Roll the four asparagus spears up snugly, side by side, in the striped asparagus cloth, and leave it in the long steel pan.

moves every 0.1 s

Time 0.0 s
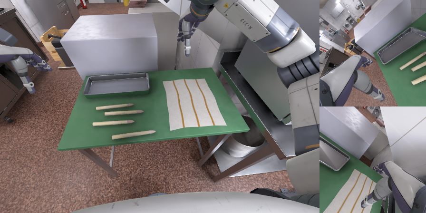C551 R530558375500600500490500599096t515488623i521606624m504606625r487607622l472604602e601547320 L402571342500600500510500401096t515512623i521394624m504394625r488393622l472396602e372571260

hold
R500497500 L500497500
R500491500e500491500 L500490500e500491500
R500482500e500482500 L500482500e500482500
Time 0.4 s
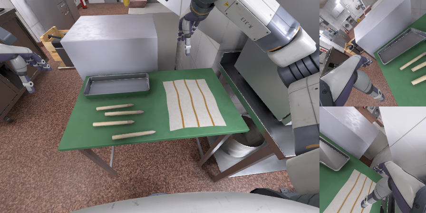C551 R530557375500600500490500599096t515488623i521606624m504606625r487607622l472604602e601548320 L403570342500600500510500401096t515512623i521394624m504394625r488393622l472396602e372572260

R500474500e500475500 L500475500e500476501
R500473499e499476500 L500474499e500477502
R500477500e499479500 L500477500e500479502
R500482500e500482500 L500482500e500482500
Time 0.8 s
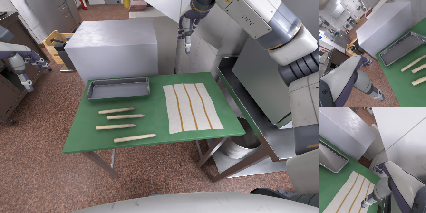C551 R530555375500600500490500599096t515488623i521606624m504606625r487607622l472604602e600547320 L402568342500600500510500401096t515512623i521394624m504394625r488393622l472396602e372571261

R500486501e501483500 L500485501e500483498
R500491500e502488499 L500491500e500486496
hold
hold
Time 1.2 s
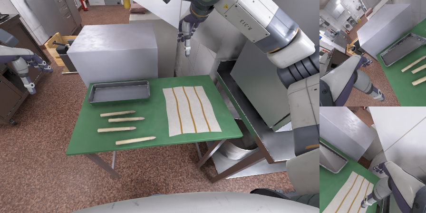C551 R530558375500600500490500599096t515488623i521606624m504606625r487607622l472604602e601548320 L402571342500600500510500401096t515512623i521394624m504394625r488393622l472396602e372571260

hold
hold
hold
hold
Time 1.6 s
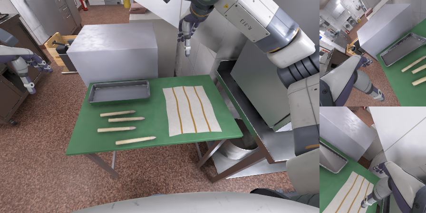C551 R530558375500600500490500599096t515488623i521606624m504606625r487607622l472604602e601547320 L402571342500600500510500401096t515512623i521394624m504394625r488393622l472396602e372571260

R498501499500499501500
R494502499499498503500
R489504497498496506500
R484505495498494510500
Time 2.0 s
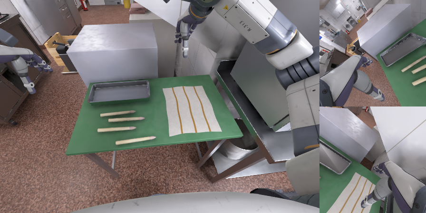C551 R527559374494600498486501599096t515488623i521606624m504606625r487607622l472604602e601549320 L402571342500600500510500401096t515512623i521394624m504394625r488393622l472396602e372571260

R479506493497493513500
R475506491496492516500
R471503488495490520500e502518498
R468501485494489523500e505520496
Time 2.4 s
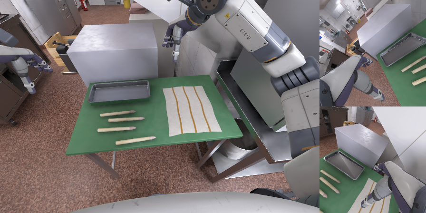C551 R515561370471595490473501596096t515488623i521606624m504606625r487607622l472604602e601555319 L402571342500600500510500401096t515512623i521394624m504394625r488393622l472396602e372572260

R468496483494490526500e506521495
R469491481493491530500e505526494
R471483479491491533500e505528493
R475476479490492536500e505529491
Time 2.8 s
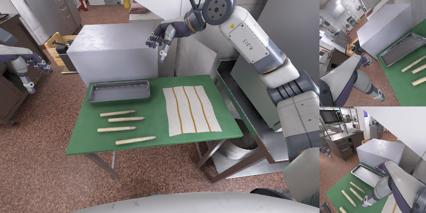C551 R503556362441578478462498592096t515488623i521606624m504606625r487607622l472604602e603564317 L402571342500600500510500401096t515512623i521394624m504394625r488393622l472396602e372571260

R482469481489493539500e506531489
R491462484488495541500e507533486
R502456488486498543500e507533484
R514452494484500545500e507533482
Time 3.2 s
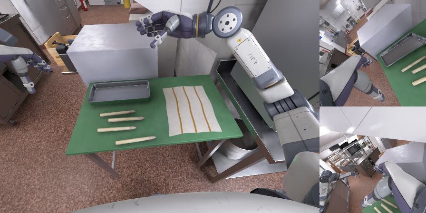C551 R498537355410523463460489591096t515488623i521606624m504606625r487607622l472604602e605577312 L402571342500600500510500401096t515512623i521394624m504394625r488393622l472396602e372571260

R528450499480502548500e507535479
R542451505474502551500e505537477
R555456510463499555500e501540474
R564468516454492557500e496542473
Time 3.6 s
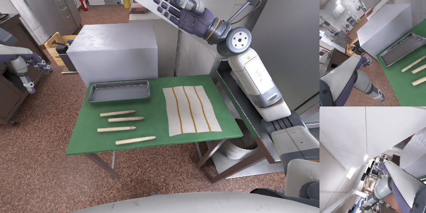C551 R516515358422444472465501594096t515488623i521606624m504606625r487607622l472604602e608591303 L402571342500600500510500401096t515512623i521394624m504394625r488393622l472396602e372571260

R570484521448484559500e492542471
R572504526445479561500
R573525530445477562500
R570545531447477563500
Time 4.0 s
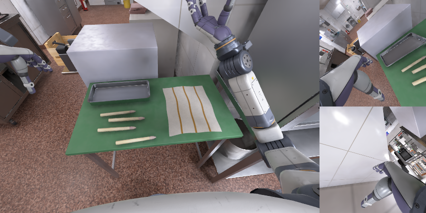C551 R544515368485402515435521573096t515488623i521606624m504606625r487607622l472604602e605607291 L402571342500600500510500401096t515512623i521394624m504394625r488393622l472396602e372571260

R564562528449478562500
R556577522451479563500
R545586512454482561500
R533590501456485559500
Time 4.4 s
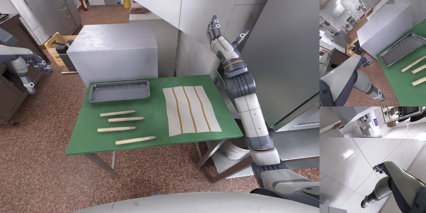C551 R572550380544459580410485542096t515488623i521606624m504606625r487607622l472604602e601620274 L402571342500600500510500401096t515512623i521394624m504394625r488393622l472396602e372571260

R523593490457488558500
R515591479459491554500
R509587469461495549500e494513454
R506584461461499543500e496509454
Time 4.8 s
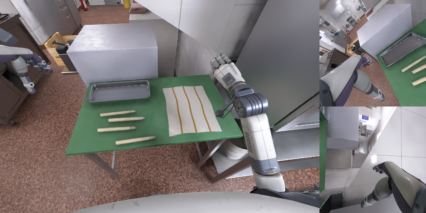C551 R577590370534541585431450552096t515488623i521606624m504606625r487607622l472604602e598626255 L402571342500600500510500401096t515512623i521394624m504394625r488393622l472396602e372571260

R505576456463502535500e495506457
R504567452465503529500e495503460
R503558451468503523500e496501464
R502549451470504519500e497499467
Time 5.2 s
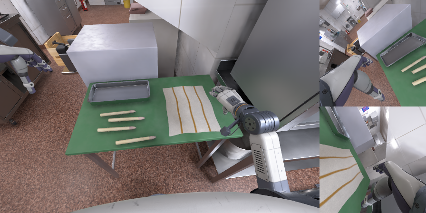C551 R578618350512584554452458577096t515488623i521606624m504606625r487607622l472604602e596628238 L402571342500600500510500401096t515512623i521394624m504394625r488393622l472396602e372571260

R502539454474504515500e498497472
R501532458477503512500e499497475
R500525463481503510500e500497479
R500519469484503508500e500497483
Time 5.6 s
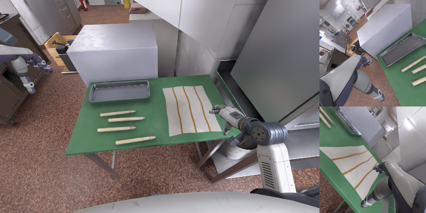C551 R577631332499597526462475589096t515488623i521606624m504606625r487607622l472604602e595627227 L402571342500600500510500401096t515512623i521394624m504394625r488393622l472396602e372571260

R500513476488502506500e500497488
R500508484492501504500e500498492
R500504491
R500502497498500501500
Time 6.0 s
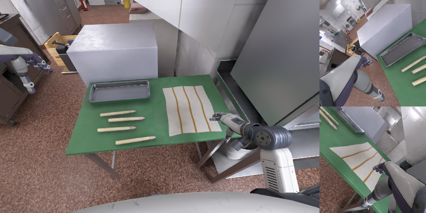C551 R577634326494598517465482592096t515488623i521606624m504606625r487607622l472604602e595626223 L402571342500600500510500401096t515512623i521394624m504394625r488393622l472396602e372571260

hold
hold
hold
B500494500
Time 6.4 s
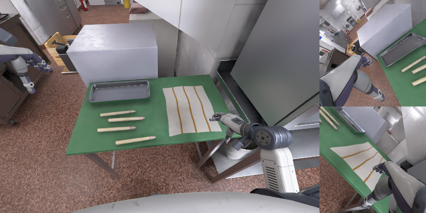C551 R577634326493599516465483592096t515488623i521606624m504606625r487607622l472604602e595626223 L402571342500600500510500401096t515512623i521394624m504394625r488393622l472396602e372571260

B500480500
B500464500
B500454501
B500451501
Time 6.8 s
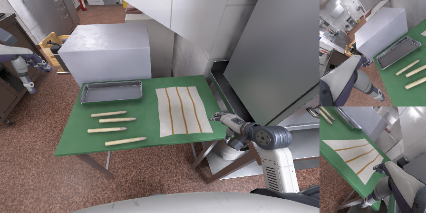C551 R577634326494599516465483592096t515488623i521606624m504606625r487607622l472604602e592626223 L402571342500600500510500401096t515512623i521394624m504394625r488393622l472396602e369571260

B500459500
B500475500
hold
hold
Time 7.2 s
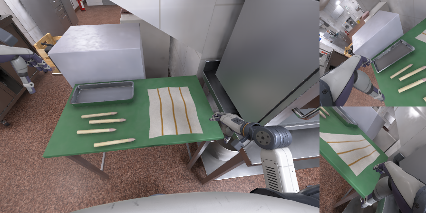C551 R577634326493598516465483592096t515488623i521606624m504606625r487607622l472604602e594626223 L402570342500600500510500401096t515512623i521394624m504394625r488393622l472396602e372571260

hold
hold
hold
hold
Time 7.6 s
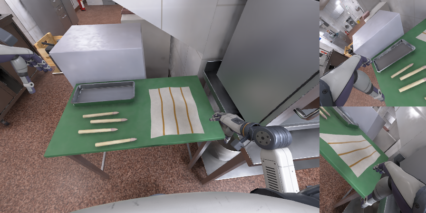C551 R577634326493598516465483592096t515488623i521606624m504606625r487607622l472604602e594626223 L402570342500600500510500401096t515512623i521394624m504394625r488393622l472396602e372571260

hold
hold
hold
hold
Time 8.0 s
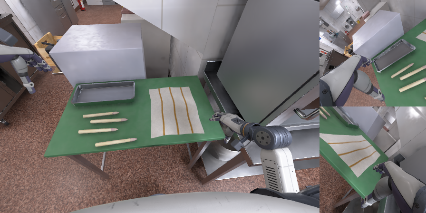C551 R577634326494599516465483592096t515488623i521606624m504606625r487607622l472604602e595626223 L403571342500600500510500401096t515512623i521394624m504394625r488393622l472396602e373571260

R501500500
R501502500t500509501i500491501m500491500r500491500l500493504 L503503499t500491501i500509501m500509500r500510500l500507504
R501507500t500512501i500488501m500488500r500488500l500491505 L507510496t500489501i500512501m500512500r500512500l500509505
R502511499t500514501i500487500m500488500r500488500l501491504 L515520493t500486501i500513500m500512500r500512500l501509504
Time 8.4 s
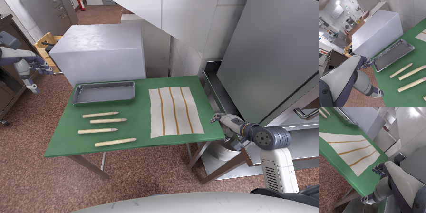C551 R577636326494598516465483592082t515498624i521595625m504596625r488596622l472597606e595626223 L404573341500600500510500401082t515502624i521405625m504404625r488404622l472403606e372572259

Rt500512500i500489500m500488500r500488500l501490504 L523529489t500488500i500511500m500512500r500512500l501510504
Rt500512500i500488500m500488500r500488500l500492502 L530537486500501500500t500488500i500512500m500512500r500512500l500508502
R500500500t500512500i500488500m500488500r500488500l500484501 L532540485t500488500i500512500m500512500r500512500l500516501
Rt500511500i500489500m500488500r500488500l500488500 L534542485t500489500i500512500m500512500r500512500
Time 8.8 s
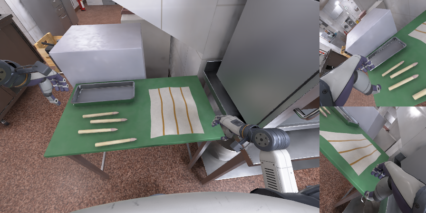C551 R578637326493598516465483592056t515511625i521581625m504583625r488583622l473584609e594626222 L414586337500600500510500400056t515489625i521419625m504417625r488417622l473416609e372577254

Rt500505500i500498500m500499500r500494500l500495500 L534542485t500490500i500505500m500511500r500510500l500509500
Rt500499500i500498500m500498500l500498500 L533542485t500497500i500505500m500505500r500505500l500504500
Rt500503500i500498500m500496500r500498500 L533541485500501500500t500498500m500503500r500503500
Rt500509498i500494499m500496499 L533542485i500501500
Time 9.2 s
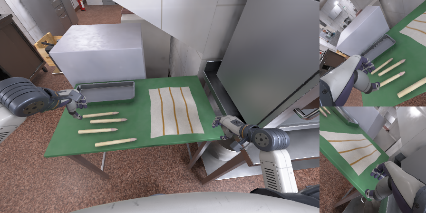C551 R578637326493598516465483592043t515518625i521575625m504576625r488576622l473577609e594626222 L430605330500600500509500400039t515481625i521427625m504427625r488427622l473426609e374584251

Rt500502500i500498500m500498500 L533542485t500493499i500503500m500503500
Rt500505500i500497500m500498500 L534542485t500498500i500501500m500501500
Rt500498501i500501501m500499501 L534541485500501500500t500499500
Ri500501500m500499500 L533542484
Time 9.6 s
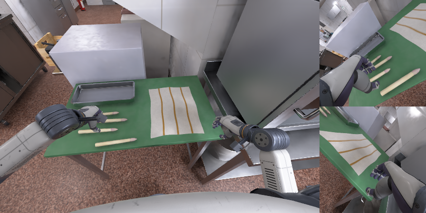C551 R578637325494599516465483592037t515521624i521573626m504574626r488575622l473577609e594626222 L443622324500600500508500400034t515478624i521428625m504429625r488427622l473426609e380595251

L532541485
L528538487
L519531492
L510522495500501500500
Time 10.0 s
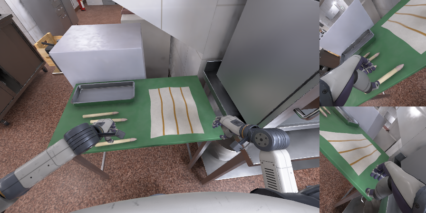C551 R578637326494598516465483592039t515520625i521574625m504574625r488575622l473577609e594626222 L452635319500600500508500400034t515478624i521428625m504429625r488428622l473426609e387605248

L503511498
hold
hold
hold
L500508500
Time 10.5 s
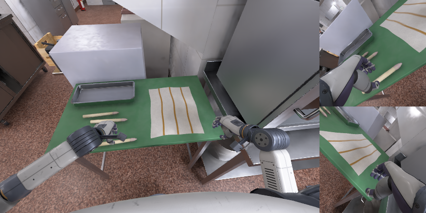C551 R578637326494598516465483592039t515520625i521574625m504574625r488575622l473577609e594626222 L453637319500600500507500400034t515478624i521428625m504429625r488428622l473426609e387606247

L500517500
L500524500
L499524500t500495500i500505500m500505500r500505500l500505500
L500522500
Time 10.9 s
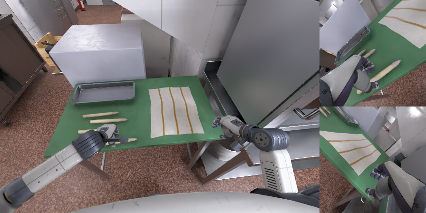C551 R578637326494598516465483592039t515520625i521574625m504574625r488575622l473577609e594626222 L453645319500600500507500400032t515477624i521429625m504430625r488429622l473427609e388608244

L500518499i500505500m500505500r500505500l500505500
L500510500t500496500i500505500m500505500r500505500l500505500
L500504500t500496500i500505500m500505500r500505500l500505500
L500503500499500500500t500496500i500505500m500505500r500505500l500505500e498498502
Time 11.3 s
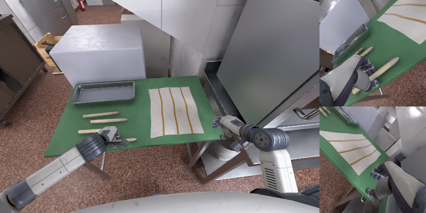C551 R578637326493598516465483592039t515520625i521574625m504574625r488575622l473577609e594626222 L453650319500600500507500400021t515473625i521436626m504437625r488436622l472434609e389608243

Lt500495500i500506500m500505500r500505500l500505500
Lt500494500i500506500m500505500r500505500l500505500
Lt500499500i500506500m500506500r500505500l500505500
Lt501495499i500503499m500501499r500506500l500506500
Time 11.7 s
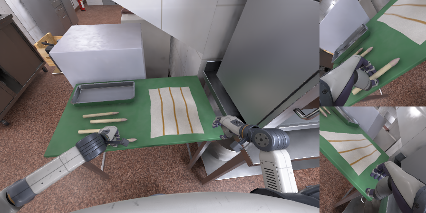C551 R578637326493598516465483592039t515520625i521574625m504574625r488575622l473577609e594626222 L453649319500600500507500400015t515472625i521441626m504442626r488442622l472440609e388608244

Lt501489497i500505498m500501498
Lt501483495i500507497m500502498r500502499
L499497500t501483495m500503499r500503499
L500484500i499508497
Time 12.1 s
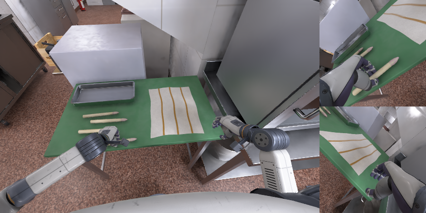C551 R578637326493598516465483592039t515520625i521574625m504574625r488575622l473577609e594626222 L453649319500600499507499400013t515470625i521441626m504442625r487444622l472445609e388608244

L505471505
L514465510r501504498
L526472518
L538485526500501500500
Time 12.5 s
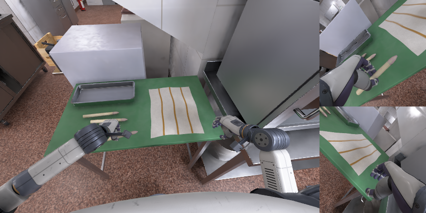C551 R578637326494598516465483592039t515520625i521574625m504574625r488575622l473577609e594626222 L458638323500600500507500400013t515469624i521441626m504441626r488447621l472445609e393610253

L546497531500502500500i500509497m500504498r500499500
L549501533500502500500r500499500e544513543
L549501533500502500500
L548500532
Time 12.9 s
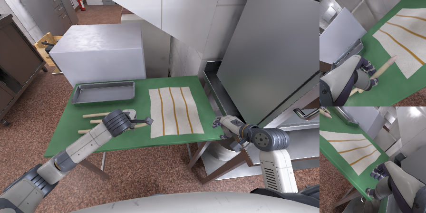C551 R578637326494599516465483592039t515520625i521574625m504574625r488575622l473577609e594626222 L477637335500600499505499400013t515469624i521441626m504441626r488446621l472445609e411616270

L547501531500502500500
L548501532
L547501532501502499500
L549501532501502499500e543492528
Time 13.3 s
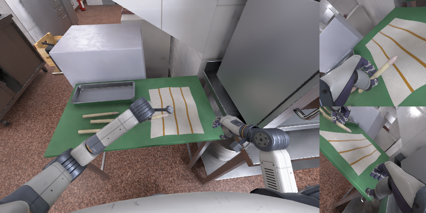C551 R578637325494599516465483592039t515520625i521574625m504574625r488575622l473577609e594626222 L497638348500600499502499400013t515469624i521441626m504441626r488446621l472445609e430616282

L548501532
L548501533501501500500
L547502532501502500500e544483523
L546502531e537473527
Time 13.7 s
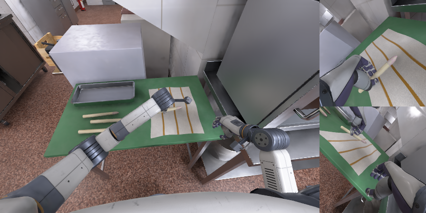C551 R578637325494599516465483592039t515520625i521574625m504574625r488575622l473577609e594626222 L514638359500600499501499400013t515469624i521441626m504441626r488446621l472445609e448610292

L539504527500502499500e528469527
L527508520e518474520
L514510512e509485511
Le503494504
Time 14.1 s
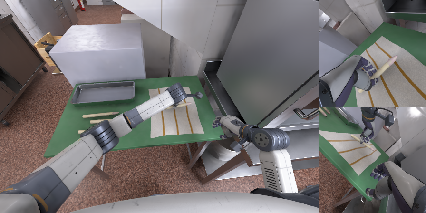C551 R578637325494599516465483592039t515520625i521574625m504574625r488575622l473577609e594626221 L528641369500600499498499400013t515469624i521441626m504441626r488446621l472445609e457600301

L500502501
hold
hold
L499508502e498498502
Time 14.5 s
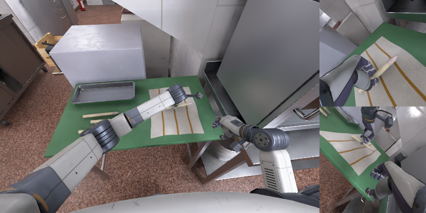C551 R578637326494598516465483592039t515520625i521574625m504574625r488575622l473577609e594626222 L529642370500600499498499400013t515469624i521441626m504441626r488446621l472445609e457600301

L499516503501500501500e497495505
L499520503e497493506
L499517502t500489497i500507498e497493505
L499510501t500496499i500502499m500501500e497493504
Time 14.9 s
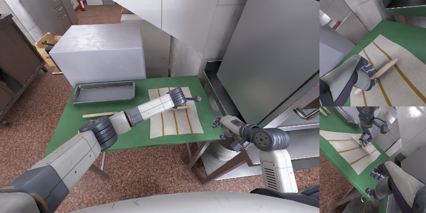C551 R578637325494598516465483592039t515520625i521574625m504574625r488575622l473577609e594626222 L528648371499600500498500400013t515469624i521440626m504441625r488446621l472445609e456597303

Lt500501500i500499500m500498501r500499500l500499500e496494504
L500501498t500503500i500497500m500496501r500497500l500496500
L500499498t499504500i500495500m500494500r500496500l500494500e496494504
L500488498t500504499i500493499m500494499r500489501l499489500e494486508
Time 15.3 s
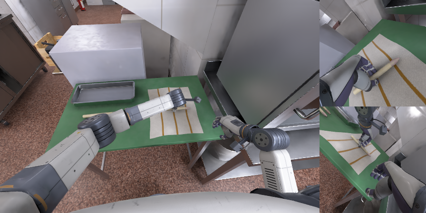C551 R578637326493598516465483592039t515520625i521574625m504574625r488575622l473577609e594626222 L528648370499600500498500400020t515473625i521437626m504437626r488444620l472441609e455595304

L498477499t500501500i500496500r500488501l499490500e490478513
L489470495501500500500t500499500r500492501l500493500e478478512
L476472490502499500500t500504500i500495500m500494500r500492501l501492500e466485507
L463481484503499500500e455495499
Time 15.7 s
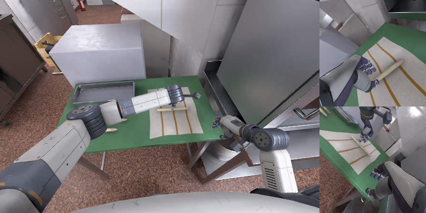C551 R578637325493598516465483592039t515520625i521574625m504574625r488575622l473577609e594626222 L524638368499600502499502400027t515475624i521432626m504432625r488432621l472430609e446587309

L453492480504499500500e447503491
L449498479505500500500e445505486
L448499478505500500500e445504482
L449499478504499500500e447501480
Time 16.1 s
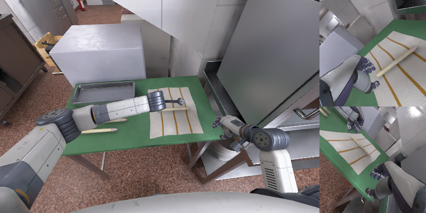C551 R578637326493598516465483592039t515520625i521574625m504574625r488575622l473577609e594626222 L504636360500600509499509400035t515478624i521428625m504428625r488428622l472426609e425589304

L450499478504499500500e449499477
L450500479504500500500e451497474
L450499479505500500500e452496470
L449499479505499500500e453495466
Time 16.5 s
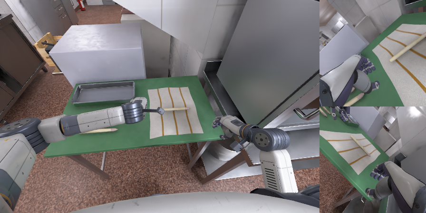C551 R578637326493598516465483592039t515520625i521574625m504574625r488575622l473577609e594626222 L486635353500599515500515401035t515478624i521428625m504428625r488428622l472426609e404588293

L449499479505499500500e455491464
L449499479504499501500
L450499479504499501500
L450500478505499500500
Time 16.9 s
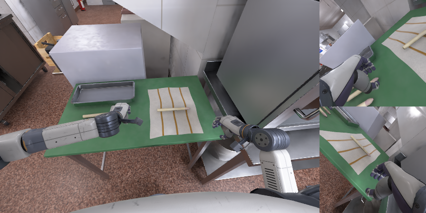C551 R578637326493598516465483592039t515520625i521574625m504574625r488575622l473577609e594626222 L463635344499597522502522403035t515478624i521428625m504428625r488428622l472426609e387584278

L449499478505500500500
L449499478505500500500e467476450
L449499479505499500500e472473451
L450500480505499500500
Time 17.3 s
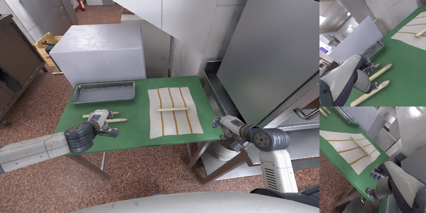C551 R578637326493598516465483592039t515520625i521574625m504574625r488575622l473577609e594626222 L443634335499596530502530405035t515478624i521428625m504428625r488428622l472426609e373575257

L453500481504499500500
L463503485503500500500
L475506489502500500500
L488506495
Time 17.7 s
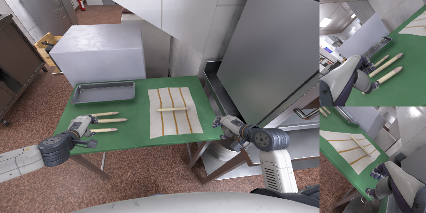C551 R578637326493598516465483592039t515520625i521574625m504574625r488575622l473577609e594626222 L428635330499594534503534406035t515478624i521428625m504428625r488428622l472426609e367567242

hold
hold
hold
hold
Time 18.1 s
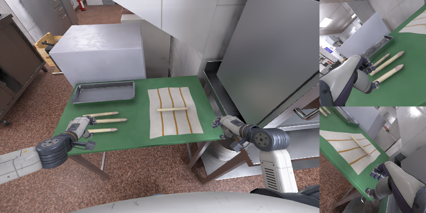C551 R578637326493598516465483592039t515520625i521574625m504574625r488575622l473577609e594626222 L426636329499594534503534406035t515478624i521428625m504428625r488428622l472426609e367566241

L500508503
L500516506
L500522508
L500522508t500495500i500505500m500505500r500505500l500505500
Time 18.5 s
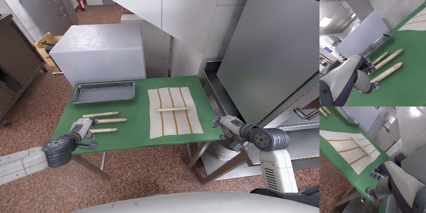C551 R578637325494599516465483592039t515520625i521574625m504574625r488575622l473577609e594626222 L426642331499594534503534406035t515478624i521428625m504428625r488428622l472426609e368569243

L500520507
L500516506i500505500m500505500r500506500l500505500
L500510504t500497500i500505500m500505500r500506500l500505500
Lt500497500i500505500m500505500r500506500l500505500
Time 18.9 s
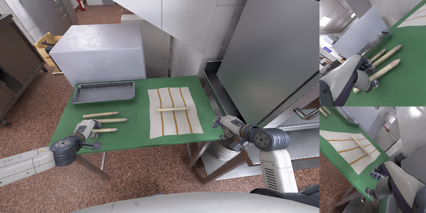C551 R578637326494598516465483592039t515520625i521574625m504574625r488575622l473577609e594626222 L426648333499594534503534406022t515472624i521435625m504436625r488436622l472433609e369574246

L500501500t500496500i500505500m500505500r500506500l500505500
L500501500t500497500i500505500m500505500r500506500l500505500
Lt500496500i500505500m500505500r500506500l500505500
Lt500496500i499500500m501500500r500506500l500505500
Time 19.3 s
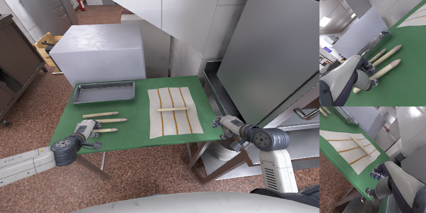C551 R578637326494598516465483592039t515520625i521574625m504574625r488575622l473577609e594626222 L426648333499594534503534406014t515470624i521440626m504441626r488443622l472440609e369574246

Lt500497499i499502499m500500499r500501499l500505500
Lt501492498i500505498m500502499r500503499
Lt501487496i500508498m500504499
L500495498t501487496i500508498r500503499
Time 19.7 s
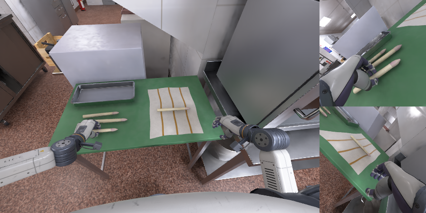C551 R578637326493598516465483592039t515520625i521574625m504574625r488575622l473577609e594626222 L426648333499594534503534406012t515468624i521441626m504441625r487443622l472444609e369574246

L500484494t501486496i499509498m500504499r500504499l500501500
L506474493i499509497e496486497
L516469494
L530473500
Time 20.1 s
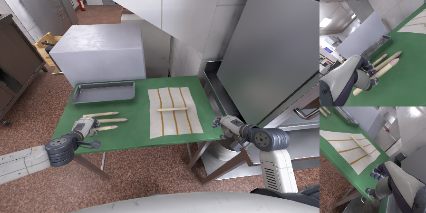C551 R578637326494598516465483592039t515520625i521574625m504574625r488575622l473577609e594626222 L430638331499594534503534406011t516468624i520441626m504442625r487445622l472445609e368570246

L542486509
L550497515
L553501517
L552501517e530530546
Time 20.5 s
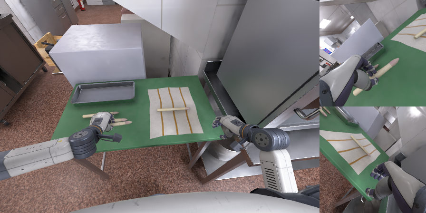C551 R578637325494599516465483592039t515520625i521574625m504574625r488575622l473577609e594626221 L450636336499594534503534406011t516468624i520441626m504442625r487445622l472445609e375580259

L553501516e534527546
L552500516t499486496r501503499e537525543
L552500517e540524540
L552500517e543521537
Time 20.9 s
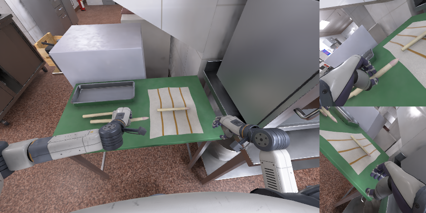C551 R578637326494599516465483592039t515520625i521574625m504574625r488575622l473577609e594626222 L471636343499594534503534406011t515468624i520441626m504442625r488445622l472445609e390591277

L552501517e546518535
L552500516e547515531
L552500516e548513528
L552500516e550511526
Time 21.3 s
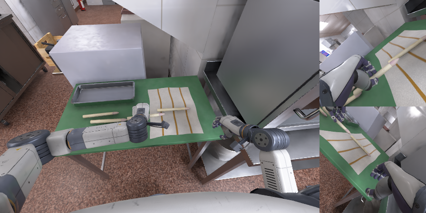C551 R578637326494599516465483592039t515520625i521574625m504574625r488575622l473577609e594626222 L492637350499594534503534406011t515468624i520441626m504442625r488445622l472445609e409597290

L552501517e551508523
L552501517e552506520
L552500517e552503517
L551500516e552501514
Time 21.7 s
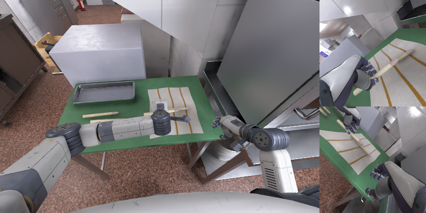C551 R578637325494599516465483592039t515520625i521574625m504574625r488575622l473577609e594626222 L513637356498594534503534406011t515468624i520441626m504442625r488445622l472445609e430600298

L550500515e551499511
L542504513e544499507
L529509510e531501503
L515510507t498486495
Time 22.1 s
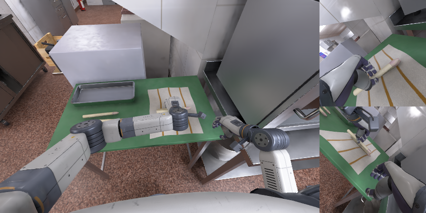C551 R578637325493599516465483592039t515520625i521574625m504574625r488575622l473577609e594626222 L528639361498594534503534406011t515468624i520441626m504442625r488445622l472445609e447600301

L505506503
hold
hold
hold
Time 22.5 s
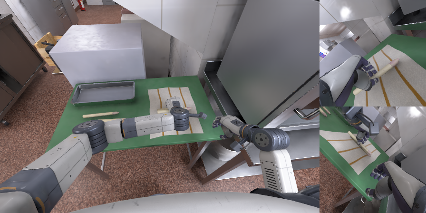C551 R578637326494598516465483592039t515520625i521574625m504574625r488575622l473577609e594626222 L529640362499594534503534406011t515468624i520441626m504442625r488445622l472445609e449600301

L498507501500499500500
L497515502
L496518502500499500500
L496515502t499490497i500506498r500502499
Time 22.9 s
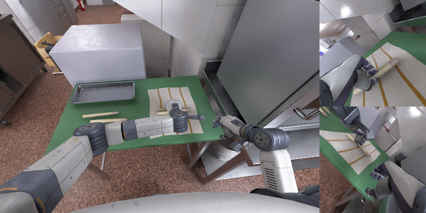C551 R578637326494598516465483592039t515520625i521574625m504574625r488575622l473577609e594626222 L528645362498594534504534406011t515468624i520441626m504442625r488445622l472445609e449602300

L498509500500499500500t499496499i500502499m500501499r500501500
L499503499t500501500i500499500m500499500r500499500l500499500
L501499498t500503500i500497500m500496500r500497500l500496500
L500496498t500505500i500495500m500495500r500496500l500494500
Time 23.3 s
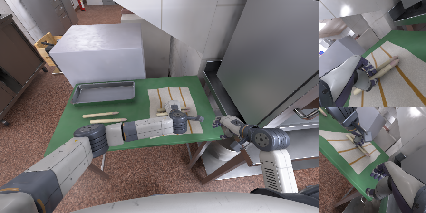C551 R578637326494598516465483592039t515520625i521574625m504574625r488575622l473577609e594626222 L528647362498594534505534406016t515471624i521439626m504439625r487443622l472442609e449603299

L500487499t500505500i500493500m500493500r500490499l500488500e498494505
L497476500t500504500i500494500m500493500r501493499l501491500e494490507
L486470498t500504500i500493500m500492500r500489499l500491500e483489507
L472473494r500492500l500493500e469492503
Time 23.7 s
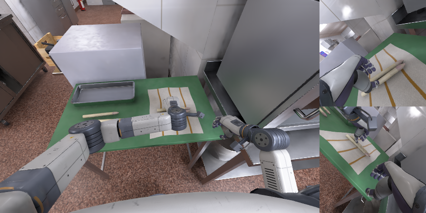C551 R578637326493598516465483592039t515520625i521574625m504574625r488575622l473577609e594626222 L524638361498594534505534406031t515476624i521430626m503430625r488431621l472430609e446600301

L457483491e456495497
L449493490e449498491
L444499489500500500500e445498486
L445500489e446496482
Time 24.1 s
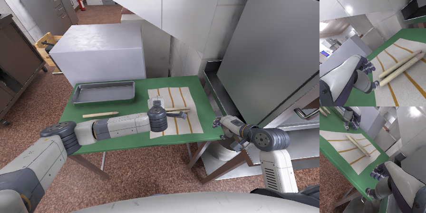C551 R578637325493598516465483592039t515520625i521574625m504574625r488575622l473577609e594626222 L507634358498594534504535406034t515477624i521429626m503428625r488428622l472427609e427598299

L444500489e445493479
L444500489500501500500e447490476
L444500489e448488473
L444500489e450485470
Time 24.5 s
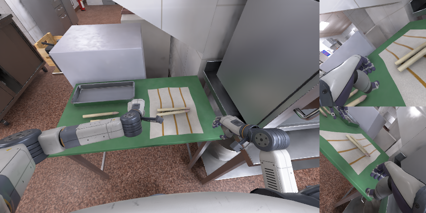C551 R578637326493598516465483592039t515520625i521574625m504574625r488575622l473577609e594626222 L481634353499594535504535406034t515477624i521429626m503428625r488428622l472427609e405595289

L444500489e453483468
L445500489e455481465
L444499489e458478463
L444500489e461477460
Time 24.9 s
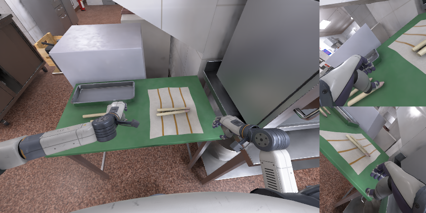C551 R578637326493598516465483592039t515520625i521574625m504574625r488575622l473577609e594626222 L458634348499594535504535406034t515477624i521429626m503428625r488428622l472427609e387587275

L445500489e465475459
L448501490e470475461
L459503492500501500500
L473507494
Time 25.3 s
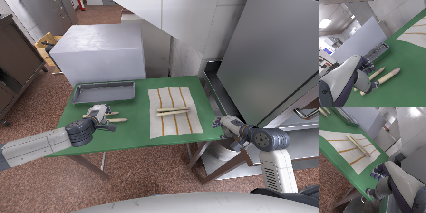C551 R578637326493598516465483592039t515520625i521574625m504574625r488575622l473577609e594626222 L440635345499594535503535406034t515477624i521429626m503428625r488428622l472427609e375578260

L486506498
hold
hold
hold
L500508502
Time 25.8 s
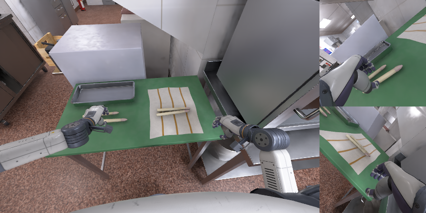C551 R578637326493598516465483592039t515520625i521574625m504574625r488575622l473577609e594626222 L437636344499594535503535406034t515477624i521429626m503428625r488428622l472427609e373577257

L500515505
L500521508
L500522509t500495500i500506500m501505500r500505500l500505500
L500521508
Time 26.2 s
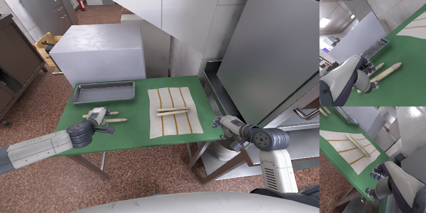C551 R578637325494598516465483592039t515520625i521574625m504574625r488575622l473577609e594626222 L438643347499594534503534406031t515476624i521430626m504430625r488429622l472428609e375581259

L499516506t500495500i500506500m500505500r500505500l500505500
L499509504499500500500t500496500i500506500m500504500r500505500l500505500
L500504501t500496500i500506500m500504500r500505500l500506500
L500501500500500500500t500496500i500506500m500505500r500505500l500506500
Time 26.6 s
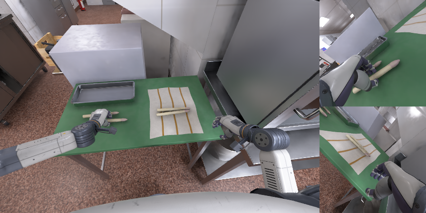C551 R578637326494598516465483592039t515520625i521574625m504574625r488575622l473577609e594626222 L437648349499594534503534406018t515470624i521438626m504436625r488436622l472435609e377583260

Lt500496500i500502499m500505500r500505500l500506500
L500501500t500501500m500505500r500505500l500506500
Lt500499500i500504499m500500499r500506500
Lt501493498i500507499m500500499
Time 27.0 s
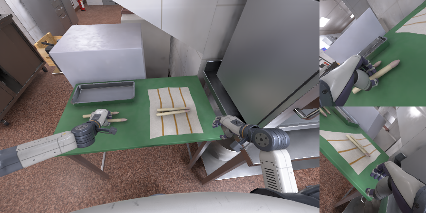C551 R578637326494598516465483592039t515520625i521574625m504574625r488575622l473577609e594626222 L437648349499594534503534406016t515470625i521439625m504440625r488442622l472443609e377583260

Lt502486496i500509498m500501499r500502499
Lt502484495i500509497m500503499r500503499
L500495497
L500484494i499509497l501501500e494489497
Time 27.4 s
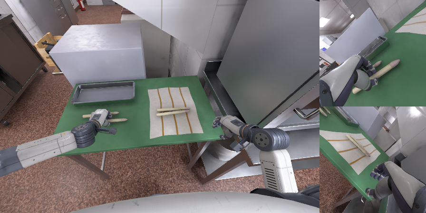C551 R578637326494598516465483592039t515520625i521574625m504574625r488575622l473577609e594626222 L437648349499594534503534406013t515468624i521440626m504440624r487443622l472443609e376583260

L507472492t501486496i499510497e495487500
L520468491r501503499e499492506
L535475494e509504518
L547487501e521517530
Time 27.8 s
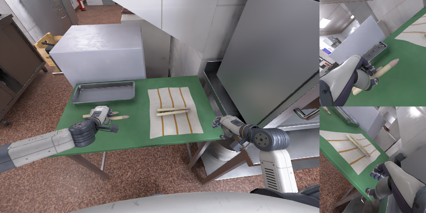C551 R578637326494598516465483592039t515520625i521574625m504574625r488575622l473577609e594626222 L444636346499594534503534406013t515468624i521440626m504441624r488444622l473444609e376580263

L555498506e531525538
L558501507e537527540
L558501506e541525539
L558500506500499500500e545523537
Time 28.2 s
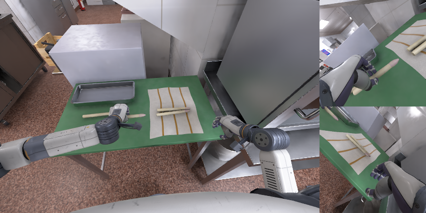C551 R578637325494599516465483592039t515520625i521574625m504574625r488575622l473577609e594626222 L467636347499594534503534406013t516468624i521440626m504441624r488444622l473444609e390590278

L558500507e548521534
L558501507e550519530
L556501506e551516526
L557500506t499486496e552514524
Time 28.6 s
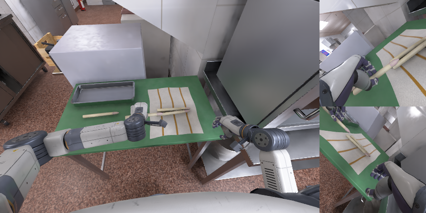C551 R578637325494599516465483592039t515520625i521574625m504574625r488575622l473577609e594626222 L490637350499594534504534406013t516468624i521440626m504441624r488444622l473444609e410598290

L558500506e555511522
L558500506e556508518
L557501506500499500500e556505515
L556502505e556504511
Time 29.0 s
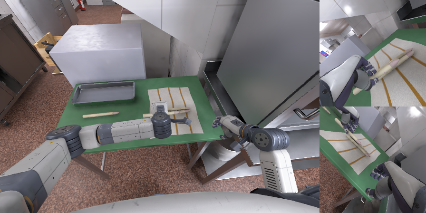C551 R578637326494599516465483592039t515520625i521574625m504574625r488575622l473577609e594626222 L513637352498594534504534406013t515468624i521440626m504441624r488444622l473444609e433602298

L547504505e547503507
L532508505e532502502
L517510504
hold
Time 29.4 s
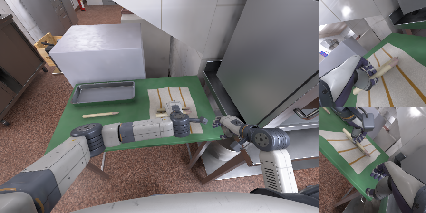C551 R578637326494598516465483592039t515520625i521574625m504574625r488575622l473577609e594626222 L528640354498594534504534406013t515468624i521440626m504441624r488444622l473444609e447603299

L501501500
hold
hold
L500508501
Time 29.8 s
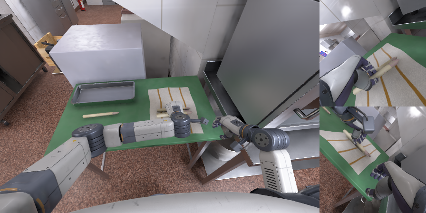C551 R578637326494598516465483592039t515520625i521574625m504574625r488575622l473577609e594626222 L528640354498594534504534406013t515468624i521440626m504441624r488444622l473444609e448603299

L499515503501500500500m500501500r500504498
L499519503
L499516503t500489497i500507498r500503499
L500510501t500496499i500502499r500501500
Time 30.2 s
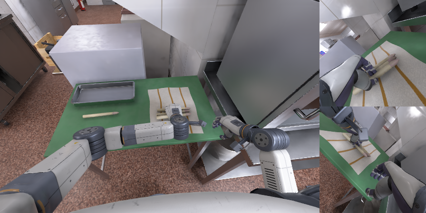C551 R578637325494599516465483592039t515520625i521574625m504574625r488575622l473577609e594626222 L528646356498594534504535406013t515468624i521440626m504441625r487444622l473444609e448605297

L500503499t500501500i500499500m500499500r500498500l500499500
L500499498t500503500i500497500m500496500r500496500l500496500
L500496498t500505500i500495500m500494500r500496500l500494500
L500486499t500504500i500493499r501491500l500493500e498494505
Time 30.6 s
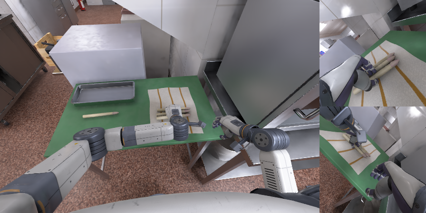C551 R578637326493598516465483592039t515520625i521574625m504574625r488575622l473577609e594626222 L528647355498594535504535406020t515472624i521437626m504437625r487440622l473440609e448605297

L497475500t500503500m500495501r500491500l500490500e495490508
L485471500t500505500i500493500m500493501r500491500l500491500e483489508
L470474500r500493500l500491500
L455483501500499500500i500497500
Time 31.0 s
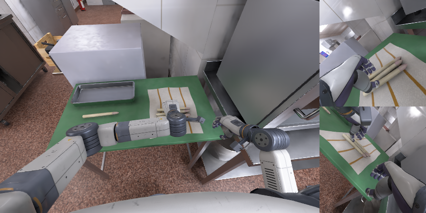C551 R578637326493598516465483592039t515520625i521574625m504574625r488575622l473577609e594626222 L522636355498594535504535406033t515477624i521429626m504429626r488429622l473429609e441601300

L447493500e451495493
L443499500e447494488
L443500500500499500500e447492485
L443500500e449491482
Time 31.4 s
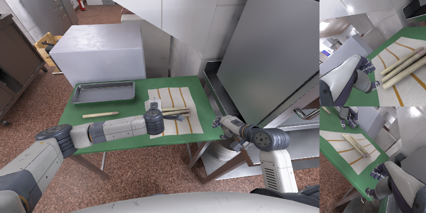C551 R578637326493598516465483592039t515520625i521574625m504574625r488575622l473577609e594626222 L500634355498594535505535406035t515478624i521428625m504428626r488427622l473426609e421599295

L442500500e450488480
L442500500e451486477
L442500500500499500500e453485474
L444499500e457484472
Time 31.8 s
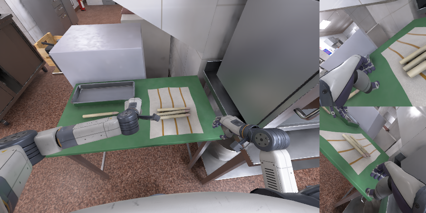C551 R578637325493598516465483592039t515520625i521574625m504574625r488575622l473577609e594626222 L477634355498594535506535406035t515478624i521428625m504428626r488427622l473426609e401594286

L443499500500499500500e459481470
L443500500e461479469
L442500500499499500500e464478468
L442500500e468478467
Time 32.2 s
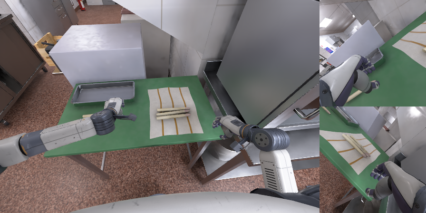C551 R578637326493598516465483592039t515520625i521574625m504574625r488575622l473577609e594626222 L457634355497594535507535407035t515478624i521428625m504428626r488427622l473426609e385586274

L442499500500499500500e472477467
L444500500e476479468
L447500500500499500500e480480471
L457504500e486485478
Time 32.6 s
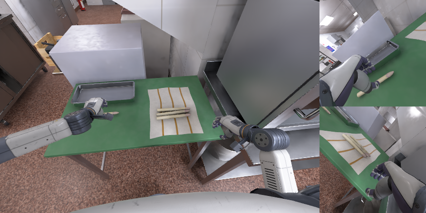C551 R578637326493598516465483592039t515520625i521574625m504574625r488575622l473577609e594626222 L431634356497594534508534406035t515478624i521428625m504428626r488427622l473426609e375577261

L471506500
L486506500
hold
hold
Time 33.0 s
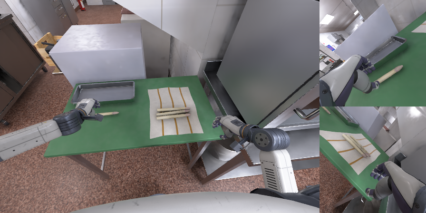C551 R578637326493598516465483592039t515520625i521574625m504574625r488575622l473577609e594626222 L423636355497594534509534406035t515478624i521428625m504428626r488427622l473426609e372575257

L500500500
hold
L500505501
L500512504
L500519506
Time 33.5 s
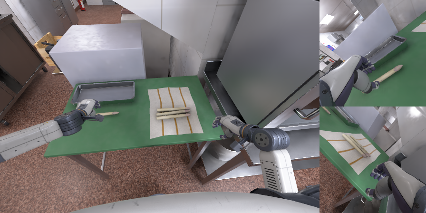C551 R578637326494598516465483592039t515520625i521574625m504574625r488575622l473577609e594626222 L423638356497594534509534406035t515478624i521428625m504428626r488427622l473426609e373576258

L499522508
L499521507t500494500i500505500m500506500r500506500l500504500
L499518506
L499513504t500494500i500505500m500506500r500506500l500504500
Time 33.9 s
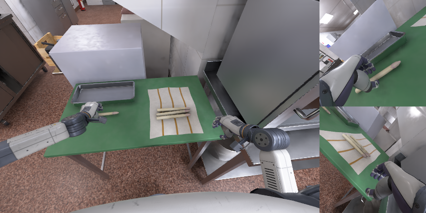C551 R578637325494599516465483592039t515520625i521574625m504574625r488575622l473577609e594626222 L423645359497594534509534406029t515475625i521431625m504432626r488430622l473428610e375580260

L500507502t500495500i500505500m500506500r500506500l500505500
L500502501t500496500i500505500m500506500r500506500l500505500
L500501500t500496500i500505500m500506500r500506499l500505500
Lt500496500i500505500m500506500r500506499l500506500
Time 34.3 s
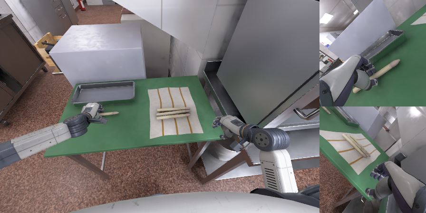C551 R578637326494598516465483592039t515520625i521574625m504574625r488575622l473577609e594626222 L423648360497594534509534406015t515469625i521438625m504439626r488439622l473435610e376581260

L500501500t500501500i500505500m500501499r500506500l500506500
Lt500501500l500506500
Lt500493498i500502499m500504498r500504500l500506500
Lt501490497i500503498r500501499
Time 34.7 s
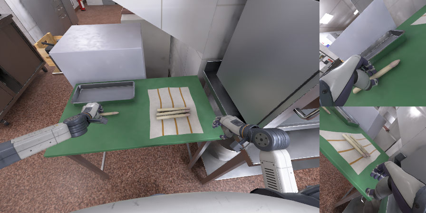C551 R578637326493598516465483592039t515520625i521574625m504574625r488575622l473577609e594626222 L423648360497594534509535407013t515469625i521441626m504441625r488444622l472443610e376581260

L500500499r500502499
L500489496
L503477492t500492498r500501499
L514469489i500504499r500501500e495486499
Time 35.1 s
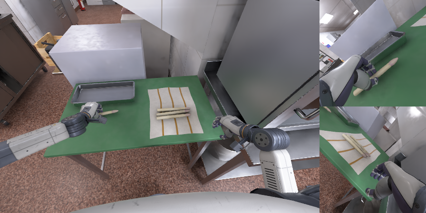C551 R578637325494599516465483592039t515520625i521574625m504574625r488575622l473577609e594626222 L423644358497594534509534406011t516467624i521440625m504441625r487445621l472445610e375579259

L528471488
L544481491
L554494494
L558500497500501500500e524523531
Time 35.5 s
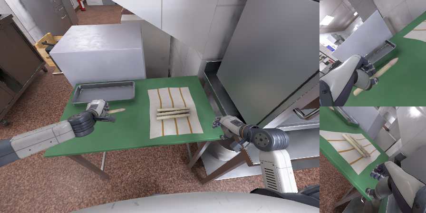C551 R578637326494598516465483592039t515520625i521574625m504574625r488575622l473577609e594626222 L436636354497594534509534407011t516467624i521440625m504441626r487445622l472445610e378581265

L558501497e528522533
L560501496500501500500e532523533
L560501496e536524532
L560501496500501500500e540523531
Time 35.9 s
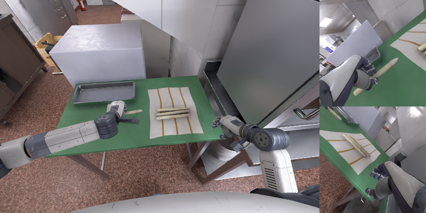C551 R578637326494599516465483592039t515520625i521574625m504574625r488575622l473577609e594626222 L463636352497594534508534406011t516467624i521440625m504441626r487445622l472445610e390590277

L559501496e542522529
L558501496t498493498m501504499r500502499e545520527
L558501496500501500500e548518525
L559500496e550515522
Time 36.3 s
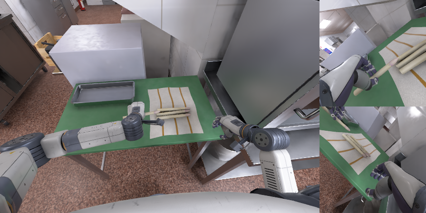C551 R578637325494599516465483592039t515520625i521574625m504574625r488575622l473577609e594626222 L487637351498594535507535406011t516467624i521440625m504442626r487445621l472445610e408598288

L559501495e552514520
L559501496500501500500e555512517
L558501496e554509514
L558501496e555507511
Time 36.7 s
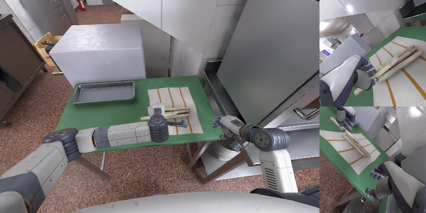C551 R578637325494599516465483592039t515520625i521574625m504574625r488575622l473577609e594626222 L510637349498594534506534406011t515467624i521440625m504442626r487445621l472445610e430603295

L555502496500501500500e553505508
L542506498e541504503
L527509500e526503500
L512508500
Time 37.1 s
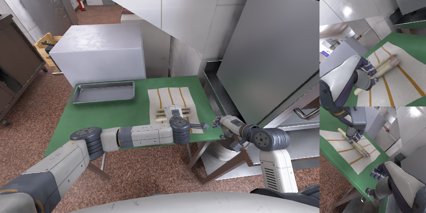C551 R578637326494598516465483592039t515520625i521574625m504574625r488575622l473577609e594626222 L527639348498594534505534406011t515467624i521440625m504442626r487446621l472445610e446605297

hold
hold
hold
hold
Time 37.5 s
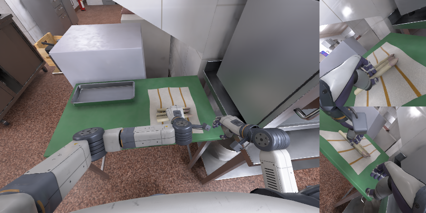C551 R578637326494598516465483592039t515520625i521574625m504574625r488575622l473577609e594626222 L529640348498594534505534406011t515467624i521440625m504442626r487446621l472445610e448605297

L500507501
L500515502
L500518502i500503499m500504497
L500516501500501500500t499495499i500502499m500503498
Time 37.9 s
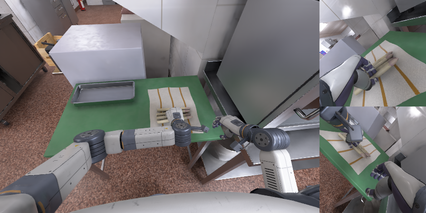C551 R578637326494598516465483592039t515520625i521574625m504574625r488575622l473577609e594626222 L529646349498594534505534406011t515468624i521440625m504442625r487446621l472445610e448607296

L500509500t500498500i500501500m500501500r500501500
L500503499t500501500i500499500m500498501r500499500l500499500
L500499498t500503499i500496500m500496500r500496500l500496500
R499500501500501500500t500494500i500506500m500506500r500505500l500506500 L500497498t500505500i500494500m500494500r500494500l500494500
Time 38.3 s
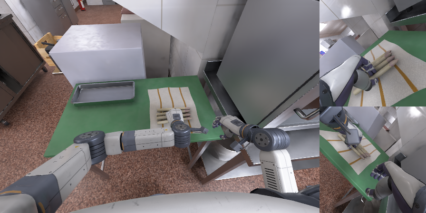C551 R578637326494598516465483592040t515520625i521574625m504574625r488575622l473577609e594626222 L529647348498594534504534406016t515470624i521438625m504439626r487443621l473443610e448608295

R494500505499503500500t500493500m500507500r500506500 L500488497m500492500r500489500l500488500
R488500510498505499500i500505500 L497479496499500500500t500504500i500495500m500493500r500489500l499488500e496493506
R482501515498507499500 L485476492496499500500t500514500i500485500m500487500r500483500l500482500e485492505
R477502519497509499500 L471481488492498499500m500487500r501488500l500484500e473494502
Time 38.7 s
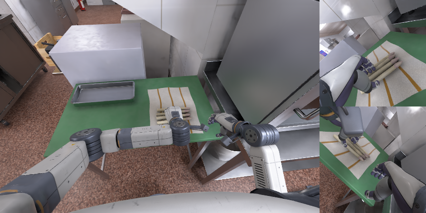C551 R573637329495599514470485594052t515513625i521580625m504580625r488581622l472582609e590628227 L527640346498595533505533406033t515477624i521429625m504429626r487429621l472428610e445606297

R472502522496511499500 L459491485488498499500r500490500
R470502524495512499500e478511536 L453498484487498499500r500495500
R473503522496511499500e487506533 L452502485487498499500
R478505518496510499500e489504526 L456503486488498499500
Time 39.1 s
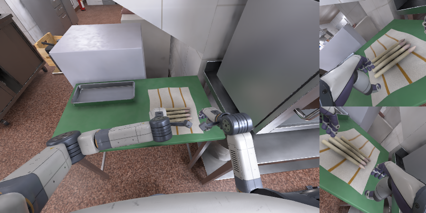C551 R562639339498600508487492599052t515513625i521580625m504581625r488581622l472582609e583633240 L507639339499599514508514401051t515486624i521420625m504420626r487419621l472417610e430605293

R486507512498507499500e493502516 L468506489491499500500
R492508507e500500506 L479509492494499500500
R497507503 L491508496
hold
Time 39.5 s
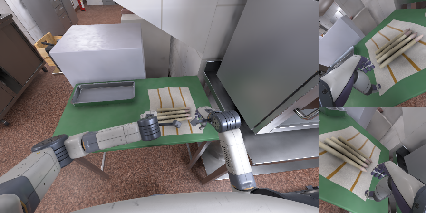C551 R558641342500600507491493599052t515513625i521580625m504581625r488581622l472582609e581633244 L499641336500600507509507401051t515486624i521420625m504420626r487419621l472417610e420606290

hold
L500500501
hold
hold
R500508499 L500508499
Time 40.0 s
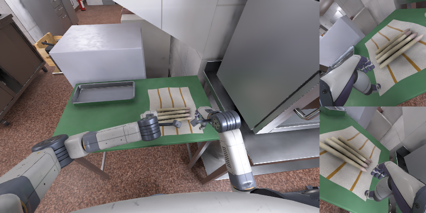C551 R558642342499600507491493599052t515513625i521580625m504581625r488581622l472582609e581633244 L499641336500600507509507401051t515486624i521420625m504420626r487419621l472417610e420606290

R501516499 L500516499
R501519499 L500520498
R500516500 L500517499500501500500
R500511500 L500511499
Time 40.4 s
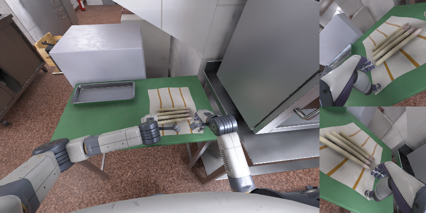C551 R559648341499600507491493599052t515513625i521580625m504581625r488581622l472582609e581633241 L499649335499600507509507401051t515486624i521420625m504420626r487419621l472417610e420608287

R500506500t500507500i500495500m500495500r500495500l500495500 L499506500t500494500i500505500m500506499r500505500l500503499
R500502502 L500502501
R500502503i500495500m500495500r500495500l500495500 L500502503i500505500m500505500r500505500l500504500
R500502504t500505500i500495500m500495500r500495500l500495500 L500502505t500496500i500505500m500504500r500505500l500506500
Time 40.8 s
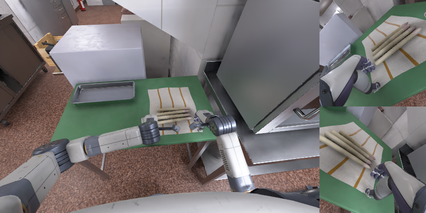C551 R559649342499600507491493599042t515519625i521575625m504576625r488576622l472577609e581633241 L499649336500600507508507401042t515482624i521425625m504426625r487424621l472421609e420608288

R500502504t500504500i500495500m500495500r500495500l500495500 L499502505t500496500i500505500m500505500r500505500l500506500
R500502504t500504500i500495500m500495500r500495500l500495500 L499502504t500496500i500505500m500505500r500505500l500505500
R500502504t500505500i500495500m500495500r500495500l500495500 L499502504t500496500i500505500m500505500r500505500l500505500
R499502504500499500500t500505500i500495500m500495500r500495500l500495500 L499502504t500496500i500505500m500505500r500505500l500505500
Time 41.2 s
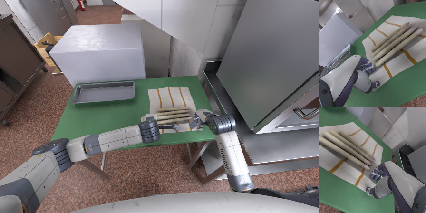C551 R559649343499600507491493599030t515524625i521568625m504568625r488568622l472570609e581633242 L499649337500600507508507401031t515478624i521432625m504433625r487432621l472429609e420608288

R499502504t500505500i500495500m500495500r500495500l500495500 L500502504t500496500i500505500m500505500r500505500l500505500
R500502504t500505500i500495500m500495500r500495500l500495500 L500502504t500495500i500505500m500505500r500505500l500505500
R500502504t500505500i500495500m500495500r500495500l500495500 L500502504t500495500i500505500m500505500r500505500l500505500e500497503
R500502504t500505500i500495500m500495500r500494500l500495500 L499502504t500495500i500505500m500505500r500505500l500505500
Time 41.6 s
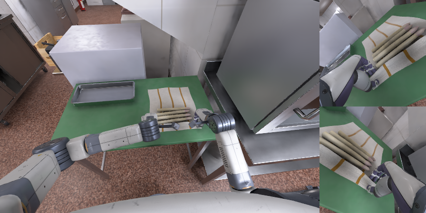C551 R558649345499600507491493599017t515530625i521562625m504562625r488562622l472563609e581633243 L499649339500600507508507401019t515473624i521438625m504439625r487438621l472435609e420607288

R500502504t500505500i500495500m500495500r500494500l500495500 L499502504t500495500i500505500m500505500r500505500l501505500
R500502504t500505500i500495500m500495500r500494500l500495500 L499502504t500495500i500505500m500505500r500505500l501505500
R499502504t500505500i500495500m500495500r500494500l501495500 L499503504t500495500i500505500m500505500r500505500l500505500
R499502504t499505500i500494500m500495500r500494500l501494500 L500503504t500495500i500505500m500505500r500505500l500505500
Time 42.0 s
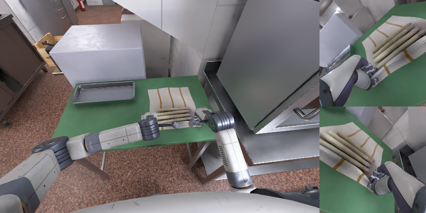C551 R558649346499600507491493599005t515536625i521555626m504555626r488554622l472557609e581633245 L499649340500600507508507401007t515467624i521445626m504445625r487445622l472442609e420607289

R499502504t499505500i500494500m500495500r500494500l500495500 L500502504t500495500i500506500m500505500r500505500l500505500
R500502504t500505500i500494499m500495500r500494500l500495500 L499502504t500495500i500506500m500505500r500505500l500505500
R500502504t500506499i500493498m500494499l500495500 L499503505t500494500i500507499m500505500r500505500l500505500
R500503504t500505499i500496499m500498499 L499503505t500494500m500505500r500505500l500505500
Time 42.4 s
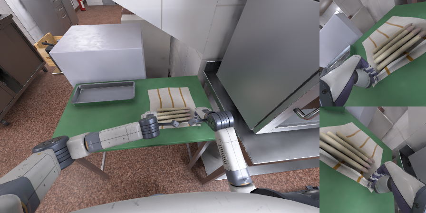C551 R558649347499600507491493599000t515537626i522552626m504552627r488548622l472550610e580633246 L499649341500600507508507401000t515465626i521450625m504450626r487451622l472448609e421606289

R500503504t501513496i499492498m500496498 L499503504t500493498m500502499
Rt502522492i498488495m500494496 Lt501484495i499509497m500505497
R500503502t502527489i498485494m501492496 Lt502476491i498513495m500507496
Lt502474490i497515494
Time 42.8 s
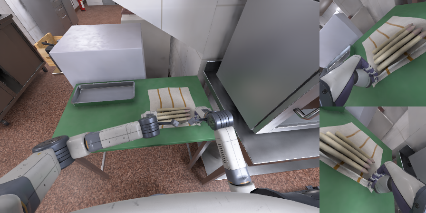C551 R558649348499600507491493599000t515538625i520552626m504552626r488547622l472549609e580633247 L499649342500600507508507401000t516464626i522451625m503451626r487453622l472451609e421606290

Lm501508496
Li496513494
Li493511495
hold
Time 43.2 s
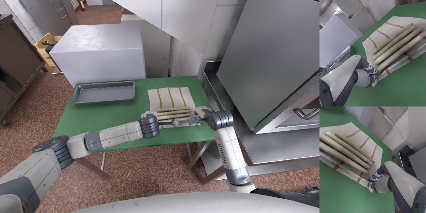C551 R558649348499600507491493599000t515538625i520551626m505552626r488547622l472549609e580633247 L499649342500600507508507401000t515462625i524451625m504453625r487453622l472451609e421606289

R500498501 L499498502
R500488503 L499488503i499515494
R500479507 L499479508
R499475512 L499474513
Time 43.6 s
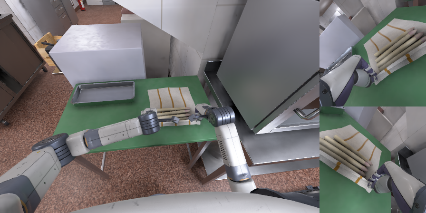C551 R558644349499600507491493599000t515538625i520551626m505552626r488547622l472549609e580633250 L499644344500600507508507401000t514462625i518450625m504453625r487453622l472451609e421605290

R499478518 L497477519e501486513
R498482524 L497482525e502486513
R498488529 L497489529e504488511
R497494530 L497495530e505491509
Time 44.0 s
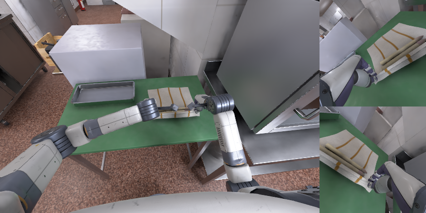C551 R557637359499600507490493599000t515538625i521551626m505552626r488547622l472549609e579632262 L498637354499600507508507401000t514462625i518450625m504453625r487453622l472451609e422600295

R498500529 L497500530e506493508
R498505528 L497505529e506495506
R498510525499500500500 L497510526499500500500e507497505
R498514520497500500500 L497514521497500500500e508498504
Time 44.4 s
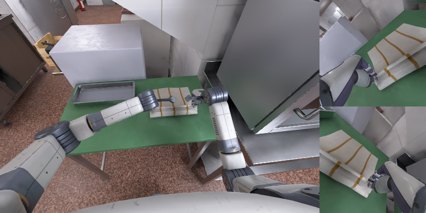C551 R556640370499600505490495599000t515538625i521551626m505552626r488547622l472549609e577629271 L497640365499600505508505400000t514462625i518450625m504453625r487453622l472451609e424598298

R499515515496500500500 L498516515496500500500e507500503
R499516511496500499500 L498517512496500500500
R500513507497501499500 L499515507497500500500t504475490
hold
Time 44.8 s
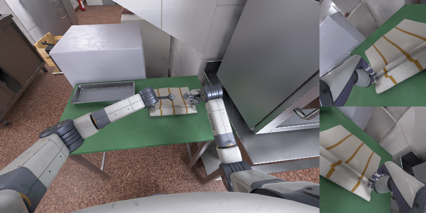C551 R555645374500600500491500600000t515538625i521551626m505552626r488547622l472549609e576628276 L497644369500600500508501400000t514462625i518449625m504453625r487453622l472451609e427597299

R501502501499500500500
L498505500
R501501500500500500500
R501502500t503526489m500492496 Lt503476490
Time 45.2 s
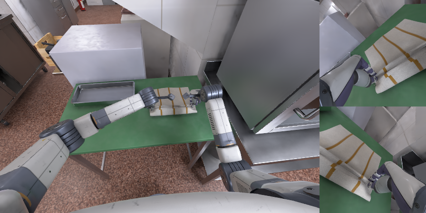C551 R555645374500600500491500600000t515538625i521551626m505552626r488547622l472549609e576628276 L497644369500600501508501400000t514462625i518449625m504453625r487453622l472451609e427598300

R501502501501500500500t502518493i500492497m500497497r500504500l499504500 L498505500t503483493i503509496m501500498r500495500l499496500
R501503502t501503498i500504500m500506499r500509500l499510501 L498506501t502497497i503497499m500490500r500491500l499490501
R501503504501500500500t500493499i500512499m500511499r500517500l500515500 L498507504501499500500t500508499i502488500m500485500r499480502l500485500
R501503506t499489500i499508499m500511500e507497503 L499505506t499511500i500488499m500486500r500486501
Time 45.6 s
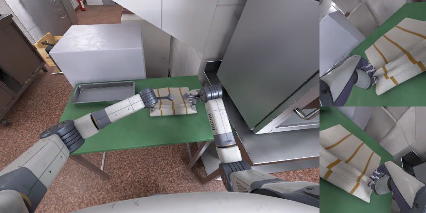C551 R555646375499600501491499600009t515536624i521558625m504560625r488560622l472561610e576628276 L496646370500600501509501400009t515465623i521441625m504440625r487438623l472439610e428598299

R500501509i500510499l501505499e510494508 L500502509t499511501i500490500m500491500r501492499
R499500512t500496500i500505500l500504500e509493511 L500500512t500504501i500496500m500497500l501496500
R498499515e502493514 L499500515
R497499518t500495500i500505501m500505500r500505500l500508500 L498499518t500504500i500495500m500495500r500495500l500493500
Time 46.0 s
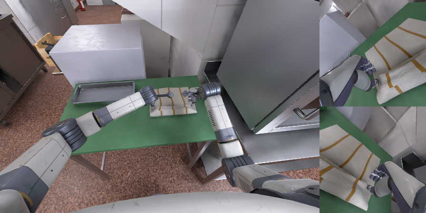C551 R555646380500600501491499600022t515529624i521565625m504565625r488565622l472567609e578626280 L496646375500600501509501400022t515472624i521434625m504435625r488434621l473433609e429597300

R497497522i500505500r500506500 L498497522
R497495524t500495500i500505500m500505500r500505500l500505500 L498495524t500505500i500496500m500495500r500495500l500495500
R498492523t500488500i500512500m500512500r500510500l500512500 L498493523t500512500i500489500m500488500r500489500l500488500
R498491522r500510500 L498491522r500489500
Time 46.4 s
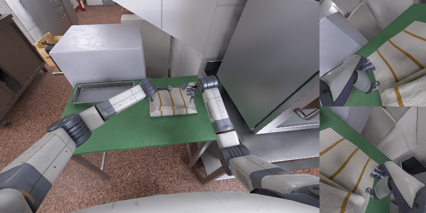C551 R554644389499600501491499600043t515518625i521576626m504576626r488576622l472579610e576622288 L495644384500600501509501400043t515482624i521424625m504424625r488424622l472421610e433594303

R497490528 L497489528m500493500
R496490535m500502500 L497490535
R495494539e493476532 L496493539
R496498537e499474530 L497498537
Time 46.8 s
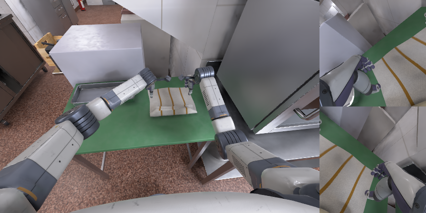C551 R553641401499600501491499600052t515514624i521580626m504581625r487580622l472583609e573614299 L494641396500600501509501400051t515486624i521420625m504420625r488419621l472417609e441588308

R498502529e500478523 L497502529
R499504520 L498504520e519486507
R499504509 L499504509e510491505
L499501504
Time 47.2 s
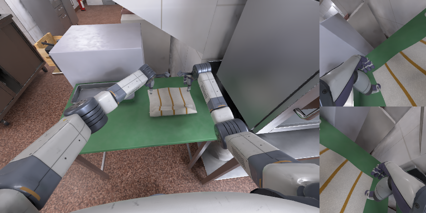C551 R552642410499600501491499600052t515514624i521580626m504581625r487580622l472583609e572607307 L493642405500600501509501400051t515486624i521420625m504420625r488419621l472417609e449583311

R499500500
hold
R500500500
R501505500 L500505499
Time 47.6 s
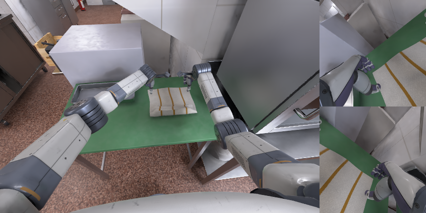C551 R552642410499600501491499600052t515514624i521580626m504581625r487580622l472583609e572607307 L493642405500600501509501400051t515486624i521420625m504420625r488419621l472417609e450583311

R501513499 L500513498e501500500
R502519499 L500519498e504499501
R502520499 L500519499e505498501
R501515500 L501515499e504499500
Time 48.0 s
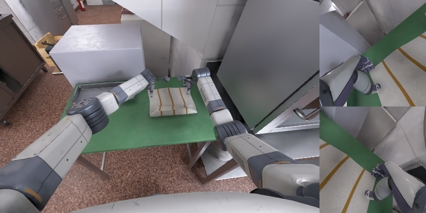C551 R553649410499600501491499600052t515514624i521580626m504581625r487580622l472583609e572608305 L493649404500600501509501400051t515486624i521420625m504420625r488419621l472417609e451583311

R500509500 L500508499
R500503500t500506500i500495500m500495500r500495500l500495500 L500503499t500494500i500505500m500505500r500505500l500504500
R501503499500500499500 L500504499
R501503499i500495500m500495500r500494500l500496500 L500504499i500505500m500505500r500505500l500504500
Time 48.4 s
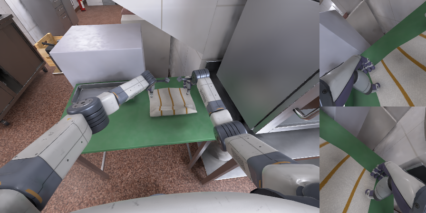C551 R553650410500600501491499600044t514517624i521576626m504576625r488576622l472578609e572609306 L493650404500600501509501400044t514483624i521424625m504424625r488423622l472421609e451583311

R501503499t501505500i500494500m500495500r500494500l500495500 L500504499t501496500i500505500m500505500r500505500l500504500
R501503499m500495500r500494500 L500504499t501496500i500505500m500505500r500505500l500504500
R501503499t500504500i500494500m500495500r500494500l500495500 L500504499t501496500i500505500m500505500r500505500l500504500
R501504498t500505500i500494500m500495500r500494500l500495500 L499504498t501496500i500505500m500505500r500505500l500505500
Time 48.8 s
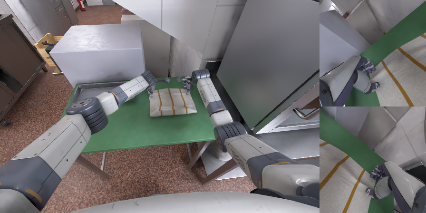C551 R553650410500600501491499600035t515520625i521569626m504570625r488568622l472573609e572609305 L494650404500600501509501400035t514481624i521430625m504430625r488430622l472426609e450583311

Rt500505500i500494500m500495500r500494500l501495500 L499504498t501496500i500505500m500505500r500505500l500505500
R501504499t500505500i500494500m500495500r500494499l501495500 Lt501499500i500505500m500505500r500505500l500505500
R501504499t500506500i500494500m500495500r500494499l500495500 L500504499t500501500i500505500m500505500r500505500l500505500
R501504498t500506500i500494500m500495500r500494500l500495500 L500504499i500505500m500505500r500505500l500505500
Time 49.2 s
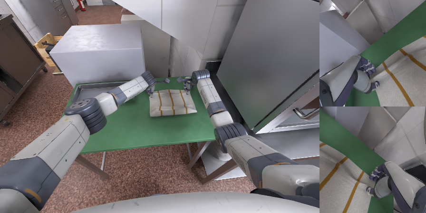C551 R553650409500600501491499600023t515525625i521562626m504563625r488560621l472566609e573610304 L493650403500600502509502400026t515478624i521437625m504437625r488436622l472433609e449583311

Rt500506500i500494500m500495500l500495500 L500504498i500505500m500505500r500505500l500506500
R501504498t500507500i500493500m500495500r500495500l500494500 L500504498i500505500m500505500r500505500l500506500
Rt500507500i500493500m500495500r500495500l500495500 L500504498i500505500m500505500r500505500l500506500
R501504499t500507499i500493499m500495499r500495500l500494500 L500504498i500505500m500505500r500505500l500506500
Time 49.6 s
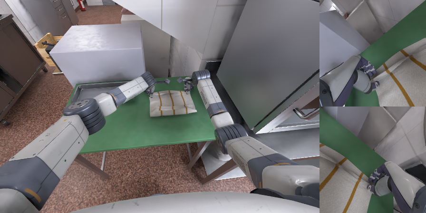C551 R553650408500600501491499600011t515530625i521555626m504558626r487555622l472560609e573610304 L494650402500600502509502400021t514479624i521442625m504442625r488442622l472439609e448584311

R501504499t500508499i500493498m500495499r500495500l500494500 L500504498i500505500m500505500r500505500l501506500
R501504498i500494499m500495500r500494500l500494500 L500504498499500501500i500505500m500505500r500505500l501506500
Rt500506500l500494500 L500504498i500505500m500505500r500505500l500506500
R500504498t500502500m500496500l501495500 L500504498i500505499m500505500r500505500l500506500
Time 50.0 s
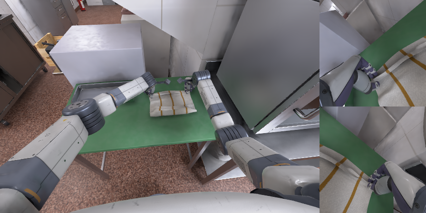C551 R553650407500600502491498600001t515536625i521550625m504552625r487548622l472552610e573611303 L494650401499600501509502400015t515479624i521449626m504449625r488448622l472447610e448584311

R500504498t500501500m500495500 L499504498t500497500m500503500r500505500
R501503498t500504499i500499500m500499500 L499503498t501488498i500504498m500501499
R501502499t501513496i499494498m500498498 L499501499t502480496i499507497m500502498
R501501499t502521493i499490496m500496497 L500500500t502477494i499509496m501504498
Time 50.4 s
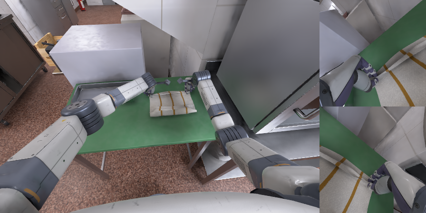C551 R553650407500600501491499600000t515536625i521551626m504551626r487547622l473549610e574611302 L494650400499600501509501400000t516469623i521455623m504453624r488453622l472451610e447584311

Rt502525490i498487494m500494496 L500499501t501483495i499509496m501505498
Rm500494497 Lt501483495
Li498511495m500504499
Lt501483494
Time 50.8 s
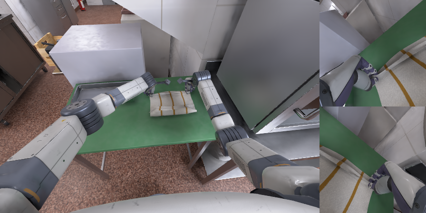C551 R553650406500600501491499600000t513538625i518552626m503551625r487547622l473549610e574612302 L494650400499600501509501400000t516466623i525453624m505456623r488453622l472451610e446584310

Lt501483494
Lt501482494
R500495500 L500495500i494510496
R500483500 L500483499
R501470497 L500471497
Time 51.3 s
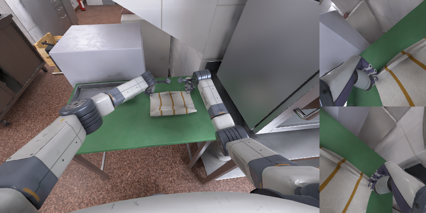C551 R553647406500600501491499600000t513538625i518552626m503551625r487547622l473549610e574611302 L494647400499600501509501400000t516465623i523452625m505456624r488453622l472451610e445583310

R501460492 L500462492
R502457485 L501458485t502483494i497513494
R502459478 L502458478e473485501
R503464472 L503463472e474488499
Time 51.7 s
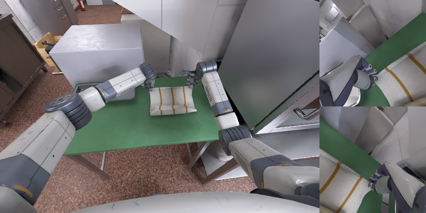C551 R554631401500600502491498600000t513538625i518552626m503551625r487547622l473549610e577611301 L494631395499600502509502400000t516464623i523452625m505456624r488453622l472451610e436578311

R503469467 L503469467e475491497
R504473462 L503474462e477494496
R504480457 L504480458e478496495
R505488455 L504488456e481500494
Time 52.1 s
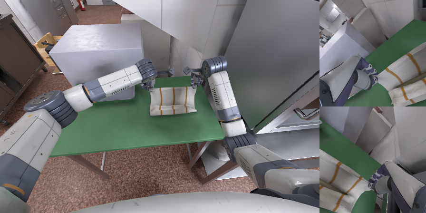C551 R555621388500600502491498600000t513538625i518552626m503551625r487547622l473549610e582615295 L495621382499600502509502400000t516464623i523452625m505456624r488453622l473451610e427575310

R505495454 L505495454e484504493
R505502454 L505503454e486508492
R505510455 L504510455e489511492
R504516457 L503516458e491515491
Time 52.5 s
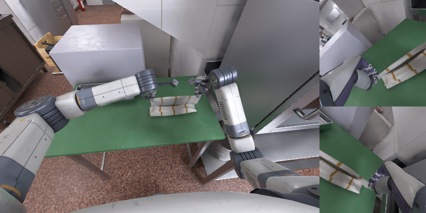C551 R557620368500600502491498600000t513538625i518552626m503551625r487547622l473549610e587622283 L497620362499600502509502400000t516464623i523452625m505456624r488453622l473451610e421578307

R504520462 L503520463e493514492
R504521467 L503521467
R503520471 L503519471
R503519474 L502518474
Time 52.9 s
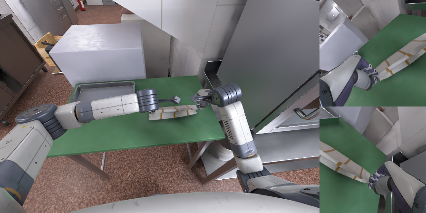C551 R558627354500600502491498600000t513538625i518552626m503551625r487547622l473549610e590627268 L498628348499600501509501400000t516464623i523452625m505456624r488453622l473451610e419584304

R502519476 L502519476
R502520476 L502520477
R502520478 L502521478
R503522479 L502521479
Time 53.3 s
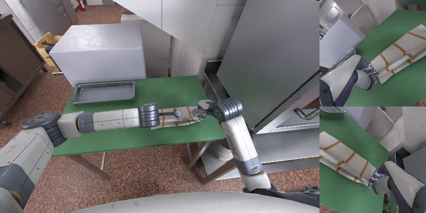C551 R559634345500600501491499600000t513538625i518552626m503551625r487547622l473549610e592629255 L499634340499600501509501400000t516464623i523452625m505456624r488453622l472451610e419590301

R502523481 L502523480e499511493
R502524482 L501523482
R502522485 L501522486
R501518489 L501517490
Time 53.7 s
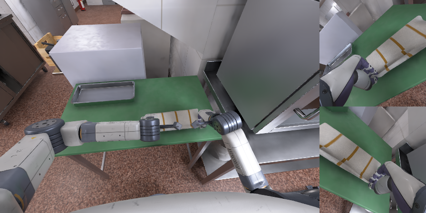C551 R559645337500600501491499600000t513538625i518552626m503551625r487547622l473549610e593629243 L500644331499600501509501400000t516464623i523452625m505456624r488453622l473451610e419594298

L500510494
hold
hold
hold
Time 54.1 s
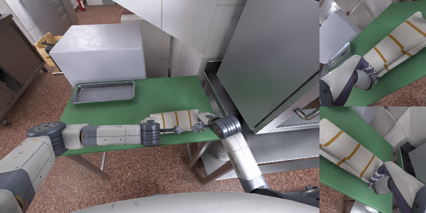C551 R559647336500600501491499600000t513538625i518552626m503551625r487547622l473549610e593629241 L500647330499600501509501400000t516464623i523452625m505456624r488453622l473451610e419596297

hold
R501503499t504523491m501494497 L500502500i496512495
R501505498499500500500t503516494i502490496m501498498r500503500l499503500 L500504499499500500500t501488496i497507497m500498500r499496500l499497500
R501505497t502497499i503508500m501511500r499517502l498514501 L500505497t500504500i499489500m499487501r499487501l498485501
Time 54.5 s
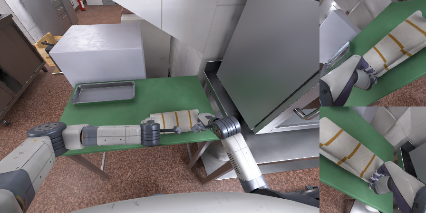C551 R560648335500600501491499600000t514538624i519553626m504552625r487550622l472551610e593629240 L500648330499600500509500400000t515464623i521451625m504454624r487451622l472449610e419596297

R500504497t501498500i502506500m501507500r500510500l500510500 L500504496t500501501i501492500m499486502r500488501l500489500
R500502496t501484500i501518499m500515500r501515499l500518500 L500502496t499515501i500478499m500479501r500482500l501483500
R500500496t500493501i501507500m500505500r501505499l501505499 L501499497t500505501i500491500m500491500r500494499l501495499
R500496497t500485500i500514500m500513500r500512500l500510500 L501496497t500513501i500485500m500485500r500486499l501490500
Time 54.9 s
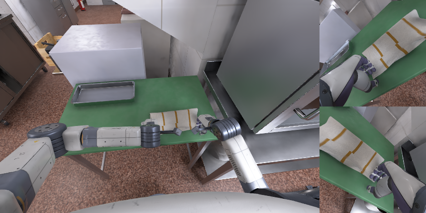C551 R560649334500600500491500600023t515528625i521566625m504565625r488565622l472566610e593629239 L500648328499600500509500400024t515473624i521434625m504435625r487434622l472433610e419597296

R501493498t500485500i500514500m500514500r500516500l500515499 L501493498t500504500i500496500m500494500r500494500l500494499
R506485498m500513500l501513500 L500485500t500515500i500485500m500486500r501486500l500484500
R512480496500499500500t500499500i500500499m500501500r500502499l501503499 L502478502t500523500i500477500m500477500r501481501l499476497e500489508
R518480492503494501500i500496500r500496500 L509472509t500522500i500479500l500479497
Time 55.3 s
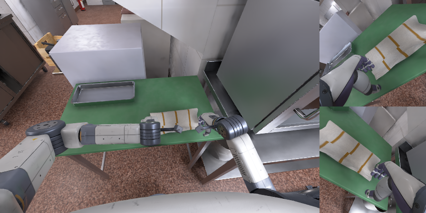C551 R563642332500600501490499599045t515517624i521576625m504576625r488577621l473578609e596628239 L501642328499600500509500400067t515494625i521411626m504412626r488414623l472410608e419595298

R523485489506489502500 L519471517m500487500r500486499
R527489486509486502500 L528479526499499500500
R528492485509486502500 L534488531500498500500t500501500
R524494487508487502500 L536494535500498500500e539491516
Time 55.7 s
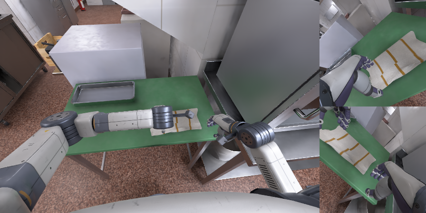C551 R573638327496599512471487595040t515519625i521574625m504574625r488575622l473577609e608620227 L512634339499600500511500401082t515502624i521405625m504405626r488404622l472403606e429591304

R518495490506490502500 L535494535
R511497495504494501500 L533496534500498500500
L531499530
L525504523
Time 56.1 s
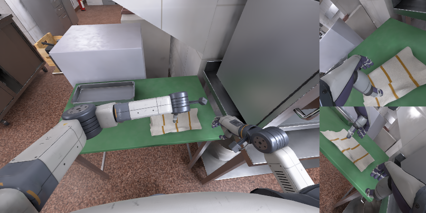C551 R577637325494598517464482592040t515519625i521574625m504574625r488575622l473577609e614613220 L525633352499600499513499401082t515502625i521405625m504405626r488404622l472403606e445588308

L517508516
L508506508
hold
hold
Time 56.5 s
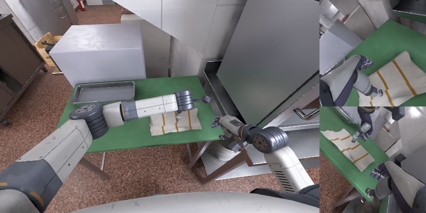C551 R577637325494598516465483592040t515519625i521574625m504574625r488575622l473577609e614613220 L528635355499600499513499401082t515502625i521405625m504405626r488404622l472403606e451588309

hold
hold
L501509507501499499500t500496500i500505500m500504500r500505500l500502501
L502518512
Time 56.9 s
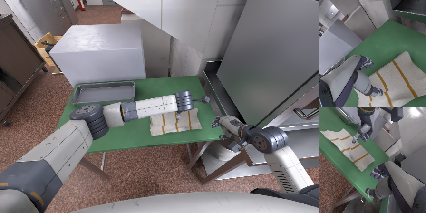C551 R577637325494598516465483592040t515519625i521574625m504574625r488575622l473577609e614614220 L529637357500600500514500401077t515499625i521408625m504407626r488407622l472404607e451588308

L502525510t500496500m500504500l500503501e506506497
L501527504500499500500t500497500i500502500m500501500l500503501e505507496
L500526501t500492500i500505500m500502499
L500523500t500498500i500502500m500501500r500506500l500506501
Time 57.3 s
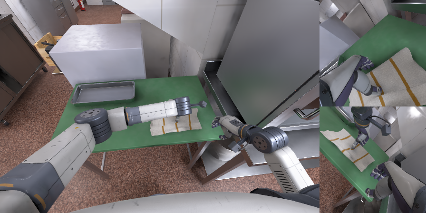C551 R577637325494598516465483592040t515519625i521574625m504574625r488575622l473577609e614614220 L529647358500600500514500401067t515494625i521413625m504410625r488409622l472408608e453591307

L500515500t501488500i500507500m500505500r500508500l501507501
L500509500t500492500i500510500m500510500r500509500l500513501
Lt500490500i500512500m500512500r500512500l500513500
Lt501502500i500512500m500512500r500512500l500512500
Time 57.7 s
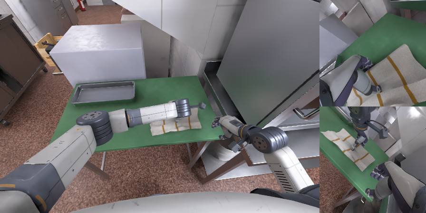C551 R577637326494598517465482592040t515519625i521574625m504574625r488575622l473577609e614614221 L529650359501600500514500401057t514491625i521419626m504419625r488419622l472422609e454593306

R500501501 Li500509500m500512500r500512500l500512500
Li500498500m500513500r500513500l500505500
L499504499t500499500m500513500r500508499l500505500
Lt500484500i500508499m500503499r500504499l500498500
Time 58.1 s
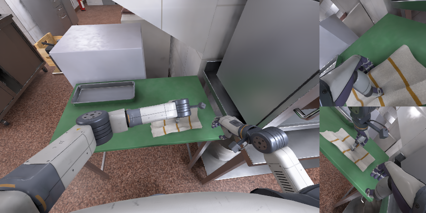C551 R577637325494598516465483592040t515519625i521574625m504574625r488575622l473577609e614614220 L529649359500600501514501401060t516500624i521421626m503428627r487430622l472433609e454593306

L500505499t500470498i499518497m501504497r500504498
Lt501461495i499520495m501507496r500506498
Lt501462495i499518495m501509497r501506498l501500500
L499504501t501462495r501505499l500501500
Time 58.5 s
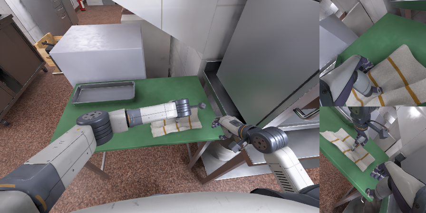C551 R577637325494598517465482592040t515519625i521574625m504574625r488575622l473577609e614614220 L529650359500600500514500401054t516496624i521428625m504427625r487429622l472430609e454593306

hold
hold
hold
hold
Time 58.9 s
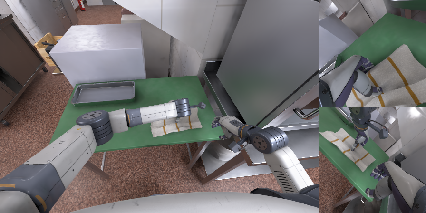C551 R577637326494598517465482592040t515519625i521574625m504574625r488575622l473577609e614614220 L529650359501600500514500401054t516496624i521428625m504427625r487429622l472431609e454593306

hold
hold
hold
hold
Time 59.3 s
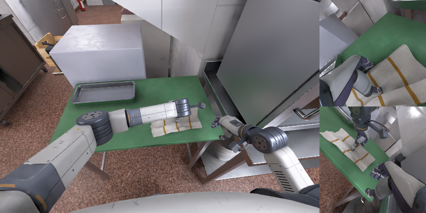C551 R577637326494598517465482592040t515519625i521574625m504574625r488575622l473577609e614614220 L529650359501600500514500401054t516496624i521428625m504427625r487429622l472431609e454593306

hold
hold
hold
hold
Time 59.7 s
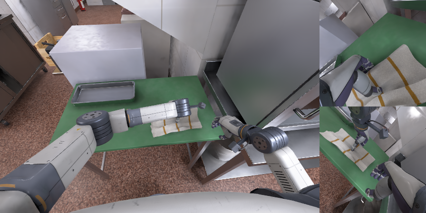C551 R577637326494598517465482592040t515519625i521574625m504574625r488575622l473577609e614614220 L529650359501600500514500401054t516496624i521428625m504427625r487429622l472431609e454593306

hold
hold
hold
hold
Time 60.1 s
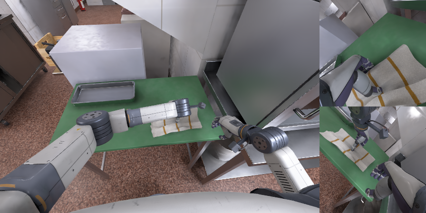C551 R577637326494598517465482592040t515519625i521574625m504574625r488575622l473577609e614614220 L529650359501600500514500401054t516496624i521428625m504427625r487429622l472431609e454593306

hold
hold
hold
hold
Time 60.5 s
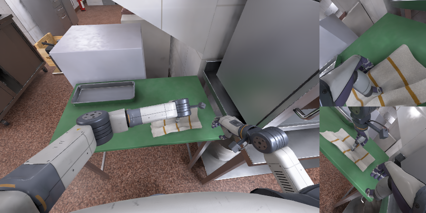C551 R577637326494598517465482592040t515519625i521574625m504574625r488575622l473577609e614614220 L529650359501600500514500401054t516496624i521428625m504427625r487429622l472431609e454593306

hold
hold
hold
hold
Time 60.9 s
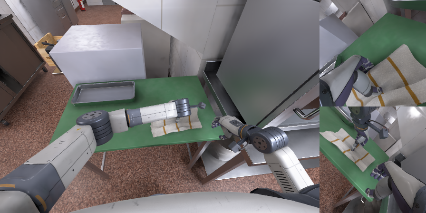C551 R577637326494598517465482592040t515519625i521574625m504574625r488575622l473577609e614614220 L529650359501600500514500401054t516496624i521428625m504427625r487429622l472431609e454593306

hold
hold
hold
hold
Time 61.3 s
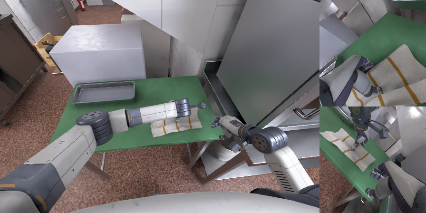C551 R577637326494598517465482592040t515519625i521574625m504574625r488575622l473577609e614614220 L529650359501600500514500401054t516496624i521428625m504427625r487429622l472431609e454593306

hold
hold
hold
hold
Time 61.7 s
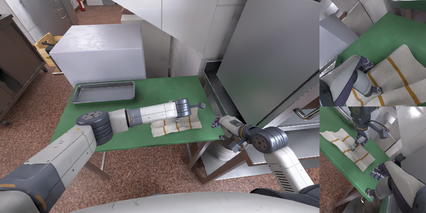C551 R577637326494598517465482592040t515519625i521574625m504574625r488575622l473577609e614614220 L529650359501600500514500401054t516496624i521428625m504427625r487429622l472431609e454593306

hold
hold
hold
hold
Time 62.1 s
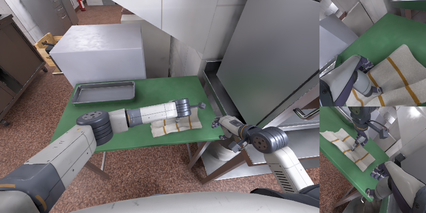C551 R577637326494598517465482592040t515519625i521574625m504574625r488575622l473577609e614614220 L529650359501600500514500401054t516496624i521428625m504427625r487429622l472431609e454593306

hold
hold
hold
hold
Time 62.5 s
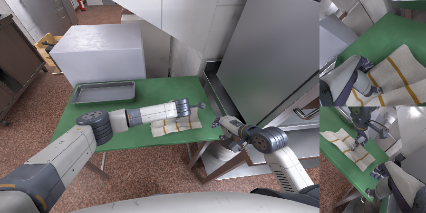C551 R577637326494598517465482592040t515519625i521574625m504574625r488575622l473577609e614614220 L529650359501600500514500401054t516496624i521428625m504427625r487429622l472431609e454593306

hold
hold
hold
hold
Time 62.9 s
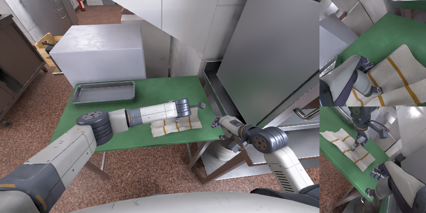C551 R577637326494598517465482592040t515519625i521574625m504574625r488575622l473577609e614614220 L529650359501600500514500401054t516496624i521428625m504427625r487429622l472431609e454593306

hold
hold
hold
hold
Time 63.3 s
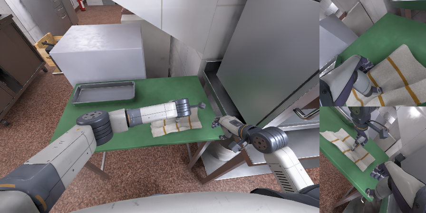C551 R577637326494598517465482592040t515519625i521574625m504574625r488575622l473577609e614614220 L529650359501600500514500401054t516496624i521428625m504427625r487429622l472431609e454593306

hold
L499503501
L499501501
hold
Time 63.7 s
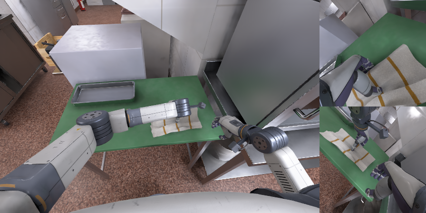C551 R577637325494598516465483592040t515519625i521574625m504574625r488575622l473577609e614614220 L529650359500600500514500401054t516496624i521428625m504427625r487429622l472431609e454593306

hold
hold
hold
hold
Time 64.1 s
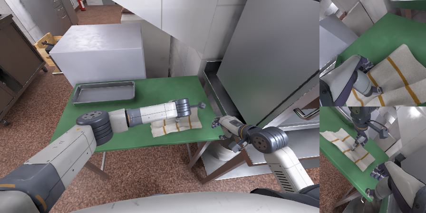C551 R577637325494598516465483592040t515519625i521574625m504574625r488575622l473577609e614614220 L529650359500600500514500401054t516496624i521428625m504427625r487429622l472431609e454593306

hold
hold
hold
hold
hold
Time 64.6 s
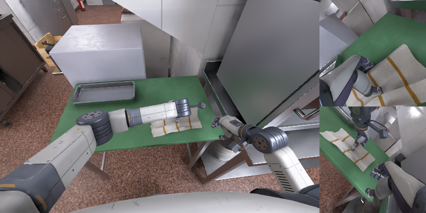C551 R577637325494598516465483592040t515519625i521574625m504574625r488575622l473577609e614614220 L529650359500600500514500401054t516496624i521428625m504427625r487429622l472431609e454593306

hold
L499499500
L499496500
L499492501
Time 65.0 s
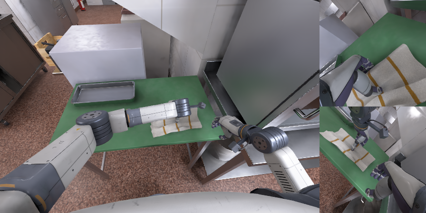C551 R577637325494598516465483592040t515519625i521574625m504574625r488575622l473577609e614614220 L529649359500600500514500401053t516496624i521428625m504427625r487429622l472431609e454593306

L500489500
L500487500
L501487500
L500490500
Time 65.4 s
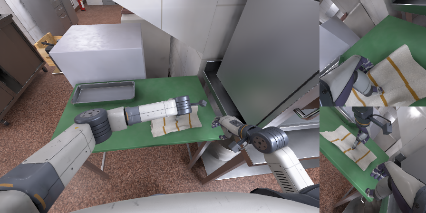C551 R577637325494598516465483592040t515519625i521574625m504574625r488575622l473577609e614614220 L529645359500600500515500401053t516495624i521427625m504427625r487429622l472431609e453591307

hold
hold
hold
hold
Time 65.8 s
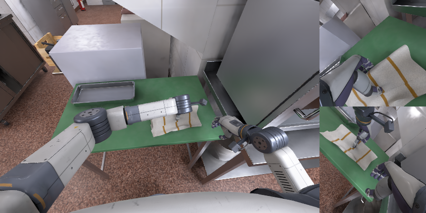C551 R577637325494598516465483592040t515519625i521574625m504574625r488575622l473577609e614613220 L529644359500600500515500401053t516495624i521427625m504427625r487429622l472431609e453591307

hold
L500488501
L500475503e498487507
L500462505e496473513
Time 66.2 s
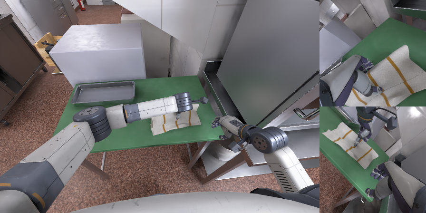C551 R577637325494598516465483592040t515519625i521574625m504574625r488575622l473577609e614614220 L529639359500600500514500401053t516495624i521427625m504427625r487429622l472431609e453589308

L499456505e495466515
L496454507e494472511
L491456510e493481507
L482460515501501500500
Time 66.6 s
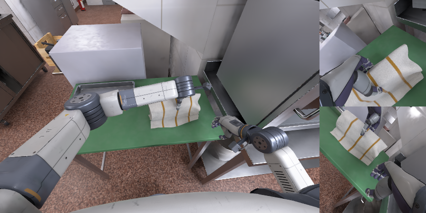C551 R577637325494598516465483592040t515519625i521574625m504574625r488575622l473577609e614614220 L527622362500600500514500401053t516495624i521427625m504427625r487429622l472431609e450578313

L474465519503501500500
L465475523504501501500
L461485525505502501500
L458492527505502501500
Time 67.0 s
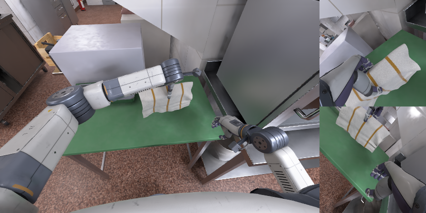C551 R577637325494598516465483592040t515519625i521574625m504574625r488575622l473577609e614613220 L515611371500600505513505401053t516495624i521427625m504427625r487429622l472431609e440573313

L457496527505502500500e465495495
L457498526505501500500e467495494
L456498526506501501500e468497492
L457498526506501501500e471499491
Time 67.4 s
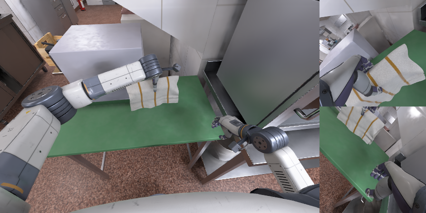C551 R577637325494598516465483592040t515519625i521574625m504574625r488575622l473577609e614613220 L498610382499599513510513401053t516495624i521427625m504427625r487429622l472431609e427572311

L456498527505502501500e473498491
L456498527505502500500e474497491
L457498526505502500500i500518496e476496491
L457498526505501500500
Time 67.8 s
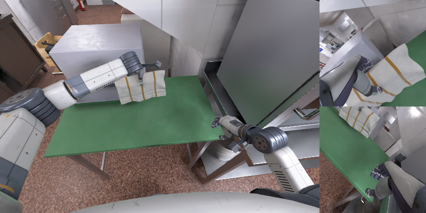C551 R577637325494598516465483592040t515519625i521574625m504574625r488575622l473577609e614614220 L480610394499598519508519402053t516495624i521428625m504427625r487429622l472431609e416571307

L457498526505501501500
L457498526506501501500t501463494
L457498527506501501500l500501500
L457498527505502500500m500510497
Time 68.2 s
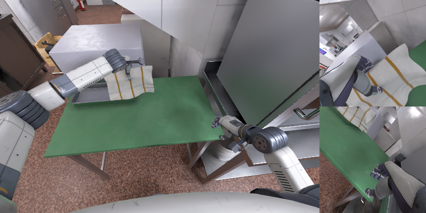C551 R577637325494598516465483592040t515519625i521574625m504574625r488575622l473577609e614614220 L465609403499597526506526404053t517495624i521428625m504427625r488429622l472431609e410571304

L456498526505502500500
L455498524506501501500e490497495
L454500520506501501500i499519495m500511497l500501500e489495495
L455502515505501500500t501462493
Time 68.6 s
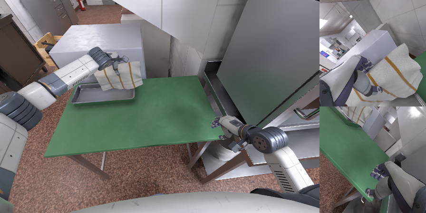C551 R577637325494598516465483592040t515519625i521574625m504574625r488575622l473577609e614614220 L444609415499594533503533406053t517495624i521427625m504427625r488429622l472432609e406569302

L454504511503501500500
L455506506503500500500
L457507503r500505499
L465507500502500500500i500521495m501512497l500501500
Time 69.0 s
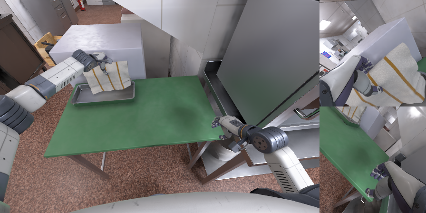C551 R577637325494598516465483592040t515519625i521574625m504574625r488575622l473577609e614613220 L426612418499593536503536407053t517495624i521427626m503427626r487430622l472433609e402570299

L474504500t500462493
L487501499
L495500500501499501500t500461493m500513496l501501500
hold
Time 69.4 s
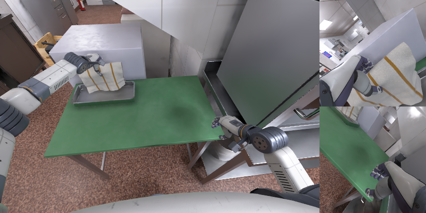C551 R577637325494598516465483592040t515519625i521574625m504574625r488575622l473577609e614613220 L419613418499593538503538407053t517495624i522427626m504427626r487430622l472434609e400570298

L501499500
Ll500501500
hold
hold
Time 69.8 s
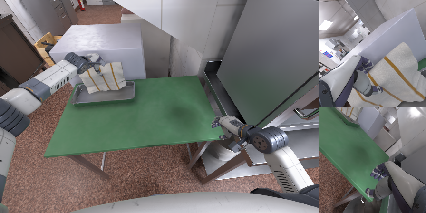C551 R577637325494598516465483592040t515519625i521574625m504574625r488575622l473577609e614613220 L419613418499593538503538408053t517495624i522427626m504427626r487431622l473435609e400570298

hold
Lr501505499
Li498522494
hold
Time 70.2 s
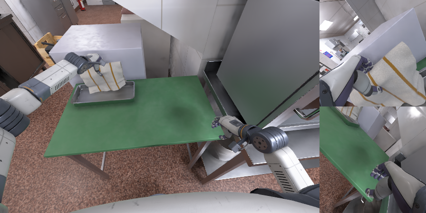C551 R577637325494598516465483592040t515519625i521574625m504574625r488575622l473577609e614613220 L419613418499593538503538408052t517495624i522427626m504427626r488433621l473435609e400570298

Lr500503499
Lt502461493m501512497l500501500
Li500523494
hold
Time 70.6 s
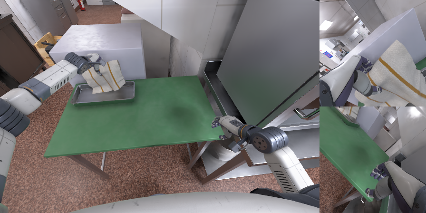C551 R577637325494598516465483592040t515519625i521574625m504574625r488575622l473577609e614613220 L419613419499592538503538408051t516494624i521427626m504429626r488436620l473436609e400570298

Lt502461492m501512496
hold
Lr500501500
Lt502461492i498524493l500501500
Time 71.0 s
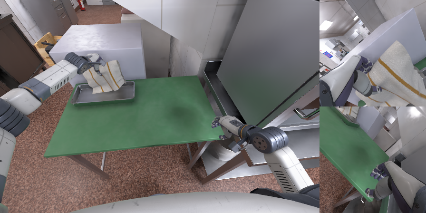C551 R577637325494598516465483592040t515519625i521574625m504574625r488575622l473577609e614613220 L419613418499593538503538408050t515493624i522426626m504429626r488437620l473436609e400570298

Lt503461492i498525493m500513496
Lr500501500l500501500
Lt503460492l500501500
Lr500501500
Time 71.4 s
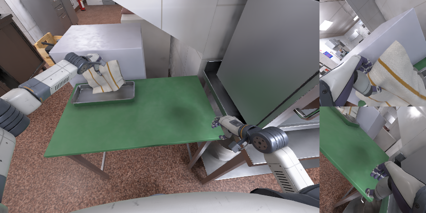C551 R577637325494598516465483592040t515519625i521574625m504574625r488575622l473577609e614613220 L419613418499593538503538408050t514493624i521426626m503430626r488437620l473437609e400570298

Lm501513496r500501500
Lr500501500
Lt504462491i499525493m501511497r500501500l500502500
Lt503481494i500516496m500507499l500506500
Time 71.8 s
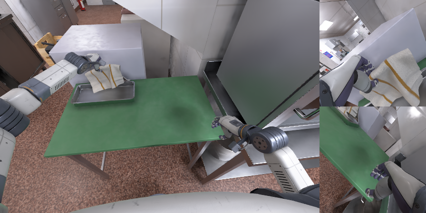C551 R577637325494598516465483592040t515519625i521574625m504574625r488575622l473577609e614614220 L419613419499592538503538408017t515471622i520438624m504440623r488439620l473438609e400570298

Lt502482495r500501500
Lt502483495i499517495m500507499l500505500
Lt502485496i498516495m500506499l500504500
Lt502488498i499514497m500505500r500499501l500504500
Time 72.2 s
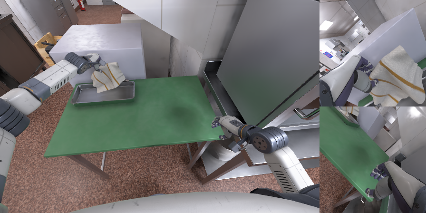C551 R577637325494598516465483592040t515519625i521574625m504574625r488575622l473577609e614614220 L419613419499592538503538408015t515472623i521440626m504444624r488440620l472445609e400570298

Lt501492499i500512498l500504500
Lt501493499l500504500
Lt501493499m500503500l500504500
Lt501494499
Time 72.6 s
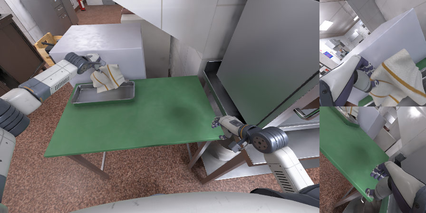C551 R577637325494598516465483592040t515519625i521574625m504574625r488575622l473577609e614614220 L419613419499592538503538408014t514474624i522443627m504448624r488438621l472450609e400571298

Lt501497500i499507499m500501501
hold
hold
Lt501494499i499507498m500501500
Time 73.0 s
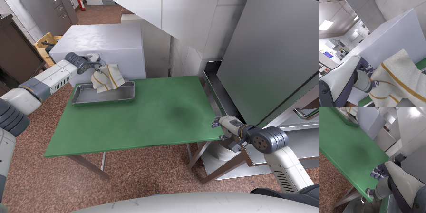C551 R577637325494598516465483592040t515519625i521574625m504574625r488575622l473577609e614614220 L419613419499592538503538408015t514477625i521445627m504448625r488438621l472451609e400571298

Lm500502500
hold
hold
Lt501493499i500507498
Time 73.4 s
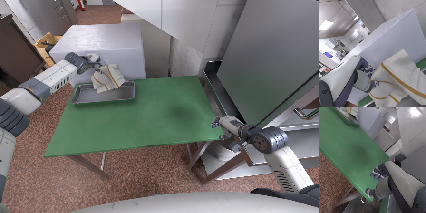C551 R577637325494598516465483592040t515519625i521574625m504574625r488575622l473577609e614614220 L419613419499592538503538408014t514477625i521445627m504450625r488438621l472451609e400570298

hold
hold
hold
Lt502492499
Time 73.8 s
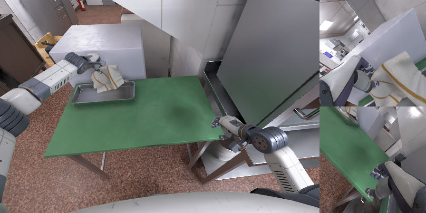C551 R577637325494598516465483592040t515519625i521574625m504574625r488575622l473577609e614614220 L419613419499592538503538408014t513477625i522446627m504450625r488438621l472451609e400570298

hold
hold
hold
hold
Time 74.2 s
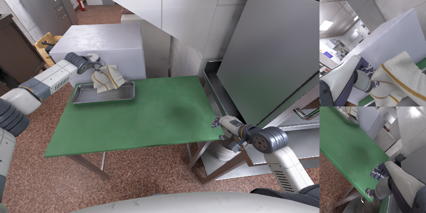C551 R577637325494598516465483592040t515519625i521574625m504574625r488575622l473577609e614614220 L419613419499592538503538408014t513477625i522446627m504450625r488438621l472451609e400570298

hold
hold
hold
hold
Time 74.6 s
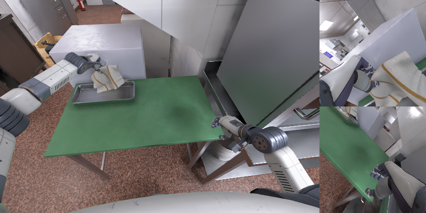C551 R577637325494598516465483592040t515519625i521574625m504574625r488575622l473577609e614614220 L419613419499592538503538408014t513477625i522446627m504450625r488438621l472451609e400570298

hold
hold
hold
Lt502489498i499508497m500502499
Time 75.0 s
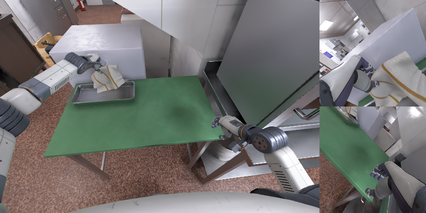C551 R577637325494598516465483592040t515519625i521574625m504574625r488575622l473577609e614614220 L419613419499592538503538408014t513477625i522446627m504450625r488438621l472451609e400570298

Lt502481496i498512496m501503498r500501500
Lt503474493i498516494m501505497r500502499
Lt504471491i498518493m501506497
L500496499
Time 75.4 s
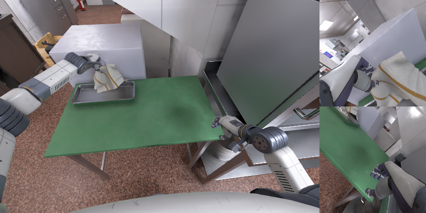C551 R577637325494598516465483592040t515519625i521574625m504574625r488575622l473577609e614614220 L419613419499592538503538408012t513475625i523445627m504451625r488440621l472451609e400570298

L501487496
L501478494t506474492i493519492
L503473491m500505498e488485494
L505472489497500499500i496522492e490483496
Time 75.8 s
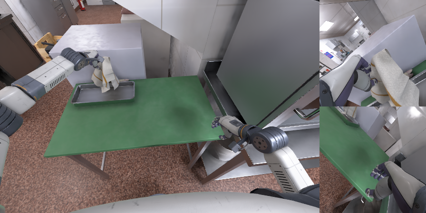C551 R577637325494598516465483592040t515519625i521574625m504574625r488575622l473577609e614614220 L420607417498592538503538408006t512469624i520444627m505453624r488440621l472451609e397567296

L509472486491499499500
L512474484487498499500
L513477485488498499500t502482494m500506498
L510484488490499500500i494509496
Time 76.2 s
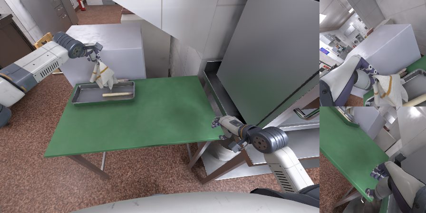C551 R577637325494598516465483592040t515519625i521574625m504574625r488575622l473577609e614614220 L423596411499596527506527404000t515464623i525454624m504454624r488440621l472451609e395560297

L505492494
Lt503481493i496511495
Li499513494
hold
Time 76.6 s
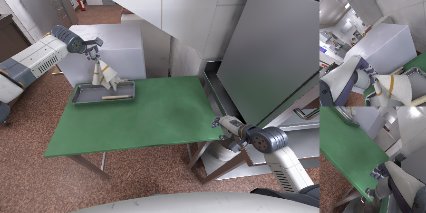C551 R577637325494598516465483592040t515519625i521574625m504574625r488575622l473577609e614614220 L425594408499598521506521402000t515462623i524453625m503454625r488440621l472451609e396558297

Li496512495
Li494510495
hold
hold
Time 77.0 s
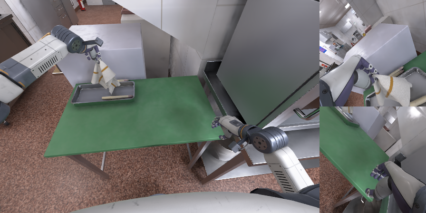C551 R577637325494598516465483592040t515519625i521574625m504574625r488575622l473577609e614614220 L425593408499598521506521402000t515461623i526453624m503454625r488440621l472451609e396558298

L504492493498500499500
L509483485496500499500
L515474477494500500500
L521474472493501500500
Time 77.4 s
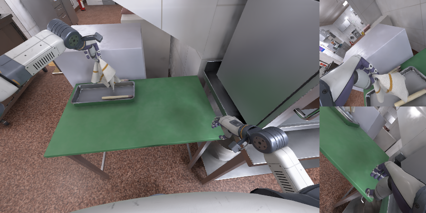C551 R577637325494598516465483592040t515519625i521574625m504574625r488575622l473577609e614613220 L427589404500598517506517402000t515461623i526453624m503454625r488440621l472451609e395556296

L529477470494501500500e497484499
L536484470495500499500
L543491471496500500500
L547498473496500500500
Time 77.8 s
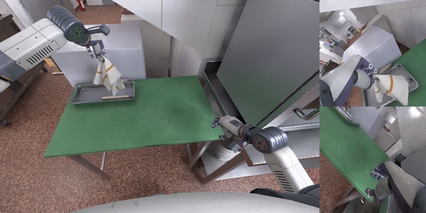C551 R577637325494598516465483592040t515519625i521574625m504574625r488575622l473577609e614614220 L442581391500600510506509401000t515461623i526453624m503454625r488440621l472451609e394551296

L550501474
L550501474497500499500e513497511
L549501473497500499500e515495512
L549501474497500500500
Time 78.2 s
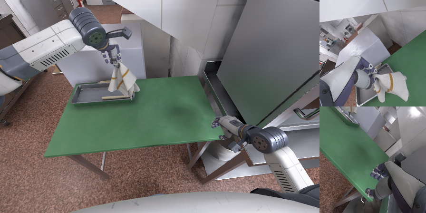C551 R577637325494598516465483592040t515519625i521574625m504574625r488575622l473577609e614614220 L462581380500600506506506400000t515461623i526453624m503454625r488440621l472451609e399550300

L549502474
L550502474497500500500
L549502474
L550502473497501500500e529497516
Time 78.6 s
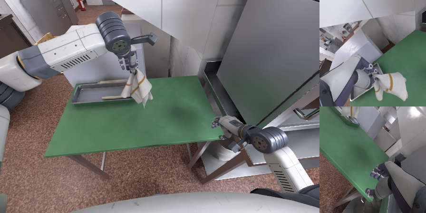C551 R577637325494598516465483592040t515519625i521574625m504574625r488575622l473577609e614614220 L482582369500600503506503400000t515461623i526453624m503454625r488440621l472451609e409550307

L549504473e530497515
L549505473498500500500e534498515
L548508472e536500514
L547508472e535499512
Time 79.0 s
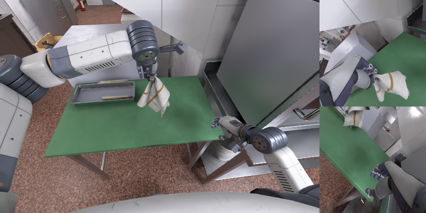C551 R577637325494598516465483592040t515519625i521574625m504574625r488575622l473577609e614614220 L501584357500600501506501400000t515461623i526453624m503454625r488440621l472451609e422549313

L545509473
L542509475
L533508480
L522506486499500499500
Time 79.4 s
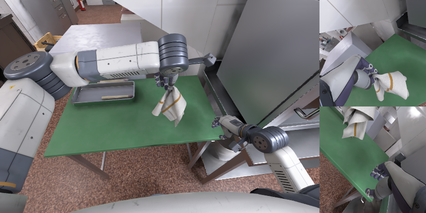C551 R577637325494598516465483592040t515519625i521574625m504574625r488575622l473577609e614613220 L518587347500600501506501400000t515461623i526453624m503454625r488440621l472451609e436549316

L511503493
hold
hold
hold
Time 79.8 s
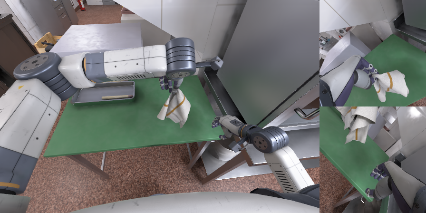C551 R577637325494598516465483592040t515519625i521574625m504574625r488575622l473577609e614613220 L521588345501600500506500400000t515461623i526453624m503454625r488440621l472451609e439550317

hold
hold
hold
hold
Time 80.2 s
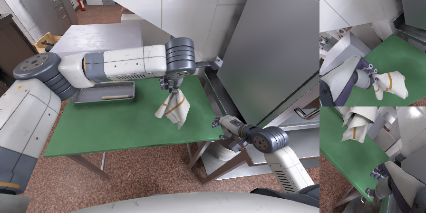C551 R577637325494598516465483592040t515519625i521574625m504574625r488575622l473577609e614613220 L521588345501600500506500400000t515461623i526453624m503454625r488440621l472451609e439550317

hold
hold
hold
hold
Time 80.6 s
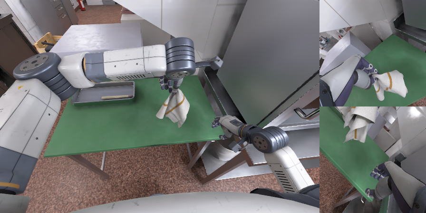C551 R577637325494598516465483592040t515519625i521574625m504574625r488575622l473577609e614613220 L521588345501600500506500400000t515461623i526453624m503454625r488440621l472451609e439550317

hold
hold
hold
hold
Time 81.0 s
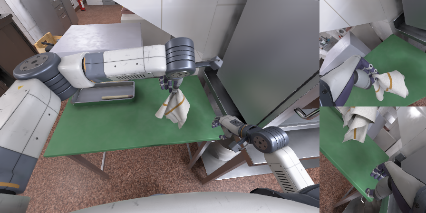C551 R577637325494598516465483592040t515519625i521574625m504574625r488575622l473577609e614613220 L521588345501600500506500400000t515461623i526453624m503454625r488440621l472451609e439550317

hold
hold
hold
hold
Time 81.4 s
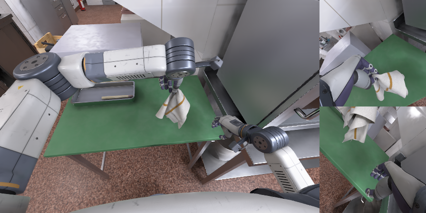C551 R577637325494598516465483592040t515519625i521574625m504574625r488575622l473577609e614613220 L521588345501600500506500400000t515461623i526453624m503454625r488440621l472451609e439550317

hold
hold
hold
hold
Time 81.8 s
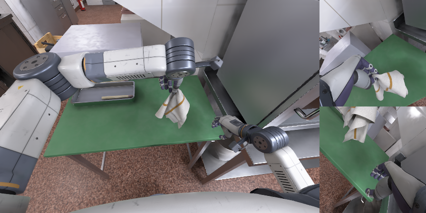C551 R577637325494598516465483592040t515519625i521574625m504574625r488575622l473577609e614613220 L521588345501600500506500400000t515461623i526453624m503454625r488440621l472451609e439550317

hold
hold
hold
hold
hold
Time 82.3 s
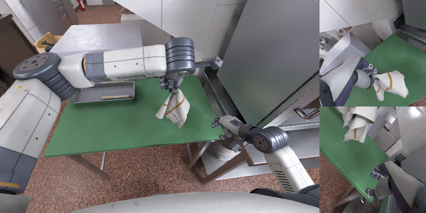C551 R577637325494598516465483592040t515519625i521574625m504574625r488575622l473577609e614613220 L521588345501600500506500400000t515461623i526453624m503454625r488440621l472451609e439550317

L499511503
L497522506
L494531513
L491532520
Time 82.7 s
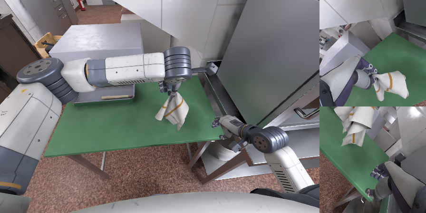C551 R577637325494598516465483592040t515519625i521574625m504574625r488575622l473577609e614613220 L520595348501600500506500400000t515461623i526453624m503454625r488440621l472451609e438554316

L488531526e489514497
L486529529e490510497
L485528531
L485528531501500500500
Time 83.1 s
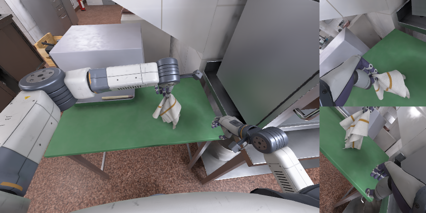C551 R577637325494598516465483592040t515519625i521574625m504574625r488575622l473577609e614614220 L515608359501600499506499400000t515461623i526453624m503454625r488440621l472451609e434560315

L485529531
L485530531
L485530530
L485530529
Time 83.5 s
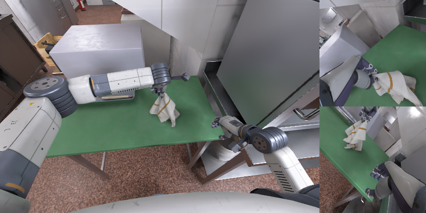C551 R577637325494598516465483592040t515519625i521574625m504574625r488575622l473577609e614614220 L509620372500600500506500400000t515461623i526453624m503454625r488440621l472451609e433566314

L486531528e502511498
L486531529
L486531529
L486531528
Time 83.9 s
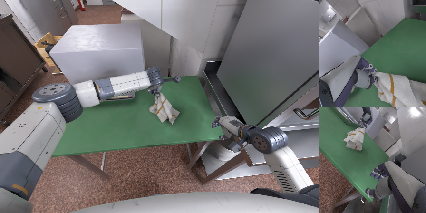C551 R577637325494598516465483592040t515519625i521574625m504574625r488575622l473577609e614614220 L503632384500600500506500400000t515461623i526453624m503454625r488440621l472451609e435571313

L487529525
L489526521
L492524514
L495520509
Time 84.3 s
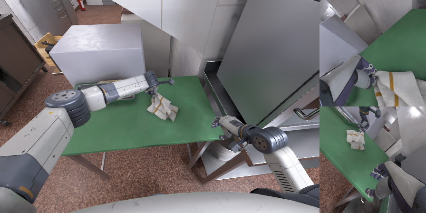C551 R577637325494598516465483592040t515519625i521574625m504574625r488575622l473577609e614614220 L498643392501600500506500400000t515461623i526453624m503454625r488440621l472451609e439577312

L498512504
hold
hold
hold
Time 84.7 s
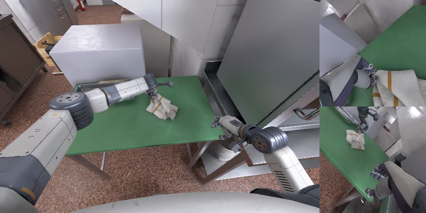C551 R577637325494598516465483592040t515519625i521574625m504574625r488575622l473577609e614614220 L498647393501600500506500400000t515461623i526453624m503454625r488440621l472451609e440578312

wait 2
L500499500t501488496i494506498m501501498l500497500
Lt500498499i495495500m500492500r500499501l499492500
Lt500506502i497488501m501491499r500498501l500487500
Lt501508502i499487501m500487500l500491500
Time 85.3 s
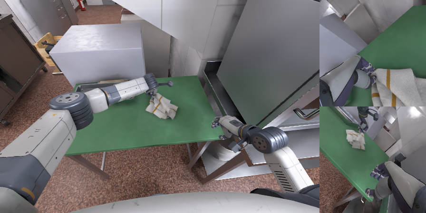C551 R577637325494598516465483592040t515519625i521574625m504574625r488575622l473577609e614614220 L498646393501600500506500400000t514461623i522447625m504447625r488439621l472444609e440578312

Lt501508502i499490500l500494500
Lt500503500i499496499m500495500l501496500
Li500500499m500499500
Lt500504500i500497500m500496500r500496500l500495500
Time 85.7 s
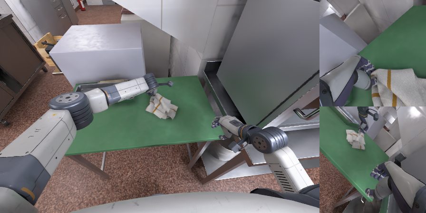C551 R577637325494598516465483592040t515519625i521574625m504574625r488575622l473577609e614614220 L498646393500600500506500400015t515468624i521438625m504438625r488438621l473436609e440578312

L500499500t500506500i500494500m500494500r500493500l500493500
L500497500t500505500i500496500r500495500l500495500
L500487499t500511500i500489500m500489500r500490500l500489500e495489503
L501477497r500491500e492485504
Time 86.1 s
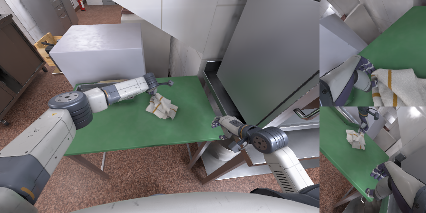C551 R577637325494598516465483592040t515519625i521574625m504574625r488575622l473577609e614614220 L498644393501600500506500400030t515475624i521431625m504430625r488430622l472428610e440577312

L507470492500502500500t500507500
L515472483501504500500
L527482473502507500500
L535495465502508500500
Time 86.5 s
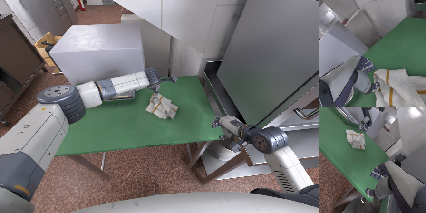C551 R577637325494598516465483592040t515519625i521574625m504574625r488575622l473577609e614614220 L503634387501600502501502400043t515482624i521424625m504424625r488424622l472422609e436572313

L540502460502510500500e505504500
L541504459503510500500e508504500
L539505460503510500500e510505500
L537507462502509500500e513507500
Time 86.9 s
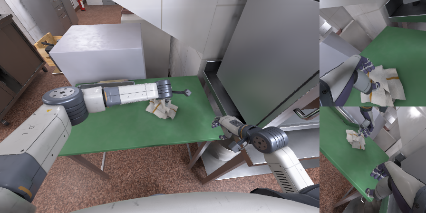C551 R577637325494598516465483592040t515519625i521574625m504574625r488575622l473577609e614614220 L519635371501600506487506401043t515482624i521424625m504424625r488424622l472422609e439574313

L528511470501506500500
L517513481
L508510490
L503504496500500500500
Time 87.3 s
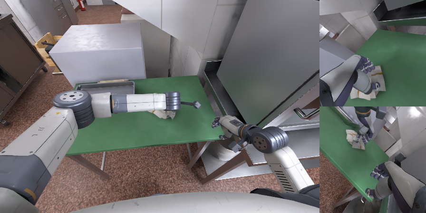C551 R577637325494598516465483592040t515519625i521574625m504574625r488575622l473577609e614613220 L527639362501600507482507402043t515482624i521424625m504424625r488424622l472422609e443577313

hold
L500500500
hold
L499505500
L497514501
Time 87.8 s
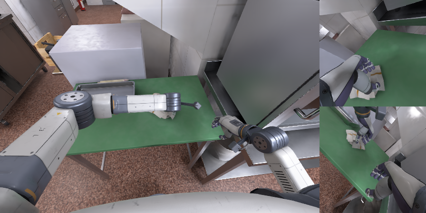C551 R577637325494598516465483592040t515519625i521574625m504574625r488575622l473577609e614613220 L528640362501600507482507402043t515482624i521424625m504424625r488424622l472422609e443578312

L496522501
L495523500
L497519500
L498511500
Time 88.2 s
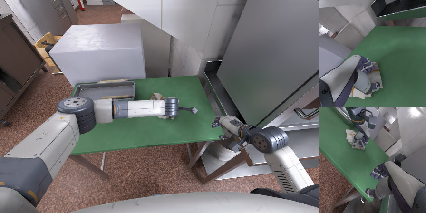C551 R577637325494598516465483592040t515519625i521574625m504574625r488575622l473577609e614613220 L526648362501600507482507402043t515482624i521424625m504424625r488424622l472422609e443582311

L500505500t500494500i500505500m500505500r500505500l500504500
L500502502
L500502504i500504500m500505500r500505500l500504500
L500502505t501496500i500504500m500505500r500505500l500504500e503497501
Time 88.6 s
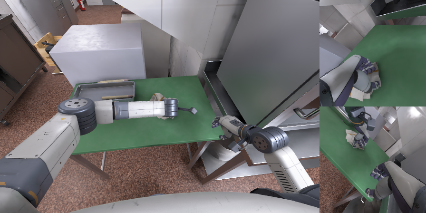C551 R577637325494598517465482592040t515519625i521574625m504574625r488575622l473577609e614614220 L526649363501600507482507402034t515478624i521429625m504429625r488428622l472426609e443583311

L500502504t500496500i500504500m500505500r500505500l500505500
L500503504t500496500i500504500m500505500r500505500l500505500
L501503503t500495500i500504500m500505500r500505500l500505500
L501503504i500504500m500505500r500505500l500505500
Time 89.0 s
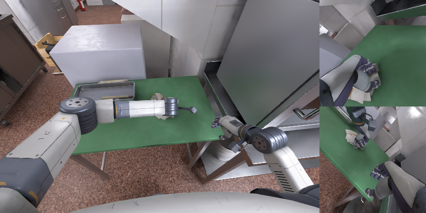C551 R577637326494598516465482592040t515519625i521574625m504574625r488575622l473577609e614614220 L526649364501600507482507402025t515475625i521434625m504435625r488435622l472432609e444582311

L501503504t500495500i500504500m500505500r500505500l500506500
L500503504t501495500i500504500m500505500r500505500l500506500
L500503504t501494500i500505500m500505500r500505500l500506500
L500503504t501494500i500505500m500505500r500505500l500506500
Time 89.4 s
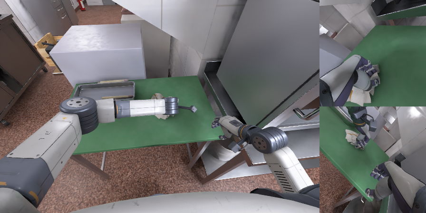C551 R577637325494598516465483592040t515519625i521574625m504574625r488575622l473577609e614614220 L527649365501600507482507402015t515470625i521439625m504441625r488441622l472439609e445582311

L500503504t500494500i500505500m500505500r500505500l501506500
L500503504t500494500i500505500m500505500r500505500l501506500
L500503504t500493500i500505500m500505500r500505500l500506500
L500503504t500493499i500505500m500506500r500506500l500506500
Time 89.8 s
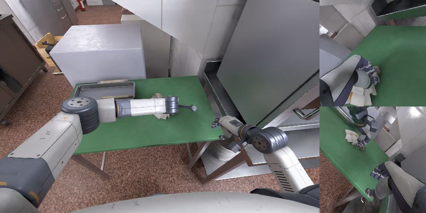C551 R577637325494598516465482592040t515519625i521574625m504574625r488575622l473577609e614614220 L527649367501600507482507402004t515465625i521445626m504447626r488447622l472447610e445582311

L500503503t500492499i500506500m500506500r500506500
L500503502i500507499
Lt500492498i500504499m500503499
L500503501t501482494i499508497m501505497
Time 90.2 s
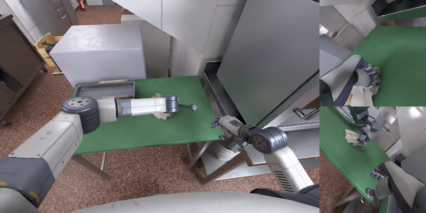C551 R577637325494598516465482592040t515519625i521574625m504574625r488575622l473577609e614614220 L527649367501600507482507402000t515465626i521449626m503451627r488452622l472451610e446582311

Lt502474491i499511496m501508496
Lt503471489i499512495m501509496
Lt503471489
hold
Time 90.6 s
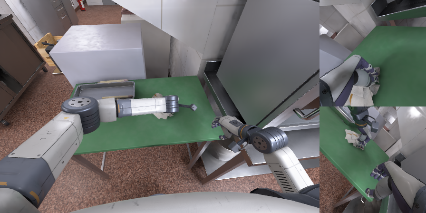C551 R577637325494598516465483592040t515519625i521574625m504574625r488575622l473577609e614614220 L527649368501600507482507402000t514463626i523451625m503451626r488452622l472451610e446582311

hold
L498490500t503472489
L497477499
L495464500i496512495e489479507
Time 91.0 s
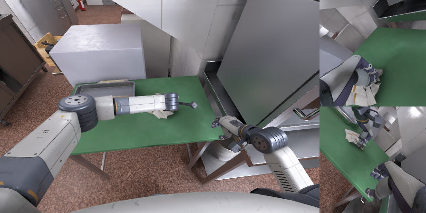C551 R577637325494598516465483592040t515519625i521574625m504574625r488575622l473577609e614614220 L526644367501600507482507402000t514461625i523450626m503450627r488453622l472451610e444580311

L493458498
L486458496499498500500
L477464493498497500500
L467474491498495501500
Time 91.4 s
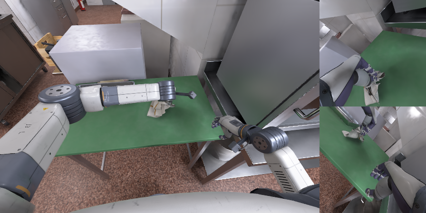C551 R577637325494598516465482592040t515519625i521574625m504574625r488575622l473577609e613614220 L519628365501600506485506401000t512461625i519450625m503450627r488453622l472451610e437572314

L458483489498493501500e464487495
L454491487497492500500e462491492
L453495486497492500500e460492489
L453497485497493500500
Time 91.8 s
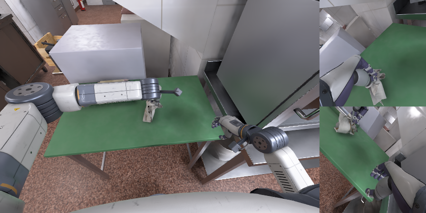C551 R577637325494598516465483592040t515519625i521574625m504574625r488575622l473577609e614613220 L504624361501600503494503400000t512461625i519450625m503450627r488453622l472451610e422568311

L452497486497493501500
L453501488497494501500
L454505490498495500500
L461508493e470499481
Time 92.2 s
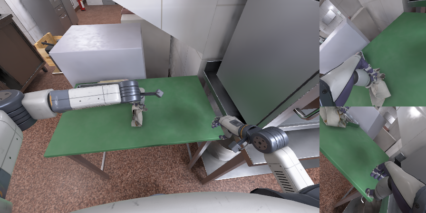C551 R577637325494598516465482592040t515519625i521574625m504574625r488575622l473577609e614614220 L482625355500600500503500400000t512461625i519450625m503450627r488453622l472451610e406567303

L471507496
L485504498
hold
L500500500500500501500
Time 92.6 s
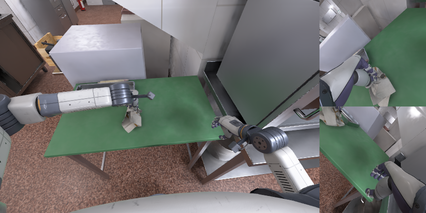C551 R577637325494598516465483592040t515519625i521574625m504574625r488575622l473577609e614614220 L477626354500600500503500400000t512461625i519450625m503450627r488453622l472451610e400567299

hold
hold
hold
hold
hold
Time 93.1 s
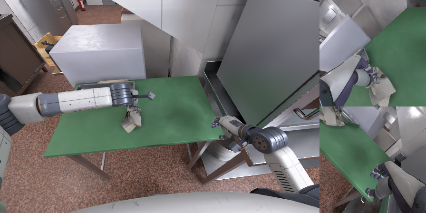C551 R577637325494598516465483592040t515519625i521574625m504574625r488575622l473577609e614614220 L477626354500600500503500400000t512461625i519450625m503450627r488453622l472451610e400567299

L502501502
L509505508500501500500
L518509515
L526513522500502500500
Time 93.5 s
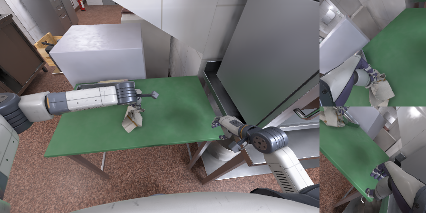C551 R577637325494598516465483592040t515519625i521574625m504574625r488575622l473577609e614614220 L481629358500600500502500400000t512461625i519450625m503450627r488453622l472451610e404568301

L532516527500503500500
L534518529500503500500e538509518
L535518529500502500500e540507517
L534517528500502500500e541507515
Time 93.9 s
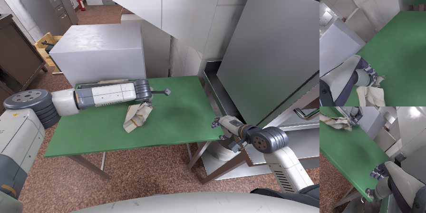C551 R577637325494598516465483592040t515519625i521574625m504574625r488575622l473577609e614614220 L495636370499600499499499400000t512461625i519450625m503450627r488453622l472451610e418572308

L533517527500503500500
L528517524
L524517520
L518515516
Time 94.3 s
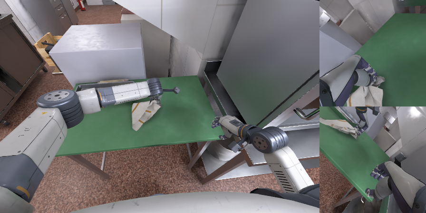C551 R577637325494598516465483592040t515519625i521574625m504574625r488575622l473577609e614614220 L506642379499600499496499400000t512461625i519450625m503450627r488453622l472451610e434575312

L515513513
L509508507
L504503503
hold
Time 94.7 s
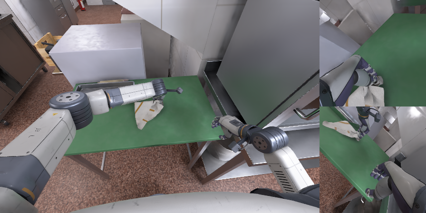C551 R577637325494598516465483592040t515519625i521574625m504574625r488575622l473577609e614613220 L509645382499600499496499400000t512461625i519450625m503450627r488453622l472451610e440578312

hold
hold
hold
Lt504482493i501508497m501505496r499497500l499496500
Lt503496497i502495500m501494499r499490501l498490500
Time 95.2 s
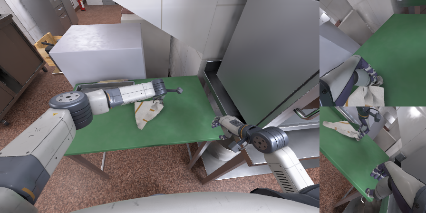C551 R577637325494598516465483592040t515519625i521574625m504574625r488575622l473577609e614613220 L509645382499600499496499400000t513461625i520450625m503449627r487451622l472449610e440578312

Lt502506499i501490500m501492497r500487500l499487501
Lt502507500i500488500m501490499l500492500
Lt502508500m501492499r501494499l501494499
Lt501503500m500496500l501497499
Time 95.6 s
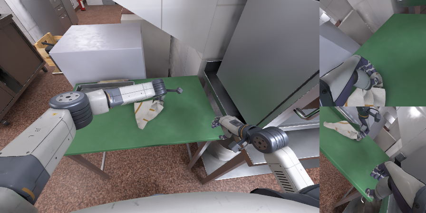C551 R577637325494598516465483592040t515519625i521574625m504574625r488575622l473577609e614613220 L509645382499600499496499400014t515468624i521439625m504438625r488439622l472437609e440578312

Lt500501500m500499500
Lt500506501i500494500m500495501r500493500l501493500
L500499500t500507500i500493500m500493500r500493500l500492500
L500496500t500505500i500495500m500495500l500495500
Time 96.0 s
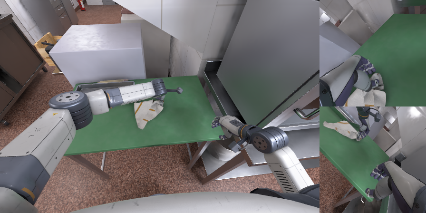C551 R577637325494598516465483592040t515519625i521574625m504574625r488575622l473577609e614613220 L509645382499600499496499400026t515474624i521432625m504432625r488432621l472430609e440578312

L499486499t500510500i500490500m500490500r500490500l500490500
L498476497i500492500e491486503
L494471491501501500500e482483502
L488472483501502500500e473485499
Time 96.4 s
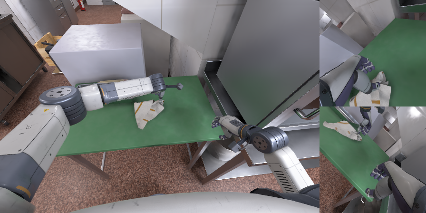C551 R577637325494598516465483592040t515519625i521574625m504574625r488575622l473577609e614613220 L508636379499600500495500400043t515482625i521424625m504424625r488423622l473421609e436573313

L478483470502503500500e460491493
L470496461502504499500
L466506455502505499500
L466508454502505500500
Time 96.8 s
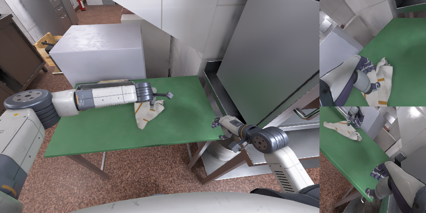C551 R577637325494598516465483592040t515519625i521574625m504574625r488575622l473577609e614613220 L496634364501600504490504401044t515482625i521424625m504424625r488423622l473421609e419572308

L467509455503504500500
L471512459502503500500e461504476
L478513468501502500500e473504481
L486514479e485504488
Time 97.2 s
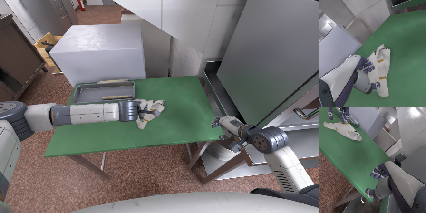C551 R577637325494598516465482592040t515519625i521574625m504574625r488575622l473577609e614614220 L485638349501600507486507401044t515483625i521424625m504424625r488423622l473421609e403574299

L493510489
hold
hold
hold
L501509498500503500500t500496500i500502500m500501500r500505500l500504500
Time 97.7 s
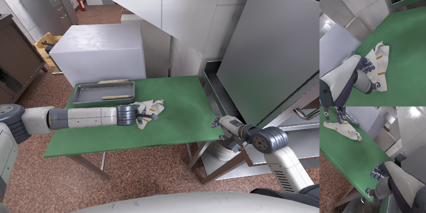C551 R577637325494598516465483592040t515519625i521574625m504574625r488575622l473577609e614614220 L484640347501600507486507401044t515483625i521424625m504424625r488423622l473421609e401575297

L502519495500506500500t500490498i500505499m500502499
L501524494499506500500t500496500i500502500m500501500
L501521495500505500500t500491498i500505499m500503499
L501514497500503500500t500501500i500500501m500500501
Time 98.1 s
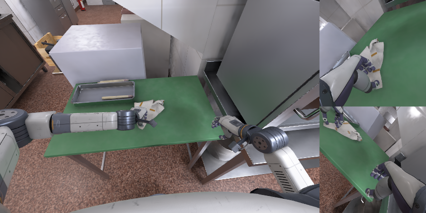C551 R577637325494598516465483592040t515519625i521574625m504574625r488575622l473577609e614614220 L485648345501600506479506402033t515475624i521428625m504425625r488428622l472425609e401579296

L501506499t500495499i500503500m500502500r500503500l500504500
L500501501t500500501i500504500m500504500r500505500l500505500
L500501502i500505500m500505500l500505500
L501501503t500499501i500504500m500504500r500505500l500505500
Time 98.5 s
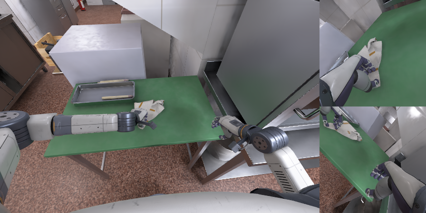C551 R577637325494598516465483592040t515519625i521574625m504574625r488575622l473577609e614614220 L485649345501600506477507403027t515472624i521432625m504429625r488432622l472429609e401579296

L501502504t500498500i500504500m500504500r500505500l500505500
L501502504t500497500i500505500m500504500r500505500l500505500
L500502504t500496500i500505500m500504500r500505500l500505500
L500502504i500505500m500504500r500505500l500505500
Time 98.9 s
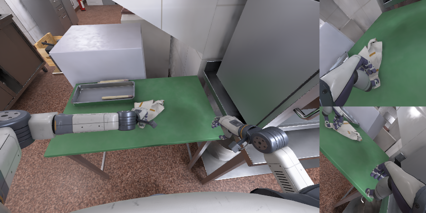C551 R577637325494598516465483592040t515519625i521574625m504574625r488575622l473577609e614614220 L485649347501600506477506403020t515471624i521438625m504434625r488438622l472436609e402579296

L500502504t500496500i500505500m500504500r500505500l500505500
L501502504t500496500i500505500m500504500r500505500l500505500
L501502504t500496500i500505500m500504500r500505500l500505500
L500502504t500495500i500506500m500504500r500505500l500505500
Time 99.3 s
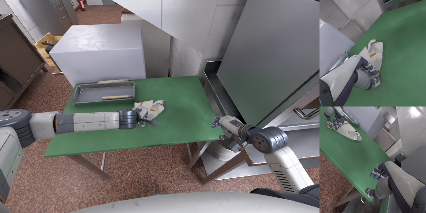C551 R577637325494598516465483592040t515519625i521574625m504574625r488575622l473577609e614614220 L486649348501600506477506403010t515467624i521444626m504440625r488445622l472443609e403579297

L500502504t500495500i500506500m500505500r500505500l500506500
L500503504t500495500i500506499m500505500r500505500l500506500
L500502503t500495500i500505499m500505500r500505500l501505500
L500502502500500500500t500494500m500505500
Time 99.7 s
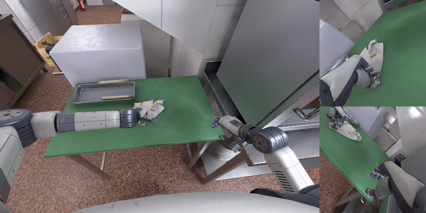C551 R577637325494598517465482592040t515519625i521574625m504574625r488575622l473577609e614614220 L486649349501600506477507403001t515463625i521450626m504446625r488451622l472450609e403579297

Lt500493500m500505500
L499502501t501491499m500505500
L499502501t501493499i500502500m500503500
Lt502486495i499507497m500502498
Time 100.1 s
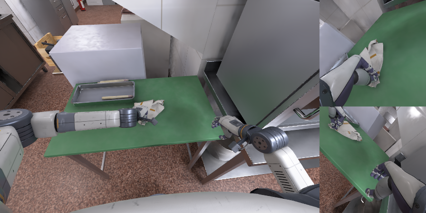C551 R577637325494598516465482592040t515519625i521574625m504574625r488575622l473577609e614614220 L486649350502600506477507403000t514462626i521449626m504450626r488453622l473451609e403579297

Lt503478491i499512495m500504497
Lt503473489i498515494m500506497
hold
hold
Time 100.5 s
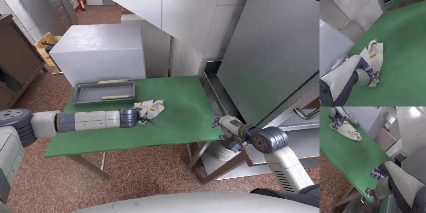C551 R577637325494598516465483592040t515519625i521574625m504574625r488575622l473577609e614614220 L486649350502600506477507403000t511459625i518449626m503450625r488453622l473451609e403579297

hold
hold
L503490502m502506497e501491505
L507477505
L512463509
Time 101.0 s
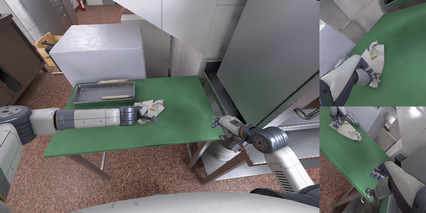C551 R577637325494598516465483592040t515519625i521574625m504574625r488575622l473577609e614614220 L487647350501600506477507403000t511459625i517449625m504450626r488453622l473451609e404576299

L515456511i502515494
L517452511e509474514
L517451510e510472514
L519450509e513472514
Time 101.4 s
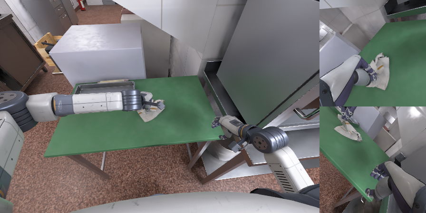C551 R577637325494598516465483592040t515519625i521574625m504574625r488575622l473577609e614614220 L493627355502600507477507403000t511459625i518449626m504449626r488453622l473451609e407567304

L519450507e514473513
L522449505499500500500e517474513
L523448504e520471513
L525448503498500500500
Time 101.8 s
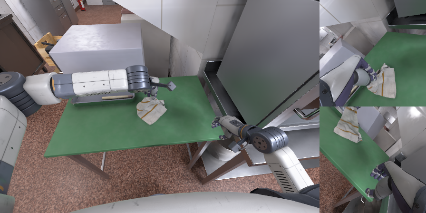C551 R577637325494598516465483592040t515519625i521574625m504574625r488575622l473577609e614614220 L502606357502600506477506403000t511459625i518449626m504449626r488453622l473451609e414556309

L525449501
L526448500
L525448500499500501500
L526448501498500501500e529469507
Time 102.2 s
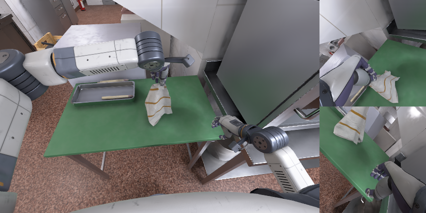C551 R577637325494598516465483592040t515519625i521574625m504574625r488575622l473577609e614613220 L511588357501600504477505403000t511459625i518449626m504449626r488453622l473451609e424545313

L526448501e530468505
L526448501499500500500e528468502
L525450500499500500500
L525448500
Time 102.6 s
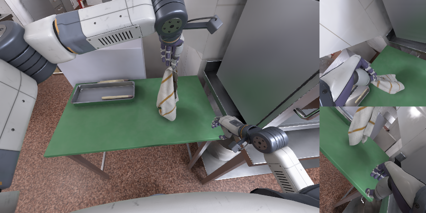C551 R577637325494598516465483592040t515519625i521574625m504574625r488575622l473577609e614614220 L521567357501600502477502403000t511459625i518449626m504449626r488453622l473451609e436532314

L525449500499500500500
L524452501499500500500
L521458501e530469492
L516469500499500500500e520469489
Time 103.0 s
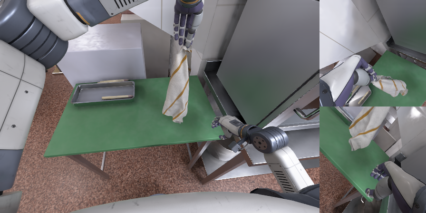C551 R577637325494598516465483592040t515519625i521574625m504574625r488575622l473577609e614614220 L532545357500600500477500403000t511459625i518449626m504449626r488453622l473451609e448521312

L509480500e512474490
L504491500e505486494
hold
hold
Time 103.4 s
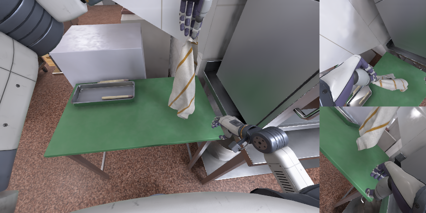C551 R577637325494598516465483592040t515519625i521574625m504574625r488575622l473577609e614614220 L534540357500600499477500403000t511459625i518449626m504449626r488453622l473451609e452514310

hold
L500500500
hold
hold
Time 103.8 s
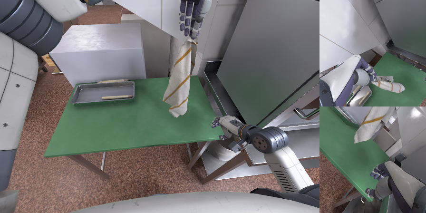C551 R577637325494598516465483592040t515519625i521574625m504574625r488575622l473577609e614614220 L534540357500600500477500403000t511459625i518449626m504449626r488453622l473451609e452514309

hold
hold
hold
hold
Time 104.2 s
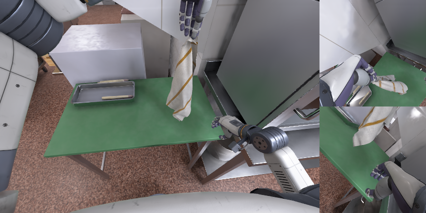C551 R577637325494598516465483592040t515519625i521574625m504574625r488575622l473577609e614614220 L534540357501600500477500403000t511459625i518449626m504449626r488453622l473451609e452514309

hold
hold
hold
hold
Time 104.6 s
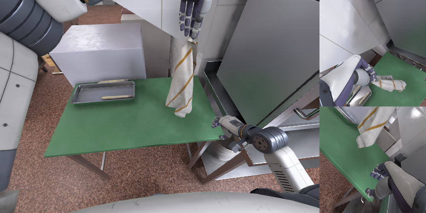C551 R577637325494598516465483592040t515519625i521574625m504574625r488575622l473577609e614614220 L534540357501600500477500403000t511459625i518449626m504449626r488453622l473451609e452514309

hold
hold
hold
hold
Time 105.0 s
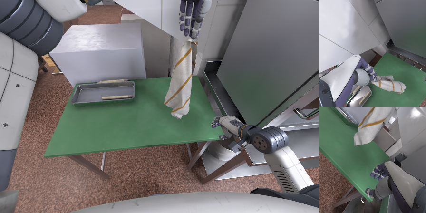C551 R577637325494598516465483592040t515519625i521574625m504574625r488575622l473577609e614614220 L534540357501600500477500403000t511459625i518449626m504449626r488453622l473451609e451514309

hold
hold
hold
hold
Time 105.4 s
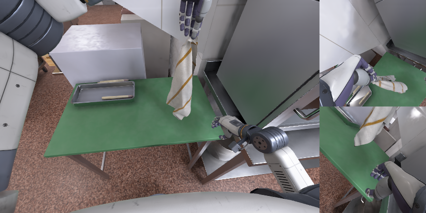C551 R577637325494598516465483592040t515519625i521574625m504574625r488575622l473577609e614614220 L534540357501600500477500403000t511459625i518449626m504449626r488453622l473451609e452514309

hold
hold
hold
hold
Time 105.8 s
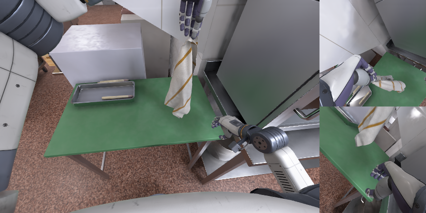C551 R577637325494598516465483592040t515519625i521574625m504574625r488575622l473577609e614614220 L534540357501600500477500403000t511459625i518449626m504449626r488453622l473451609e452514309

hold
hold
hold
hold
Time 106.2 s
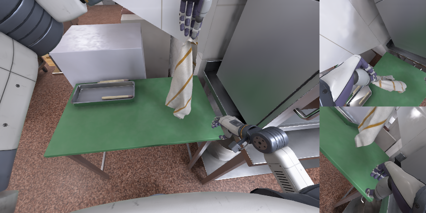C551 R577637325494598516465483592040t515519625i521574625m504574625r488575622l473577609e614614220 L534540357501600500477500403000t511459625i518449626m504449626r488453622l473451609e452514309

hold
hold
hold
hold
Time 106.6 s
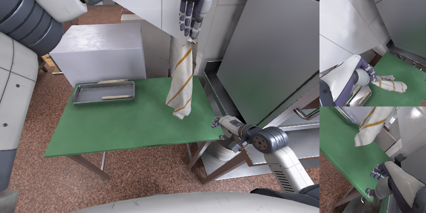C551 R577637325494598516465483592040t515519625i521574625m504574625r488575622l473577609e614614220 L534540357501600500477500403000t511459625i518449626m504449626r488453622l473451609e452514309

hold
hold
hold
hold
L500502499
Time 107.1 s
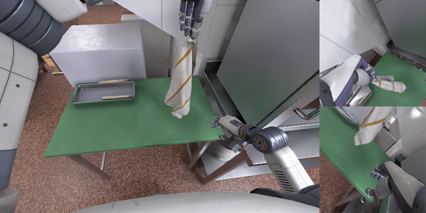C551 R577637325494598516465483592040t515519625i521574625m504574625r488575622l473577609e614614220 L534540357501600500477500403000t511459625i518449626m504449626r488453622l473451609e452514309

L497511496e493499500
L493522492e485502501
L484532490500499501500
L477537491
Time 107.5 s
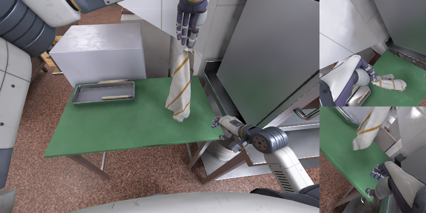C551 R577637325494598516465483592040t515519625i521574625m504574625r488575622l473577609e613614220 L533546355500600500477500403000t511459625i518449626m504449626r488453622l473451609e446516310

L469539495500497500500
L463538497500496500500
L461536498500495500500
L460536498499495500500e463516496
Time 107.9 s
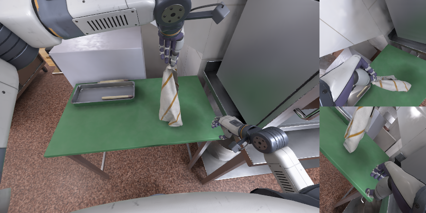C551 R577637325494598516465483592040t515519625i521574625m504574625r488575622l473577609e614613220 L518563353500600500483500402000t512459625i518449626m504449626r488453622l473451609e432524311

L461537498499495500500e464516494
L460537498500496500500e466517493
L461537498500496501500
L461536499500496500500
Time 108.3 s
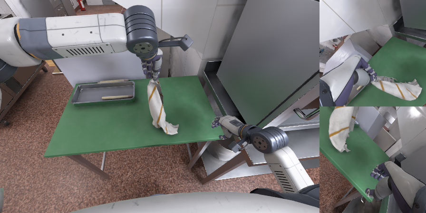C551 R577637325494598516465482592040t515519625i521574625m504574625r488575622l473577609e614614220 L502578352500600500489500401000t512459625i518449626m504449626r488453622l473451609e417531308

L461537498500495500500
L461536498500495500500
L461536498500495501500e470517485
L460537499500495501500e470517483
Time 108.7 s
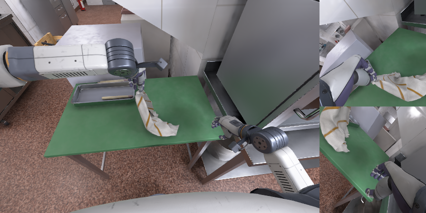C551 R577637325494598516465483592040t515519625i521574625m504574625r488575622l473577609e614614220 L486593351500600500496500400000t512459625i518449626m504449626r488453622l473451609e404539303

L461537499500496500500e472519482
L461537498500496500500e474519481
L461536498500496500500
L460537498500495500500
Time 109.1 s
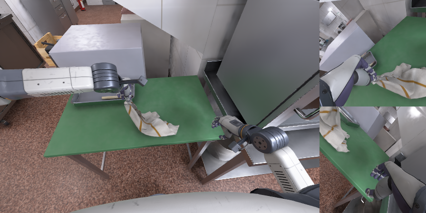C551 R577637325494598516465483592040t515519625i521574625m504574625r488575622l473577609e614613220 L470607351500600500501500400000t512459625i518449626m504449626r488453622l473451609e393546295

L461536498500495500500
L461536498500495501500
L462535498500496501500e482513479
L464532499500496500500e484509480
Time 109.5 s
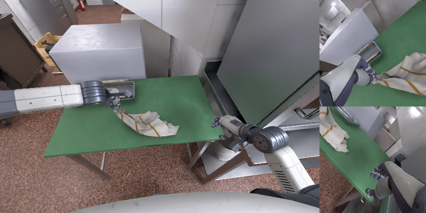C551 R577637325494598516465482592040t515519625i521574625m504574625r488575622l473577609e614613220 L454622350500600500508500400000t512459625i518449626m504449626r488453622l473451609e385554287

L467528499
L471524499
L476519498
L481514499
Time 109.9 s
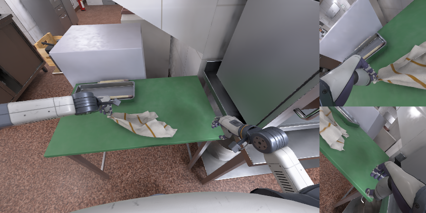C551 R577637325494598516465483592040t515519625i521574625m504574625r488575622l473577609e614614220 L442633350500600500510500400000t512459625i518449626m504449626r488453622l473451609e380557279

L489508500
L495503500
hold
hold
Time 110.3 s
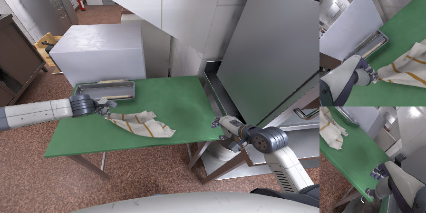C551 R577637325494598516465483592040t515519625i521574625m504574625r488575622l473577609e614614220 L439635350500600500510500400000t512459625i518449626m504449626r488453622l473451609e378558278

hold
R490495505t500494500i500506500m500506500r500506500l500505500 L501497501
R480490511 L502495502
R468486518l500505500 L503493504
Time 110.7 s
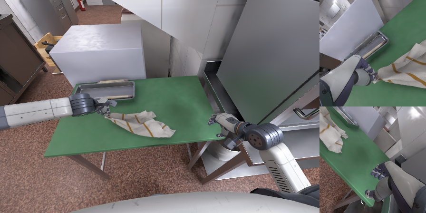C551 R572635328494598516465483592050t515514625i521579625m504580625r488580622l473581609e613616224 L440633350500600500510500400000t512459625i518449626m504449626r488453622l473451609e378558278

R460484522 L503492504
R454484524499500500500 L503491504
R452488524498501500500e470522555 L502491504
R450493522497501499500e463520552 L502491504
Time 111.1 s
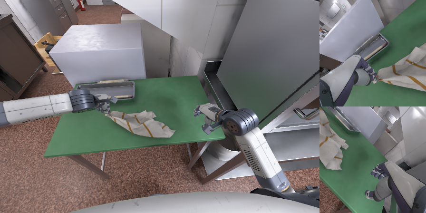C551 R553629338494599515465484593052t515513625i521580625m504580625r488580622l473583609e605624244 L441630352500600500510500400000t512459625i518449626m504449626r488453622l473451609e379556279

R448497521497501499500e458517549 L502491504
R447500521497501499500 L502491504
R447502520496501499500 L503492504
R448502520496501499500 L503491504
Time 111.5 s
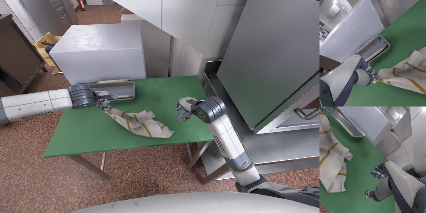C551 R532629346497600509467490594052t515513625i521580625m504580625r488580622l473583609e588629263 L442626353500600500510500400000t512459625i518449626m504449626r488453622l473451609e380555280

R448502520496501499500 L503491504
R448502520497501499500e463495536 L502491504
R448502519497501499500e476486542 L502491504
R448502519496501499500e485479547 L503491504
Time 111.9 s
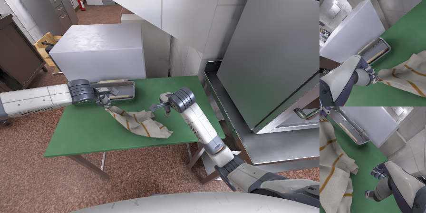C551 R511630354499600504468496595052t515513625i521580625m504580625r488580622l473583609e573627279 L443623355500600500510500400000t512459625i518449626m504449626r488453622l473451609e380554281

R449502519496502499500e486474549 L503491504
R450505518497501499500e485472545 L502492504
R454508515498501500500e481477534 L501493503
R463509510e480487518 L502494502
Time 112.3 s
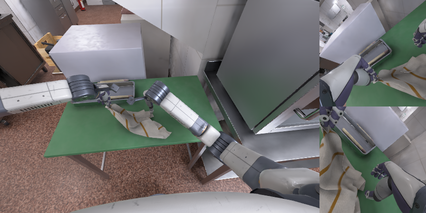C551 R492633360500600500470500595052t515513625i521580625m504580625r488580622l473583609e567616297 L444620356500600500510500400000t512459625i518449626m504449626r488453622l473451609e381552282

R474508505 L502495501
R487505502 L501497501
hold
R500501500500500500500
hold
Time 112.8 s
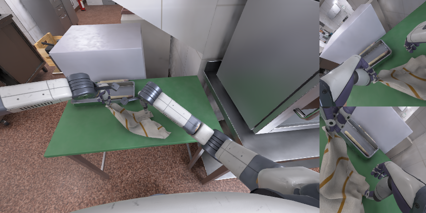C551 R487634361500600500470500595052t515513625i521580625m504580625r488580622l473583609e562615299 L444619357500600500510500400000t512459625i518449626m504449626r488453622l473451609e381552282

hold
hold
R499501500t500502500i500499500m500499500r500499500l500498500
R494508502500498500500t500505500i500498500r500498500
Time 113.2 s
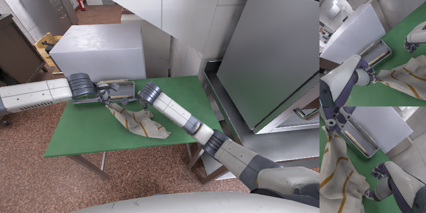C551 R486635361500600500469500595051t515514625i521580625m504580625r488580622l473582609e561615299 L444619357500600500510500400000t512459625i518449626m504449626r488453622l473451609e381552282

R488517504500496500500t500509499i500496500m500498500
R487523504500496500500t500500499i500499500
R489525503501497500500t500497500
R494524501
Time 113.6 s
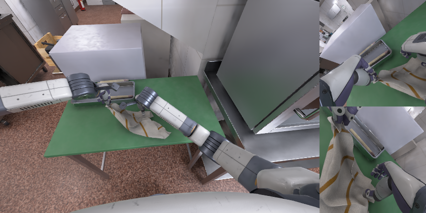C551 R482644363500600500465500594047t515516624i521578625m504578625r488579622l473581609e559616298 L444619357500600500510500400000t512459625i518449626m504449626r488453622l473451609e381552282

R498520500t500504500i500495500m500495500r500495500l500494500
R500513501t500505500i500495500
R500505502i500495500m500495500r500494500l500495500
R499500503t500503500i500495500m500495500r500494500l500495500
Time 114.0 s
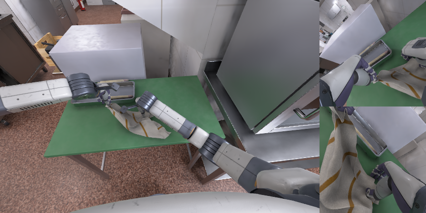C551 R481649363500600500465500593037t515520624i521572625m504573625r488572622l473575609e559617296 L444619357500600500510500400000t512459625i518449626m504449626r488453622l473451609e381552282

R499499504t500503500i500495500m500495500r500494500l500495500
R499500504t500503500i500495500m500495500r500494500l500495500
R499500503t500504500i500495500m500495500r500494500l500495500
R499500502t500504500i500495500m500495500r500494500l500495500
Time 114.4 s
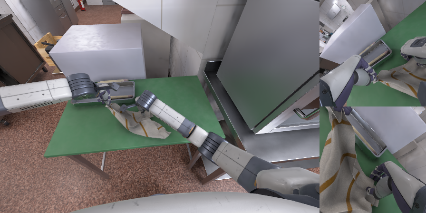C551 R481648365500600500465500594027t515524624i521566625m504566625r488564622l472568609e558617297 L444619357500600500510500400000t512459625i518449626m504449626r488453622l473451609e381552282

R499500503t500504500i500495500m500495500r500494500l500495500
R499500503t500504500i500495500m500495500r500494500l500495500
R498500503t500504500i500495500m500495500r500494500l500495500
R498500503t500504500i500495500m500495500r500494500l500495500
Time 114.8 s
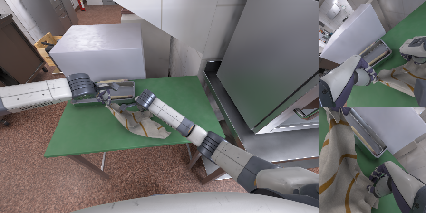C551 R480649366500600500465500594016t515529624i521559625m504560625r488557622l472561609e557616297 L444619357500600500510500400000t512459625i518449626m504449626r488453622l473451609e381552282

R499500503t500505500i500495500m500495500r500494499l500495500
R499500503t500505500i500495500m500495500r500494499l500495500
R499500503t500505500i500494500m500495500r500495500l500495500
R499500503t500505500i500494500m500495500r500496500l500495500
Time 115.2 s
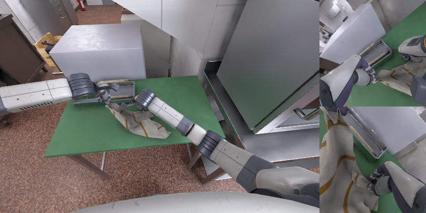C551 R480649367500600500465500593003t515535624i521553626m504553626r488550622l472555609e557616298 L444619357500600500510500400000t512459625i518449626m504449626r488453622l473451609e381552282

R499501503t500505500i500494499m500494500r500497500l500495500
R499500503t500505500i500495499m500494500r500498500l501495500
R499500503t499505500i500496499
Rt500507500
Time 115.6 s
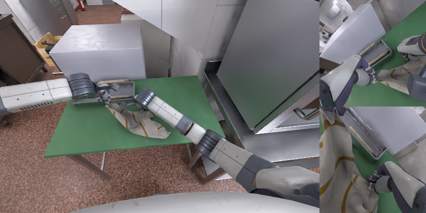C551 R480649368500600501465500593000t515538625i521549625m504548626r488547622l473549609e556615299 L444619357500600500510500400000t512459625i518449626m504449626r488453622l473451609e381552282

Rt500508499
Rt500509499
Rt501511496i499495498m500496498
Rt502519492i499491496m500494496
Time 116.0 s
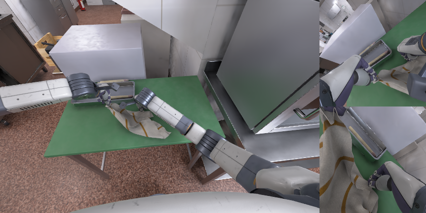C551 R479648368500600501465499593000t514542625i521549625m504547626r488547622l473549609e556615299 L444619357500600500510500400000t512459625i518449626m504449626r488453622l473451609e381552282

Rt503526489i498486494m501493496
hold
hold
Ri495487494
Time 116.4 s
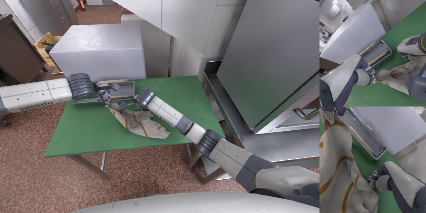C551 R480649368500600501465500594000t515547624i525548625m505546625r488547622l473549609e556615299 L444619357500600500510500400000t512459625i518449626m504449626r488453622l473451609e381552282

Ri495488495
R500502500
R500504500
R501504505
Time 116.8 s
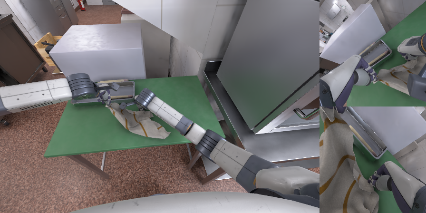C551 R480650368500600500465500594000t513548623i521548625m504547625r488547622l473549609e556615298 L444619357500600500510500400000t512459625i518449626m504449626r488453622l473451609e381552282

R503502512t504519492i498487494
R506501518
R506501520
R506501519i495490496
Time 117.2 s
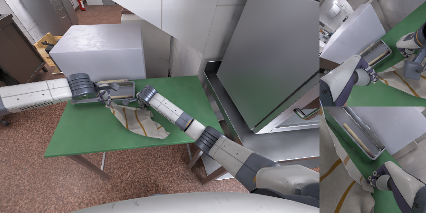C551 R481650374500600500465500594000t515549623i525545624m505547625r488547622l473549609e555613301 L444619357500600500510500400000t512459625i518449626m504449626r488453622l473451609e381552283

R505500517m500494497
R504495512t502513494i495494497m500498498r500502500l499502500
R502488505500500500500t501504498i496499499m500500499l499503500
R502482497500502500500t501486501i497511501m500511501r500511500l499511500
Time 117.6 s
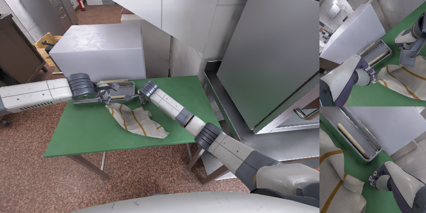C551 R483648379500600500465500594000t514549623i523548625m504548625r488549622l472551609e555611303 L444619357500600500510500400000t512459625i518449626m504449626r488453622l473451609e381552282

R503481492500506500500t501474501i499525501m499527500r499528502l500526500
R505485490500509500500t502474502i501524500m499524502r500523501l500524500e503501499
R505489491500509500500t501477501i499517500m500513500r501511499
R504494494500506500500t500489500i499508500m501507500r500505498l501506500
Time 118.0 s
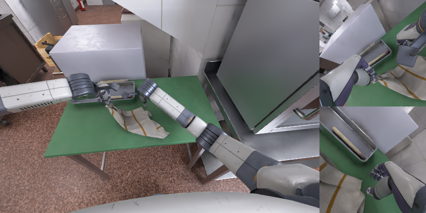C551 R485641375500600500475500597037t515521624i522574626m503572626r488573622l472577609e556611303 L444619357500600500510500400000t512459625i518449626m504449626r488453622l473451609e381552282

R501498497r500504499l501502500
hold
hold
R500500500
R499500498500499500500t500502500i500498500m500498500r500498500l500498500
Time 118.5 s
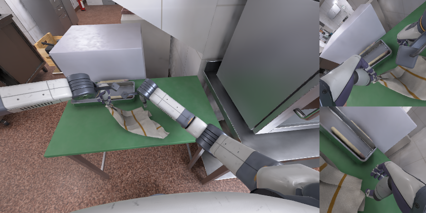C551 R485641375500600500476500597043t515518624i521576626m504576626r488577621l473578609e556612303 L444619357500600500510500400000t512459625i518449626m504449626r488453622l473451609e381552282

R494501492500495500500
R489503486500490500500
R486504481500486500500
R486506481501486500500
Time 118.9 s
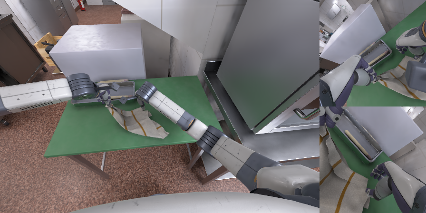C551 R481642369500600501462500593040t515520624i521574626m504574626r488575621l473577609e557613301 L444619357500600500510500400000t512459625i518449626m504449626r488453622l473451609e381552282

R489512485500490500500
R493517491500495501500
R497519496500498501500
R499516499
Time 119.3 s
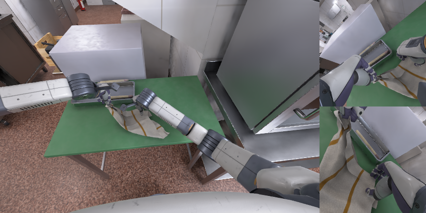C551 R478648366499600501456499590040t515520624i521574626m504574626r488575621l473577609e558615299 L444619357500600500510500400000t512459625i518449626m504449626r488453622l473451609e381552282

R500510500
R501506500t500504500i500494500m500494500r500495500l500496500
R501504499
R501504498t500504500i500493500m500494500r500495500l500496500
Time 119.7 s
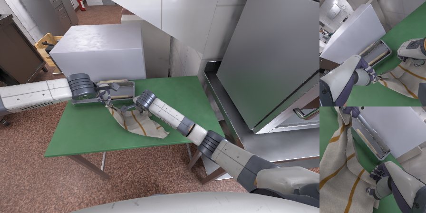C551 R478650366499600501456498590032t515522624i521569626m504569626r488570621l472573609e558616298 L444619357500600500510500400000t512459625i518449626m504449626r488453622l473451609e381552283

R502504498t500504500i500493500m500494500r500495500l500495500
Rt500504500i500493500m500495500r500495500l500495500
R502504498t500504500i500493499m500495500r500495500l500495500
R502504498t500505500i500493499m500495500r500495500l500495500
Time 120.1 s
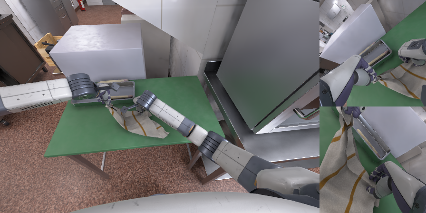C551 R478650365499600501456498590021t514526624i521560625m504562625r488564622l472567609e558616298 L444619357500600500510500400000t512459625i518449626m504449626r488453622l473451609e381552283

R502504498t500505500i500494500m500495500r500495500l500495500
R502504498t501505500i500495500m500495500r500495500l500494500
R502504498t501505500i500495500m500495500r500495500l500494500
R502504498t501506500i500494500m500495500r500495500l500494500
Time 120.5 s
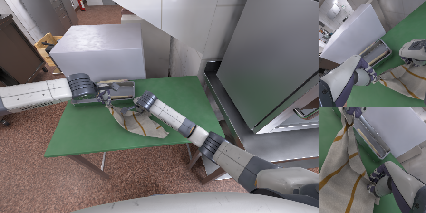C551 R479650364499600501456498590009t515531624i521554626m504555625r488558622l472559609e559617297 L444619357500600500510500400000t512459625i518449626m504449626r488453622l473451609e381552283

R502504498t500506500i500494500m500495500r500495500l500494500
R502504498t500506500i500493498m500495500r500495500l500494500
R502504498t500507500m500495500r500495500l501494500
R503504498t500505500m500495500r500495500l501494500
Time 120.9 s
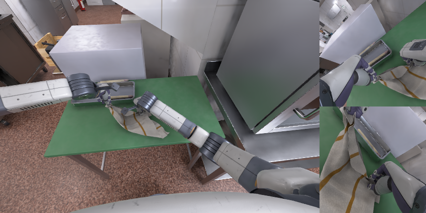C551 R479649363499600501456498590000t515535625i522550625m504550626r488551622l472552610e559617297 L444619357500600500510500400000t512459625i518449626m504449626r488453622l473451609e381552283

Rt501510497i498494498m500498499r500495500
R502504498t502518493i498490496m500495497
R502503498t503526490i498486494m500493496
R502501499i498486494
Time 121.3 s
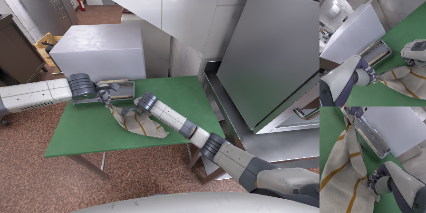C551 R480649363499600501456498590000t515537625i525548625m503549625r488547622l473549610e560617296 L444619357500600500510500400000t512459625i518449626m504449626r488453622l473451609e381552283

hold
Ri494488495
Rm502493497
hold
hold
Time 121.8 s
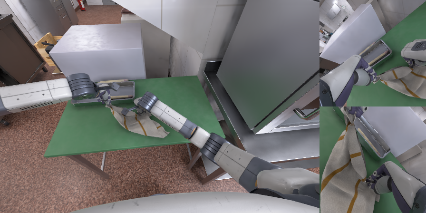C551 R480649362499600501456499590000t515537625i525548625m504549626r488547622l473549610e560617296 L444619357500600500510500400000t512459625i518449626m504449626r488453622l473451609e381552283

hold
R504491501 L502494502502501500500
R508480502501500500500 L505489503504503500500
R511470503502500501500 L507484505505505501500e499493500
R512468503502500501500e506497503 L508484505504506501500e501491501
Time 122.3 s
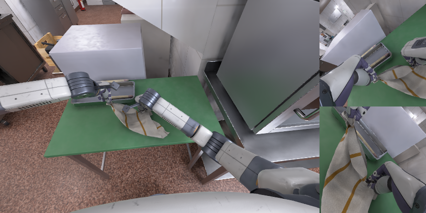C551 R482643363499600502456497590000t515538625i525548625m504549626r488547622l473549610e562616297 L446615358500600504506504400000t512459625i518449626m504449626r488453622l473451609e381551282

R513468504502500501500e511492510 L510483506504504500500
R513468504502500501500 L512483507504503500500
R515467506502501501500 L514482509504502500500
R516468506502501501500 L515483510504502500500
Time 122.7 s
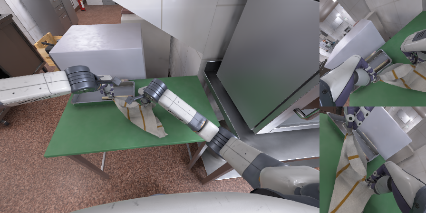C551 R488630365497600505457494590000t515538625i525548625m504549626r488547622l473549610e567613301 L450608361500600510501510400000t512459625i518449626m504449626r488453622l473451609e383548284

R519467508503502501500e516487512 L515483510504501500500
R522466510504503501500e519486512 L516483510504501500500
R525465512504503502500 L516483510503501500500
R526466512504503502500 L517484510503501500500
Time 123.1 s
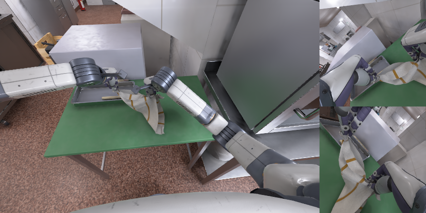C551 R496616369496599511460488591000t515538625i525548625m504549626r488547622l473549610e573608305 L457601365500599515499515401000t512459625i518449626m504449626r488453622l473451609e386546289

R527466512504504502500 L516484510504501500500
R526466512504504501500 L516483510504501500500
R526466513504504501500 L516483510504501500500e512491511
R526466513504503502500 L516483510503501500500
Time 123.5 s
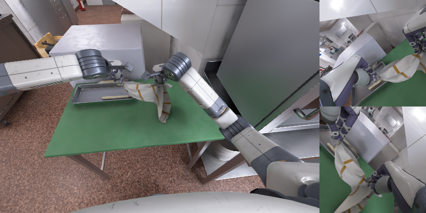C551 R507602374494598517465482592000t515538625i525548625m504549626r488547622l473549610e579604308 L463594369500598520498520402000t511459625i518449626m504449626r488453622l473451609e391543293

R526467512504503502500 L516485509503501500500
R525469511504503501500 L514486509503501500500
R519475509503503501500 L511489507503501500500
R514482507502502501500 L507492505
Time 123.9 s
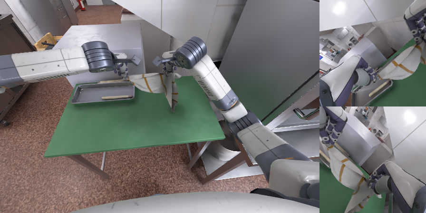C551 R516590378493597522469477592000t515538625i525548625m504549626r488547622l473549610e583599310 L469589373500597524497524403000t511459625i518449626m504449626r488453622l473451609e395541296

R507491504 L504496502
hold
hold
L499500500
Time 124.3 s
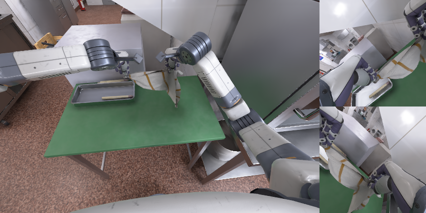C551 R518588380492597523470476592000t515538625i525548625m504549626r488547622l473549610e584598311 L470588374500597524496524403000t511459625i518449626m504449626r488453622l473451609e396541297

hold
hold
hold
hold
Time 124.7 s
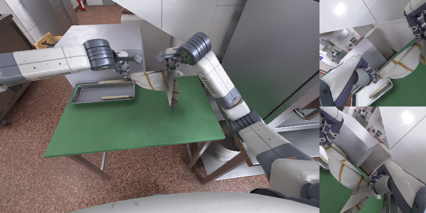C551 R518588380492597523470476592000t515538625i525548625m504549626r488547622l473549610e584598311 L470588374500597524496524403000t511459625i518449626m504449626r488453622l473451609e396541297

hold
hold
hold
hold
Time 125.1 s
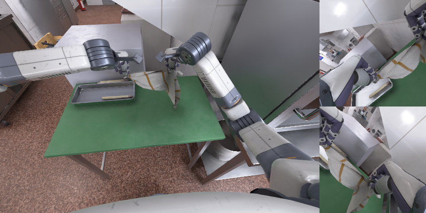C551 R518588380492597523470476592000t515538625i525548625m504549626r488547622l473549610e584598311 L470588374500597524496524403000t511459625i518449626m504449626r488453622l473451609e396541297

hold
hold
hold
hold
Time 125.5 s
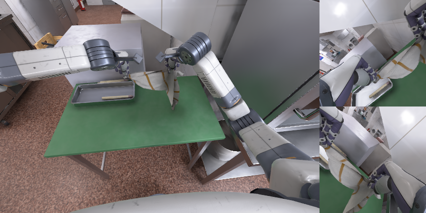C551 R518588380492597523470476592000t515538625i525548625m504549626r488547622l473549610e584598311 L470588374500597524496524403000t511459625i518449626m504449626r488453622l473451609e395541297

hold
hold
hold
hold
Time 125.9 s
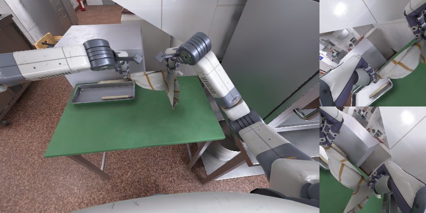C551 R518588380492597523470476592000t515538625i525548625m504549626r488547622l473549610e584598311 L470588374500597524496524403000t511459625i518449626m504449626r488453622l473451609e395541297

hold
hold
hold
hold
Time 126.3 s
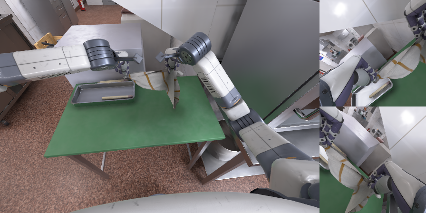C551 R518588380492597523470476592000t515538625i525548625m504549626r488547622l473549610e584598311 L470588374500597524496524403000t511459625i518449626m504449626r488453622l473451609e395541297

hold
hold
hold
hold
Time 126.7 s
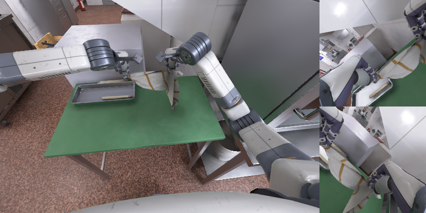C551 R518588380492597523470476592000t515538625i525548625m504549626r488547622l473549610e584598311 L470588374500597524496524403000t511459625i518449626m504449626r488453622l473451609e396541297

hold
hold
hold
hold
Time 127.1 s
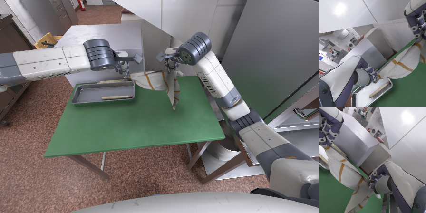C551 R518588380492597523470476592000t515538625i525548625m504549626r488547622l473549610e584598311 L470588374500597524496524403000t511459625i518449626m504449626r488453622l473451609e396541297

hold
hold
R495500511500496500500 L497500503501494500500
R489499522500491500500 L495500505501489500500
R485499532500486500500 L495501506500485500500
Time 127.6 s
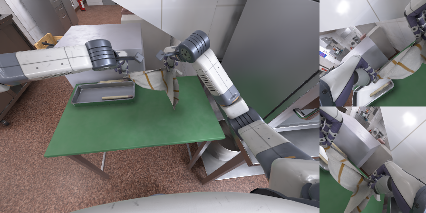C551 R516588384491597522465476590000t515538625i525548625m504549626r488547622l473549610e582597312 L469587375499597525504525403000t512459625i518449626m504449626r488453622l473451609e397541298

R483499536500484500500 L496504505500484500500e515498511
R483500536500483501500 L499510500500487500500e512501509
R485503533501484501500 L502517494500491500500e507505506
R493512518501488500500 L506523487
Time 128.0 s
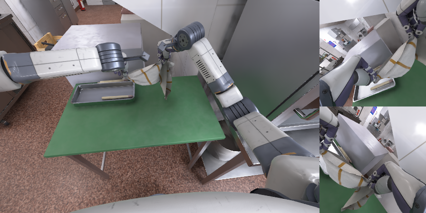C551 R510588397486597519445477580000t515538625i525548625m504549626r488547622l473549610e577590318 L468591374495597524521525405000t512459625i518449626m504449626r488453622l473451609e401542301

R500521502501493500500 L509526483
R508527489 L512526481
R512528483 L513525481
R513528480 L513525481498500500500e507511505
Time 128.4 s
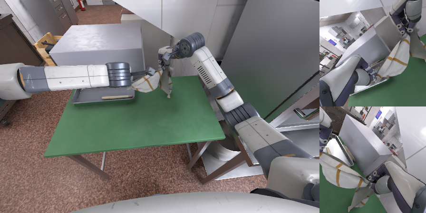C551 R511596396485597519440476577000t515538625i525548625m504549626r488547622l473549610e581595313 L471600369494597524522525406000t512459625i518449626m504449626r488453622l473451609e403547303

R513528479499500500500 L513526480497500499500e507510505
R513528478498499499500 L513526479496499499500
R513527478497499498500 L513525479496499499500
R514528477497500497500 L513525479496500499500
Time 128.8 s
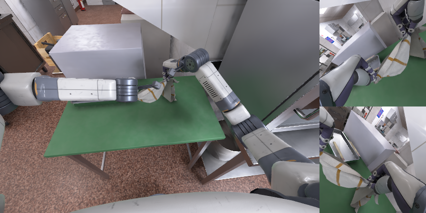C551 R517609386486598517440478577000t515538625i525548625m504549626r488547622l473549610e588603305 L477612359495598520523520405000t512459625i518449626m504449626r488453622l473451609e406552305

R514527477497500497500 L513525480497500499500
R514527477496500498500 L513526479497500499500
R513527477496499498500 L513525479496500499500e512513505
R513527477497499498500 L513525479496500499500
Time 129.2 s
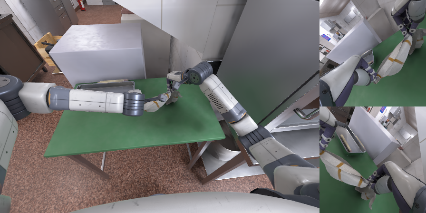C551 R522620377490599513439484577000t515538625i525548625m504549626r488547622l473549610e595608297 L483622350497599515523515404000t512459625i518449626m504449626r488453622l473451609e410558307

R514527477497500497500 L513525479496499500500
R514527477497500497500 L514525479497499500500
R514527477496499497500 L514525479497500499500
R514527477496499498500 L513525480497500499500e511517502
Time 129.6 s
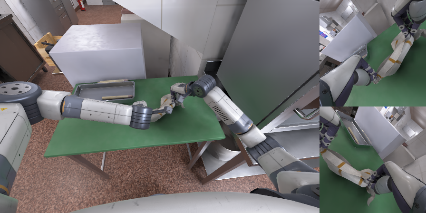C551 R527629368493599509438488578000t515538625i525548625m504549626r488547622l473549610e601611289 L487631343497599511524511404000t512459625i518449626m504449626r488453622l473451609e415566308

R514527477497500498500 L513525479496500499500e513516502
R514527477497500498500 L513525480496499499500e514516502
R513526478497500498500 L513524480496499499500
R511522482497499498500 L510519484
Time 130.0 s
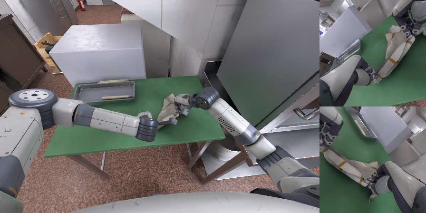C551 R534642358496600504437494578000t515538625i525548625m504549626r488547622l473549610e607613280 L493642333499600505525505403000t512459625i518449626m504449626r488453622l473451609e420572309

R508516487l500501500 L507514489498500500500
R504508493499500499500t502513495i496495498m500501498r499507501l498507501 L503507495
Rt500494499i497513501m499513500r499520502l497517501 L501503498
R500500500t500481500i497526501m500524500r499529501l498525500
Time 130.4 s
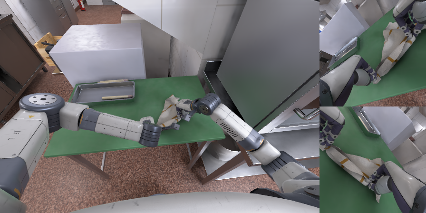C551 R536646354498600503437497578000t514538624i523551626m504554625r487556623l471556610e609613276 L495646330499600504525504403000t512459625i518449626m504449626r488453622l473451609e422576308

Rt501478500i499525500m500520500r501518499l501519499
Rt500485500i498515499m500513499
Rt500495500i499506499m500506499r501504499l502506499
Rm500503500
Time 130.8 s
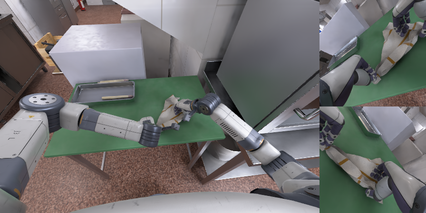C551 R536646354498600502437497578043t515517624i521575625m504575625r488574622l472576609e609613277 L495646330499600504524504403000t512459625i518449626m504449626r488453622l473451609e422576308

hold
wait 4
R500499500
hold
hold
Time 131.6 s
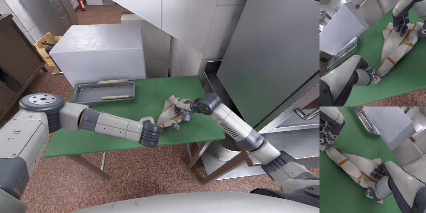C551 R536646354498600502437497578044t515517624i521576625m504576625r488577622l472579609e609613277 L495646330499600504525504403000t512459625i518449626m504449626r488453622l473451609e422576308

hold
R500499500
hold
R500499500
R500498500t500496500i500504500m500504500r500504500l500504500
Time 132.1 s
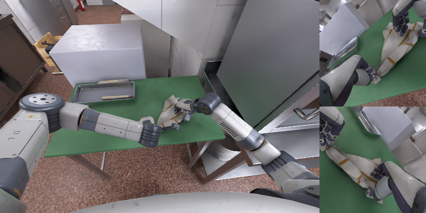C551 R536645354498600502437497578044t515517624i521576625m504577625r488577622l472579609e609613277 L495646330499600504525504403000t512459625i518449626m504449626r488453622l473451609e422576308

R500490500
R500481500l500503500
R501476500
R503474501500501500500
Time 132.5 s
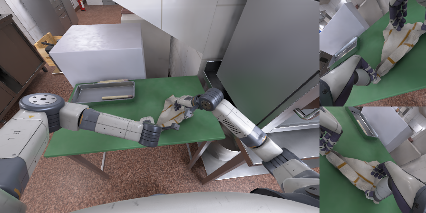C551 R536639354498600503437497578052t515514624i521580625m504580625r488581622l472583609e610612279 L495646330499600504525504403000t512459625i518449626m504449626r488453622l473451609e422576308

R508472503499504499500
R514470505499508499500
R520468507499511499500
R524468508498513499500
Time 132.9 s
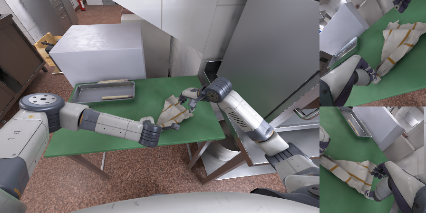C551 R542625356499600502447498585052t515514624i521580625m504580625r488581622l472583609e612608282 L495646330499600504525504403000t512459625i518449626m504449626r488453622l473451609e422576308

R517478506498509499500
R507491502
hold
hold
R505494502500503500500
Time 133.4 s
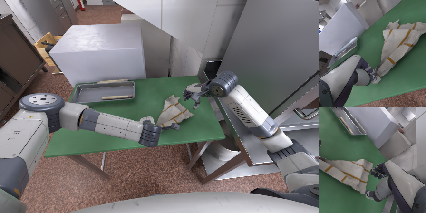C551 R546622357500600500452500588052t515514624i521580625m504580625r488581622l472583609e613606284 L495646330499600504525504403000t512459625i518449626m504449626r488453622l473451609e422576308

R509489503500505500500
R508490503500504500500
hold
hold
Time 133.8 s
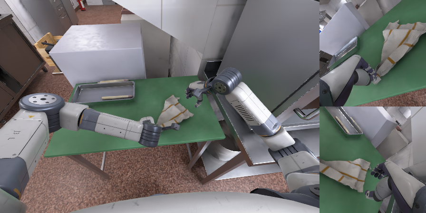C551 R548618358500600500456500590052t515514624i521580625m504580625r488581622l472583609e614604284 L495646330499600504525504403000t512459625i518449626m504449626r488453622l473451609e422576308

R500500500
hold
R501505500500502500500
R501514501501504500500
R502522501501505500500
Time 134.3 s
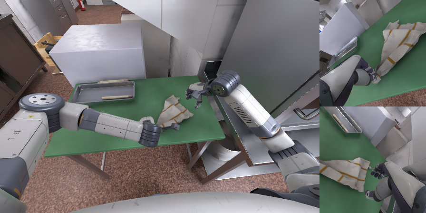C551 R548622358500600501459499591052t515514624i521580625m504580625r488581622l472583609e613605283 L495646330499600504525504403000t512459625i518449626m504449626r488453622l473451609e422576308

R502526501502506500500
R502527501502507500500
R502528501502507501500
R502528501502507501500
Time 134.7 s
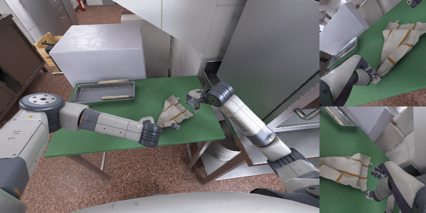C551 R549631359499600503466497594052t515514624i521580625m504580625r488581622l472583609e613610278 L495646330499600504524504403000t512459625i518449626m504449626r488453622l473451609e422576308

R503528501502507500500
R502527501502507500500
R502527501502507501500
R502525500502506501500
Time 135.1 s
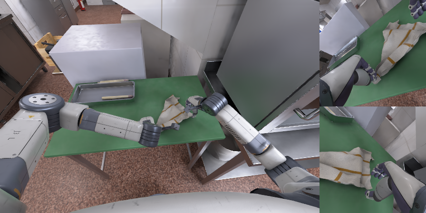C551 R550642359499600505476495597052t515514624i521580625m504580625r488581622l472583609e611614273 L495646330499600504525504403000t512459625i518449626m504449626r488453622l473451609e422576308

R502522501501506500500
R501515501501504500500
R500509500
R500504500t500506500i500495500m500495500r500495500l500495500
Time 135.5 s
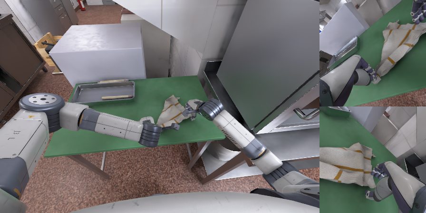C551 R551649359499600507481493598052t515514624i521580625m504580625r488581622l472582609e609617269 L495646330499600504525504403000t512459625i518449626m504449626r488453622l473451609e422576308

R500502502
R500502503i500495500m500495500r500495500l500495500
R500502504t500505500i500496500m500495500r500494500l500495500
R500502504i500496500m500495500r500494500l500495500
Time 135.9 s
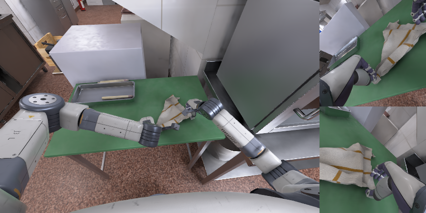C551 R550649361499600507481493598040t515518625i521573625m504573625r488573622l472575609e608617270 L495646330499600504525504403000t512459625i518449626m504449626r488453622l473451609e422576309

R500502503t500505500i500496500m500495500r500494500l500495500
R499502503t500505500i500496500m500495500r500494500l500495500
R499502503t500506500i500496500m500495500r500494500l500495500
R499503503t500506500i500496500m500495500r500494500l500495500
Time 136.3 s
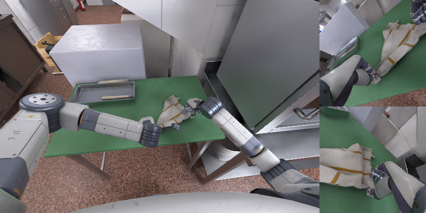C551 R550649362499600507481493598032t515521625i521568625m504567625r488566622l472569609e608617271 L495646330499600504525504403000t512459625i518449626m504449626r488453622l473451609e422576309

R500503503t500506499i500496500m500495500r500494500l500495500
R500503503t500507499i500496500m500495500r500494500l501495500
R500503504i500496500m500495500r500494500l501495500
R499502504t500505500i500496500m500495500r500494499l500495500
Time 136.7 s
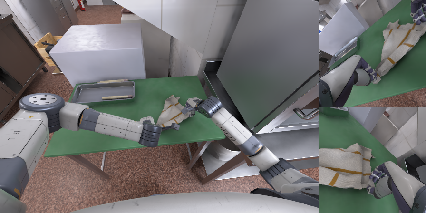C551 R550649363499600507481493598021t515527624i521563625m504561625r488558622l473563609e607617272 L495646330499600504525504403000t512459625i518449626m504449626r488453622l473451609e422576309

R499502503t500504500i500496500m500495500r500494499l500495500
R499502503t500505500i500496500m500495500r500495500l500495500
R499503503t501505500i500495500m500495500r500495500l500495500
R499503504t501506500i500495500m500495500r500495500l500495500
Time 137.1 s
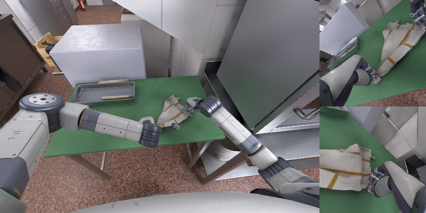C551 R550649364499600507481493598010t515531624i521557625m504554626r488551622l472555609e607617273 L495646330499600504525504403000t512459625i518449626m504449626r488453622l473451609e422576309

R499503504t501506500i500495500m500495500r500495500l500495500
Rt500506500i500495500m500494500l500495500
R500503503t500506500i500495500l500496500
R500502503t500507500i500495500
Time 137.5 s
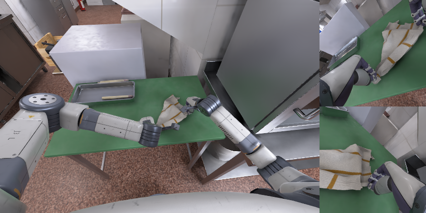C551 R550649365499600507481493598000t515536625i521552626m504548626r488547622l472550609e606617274 L495646330499600504525504403000t512459625i518449626m504449626r488453622l473451609e422576309

Rt500507500i500494499
R500502501t500509499
Rt500510499m500498499
Rt501509497m500497498
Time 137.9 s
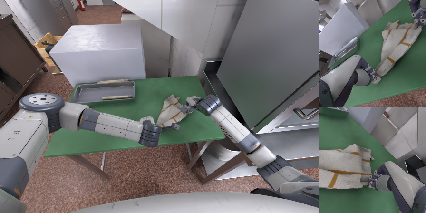C551 R550649365499600507481493598000t515539626i522549625m504549626r488547622l472549609e606617274 L495646330499600504525504403000t512459625i518449626m504449626r488453622l473451609e422576309

Rt502517493i499494497m501494497
Rt502526490i498488495m501492496
Rt502526490i498487494
hold
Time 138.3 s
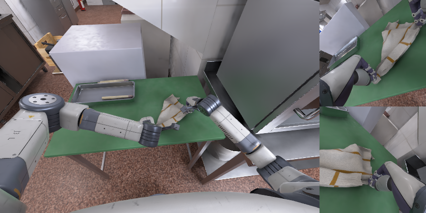C551 R550649365499600507481493598000t514543625i521550625m503548626r488547622l472549609e606617274 L495646330499600504525504403000t512459625i518449626m504449626r488453622l473451609e422576309

R500496501 L500497500500501500500
R500488502 L500491501500503500500
R499480504e503493510 L500485501501504500500
R498478505 L500482501501505500500
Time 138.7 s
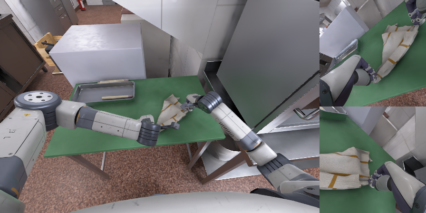C551 R549644366499600507481493598000t514543625i520550625m503548626r488547622l472549609e606616275 L495642330499600504520505402000t512459625i518449626m504449626r488453622l473451609e421574309

R496478508500499500500 L500481500500506500500
R493477513501497500500 L500480501500506500500e493485501
R491477516502496500500 L500481501501506500500e494482502
R491478517502495500500 L500481501501505500500e493485501
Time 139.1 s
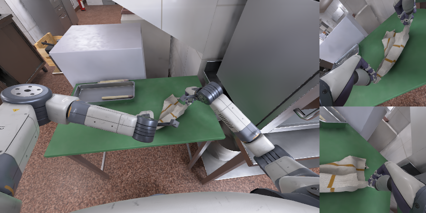C551 R546635371498600509477491597000t514543625i520550625m503548626r488547622l472549609e605613282 L495634331499600506512506401000t511459625i518449626m504449626r488453622l473451609e418568309

R492480516501496501500 L500483500500505500500e494488500
R493483514501496501500 L500486500500504500500e495489500
R495488510 L500490501500503500500e496491500
R497494505501499500500 Le499496500
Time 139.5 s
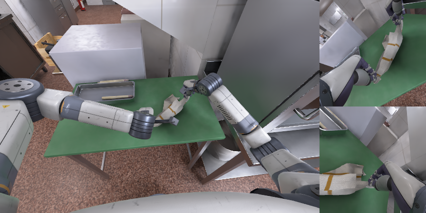C551 R544629376497600510473490596000t514543625i520550625m503548626r488547622l472549609e603611288 L495629331500600506507506400000t511459625i518449626m504449626r488453622l473451609e416563309

L500499500
hold
hold
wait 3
R494492506501498500500 L500493500501502500500
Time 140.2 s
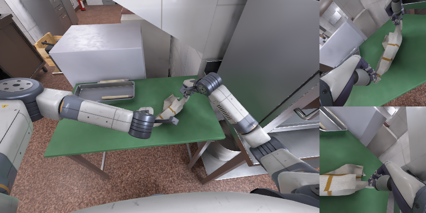C551 R544629377497599510473490596000t514543625i520550625m503548626r488547622l472549609e602610289 L495629331500600506507506400000t511459625i518449626m504449626r488453622l473451609e416563309

R488484512502497500500 L501485500502504500500
R482477517502496501500 L501479501502505500500
R479475519503495501500 L501478501502506500500
R478473520503494501500 L501477501502506500500
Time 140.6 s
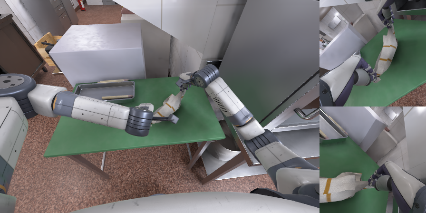C551 R539622382496599512469487594000t514543625i520550625m503548626r488547622l472549609e597608296 L495623331500600508502508400000t511459625i518449626m504449626r488453622l473451609e414559309

R478473520503494501500 L501477501502506500500
R477473519503494502500 L501477500502506500500e493482498
R476475517504495502500 L501477500502506500500
R474475516504495502500 L501476501503506500500
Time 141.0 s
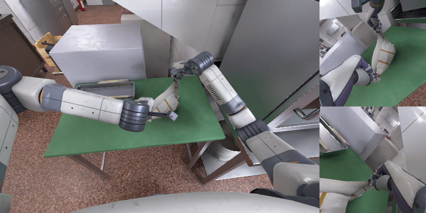C551 R528610391493598517461482590000t513544625i520550625m503548626r488547622l472549609e590603304 L496612332501599511492511401000t511459625i518449626m504449626r488453622l473451609e411552308

R473476515503494501500 L500477500502506500500
R471476514503494501500 L500478500502507500500
R470477513503494502500 L501477501502508500500
R469478512503494502500 L501477501502508499500e489484493
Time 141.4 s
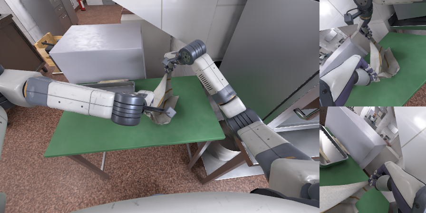C551 R518602396490598520455478587000t513544625i520550625m503548626r488547622l472549609e582597312 L496604332502599514484514402000t511459625i518449626m504449626r488453622l473451609e408547306

R469478510503494502500 L500476501503508499500e488483492
R467479508503494502500 L500477500502509499500
R466479508503493502500 L500477500502509499500
R466481508503494501500 L500478500502509499500
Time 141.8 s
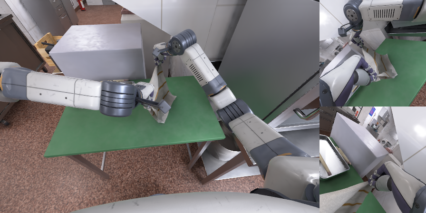C551 R503592401485596522447473581000t513544625i520550625m503548626r488547622l472549609e572592318 L497594332505598517472518406000t511459625i518449625m504449626r488453622l473451609e403541303

R467481507503494501500 L500477501503509499500
R473485506502495502500 L500480501502508499500
R480488504502496502500 L500484500502506500500
R490493502 L500491500501504500500
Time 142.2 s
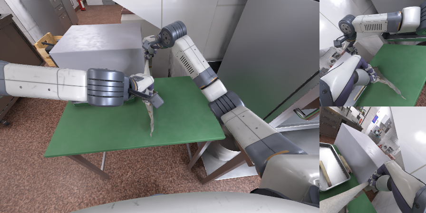C551 R492586403482595524442470576000t513544625i520550625m503548626r488547622l472549609e565586321 L497586332508598519462521410000t511459625i518450625m504449626r488453622l473451609e400538300

hold
hold
hold
hold
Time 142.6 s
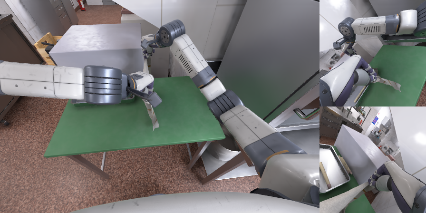C551 R491585403481595525442469575000t513544625i520550625m503548626r488547622l472549609e564586321 L497585332508598520460521411000t511459625i518450625m504449626r488453622l473451609e399537299

hold
R500500500
hold
hold
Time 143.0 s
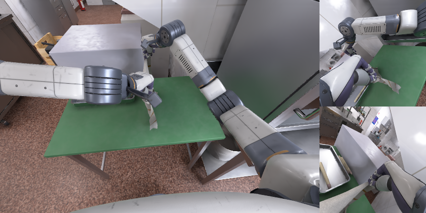C551 R491585403481595525442469575000t513544625i520550625m503548626r488547622l472549609e564586321 L497585332508598520460521411000t511459625i518450625m504449626r488453622l473451609e399537299

hold
hold
hold
hold
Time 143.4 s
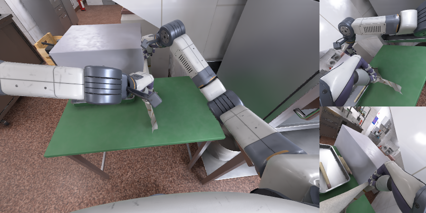C551 R491585403481595525442469575000t513544625i520550625m503548626r488547622l472549609e564586321 L497585332508598520460521411000t511459625i518450625m504449626r488453622l473451609e399537299

hold
hold
hold
hold
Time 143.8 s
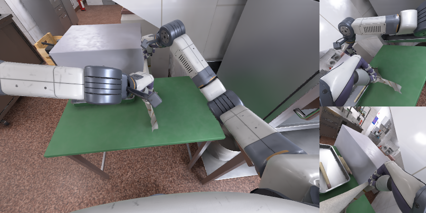C551 R491585403481595525442469575000t513544625i520550625m503548626r488547622l472549609e564586321 L497585332508598520460521411000t511459625i518450625m504449626r488453622l473451609e399537299

hold
hold
hold
hold
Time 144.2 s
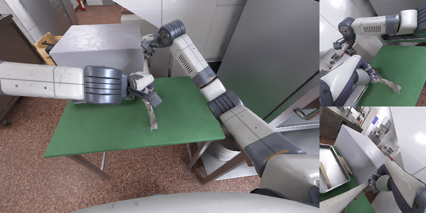C551 R491585403481595525442469575000t513544625i520550625m503548626r488547622l472549609e564586321 L497585332508598520460521411000t511459625i518450625m504449626r488453622l473451609e399537299

hold
hold
hold
hold
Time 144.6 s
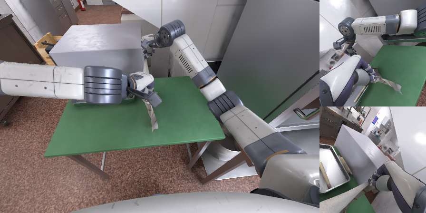C551 R491585403481595525442469575000t513544625i520550625m503548626r488547622l472549609e564586321 L497585332508598520460521411000t511459625i518450625m504449626r488453622l473451609e399537299

hold
hold
hold
hold
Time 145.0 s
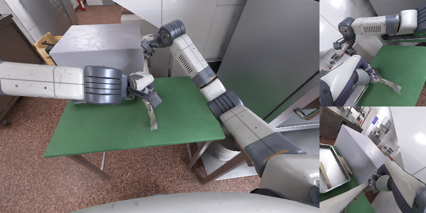C551 R491585403481595525442469575000t513544625i520550625m503548626r488547622l472549609e564586321 L497585332508598520460521411000t511459625i518450625m504449626r488453622l473451609e399537299

hold
hold
hold
hold
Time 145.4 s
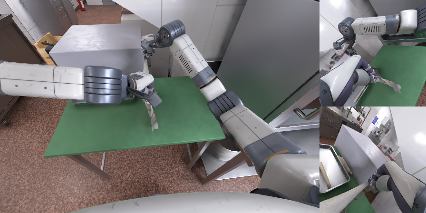C551 R491585403481595525442469575000t513544625i520550625m503548626r488547622l472549609e564586321 L497585332508598520460521411000t511459625i518450625m504449626r488453622l473451609e399537299

hold
hold
hold
R491505500 L492505500
R483509500 L484510500e487505489
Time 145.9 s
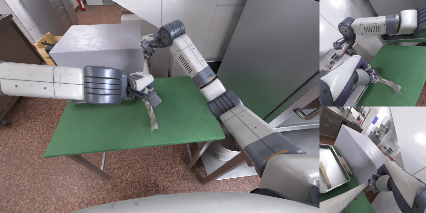C551 R490585403481595525442469575000t513544625i520550625m503548626r488547622l472549609e563586321 L496585332508598520460521411000t511459625i518450625m504449626r488453622l473451609e398538298

R477514500 L481516499500501500500e481507486
R480515500 L484518499499503500500
R492520501498500500500 L496522500498506501500
R506523502496500501500 L508523502498508501500
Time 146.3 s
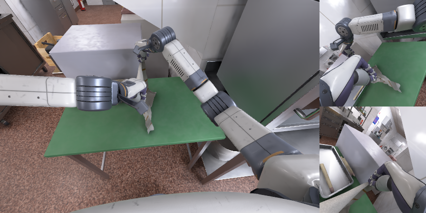C551 R483591404481595524442470576000t513544625i520550625m503548626r488547622l472549609e559587321 L491592332509598518457520412000t511459625i518450625m504449626r488453622l473451609e393542294

R516525503495500502500 L517524503498508501500
R520524503496500502500 L521524503498507501500
R522523503 L523524503
R524524503 L525523503500502500500
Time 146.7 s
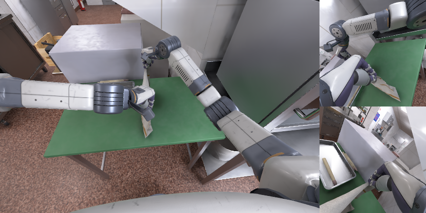C551 R490601404479596519443473577000t513544625i520550625m503548626r488547622l472549609e563592318 L498602333509599515448517416000t511459625i518450625m504448626r488453622l473451609e398547299

R526524503 L526522503
R528523503 L527523503e528514518
R528523502e520510492 L527523503
R528523503 L527522503
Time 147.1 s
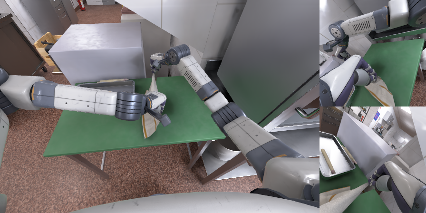C551 R501610405479596519443473577000t513544625i520550625m503548626r488547622l472549609e570596315 L509610334509599515448517416000t511459625i518450625m504448626r488453622l473451609e409552307

R528522503 L527522503
R528524502 L527525502
R527523503 L527523503
R528524503 L527523503
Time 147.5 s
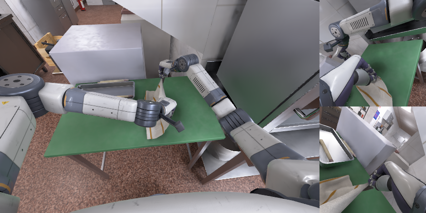C551 R512620406479596519443473577000t513544625i520550625m503548626r488547622l472549609e577600311 L520621336509599515448517416000t511459625i518450625m504448626r488453622l473451609e420561311

R528523503 L527523503
R528523503 L527522503
R527523503 L527522503e529516504
R527523503 L527523503e529515503
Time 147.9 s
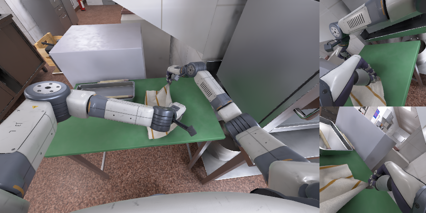C551 R523630408479596519442473577000t513544625i520550625m503548626r488547622l472549609e582603308 L531630337509599515448517416000t511459625i518450625m504448626r488453622l473451609e431569313

R528523503 L528523503e529515502
R529522503 L528522503e528516500
R527520503499500500500 L526519503500502500500e526513499
R526517503497500500500 L524516503500505500500e522509499
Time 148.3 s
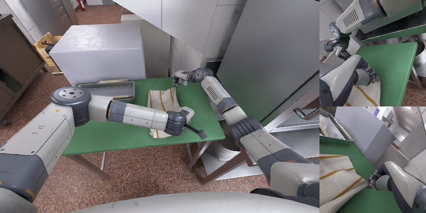C551 R533638409479596519443473577000t513544625i520550625m503548626r488547622l472549609e586604305 L540638338509599515448517417000t511459625i518450625m504448626r488453622l473451609e443575313

R524514503496501500500 L523514503500508500500
R524512503495501501500 L523512503501509499500e515511497
R523511503494501501500 L523511503501510499500e513516495
R524510504493501501500 L523511502500510500500e513519493
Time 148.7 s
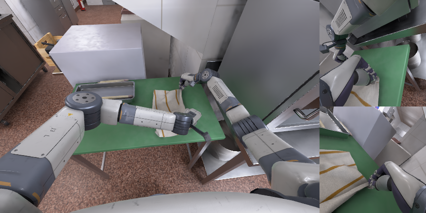C551 R544644410478597512444478580000t513544625i520550625m503548626r488547622l472549609e588602307 L551644339511598514438518424000t511459625i518450625m504448626r488453622l473451609e450579312

R522509504494501500500 L522510502500510500500e513518493
R519508503495501500500 L519508503500508500500e511518492
R512506501 L511505502500505500500
hold
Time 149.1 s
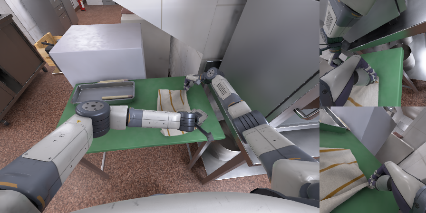C551 R552647410478597505445483582000t513544625i520550625m503548626r488547622l472549609e587599309 L559648340512599512429517431000t511459625i518450625m504448626r488453622l473451609e454585310

R500500500500500500500
hold
hold
hold
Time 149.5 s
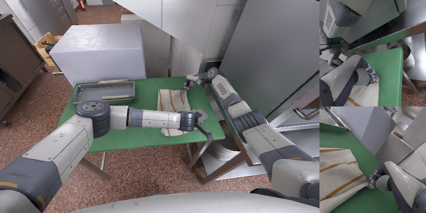C551 R552647410478597505445483582000t513544625i520550625m503548626r488547622l472549609e587599309 L559647340512599512429517431000t511459625i518450625m504448626r488453622l473451609e454585310

R493492499 L493493499500499500500e490504498
R484482498501500500500 L484484498500498500500e481507497
R475473497502499500500 L474476497500496500500e472501499
R470468496502499500500 L470472496500495500500e469493502
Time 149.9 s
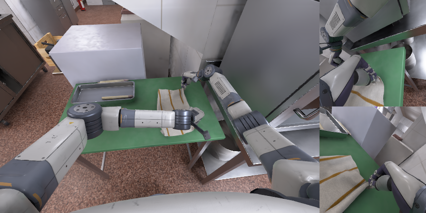C551 R545640410478597507444481581000t513544625i520550625m503548626r488547622l472549609e588599309 L552641339512598513432517429000t511459625i518450625m504448626r488453622l473451609e448587309

R468465496503499500500 L468469496500495500500e468486504
R468465496 L468469496500495500500e469485503
R469465497502499500500 L468469497500495500500e469483502
R468465497502499499500 L468469496500496500500
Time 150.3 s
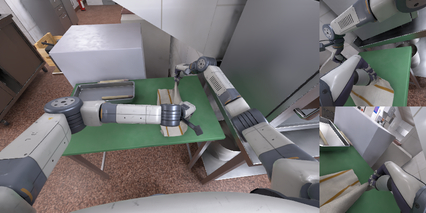C551 R534627409478597509443479580000t513544625i520550625m503548626r488547622l472549609e587598310 L540630338511598514437518425000t511459625i518450625m504448626r488453622l473451609e435581310

R467465496503499499500 L467469496500496500500
R467466496503499500500 L467469496500495500500
R468467496503500500500 L468472496499495501500
R469469496502500500500 L470473496499496501500
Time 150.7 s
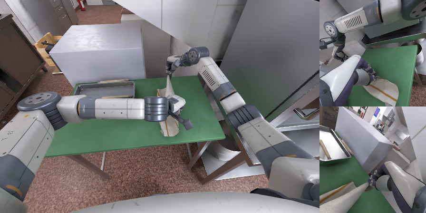C551 R521613407479597513443477579000t513544625i520550625m503548626r488547622l472549609e583595313 L527617336510598515442518421000t511459625i518450625m504448626r488453622l473451609e424575309

R469470496502500500500 L470474497500497500500e473480495
R470471497502500501500 L470475497500497500500e474480494
R470473496502500501500 L471475497500497500500
R470473496502500500500 L471475496499497500500
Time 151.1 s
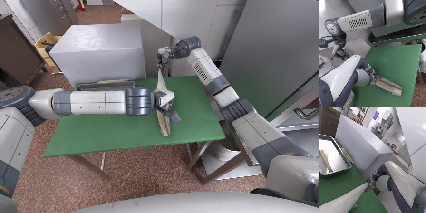C551 R507600406478596516443474578000t513544625i520550625m503548626r488547622l472549609e576591317 L513606335510598515446518418000t511459625i518450625m504448626r488453622l473451609e413568307

R470474496502500500500 L471476496499497500500
R469473496 L470476497500497500500
R470474497502500500500 L470477497500497501500
R469474496502500500500 L470476497500497501500
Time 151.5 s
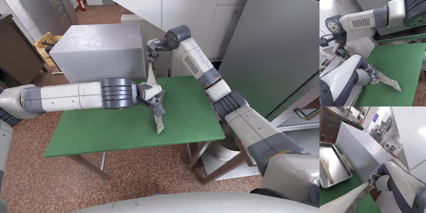C551 R495590405478596519443472577000t513544625i520550625m503548626r488547622l472549609e569586321 L501596334509598515449518416000t511459625i518450625m504448626r488453622l473451609e402562302

R470474496502500501500 L471476496500497500500
R471474496502500501500 L471477497500497500500e475482482
R476480497 L476482497
R482485498501500500500 L483486498500499500500
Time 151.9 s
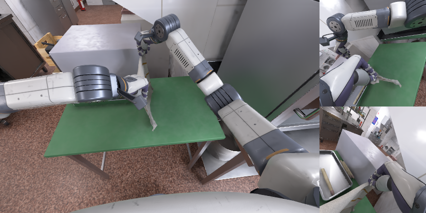C551 R484581403478595521443470577000t513544625i520550625m503548626r488547622l472549609e561581323 L491588332508598516452518414000t511459625i518450625m504448626r488453622l473451609e393556295

R491492499501500500500 L492493499
hold
hold
hold
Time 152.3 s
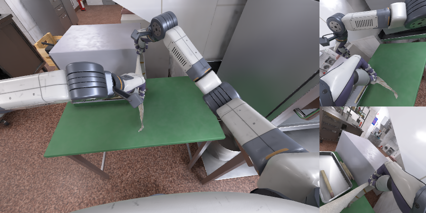C551 R482579403478595521443469576000t513544625i520550625m503548626r488547622l472549609e559580324 L489586332508598516452518414000t511459625i518450625m504448626r488453622l473451609e391555293

L500500500
R499500500
hold
hold
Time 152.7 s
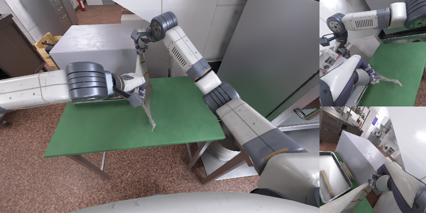C551 R482579403478595521443469576000t513544625i520550625m503548626r488547622l472549609e559580324 L489586332508598516452518414000t511459625i518450625m504448626r488453622l473451609e391555293

hold
hold
hold
hold
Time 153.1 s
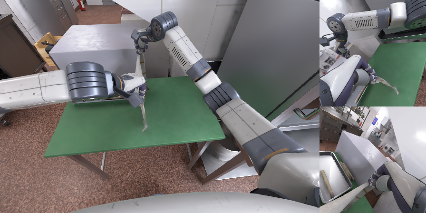C551 R482579403477595521443469576000t513544625i520550625m503548626r488547622l472549609e559580324 L489586332508598516452518414000t511459625i518450625m504448626r488453622l473451609e391555293

hold
hold
hold
hold
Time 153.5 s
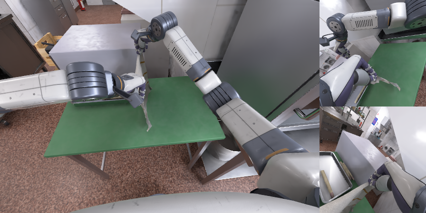C551 R482579403477595521443469576000t513544625i520550625m503548626r488547622l472549609e559580324 L489586332508598516452518414000t511459625i518450625m504448626r488453622l473451609e391555293

hold
hold
hold
hold
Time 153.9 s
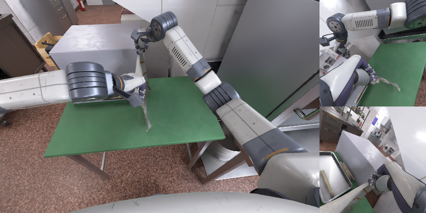C551 R482579403477595521443469576000t513544625i520550625m503548626r488547622l472549609e559580324 L489586332508598516452518414000t511459625i518450625m504448626r488453622l473451609e391555293

hold
hold
hold
hold
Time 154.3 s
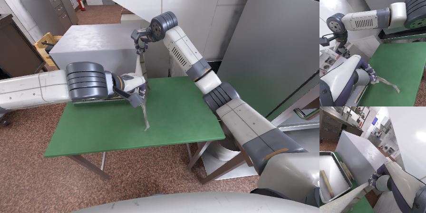C551 R482579403477595521443469576000t513544625i520550625m503548626r488547622l472549609e559580324 L489586332508598516452518414000t511459625i518450625m504448626r488453622l473451609e391555293

hold
hold
hold
hold
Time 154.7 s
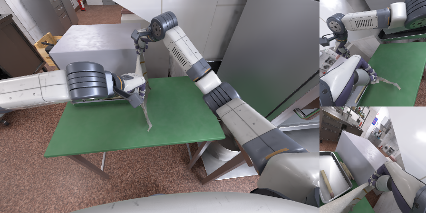C551 R482579403477595521443469576000t513544625i520550625m503548626r488547622l472549609e559580324 L489586332508598516452518414000t511459625i518450625m504448626r488453622l473451609e391555293

hold
hold
hold
hold
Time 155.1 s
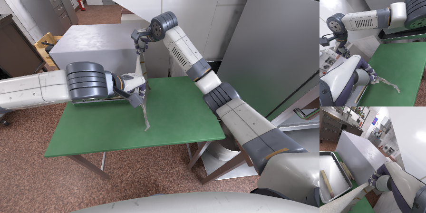C551 R482579403477595521443469576000t513544625i520550625m503548626r488547622l472549609e559580324 L489586332508598516452518414000t511459625i518450625m504448626r488453622l473451609e391555293

hold
hold
hold
hold
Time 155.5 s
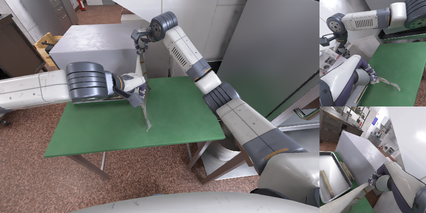C551 R482579403477595521443469576000t513544625i520550625m503548626r488547622l472549609e559580324 L489586332508598516452518414000t511459625i518450625m504448626r488453622l473451609e391555293

hold
hold
hold
hold
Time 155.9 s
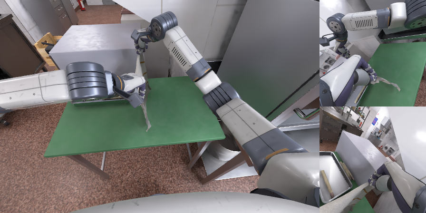C551 R482579403477595521443469576000t513544625i520550625m503548626r488547622l472549609e559580324 L489586332508598516452518414000t511459625i518450625m504448626r488453622l473451609e391555293

hold
hold
hold
R494498499 L494499499
R488495499 L488498499
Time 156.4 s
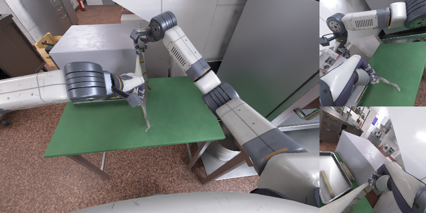C551 R481579403477595521443469576000t513544625i520550625m503548626r488547622l472549609e558579324 L488586332508598516452518414000t511459625i518450625m504448626r488453622l473451609e390555293

R485494498 L484497498
R488495498 L487498498
R501500500 L500502500
R515505502 L515505502
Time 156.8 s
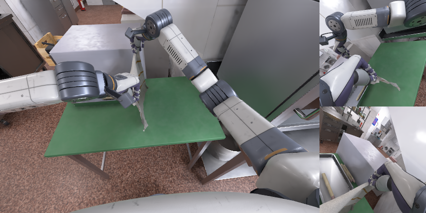C551 R479578403478595522443469576000t513544625i520550625m503548626r488547622l472549609e556578325 L486586332509598516452518414000t511459625i518450625m504448626r488453622l473451609e388555290

R525508504 L524507504
R527509504 L525508504
R525509503 L523508503
R523510501 L522509502e522502518
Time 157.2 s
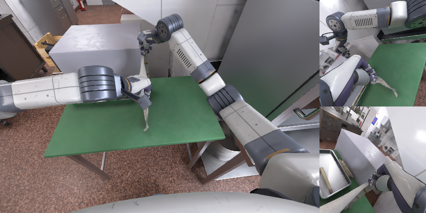C551 R488581404477595521443469576000t513544625i520550625m503548626r488547622l472549609e562582323 L495589333508598516452518414000t511459625i518450625m504448626r488453622l473451609e395557297

R522510502499500499500 L522509502500501500500
R523513502498500498500 L522510502500503500500
R523514503498500498500 L521512503500504500500
R522515503498500499500e517504496 L521514503500503500500
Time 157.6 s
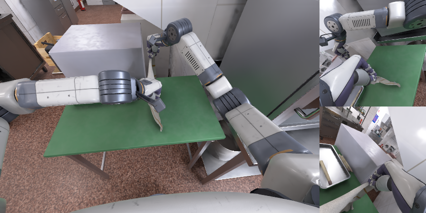C551 R498586405479596520443472577000t513544625i520550625m503548626r488547622l472549609e568584322 L504593334509598515449518416000t511459625i518450625m504448626r488453622l473451609e402558302

R522517503 L522515502
R523519502 L523516502
R523520502 L523517502
R524520503 L523518503
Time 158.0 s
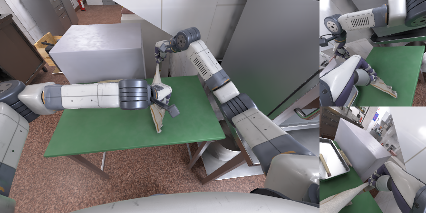C551 R507594406479596519443473577000t513544625i520550625m503548626r488547622l472549609e575588319 L513600335509598515448517416000t511459625i518450625m504448626r488453622l473451609e411563307

R523522503 L523519503
R524524503 L523520503
R524525503 L523522502
R524525503 L524522502e522511506
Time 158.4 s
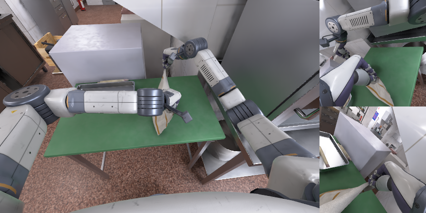C551 R516602407479596519443473577000t513544625i520550625m503548626r488547622l472549609e581592315 L521608336509598515448517416000t511459625i518450625m504448626r488453622l473451609e420569310

R523526502 L524523502
R523526503 L524523502
R523526503 L523524502
R524526503 L523522503
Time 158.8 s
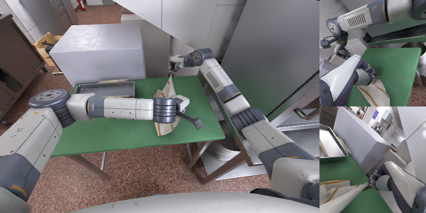C551 R526614408479596519443473577000t513544625i520550625m503548626r488547622l472549609e586596311 L532618337509598515448517416000t511459625i518450625m504448626r488453622l473451609e430574311

R524526503 L523522502
R524526503 L524523502
R524526503 L524523502
R523526503 L524523502e524511499
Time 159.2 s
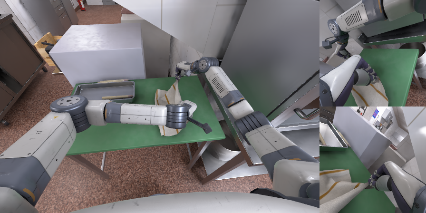C551 R536625409479596519443473577000t513544625i520550625m503548626r488547622l472549609e590599308 L542628338509598515448517416000t511459625i518450625m504448626r488453622l473451609e440581311

R522525503 L523522502500501500500e522508499
R521523504499500500500 L522521502500503500500
R519521504497500499500 L520520501500505500500
R517520504496501499500 L518518501500507499500e512514494
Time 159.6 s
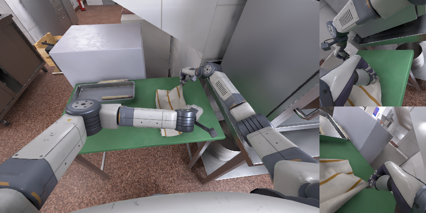C551 R544634410480597516443475578000t513544625i520550625m503548626r488547622l472549609e591600307 L551636338509599514444517419000t511459625i518450625m504448626r488453622l473451609e448584310

R515519504496501500500 L516517501500508499500e509519491
R515520504496501500500 L516517501501509500500e510522489
R516518504496501500500 L517516500501509500500e511521489
R516518504496501499500 L517517500500508500500e512520488
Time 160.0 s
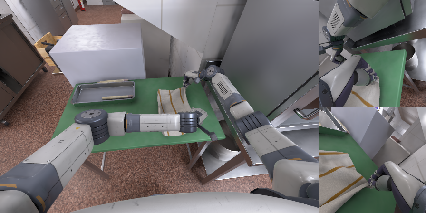C551 R551642412480597511444479580000t513544625i520550625m503548626r488547622l472549609e590599308 L557643338511598514435517426000t511459625i518450625m504448626r488453622l473451609e452592306

R515517504496501499500 L516515501500507499500e511517489
R512516503497501500500 L513514500500507500500e510511492
R507510501498500500500 L507508500
L503503500
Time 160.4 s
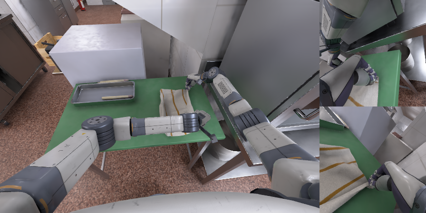C551 R555647412480598507444483581000t513544625i520550625m503548626r488547622l472549609e587597310 L562648339512599512429517431000t511459625i518450625m504448626r488453622l473451609e456597303

hold
R500500500
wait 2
R501500500 L501500500 B500501500
R504500500 L503500500 B500503500
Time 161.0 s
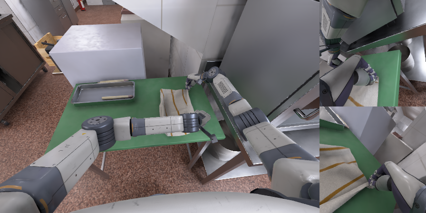C551 R555647412480598507444483581000t513544625i520550625m503548626r488547622l472549609e587597310 L562648339512599513429517431000t511459625i518450625m504448626r488453622l473451609e456597303

R507500501 L506500501 B500506500
R509499501 L509500501 B500509500
R511499502 L512500501 B500511500
R513500502 L514499501 B500513500
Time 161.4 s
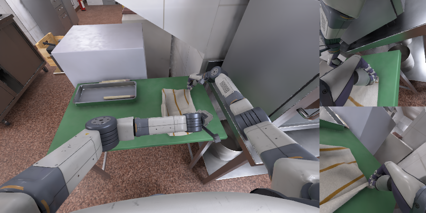C551 R558647413480598507444483581000t513544625i520550625m503548626r488547622l472549609e587596311 L565648339512599512429517431000t511459625i518450625m504448626r488453622l473451609e460597303

R515500502 L514500502 B500514500
R515500501 L515500502 B500515500
R514499501 L514500501 B500514501
R513500501 L513499501 B500512501
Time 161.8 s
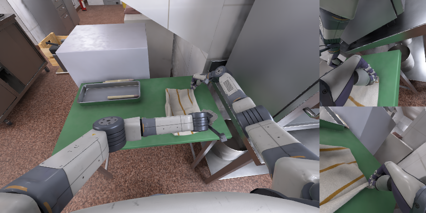C551 R564647413480598507444483581000t513544625i520550625m503548626r488547622l472549609e589594311 L571648340512599512429517431000t511459625i518450625m504448626r488453622l473451609e467596302

R511500502 L511500501 B500510500
R508501501 L508500501 B500508500
R505500501 L506500500
R502500500 B500501500
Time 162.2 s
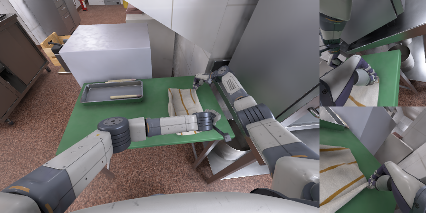C551 R568647414481598507444483581000t513544625i520550625m503548626r488547622l472549609e590593312 L575648340512599512429517431000t511459625i518450625m504448626r488453622l473451609e470596301

hold
hold
hold
hold
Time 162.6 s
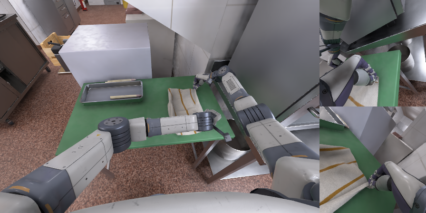C551 R568647414480598507444483581000t513544625i520550625m503548626r488547622l472549609e589593312 L575648340512599513429517431000t511459625i518450625m504448626r488453622l473451609e470596301

R499488499 L497490500501500499500
R499476499501500500500 L496479500502499498500
R498465498502500500500 L494470500503499497500
R497460497 L493467498503499496500
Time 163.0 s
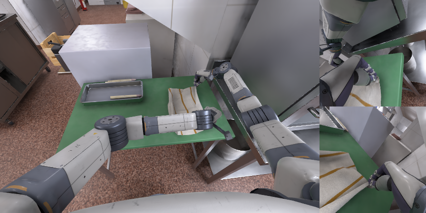C551 R568641414481598508444482581000t513544625i520550625m503548626r488547622l472549609e593593310 L574642340514598514430520431000t511459625i518450625m504448626r488453622l473451609e467595303

R497457497502500500500 L492466499503499496500
R497456498 L492465500504499496500e486490508
R498457498502500500500 L492465500504499496500e487489509
R497457499 L493465499503500496500e487482512
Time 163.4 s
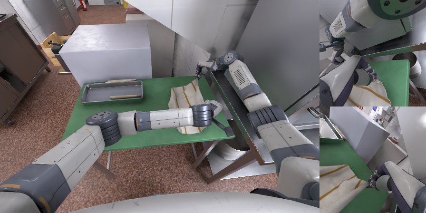C551 R566622413481598511444480580000t513544625i520550625m503548626r488547622l472549609e598591309 L571627340520596520433528431000t511459625i518450625m504448626r488453622l473451609e461592306

R498458498501500500500 L493466500503500497500e488478513
R498459499 L494467500503500498500e491479511
R498461498501500501500 L494469500502500498500e492479510
R498461498 L495469499502500498500e491472512
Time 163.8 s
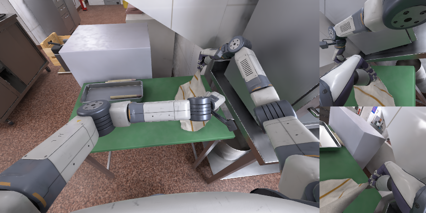C551 R565605412481597512444479580000t513544625i520550625m503548626r488547622l472549609e601586311 L568613340523594524434533432000t511459625i518450625m504448626r488453622l473451609e457583310

R498461499 L495469499502500498500e492472511
R498461499501499501500 L494469500502500498500e492478508
R498461499 L494469500502500498500e492474508
R498461498 L495469500502500497500e492471508
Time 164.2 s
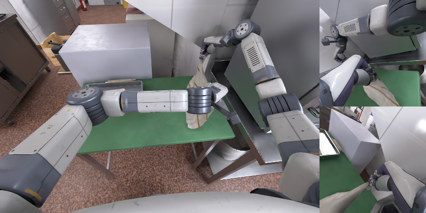C551 R564589411479597513444477579000t513544625i520550625m503548626r488547622l472549609e602580313 L566600340526593527435537433000t511459625i518450625m504448626r488453622l473451609e454573314

R498461499 L495469499502500498500e492470507
R498463499 L495470499502500498500e491468506
R498468499501499501500 L495474500502500498500e494474504
R498478499 L497481500e495485502
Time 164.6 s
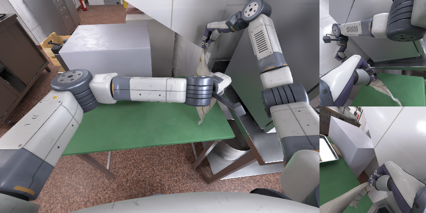C551 R564574411479597514444476579000t513544625i520550625m503548626r488547622l472549609e601572316 L564588340529591530437541435000t511459625i518450625m504448626r488453622l473451609e451561317

R499488500 L499489500501500499500e498493501
R500496500 L500496500e500498500
hold
hold
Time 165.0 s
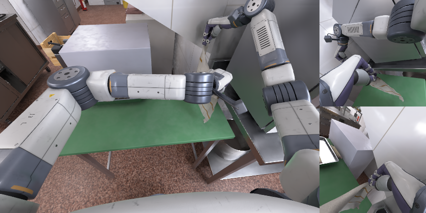C551 R563572411478597514443476579000t513544625i520550625m503548626r488547622l472549609e601571317 L564586340530591530437542435000t511459625i518450625m504448626r488453622l473451609e450559317

hold
hold
hold
hold
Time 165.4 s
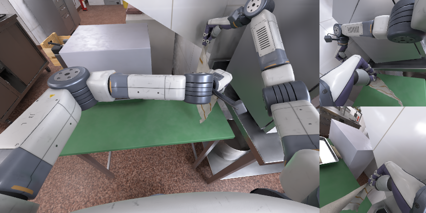C551 R563572411478597514443476579000t513544625i520550625m503548626r488547622l472549609e601571317 L564586340530591530437543435000t511459625i518450625m504448626r488453622l473451609e450560317

hold
hold
hold
hold
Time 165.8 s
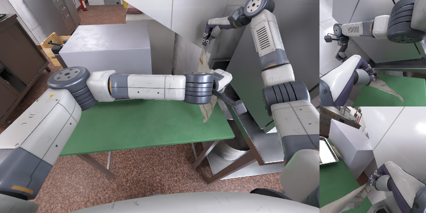C551 R563572411478597514443476579000t513544625i520550625m503548626r488547622l472549609e601571317 L564586340530591530437542435000t511459625i518450625m504448626r488453622l473451609e450560317

hold
hold
hold
hold
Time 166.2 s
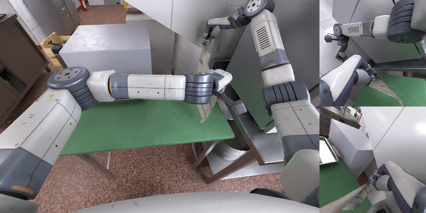C551 R563572411478597514443476579000t513544625i520550625m503548626r488547622l472549609e601571317 L564586340530591530437542435000t511459625i518450625m504448626r488453622l473451609e450560317

hold
hold
hold
hold
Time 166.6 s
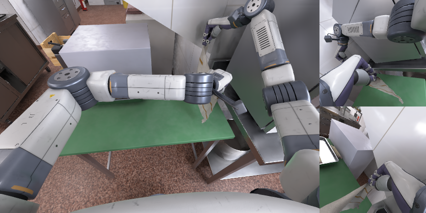C551 R563572411478597514443476579000t513544625i520550625m503548626r488547622l472549609e601571317 L564586340530591530437542435000t511459625i518450625m504448626r488453622l473451609e450560317

hold
hold
hold
hold
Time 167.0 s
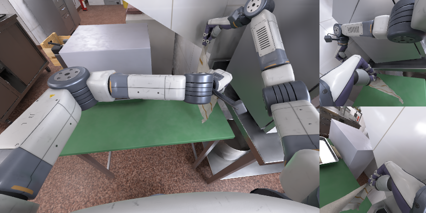C551 R563572411478597514443476579000t513544625i520550625m503548626r488547622l472549609e601571317 L564586340530591530437542435000t511459625i518450625m504448626r488453622l473451609e450560317

hold
hold
hold
hold
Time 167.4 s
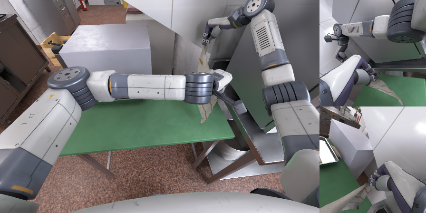C551 R563572411478597514443476579000t513544625i520550625m503548626r488547622l472549609e601571317 L564586340530591530437542435000t511459625i518450625m504448626r488453622l473451609e450560317

hold
hold
hold
hold
R502507500 L504505500
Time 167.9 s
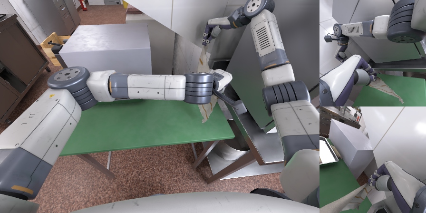C551 R563572411478597514443476579000t513544625i520550625m503548626r488547622l472549609e601571317 L564586340530591530437542435000t511459625i518450625m504448626r488453622l473451609e450560317

R502514500 L507510501
R497518500 L510514501
R490517500 L508514501
R483516498 L499514500
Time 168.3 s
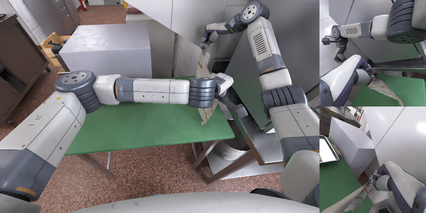C551 R562578411478597514443476579000t513544625i520550625m503548626r488547622l472549609e601575315 L567591340530591530437542435000t511459625i518450625m504448626r488453622l473451609e453563316

R479515497 L489514499
R477514497 L483514498
R477515498501500499500 L482513498e483506499
R478515498 L482513498499500501500
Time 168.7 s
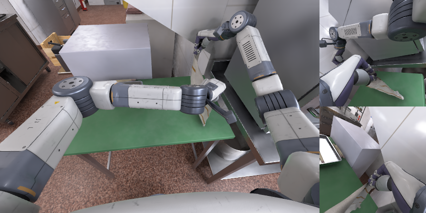C551 R554584410479597515443476579000t513544625i520550625m503548626r488547622l472549609e599579315 L561596339530590530437543435000t511459625i518450625m504448626r488453622l473451609e448566316

R479516498502499499500 L483513499499499501500
R479515497502499499500 L483513498498498502500
R478516497502499499500 L482513498497496503500
R478517497 L482512498496496504500
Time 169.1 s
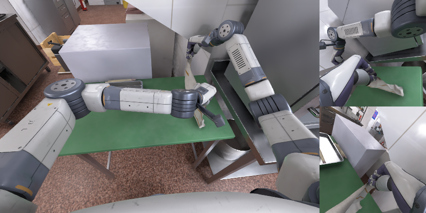C551 R545590409480597517442475577000t513544625i520550625m503548626r488547622l472549609e596584314 L554601339527592529438539432000t511459625i518450625m504448626r488453622l473451609e442568315

R477520498 L482513498496496504500
R477522498 L481515499497497502500e486501498
R477522498 L481516498e483505496
R477523497 L480517498
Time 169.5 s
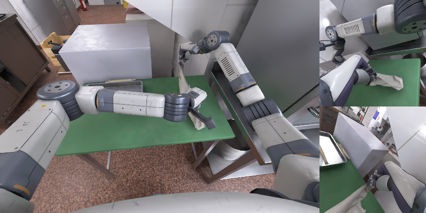C551 R536598408480597517442474577000t513544625i520550625m503548626r488547622l472549609e592589314 L546607338522594526440535428000t511459625i518450625m504448626r488453622l473451609e437569314

R476524498 L480517497
R476525498 L480519498
R476526498 L480520498
R476527498 L481520498
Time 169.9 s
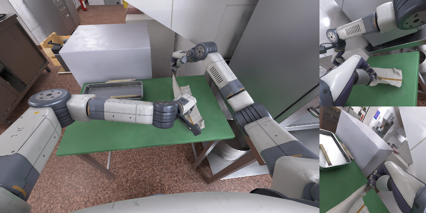C551 R526608407480596517442474577000t513544625i520550625m503548626r488547622l472549609e587593313 L538615337523594526440535428000t511459625i518450625m504448626r488453622l473451609e429575311

R476527498 L480521497
R475526498 L479523497e481510490
R476526498 L479523497e481508490
R476527498 L480523498
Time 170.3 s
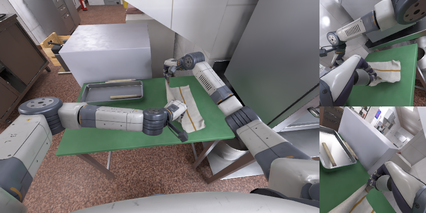C551 R516619407480597517442475577000t513544625i520550625m503548626r488547622l472549609e581598312 L530624336523594526440535428000t511459625i518450625m504448626r488453622l473451609e421579307

R476526498 L480523498
R476527498 L480523497
R477525498 L480523497500500501500
R480522499501500499500 L482522497498498502500
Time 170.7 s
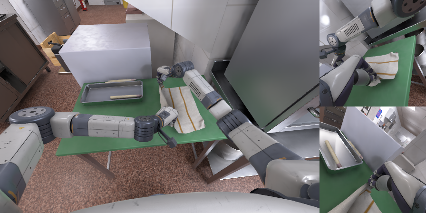C551 R507630406480597517442474577000t513544625i520550625m503548626r488547622l472549609e574601311 L522633335522594526439534428000t511459625i518450625m504448626r488453622l473451609e414584301

R482521499500500497500 L483520499495496503500
R483520499500500497500 L486518499492494505500e499498501
R483520499500500497500e486500502 L486517499491492506500e503496504
R483520498500500498500 L488517499491492507500
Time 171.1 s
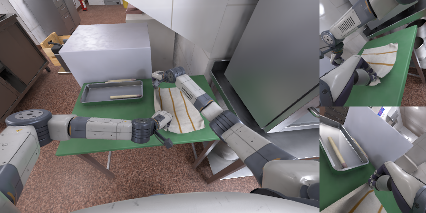C551 R500638405484597517441477577000t513544625i520550625m503548626r488547622l472549609e568602311 L516640334515597519443524421000t511459625i518450625m504448626r488453622l473451609e412584301

R483520499500500498500 L488517499491492507500
R484519499500500498500 L489514499492493506500
R486516499500500497500 L491511499493494504500
R492509500 L495506500496496503500
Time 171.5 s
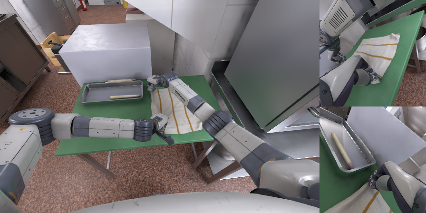C551 R493646405487598517440479577000t513544625i520550625m503548626r488547622l472549609e561602311 L511647333506599509450510414000t511459625i518450625m504448626r488453622l473451609e414584301

R496503499 L498503500
L500500500500500500500
hold
hold
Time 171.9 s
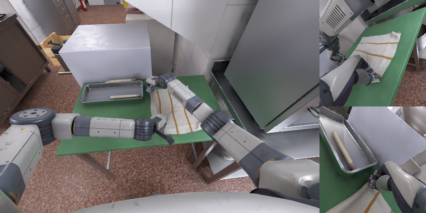C551 R492646405487598517440479577000t513544625i520550625m503548626r488547622l472549609e560602312 L510647333505600508451509413000t511459625i518450625m504448626r488453622l473451609e414584301

hold
R500502501r500501500 L500503499t506476490
R500503501t503514494i500493497m501499497r499505500l499505500 L499505498t505486495i503506498m500500498r499493501l498494501
R500503500t502496499i501506500m500511501r499512501l499511501 L498506497t504506499i503491500m500487499r499479502l497484501
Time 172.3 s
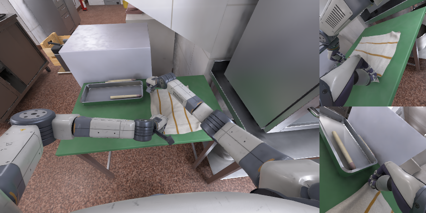C551 R492647405488598517440479577000t513544625i520550625m503548626r488547622l472549609e560602312 L510648333505600508451509413000t511459625i518450625m504448626r488453622l473451609e414585301

R500502500t502487500i500514501m500514500r500515500l500517500 L498504497t504519500i502478500m500482500r500478500l499478500
Rt501481500i500514500m501517500r500517501 L499503497t504524500i501478500m500487500r501486499l501481499
Ri500511500m501510499r501510499l501506499 L499501497t501517500i500484500m500489500r501493498l502489499
Rt500493500l501505500 L498501497t500510500i500494500r500494499l501494499
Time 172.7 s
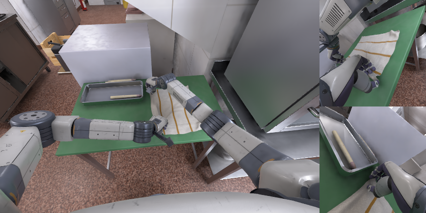C551 R492648405487598517440479577023t515528624i521565626m504567626r487567622l472566609e560602311 L509649332505600508451509413034t515477624i521427626m504430626r488430622l472426610e413586300

R500499500 L498501497t500507500i500499500
R500496500 L498501497
R500492500 L498501497
R502483498 L498501497
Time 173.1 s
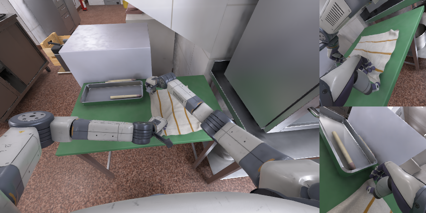C551 R492646405487598517440479577027t515526624i521567626m504568625r488568621l473570610e560602312 L509649331505600508451509413041t515482624i521426626m504426626r488425621l472423609e412586300

R506474495 L498501497
R516469489500501500500 L498501497
R527471482499502500500t500495500i500505500m500505500r500506500l500506500 L499501497t500501501
R538481474499503500500t500493500i500507500m500507500r500507500l500507500 L499499498
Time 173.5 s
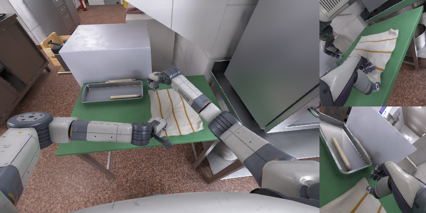C551 R497636402488598517441479578027t515526624i521568626m504568625r488568621l473570610e569603310 L508649330505600507451509413041t515482624i521426626m504426626r488425621l472423609e412586299

R544492469499504500500m500505500 L500495499t500497501i500504500m500504500r500504500l500504500e500495502
R548499467499504500500t500497500 L499485501t500495500e498489504
R549500467499504500500 L497475503t500498500i500502500m500501500r500506500l501505500e496484505
R549500466499504500500 L491468508500498500500t500490498i500506499m500503499r500507500l501507500e491478505
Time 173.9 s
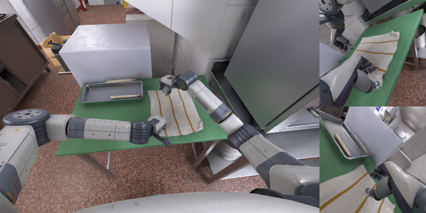C551 R516633388489598517446479581040t515519624i521574626m504574625r488575621l473577610e588609300 L507644330505600508451509413035t515479625i521429626m504429626r488430621l472428609e411582300

R548500466499504499500 L485466515499496500500t500497500i500501500m500501500r500499500l501500500e488476503
R548499467498504499500 L475475526499493501500t500499500r500497500l500498500e485479499
R548500468498504500500 L468488535498490501500e484485495
R549500467499504500500 L462496540498488501500e484488493
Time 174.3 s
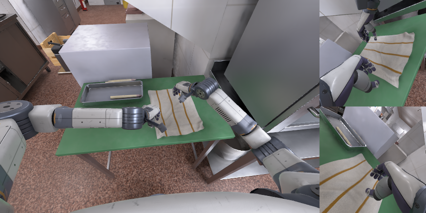C551 R536632375490598517450481585040t515519624i521574626m504574625r488575621l473577610e606610286 L498634339503600507459507409030t515476624i521431626m504430626r488430621l473428609e405574300

R548499467499504500500 L462497541498487500500l500499500e486489494
R548499467499504500500 L462497541498487500500e488490495
R549499467499505499500 L462497541498487501500e491492496
R548500466499505499500 L462497540498488501500e493492497
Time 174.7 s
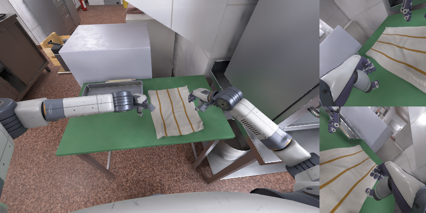C551 R556632361492598517456481588040t515519624i521574626m504574625r488575621l473577610e623603270 L483633356502600504476504403031t515476624i521431626m504430626r488429621l473428609e400570298

R545501464499504500500 L463497539498488501500e496492499
R540504460499504500500 L462498540498488501500e499493501
R535506457499504499500e535447460 L464499540499488501500e502495503
R526509457499504499500e527451465 L469501538499490500500e505497504
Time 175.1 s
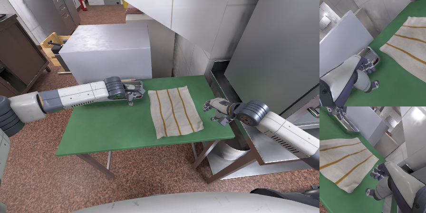C551 R570632347493598517460482590040t515519624i521574626m504574625r488575621l473577610e638587252 L470632370501600501491501400031t515476624i521431626m504430626r488429621l473428609e399568298

R518510459499503500500e513473462 L473503538499492500500e508499507
R512510464499502500500e499501456 L476506538500495500500e511501509
R510509470499502500500e493512458 L478509540500497501500
R507506480e494507472 L483510537
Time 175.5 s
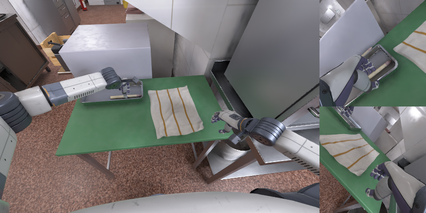C551 R578636330493598517464482592040t515519624i521574626m504574625r488575621l473577610e641582236 L458634387500600500501500400031t515476624i521431626m504430626r488429621l473428609e404567302

R504504491e498502488 L488509529
Re500499498 L492506519
L496503508
R500500500500501500500
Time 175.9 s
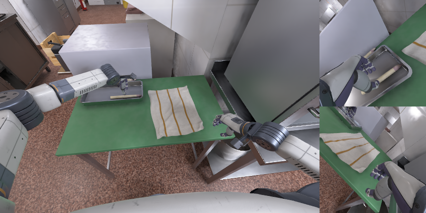C551 R579637328494598516465483592040t515519624i521574626m504574625r488575621l473577610e640582232 L454637396500600499501499400031t515476624i521431626m504430626r488429621l473428609e409569304

hold
hold
L500509500
L500518500
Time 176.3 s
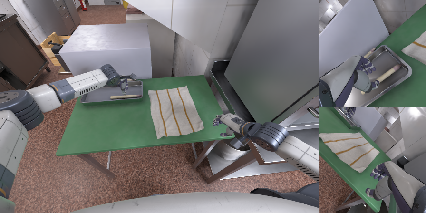C551 R579637328494598516465483592040t515519624i521574626m504574625r488575621l473577610e640583232 L454638396500600500501500400031t515476624i521431626m504430626r488429621l473428609e409569304

L501524500
L501523500t500495500i500506500m500506500r500505500l500505500
L501521500
L500517500501501500500t500495500i500506500m500506500r500505500l500505500
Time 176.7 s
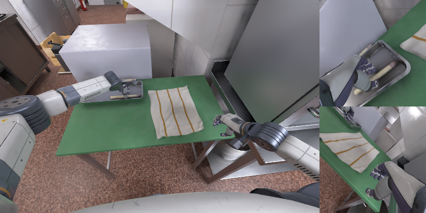C551 R579637328494598516465483592040t515519624i521574626m504574625r488575621l473577610e640583232 L455647396500600500501500400023t515473624i521435626m504434626r488433621l473431609e412574304

L500510500t500496500i500506500m500506500r500505500l500505500
L500504500t500496500i500506500m500506500r500504500l500505500
Lt500495500i500507500m500506500r500505500l500505500
Lt500500499i500501499m500506499r500505500l500505500
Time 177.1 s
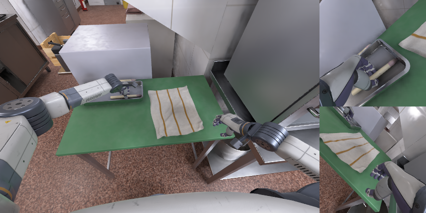C551 R579637328494598516465482592040t515519624i521574626m504574625r488575621l473577610e640583232 L455649396500600501500501400015t515471625i521440627m504441626r488439621l473437609e412575304

Lt500494498i500505498m500501499r500508500l500508500
Lt501488497i500507498m500501499
Lt502483495i499509497m500502498
Lm500503498
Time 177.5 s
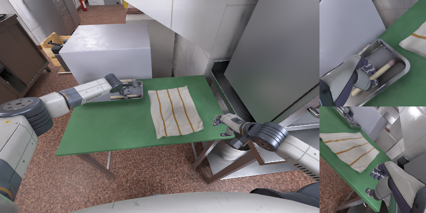C551 R579637328494598516465482592040t515519624i521574626m504574625r488575621l473577610e640583232 L455649396500600501500501400014t515470624i521441626m504442625r487444622l472445609e412575304

hold
L499497499t501485496r501503499
L498485499
L498470500
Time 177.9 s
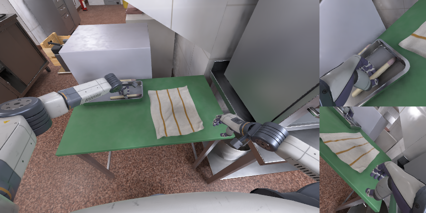C551 R579637328494598516465483592040t515519624i521574626m504574625r488575621l473577610e640583232 L454647396500600501500501400013t516469624i521440626m504442625r488445622l472445609e411574304

L500459500e490476502
L512462495e495479504
L530475490499499500500e504488505
R500500500 L546490485499498500500e514498508
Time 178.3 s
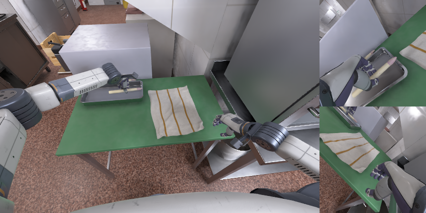C551 R579637328494598516465483592040t515519624i521574626m504574625r488575621l473577610e640583232 L459633394500600501501501400013t516469624i521440626m504442625r488445622l472445609e409567305

L553498484e520500510
L554501483500499500500
L554501482500499500500
L553501482t499485495m500502499r500503498
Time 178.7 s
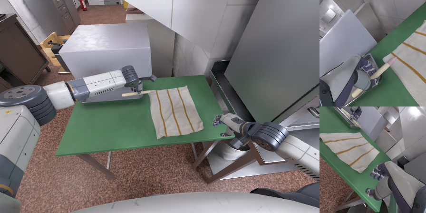C551 R579637328494598516465483592040t515519624i521574626m504574625r488575621l473577610e640583232 L480633387500600500503500400013t516469624i521440626m504442625r488445622l472445609e418568309

L553501483500499500500e531504510
L553501483500498500500e536503511
L554501483e537503509
L554502483500499500500e539505507
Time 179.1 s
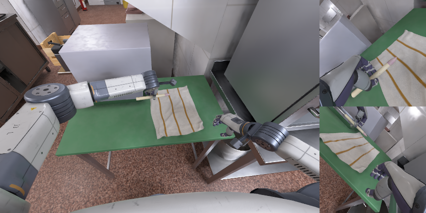C551 R579637328494598516465483592040t515519624i521574626m504574625r488575621l473577610e640583232 L502633380500600500505500400013t515469624i520440626m504442625r487445621l472445609e432570313

L553504483500499500500e541506505
L550509482e541508503
L547516482500499500500e541518498
L538519484e534523494
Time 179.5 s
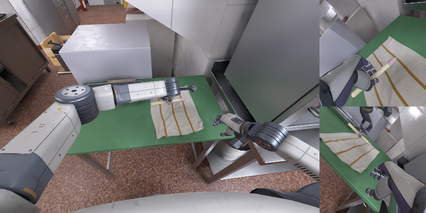C551 R579637328494598516465483592040t515519624i521574626m504574625r488575621l473577610e640583232 L522637373500600500506500400013t515469624i520440626m504442625r487445621l472445609e448574314

L528517488e525519493
L516511492
hold
hold
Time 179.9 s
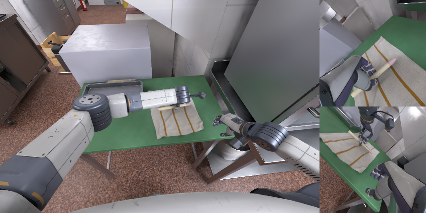C551 R579637328494598516465483592040t515519624i521574626m504574625r488575621l473577610e640583232 L530642369500600500507500400013t515469624i520440626m504442625r487445621l472445609e455580312

hold
hold
L500508502
L500515504
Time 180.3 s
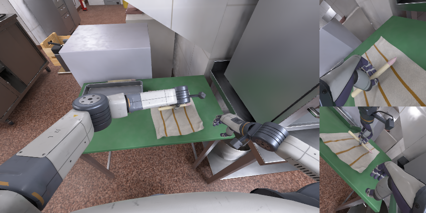C551 R579637328494598516465483592040t515519624i521574626m504574625r488575621l473577610e640583232 L530643369500600501507501400013t515469624i520440626m504442625r487445621l472445609e456580312

L500519505499500500500e506513494
L500516505t499489497i500507498m500502500r500502499e506516493
L500510502t500496499i500502499m500501500r500501500
Lt500501500i500499500m500499500r500499500l500499500
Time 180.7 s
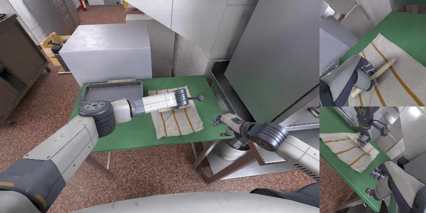C551 R579637328494598516465483592040t515519624i521574626m504574625r488575621l473577610e640583232 L530649371500600499507499400014t515470624i521440626m503442625r487444622l472445609e458585309

L500499498t500503500i500497500m500497500r500497500l500496500
L500497498t500505500i500495500m500495500r500496500l500494500
L500487499i500494500m500493500r500491500l500491500
L499475500t500501500i500496500r500491500l500492500
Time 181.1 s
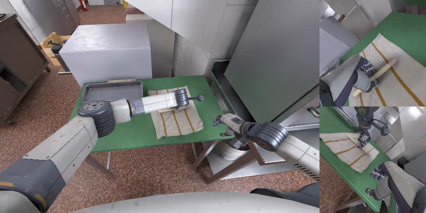C551 R579637328494598516465483592040t515519624i521574626m504574625r488575621l473577610e640583232 L530647370500600500507500400024t515475624i521435626m503436625r487439622l472439609e457585310

L493464501t500498500l500492500
L483461502t500502500i500497500m500496500r500494500l500492500
L467468504t500502500
L454477506e454487502
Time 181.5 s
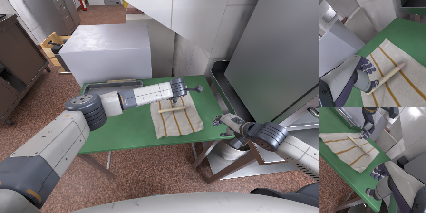C551 R579637328494598516465482592040t515519624i521574626m504574625r488575621l473577610e639583232 L524633371500600500507500400029t515475624i521431626m503431625r487430622l472429609e448579312

L446483507500501500500e450488499
L445486507e449490495
L446487506e453492492
L445487506e453491489
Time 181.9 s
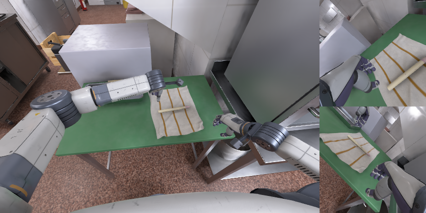C551 R579637328494598516465483592040t515519624i521574626m504574625r488575621l473577610e640583232 L505627374500600500506500400030t515476624i521430626m503430625r487429622l472428609e429575311

L445487506499501500500e456490487
L445487507e458490485
L446487507500501500500e461490484
L445487507e462490482
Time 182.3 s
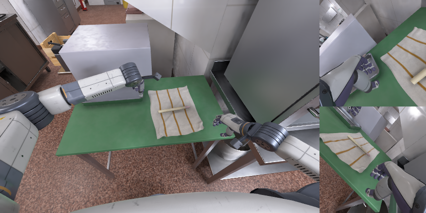C551 R579637328494598516465483592040t515519624i521574626m504574625r488575621l473577610e640583232 L480622377500600500505500400030t515476624i521430626m503430625r487429622l472428609e411571305

L445487506500501500500e465491481
L445486507e467490480
L445487507e470490480
L446487507500501500500e473490480
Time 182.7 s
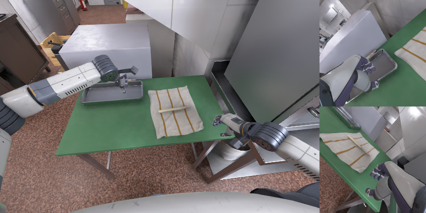C551 R579637328494598516465482592040t515519624i521574626m504574625r488575621l473577610e640583232 L457616380500600500504500400030t515476624i521430626m503430625r487429622l472428609e397567297

L450488506e477490482
L456489505
L469493503
L480495503
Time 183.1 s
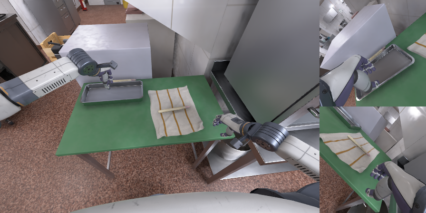C551 R579637328494598516465483592040t515519624i521574626m504574625r488575621l473577610e640583232 L440612382501600500503500400030t515476624i521430626m503430625r487429622l472428609e390564291

L491498501
hold
hold
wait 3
L501501500
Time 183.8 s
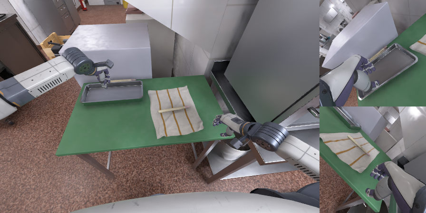C551 R579637328494598516465483592040t515519624i521574626m504574625r488575621l473577610e640583232 L437611382500600500503500400030t515476624i521430626m503430625r487429622l472428609e389564290

hold
hold
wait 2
Re502499502 L500503500e500503500
R500499500e503501502 L500507500e500507500
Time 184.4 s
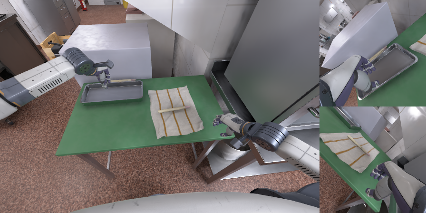C551 R579637328494598516465483592040t515519624i521574626m504574625r488575621l473577610e640582232 L438611382500600500503500400030t515476624i521430626m503430625r487429622l472428609e389564290

Re503504502 L500511500e500511500
Re503507501 L500513501e500513500
Re503509501 L500516500e500516500
Re503512501 L500519500e500519500
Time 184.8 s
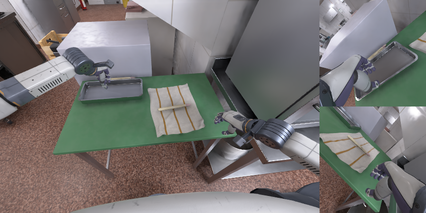C551 R579631328494598516465482592040t515519624i521574626m504574625r488575621l473577610e641579233 L438611382500600500503500400030t515476624i521430626m503430625r487429622l472428609e389563290

Re503513501 L500521500e500521500
Re503515501 L500521500e500522500
Re502516501 L500521500e500522500
Re502517501 L500521500e500522500
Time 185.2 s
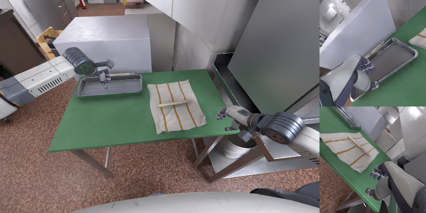C551 R579622328494598516465483592040t515519624i521574626m504574625r488575621l473577610e642576233 L438611382500600500503500400030t515476624i521430626m503430625r487429622l472428609e389563290

Re501516502 L500521500e500521500
Re501515502 L500519500e500519500
R500501500e501514502 L500516500e500516500
Re501511502 L500513500e501513499
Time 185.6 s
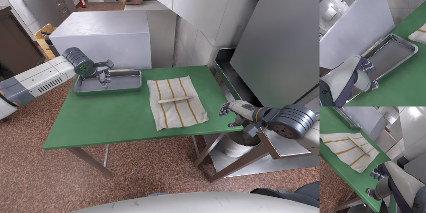C551 R579614328494598516465483592040t515519624i521574626m504574625r488575621l473577610e643575234 L438611382500600500503500400030t515476624i521430626m503430625r487429622l472428609e389563290

L500510500e500510500
L500506500e500505500
Le500503500
hold
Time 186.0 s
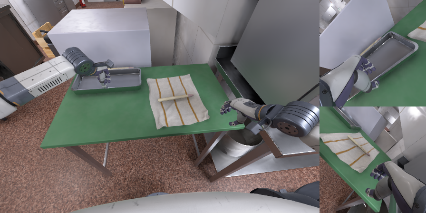C551 R579612328494598516465483592040t515519624i521574626m504574625r488575621l473577610e643575234 L438611382500600500503500400030t515476624i521430626m503430625r487429622l472428609e389563290

hold
hold
L500511500
L500521501500499501500t500494500i500507499m501505500r500505500l500505500
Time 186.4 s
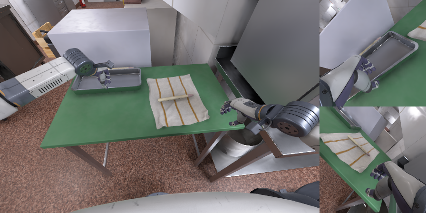C551 R579612328494598516465483592040t515519624i521574626m504574625r488575621l473577610e643575234 L438612382500600500503500400030t515476624i521430626m503430625r487429622l472428609e389564290

L500527501
L500523502500498500500t500495500i500506500m500505500r500505500l500505500
L499515501t500496500i500504500m500505500r500505500l500505500
Lt500496500i500504500m500505500r500505500l500505500
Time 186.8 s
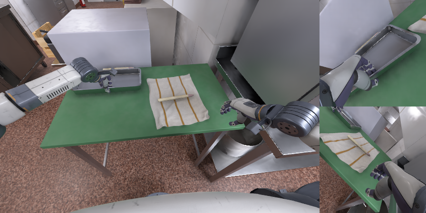C551 R579612328494598516465483592040t515519624i521574626m504574625r488575621l473577610e643575234 L438621382500600500505500400015t515469624i521439625m504438625r487437622l472435609e390568290

Lt500496500i500505500m500505500r500505500l500505500
Lt500496500i500505500m500505500r500505500l500505500
Lt500496500i500505500m500505500r500505500l500505500
Lt500496500i500505500m500505500r500505500l500505500
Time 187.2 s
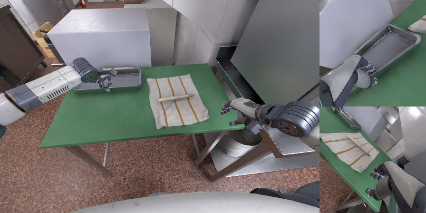C551 R579612328494598516465483592040t515519624i521574626m504574625r488575621l473577610e643575234 L437621382500600500505500400006t515464624i521444625m504443626r487442622l472441609e390568290

Lt500495500i500505500m500505500r500506500l500505500
Lt500495500i500505500m500505500r500505500l500504500
Lt500499499i500502499m500501499r500506500l500505500
Lt500494498i500505498m500502499r500505500l501505500
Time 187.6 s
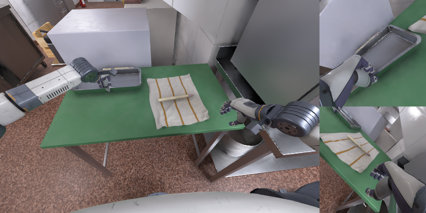C551 R579612328494598516465483592040t515519624i521574626m504574625r488575621l473577610e643575234 L437621382500600500505500400001t515463625i521447626m504447626r487449622l472448609e390568290

Lt501488496i500507497m500503498r501503499
Lt501484494i499508497m500503498r501504498
Ll500501500
L500500495i499509497m500503499r501503498
L501500487
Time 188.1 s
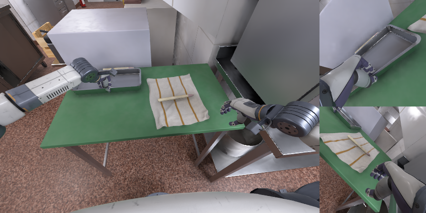C551 R579612328494598516465483592040t515519624i521574626m504574625r488575621l473577610e643575234 L437621382500600500504500400000t515461624i521447626m504448625r487449622l472450610e390568290

L501500477l501502499
L502500470
L501500466e484497481
L502500465e485497481
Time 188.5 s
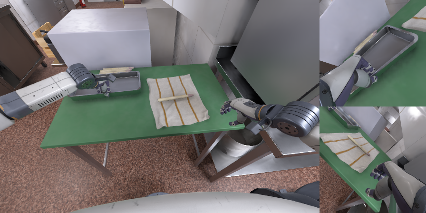C551 R579612328494598516465483592040t515519624i521574626m504574625r488575621l473577610e643575234 L438621371500600500505500400000t516461624i521447626m504448625r488450622l473451609e384568283

L502500465r500502499l499500500e485497480
L502500465e487498481
L502500465e487496481
L502500465e488497481
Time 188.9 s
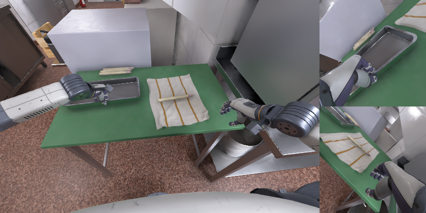C551 R579612328494598516465483592040t515519624i521574626m504574625r488575621l473577610e643575234 L439622357500600500505500400000t516461624i521447626m504448625r487450622l472451609e379567275

L502500466
L502500469
L502500473
L501500480
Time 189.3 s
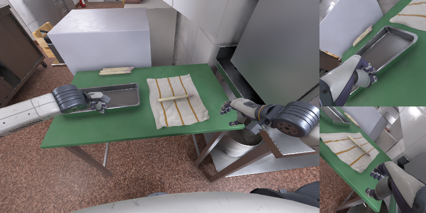C551 R579612328494598516465483592040t515519624i521574626m504574625r488575621l473577610e643575234 L439621346500600500505500400000t516461624i521447626m504448625r487450622l472451609e375566268

L501500487t500493498i500505498m500502499r500501500
Lt500501500i500501500m500501500r500501500
Lt500502500i500498500m500498500r500498500l500498500
Lt500504500i500493501m500495500r500497499l500495500
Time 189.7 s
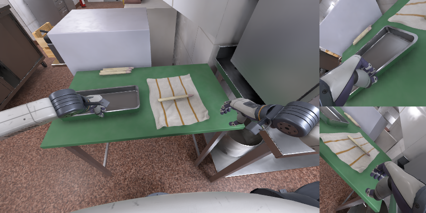C551 R579612328494598516465483592040t515519624i521574626m504574625r488575621l473577610e643575234 L440621341500600500505500400001t516463624i521446627m503447626r487449622l472451609e374566266

Lt500510500i500488499m500489500r500490500l499489500
Lt500512500i500484499m500486500r500486500l499485501
Lt500507500i500488499m500490500r501490500l500486500
Li500496499r500492500l501492500
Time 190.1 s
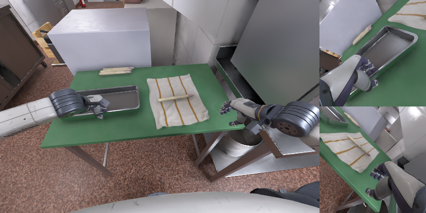C551 R579612328494598516465483592040t515519624i521574626m504574625r488575621l473577610e643575234 L440621341500600500505500400026t515474624i521432626m503433625r487436621l471435610e374566266

Lr500496500l501495500
hold
hold
hold
L500499500
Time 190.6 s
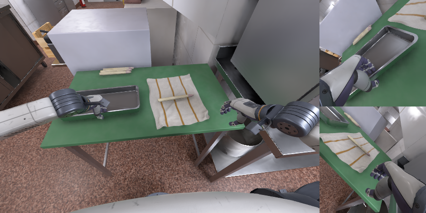C551 R579612328494598516465483592040t515519624i521574626m504574625r488575621l473577610e643575234 L440621341500600500505500400026t516474624i521433625m503432625r487432621l472430610e374566266

L500498500
L500490500
L500480500
L500470504501500500500
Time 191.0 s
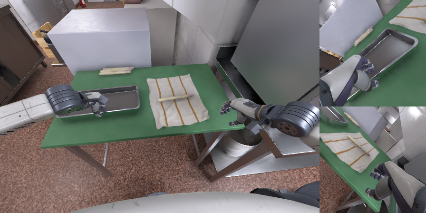C551 R579612328494598516465483592040t515519624i521574626m504574625r488575621l473577610e643575234 L440616341500600500505500400026t516474624i521433625m503432625r487432621l472430610e374565266

L501464512502500500500
L501469526504500501500
L502481542506500501500e511496523
L501494553508500501500e514500526
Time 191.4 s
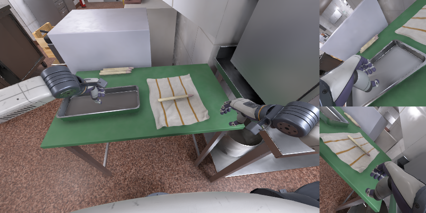C551 R579612328494598516465483592040t515519624i521574626m504574625r488575621l473577610e643575234 L440606354499600506505506400026t516474624i521433625m503432625r487432621l472430610e376562272

L501499557509500500500
L501500556509499500500
L502499556509499500500
L502500556510499501500
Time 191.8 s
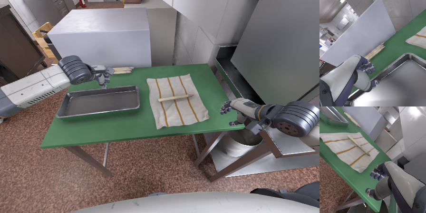C551 R579612328494598516465483592040t515519624i521574626m504574625r488575621l473577610e643575234 L441605377499598518506518402026t515474624i521433625m503432625r487432621l472430610e383564283

L502500556510500501500e523506526
L501503556510500501500e524505525
L501505556509500501500e527507525
L500510554507499500500e530509525
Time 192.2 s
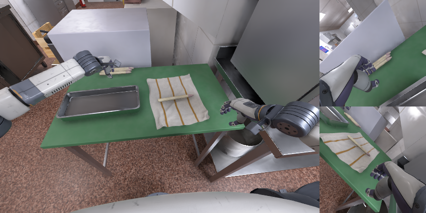C551 R579612328494598516465483592040t515519624i521574626m504574625r488575621l473577610e643575234 L441606400498596529505529405026t515474624i521433625m503432625r487432621l472430610e393567293

L499513553505499500500e533507525
L499513545504500500500e530504521
L499511534
L499508520502500501500
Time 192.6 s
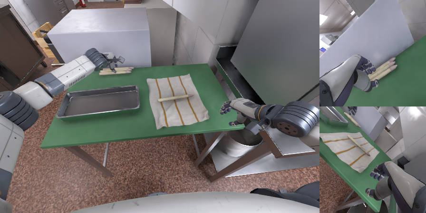C551 R579612328494598516465483592040t515519624i521574626m504574625r488575621l473577610e643575234 L441610415498595533506533406026t516474624i521433625m503432625r487432621l472430610e405568302

L499504509
hold
hold
hold
L497508504501499499500
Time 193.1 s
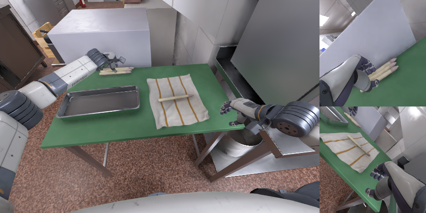C551 R579612328494598516465483592040t515519624i521574626m504574625r488575621l473577610e643575234 L441611418497594534506534406026t515474624i521433625m503432625r487432621l472430610e408569304

L493516509501497499500
L492521511
L494521509500498500500
L497519505
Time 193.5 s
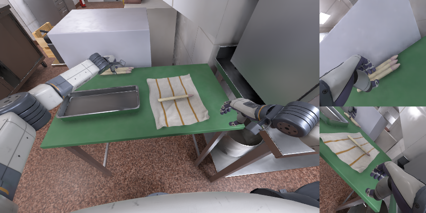C551 R579612328494598516465483592040t515519624i521574626m504574625r488575621l473577610e643575234 L438618421497594534509534406026t515474624i521433625m503432625r487432621l472430610e412572305

L499516503
L500510502
L500504500
L500500493m501500500
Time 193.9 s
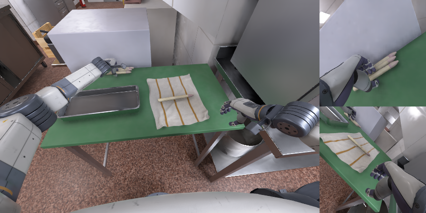C551 R579612328494598516465483592040t515519624i521574626m504574625r488575621l473577610e643575234 L438623422497594534509534407026t516474624i521433625m503432625r487432621l472430610e414574305

L501498487
L502497483
L502499483
L502501484m500501500e486500491
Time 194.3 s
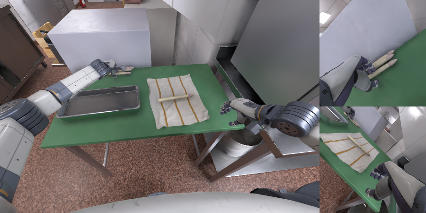C551 R579612328494598516465483592040t515519624i521574626m504574625r488575621l473577610e643575234 L439622416497594534509535407026t515474624i521432625m504432625r487432621l472430610e408576302

L501501486t500501500i500499500m500499500r500499500l500499500e487498492
L500494492
L499485498500501500500
L498482506500503500500
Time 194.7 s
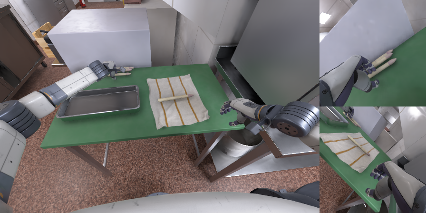C551 R579612328494598516465483592040t515519624i521574626m504574625r488575621l473577610e643575234 L439620413497594535509535407028t515474624i521432625m504431625r487431622l472429610e404574300

L497486510500504500500
L498492509
hold
L499500501
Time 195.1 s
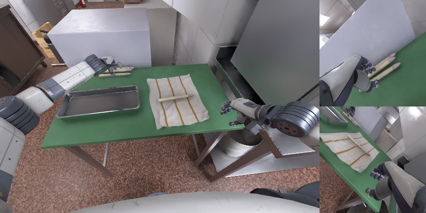C551 R579612328494598516465483592040t515519624i521574626m504574625r488575621l473577610e643575234 L438616415498594535506535406028t515474624i521432625m504431625r487431622l472429610e405572301

hold
hold
hold
L500509504t500499500r500501500l500501500
L499516507499501500500t500495500i500505500m500505500r500505500l500506500
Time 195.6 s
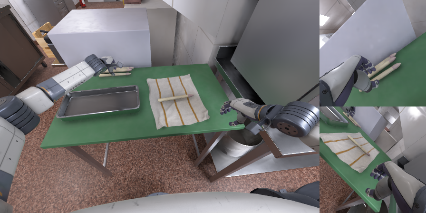C551 R579612328494598516465483592040t515519624i521574626m504574625r488575621l473577610e643575234 L438616416498594535506535406028t515474624i521432625m504431625r487431622l472429610e405572301

L499521508
L499517508t499495500i500505500m500505500r500505500l500506500
L499511505t499496500i500505500m500505500r500505500l500506500
L500504502t500496500i500505500m500505500r500505500l500506500
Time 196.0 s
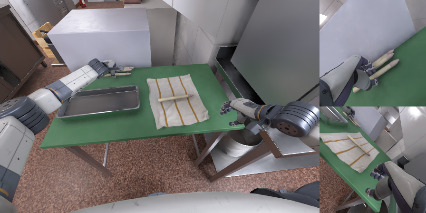C551 R579612328494598516465483592040t515519624i521574626m504574625r488575621l473577610e643575234 L438623419499594534505534406015t515468624i521438625m504437626r487438622l472437610e409574303

Lt500496500i500499500m500506500r500505500l500506500
Lt500498499i500502499m500501499r500505500l500503500
L500503500t501493497i500505498m500502498
Lt501487496i500508498m500503498
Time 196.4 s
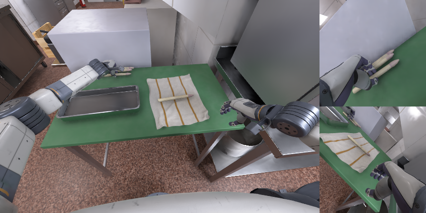C551 R579612328494598516465483592040t515519624i521574626m504574625r488575621l473577610e643575234 L438623419499594534505534406012t515467624i521439625m504439625r487442622l472443610e410575303

Lt501486496i500508498
Lm500504499r501503499
hold
L500496498
L500485494
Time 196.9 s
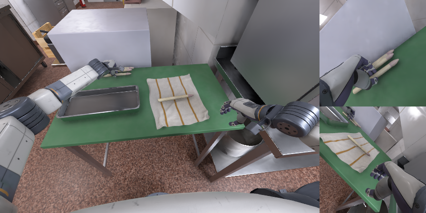C551 R579612328494598516465483592040t515519624i521574626m504574625r488575621l473577610e643575234 L438623418498594534505534406011t515466624i521440625m504440625r488443622l472443610e409574303

L502471489
L505461484e480482493
L515463479
L529474476
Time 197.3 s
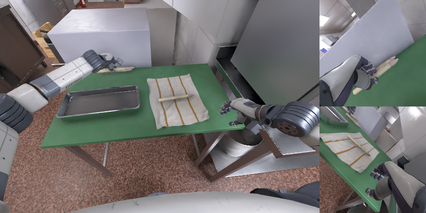C551 R579612328494598516465483592040t515519624i521574626m504574625r488575621l473577610e643575234 L442609412498594534505534406011t516466624i521440625m504440625r488443622l472443610e402569300

L542487473500499500500
L547495473
L551499472500499500500e510503506
L551500472499499500500
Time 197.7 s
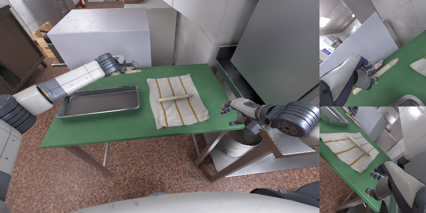C551 R579612328494598516465483592040t515519624i521574626m504574625r488575621l473577610e643575234 L461606400498594535506535406011t516466624i521440625m504440625r488443622l472443610e403570301

L551501472499499500500
L551502472499499500500
L550501473500499500500
L550500473500499500500e526505512
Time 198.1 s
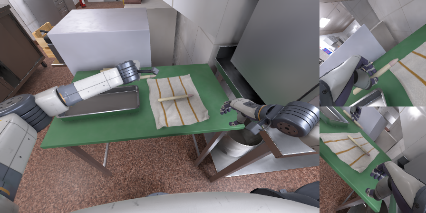C551 R579612328494598516465483592040t515519624i521574626m504574625r488575621l473577610e643575234 L481607389497594534508534406011t516466624i521440625m504440625r488443622l472443610e411573304

L550501472500499500500e529503513
L551500472500499500500
L551501472500499500500
L550501473499499500500
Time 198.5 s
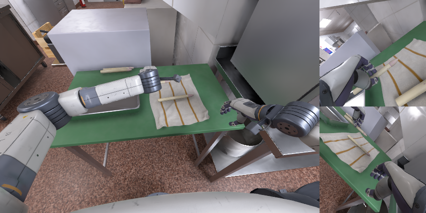C551 R579612328494598516465483592040t515519624i521574626m504574625r488575621l473577610e643575234 L501607378497594534510535407011t516466624i521440625m504440625r488443622l472443610e424575309

L550502473499499500500e542505510
L551504473500498500500e544504508
L549509474e544506505
L546515475
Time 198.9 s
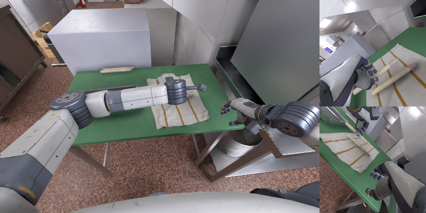C551 R579612328494598516465483592040t515519624i521574626m504574625r488575621l473577610e643575234 L521610367496594534511534407011t516466624i521440625m504440625r488443622l472443610e441578312

L538517480t499487496r500503499
L528515485
L516510492
L507506496
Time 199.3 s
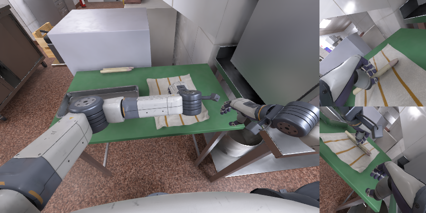C551 R579612328494598516465483592040t515519624i521574626m504574625r488575621l473577610e643575234 L531615361496594534511534407011t515466624i521440625m504440625r488444622l472443610e452582311

hold
hold
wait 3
L499499501
hold
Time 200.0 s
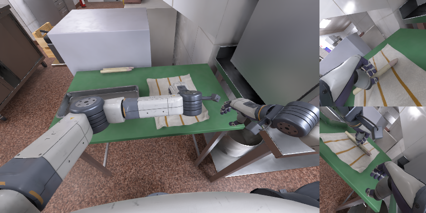C551 R579612328494598516465483592040t515519624i521574626m504574625r488575621l473577610e643575234 L531615361496594534511534407011t515466624i521440625m504440625r487444622l472443610e453582311

hold
hold
L500508501
L500516502
L500520503
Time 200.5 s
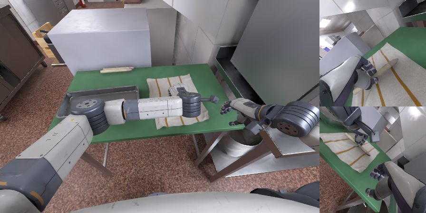C551 R579612328494598516465483592040t515519624i521574626m504574625r488575621l473577610e643575234 L531618362496594534511534407011t515466624i521440625m504440625r487444622l472443610e453584311

L500517503t499491497i499506498m500502499e501504498
L501510501t500497499i500502499m500501499r500501500
L500503499t500501500i500499500m500499500r500499500l500499500
L501499498t500503500i500497500m500496500r500496500l500496500
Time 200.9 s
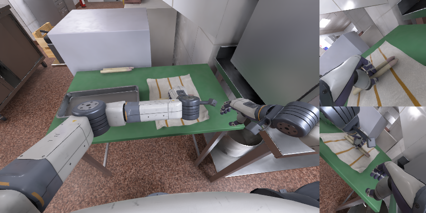C551 R579612328494598516465483592040t515519624i521574626m504574625r488575621l473577610e643575234 L531623362496594534511534407013t516468624i521438625m504440625r487443622l472442610e453585310

L500497498t500504500i500495500m500494500l500494500
L500487499t500505500i500495500m500495500r500492500l500490500
L498476501i500497500r500492500
L491467506
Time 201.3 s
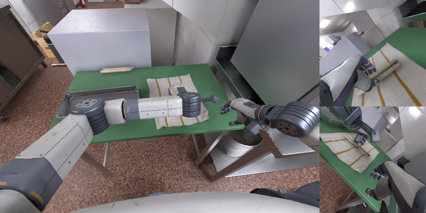C551 R579612328494598516465483592040t515519624i521574626m504574625r488575621l473577610e643575234 L531616362496594534511534407023t515472624i521434625m504434625r487434622l472432610e453583311

L482466512t500502500i500499500m500499500l500498499e485480508
L469476520
L459488526m500499500l500499500
L454496529
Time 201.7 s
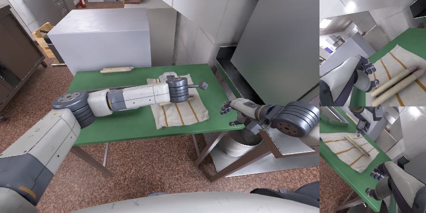C551 R579612328494598516465483592040t515519624i521574626m504574625r488575621l473577610e643575234 L518608371496594534511534407026t515474624i521433625m504433625r487433622l472430609e443577313

L453497530
L453498530e464493495
L453498531500500501500e467491495
L454498530e470492494
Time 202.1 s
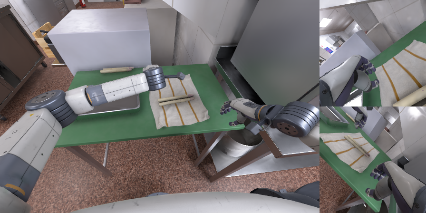C551 R579612328494598516465482592040t515519624i521574626m504574625r488575621l473577610e643575234 L499607383495594534511534407026t515474624i521433625m504433625r487433622l472430609e428575311

L454498530e471494492
L453498530e473494492
L454498530e476494492
L454498529e479493493
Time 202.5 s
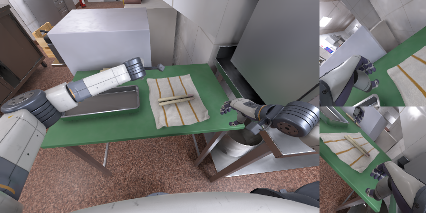C551 R579612328494598516465483592040t515519624i521574626m504574625r488575621l473577610e643575234 L481606395495594534511534407026t515474624i521433625m504433625r487433622l472430609e418572308

L454497529
L453498530
L455500530500501500500
L457503530
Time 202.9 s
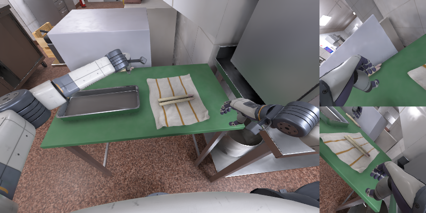C551 R579612328494598516465483592040t515519624i521574626m504574625r488575621l473577610e643575234 L462606407496594533510534406026t515474624i521433625m504433625r487433622l472430609e412570306

L459507529
L463511528
L468515526e506499503
L471518525
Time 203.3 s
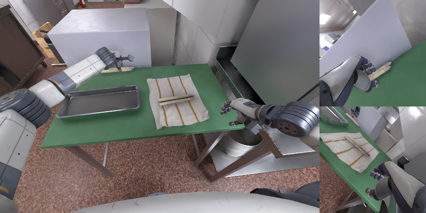C551 R579612328494598516465483592040t515519624i521574626m504574625r488575621l473577610e643575234 L448611419496594533510533406026t515474624i521433625m504433625r487433622l472430609e412570306

L472520525
L477521521
L482520517
L490520510
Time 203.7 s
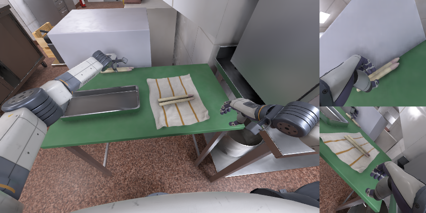C551 R579612328494598516465483592040t515519624i521574626m504574625r488575621l473577610e643575234 L439619427496594533510534406026t515474624i521433625m504433625r487433622l472430609e419571308

L496518506
L500512502
L500504500
L501499493
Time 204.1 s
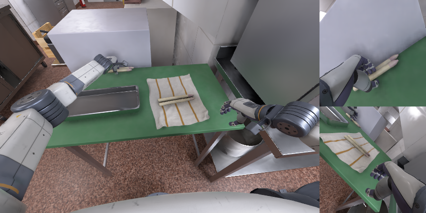C551 R579612328494598516465483592040t515519624i521574626m504574625r488575621l473577610e643575234 L438623427496594534510534406026t515474624i521433625m504433625r487433622l472430609e422573309

L501498487
L501498483
L502500483
L502502484e482501490
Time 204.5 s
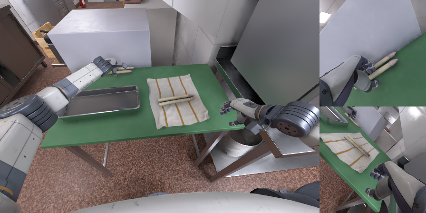C551 R579612328494598516465483592040t515519624i521574626m504574625r488575621l473577610e643575234 L439622421496594534510534407026t515474624i521433625m504432625r487433622l472430609e414575306

L502501486
L500494492
L499486499500502499500
L498482508500503499500
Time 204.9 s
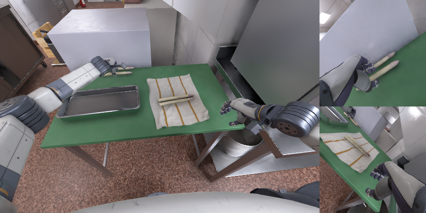C551 R579612328494598516465483592040t515519624i521574626m504574625r488575621l473577610e643575234 L439619419497594534509534406026t515474624i521432625m504432625r487433622l472430609e410574303

L496485513500503500500
L498492511500503500500
L499497505
hold
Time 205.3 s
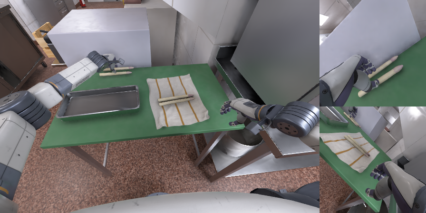C551 R579612328494598516465483592040t515519624i521574626m504574625r488575621l473577610e643575234 L438616422498594534506534406026t515474624i521432625m504432625r487433622l472430609e411571305

hold
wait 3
L500501500
hold
hold
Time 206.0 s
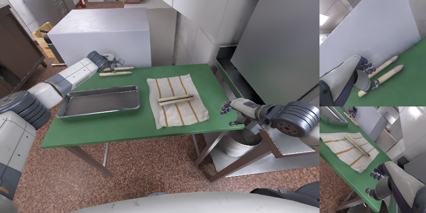C551 R579612328494598516465483592040t515519624i521574626m504574625r488575621l473577610e643575234 L438616422498594534506534406026t515474624i521432625m504432625r487433622l472430609e411571305

hold
L500506497t500504500i500496500m500496500r500495500l500496500
L500513495500499500500t500495500i500505500m500505500r500506500l500505500
L499518498t500495500i500505500m500505500r500506500l500505500
L500517503i500505500m500505500l500505500
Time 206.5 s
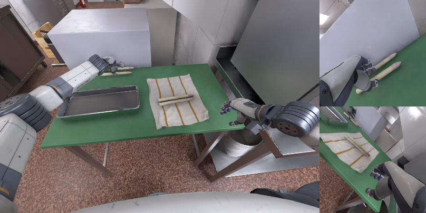C551 R579612328494598516465483592040t515519624i521574626m504574625r488575621l473577610e643575234 L438620421498594534507534406021t515471624i521435625m504435625r487436622l472433609e411573304

L500513504t500496500i500505500m500505500r500506499l500506500
Lt500496500i500505500m500505500r500506500
L500501500t500501500i500501500m500505500r500505500l500506500
Lt500495498i499502499m500500499
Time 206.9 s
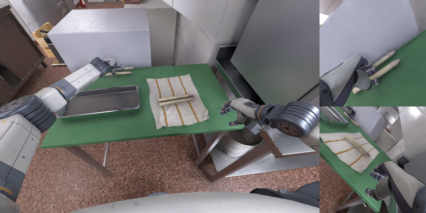C551 R579612328494598516465483592040t515519624i521574626m504574625r488575621l473577610e643575234 L438623422497594534507534406016t515470625i521439626m504439626r487442622l472439610e413575305

Lt500492498i499503499m500500499
hold
Li500504499m500502499r500502499l500501500
hold
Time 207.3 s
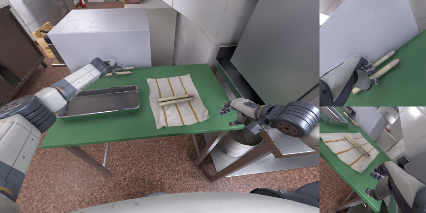C551 R579612328494598516465483592040t515519624i521574626m504574625r488575621l473577610e643575234 L438623422497594534507534406015t515468624i521439626m504439625r487442622l472442609e413575305

hold
L500491497
L501479492e486489496
L503466487
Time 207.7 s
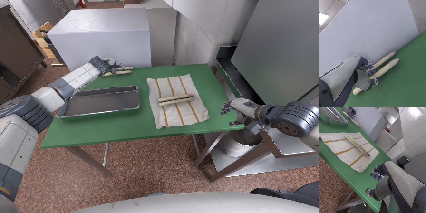C551 R579612328494598516465483592040t515519624i521574626m504574625r488575621l473577610e643575234 L438620420497594534507534406014t515468624i521439626m504439625r487443622l473442609e411573304

L507462482
L518468477
L531478473
L541491471499499500500e497499498
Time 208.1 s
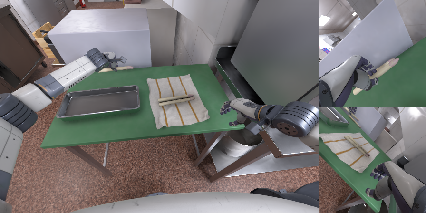C551 R579612328494598516465483592040t515519624i521574626m504574625r488575621l473577610e643575234 L445607412497594534507535406014t515468624i521439626m504439625r487443622l472442609e404570301

L545497470
L547500470
L546501470
L546500470500499500500
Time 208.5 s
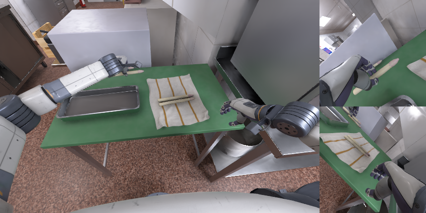C551 R579612328494598516465483592040t515519624i521574626m504574625r488575621l473577610e643575234 L463607399497594534508534406014t515468624i521439626m504439625r487443622l473442609e406572302

L546500470e516505508
L546501471e519503510
L546501471499499500500e522504511
L547501470e525506511
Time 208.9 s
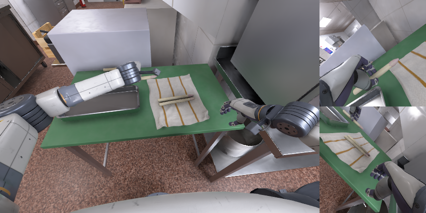C551 R579612328494598516465483592040t515519624i521574626m504574625r488575621l473577610e643575234 L482607387497594534509534407014t515468624i521439626m504439625r487443622l473442609e413574305

L547501470e528506511
L547500470e530506510
L547501469500499500500t500493498m500500501e534506510
L546500470
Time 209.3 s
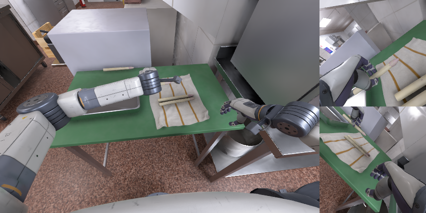C551 R579612328494598516465483592040t515519624i521574626m504574625r488575621l473577610e643575234 L500607375496594534510534407014t515468624i521439626m504439625r487443622l472442609e425576309

L546501470500499500500
L546504471
L545508472i500505499m500502499e542507504
L543513475e541507502
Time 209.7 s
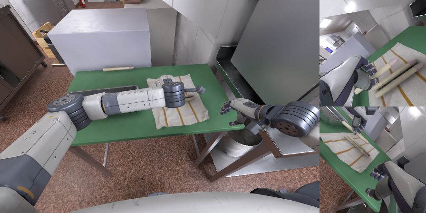C551 R579612328494598516465483592040t515519624i521574626m504574625r488575621l473577610e643575234 L519609363496594534511534407014t515468624i521438626m504439626r487443622l472442609e441580312

L540516478e538508499
L531516483
L521512489
L510507495
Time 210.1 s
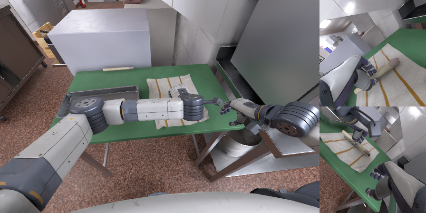C551 R579612328494598516465483592040t515519624i521574626m504574625r488575621l473577610e643575234 L532615356496594534511534407014t515468624i521439626m504439625r487443622l473442609e453583311

L504503498
hold
hold
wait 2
L500499500500499500500
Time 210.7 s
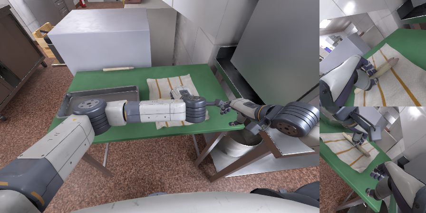C551 R579612328494598516465483592040t515519624i521574626m504574625r488575621l473577610e643575234 L533616355496594534511534407014t515468624i521439626m504439625r487443622l473442609e454584310

hold
L500499500
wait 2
L499508501
L498515502
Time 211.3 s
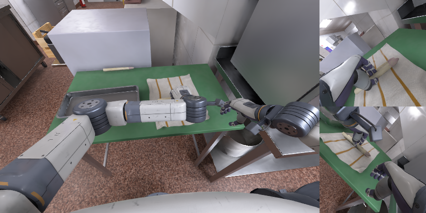C551 R579612328494598516465483592040t515519624i521574626m504574625r488575621l473577610e643575234 L533615355496594534512534407014t515468624i521439626m504439625r487443622l473442609e454584310

L498519503500501500500
L499516502t499495499i500504499m500501500r500501500
L499510501t500498500i500501500m500501500r500501500
L499504499t500501500i500499500m500499500r500499500l500499500
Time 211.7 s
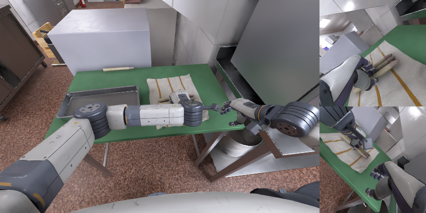C551 R579612328494598516465483592040t515519624i521574626m504574625r488575621l473577610e643575234 L532622356496594534511534407014t515468624i521439626m504439626r487443622l473442609e454587309

L500499499t500503500i500496500m500496500r500497500l500496500
L500497498t500505500i500494500m500494500r500496500l500494500
L500487499t500503500i500494500m500495500r500494500l500494500e501491505
L500478500i500497500r500493500l500492500
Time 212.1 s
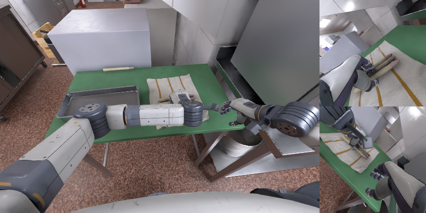C551 R579612328494598516465483592040t515519624i521574626m504574625r488575621l473577610e643575234 L532620356496594534511534407024t515473625i521433626m504434626r487438622l473436610e453586309

L500481500i500500499
hold
L500499500i500501500
hold
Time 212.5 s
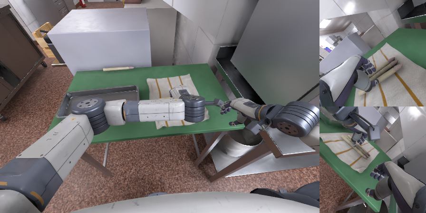C551 R579612328494598516465483592040t515519624i521574626m504574625r488575621l473577610e643575234 L532615356496594534511534407024t515473624i521433625m504433626r487433622l473431609e453583311

hold
L491486507
L481474516i500501500m500501500l500501500e482479508
L468476526e471477508
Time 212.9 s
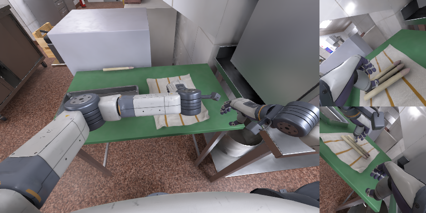C551 R579612328494598516465482592040t515519624i521574626m504574625r488575621l473577610e643575234 L527609360496594534511534407024t515473624i521434626m504434626r487433622l473431609e450580312

L461488532501500501500e465485503
L456496535e462494498
L456497536501500500500e462494496
L455498537502500500500e464494495
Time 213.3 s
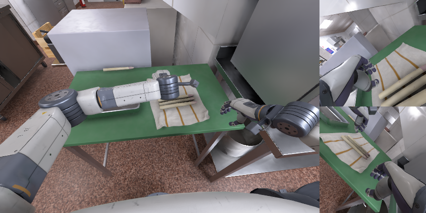C551 R579612328494598516465482592040t515519624i521574626m504574625r488575621l473577610e643575234 L512607372495594535511535407023t515473624i521434626m504434626r487433622l473431609e436575312

L456498536e467494494
L456498535e470493494
L456498536501500500500e472493493
L456498536502500500500e476494493
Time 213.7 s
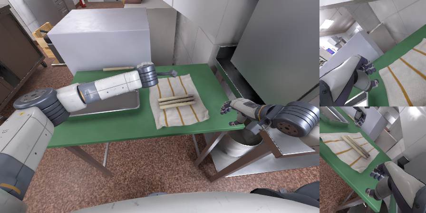C551 R579612328494598516465483592040t515519624i521574626m504574625r488575621l473577610e643575234 L492606389495593537511537408023t515473624i521434626m504434626r487433622l473431609e424572310

L456498536e480494494
L457498535e482494494
L457498535501500500500e485495495
L455497536502500500500e487496495
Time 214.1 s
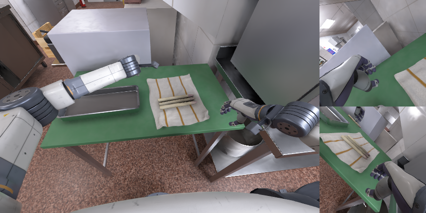C551 R579612328494598516465483592040t515519624i521574626m504574625r488575621l473577610e643575234 L475605403495592538511538408023t515473624i521434626m504434626r487433622l473431609e416570308

L456498536502500500500e491495497
L457502535502500500500e495494499
L460507533e501499501
L463511531e505501502
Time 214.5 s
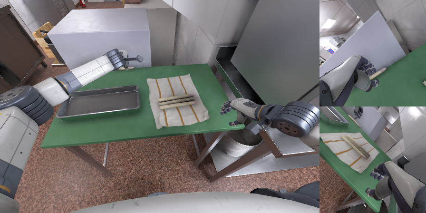C551 R579612328494598516465483592040t515519624i521574626m504574625r488575621l473577610e643575234 L457607418495592540511540409023t515473624i521434626m504434626r487433622l473431609e414568307

L467514529e509502503
L470519527e514503505
L472521526
L476522522
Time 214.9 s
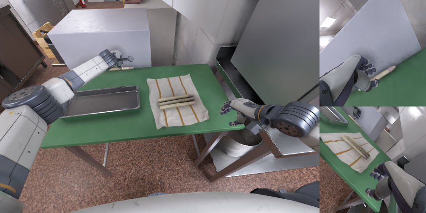C551 R579612328494598516465483592040t515519624i521574626m504574625r488575621l473577610e643575234 L445614429495592540510540409023t515473624i521434626m504434626r487433622l473431609e420569309

L481521518
L489521512
L495519507
L496519506m500493501
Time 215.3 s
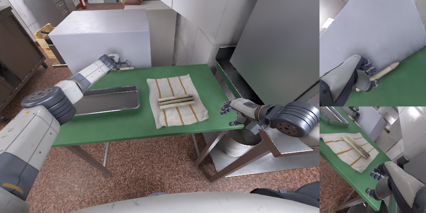C550 R579612329494598517465482592040t515519624i521574626m504574625r488575621l473577610e642575236 L441620434495590542510543410019t515473624i521434626m504442624r487433622l473431609e427572313

L498513504
L499510499m500488502
L500509493m500489502
L501507489m500488502
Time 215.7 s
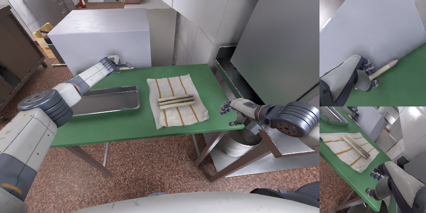C551 R579612328494598516465482592040t515519624i521574626m504574625r488575621l473577610e643575234 L441622431494590543510543410023t515473624i521434626m504435625r487433622l473431609e425574311

L501503487
L503501485m500499500
L502501486m500504499e484499493
L501494492498501500500m500505500
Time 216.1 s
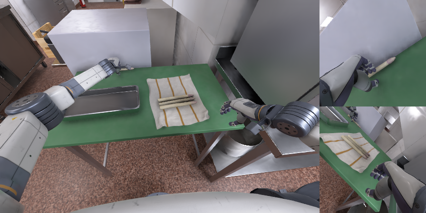C551 R579612328494598516465482592040t515519624i521574626m504574625r488575621l473577610e643575234 L442622425495591540510541409025t515473624i521434626m504432625r487433622l473431609e418574308

L499485500497502500500m500504500
L499482508495503499500
L497484512494503499500
L498490510496503500500
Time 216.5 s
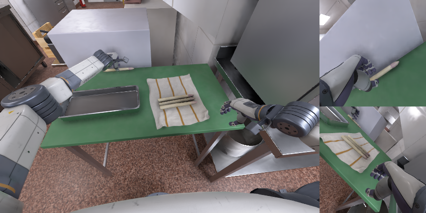C551 R579612328494598516465483592040t515519624i521574626m504574625r488575621l473577610e643575234 L441616428497594534507534406023t515473624i521434626m504434626r487433622l473431609e420569310

hold
hold
hold
hold
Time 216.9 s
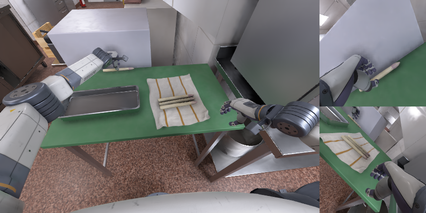C551 R579612328494598516465483592040t515519624i521574626m504574625r488575621l473577610e643575234 L441616429497594534506534406023t515473624i521434626m504434626r487433622l473431609e421568310

L498508505501500499500t500501500i500499500m500499500l500499500
L496516509502499499500t500495500i500506500m500505500r500505500l500505500
L497520510
L498518509501500500500t500495500i500507500m500505500r500506500l500505500
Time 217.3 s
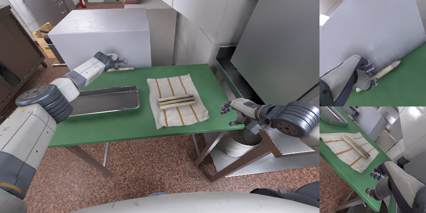C551 R579612328494598517465482592040t515519624i521574626m504574625r488575621l473577610e643575235 L440620432498593536507536407012t515469624i521439626m504443624r487438622l473436610e426570312

L499514506t500495500i500507500m500504501r501506500l500506500
L500510504t500495500i500507500m499503501r500506500l500506500
L500511503t500495500i500507500m499502502r500506500l500506500
Lt500495500i500505499r500506500l500506500
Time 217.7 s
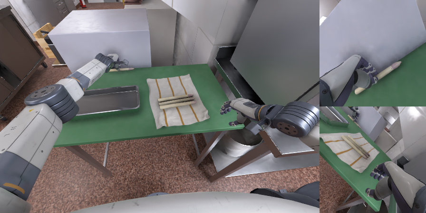C550 R579612329494598517465482592040t515519624i521574626m504574625r488575621l473577610e643575235 L440621434497592538507538408000t515464625i521447626m504451624r487445622l473443610e430571313

L499512500t500494500m500499502r500505500l500505500
Lt500493499
Lt500493498i500503499m500499501r500505500l500505500
Lt501491497i499505499
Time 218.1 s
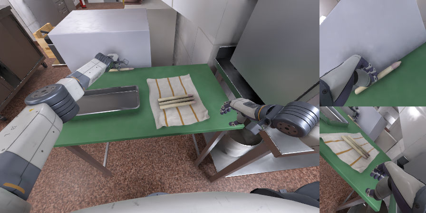C550 R579612329494598517465482592040t515519624i521574626m504574625r488575621l473577610e643575235 L440621434497593538507538408000t515462625i521451625m504451624r487451622l472449610e430571314

R499501503
Lt501493497i500501499m500499500r500499500l499500500
L499511500t500500498i501492501m500492501r500493500l499493500
L499509500t500508499i500486501m500486502r499480502l498484500
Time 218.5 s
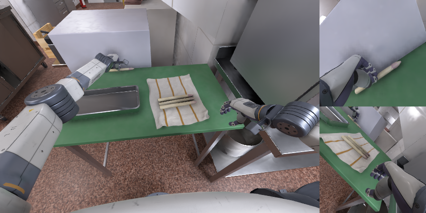C550 R579612329494598517465482592040t515519624i521574626m504574625r488575621l473577610e643575235 L440621433498593538507538408000t515462624i521448625m504449623r487448622l472446610e430571314

L499507501t500511500i501486501m500488502r500487500l500482500
L499499499i500488500m500487502r501493499l501490499
L500488495m500485503r501495498l501495499
L500478492m500484503
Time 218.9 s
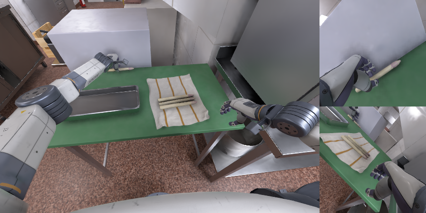C551 R579612328494598516465483592040t515519624i521574626m504574625r488575621l473577610e643575234 L440619430497593537507537407019t515472624i521434625m504442623r488434621l472432609e426571311

L501471490m500481503r500497500l500498500e474484494
L501478491m500483502
L501490495m500494501
Lm500505500
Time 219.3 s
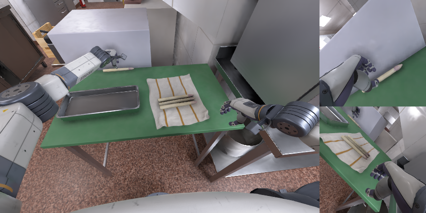C551 R579612328494598516465482592040t515519624i521574626m504574625r488575621l473577610e643575234 L440612428498593536507536407029t515473624i521433625m504425626r488433622l472431609e418566310

Lm500508499
hold
L500499499501500500500t500496500i500504500m500506500r500504500l500504500
L501503500505499501500
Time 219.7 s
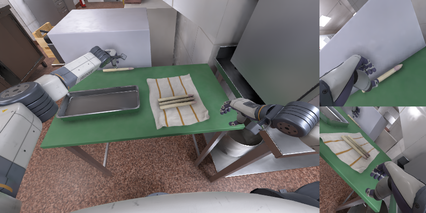C551 R579612328494598516465483592040t515519624i521574626m504574625r488575621l473577610e643575234 L440612428498593537507537407021t515471624i521435626m504435625r488435622l472433609e418566309

L501508501509498501500t500499500i500501500m499500500
L502512502512497501500t500495499i500503499m500501499
L502512502513497501500t500501500i500501500m500501500
L502514502509498501500t500497499i500503499m500502499
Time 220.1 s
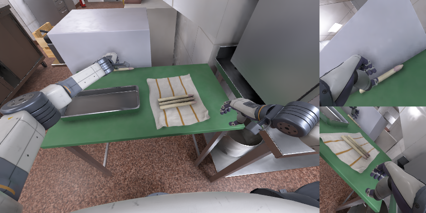C551 R579612328494598516465483592040t515519624i521574626m504574625r488575621l473577610e643575234 L441616429495586551510551415017t515469624i521438625m504436625r488437622l472434609e417573307

L501515504t501493498i500504499m500503499
L500515506t501490497i500505498m500503499
L500515505i500503499
L500510502t500498500
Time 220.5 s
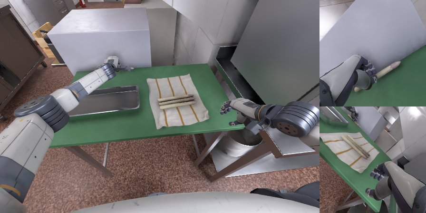C551 R579612328494598516465483592040t515519624i521574626m504574625r488575621l473577610e643575234 L441621431494585552510552415004t516460621i521442623m504439624r488437622l472434609e421577307

Lt499509503i500494502m500498501
L500500495t499511504i500495502
L501500490t499510503
L501500487t500503500
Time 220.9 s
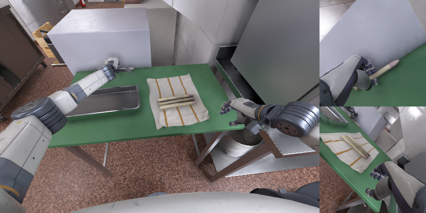C551 R579612328494598516465483592040t515519624i521574626m504574625r488575621l473577610e643575234 L441622428494585552510553416018t515470625i521437625m504436625r488437622l472434609e419579306

L501501486
L501503487500500500500t500499500m500501500e487503493
L501501489t500504500i500496500m500496500r500495500l500496500e488500494
L501494493499501500500i500495500m500495500e489492497
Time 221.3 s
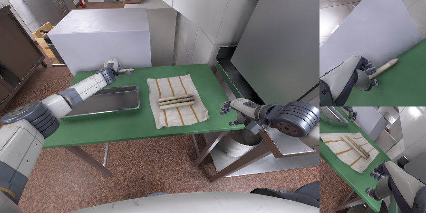C551 R579612328494598516465483592040t515519624i521574626m504574625r488575621l473577610e643575234 L442622424494585552510553416021t515471624i521435625m504434625r488434622l472432609e414580303

L499485497497502500500t500504500m500496500e491486502
L498480503493503499500i500499500m500499500r500499500
L497483506491503499500
L498489506493503499500
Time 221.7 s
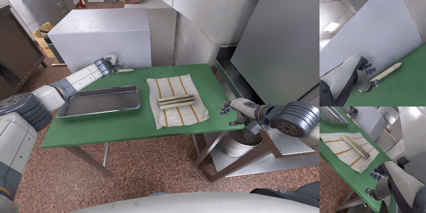C551 R579612328494598516465483592040t515519624i521574626m504574625r488575621l473577610e643575234 L441616424497589545507545411026t515474624i521433625m504432625r488432622l472430609e412572305

hold
hold
hold
L500507503i500499500l500499500
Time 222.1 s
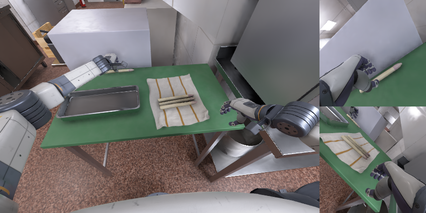C551 R579612328494598516465483592040t515519624i521574626m504574625r488575621l473577610e643575234 L441616425497590543506544410026t515474624i521433625m504432625r488432622l472430609e412570306

L499515507t500495500i500505500m500505500r500505500l500505500
L499519509
L499516509501499501500t500495500i500506500m500505500r500505500l500505500
L500510505t500496500i500506500m500505500r500505500l500505500
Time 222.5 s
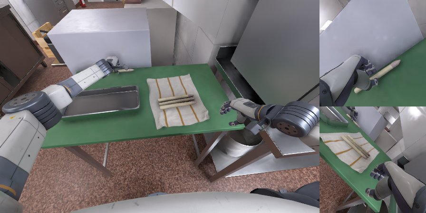C551 R579612328494598516465483592040t515519624i521574626m504574625r488575621l473577610e643575234 L441622428496590544506544410015t515468624i521439626m504438625r488438622l472436609e418573307

L500504502t500496500i500506500m500505500r500505500l500505500
L500502500t500501500i500501500m500505500r500505500l500505500
Lm500505500r500505500l500505500
Lt500494498i499505498m500501499r500506500l500505500
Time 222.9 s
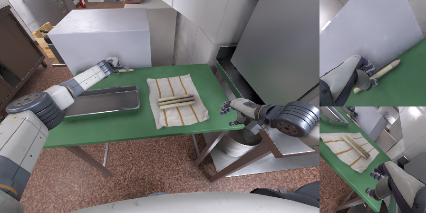C551 R579612328494598516465483592040t515519624i521574626m504574625r488575621l473577610e643575234 L441623428496590544507545411013t515469624i521440626m504442626r488444622l472443609e419574308

Lt501488497i499508498m500501499r500504500
Lt501484495i500509497m500502498r500502499
Lt501491498i500505499m500502499r500503499
Lt501493498
L500496497r500503499
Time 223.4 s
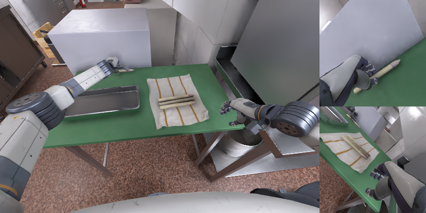C551 R579612328494598516465483592040t515519624i521574626m504574625r488575621l473577610e643575234 L441622428496589544506545411010t515467624i521441626m504441625r487445622l472445609e419574308

L500486492
L501473486
L504463481e472482491
L513464475t500496499i500503499l500501500
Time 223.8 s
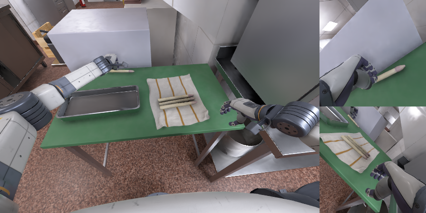C551 R579612328494598516465483592040t515519624i521574626m504574625r488575621l473577610e643575234 L441613423496589544507545411001t516461622i521446625m504443625r487447621l472445609e411570305

L525475470499500500500t500497499i500502499m500501500
L535486466498500499500t499502502i500502501m500504501r500502500l500502500
L541495465497499499500t499502502
L544500464t499500502i500503501m500505501e501503500
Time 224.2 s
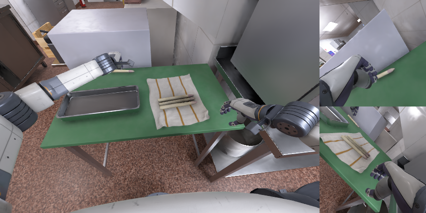C551 R579612328494598516465483592040t515519624i521574626m504574625r488575621l473577610e643575234 L454606410497590543508543410000t515461624i521447626m504446626r487449621l472447609e405569302

L545501464498499500500t500497501m500504500
L540500468t500495500
L524501481t501494498i500504499m500502499
L508501494t501492497i500505498m500502499
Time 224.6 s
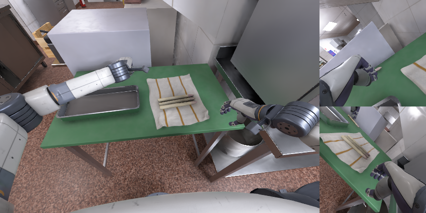C551 R579612328494598516465483592040t515519624i521574626m504574625r488575621l473577610e643575234 L468606398496591542508542410000t515459625i521448626m504450626r487449621l472447609e407571303

Lt500497499i500503499m500501499
L499500500500500500500
Lt501497499i499503499
hold
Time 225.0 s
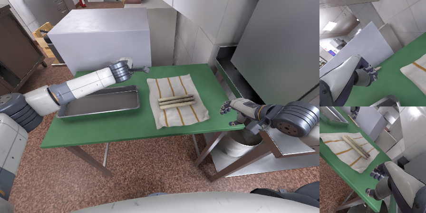C551 R579612328494598516465483592040t515519624i521574626m504574625r488575621l473577610e643575234 L469606398496591541509542409000t515459624i521449626m504450625r487449621l472447609e407571303

hold
Lt501496499
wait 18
Lt500497499i500503499
hold
hold
hold
hold
Lt501496499i500503499
hold
hold
hold
hold
hold
hold
hold
hold
hold
hold
hold
hold
hold
hold
hold
hold
hold
L491502508500502500500t501497499i499502499m500499500r500499500l500499500
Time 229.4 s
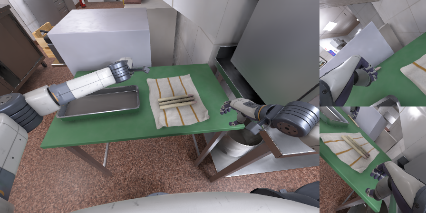C551 R579612328494598516465483592040t515519624i521574626m504574625r488575621l473577610e643575234 L468606398496591541508542409000t515458624i521449626m504450625r487449621l472447609e407571303

L481504518500503500500t500503500i500497500m500494501r500494501l499494501
L469506528499505500500t500510500i500490501m500490501r501492500l499488500
L463507534499506500500t500513500i500488500m500489500r501490500l500491500
L461508537500507500500i500489499m500490499r500492500l500494500e499493501
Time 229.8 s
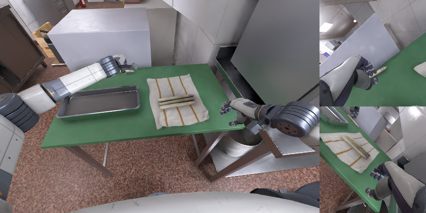C551 R579612328494598516465483592040t515519624i521574626m504574625r488575621l473577610e643575234 L458608407498591540503540409011t515467624i521440626m504441626r488441621l472437609e405570302

L463511536500507499500i500494499m500494500r500493500l501495500e504493505
L469513533e511496508
L475517531e519501511
L483519526l500499500
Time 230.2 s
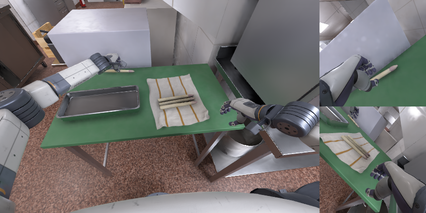C551 R579612328494598516465483592040t515519624i521574626m504574625r488575621l473577610e643575234 L444615423502592540497540408022t515472624i521434625m504435626r488434621l473432609e409568305

L488521521
L493521514
L497520508
L499512503
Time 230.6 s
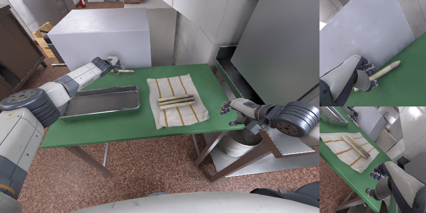C551 R579612328494598516465483592040t515519624i521574626m504574625r488575621l473577610e643575234 L442623428502592540497540409022t515472624i521434625m504435626r488434621l473432609e417571308

L500505500
L500500493
L500499487
L499498484t500502501
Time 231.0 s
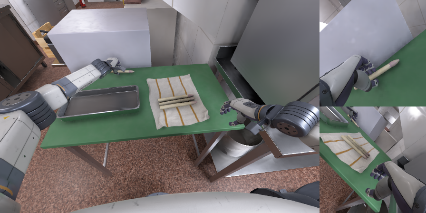C551 R579612328494598516465483592040t515519624i521574626m504574625r488575621l473577610e643575234 L442622424501591541497541409022t515472624i521434625m504434626r488434621l473432609e414572306

L499499483t500501500
L499501484
L500501486t501505500i500495500m500495499r500494500l500494500
L500494491499501500500m500494499e489493496
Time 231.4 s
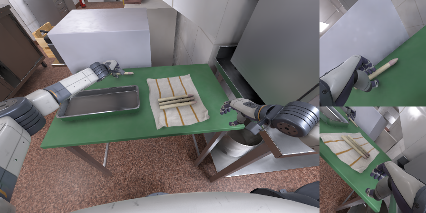C551 R579612328494598516465483592040t515519624i521574626m504574625r488575621l473577610e643575234 L442622418502591540497541409029t515475624i521431625m504431625r488431621l473429609e407574302

L500485498497502500500i500496500m500494499
L498480507495503501500t500502500m500498500
L498483512494504501500
L498489510m500501501
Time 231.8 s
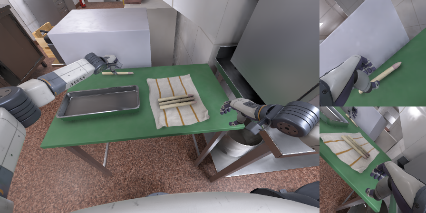C551 R579612328494598516465483592040t515519624i521574626m504574625r488575621l473577610e643575234 L441616421502594535493535406034t515477625i521429625m504427625r488428621l473426609e408566305

L499495504
Lm500501500
hold
hold
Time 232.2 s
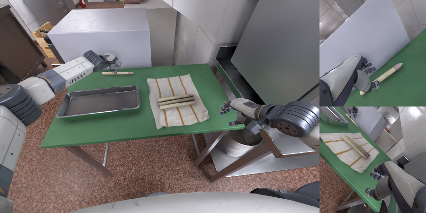C551 R579612328494598516465483592040t515519624i521574626m504574625r488575621l473577610e643575234 L441615421502594534493534406034t515478624i521429625m504428625r488428621l473426609e409565305

L501509503499499500500m500501500
L501517505497498499500t500495500i500505500m500505500r500505500l500504500
L502521505497497499500
L501518505498497500500t500495500i500505500m500505500r500505500l500504500
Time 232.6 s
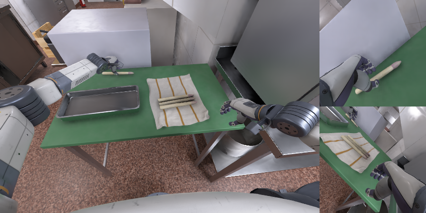C551 R579612328494598516465483592040t515519624i521574626m504574625r488575621l473577610e643575234 L441621422502595531496531405025t515473625i521433625m504433625r488433621l473430609e413567307

L501512503t500495500i500505500m500505500r500505500l500505500
L500505501t500496500i500505500m500505500r500505500l500505500
Lt500496500i500505500m500505500r500505500l500505500
L500502500t500496500i500505500m500505500r500505500l500505500
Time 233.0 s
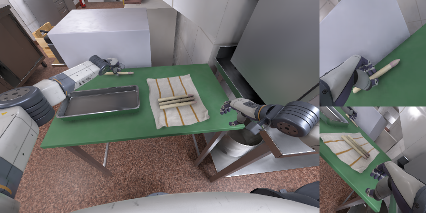C551 R579612328494598516465483592040t515519624i521574626m504574625r488575621l473577610e643575234 L441623423502595531497531405015t515469625i521438626m504438626r488439621l473436609e415569308

Lt499500500i500501500m500501500r500506500l500507500
Lt500494498i500503499m500501499
Lt500492497i499504498
Lt501491498i499505499m500503499r500501499l500502500
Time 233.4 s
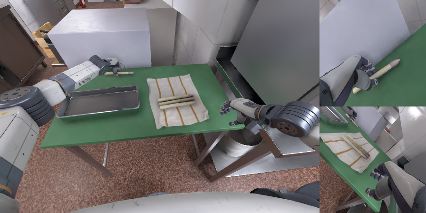C551 R579612328494598516465483592040t515519624i521574626m504574625r488575621l473577610e643575234 L441623423501595531496531405014t515468624i521439625m504439625r488442622l473442609e415569308

hold
L500495498
L499484495t500493498i500505498r500501500
L500471491e481484493
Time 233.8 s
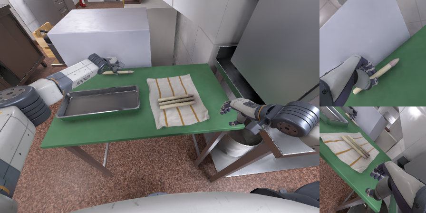C551 R579612328494598516465483592040t515519624i521574626m504574625r488575621l473577610e643575234 L441619422501595531497531405013t515468624i521439626m504440625r488442622l473443609e413568307

L503461485e477477493
L512464479e478481491
L525474472500499500500
L536487468500498500500
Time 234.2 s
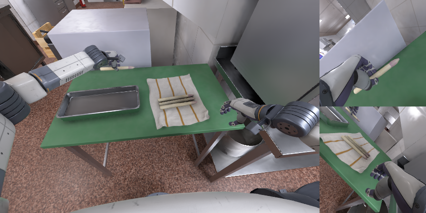C551 R579612328494598516465483592040t515519624i521574626m504574625r488575621l473577610e643575234 L448607413501595531497531405013t515468624i521439625m504440625r488442622l473443609e405561303

L543494466500497500500
L544499466
L546501465500498500500e505503503
L545501466500498500500e508502505
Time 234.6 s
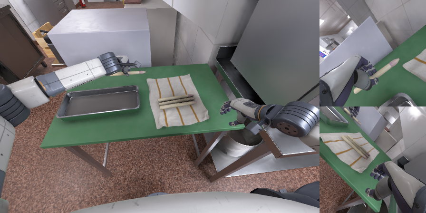C551 R579612328494598516465483592040t515519624i521574626m504574625r488575621l473577610e643575234 L463606400500595532501532405013t515468624i521439625m504440625r488442622l473443609e404562303

L545500466500497500500e512503507
L544501466e515506508
L545501465500498500500e519506510
L544501466500498500500e522505511
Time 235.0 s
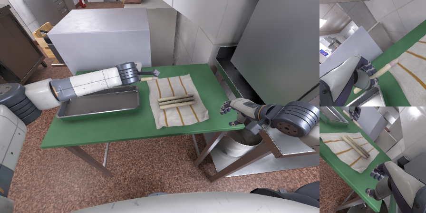C551 R579612328494598516465483592040t515519624i521574626m504574625r488575621l473577610e643574234 L483606384499595533504533406013t515468624i521439625m504440625r488442622l473443609e409564306

L546501465500498500500e526505512
L546500466500497500500e531506513
L545501465e532507512
L544501466500498500500e536505512
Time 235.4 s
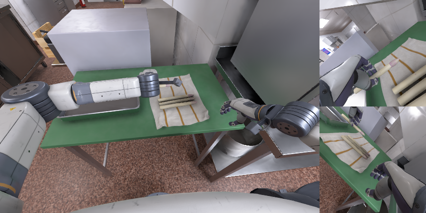C551 R579612328494598516465483592040t515519624i521574626m504574625r488575621l473577610e643575234 L501607370498594533507533406013t515468624i521439625m504440625r488442622l473443609e421567310

L545500465501498500500
L545502466501497501500
L545505467500497501500
L545510470e546510504
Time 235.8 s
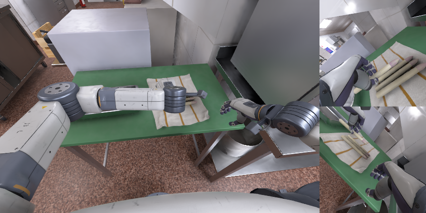C551 R579612328494598516465483592040t515519624i521574626m504574625r488575621l473577610e643574234 L519608357496594534511534407013t515468624i521439625m504440625r488442622l473443609e438570314

L543515473e544511501
L536517479e537510499
L527515485
L517510491
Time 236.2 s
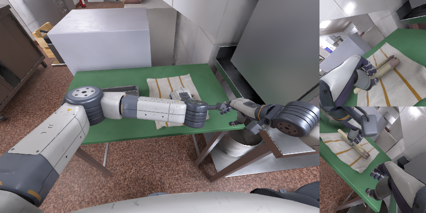C551 R579612328494598516465483592040t515519624i521574626m504574625r488575621l473577610e643574234 L533614349496594534511534407013t515468624i521439625m504440625r488442622l473443609e453574314

hold
hold
hold
L500500500
L500501500
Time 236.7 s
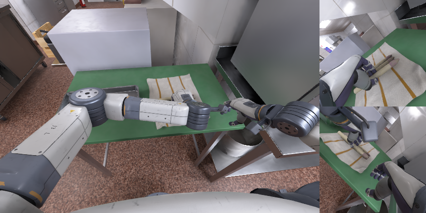C551 R579612328494598516465483592040t515519624i521574626m504574625r488575621l473577610e643575234 L534615348496594533511534406013t515468624i521439625m504440625r488442622l473443609e455575313

L500508501e499511496
L500516503e499521493
L500520503e499527490
L500518503501500500500t500494498i500503499m500501499e499525490
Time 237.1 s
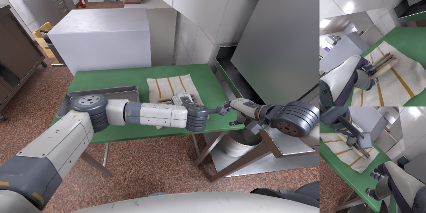C551 R579612328494598516465483592040t515519624i521574626m504574625r488575621l473577610e643575234 L534619349496594533511534406013t515468624i521439625m504440625r488442622l473443609e455582311

L500510501t500498500i500501500m500501500e499516493
Lt500501500i500499500m500499500r500499500l500499500e500506497
L500499499t500503500i500497500m500497500r500496500l500496500
L500497498t500505500i500495500m500494500r500494500l500494500
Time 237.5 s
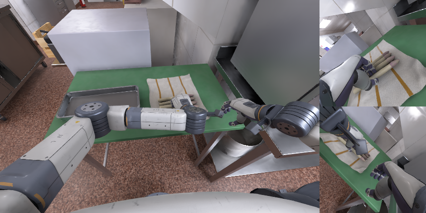C551 R579612328494598516465483592040t515519624i521574626m504574625r488575621l473577610e643575234 L534623349496594534511535407016t515469624i521438625m504438625r488441622l473441609e455586309

L500488498r500494500l500494500
L499476499t500502500r500494500l500493500
L492467499499500499500l500494500
L482466499498500499500t500503500i500496500m500496500r500495500l500492500e483484507
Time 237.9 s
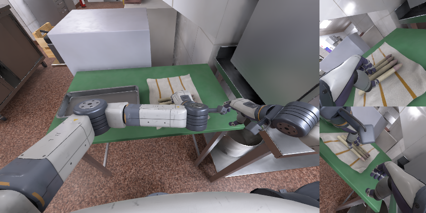C551 R579612328494598516465483592040t515519624i521574626m504574625r488575621l473577610e643575234 L533615349496594534511534407024t515473624i521434626m504434625r488433622l473433610e454583311

L467475498496501500500e468487505
L454487497494501500500e455494500
L446495496493501500500e446500494
L445498496494501499500l499500500e445499490
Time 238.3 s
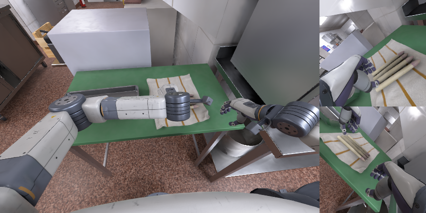C551 R579612328494598516465483592040t515519624i521574626m504574625r488575621l473577610e643575234 L516607347497596527510527404031t515476625i521430626m504430625r488430622l473427610e437580311

L447499496494501499500e446497487
L446499496493501500500
L446499496493501500500
L446499496493501500500
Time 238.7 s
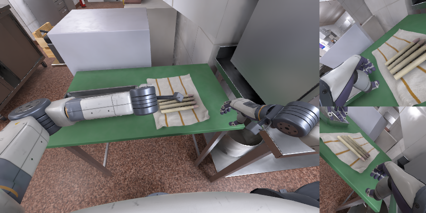C551 R579612328494598516465482592040t515519624i521574626m504574625r488575621l473577610e643575234 L494607346498598519509519402031t515476625i521430626m504430625r488430622l472427610e415579304

L447499496494501499500e448491472
L447499496494501499500
L446498496493501500500
L446499496493502500500
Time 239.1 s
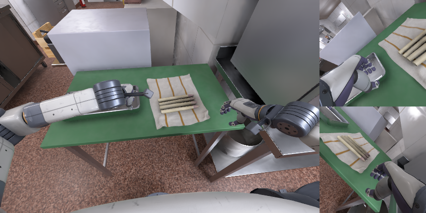C551 R579612328494598516465482592040t515519624i521574626m504574625r488575621l473577610e643575234 L473607344500600510507510401031t515476625i521430626m504430625r488430622l472427610e395575292

L446500497494502500500
L446502496494501499500
L449506496495500499500e468487459
L453509496497500500500e473487461
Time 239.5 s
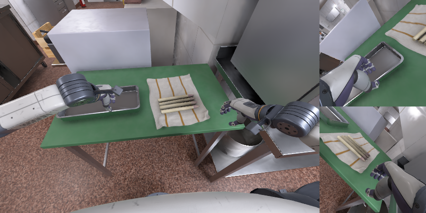C551 R579612328494598516465482592040t515519624i521574626m504574625r488575621l473577610e643575234 L451608342501600502505501400031t515476625i521430626m504430625r488430622l472427610e380571275

L464510497
L475510497
L487507499
hold
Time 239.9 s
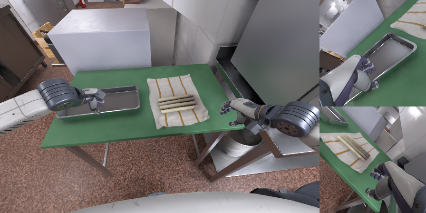C551 R579612328494598516465483592040t515519624i521574626m504574625r488575621l473577610e643575234 L440611341500600501505501400031t515476625i521430626m504430625r488430622l472427610e374568265

hold
hold
L500510500499500500500
L500521500t500494500i500506500m500505500r500505500l500505500
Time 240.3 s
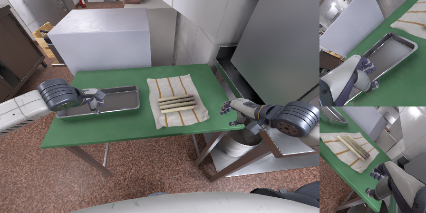C551 R579612328494598516465483592040t515519624i521574626m504574625r488575621l473577610e643575234 L440611341500600501505501400031t515476625i521430626m504430625r488430622l472427610e374569265

L500526500499501500500
L500523500t500495500i500506500m500506500r500505500l500505500
L500514500t500495500i500506500m500506500r500505500l500506500
Lt500496500i500506500m500506500r500505500l500506500
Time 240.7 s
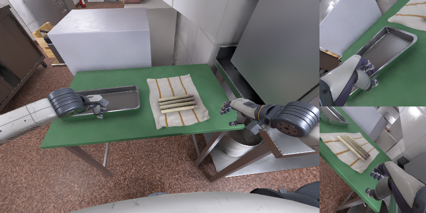C551 R579612328494598516465483592040t515519624i521574626m504574625r488575621l473577610e643575234 L440621341500600499504499400017t515470625i521438626m504437626r488436622l472434610e374572265

Lt500495500i500506500m500506500r500505500l500506500
Lt500495500i500507500m500506500r500505500l500506500
Lt500495500i500507500m500506500r500505500l500506500
Lt500495500i500506500m500506500r500505500l500506500
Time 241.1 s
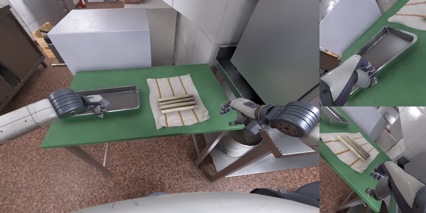C551 R579612328494598516465483592040t515519624i521574626m504574625r488575621l473577610e643575234 L440621341500600499504499400003t515463625i521445626m504445626r488443622l472442610e374572265

Lt500495500i500503499m500505500r500506500l500505500
Lt500499499i500505498m501501499r500507500l500505499
Lt500493497i499507497m501502498r500507500l500505499
Lt501486495i499508497m501503498
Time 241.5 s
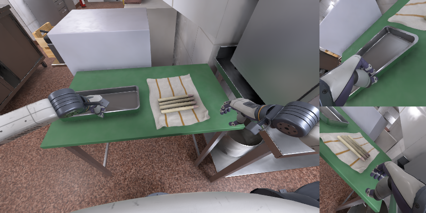C551 R579612328494598516465483592040t515519624i521574626m504574625r488575621l473577610e643575234 L440621341500600500505499400000t515464625i521449626m504448625r487451622l472449609e374572265

Lt502482493i499507497
Lt502482494m500502499r500503499
Lt502484494
L499500504
L498500512
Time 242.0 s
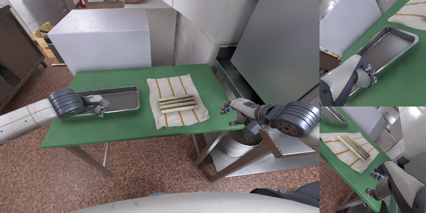C551 R579612328494598516465483592040t515519624i521574626m504574625r488575621l473577610e643575234 L440621341500600499504499400000t515463625i520450625m504450624r487453622l472451609e375572265

L496500521
L494500528500501500500t501483494i500505498
L493500532500502500500
L493500533e508499516
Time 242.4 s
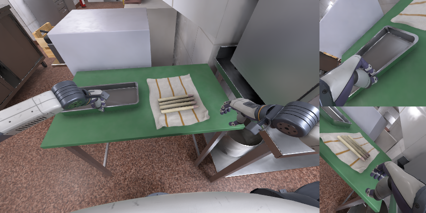C551 R579612328494598516465483592040t515519624i521574626m504574625r488575621l473577610e643575234 L438621351500600499503499400000t515464625i521450625m504450624r487453622l472451609e377573269

L494500533e509498518
L494500533501501500500
L493500532
L493500532500502500500
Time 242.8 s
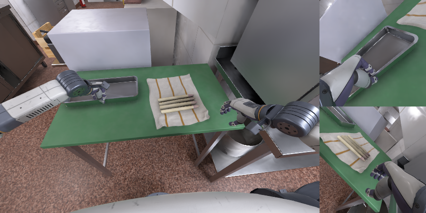C551 R579612328494598516465483592040t515519624i521574626m504574625r488575621l473577610e643574234 L435621364500600499502499400000t515464625i521450625m504450624r487453622l472451609e381573276

L493500531
L494500530
L495500525501501500500
L496500519
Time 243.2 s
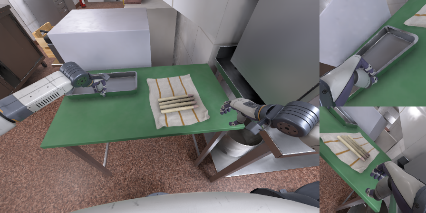C551 R579612328494598516465483592040t515519624i521574626m504574625r488575621l473577610e643574234 L433621376500600499500499400000t515464625i521450625m504450624r487453622l472451609e385573283

L497500512t500491498i500502500m500501500r501501499
Lt499500500i500499500m500499500r500499500
Lt500502500i500498501m500498500r500498500l500498500
Lt500504499i500495501m500495500r499496500l499495500
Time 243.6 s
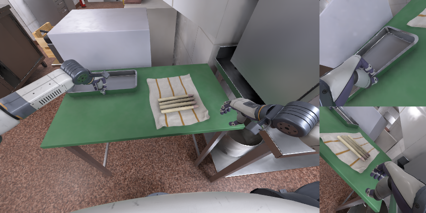C551 R579612328494598516465483592040t515519624i521574626m504574625r488575621l473577610e643574234 L432621379500600500500500400001t515466625i521450626m504449624r487452622l472450609e387573284

Lt500509499i500485500m500489500r499481502l499488501
Lt500512499i500480500m500486501r500485500l499486501
Lt500506500i500486500m500489501r501491499l500487500
Lt500501500i500494499m500494501r501494499
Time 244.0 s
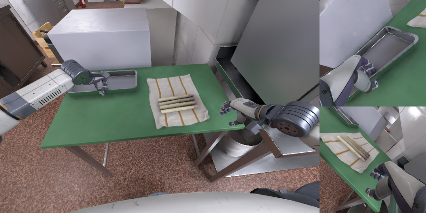C551 R579612328494598516465483592040t515519624i521574626m504574625r488575621l473577610e643574234 L432621379500600500500500400027t515476624i521432626m504435625r487437622l471435610e387573284

Lt500498500i500500499l501495500
Lt500498500i500501499
hold
Lm500499500
hold
L500498500
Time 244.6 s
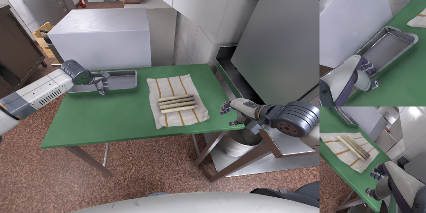C551 R579612328494598516465483592040t515519624i521574626m504574625r488575621l473577610e643575234 L432621379500600500500500400026t515474624i521432625m504433625r487432622l472430609e387573284

L500493500
L500487501
L500487500
L500492500
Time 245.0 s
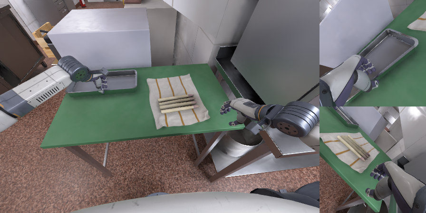C551 R579612328494598516465483592040t515519624i521574626m504574625r488575621l473577610e643574234 L432617379500600500500500400026t515474624i521432625m504432625r487432622l472430610e386572284

hold
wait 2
L500500500
R500501500e500497500 L500497500e500494501
Re500494499 L500493500e500490501
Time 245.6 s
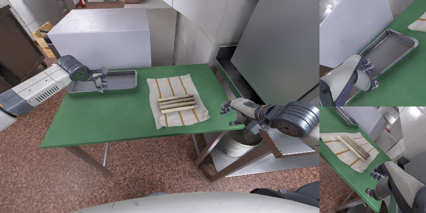C551 R579612328494598516465483592040t515519624i521574626m504574625r488575621l473577610e643574234 L432617379500600500500500400026t515474624i521432625m504432625r487432622l472430609e386571285

Re499490499 L500489500e500487500
Re499488498 L500487500e500486500
Re499486499 L500484500e500483500
Re499484499 L500481500e500481500
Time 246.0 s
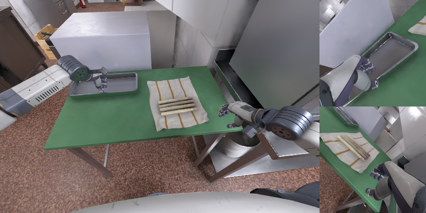C551 R579618328494598516465483592040t515519624i521574626m504574625r488575621l473577610e643575234 L432617379500600500500500400026t515474624i521432625m504432625r487432622l472430609e386571285

Re498483499 L500479500e500479500
Re498483499 L500478500e500478500
Re498484499 L500479500e500478500
Re498485499 L500479500e500479500
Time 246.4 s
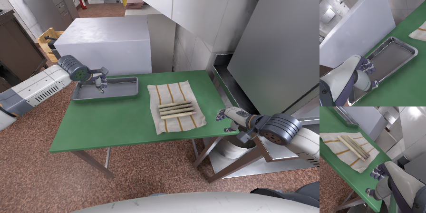C551 R579626328494598516465483592040t515519624i521574626m504574625r488575621l473577610e642577233 L432617379500600500500500400026t515474624i521432625m504432625r487432622l472430610e386571285

Re497487499 L500480500e500480500
R500500500e497489499 L500481500e500481500
Re497491499 L500484500e500484500
Re498493499 L500487500e500487500
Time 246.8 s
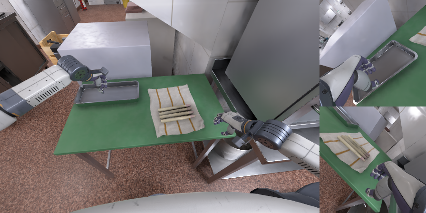C551 R579634328494598516465483592040t515519624i521574626m504574625r488575621l473577610e641580233 L432617379500600500500500400026t515474624i521432625m504432625r487432622l472430609e386571285

R500499500e498495499 L500491500e500490500
Re499496500 L500494500
hold
hold
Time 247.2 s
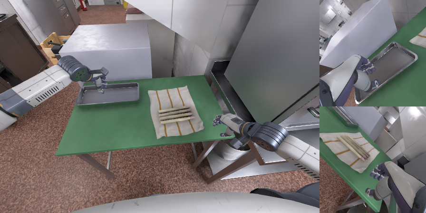C551 R579637328494598516465483592040t515519624i521574626m504574625r488575621l473577610e640581233 L432617379500600500500500400026t515474624i521432625m504432625r487432622l472430609e386571285

hold
R498500502t500494500i500506500m500507500r500506500l500506500 L509502495t500509500i500491500m500491500r500491499l500491500
R496500505499501500500 L520505488500499500500t500513500i500487500m500487500r500487499l500487500
R494500507499502500500m500505500 L534509480501498501500
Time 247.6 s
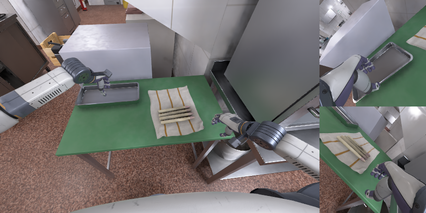C551 R578637329494599516466483593050t515514624i521580626m504580625r488580621l472582610e640582234 L437618376500600500501500400046t515483624i521422625m504422625r487422621l472420610e387572285

R492500508499503499500 L542511475501497501500
R491500510498503499500 L548512472501497500500
R490500511498503499500 L549512472501496500500
R488501513498504500500 L549512472501496500500
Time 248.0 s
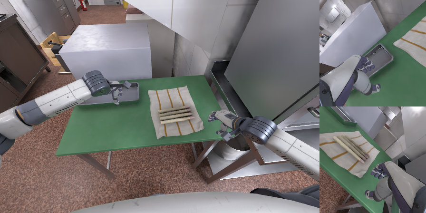C551 R574637333496599513470486594052t515514624i521580626m504581625r488580621l472582610e638587240 L456623365499600502506502400052t515487624i521420625m504420625r487419621l472417610e391577287

R486501514498504500500 L550513471501497500500e520515513
R486501515497505499500 L549513471501497500500e523515514
R486501515497505499500 L550513471501496500500e528518515
R487501515498504499500 L549513471501496500500e532520515
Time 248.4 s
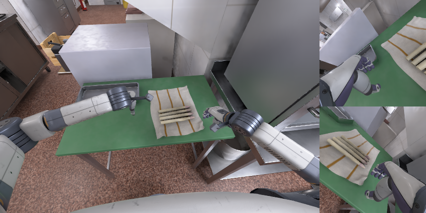C551 R569638338497599510476489596052t515514624i521580626m504581625r488580621l472582610e633597249 L473628354499600504510504401052t515487624i521420625m504420625r487419621l472417610e400584292

R488501514498504499500 L550514470501497500500e536520515
R489503512498504500500 L549513471501497500500
R490503510498504500500 L550513471501497500500
R493505507 L548514472501496501500
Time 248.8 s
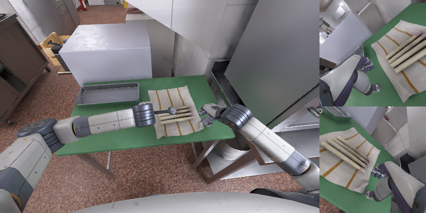C551 R564639344499600507482493598052t515514624i521580626m504581625r488580621l472582610e626605255 L496634341499600506515506401052t515487624i521420625m504419625r487419621l472417610e416593297

R495506505 L544516474501496501500
R497507502 L532519481501498500500e531515502
R499505501 L517519489e515509499
R499503500 L506514496
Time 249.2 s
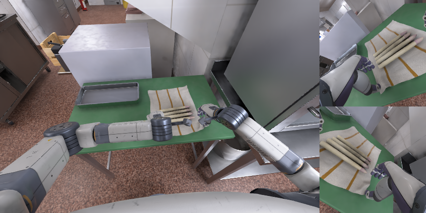C551 R563641345499600507482493598052t515514624i521580626m504581625r488580621l472582610e624607257 L507641334498600507518507402052t515487624i521420625m504420625r487419621l472417610e428599299

hold
L500501500500500500500
hold
hold
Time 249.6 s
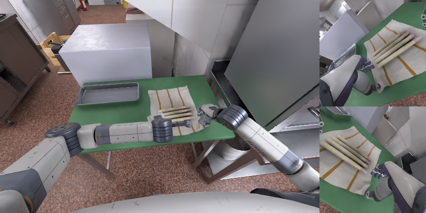C551 R563641345499600507482493598052t515514624i521580626m504581625r488580621l472582610e624607256 L507642334498600507518507402052t515487624i521420625m504420625r487419621l472417610e429600298

R501508502 L498507502
R501516504 L497515503
R501520505 L496519503
R500517504 L497516502
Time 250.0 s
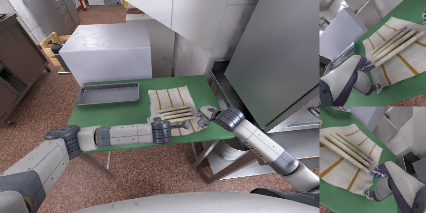C551 R564647346499600507482493598052t515514624i521580626m504581625r488580621l472582610e623608256 L506647335498600507518507402052t515487624i521420625m504420625r487419621l472417610e429601297

R501511502 L498511501
R500505501t500506500i500495500m500495500r500495500l500497500 Lt500493500i500505500m500505500r500505500l500504500
R500502501 L500502501
R500502503t500506500i500494500m500495500r500495500l500497500 L500502503i500505500m500505500r500505500l500504500
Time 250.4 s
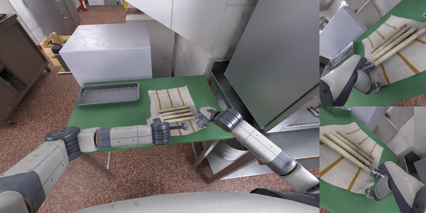C551 R564649347499600507482493598043t515518624i521576626m504576625r488576621l472580610e622609256 L506649336499600507518507402043t515482624i521424625m504424625r487423621l472421610e428602296

R500502504t500504500i500494500m500495500r500496500l500497500 L499502504t500496500i500505500m500505500r500505500l500504500
R500502504t500504500i500494500m500495500r500496500l500497500 L499502505t500496500i500504500m500505500l500504500
R499502504t500504500i500493500m500495500r500496500l500497500 L499502505i500504500m500505500r500504500l500504500
R499503504t500504500i500493500m500495500r500496500l500497500 L499502504t501496500i500504500m500505500r500504500l500504500
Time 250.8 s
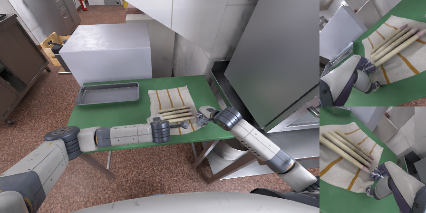C551 R563649349499600507482493598032t515522624i521568626m504570625r488571621l472576610e621610257 L506649337499600506518507402034t514479624i521429625m504430625r487429621l472426610e428602296

R499503504t500504500i500493500m500495500r500496500l500496500 L499502504t501496500i500504500m500505500r500504500l500504500
R500503503t500504500i500493500m500495500r500496500l500496500 L499502505t501496500i500504500m500505500r500504500l500505500
R500503503t500504500i500493500m500495500r500496500l500496500 L499502505t500495500i500504500m500505500r500504500l500505500
R500503504t500504500i500493500m500494500r500496500l500496500 L499502504i500504500m500505500r500504500l500505500
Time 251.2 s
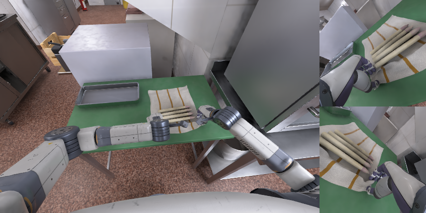C551 R563649350499600507482493598022t515526624i521560626m504564626r488566621l472572610e621610258 L506649338499600506518507402026t515476624i521434625m504436625r487433621l472431610e428602297

R500503504t500504500i500493499m500494500r500496500l500495500 L499502504t500495500i500504500m500505500r500504500l500506500
R500503504t500504500i500493499m500494500r500496500l500495500 L499502505t500495500i500504500m500505500r500504500l500506500
R499503504t500504500i500494499m500494499r500496500l500494500 L499502505t500495500i500505500m500505500r500504500l500506500
R499503504t500504500i500495500m500494500r500496500l500494500 L499502504t500495500i500505500m500505500r500504500l500506500e499497502
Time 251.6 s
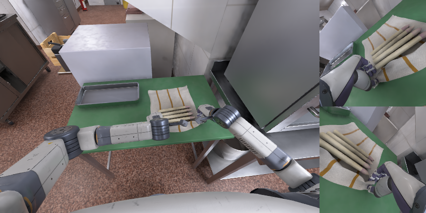C551 R563649351499600507482493598007t514531624i521550625m504555625r488561621l472564610e620611259 L505649339499600507518507402013t514470625i521440625m504443625r487439621l472440610e428602297

R500503504t501505500i500496499m500495500r500496500l500494500 L499502504t501495500i500505500m500505500r500504500l500506500e499497502
R500503504t501505500i500497499m500495500r500496500l500494500 L499502505t501494500i500505500m500505500r500504500l500506500e499498501
R500503504t500505500m500494500r500496500l501494500 L499502504t500494500i500505500m500505500r500504500l500506500e500499500
R499503503t500505500m500495500r500496500l501493499 L499502504t500494500i500505500m500505500r500504500l500506500
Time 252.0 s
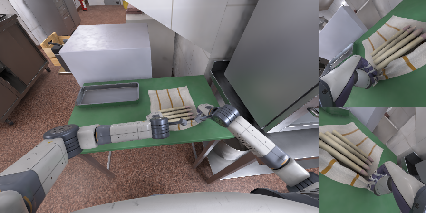C551 R563649352499600507482493598000t515534625i522548625m504550626r488556621l472557610e620611260 L505649341499600507518507402002t515465625i521445626m504448626r487443621l472447610e428601297

R499503503t500506500r500496500l500494499 L499502504t500494500i500506500m500505500r500505500
R500503504t501504499i499499500r500495500l500494500 L499502504t500494499i500506499r500505500
Rt502511497i499496499m501496498r500493500 L499503503t500492499r500505500
Rt503519494i499491497m501494497 Lt501491497m500503498r500505500
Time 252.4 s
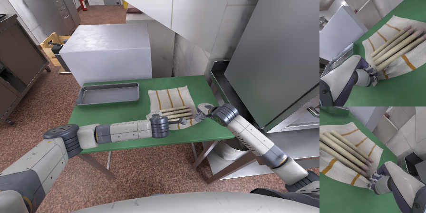C551 R563649353499600507482493598000t514537625i521549625m504548626r488549622l472549610e619611261 L505649342499600507518507402000t515463626i521450626m504451626r487450622l472451610e428601298

Rt503524491i499488495m501493496 Lt501482494i499508497m500505497
Ri498488495 Lt502475490i499512495m500508496
Rt503523491 Lt503473489i499513494m501508496
Ri497487495
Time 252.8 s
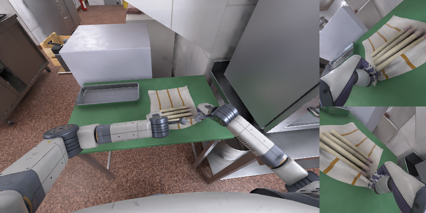C551 R563649353499600507482492598000t513539624i520550625m505548626r488547621l472549609e619611261 L505649342499600507518507402000t515462625i523450625m504453626r487453621l472451610e428601298

R500503500 Li497512495
hold
hold
hold
R500501500 L499501501
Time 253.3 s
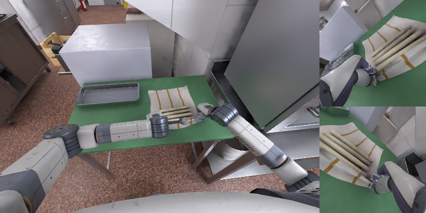C551 R562649353499600507482492598000t512538624i517550625m504548626r488547621l472549609e619611261 L505649342499600507518507402000t514460625i521450626m505452626r487453621l472451610e428600298

R500492502 L499492503
R500481505 L498481506
R498473512 L498474512
R496473519 L496474519
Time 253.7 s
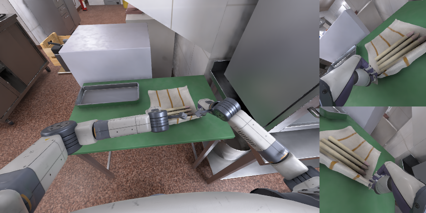C551 R562642356499600507482493598000t512538624i517550625m504548626r488547621l472549609e619610264 L504642345499600507518507402000t514458624i521450625m505452626r487453621l472451610e427598299

R495480526 L495481527e499484510
R494488531 L494487532e499485510
R494497533 L494496533e501490507
R494503532 L494503532e502494504
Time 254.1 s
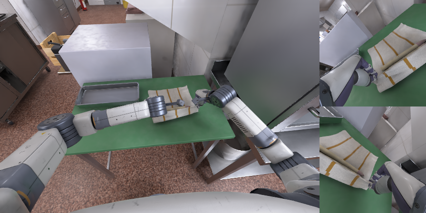C551 R560638368499600507482493598000t512538624i517550625m504548626r488547621l472549609e614610275 L502638357498600506518507402000t514458624i521450625m505452626r487453621l472451610e427593302

R495510527498500499500 L494510528499500499500e503497503
R496515520497500499500 L495515522497500499500
R497518515496500499500 L497518516496500499500
R498516511496500499500 L498517512496500499500
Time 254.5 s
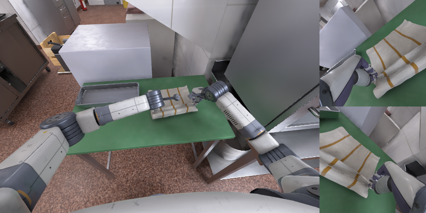C551 R558643376500600502482498598000t512538624i517550625m504548626r488547621l472549609e608611282 L500643365500600502518502402000t514458624i521450625m505451626r487453621l472451610e429592303

R499510506497500499500 L499511506497500499500
R500505502 L499504502
hold
hold
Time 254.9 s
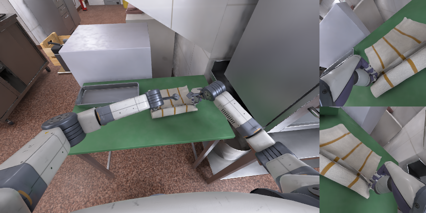C551 R558645377500600500481500598000t512538624i517550625m504548626r488547621l472549609e606611284 L500645367500600500518500402000t514458624i521450625m505451626r487453621l472451610e430593303

hold
hold
R500501501 L500502501501500500500t503478491
R500502502501500501500t504515494i503493497m500499497r499505501l499504500 L499503502t503486494i499506497m500502497r500496501l499496500
R499502504t503501498i503507501m499510500r499513501l499510500 L499503504501500501500t502501499i500492501m499492499r500489501l499491500
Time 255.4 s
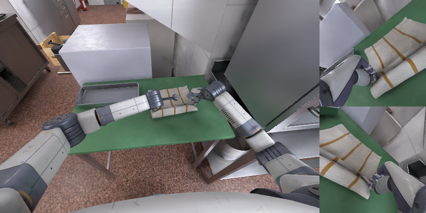C551 R558646378500600501482499598000t513538624i520549625m504550625r487550622l472551609e606611284 L500646367500600501518501402000t514458624i521449626m504450626r487450622l472448610e430593303

R499502506t502492500i502514501m500514500r500515500l500516500 L499502506t501512500i500487500m499486499r500487500l499485501
R498501509t502491500i501516501m500511500r501510499l500512500 L499500509t501515501i500488501m500490499r500487499l500489500
R498500512t501491501i501513500m500508500r500507500l500508500 L498500512t500511501i500492500m500491500l501495499
R497499515t500496500i500505499r500504500l501504500 L497499516l501496499
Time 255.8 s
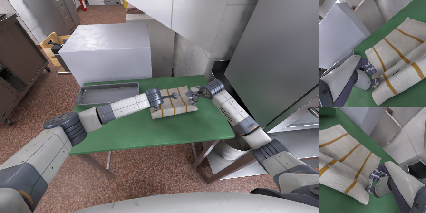C551 R557646382500600501482499598021t515529624i521566626m504563625r487564622l472566609e604611286 L499646371499600501518501402018t515470624i521436626m504437625r487436621l472436609e431592304

R497499518t500497500i500503499m500505500r500505500l501504500 L497499518t500504500i500496499m500495500r500496500l501494500
R496498521t500495500i500504499m500506500r500506500l501506500 L496497521t500506500i500494499m500494500r500494500l500492500
R496495524l500505500 L496495523i500495500m500496500l500495500e507490506
R494491526t500487500i500513500m500513500r500511500l500512500 L495491526t500513500i500487500m500487500r501488500l500488500e507488507
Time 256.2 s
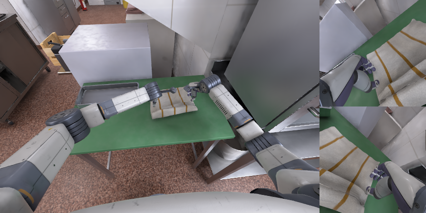C551 R556645390499600501481499598031t515524624i521570625m504570626r487570622l473573610e599610293 L498645380499600501518501402031t515476624i521430625m504430625r487430621l473428609e434590305

R494488529i500511500r500511500 L494488529r500489500e510487509
R493489536l500508499 L492489536i500492500r500492500l500492500e515487510
R494492543 L491491542e521485510
R494498539 L492498539e523488508
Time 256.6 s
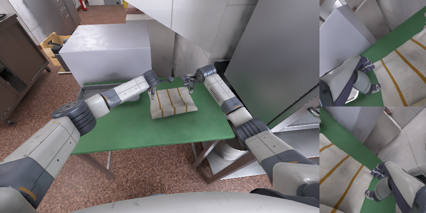C551 R553641403499600501481499598051t515514624i521580625m504580625r487580622l472582609e590604304 L495641393499600501518501402051t515486624i521420625m504420625r487420621l473417610e440585310

R495503529t500499500 L494503529t500501500
R498504514 L497504514
hold
hold
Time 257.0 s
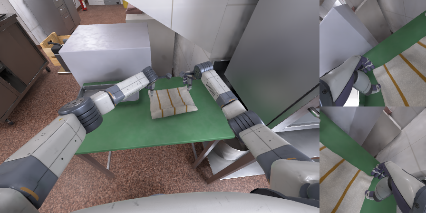C551 R552642411500600501481499598052t515513624i521580625m504580625r487580622l472583609e584600309 L493642400500600501518501402052t515487624i521420625m504420625r487420621l473417610e446583311

hold
hold
hold
R499509501 L501509502
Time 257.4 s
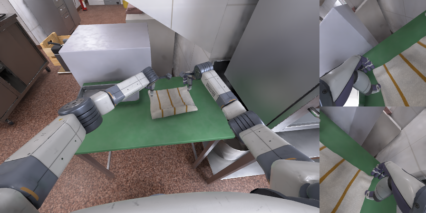C551 R552642411500600501481499598052t515513624i521580625m504580625r487580622l472583609e585600309 L493642400500600501518501402052t515487624i521420625m504420625r487420621l473417610e445583311

R498517501 L502517503
R498521501501500499500 L503522504e515502500
R498518502 L503518504500499499500e513498501
R499512501 L501511503e508498501
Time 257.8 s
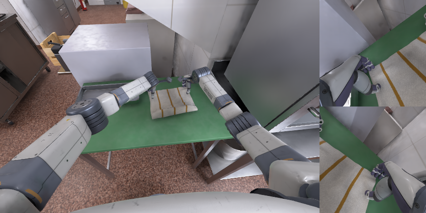C551 R551650412500600502482498598053t514513624i521580625m504580625r487580622l472583609e582601309 L495650402500600501519501402052t515487624i521420625m504420625r487420621l473417610e450584310

R499505500t500505500i500495500m500495500r500495500l500493500 L500505501t500495500i500505500m500505500r500505500l500503500
R500504498 L499504499
Rt501505500i500495500m500495500r500495500l500493500 L500504499i500505500m500505500r500505500l500503500
R501504499t501504500i500495500m500495500r500495500l500494500 L500504499t500495500i500505500m500505500r500505500l500503500
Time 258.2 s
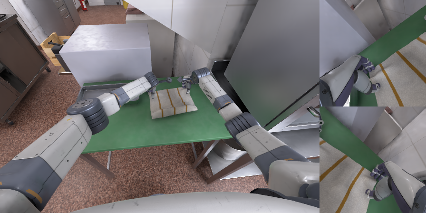C551 R551650412500600502481498598043t514517624i521575625m504575625r487575622l472575609e582602309 L495650402501600501519501402043t515484624i521425625m504425625r487425621l473421610e451583311

R501504499t501504500i500495500m500495500r500495500l500494500 L500504499i500505500r500505500l500503500
R501504499t501504500i500495500m500495500r500495500l500494500 L500504499t500496500i500505500m500504500r500505500l500503500
R501504499t501504500i500495500m500495500r500495500l500495500 L500504499t500495500i500505500m500504500r500505500l500503500
R501504498t501504500i500495500m500495500r500495500l500495500 L499504499i500505500m500504500r500505500l500503500
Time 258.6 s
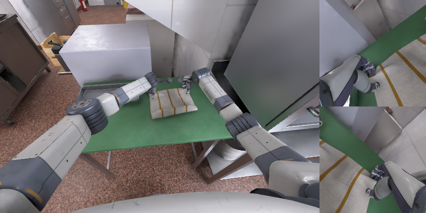C551 R552650411500600502481498598033t514520624i521568625m504568625r487568622l472567609e583602309 L495650401501600501519501402034t514481624i521432625m504431625r487432621l473425610e450584311

Rt501505500i500495500m500495500r500495500l500495500 L499504499t501495500i500505500m500504500r500505500l500503500
R501504499i500495500m500495500r500495500l500495500 L499505499t501495500i500505500m500504500r500505500l500504500
R501504499t501505500i500495500m500495500r500495500l500495500 L500505499t501495500i500506500m500504500r500505500l500504500
R501504499t500505500i500495500m500495500r500495500l500496500 L500505498t501495500i500506500m500504500r500505500l500504500
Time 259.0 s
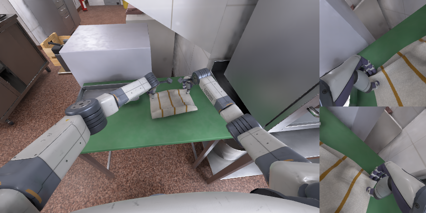C551 R552650410501600502481498598023t515524624i521562625m504561626r487562622l472561609e583603308 L495650400501600501519501402024t515477624i521439626m504436625r487438621l473429610e450584311

R501504499t500505500i500495500m500495500r500495500l500496500 Lt500494500i500506500m500504500r500505500l500505500
R501504499t500505500i500495500m500495500r500495500l501496500 L500505499t500494500i500506500m500504500r500505500l500505500
R501504499t500505500i500494500m500494500r500495500l501495500 L499505499t500494500i500506500m500505500r500505500l500505500
R501504499t500506500i500494500m500494500r500495500l500496500 L499505499t501494500i500506500m500505500r500505500l500506500
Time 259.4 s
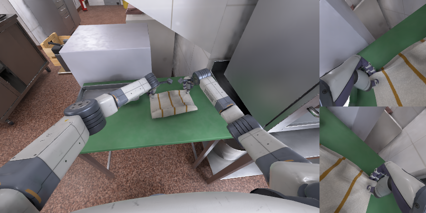C551 R552650409500600502481498598011t515529624i521555626m504555626r487555622l473555609e584603308 L495649399501600501519501402012t514471625i521446626m504442625r487445622l473436610e449584311

R501504499t500506500i500494500m500494500r500494500l500496500 L499505499t501494500i500506499m500505500r500505500l500506500
R501504499t500505500i500494499m500494500r500494500l500496500 L499505499t500494500i500507498m500505500r500505500l500506500
R501504498t500506500i500494498m500495499r500494500l500495500 L499505499t500494500m500505500r500505500l500506500
Rt500506500 L499505499t500493499m500505500r500505500l500506500
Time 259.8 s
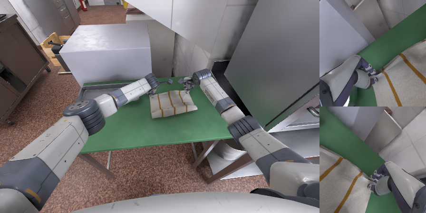C551 R552649409500600502481498598000t514534625i521549625m504549626r487548622l472550609e585604307 L495649399501600501519501402001t514466625i521452625m504448625r487451622l472444610e448584311

R501504499t501507499m500497499 L499505499t501493500m500505500l500506499
R501503499t501507498 L499503499t501497499i500499500m500503500l500506499
R501502500t502515495i499493498m501494498 L499502500t501489497i499504499m500502499
Rt503523491i498489495m501492496 Lt502480493i499510496m501504497
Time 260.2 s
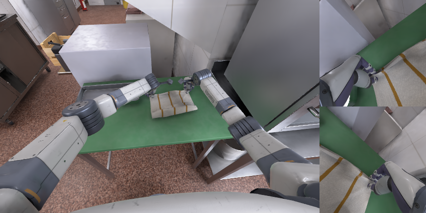C551 R552649408500600502481498598000t515535625i522549625m504548626r487547622l472549609e585604306 L495649398500600501519501402000t515464625i521450625m504451625r487453622l472450609e447584310

Rt503524491i498488495 Lt503475490i498514494m501506496
Lm500506497
hold
hold
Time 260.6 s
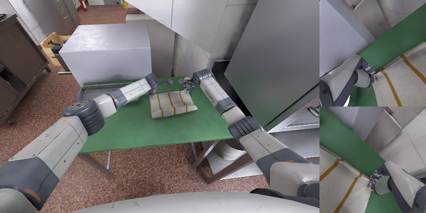C551 R552649408500600502482498598000t515536625i521549625m504548626r487547622l472549609e585604306 L495649398500600501519501402000t513462624i519450625m503451625r487453622l472451609e447584310

R501491499i499487495 L499489499t504477491
R501481498 L500476498
R501469496t502524491 L501463495
R501464491 L502459489e482483505
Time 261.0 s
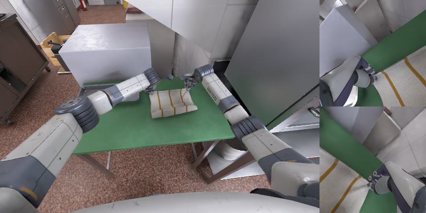C551 R552641406500600502482498598000t515537625i525547625m504547625r487547622l472549609e587603306 L495639396500600501519501402000t513462625i519450625m503451625r487453622l472451609e443582311

R502463485 L503459482
R504465479m501494497 L504460477
R505470475 L506465471
R506473471 L507469467
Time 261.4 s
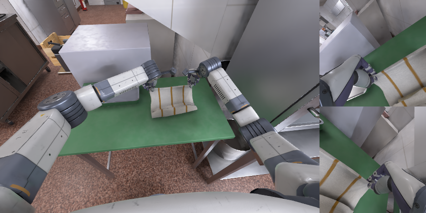C551 R554628398501600502482498598000t515537625i526547625m505547625r487547622l472549609e594602303 L497624386500600502519502402000t513462625i519450625m503451625r487453622l472451609e435577312

R506479467e523501486 L507476463e484493499
R506483464e524502483 L508481460
R507491462e523504480 L508488457
R507496462e522505477 L509494456
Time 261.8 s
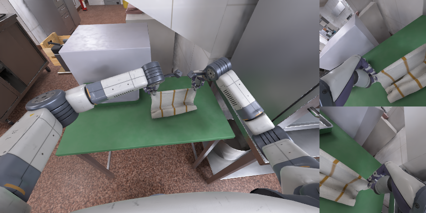C551 R556622383501600502482498598000t515537625i526547625m505547625r487547622l472549609e603603296 L500617370500600502519502402000t513462625i519450625m503451625r487453622l472451609e429575311

R508503461 L509503456
R508508462 L509509456
R507515463 L508516458
R506517467 L508520461
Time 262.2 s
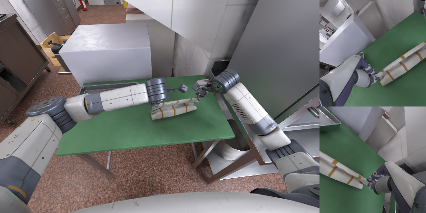C551 R559624370500600502482498598000t515537625i526547625m505547625r487547622l472549609e612606284 L503620355500600502519502402000t513462625i519450625m503451625r487453622l472451609e427580309

R506518471 L507521466
R505516475499500500500 L506519471e502511496
R504515477 L505517475
R504515478 L505517475
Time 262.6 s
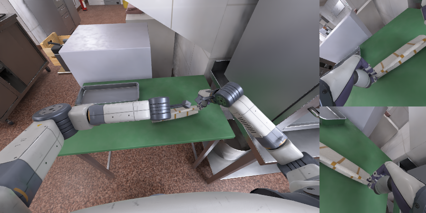C551 R561631359500600502482498598000t515537625i526547625m505547625r487547622l472549609e617607274 L506628342500600502519502402000t513462625i519450625m503451625r487453622l472451609e427585306

R504515479 L505518476
R504516480 L505519477
R504517480 L505520478
R504518481 L504521478
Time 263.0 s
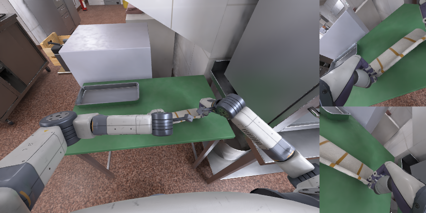C551 R563638349500600502482499598000t515537625i526547625m505547625r487547622l472549609e621608265 L508636332500600501519501402000t513462625i519450625m503451625r487453622l472451609e429591304

R504518482 L504521480e504511494
R503519483 L504522481
R503518485 L503522484
R502516488 L502519487
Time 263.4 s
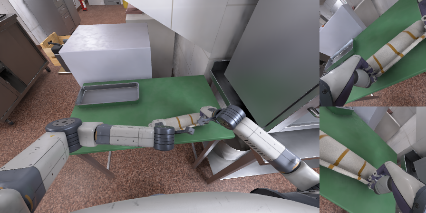C551 R564646343500600501482499598000t515537625i526547625m505547625r487547622l472549609e623608257 L509645325500600501519501402000t513462625i519450625m503451625r487453622l472451609e430596301

R502509493 L501511493
L501504497
hold
hold
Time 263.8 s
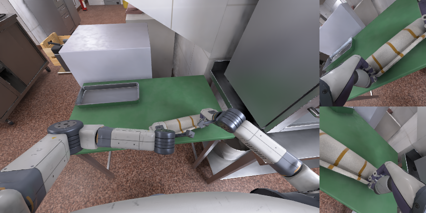C551 R564647342500600501482499598000t515537625i526547625m505547625r487547622l472549609e624607255 L510647323500600501519501402000t513462625i519450625m503451625r487453622l472451609e431598300

hold
R500502500499500500500 L500502499499500500500m502505497
R500504499t502519493i495493497m500497497r500502500l500502500 L500504498t504482493i501510496m501502498r500497500l500498501
R500504497t500501498i496506501m499509500r500512501l499513501 L500504497t502500498i502494500m500489500r499487501l498489501
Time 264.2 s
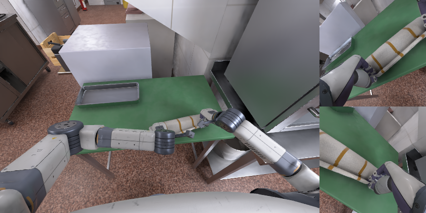C551 R564648342500600501482499598000t514538625i524548625m504548625r487548622l472550609e624608255 L510648323500600500519500402000t514462624i520450626m504450625r487452622l472449609e431598300

R501503495t500501500i497507501r501506499l501507500 L501503496t501501500m500493501r500489501l499492500
R501502494t501487500i498521500m500514500r500521501l500516500 L501502495t501515501i500481500m500484501r500484501l500481500
R501500494t502495500i499521501m500507500r500505500l501504500 L501500494t500508501i500490500m500494500r501494499l501493500
R501497495t501487500i498522496m500512500r500510499l500509500 L501497494t500515500i500484500m500488500r501486499l501489500
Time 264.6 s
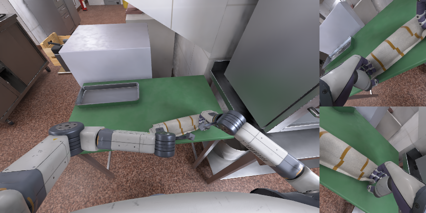C551 R565648339500600501482499598020t515530624i521567626m504562625r487563623l472564610e624607253 L510648321500600500519500402021t515471625i521435625m504436625r487436622l472433610e431599299

R502494495t500483500i499521497m500517500r500512499l500514500 L501493495t500503500i500497500m500496500r500495499l501497499
R505487496t500485500i500512500m500516500l500515500 L501483498t500513500i500488500m500486500r500490500l500487500e502492506
R509480496t500498500i501498502m500504500r500506500l500507499 L503473502t500521500i500479500m500478500r500480500l500478499
R518479493503497501500t500503500 L513468511500499500500t500524500i500477500m500480501r500479501l499477497
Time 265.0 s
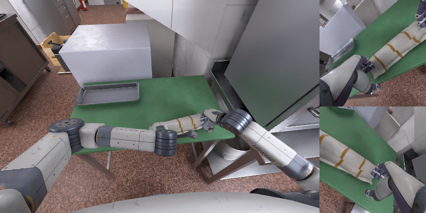C551 R567642338500600501481499598045t515517625i521578625m504576625r487575622l472577609e627604253 L511641320501600501519500402061t515491625i521414626m504415626r487417622l472412609e432597301

R526482489506494502500 L525470522499498500500m500485499r500484500l501487497
R531488487508491502500 L533479529499497500500r500491499l501495498
R531493487508490503500i500499500e526453466 L537488533500497500500e538488512
R526496488508491503500e514470465 L538494535501497500500e540487510
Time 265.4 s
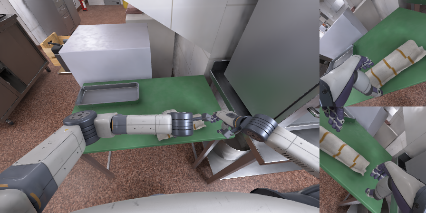C551 R577638333497599510471489595040t515519625i521574626m504574625r488575622l472577609e639587242 L522634330500600499522499403081t515502625i521405626m504405625r487404622l473404606e444593306

R522497490507493502500e506482468 L539497537501497500500e542484509
R514498494504496501500 L532502531500498500500e535482508
R507499498 L523508522e524486505
L512508513
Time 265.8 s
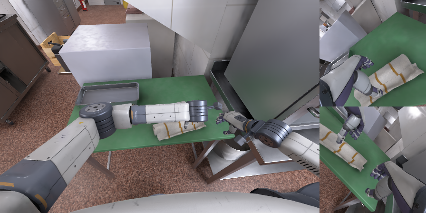C551 R583637331494598517465482592040t515519625i521574626m504574625r488575622l472577609e640581233 L535634343500600499525499403082t515502625i521405626m504405625r487404621l473403606e458586309

L504505506
hold
hold
hold
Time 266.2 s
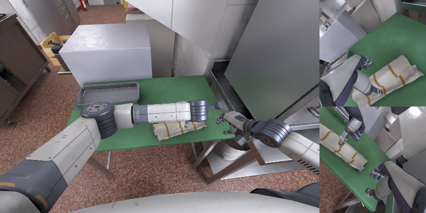C551 R584637331494598516465483592040t515519625i521574626m504574625r488575622l472577609e641581233 L536635344500600500525500403082t515502625i521405626m504405625r487404621l473403606e460586309

L498509501501498500500
L495519503501497500500
L495526502
L498527501
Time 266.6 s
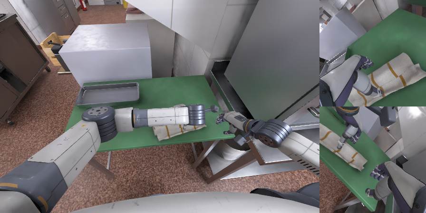C551 R584637331494598516465483592040t515519625i521574626m504574625r488575622l472577609e641581233 L535643345500600501528500404082t515502625i521405626m504405625r487404621l473403606e459589307

L500525500
L500521500t500496500i500505500m500507501r500506500l500505502
L500514500t500490500i500511500m500513501r500512500l500511503
L500507500t500490499i500510499m500512500r500512500
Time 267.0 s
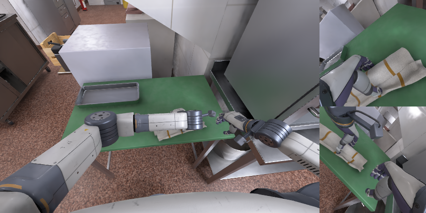C551 R584637331494598516465483592040t515519625i521574626m504574625r488575622l472577609e641581233 L535650345500600501528501404067t515496625i521413626m504414626r487413621l473412609e460593305

L500503500t500490500i500510500m500512500r500512500l500514501e501506496
Lt500489500i500512500m500512500r500512500l500511500e501509495
Lt501488500i500512500m500512500r500512500l500510500
Lt501500500i500512500m501513500r500512500l500510500
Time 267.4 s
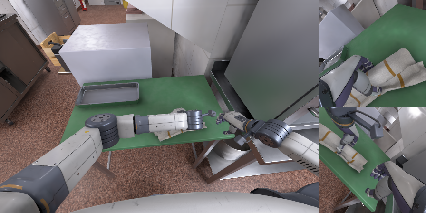C551 R584637331494598516465483592040t515519625i521574626m504574625r488575622l472577609e641581233 L535649345500600501528501404057t515495624i521423626m503423626r487424622l473426610e460595304

R500500500 Li500500499m501513500r500502500l500510500
Lt500490500i500504499m501502499r500502499l500500499
L500504499t500474499i500509498m500504498r500504499
Lt501463496i500516497m500507497l500496500
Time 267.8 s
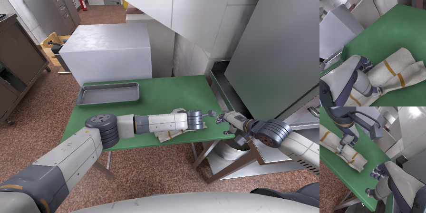C551 R584637331494598516465483592040t515519625i521574626m504574625r488575622l472577609e641581233 L535650345500600501528501404057t516497624i521425625m504425625r487427622l473429609e460595304

Lt501462494i500517496m500509497
Lr501505499
Lt501463494i499517496l500501500
Lt501463494i499517497m500510498r501505499l500502500
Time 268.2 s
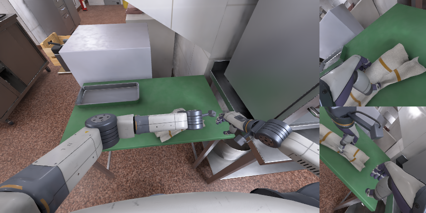C551 R584637331494598516465483592040t515519625i521574626m504574625r488575622l472577609e641581233 L535650345501600500527500404038t517484624i521431624m504432623r488428621l472427609e460595304

Lt501469493i500516497m500509499r500504499l500502500
Li500517496
Lt501468492i500518496m501507499
Li499518495m501508498
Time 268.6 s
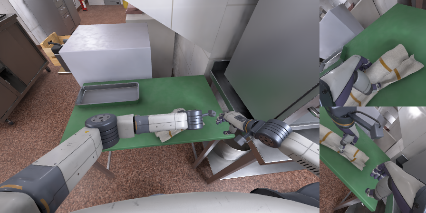C551 R584637331494598516465483592040t515519625i521574626m504574625r488575622l472577609e641581233 L535650345501600500527500404036t516484624i521431625m504434624r487429621l472427609e460595304

Lt501467491i499519495
hold
Lm500509498r500502500
Lt502467491r500502500l500502500
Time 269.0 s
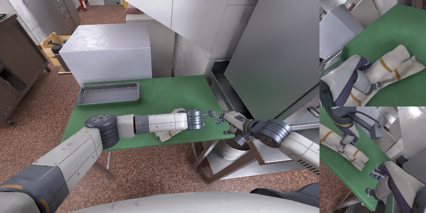C551 R583637331494598516465483592040t515519625i521574626m504574625r488575622l472577609e641581233 L535650345501600501527501404035t516483624i520431625m504434625r488431621l472427609e460595304

Li500520494r500502500
Lt502466491m500510497r500502500
Li500521494r500502500l500502500
Lr500503500
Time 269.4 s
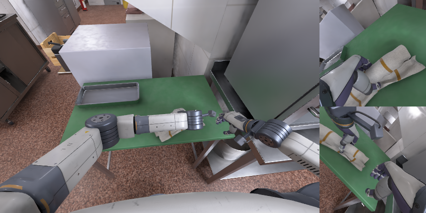C551 R584637331494598516465483592040t515519625i521574626m504574625r488575622l472577609e641581233 L535650345500600501528501404035t517483624i521432625m504434625r488433621l473428609e460595304

hold
Lm501510497r500503500l500502500
Lt501468491i499518495m501510497
Lt500481494r500503499
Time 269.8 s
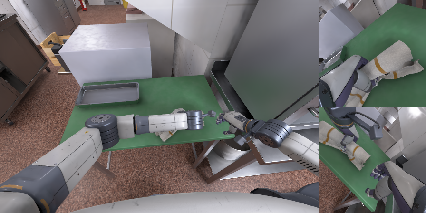C551 R583637331494598516465483592040t515519625i521574626m504574625r488575622l472577609e641581233 L535650345500600501528500404007t517467621i521443623m504445622r488436621l472428609e460595304

Lt500484495
Lt500488496i500508498m500502500r500501500l500501500
Lt500491498i500507499m500501501
L499499500t499494499i500505499m500500501r500499501
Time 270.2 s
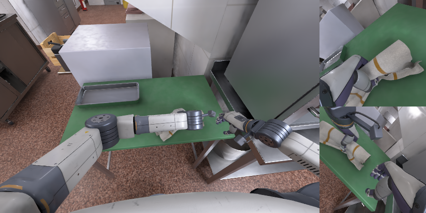C551 R584637331494598516465483592040t515519625i521574626m504574625r488575622l472577609e641581233 L535650345501600501528500404008t517468622i521444624m505446623r488437621l473428609e460595304

L499495500t499496500i500504500m500499501
L500490501t499497500i500504500
L500483501t499499500i500503500m500499501
L500480500t499499500
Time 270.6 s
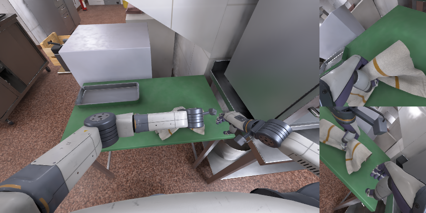C551 R583637331494599516465483592040t515519625i521574626m504574625r488575622l472577609e641581233 L535646345501600501528501404012t516471623i521443625m504445624r487437621l473428609e459594304

L500480501t500500501i500502500
L500483501
Lt500499500
L500496500
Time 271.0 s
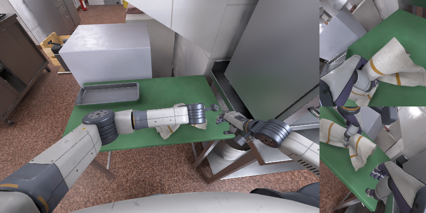C551 R583637331494599516465483592040t515519625i521574626m504574625r488575622l472577609e641581233 L535640345500600501528501404015t516474624i521443626m504444624r487437621l473428609e459592306

hold
hold
L500500500t500498500m500500501
hold
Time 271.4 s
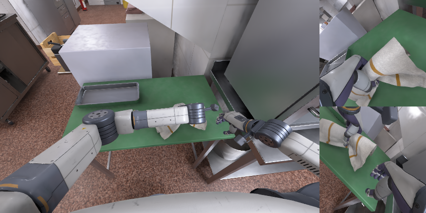C551 R583637331494599516465483592040t515519625i521574626m504574625r488575622l472577609e641581233 L535640345500600501528501404015t516474624i521443625m504444625r487437621l472428609e459592306

hold
hold
hold
hold
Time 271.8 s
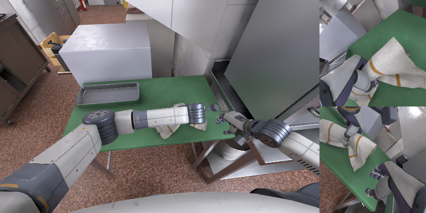C551 R583637331494598516465483592040t515519625i521574626m504574625r488575622l472577609e641581233 L535640345500600501528501404015t516474625i521443625m504444626r488437621l472428609e459592306

hold
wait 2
L497492501499500504500
L493484503498501508500
L492479505498502511500
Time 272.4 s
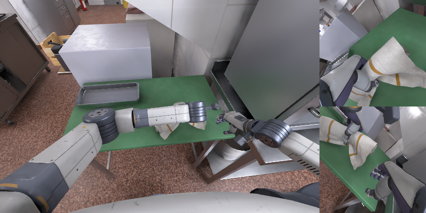C551 R583637331494598516465483592040t515519625i521574626m504574625r488575622l472577609e641581233 L533638346495600500527501404015t516474625i521443625m504444626r488437621l472429609e460590307

L491480505499502511500
L491481506499502511500e505481508
L489482507499502510500
L485483510500502508500
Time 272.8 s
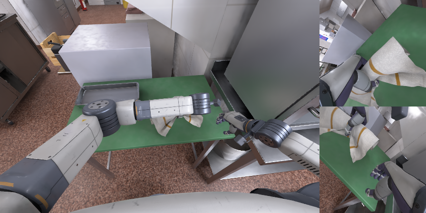C551 R583637331494598516465483592040t515519625i521574626m504574625r488575622l472577609e641581233 L529630348480598498524503403015t516474625i521443625m504444626r488437621l472429609e462583310

L480484513501503505500
L474485517502503503500
L472486520503503501500
L471487521504503501500
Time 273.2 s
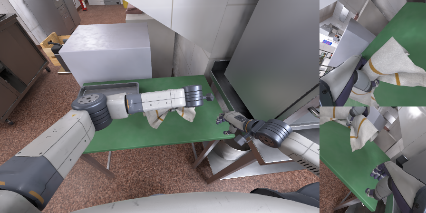C551 R583637331494598516465483592040t515519625i521574626m504574625r488575622l472577609e641581233 L519624355476597502520507402015t516474625i521443625m504444626r488437621l472429609e454579312

L471487521504503501500e471488504
L471488520503503501500
L470488521503503501500
L471488521504503501500
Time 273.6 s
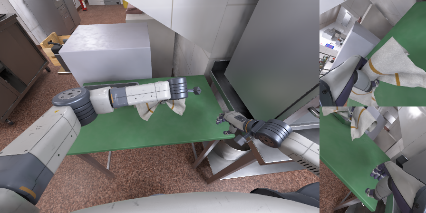C551 R583637331494598516465483592040t515519625i521574626m504574625r488575622l472577609e641581233 L507619364474596507516512402015t516474625i521443625m504444626r488436621l472429609e443575313

L472488521504503501500
L478490517503503501500
L483492512502502501500
L491495506
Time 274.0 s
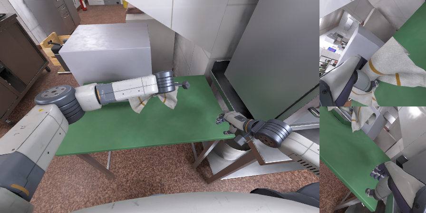C551 R584637331494598516465483592040t515519625i521574626m504574625r488575622l472577609e641581233 L498615371474596513512516402016t516474625i521443625m504444626r488436621l472429609e435572313

hold
hold
hold
hold
L492500506502500500500
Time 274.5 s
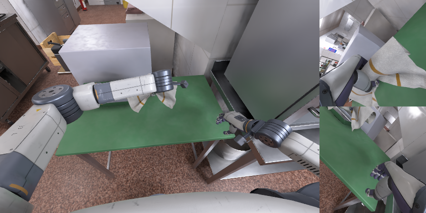C551 R583637331494599516465483592040t515519625i521574626m504574625r488575622l472577609e641581233 L497615372473596513511517402016t516474625i521443625m504444626r487436621l472429609e434572313

L483500513503500501500e488496498
L472499521505499501500e482494497
L466498526507498501500e480495496
L463499528508498500500e478498494
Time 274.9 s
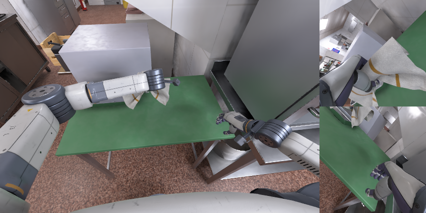C551 R583637331494598516465483592040t515519625i521574626m504574625r488575622l472577609e641581233 L488615379472594519513523404016t516475625i521443625m504444626r487436621l472429609e428570312

L462500529508498501500m500501500e480499494
L462500529508498501500e482499494
L463499529508498501500e484500494
L463499529508498500500i500502500e485500494
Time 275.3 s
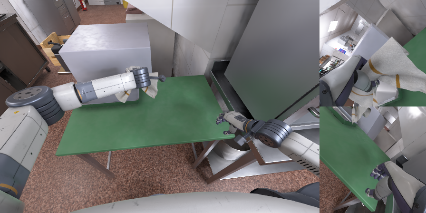C551 R583637331494598516465483592040t515519625i521574626m504574625r488575622l472577609e641581233 L472615392471591528515534407016t516475625i521444625m504445626r487436621l472429609e420570309

L462499530508498501500e487500494
L462499530508498501500e489500495
L462499529508498501500e490501495
L461501527508498501500e491502495
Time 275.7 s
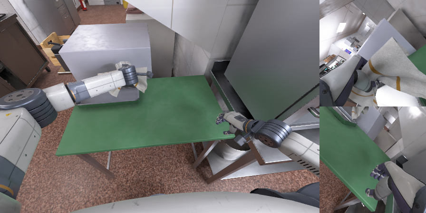C551 R584637331494598516465483592040t515519625i521574626m504574625r488575622l472577609e641581233 L457615404469587537517544412016t516476625i521444626m504445626r487436621l472429609e416570307

L460503525508499501500e492502496
L461506521508499501500
L461508516506499501500
L463510511505499500500
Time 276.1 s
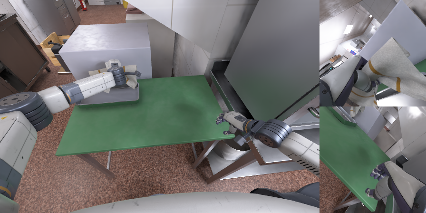C551 R584637331494598516465483592040t515519625i521574626m504574625r488575622l472577609e641581233 L441617414467583545518552417016t516476625i521444626m504445626r487436621l472429609e412572305

L465512507504500500500
L471512504503500500500
L478509502502500500500
L489505500
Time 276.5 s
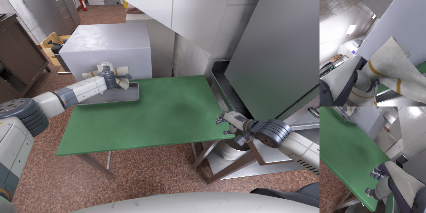C551 R584637331494598516465483592040t515519625i521574626m504574625r488575622l472577609e641581233 L429622416467581548518556419016t516476625i521444626m504445626r487436621l472429609e409575302

L496500500
Le500497501
hold
hold
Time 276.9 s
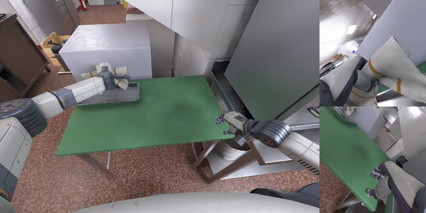C551 R583637331494599516465483592040t515519625i521574626m504574625r488575622l472577609e641581233 L428622416467581549518556419016t516476625i521444626m504445626r487436621l472429609e408575302

hold
hold
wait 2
L500509498
L500519496
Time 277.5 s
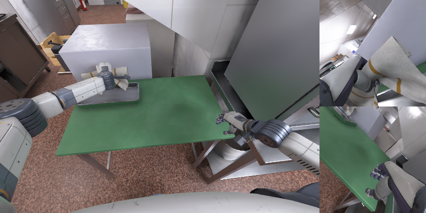C551 R583637331494598516465483592040t515519625i521574626m504574625r488575622l472577609e641581233 L428623416467581549518556419016t516476625i521444626m504445626r487436621l472429609e409575302

L501523491
L501519487499499501500
L501515481498499501500e492504493
L503512477497500500500e488501492
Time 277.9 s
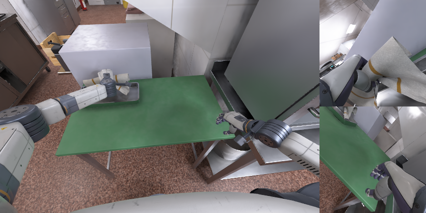C551 R584637331494599516465483592040t515519625i521574626m504574625r488575622l472577609e641581233 L428631412466581548518556419016t516476625i521444626m504445626r487436621l472429609e408579300

L503510476495500499500e487499492
L502511477492500499500
L502512478490501499500
L503513480489501499500
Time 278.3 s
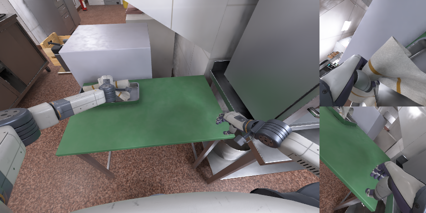C551 R584637331494598516465483592040t515519625i521574626m504574625r488575622l472577609e641581233 L429636403467585541519549415016t516476625i521444626m504445626r487436621l472429609e403579297

L503514482487501498500
L502514484484500498500
L501514487482500498500
L502514490482501498500e505491508
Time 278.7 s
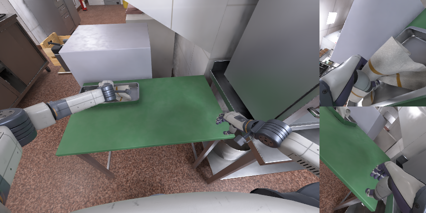C551 R584637331494598516465483592040t515519625i521574626m504574625r488575622l472577609e641581233 L430643394470593522519528406016t516476625i521444626m504445626r488436621l472429609e402578297

L502513494484501498500
L501510497487501498500
L500505498492500499500
L500501499
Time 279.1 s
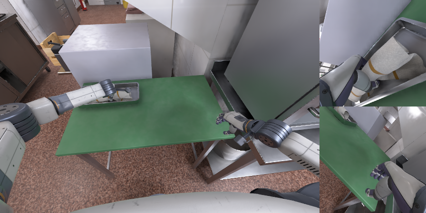C551 R583637331494599516465483592040t515519625i521574626m504574625r488575622l472577609e641581233 L430647392472596505518510402016t516475625i521444626m504444626r487436621l472429609e404576299

hold
hold
L500501500
L500501500499500500500i500499500m500498500r500499500
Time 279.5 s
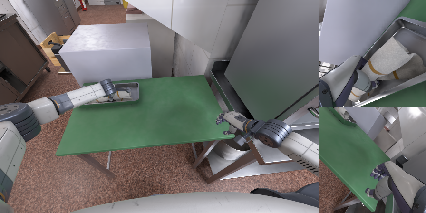C551 R583637331494599516465483592040t515519625i521574626m504574625r488575622l472577609e641581233 L430648392472596504519510402016t516475625i521444626m504444626r488436621l472429609e405576299

L500501500t499500500i500490501m499490500r500494500l500498500
L500500500498500500500t499497500i500491500r500497500l500502500
L500500501t499508500i499483499m500487499r500489500l500494500
Lt500501499i499493498m500494499r500498500l500501500
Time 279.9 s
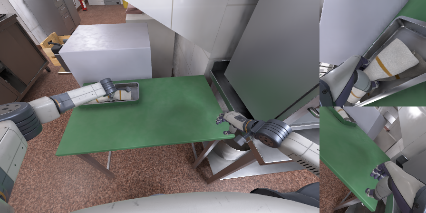C551 R583637331494599516465483592040t515519625i521574626m504574625r488575622l472577609e641581233 L430648392472596502519508402028t515476625i521432626m504433626r487430622l472428610e405576300

L500500501499500500500t500513499i500487499m500487499r500489500l500490500
Lt500504499i500497500m500495500r500497500l500497500
L500500501498500499500t500511500i500490500m500489500r500489500l501492500
Lt500504500i500496500m500494500r500495500l500494499
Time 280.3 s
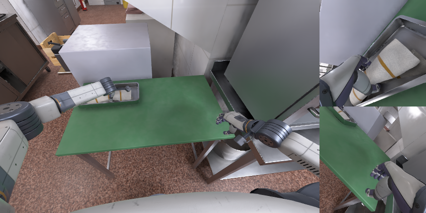C551 R583637331494598516465483592040t515519625i521574626m504574625r488575622l472577609e641581233 L430648392473596500519505402053t515488624i521420625m504420625r487418622l473419610e406576300

L500499501t500511500i500490500m500490500r500489499l500489499
L500500501499501500500t500505500i500496500m500496500r500496500l500495500
L500500502t500508500i500492500m500492500r500492500l500495499
L500500502t500504500i500495500r500496500l500496499
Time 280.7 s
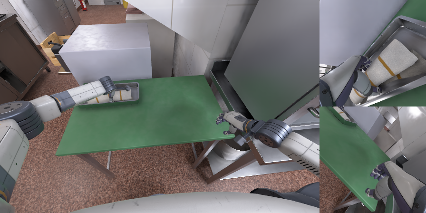C551 R583637331494598516465483592040t515519625i521574626m504574625r488575622l472577609e641581233 L430648393473596499518504402067t515495624i521412625m504413625r487411622l473411609e407576301

L500499502t500505500i500494500m500494500r500495500l499494498
L500500502
L500500502l500498499
hold
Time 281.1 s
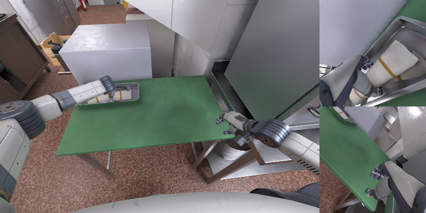C551 R583637331494598516465483592040t515519625i521574626m504574625r488575622l472577609e641581233 L430648394473596499518504402078t515500624i521407625m504407625r487406622l473406607e407576301

hold
hold
L499490500t500501500i500499500m500499500r500499500l499497499
L499479500
L500471500
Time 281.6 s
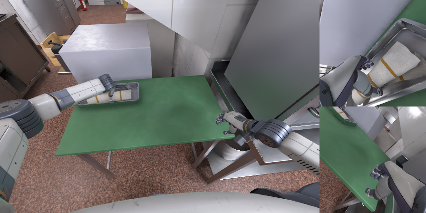C551 R583637331494598516465483592040t515519625i521574626m504574625r488575622l472577609e641581233 L430644394473596500518505402080t515501624i521406625m504406625r487406622l472405607e406574301

L501469499
L501465497501499500500e490482499
L501460493502500500500e486478497
L504463480503501498500e476483486
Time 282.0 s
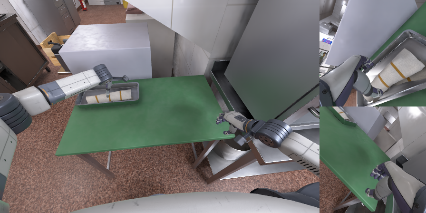C551 R583637331494599516465483592040t515519625i521574626m504574625r488575622l472577609e641581233 L430630392473596501518506402080t515501624i521406625m504406625r487405622l472404607e402567300

L505468467503502495500e468489476
L507475455504503492500e463493468
L508479450505504491500e463494464
L510483447505504491500e465494462
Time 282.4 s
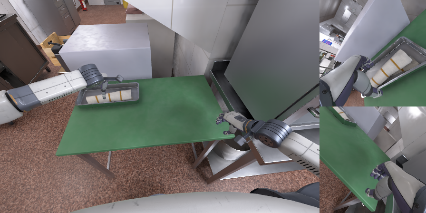C551 R584637331494598516465483592040t515519625i521574626m504574625r488575622l472577609e641581233 L433619377482598508515511402080t515501624i521406625m504406625r487405622l472404607e388564289

L510483447505504491500
L509484450504504491500
L508486454504504492500
L506489465503503494500
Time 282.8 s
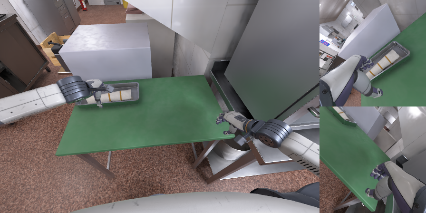C551 R583637331494598516465483592040t515519625i521574626m504574625r488575622l472577609e641581233 L437612357494599516511517402080t515501624i521406625m504406625r487405622l472404607e377562274

L505493476502502496500
L503497488
hold
hold
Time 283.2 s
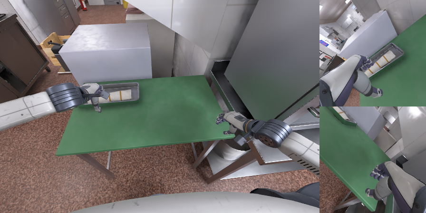C551 R583637331494598516465483592040t515519625i521574626m504574625r488575622l472577609e641581233 L439610350497598518510518402080t515501624i521406625m504406625r487405622l472404607e374562269

hold
hold
hold
hold
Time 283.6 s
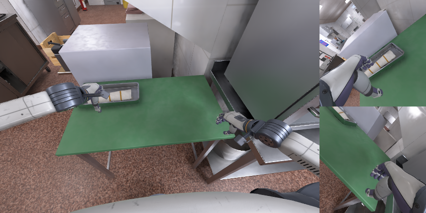C551 R583637331494598516465483592040t515519625i521574626m504574625r488575622l472577609e641581233 L439610350497598518510518402080t515501624i521406625m504406625r487405622l472404607e374562269

hold
hold
hold
hold
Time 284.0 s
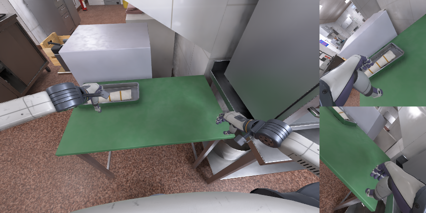C551 R583637331494598516465483592040t515519625i521574626m504574625r488575622l472577609e641581233 L439610351497598518510518402080t515501624i521406625m504406625r487405622l472404607e374562269

done
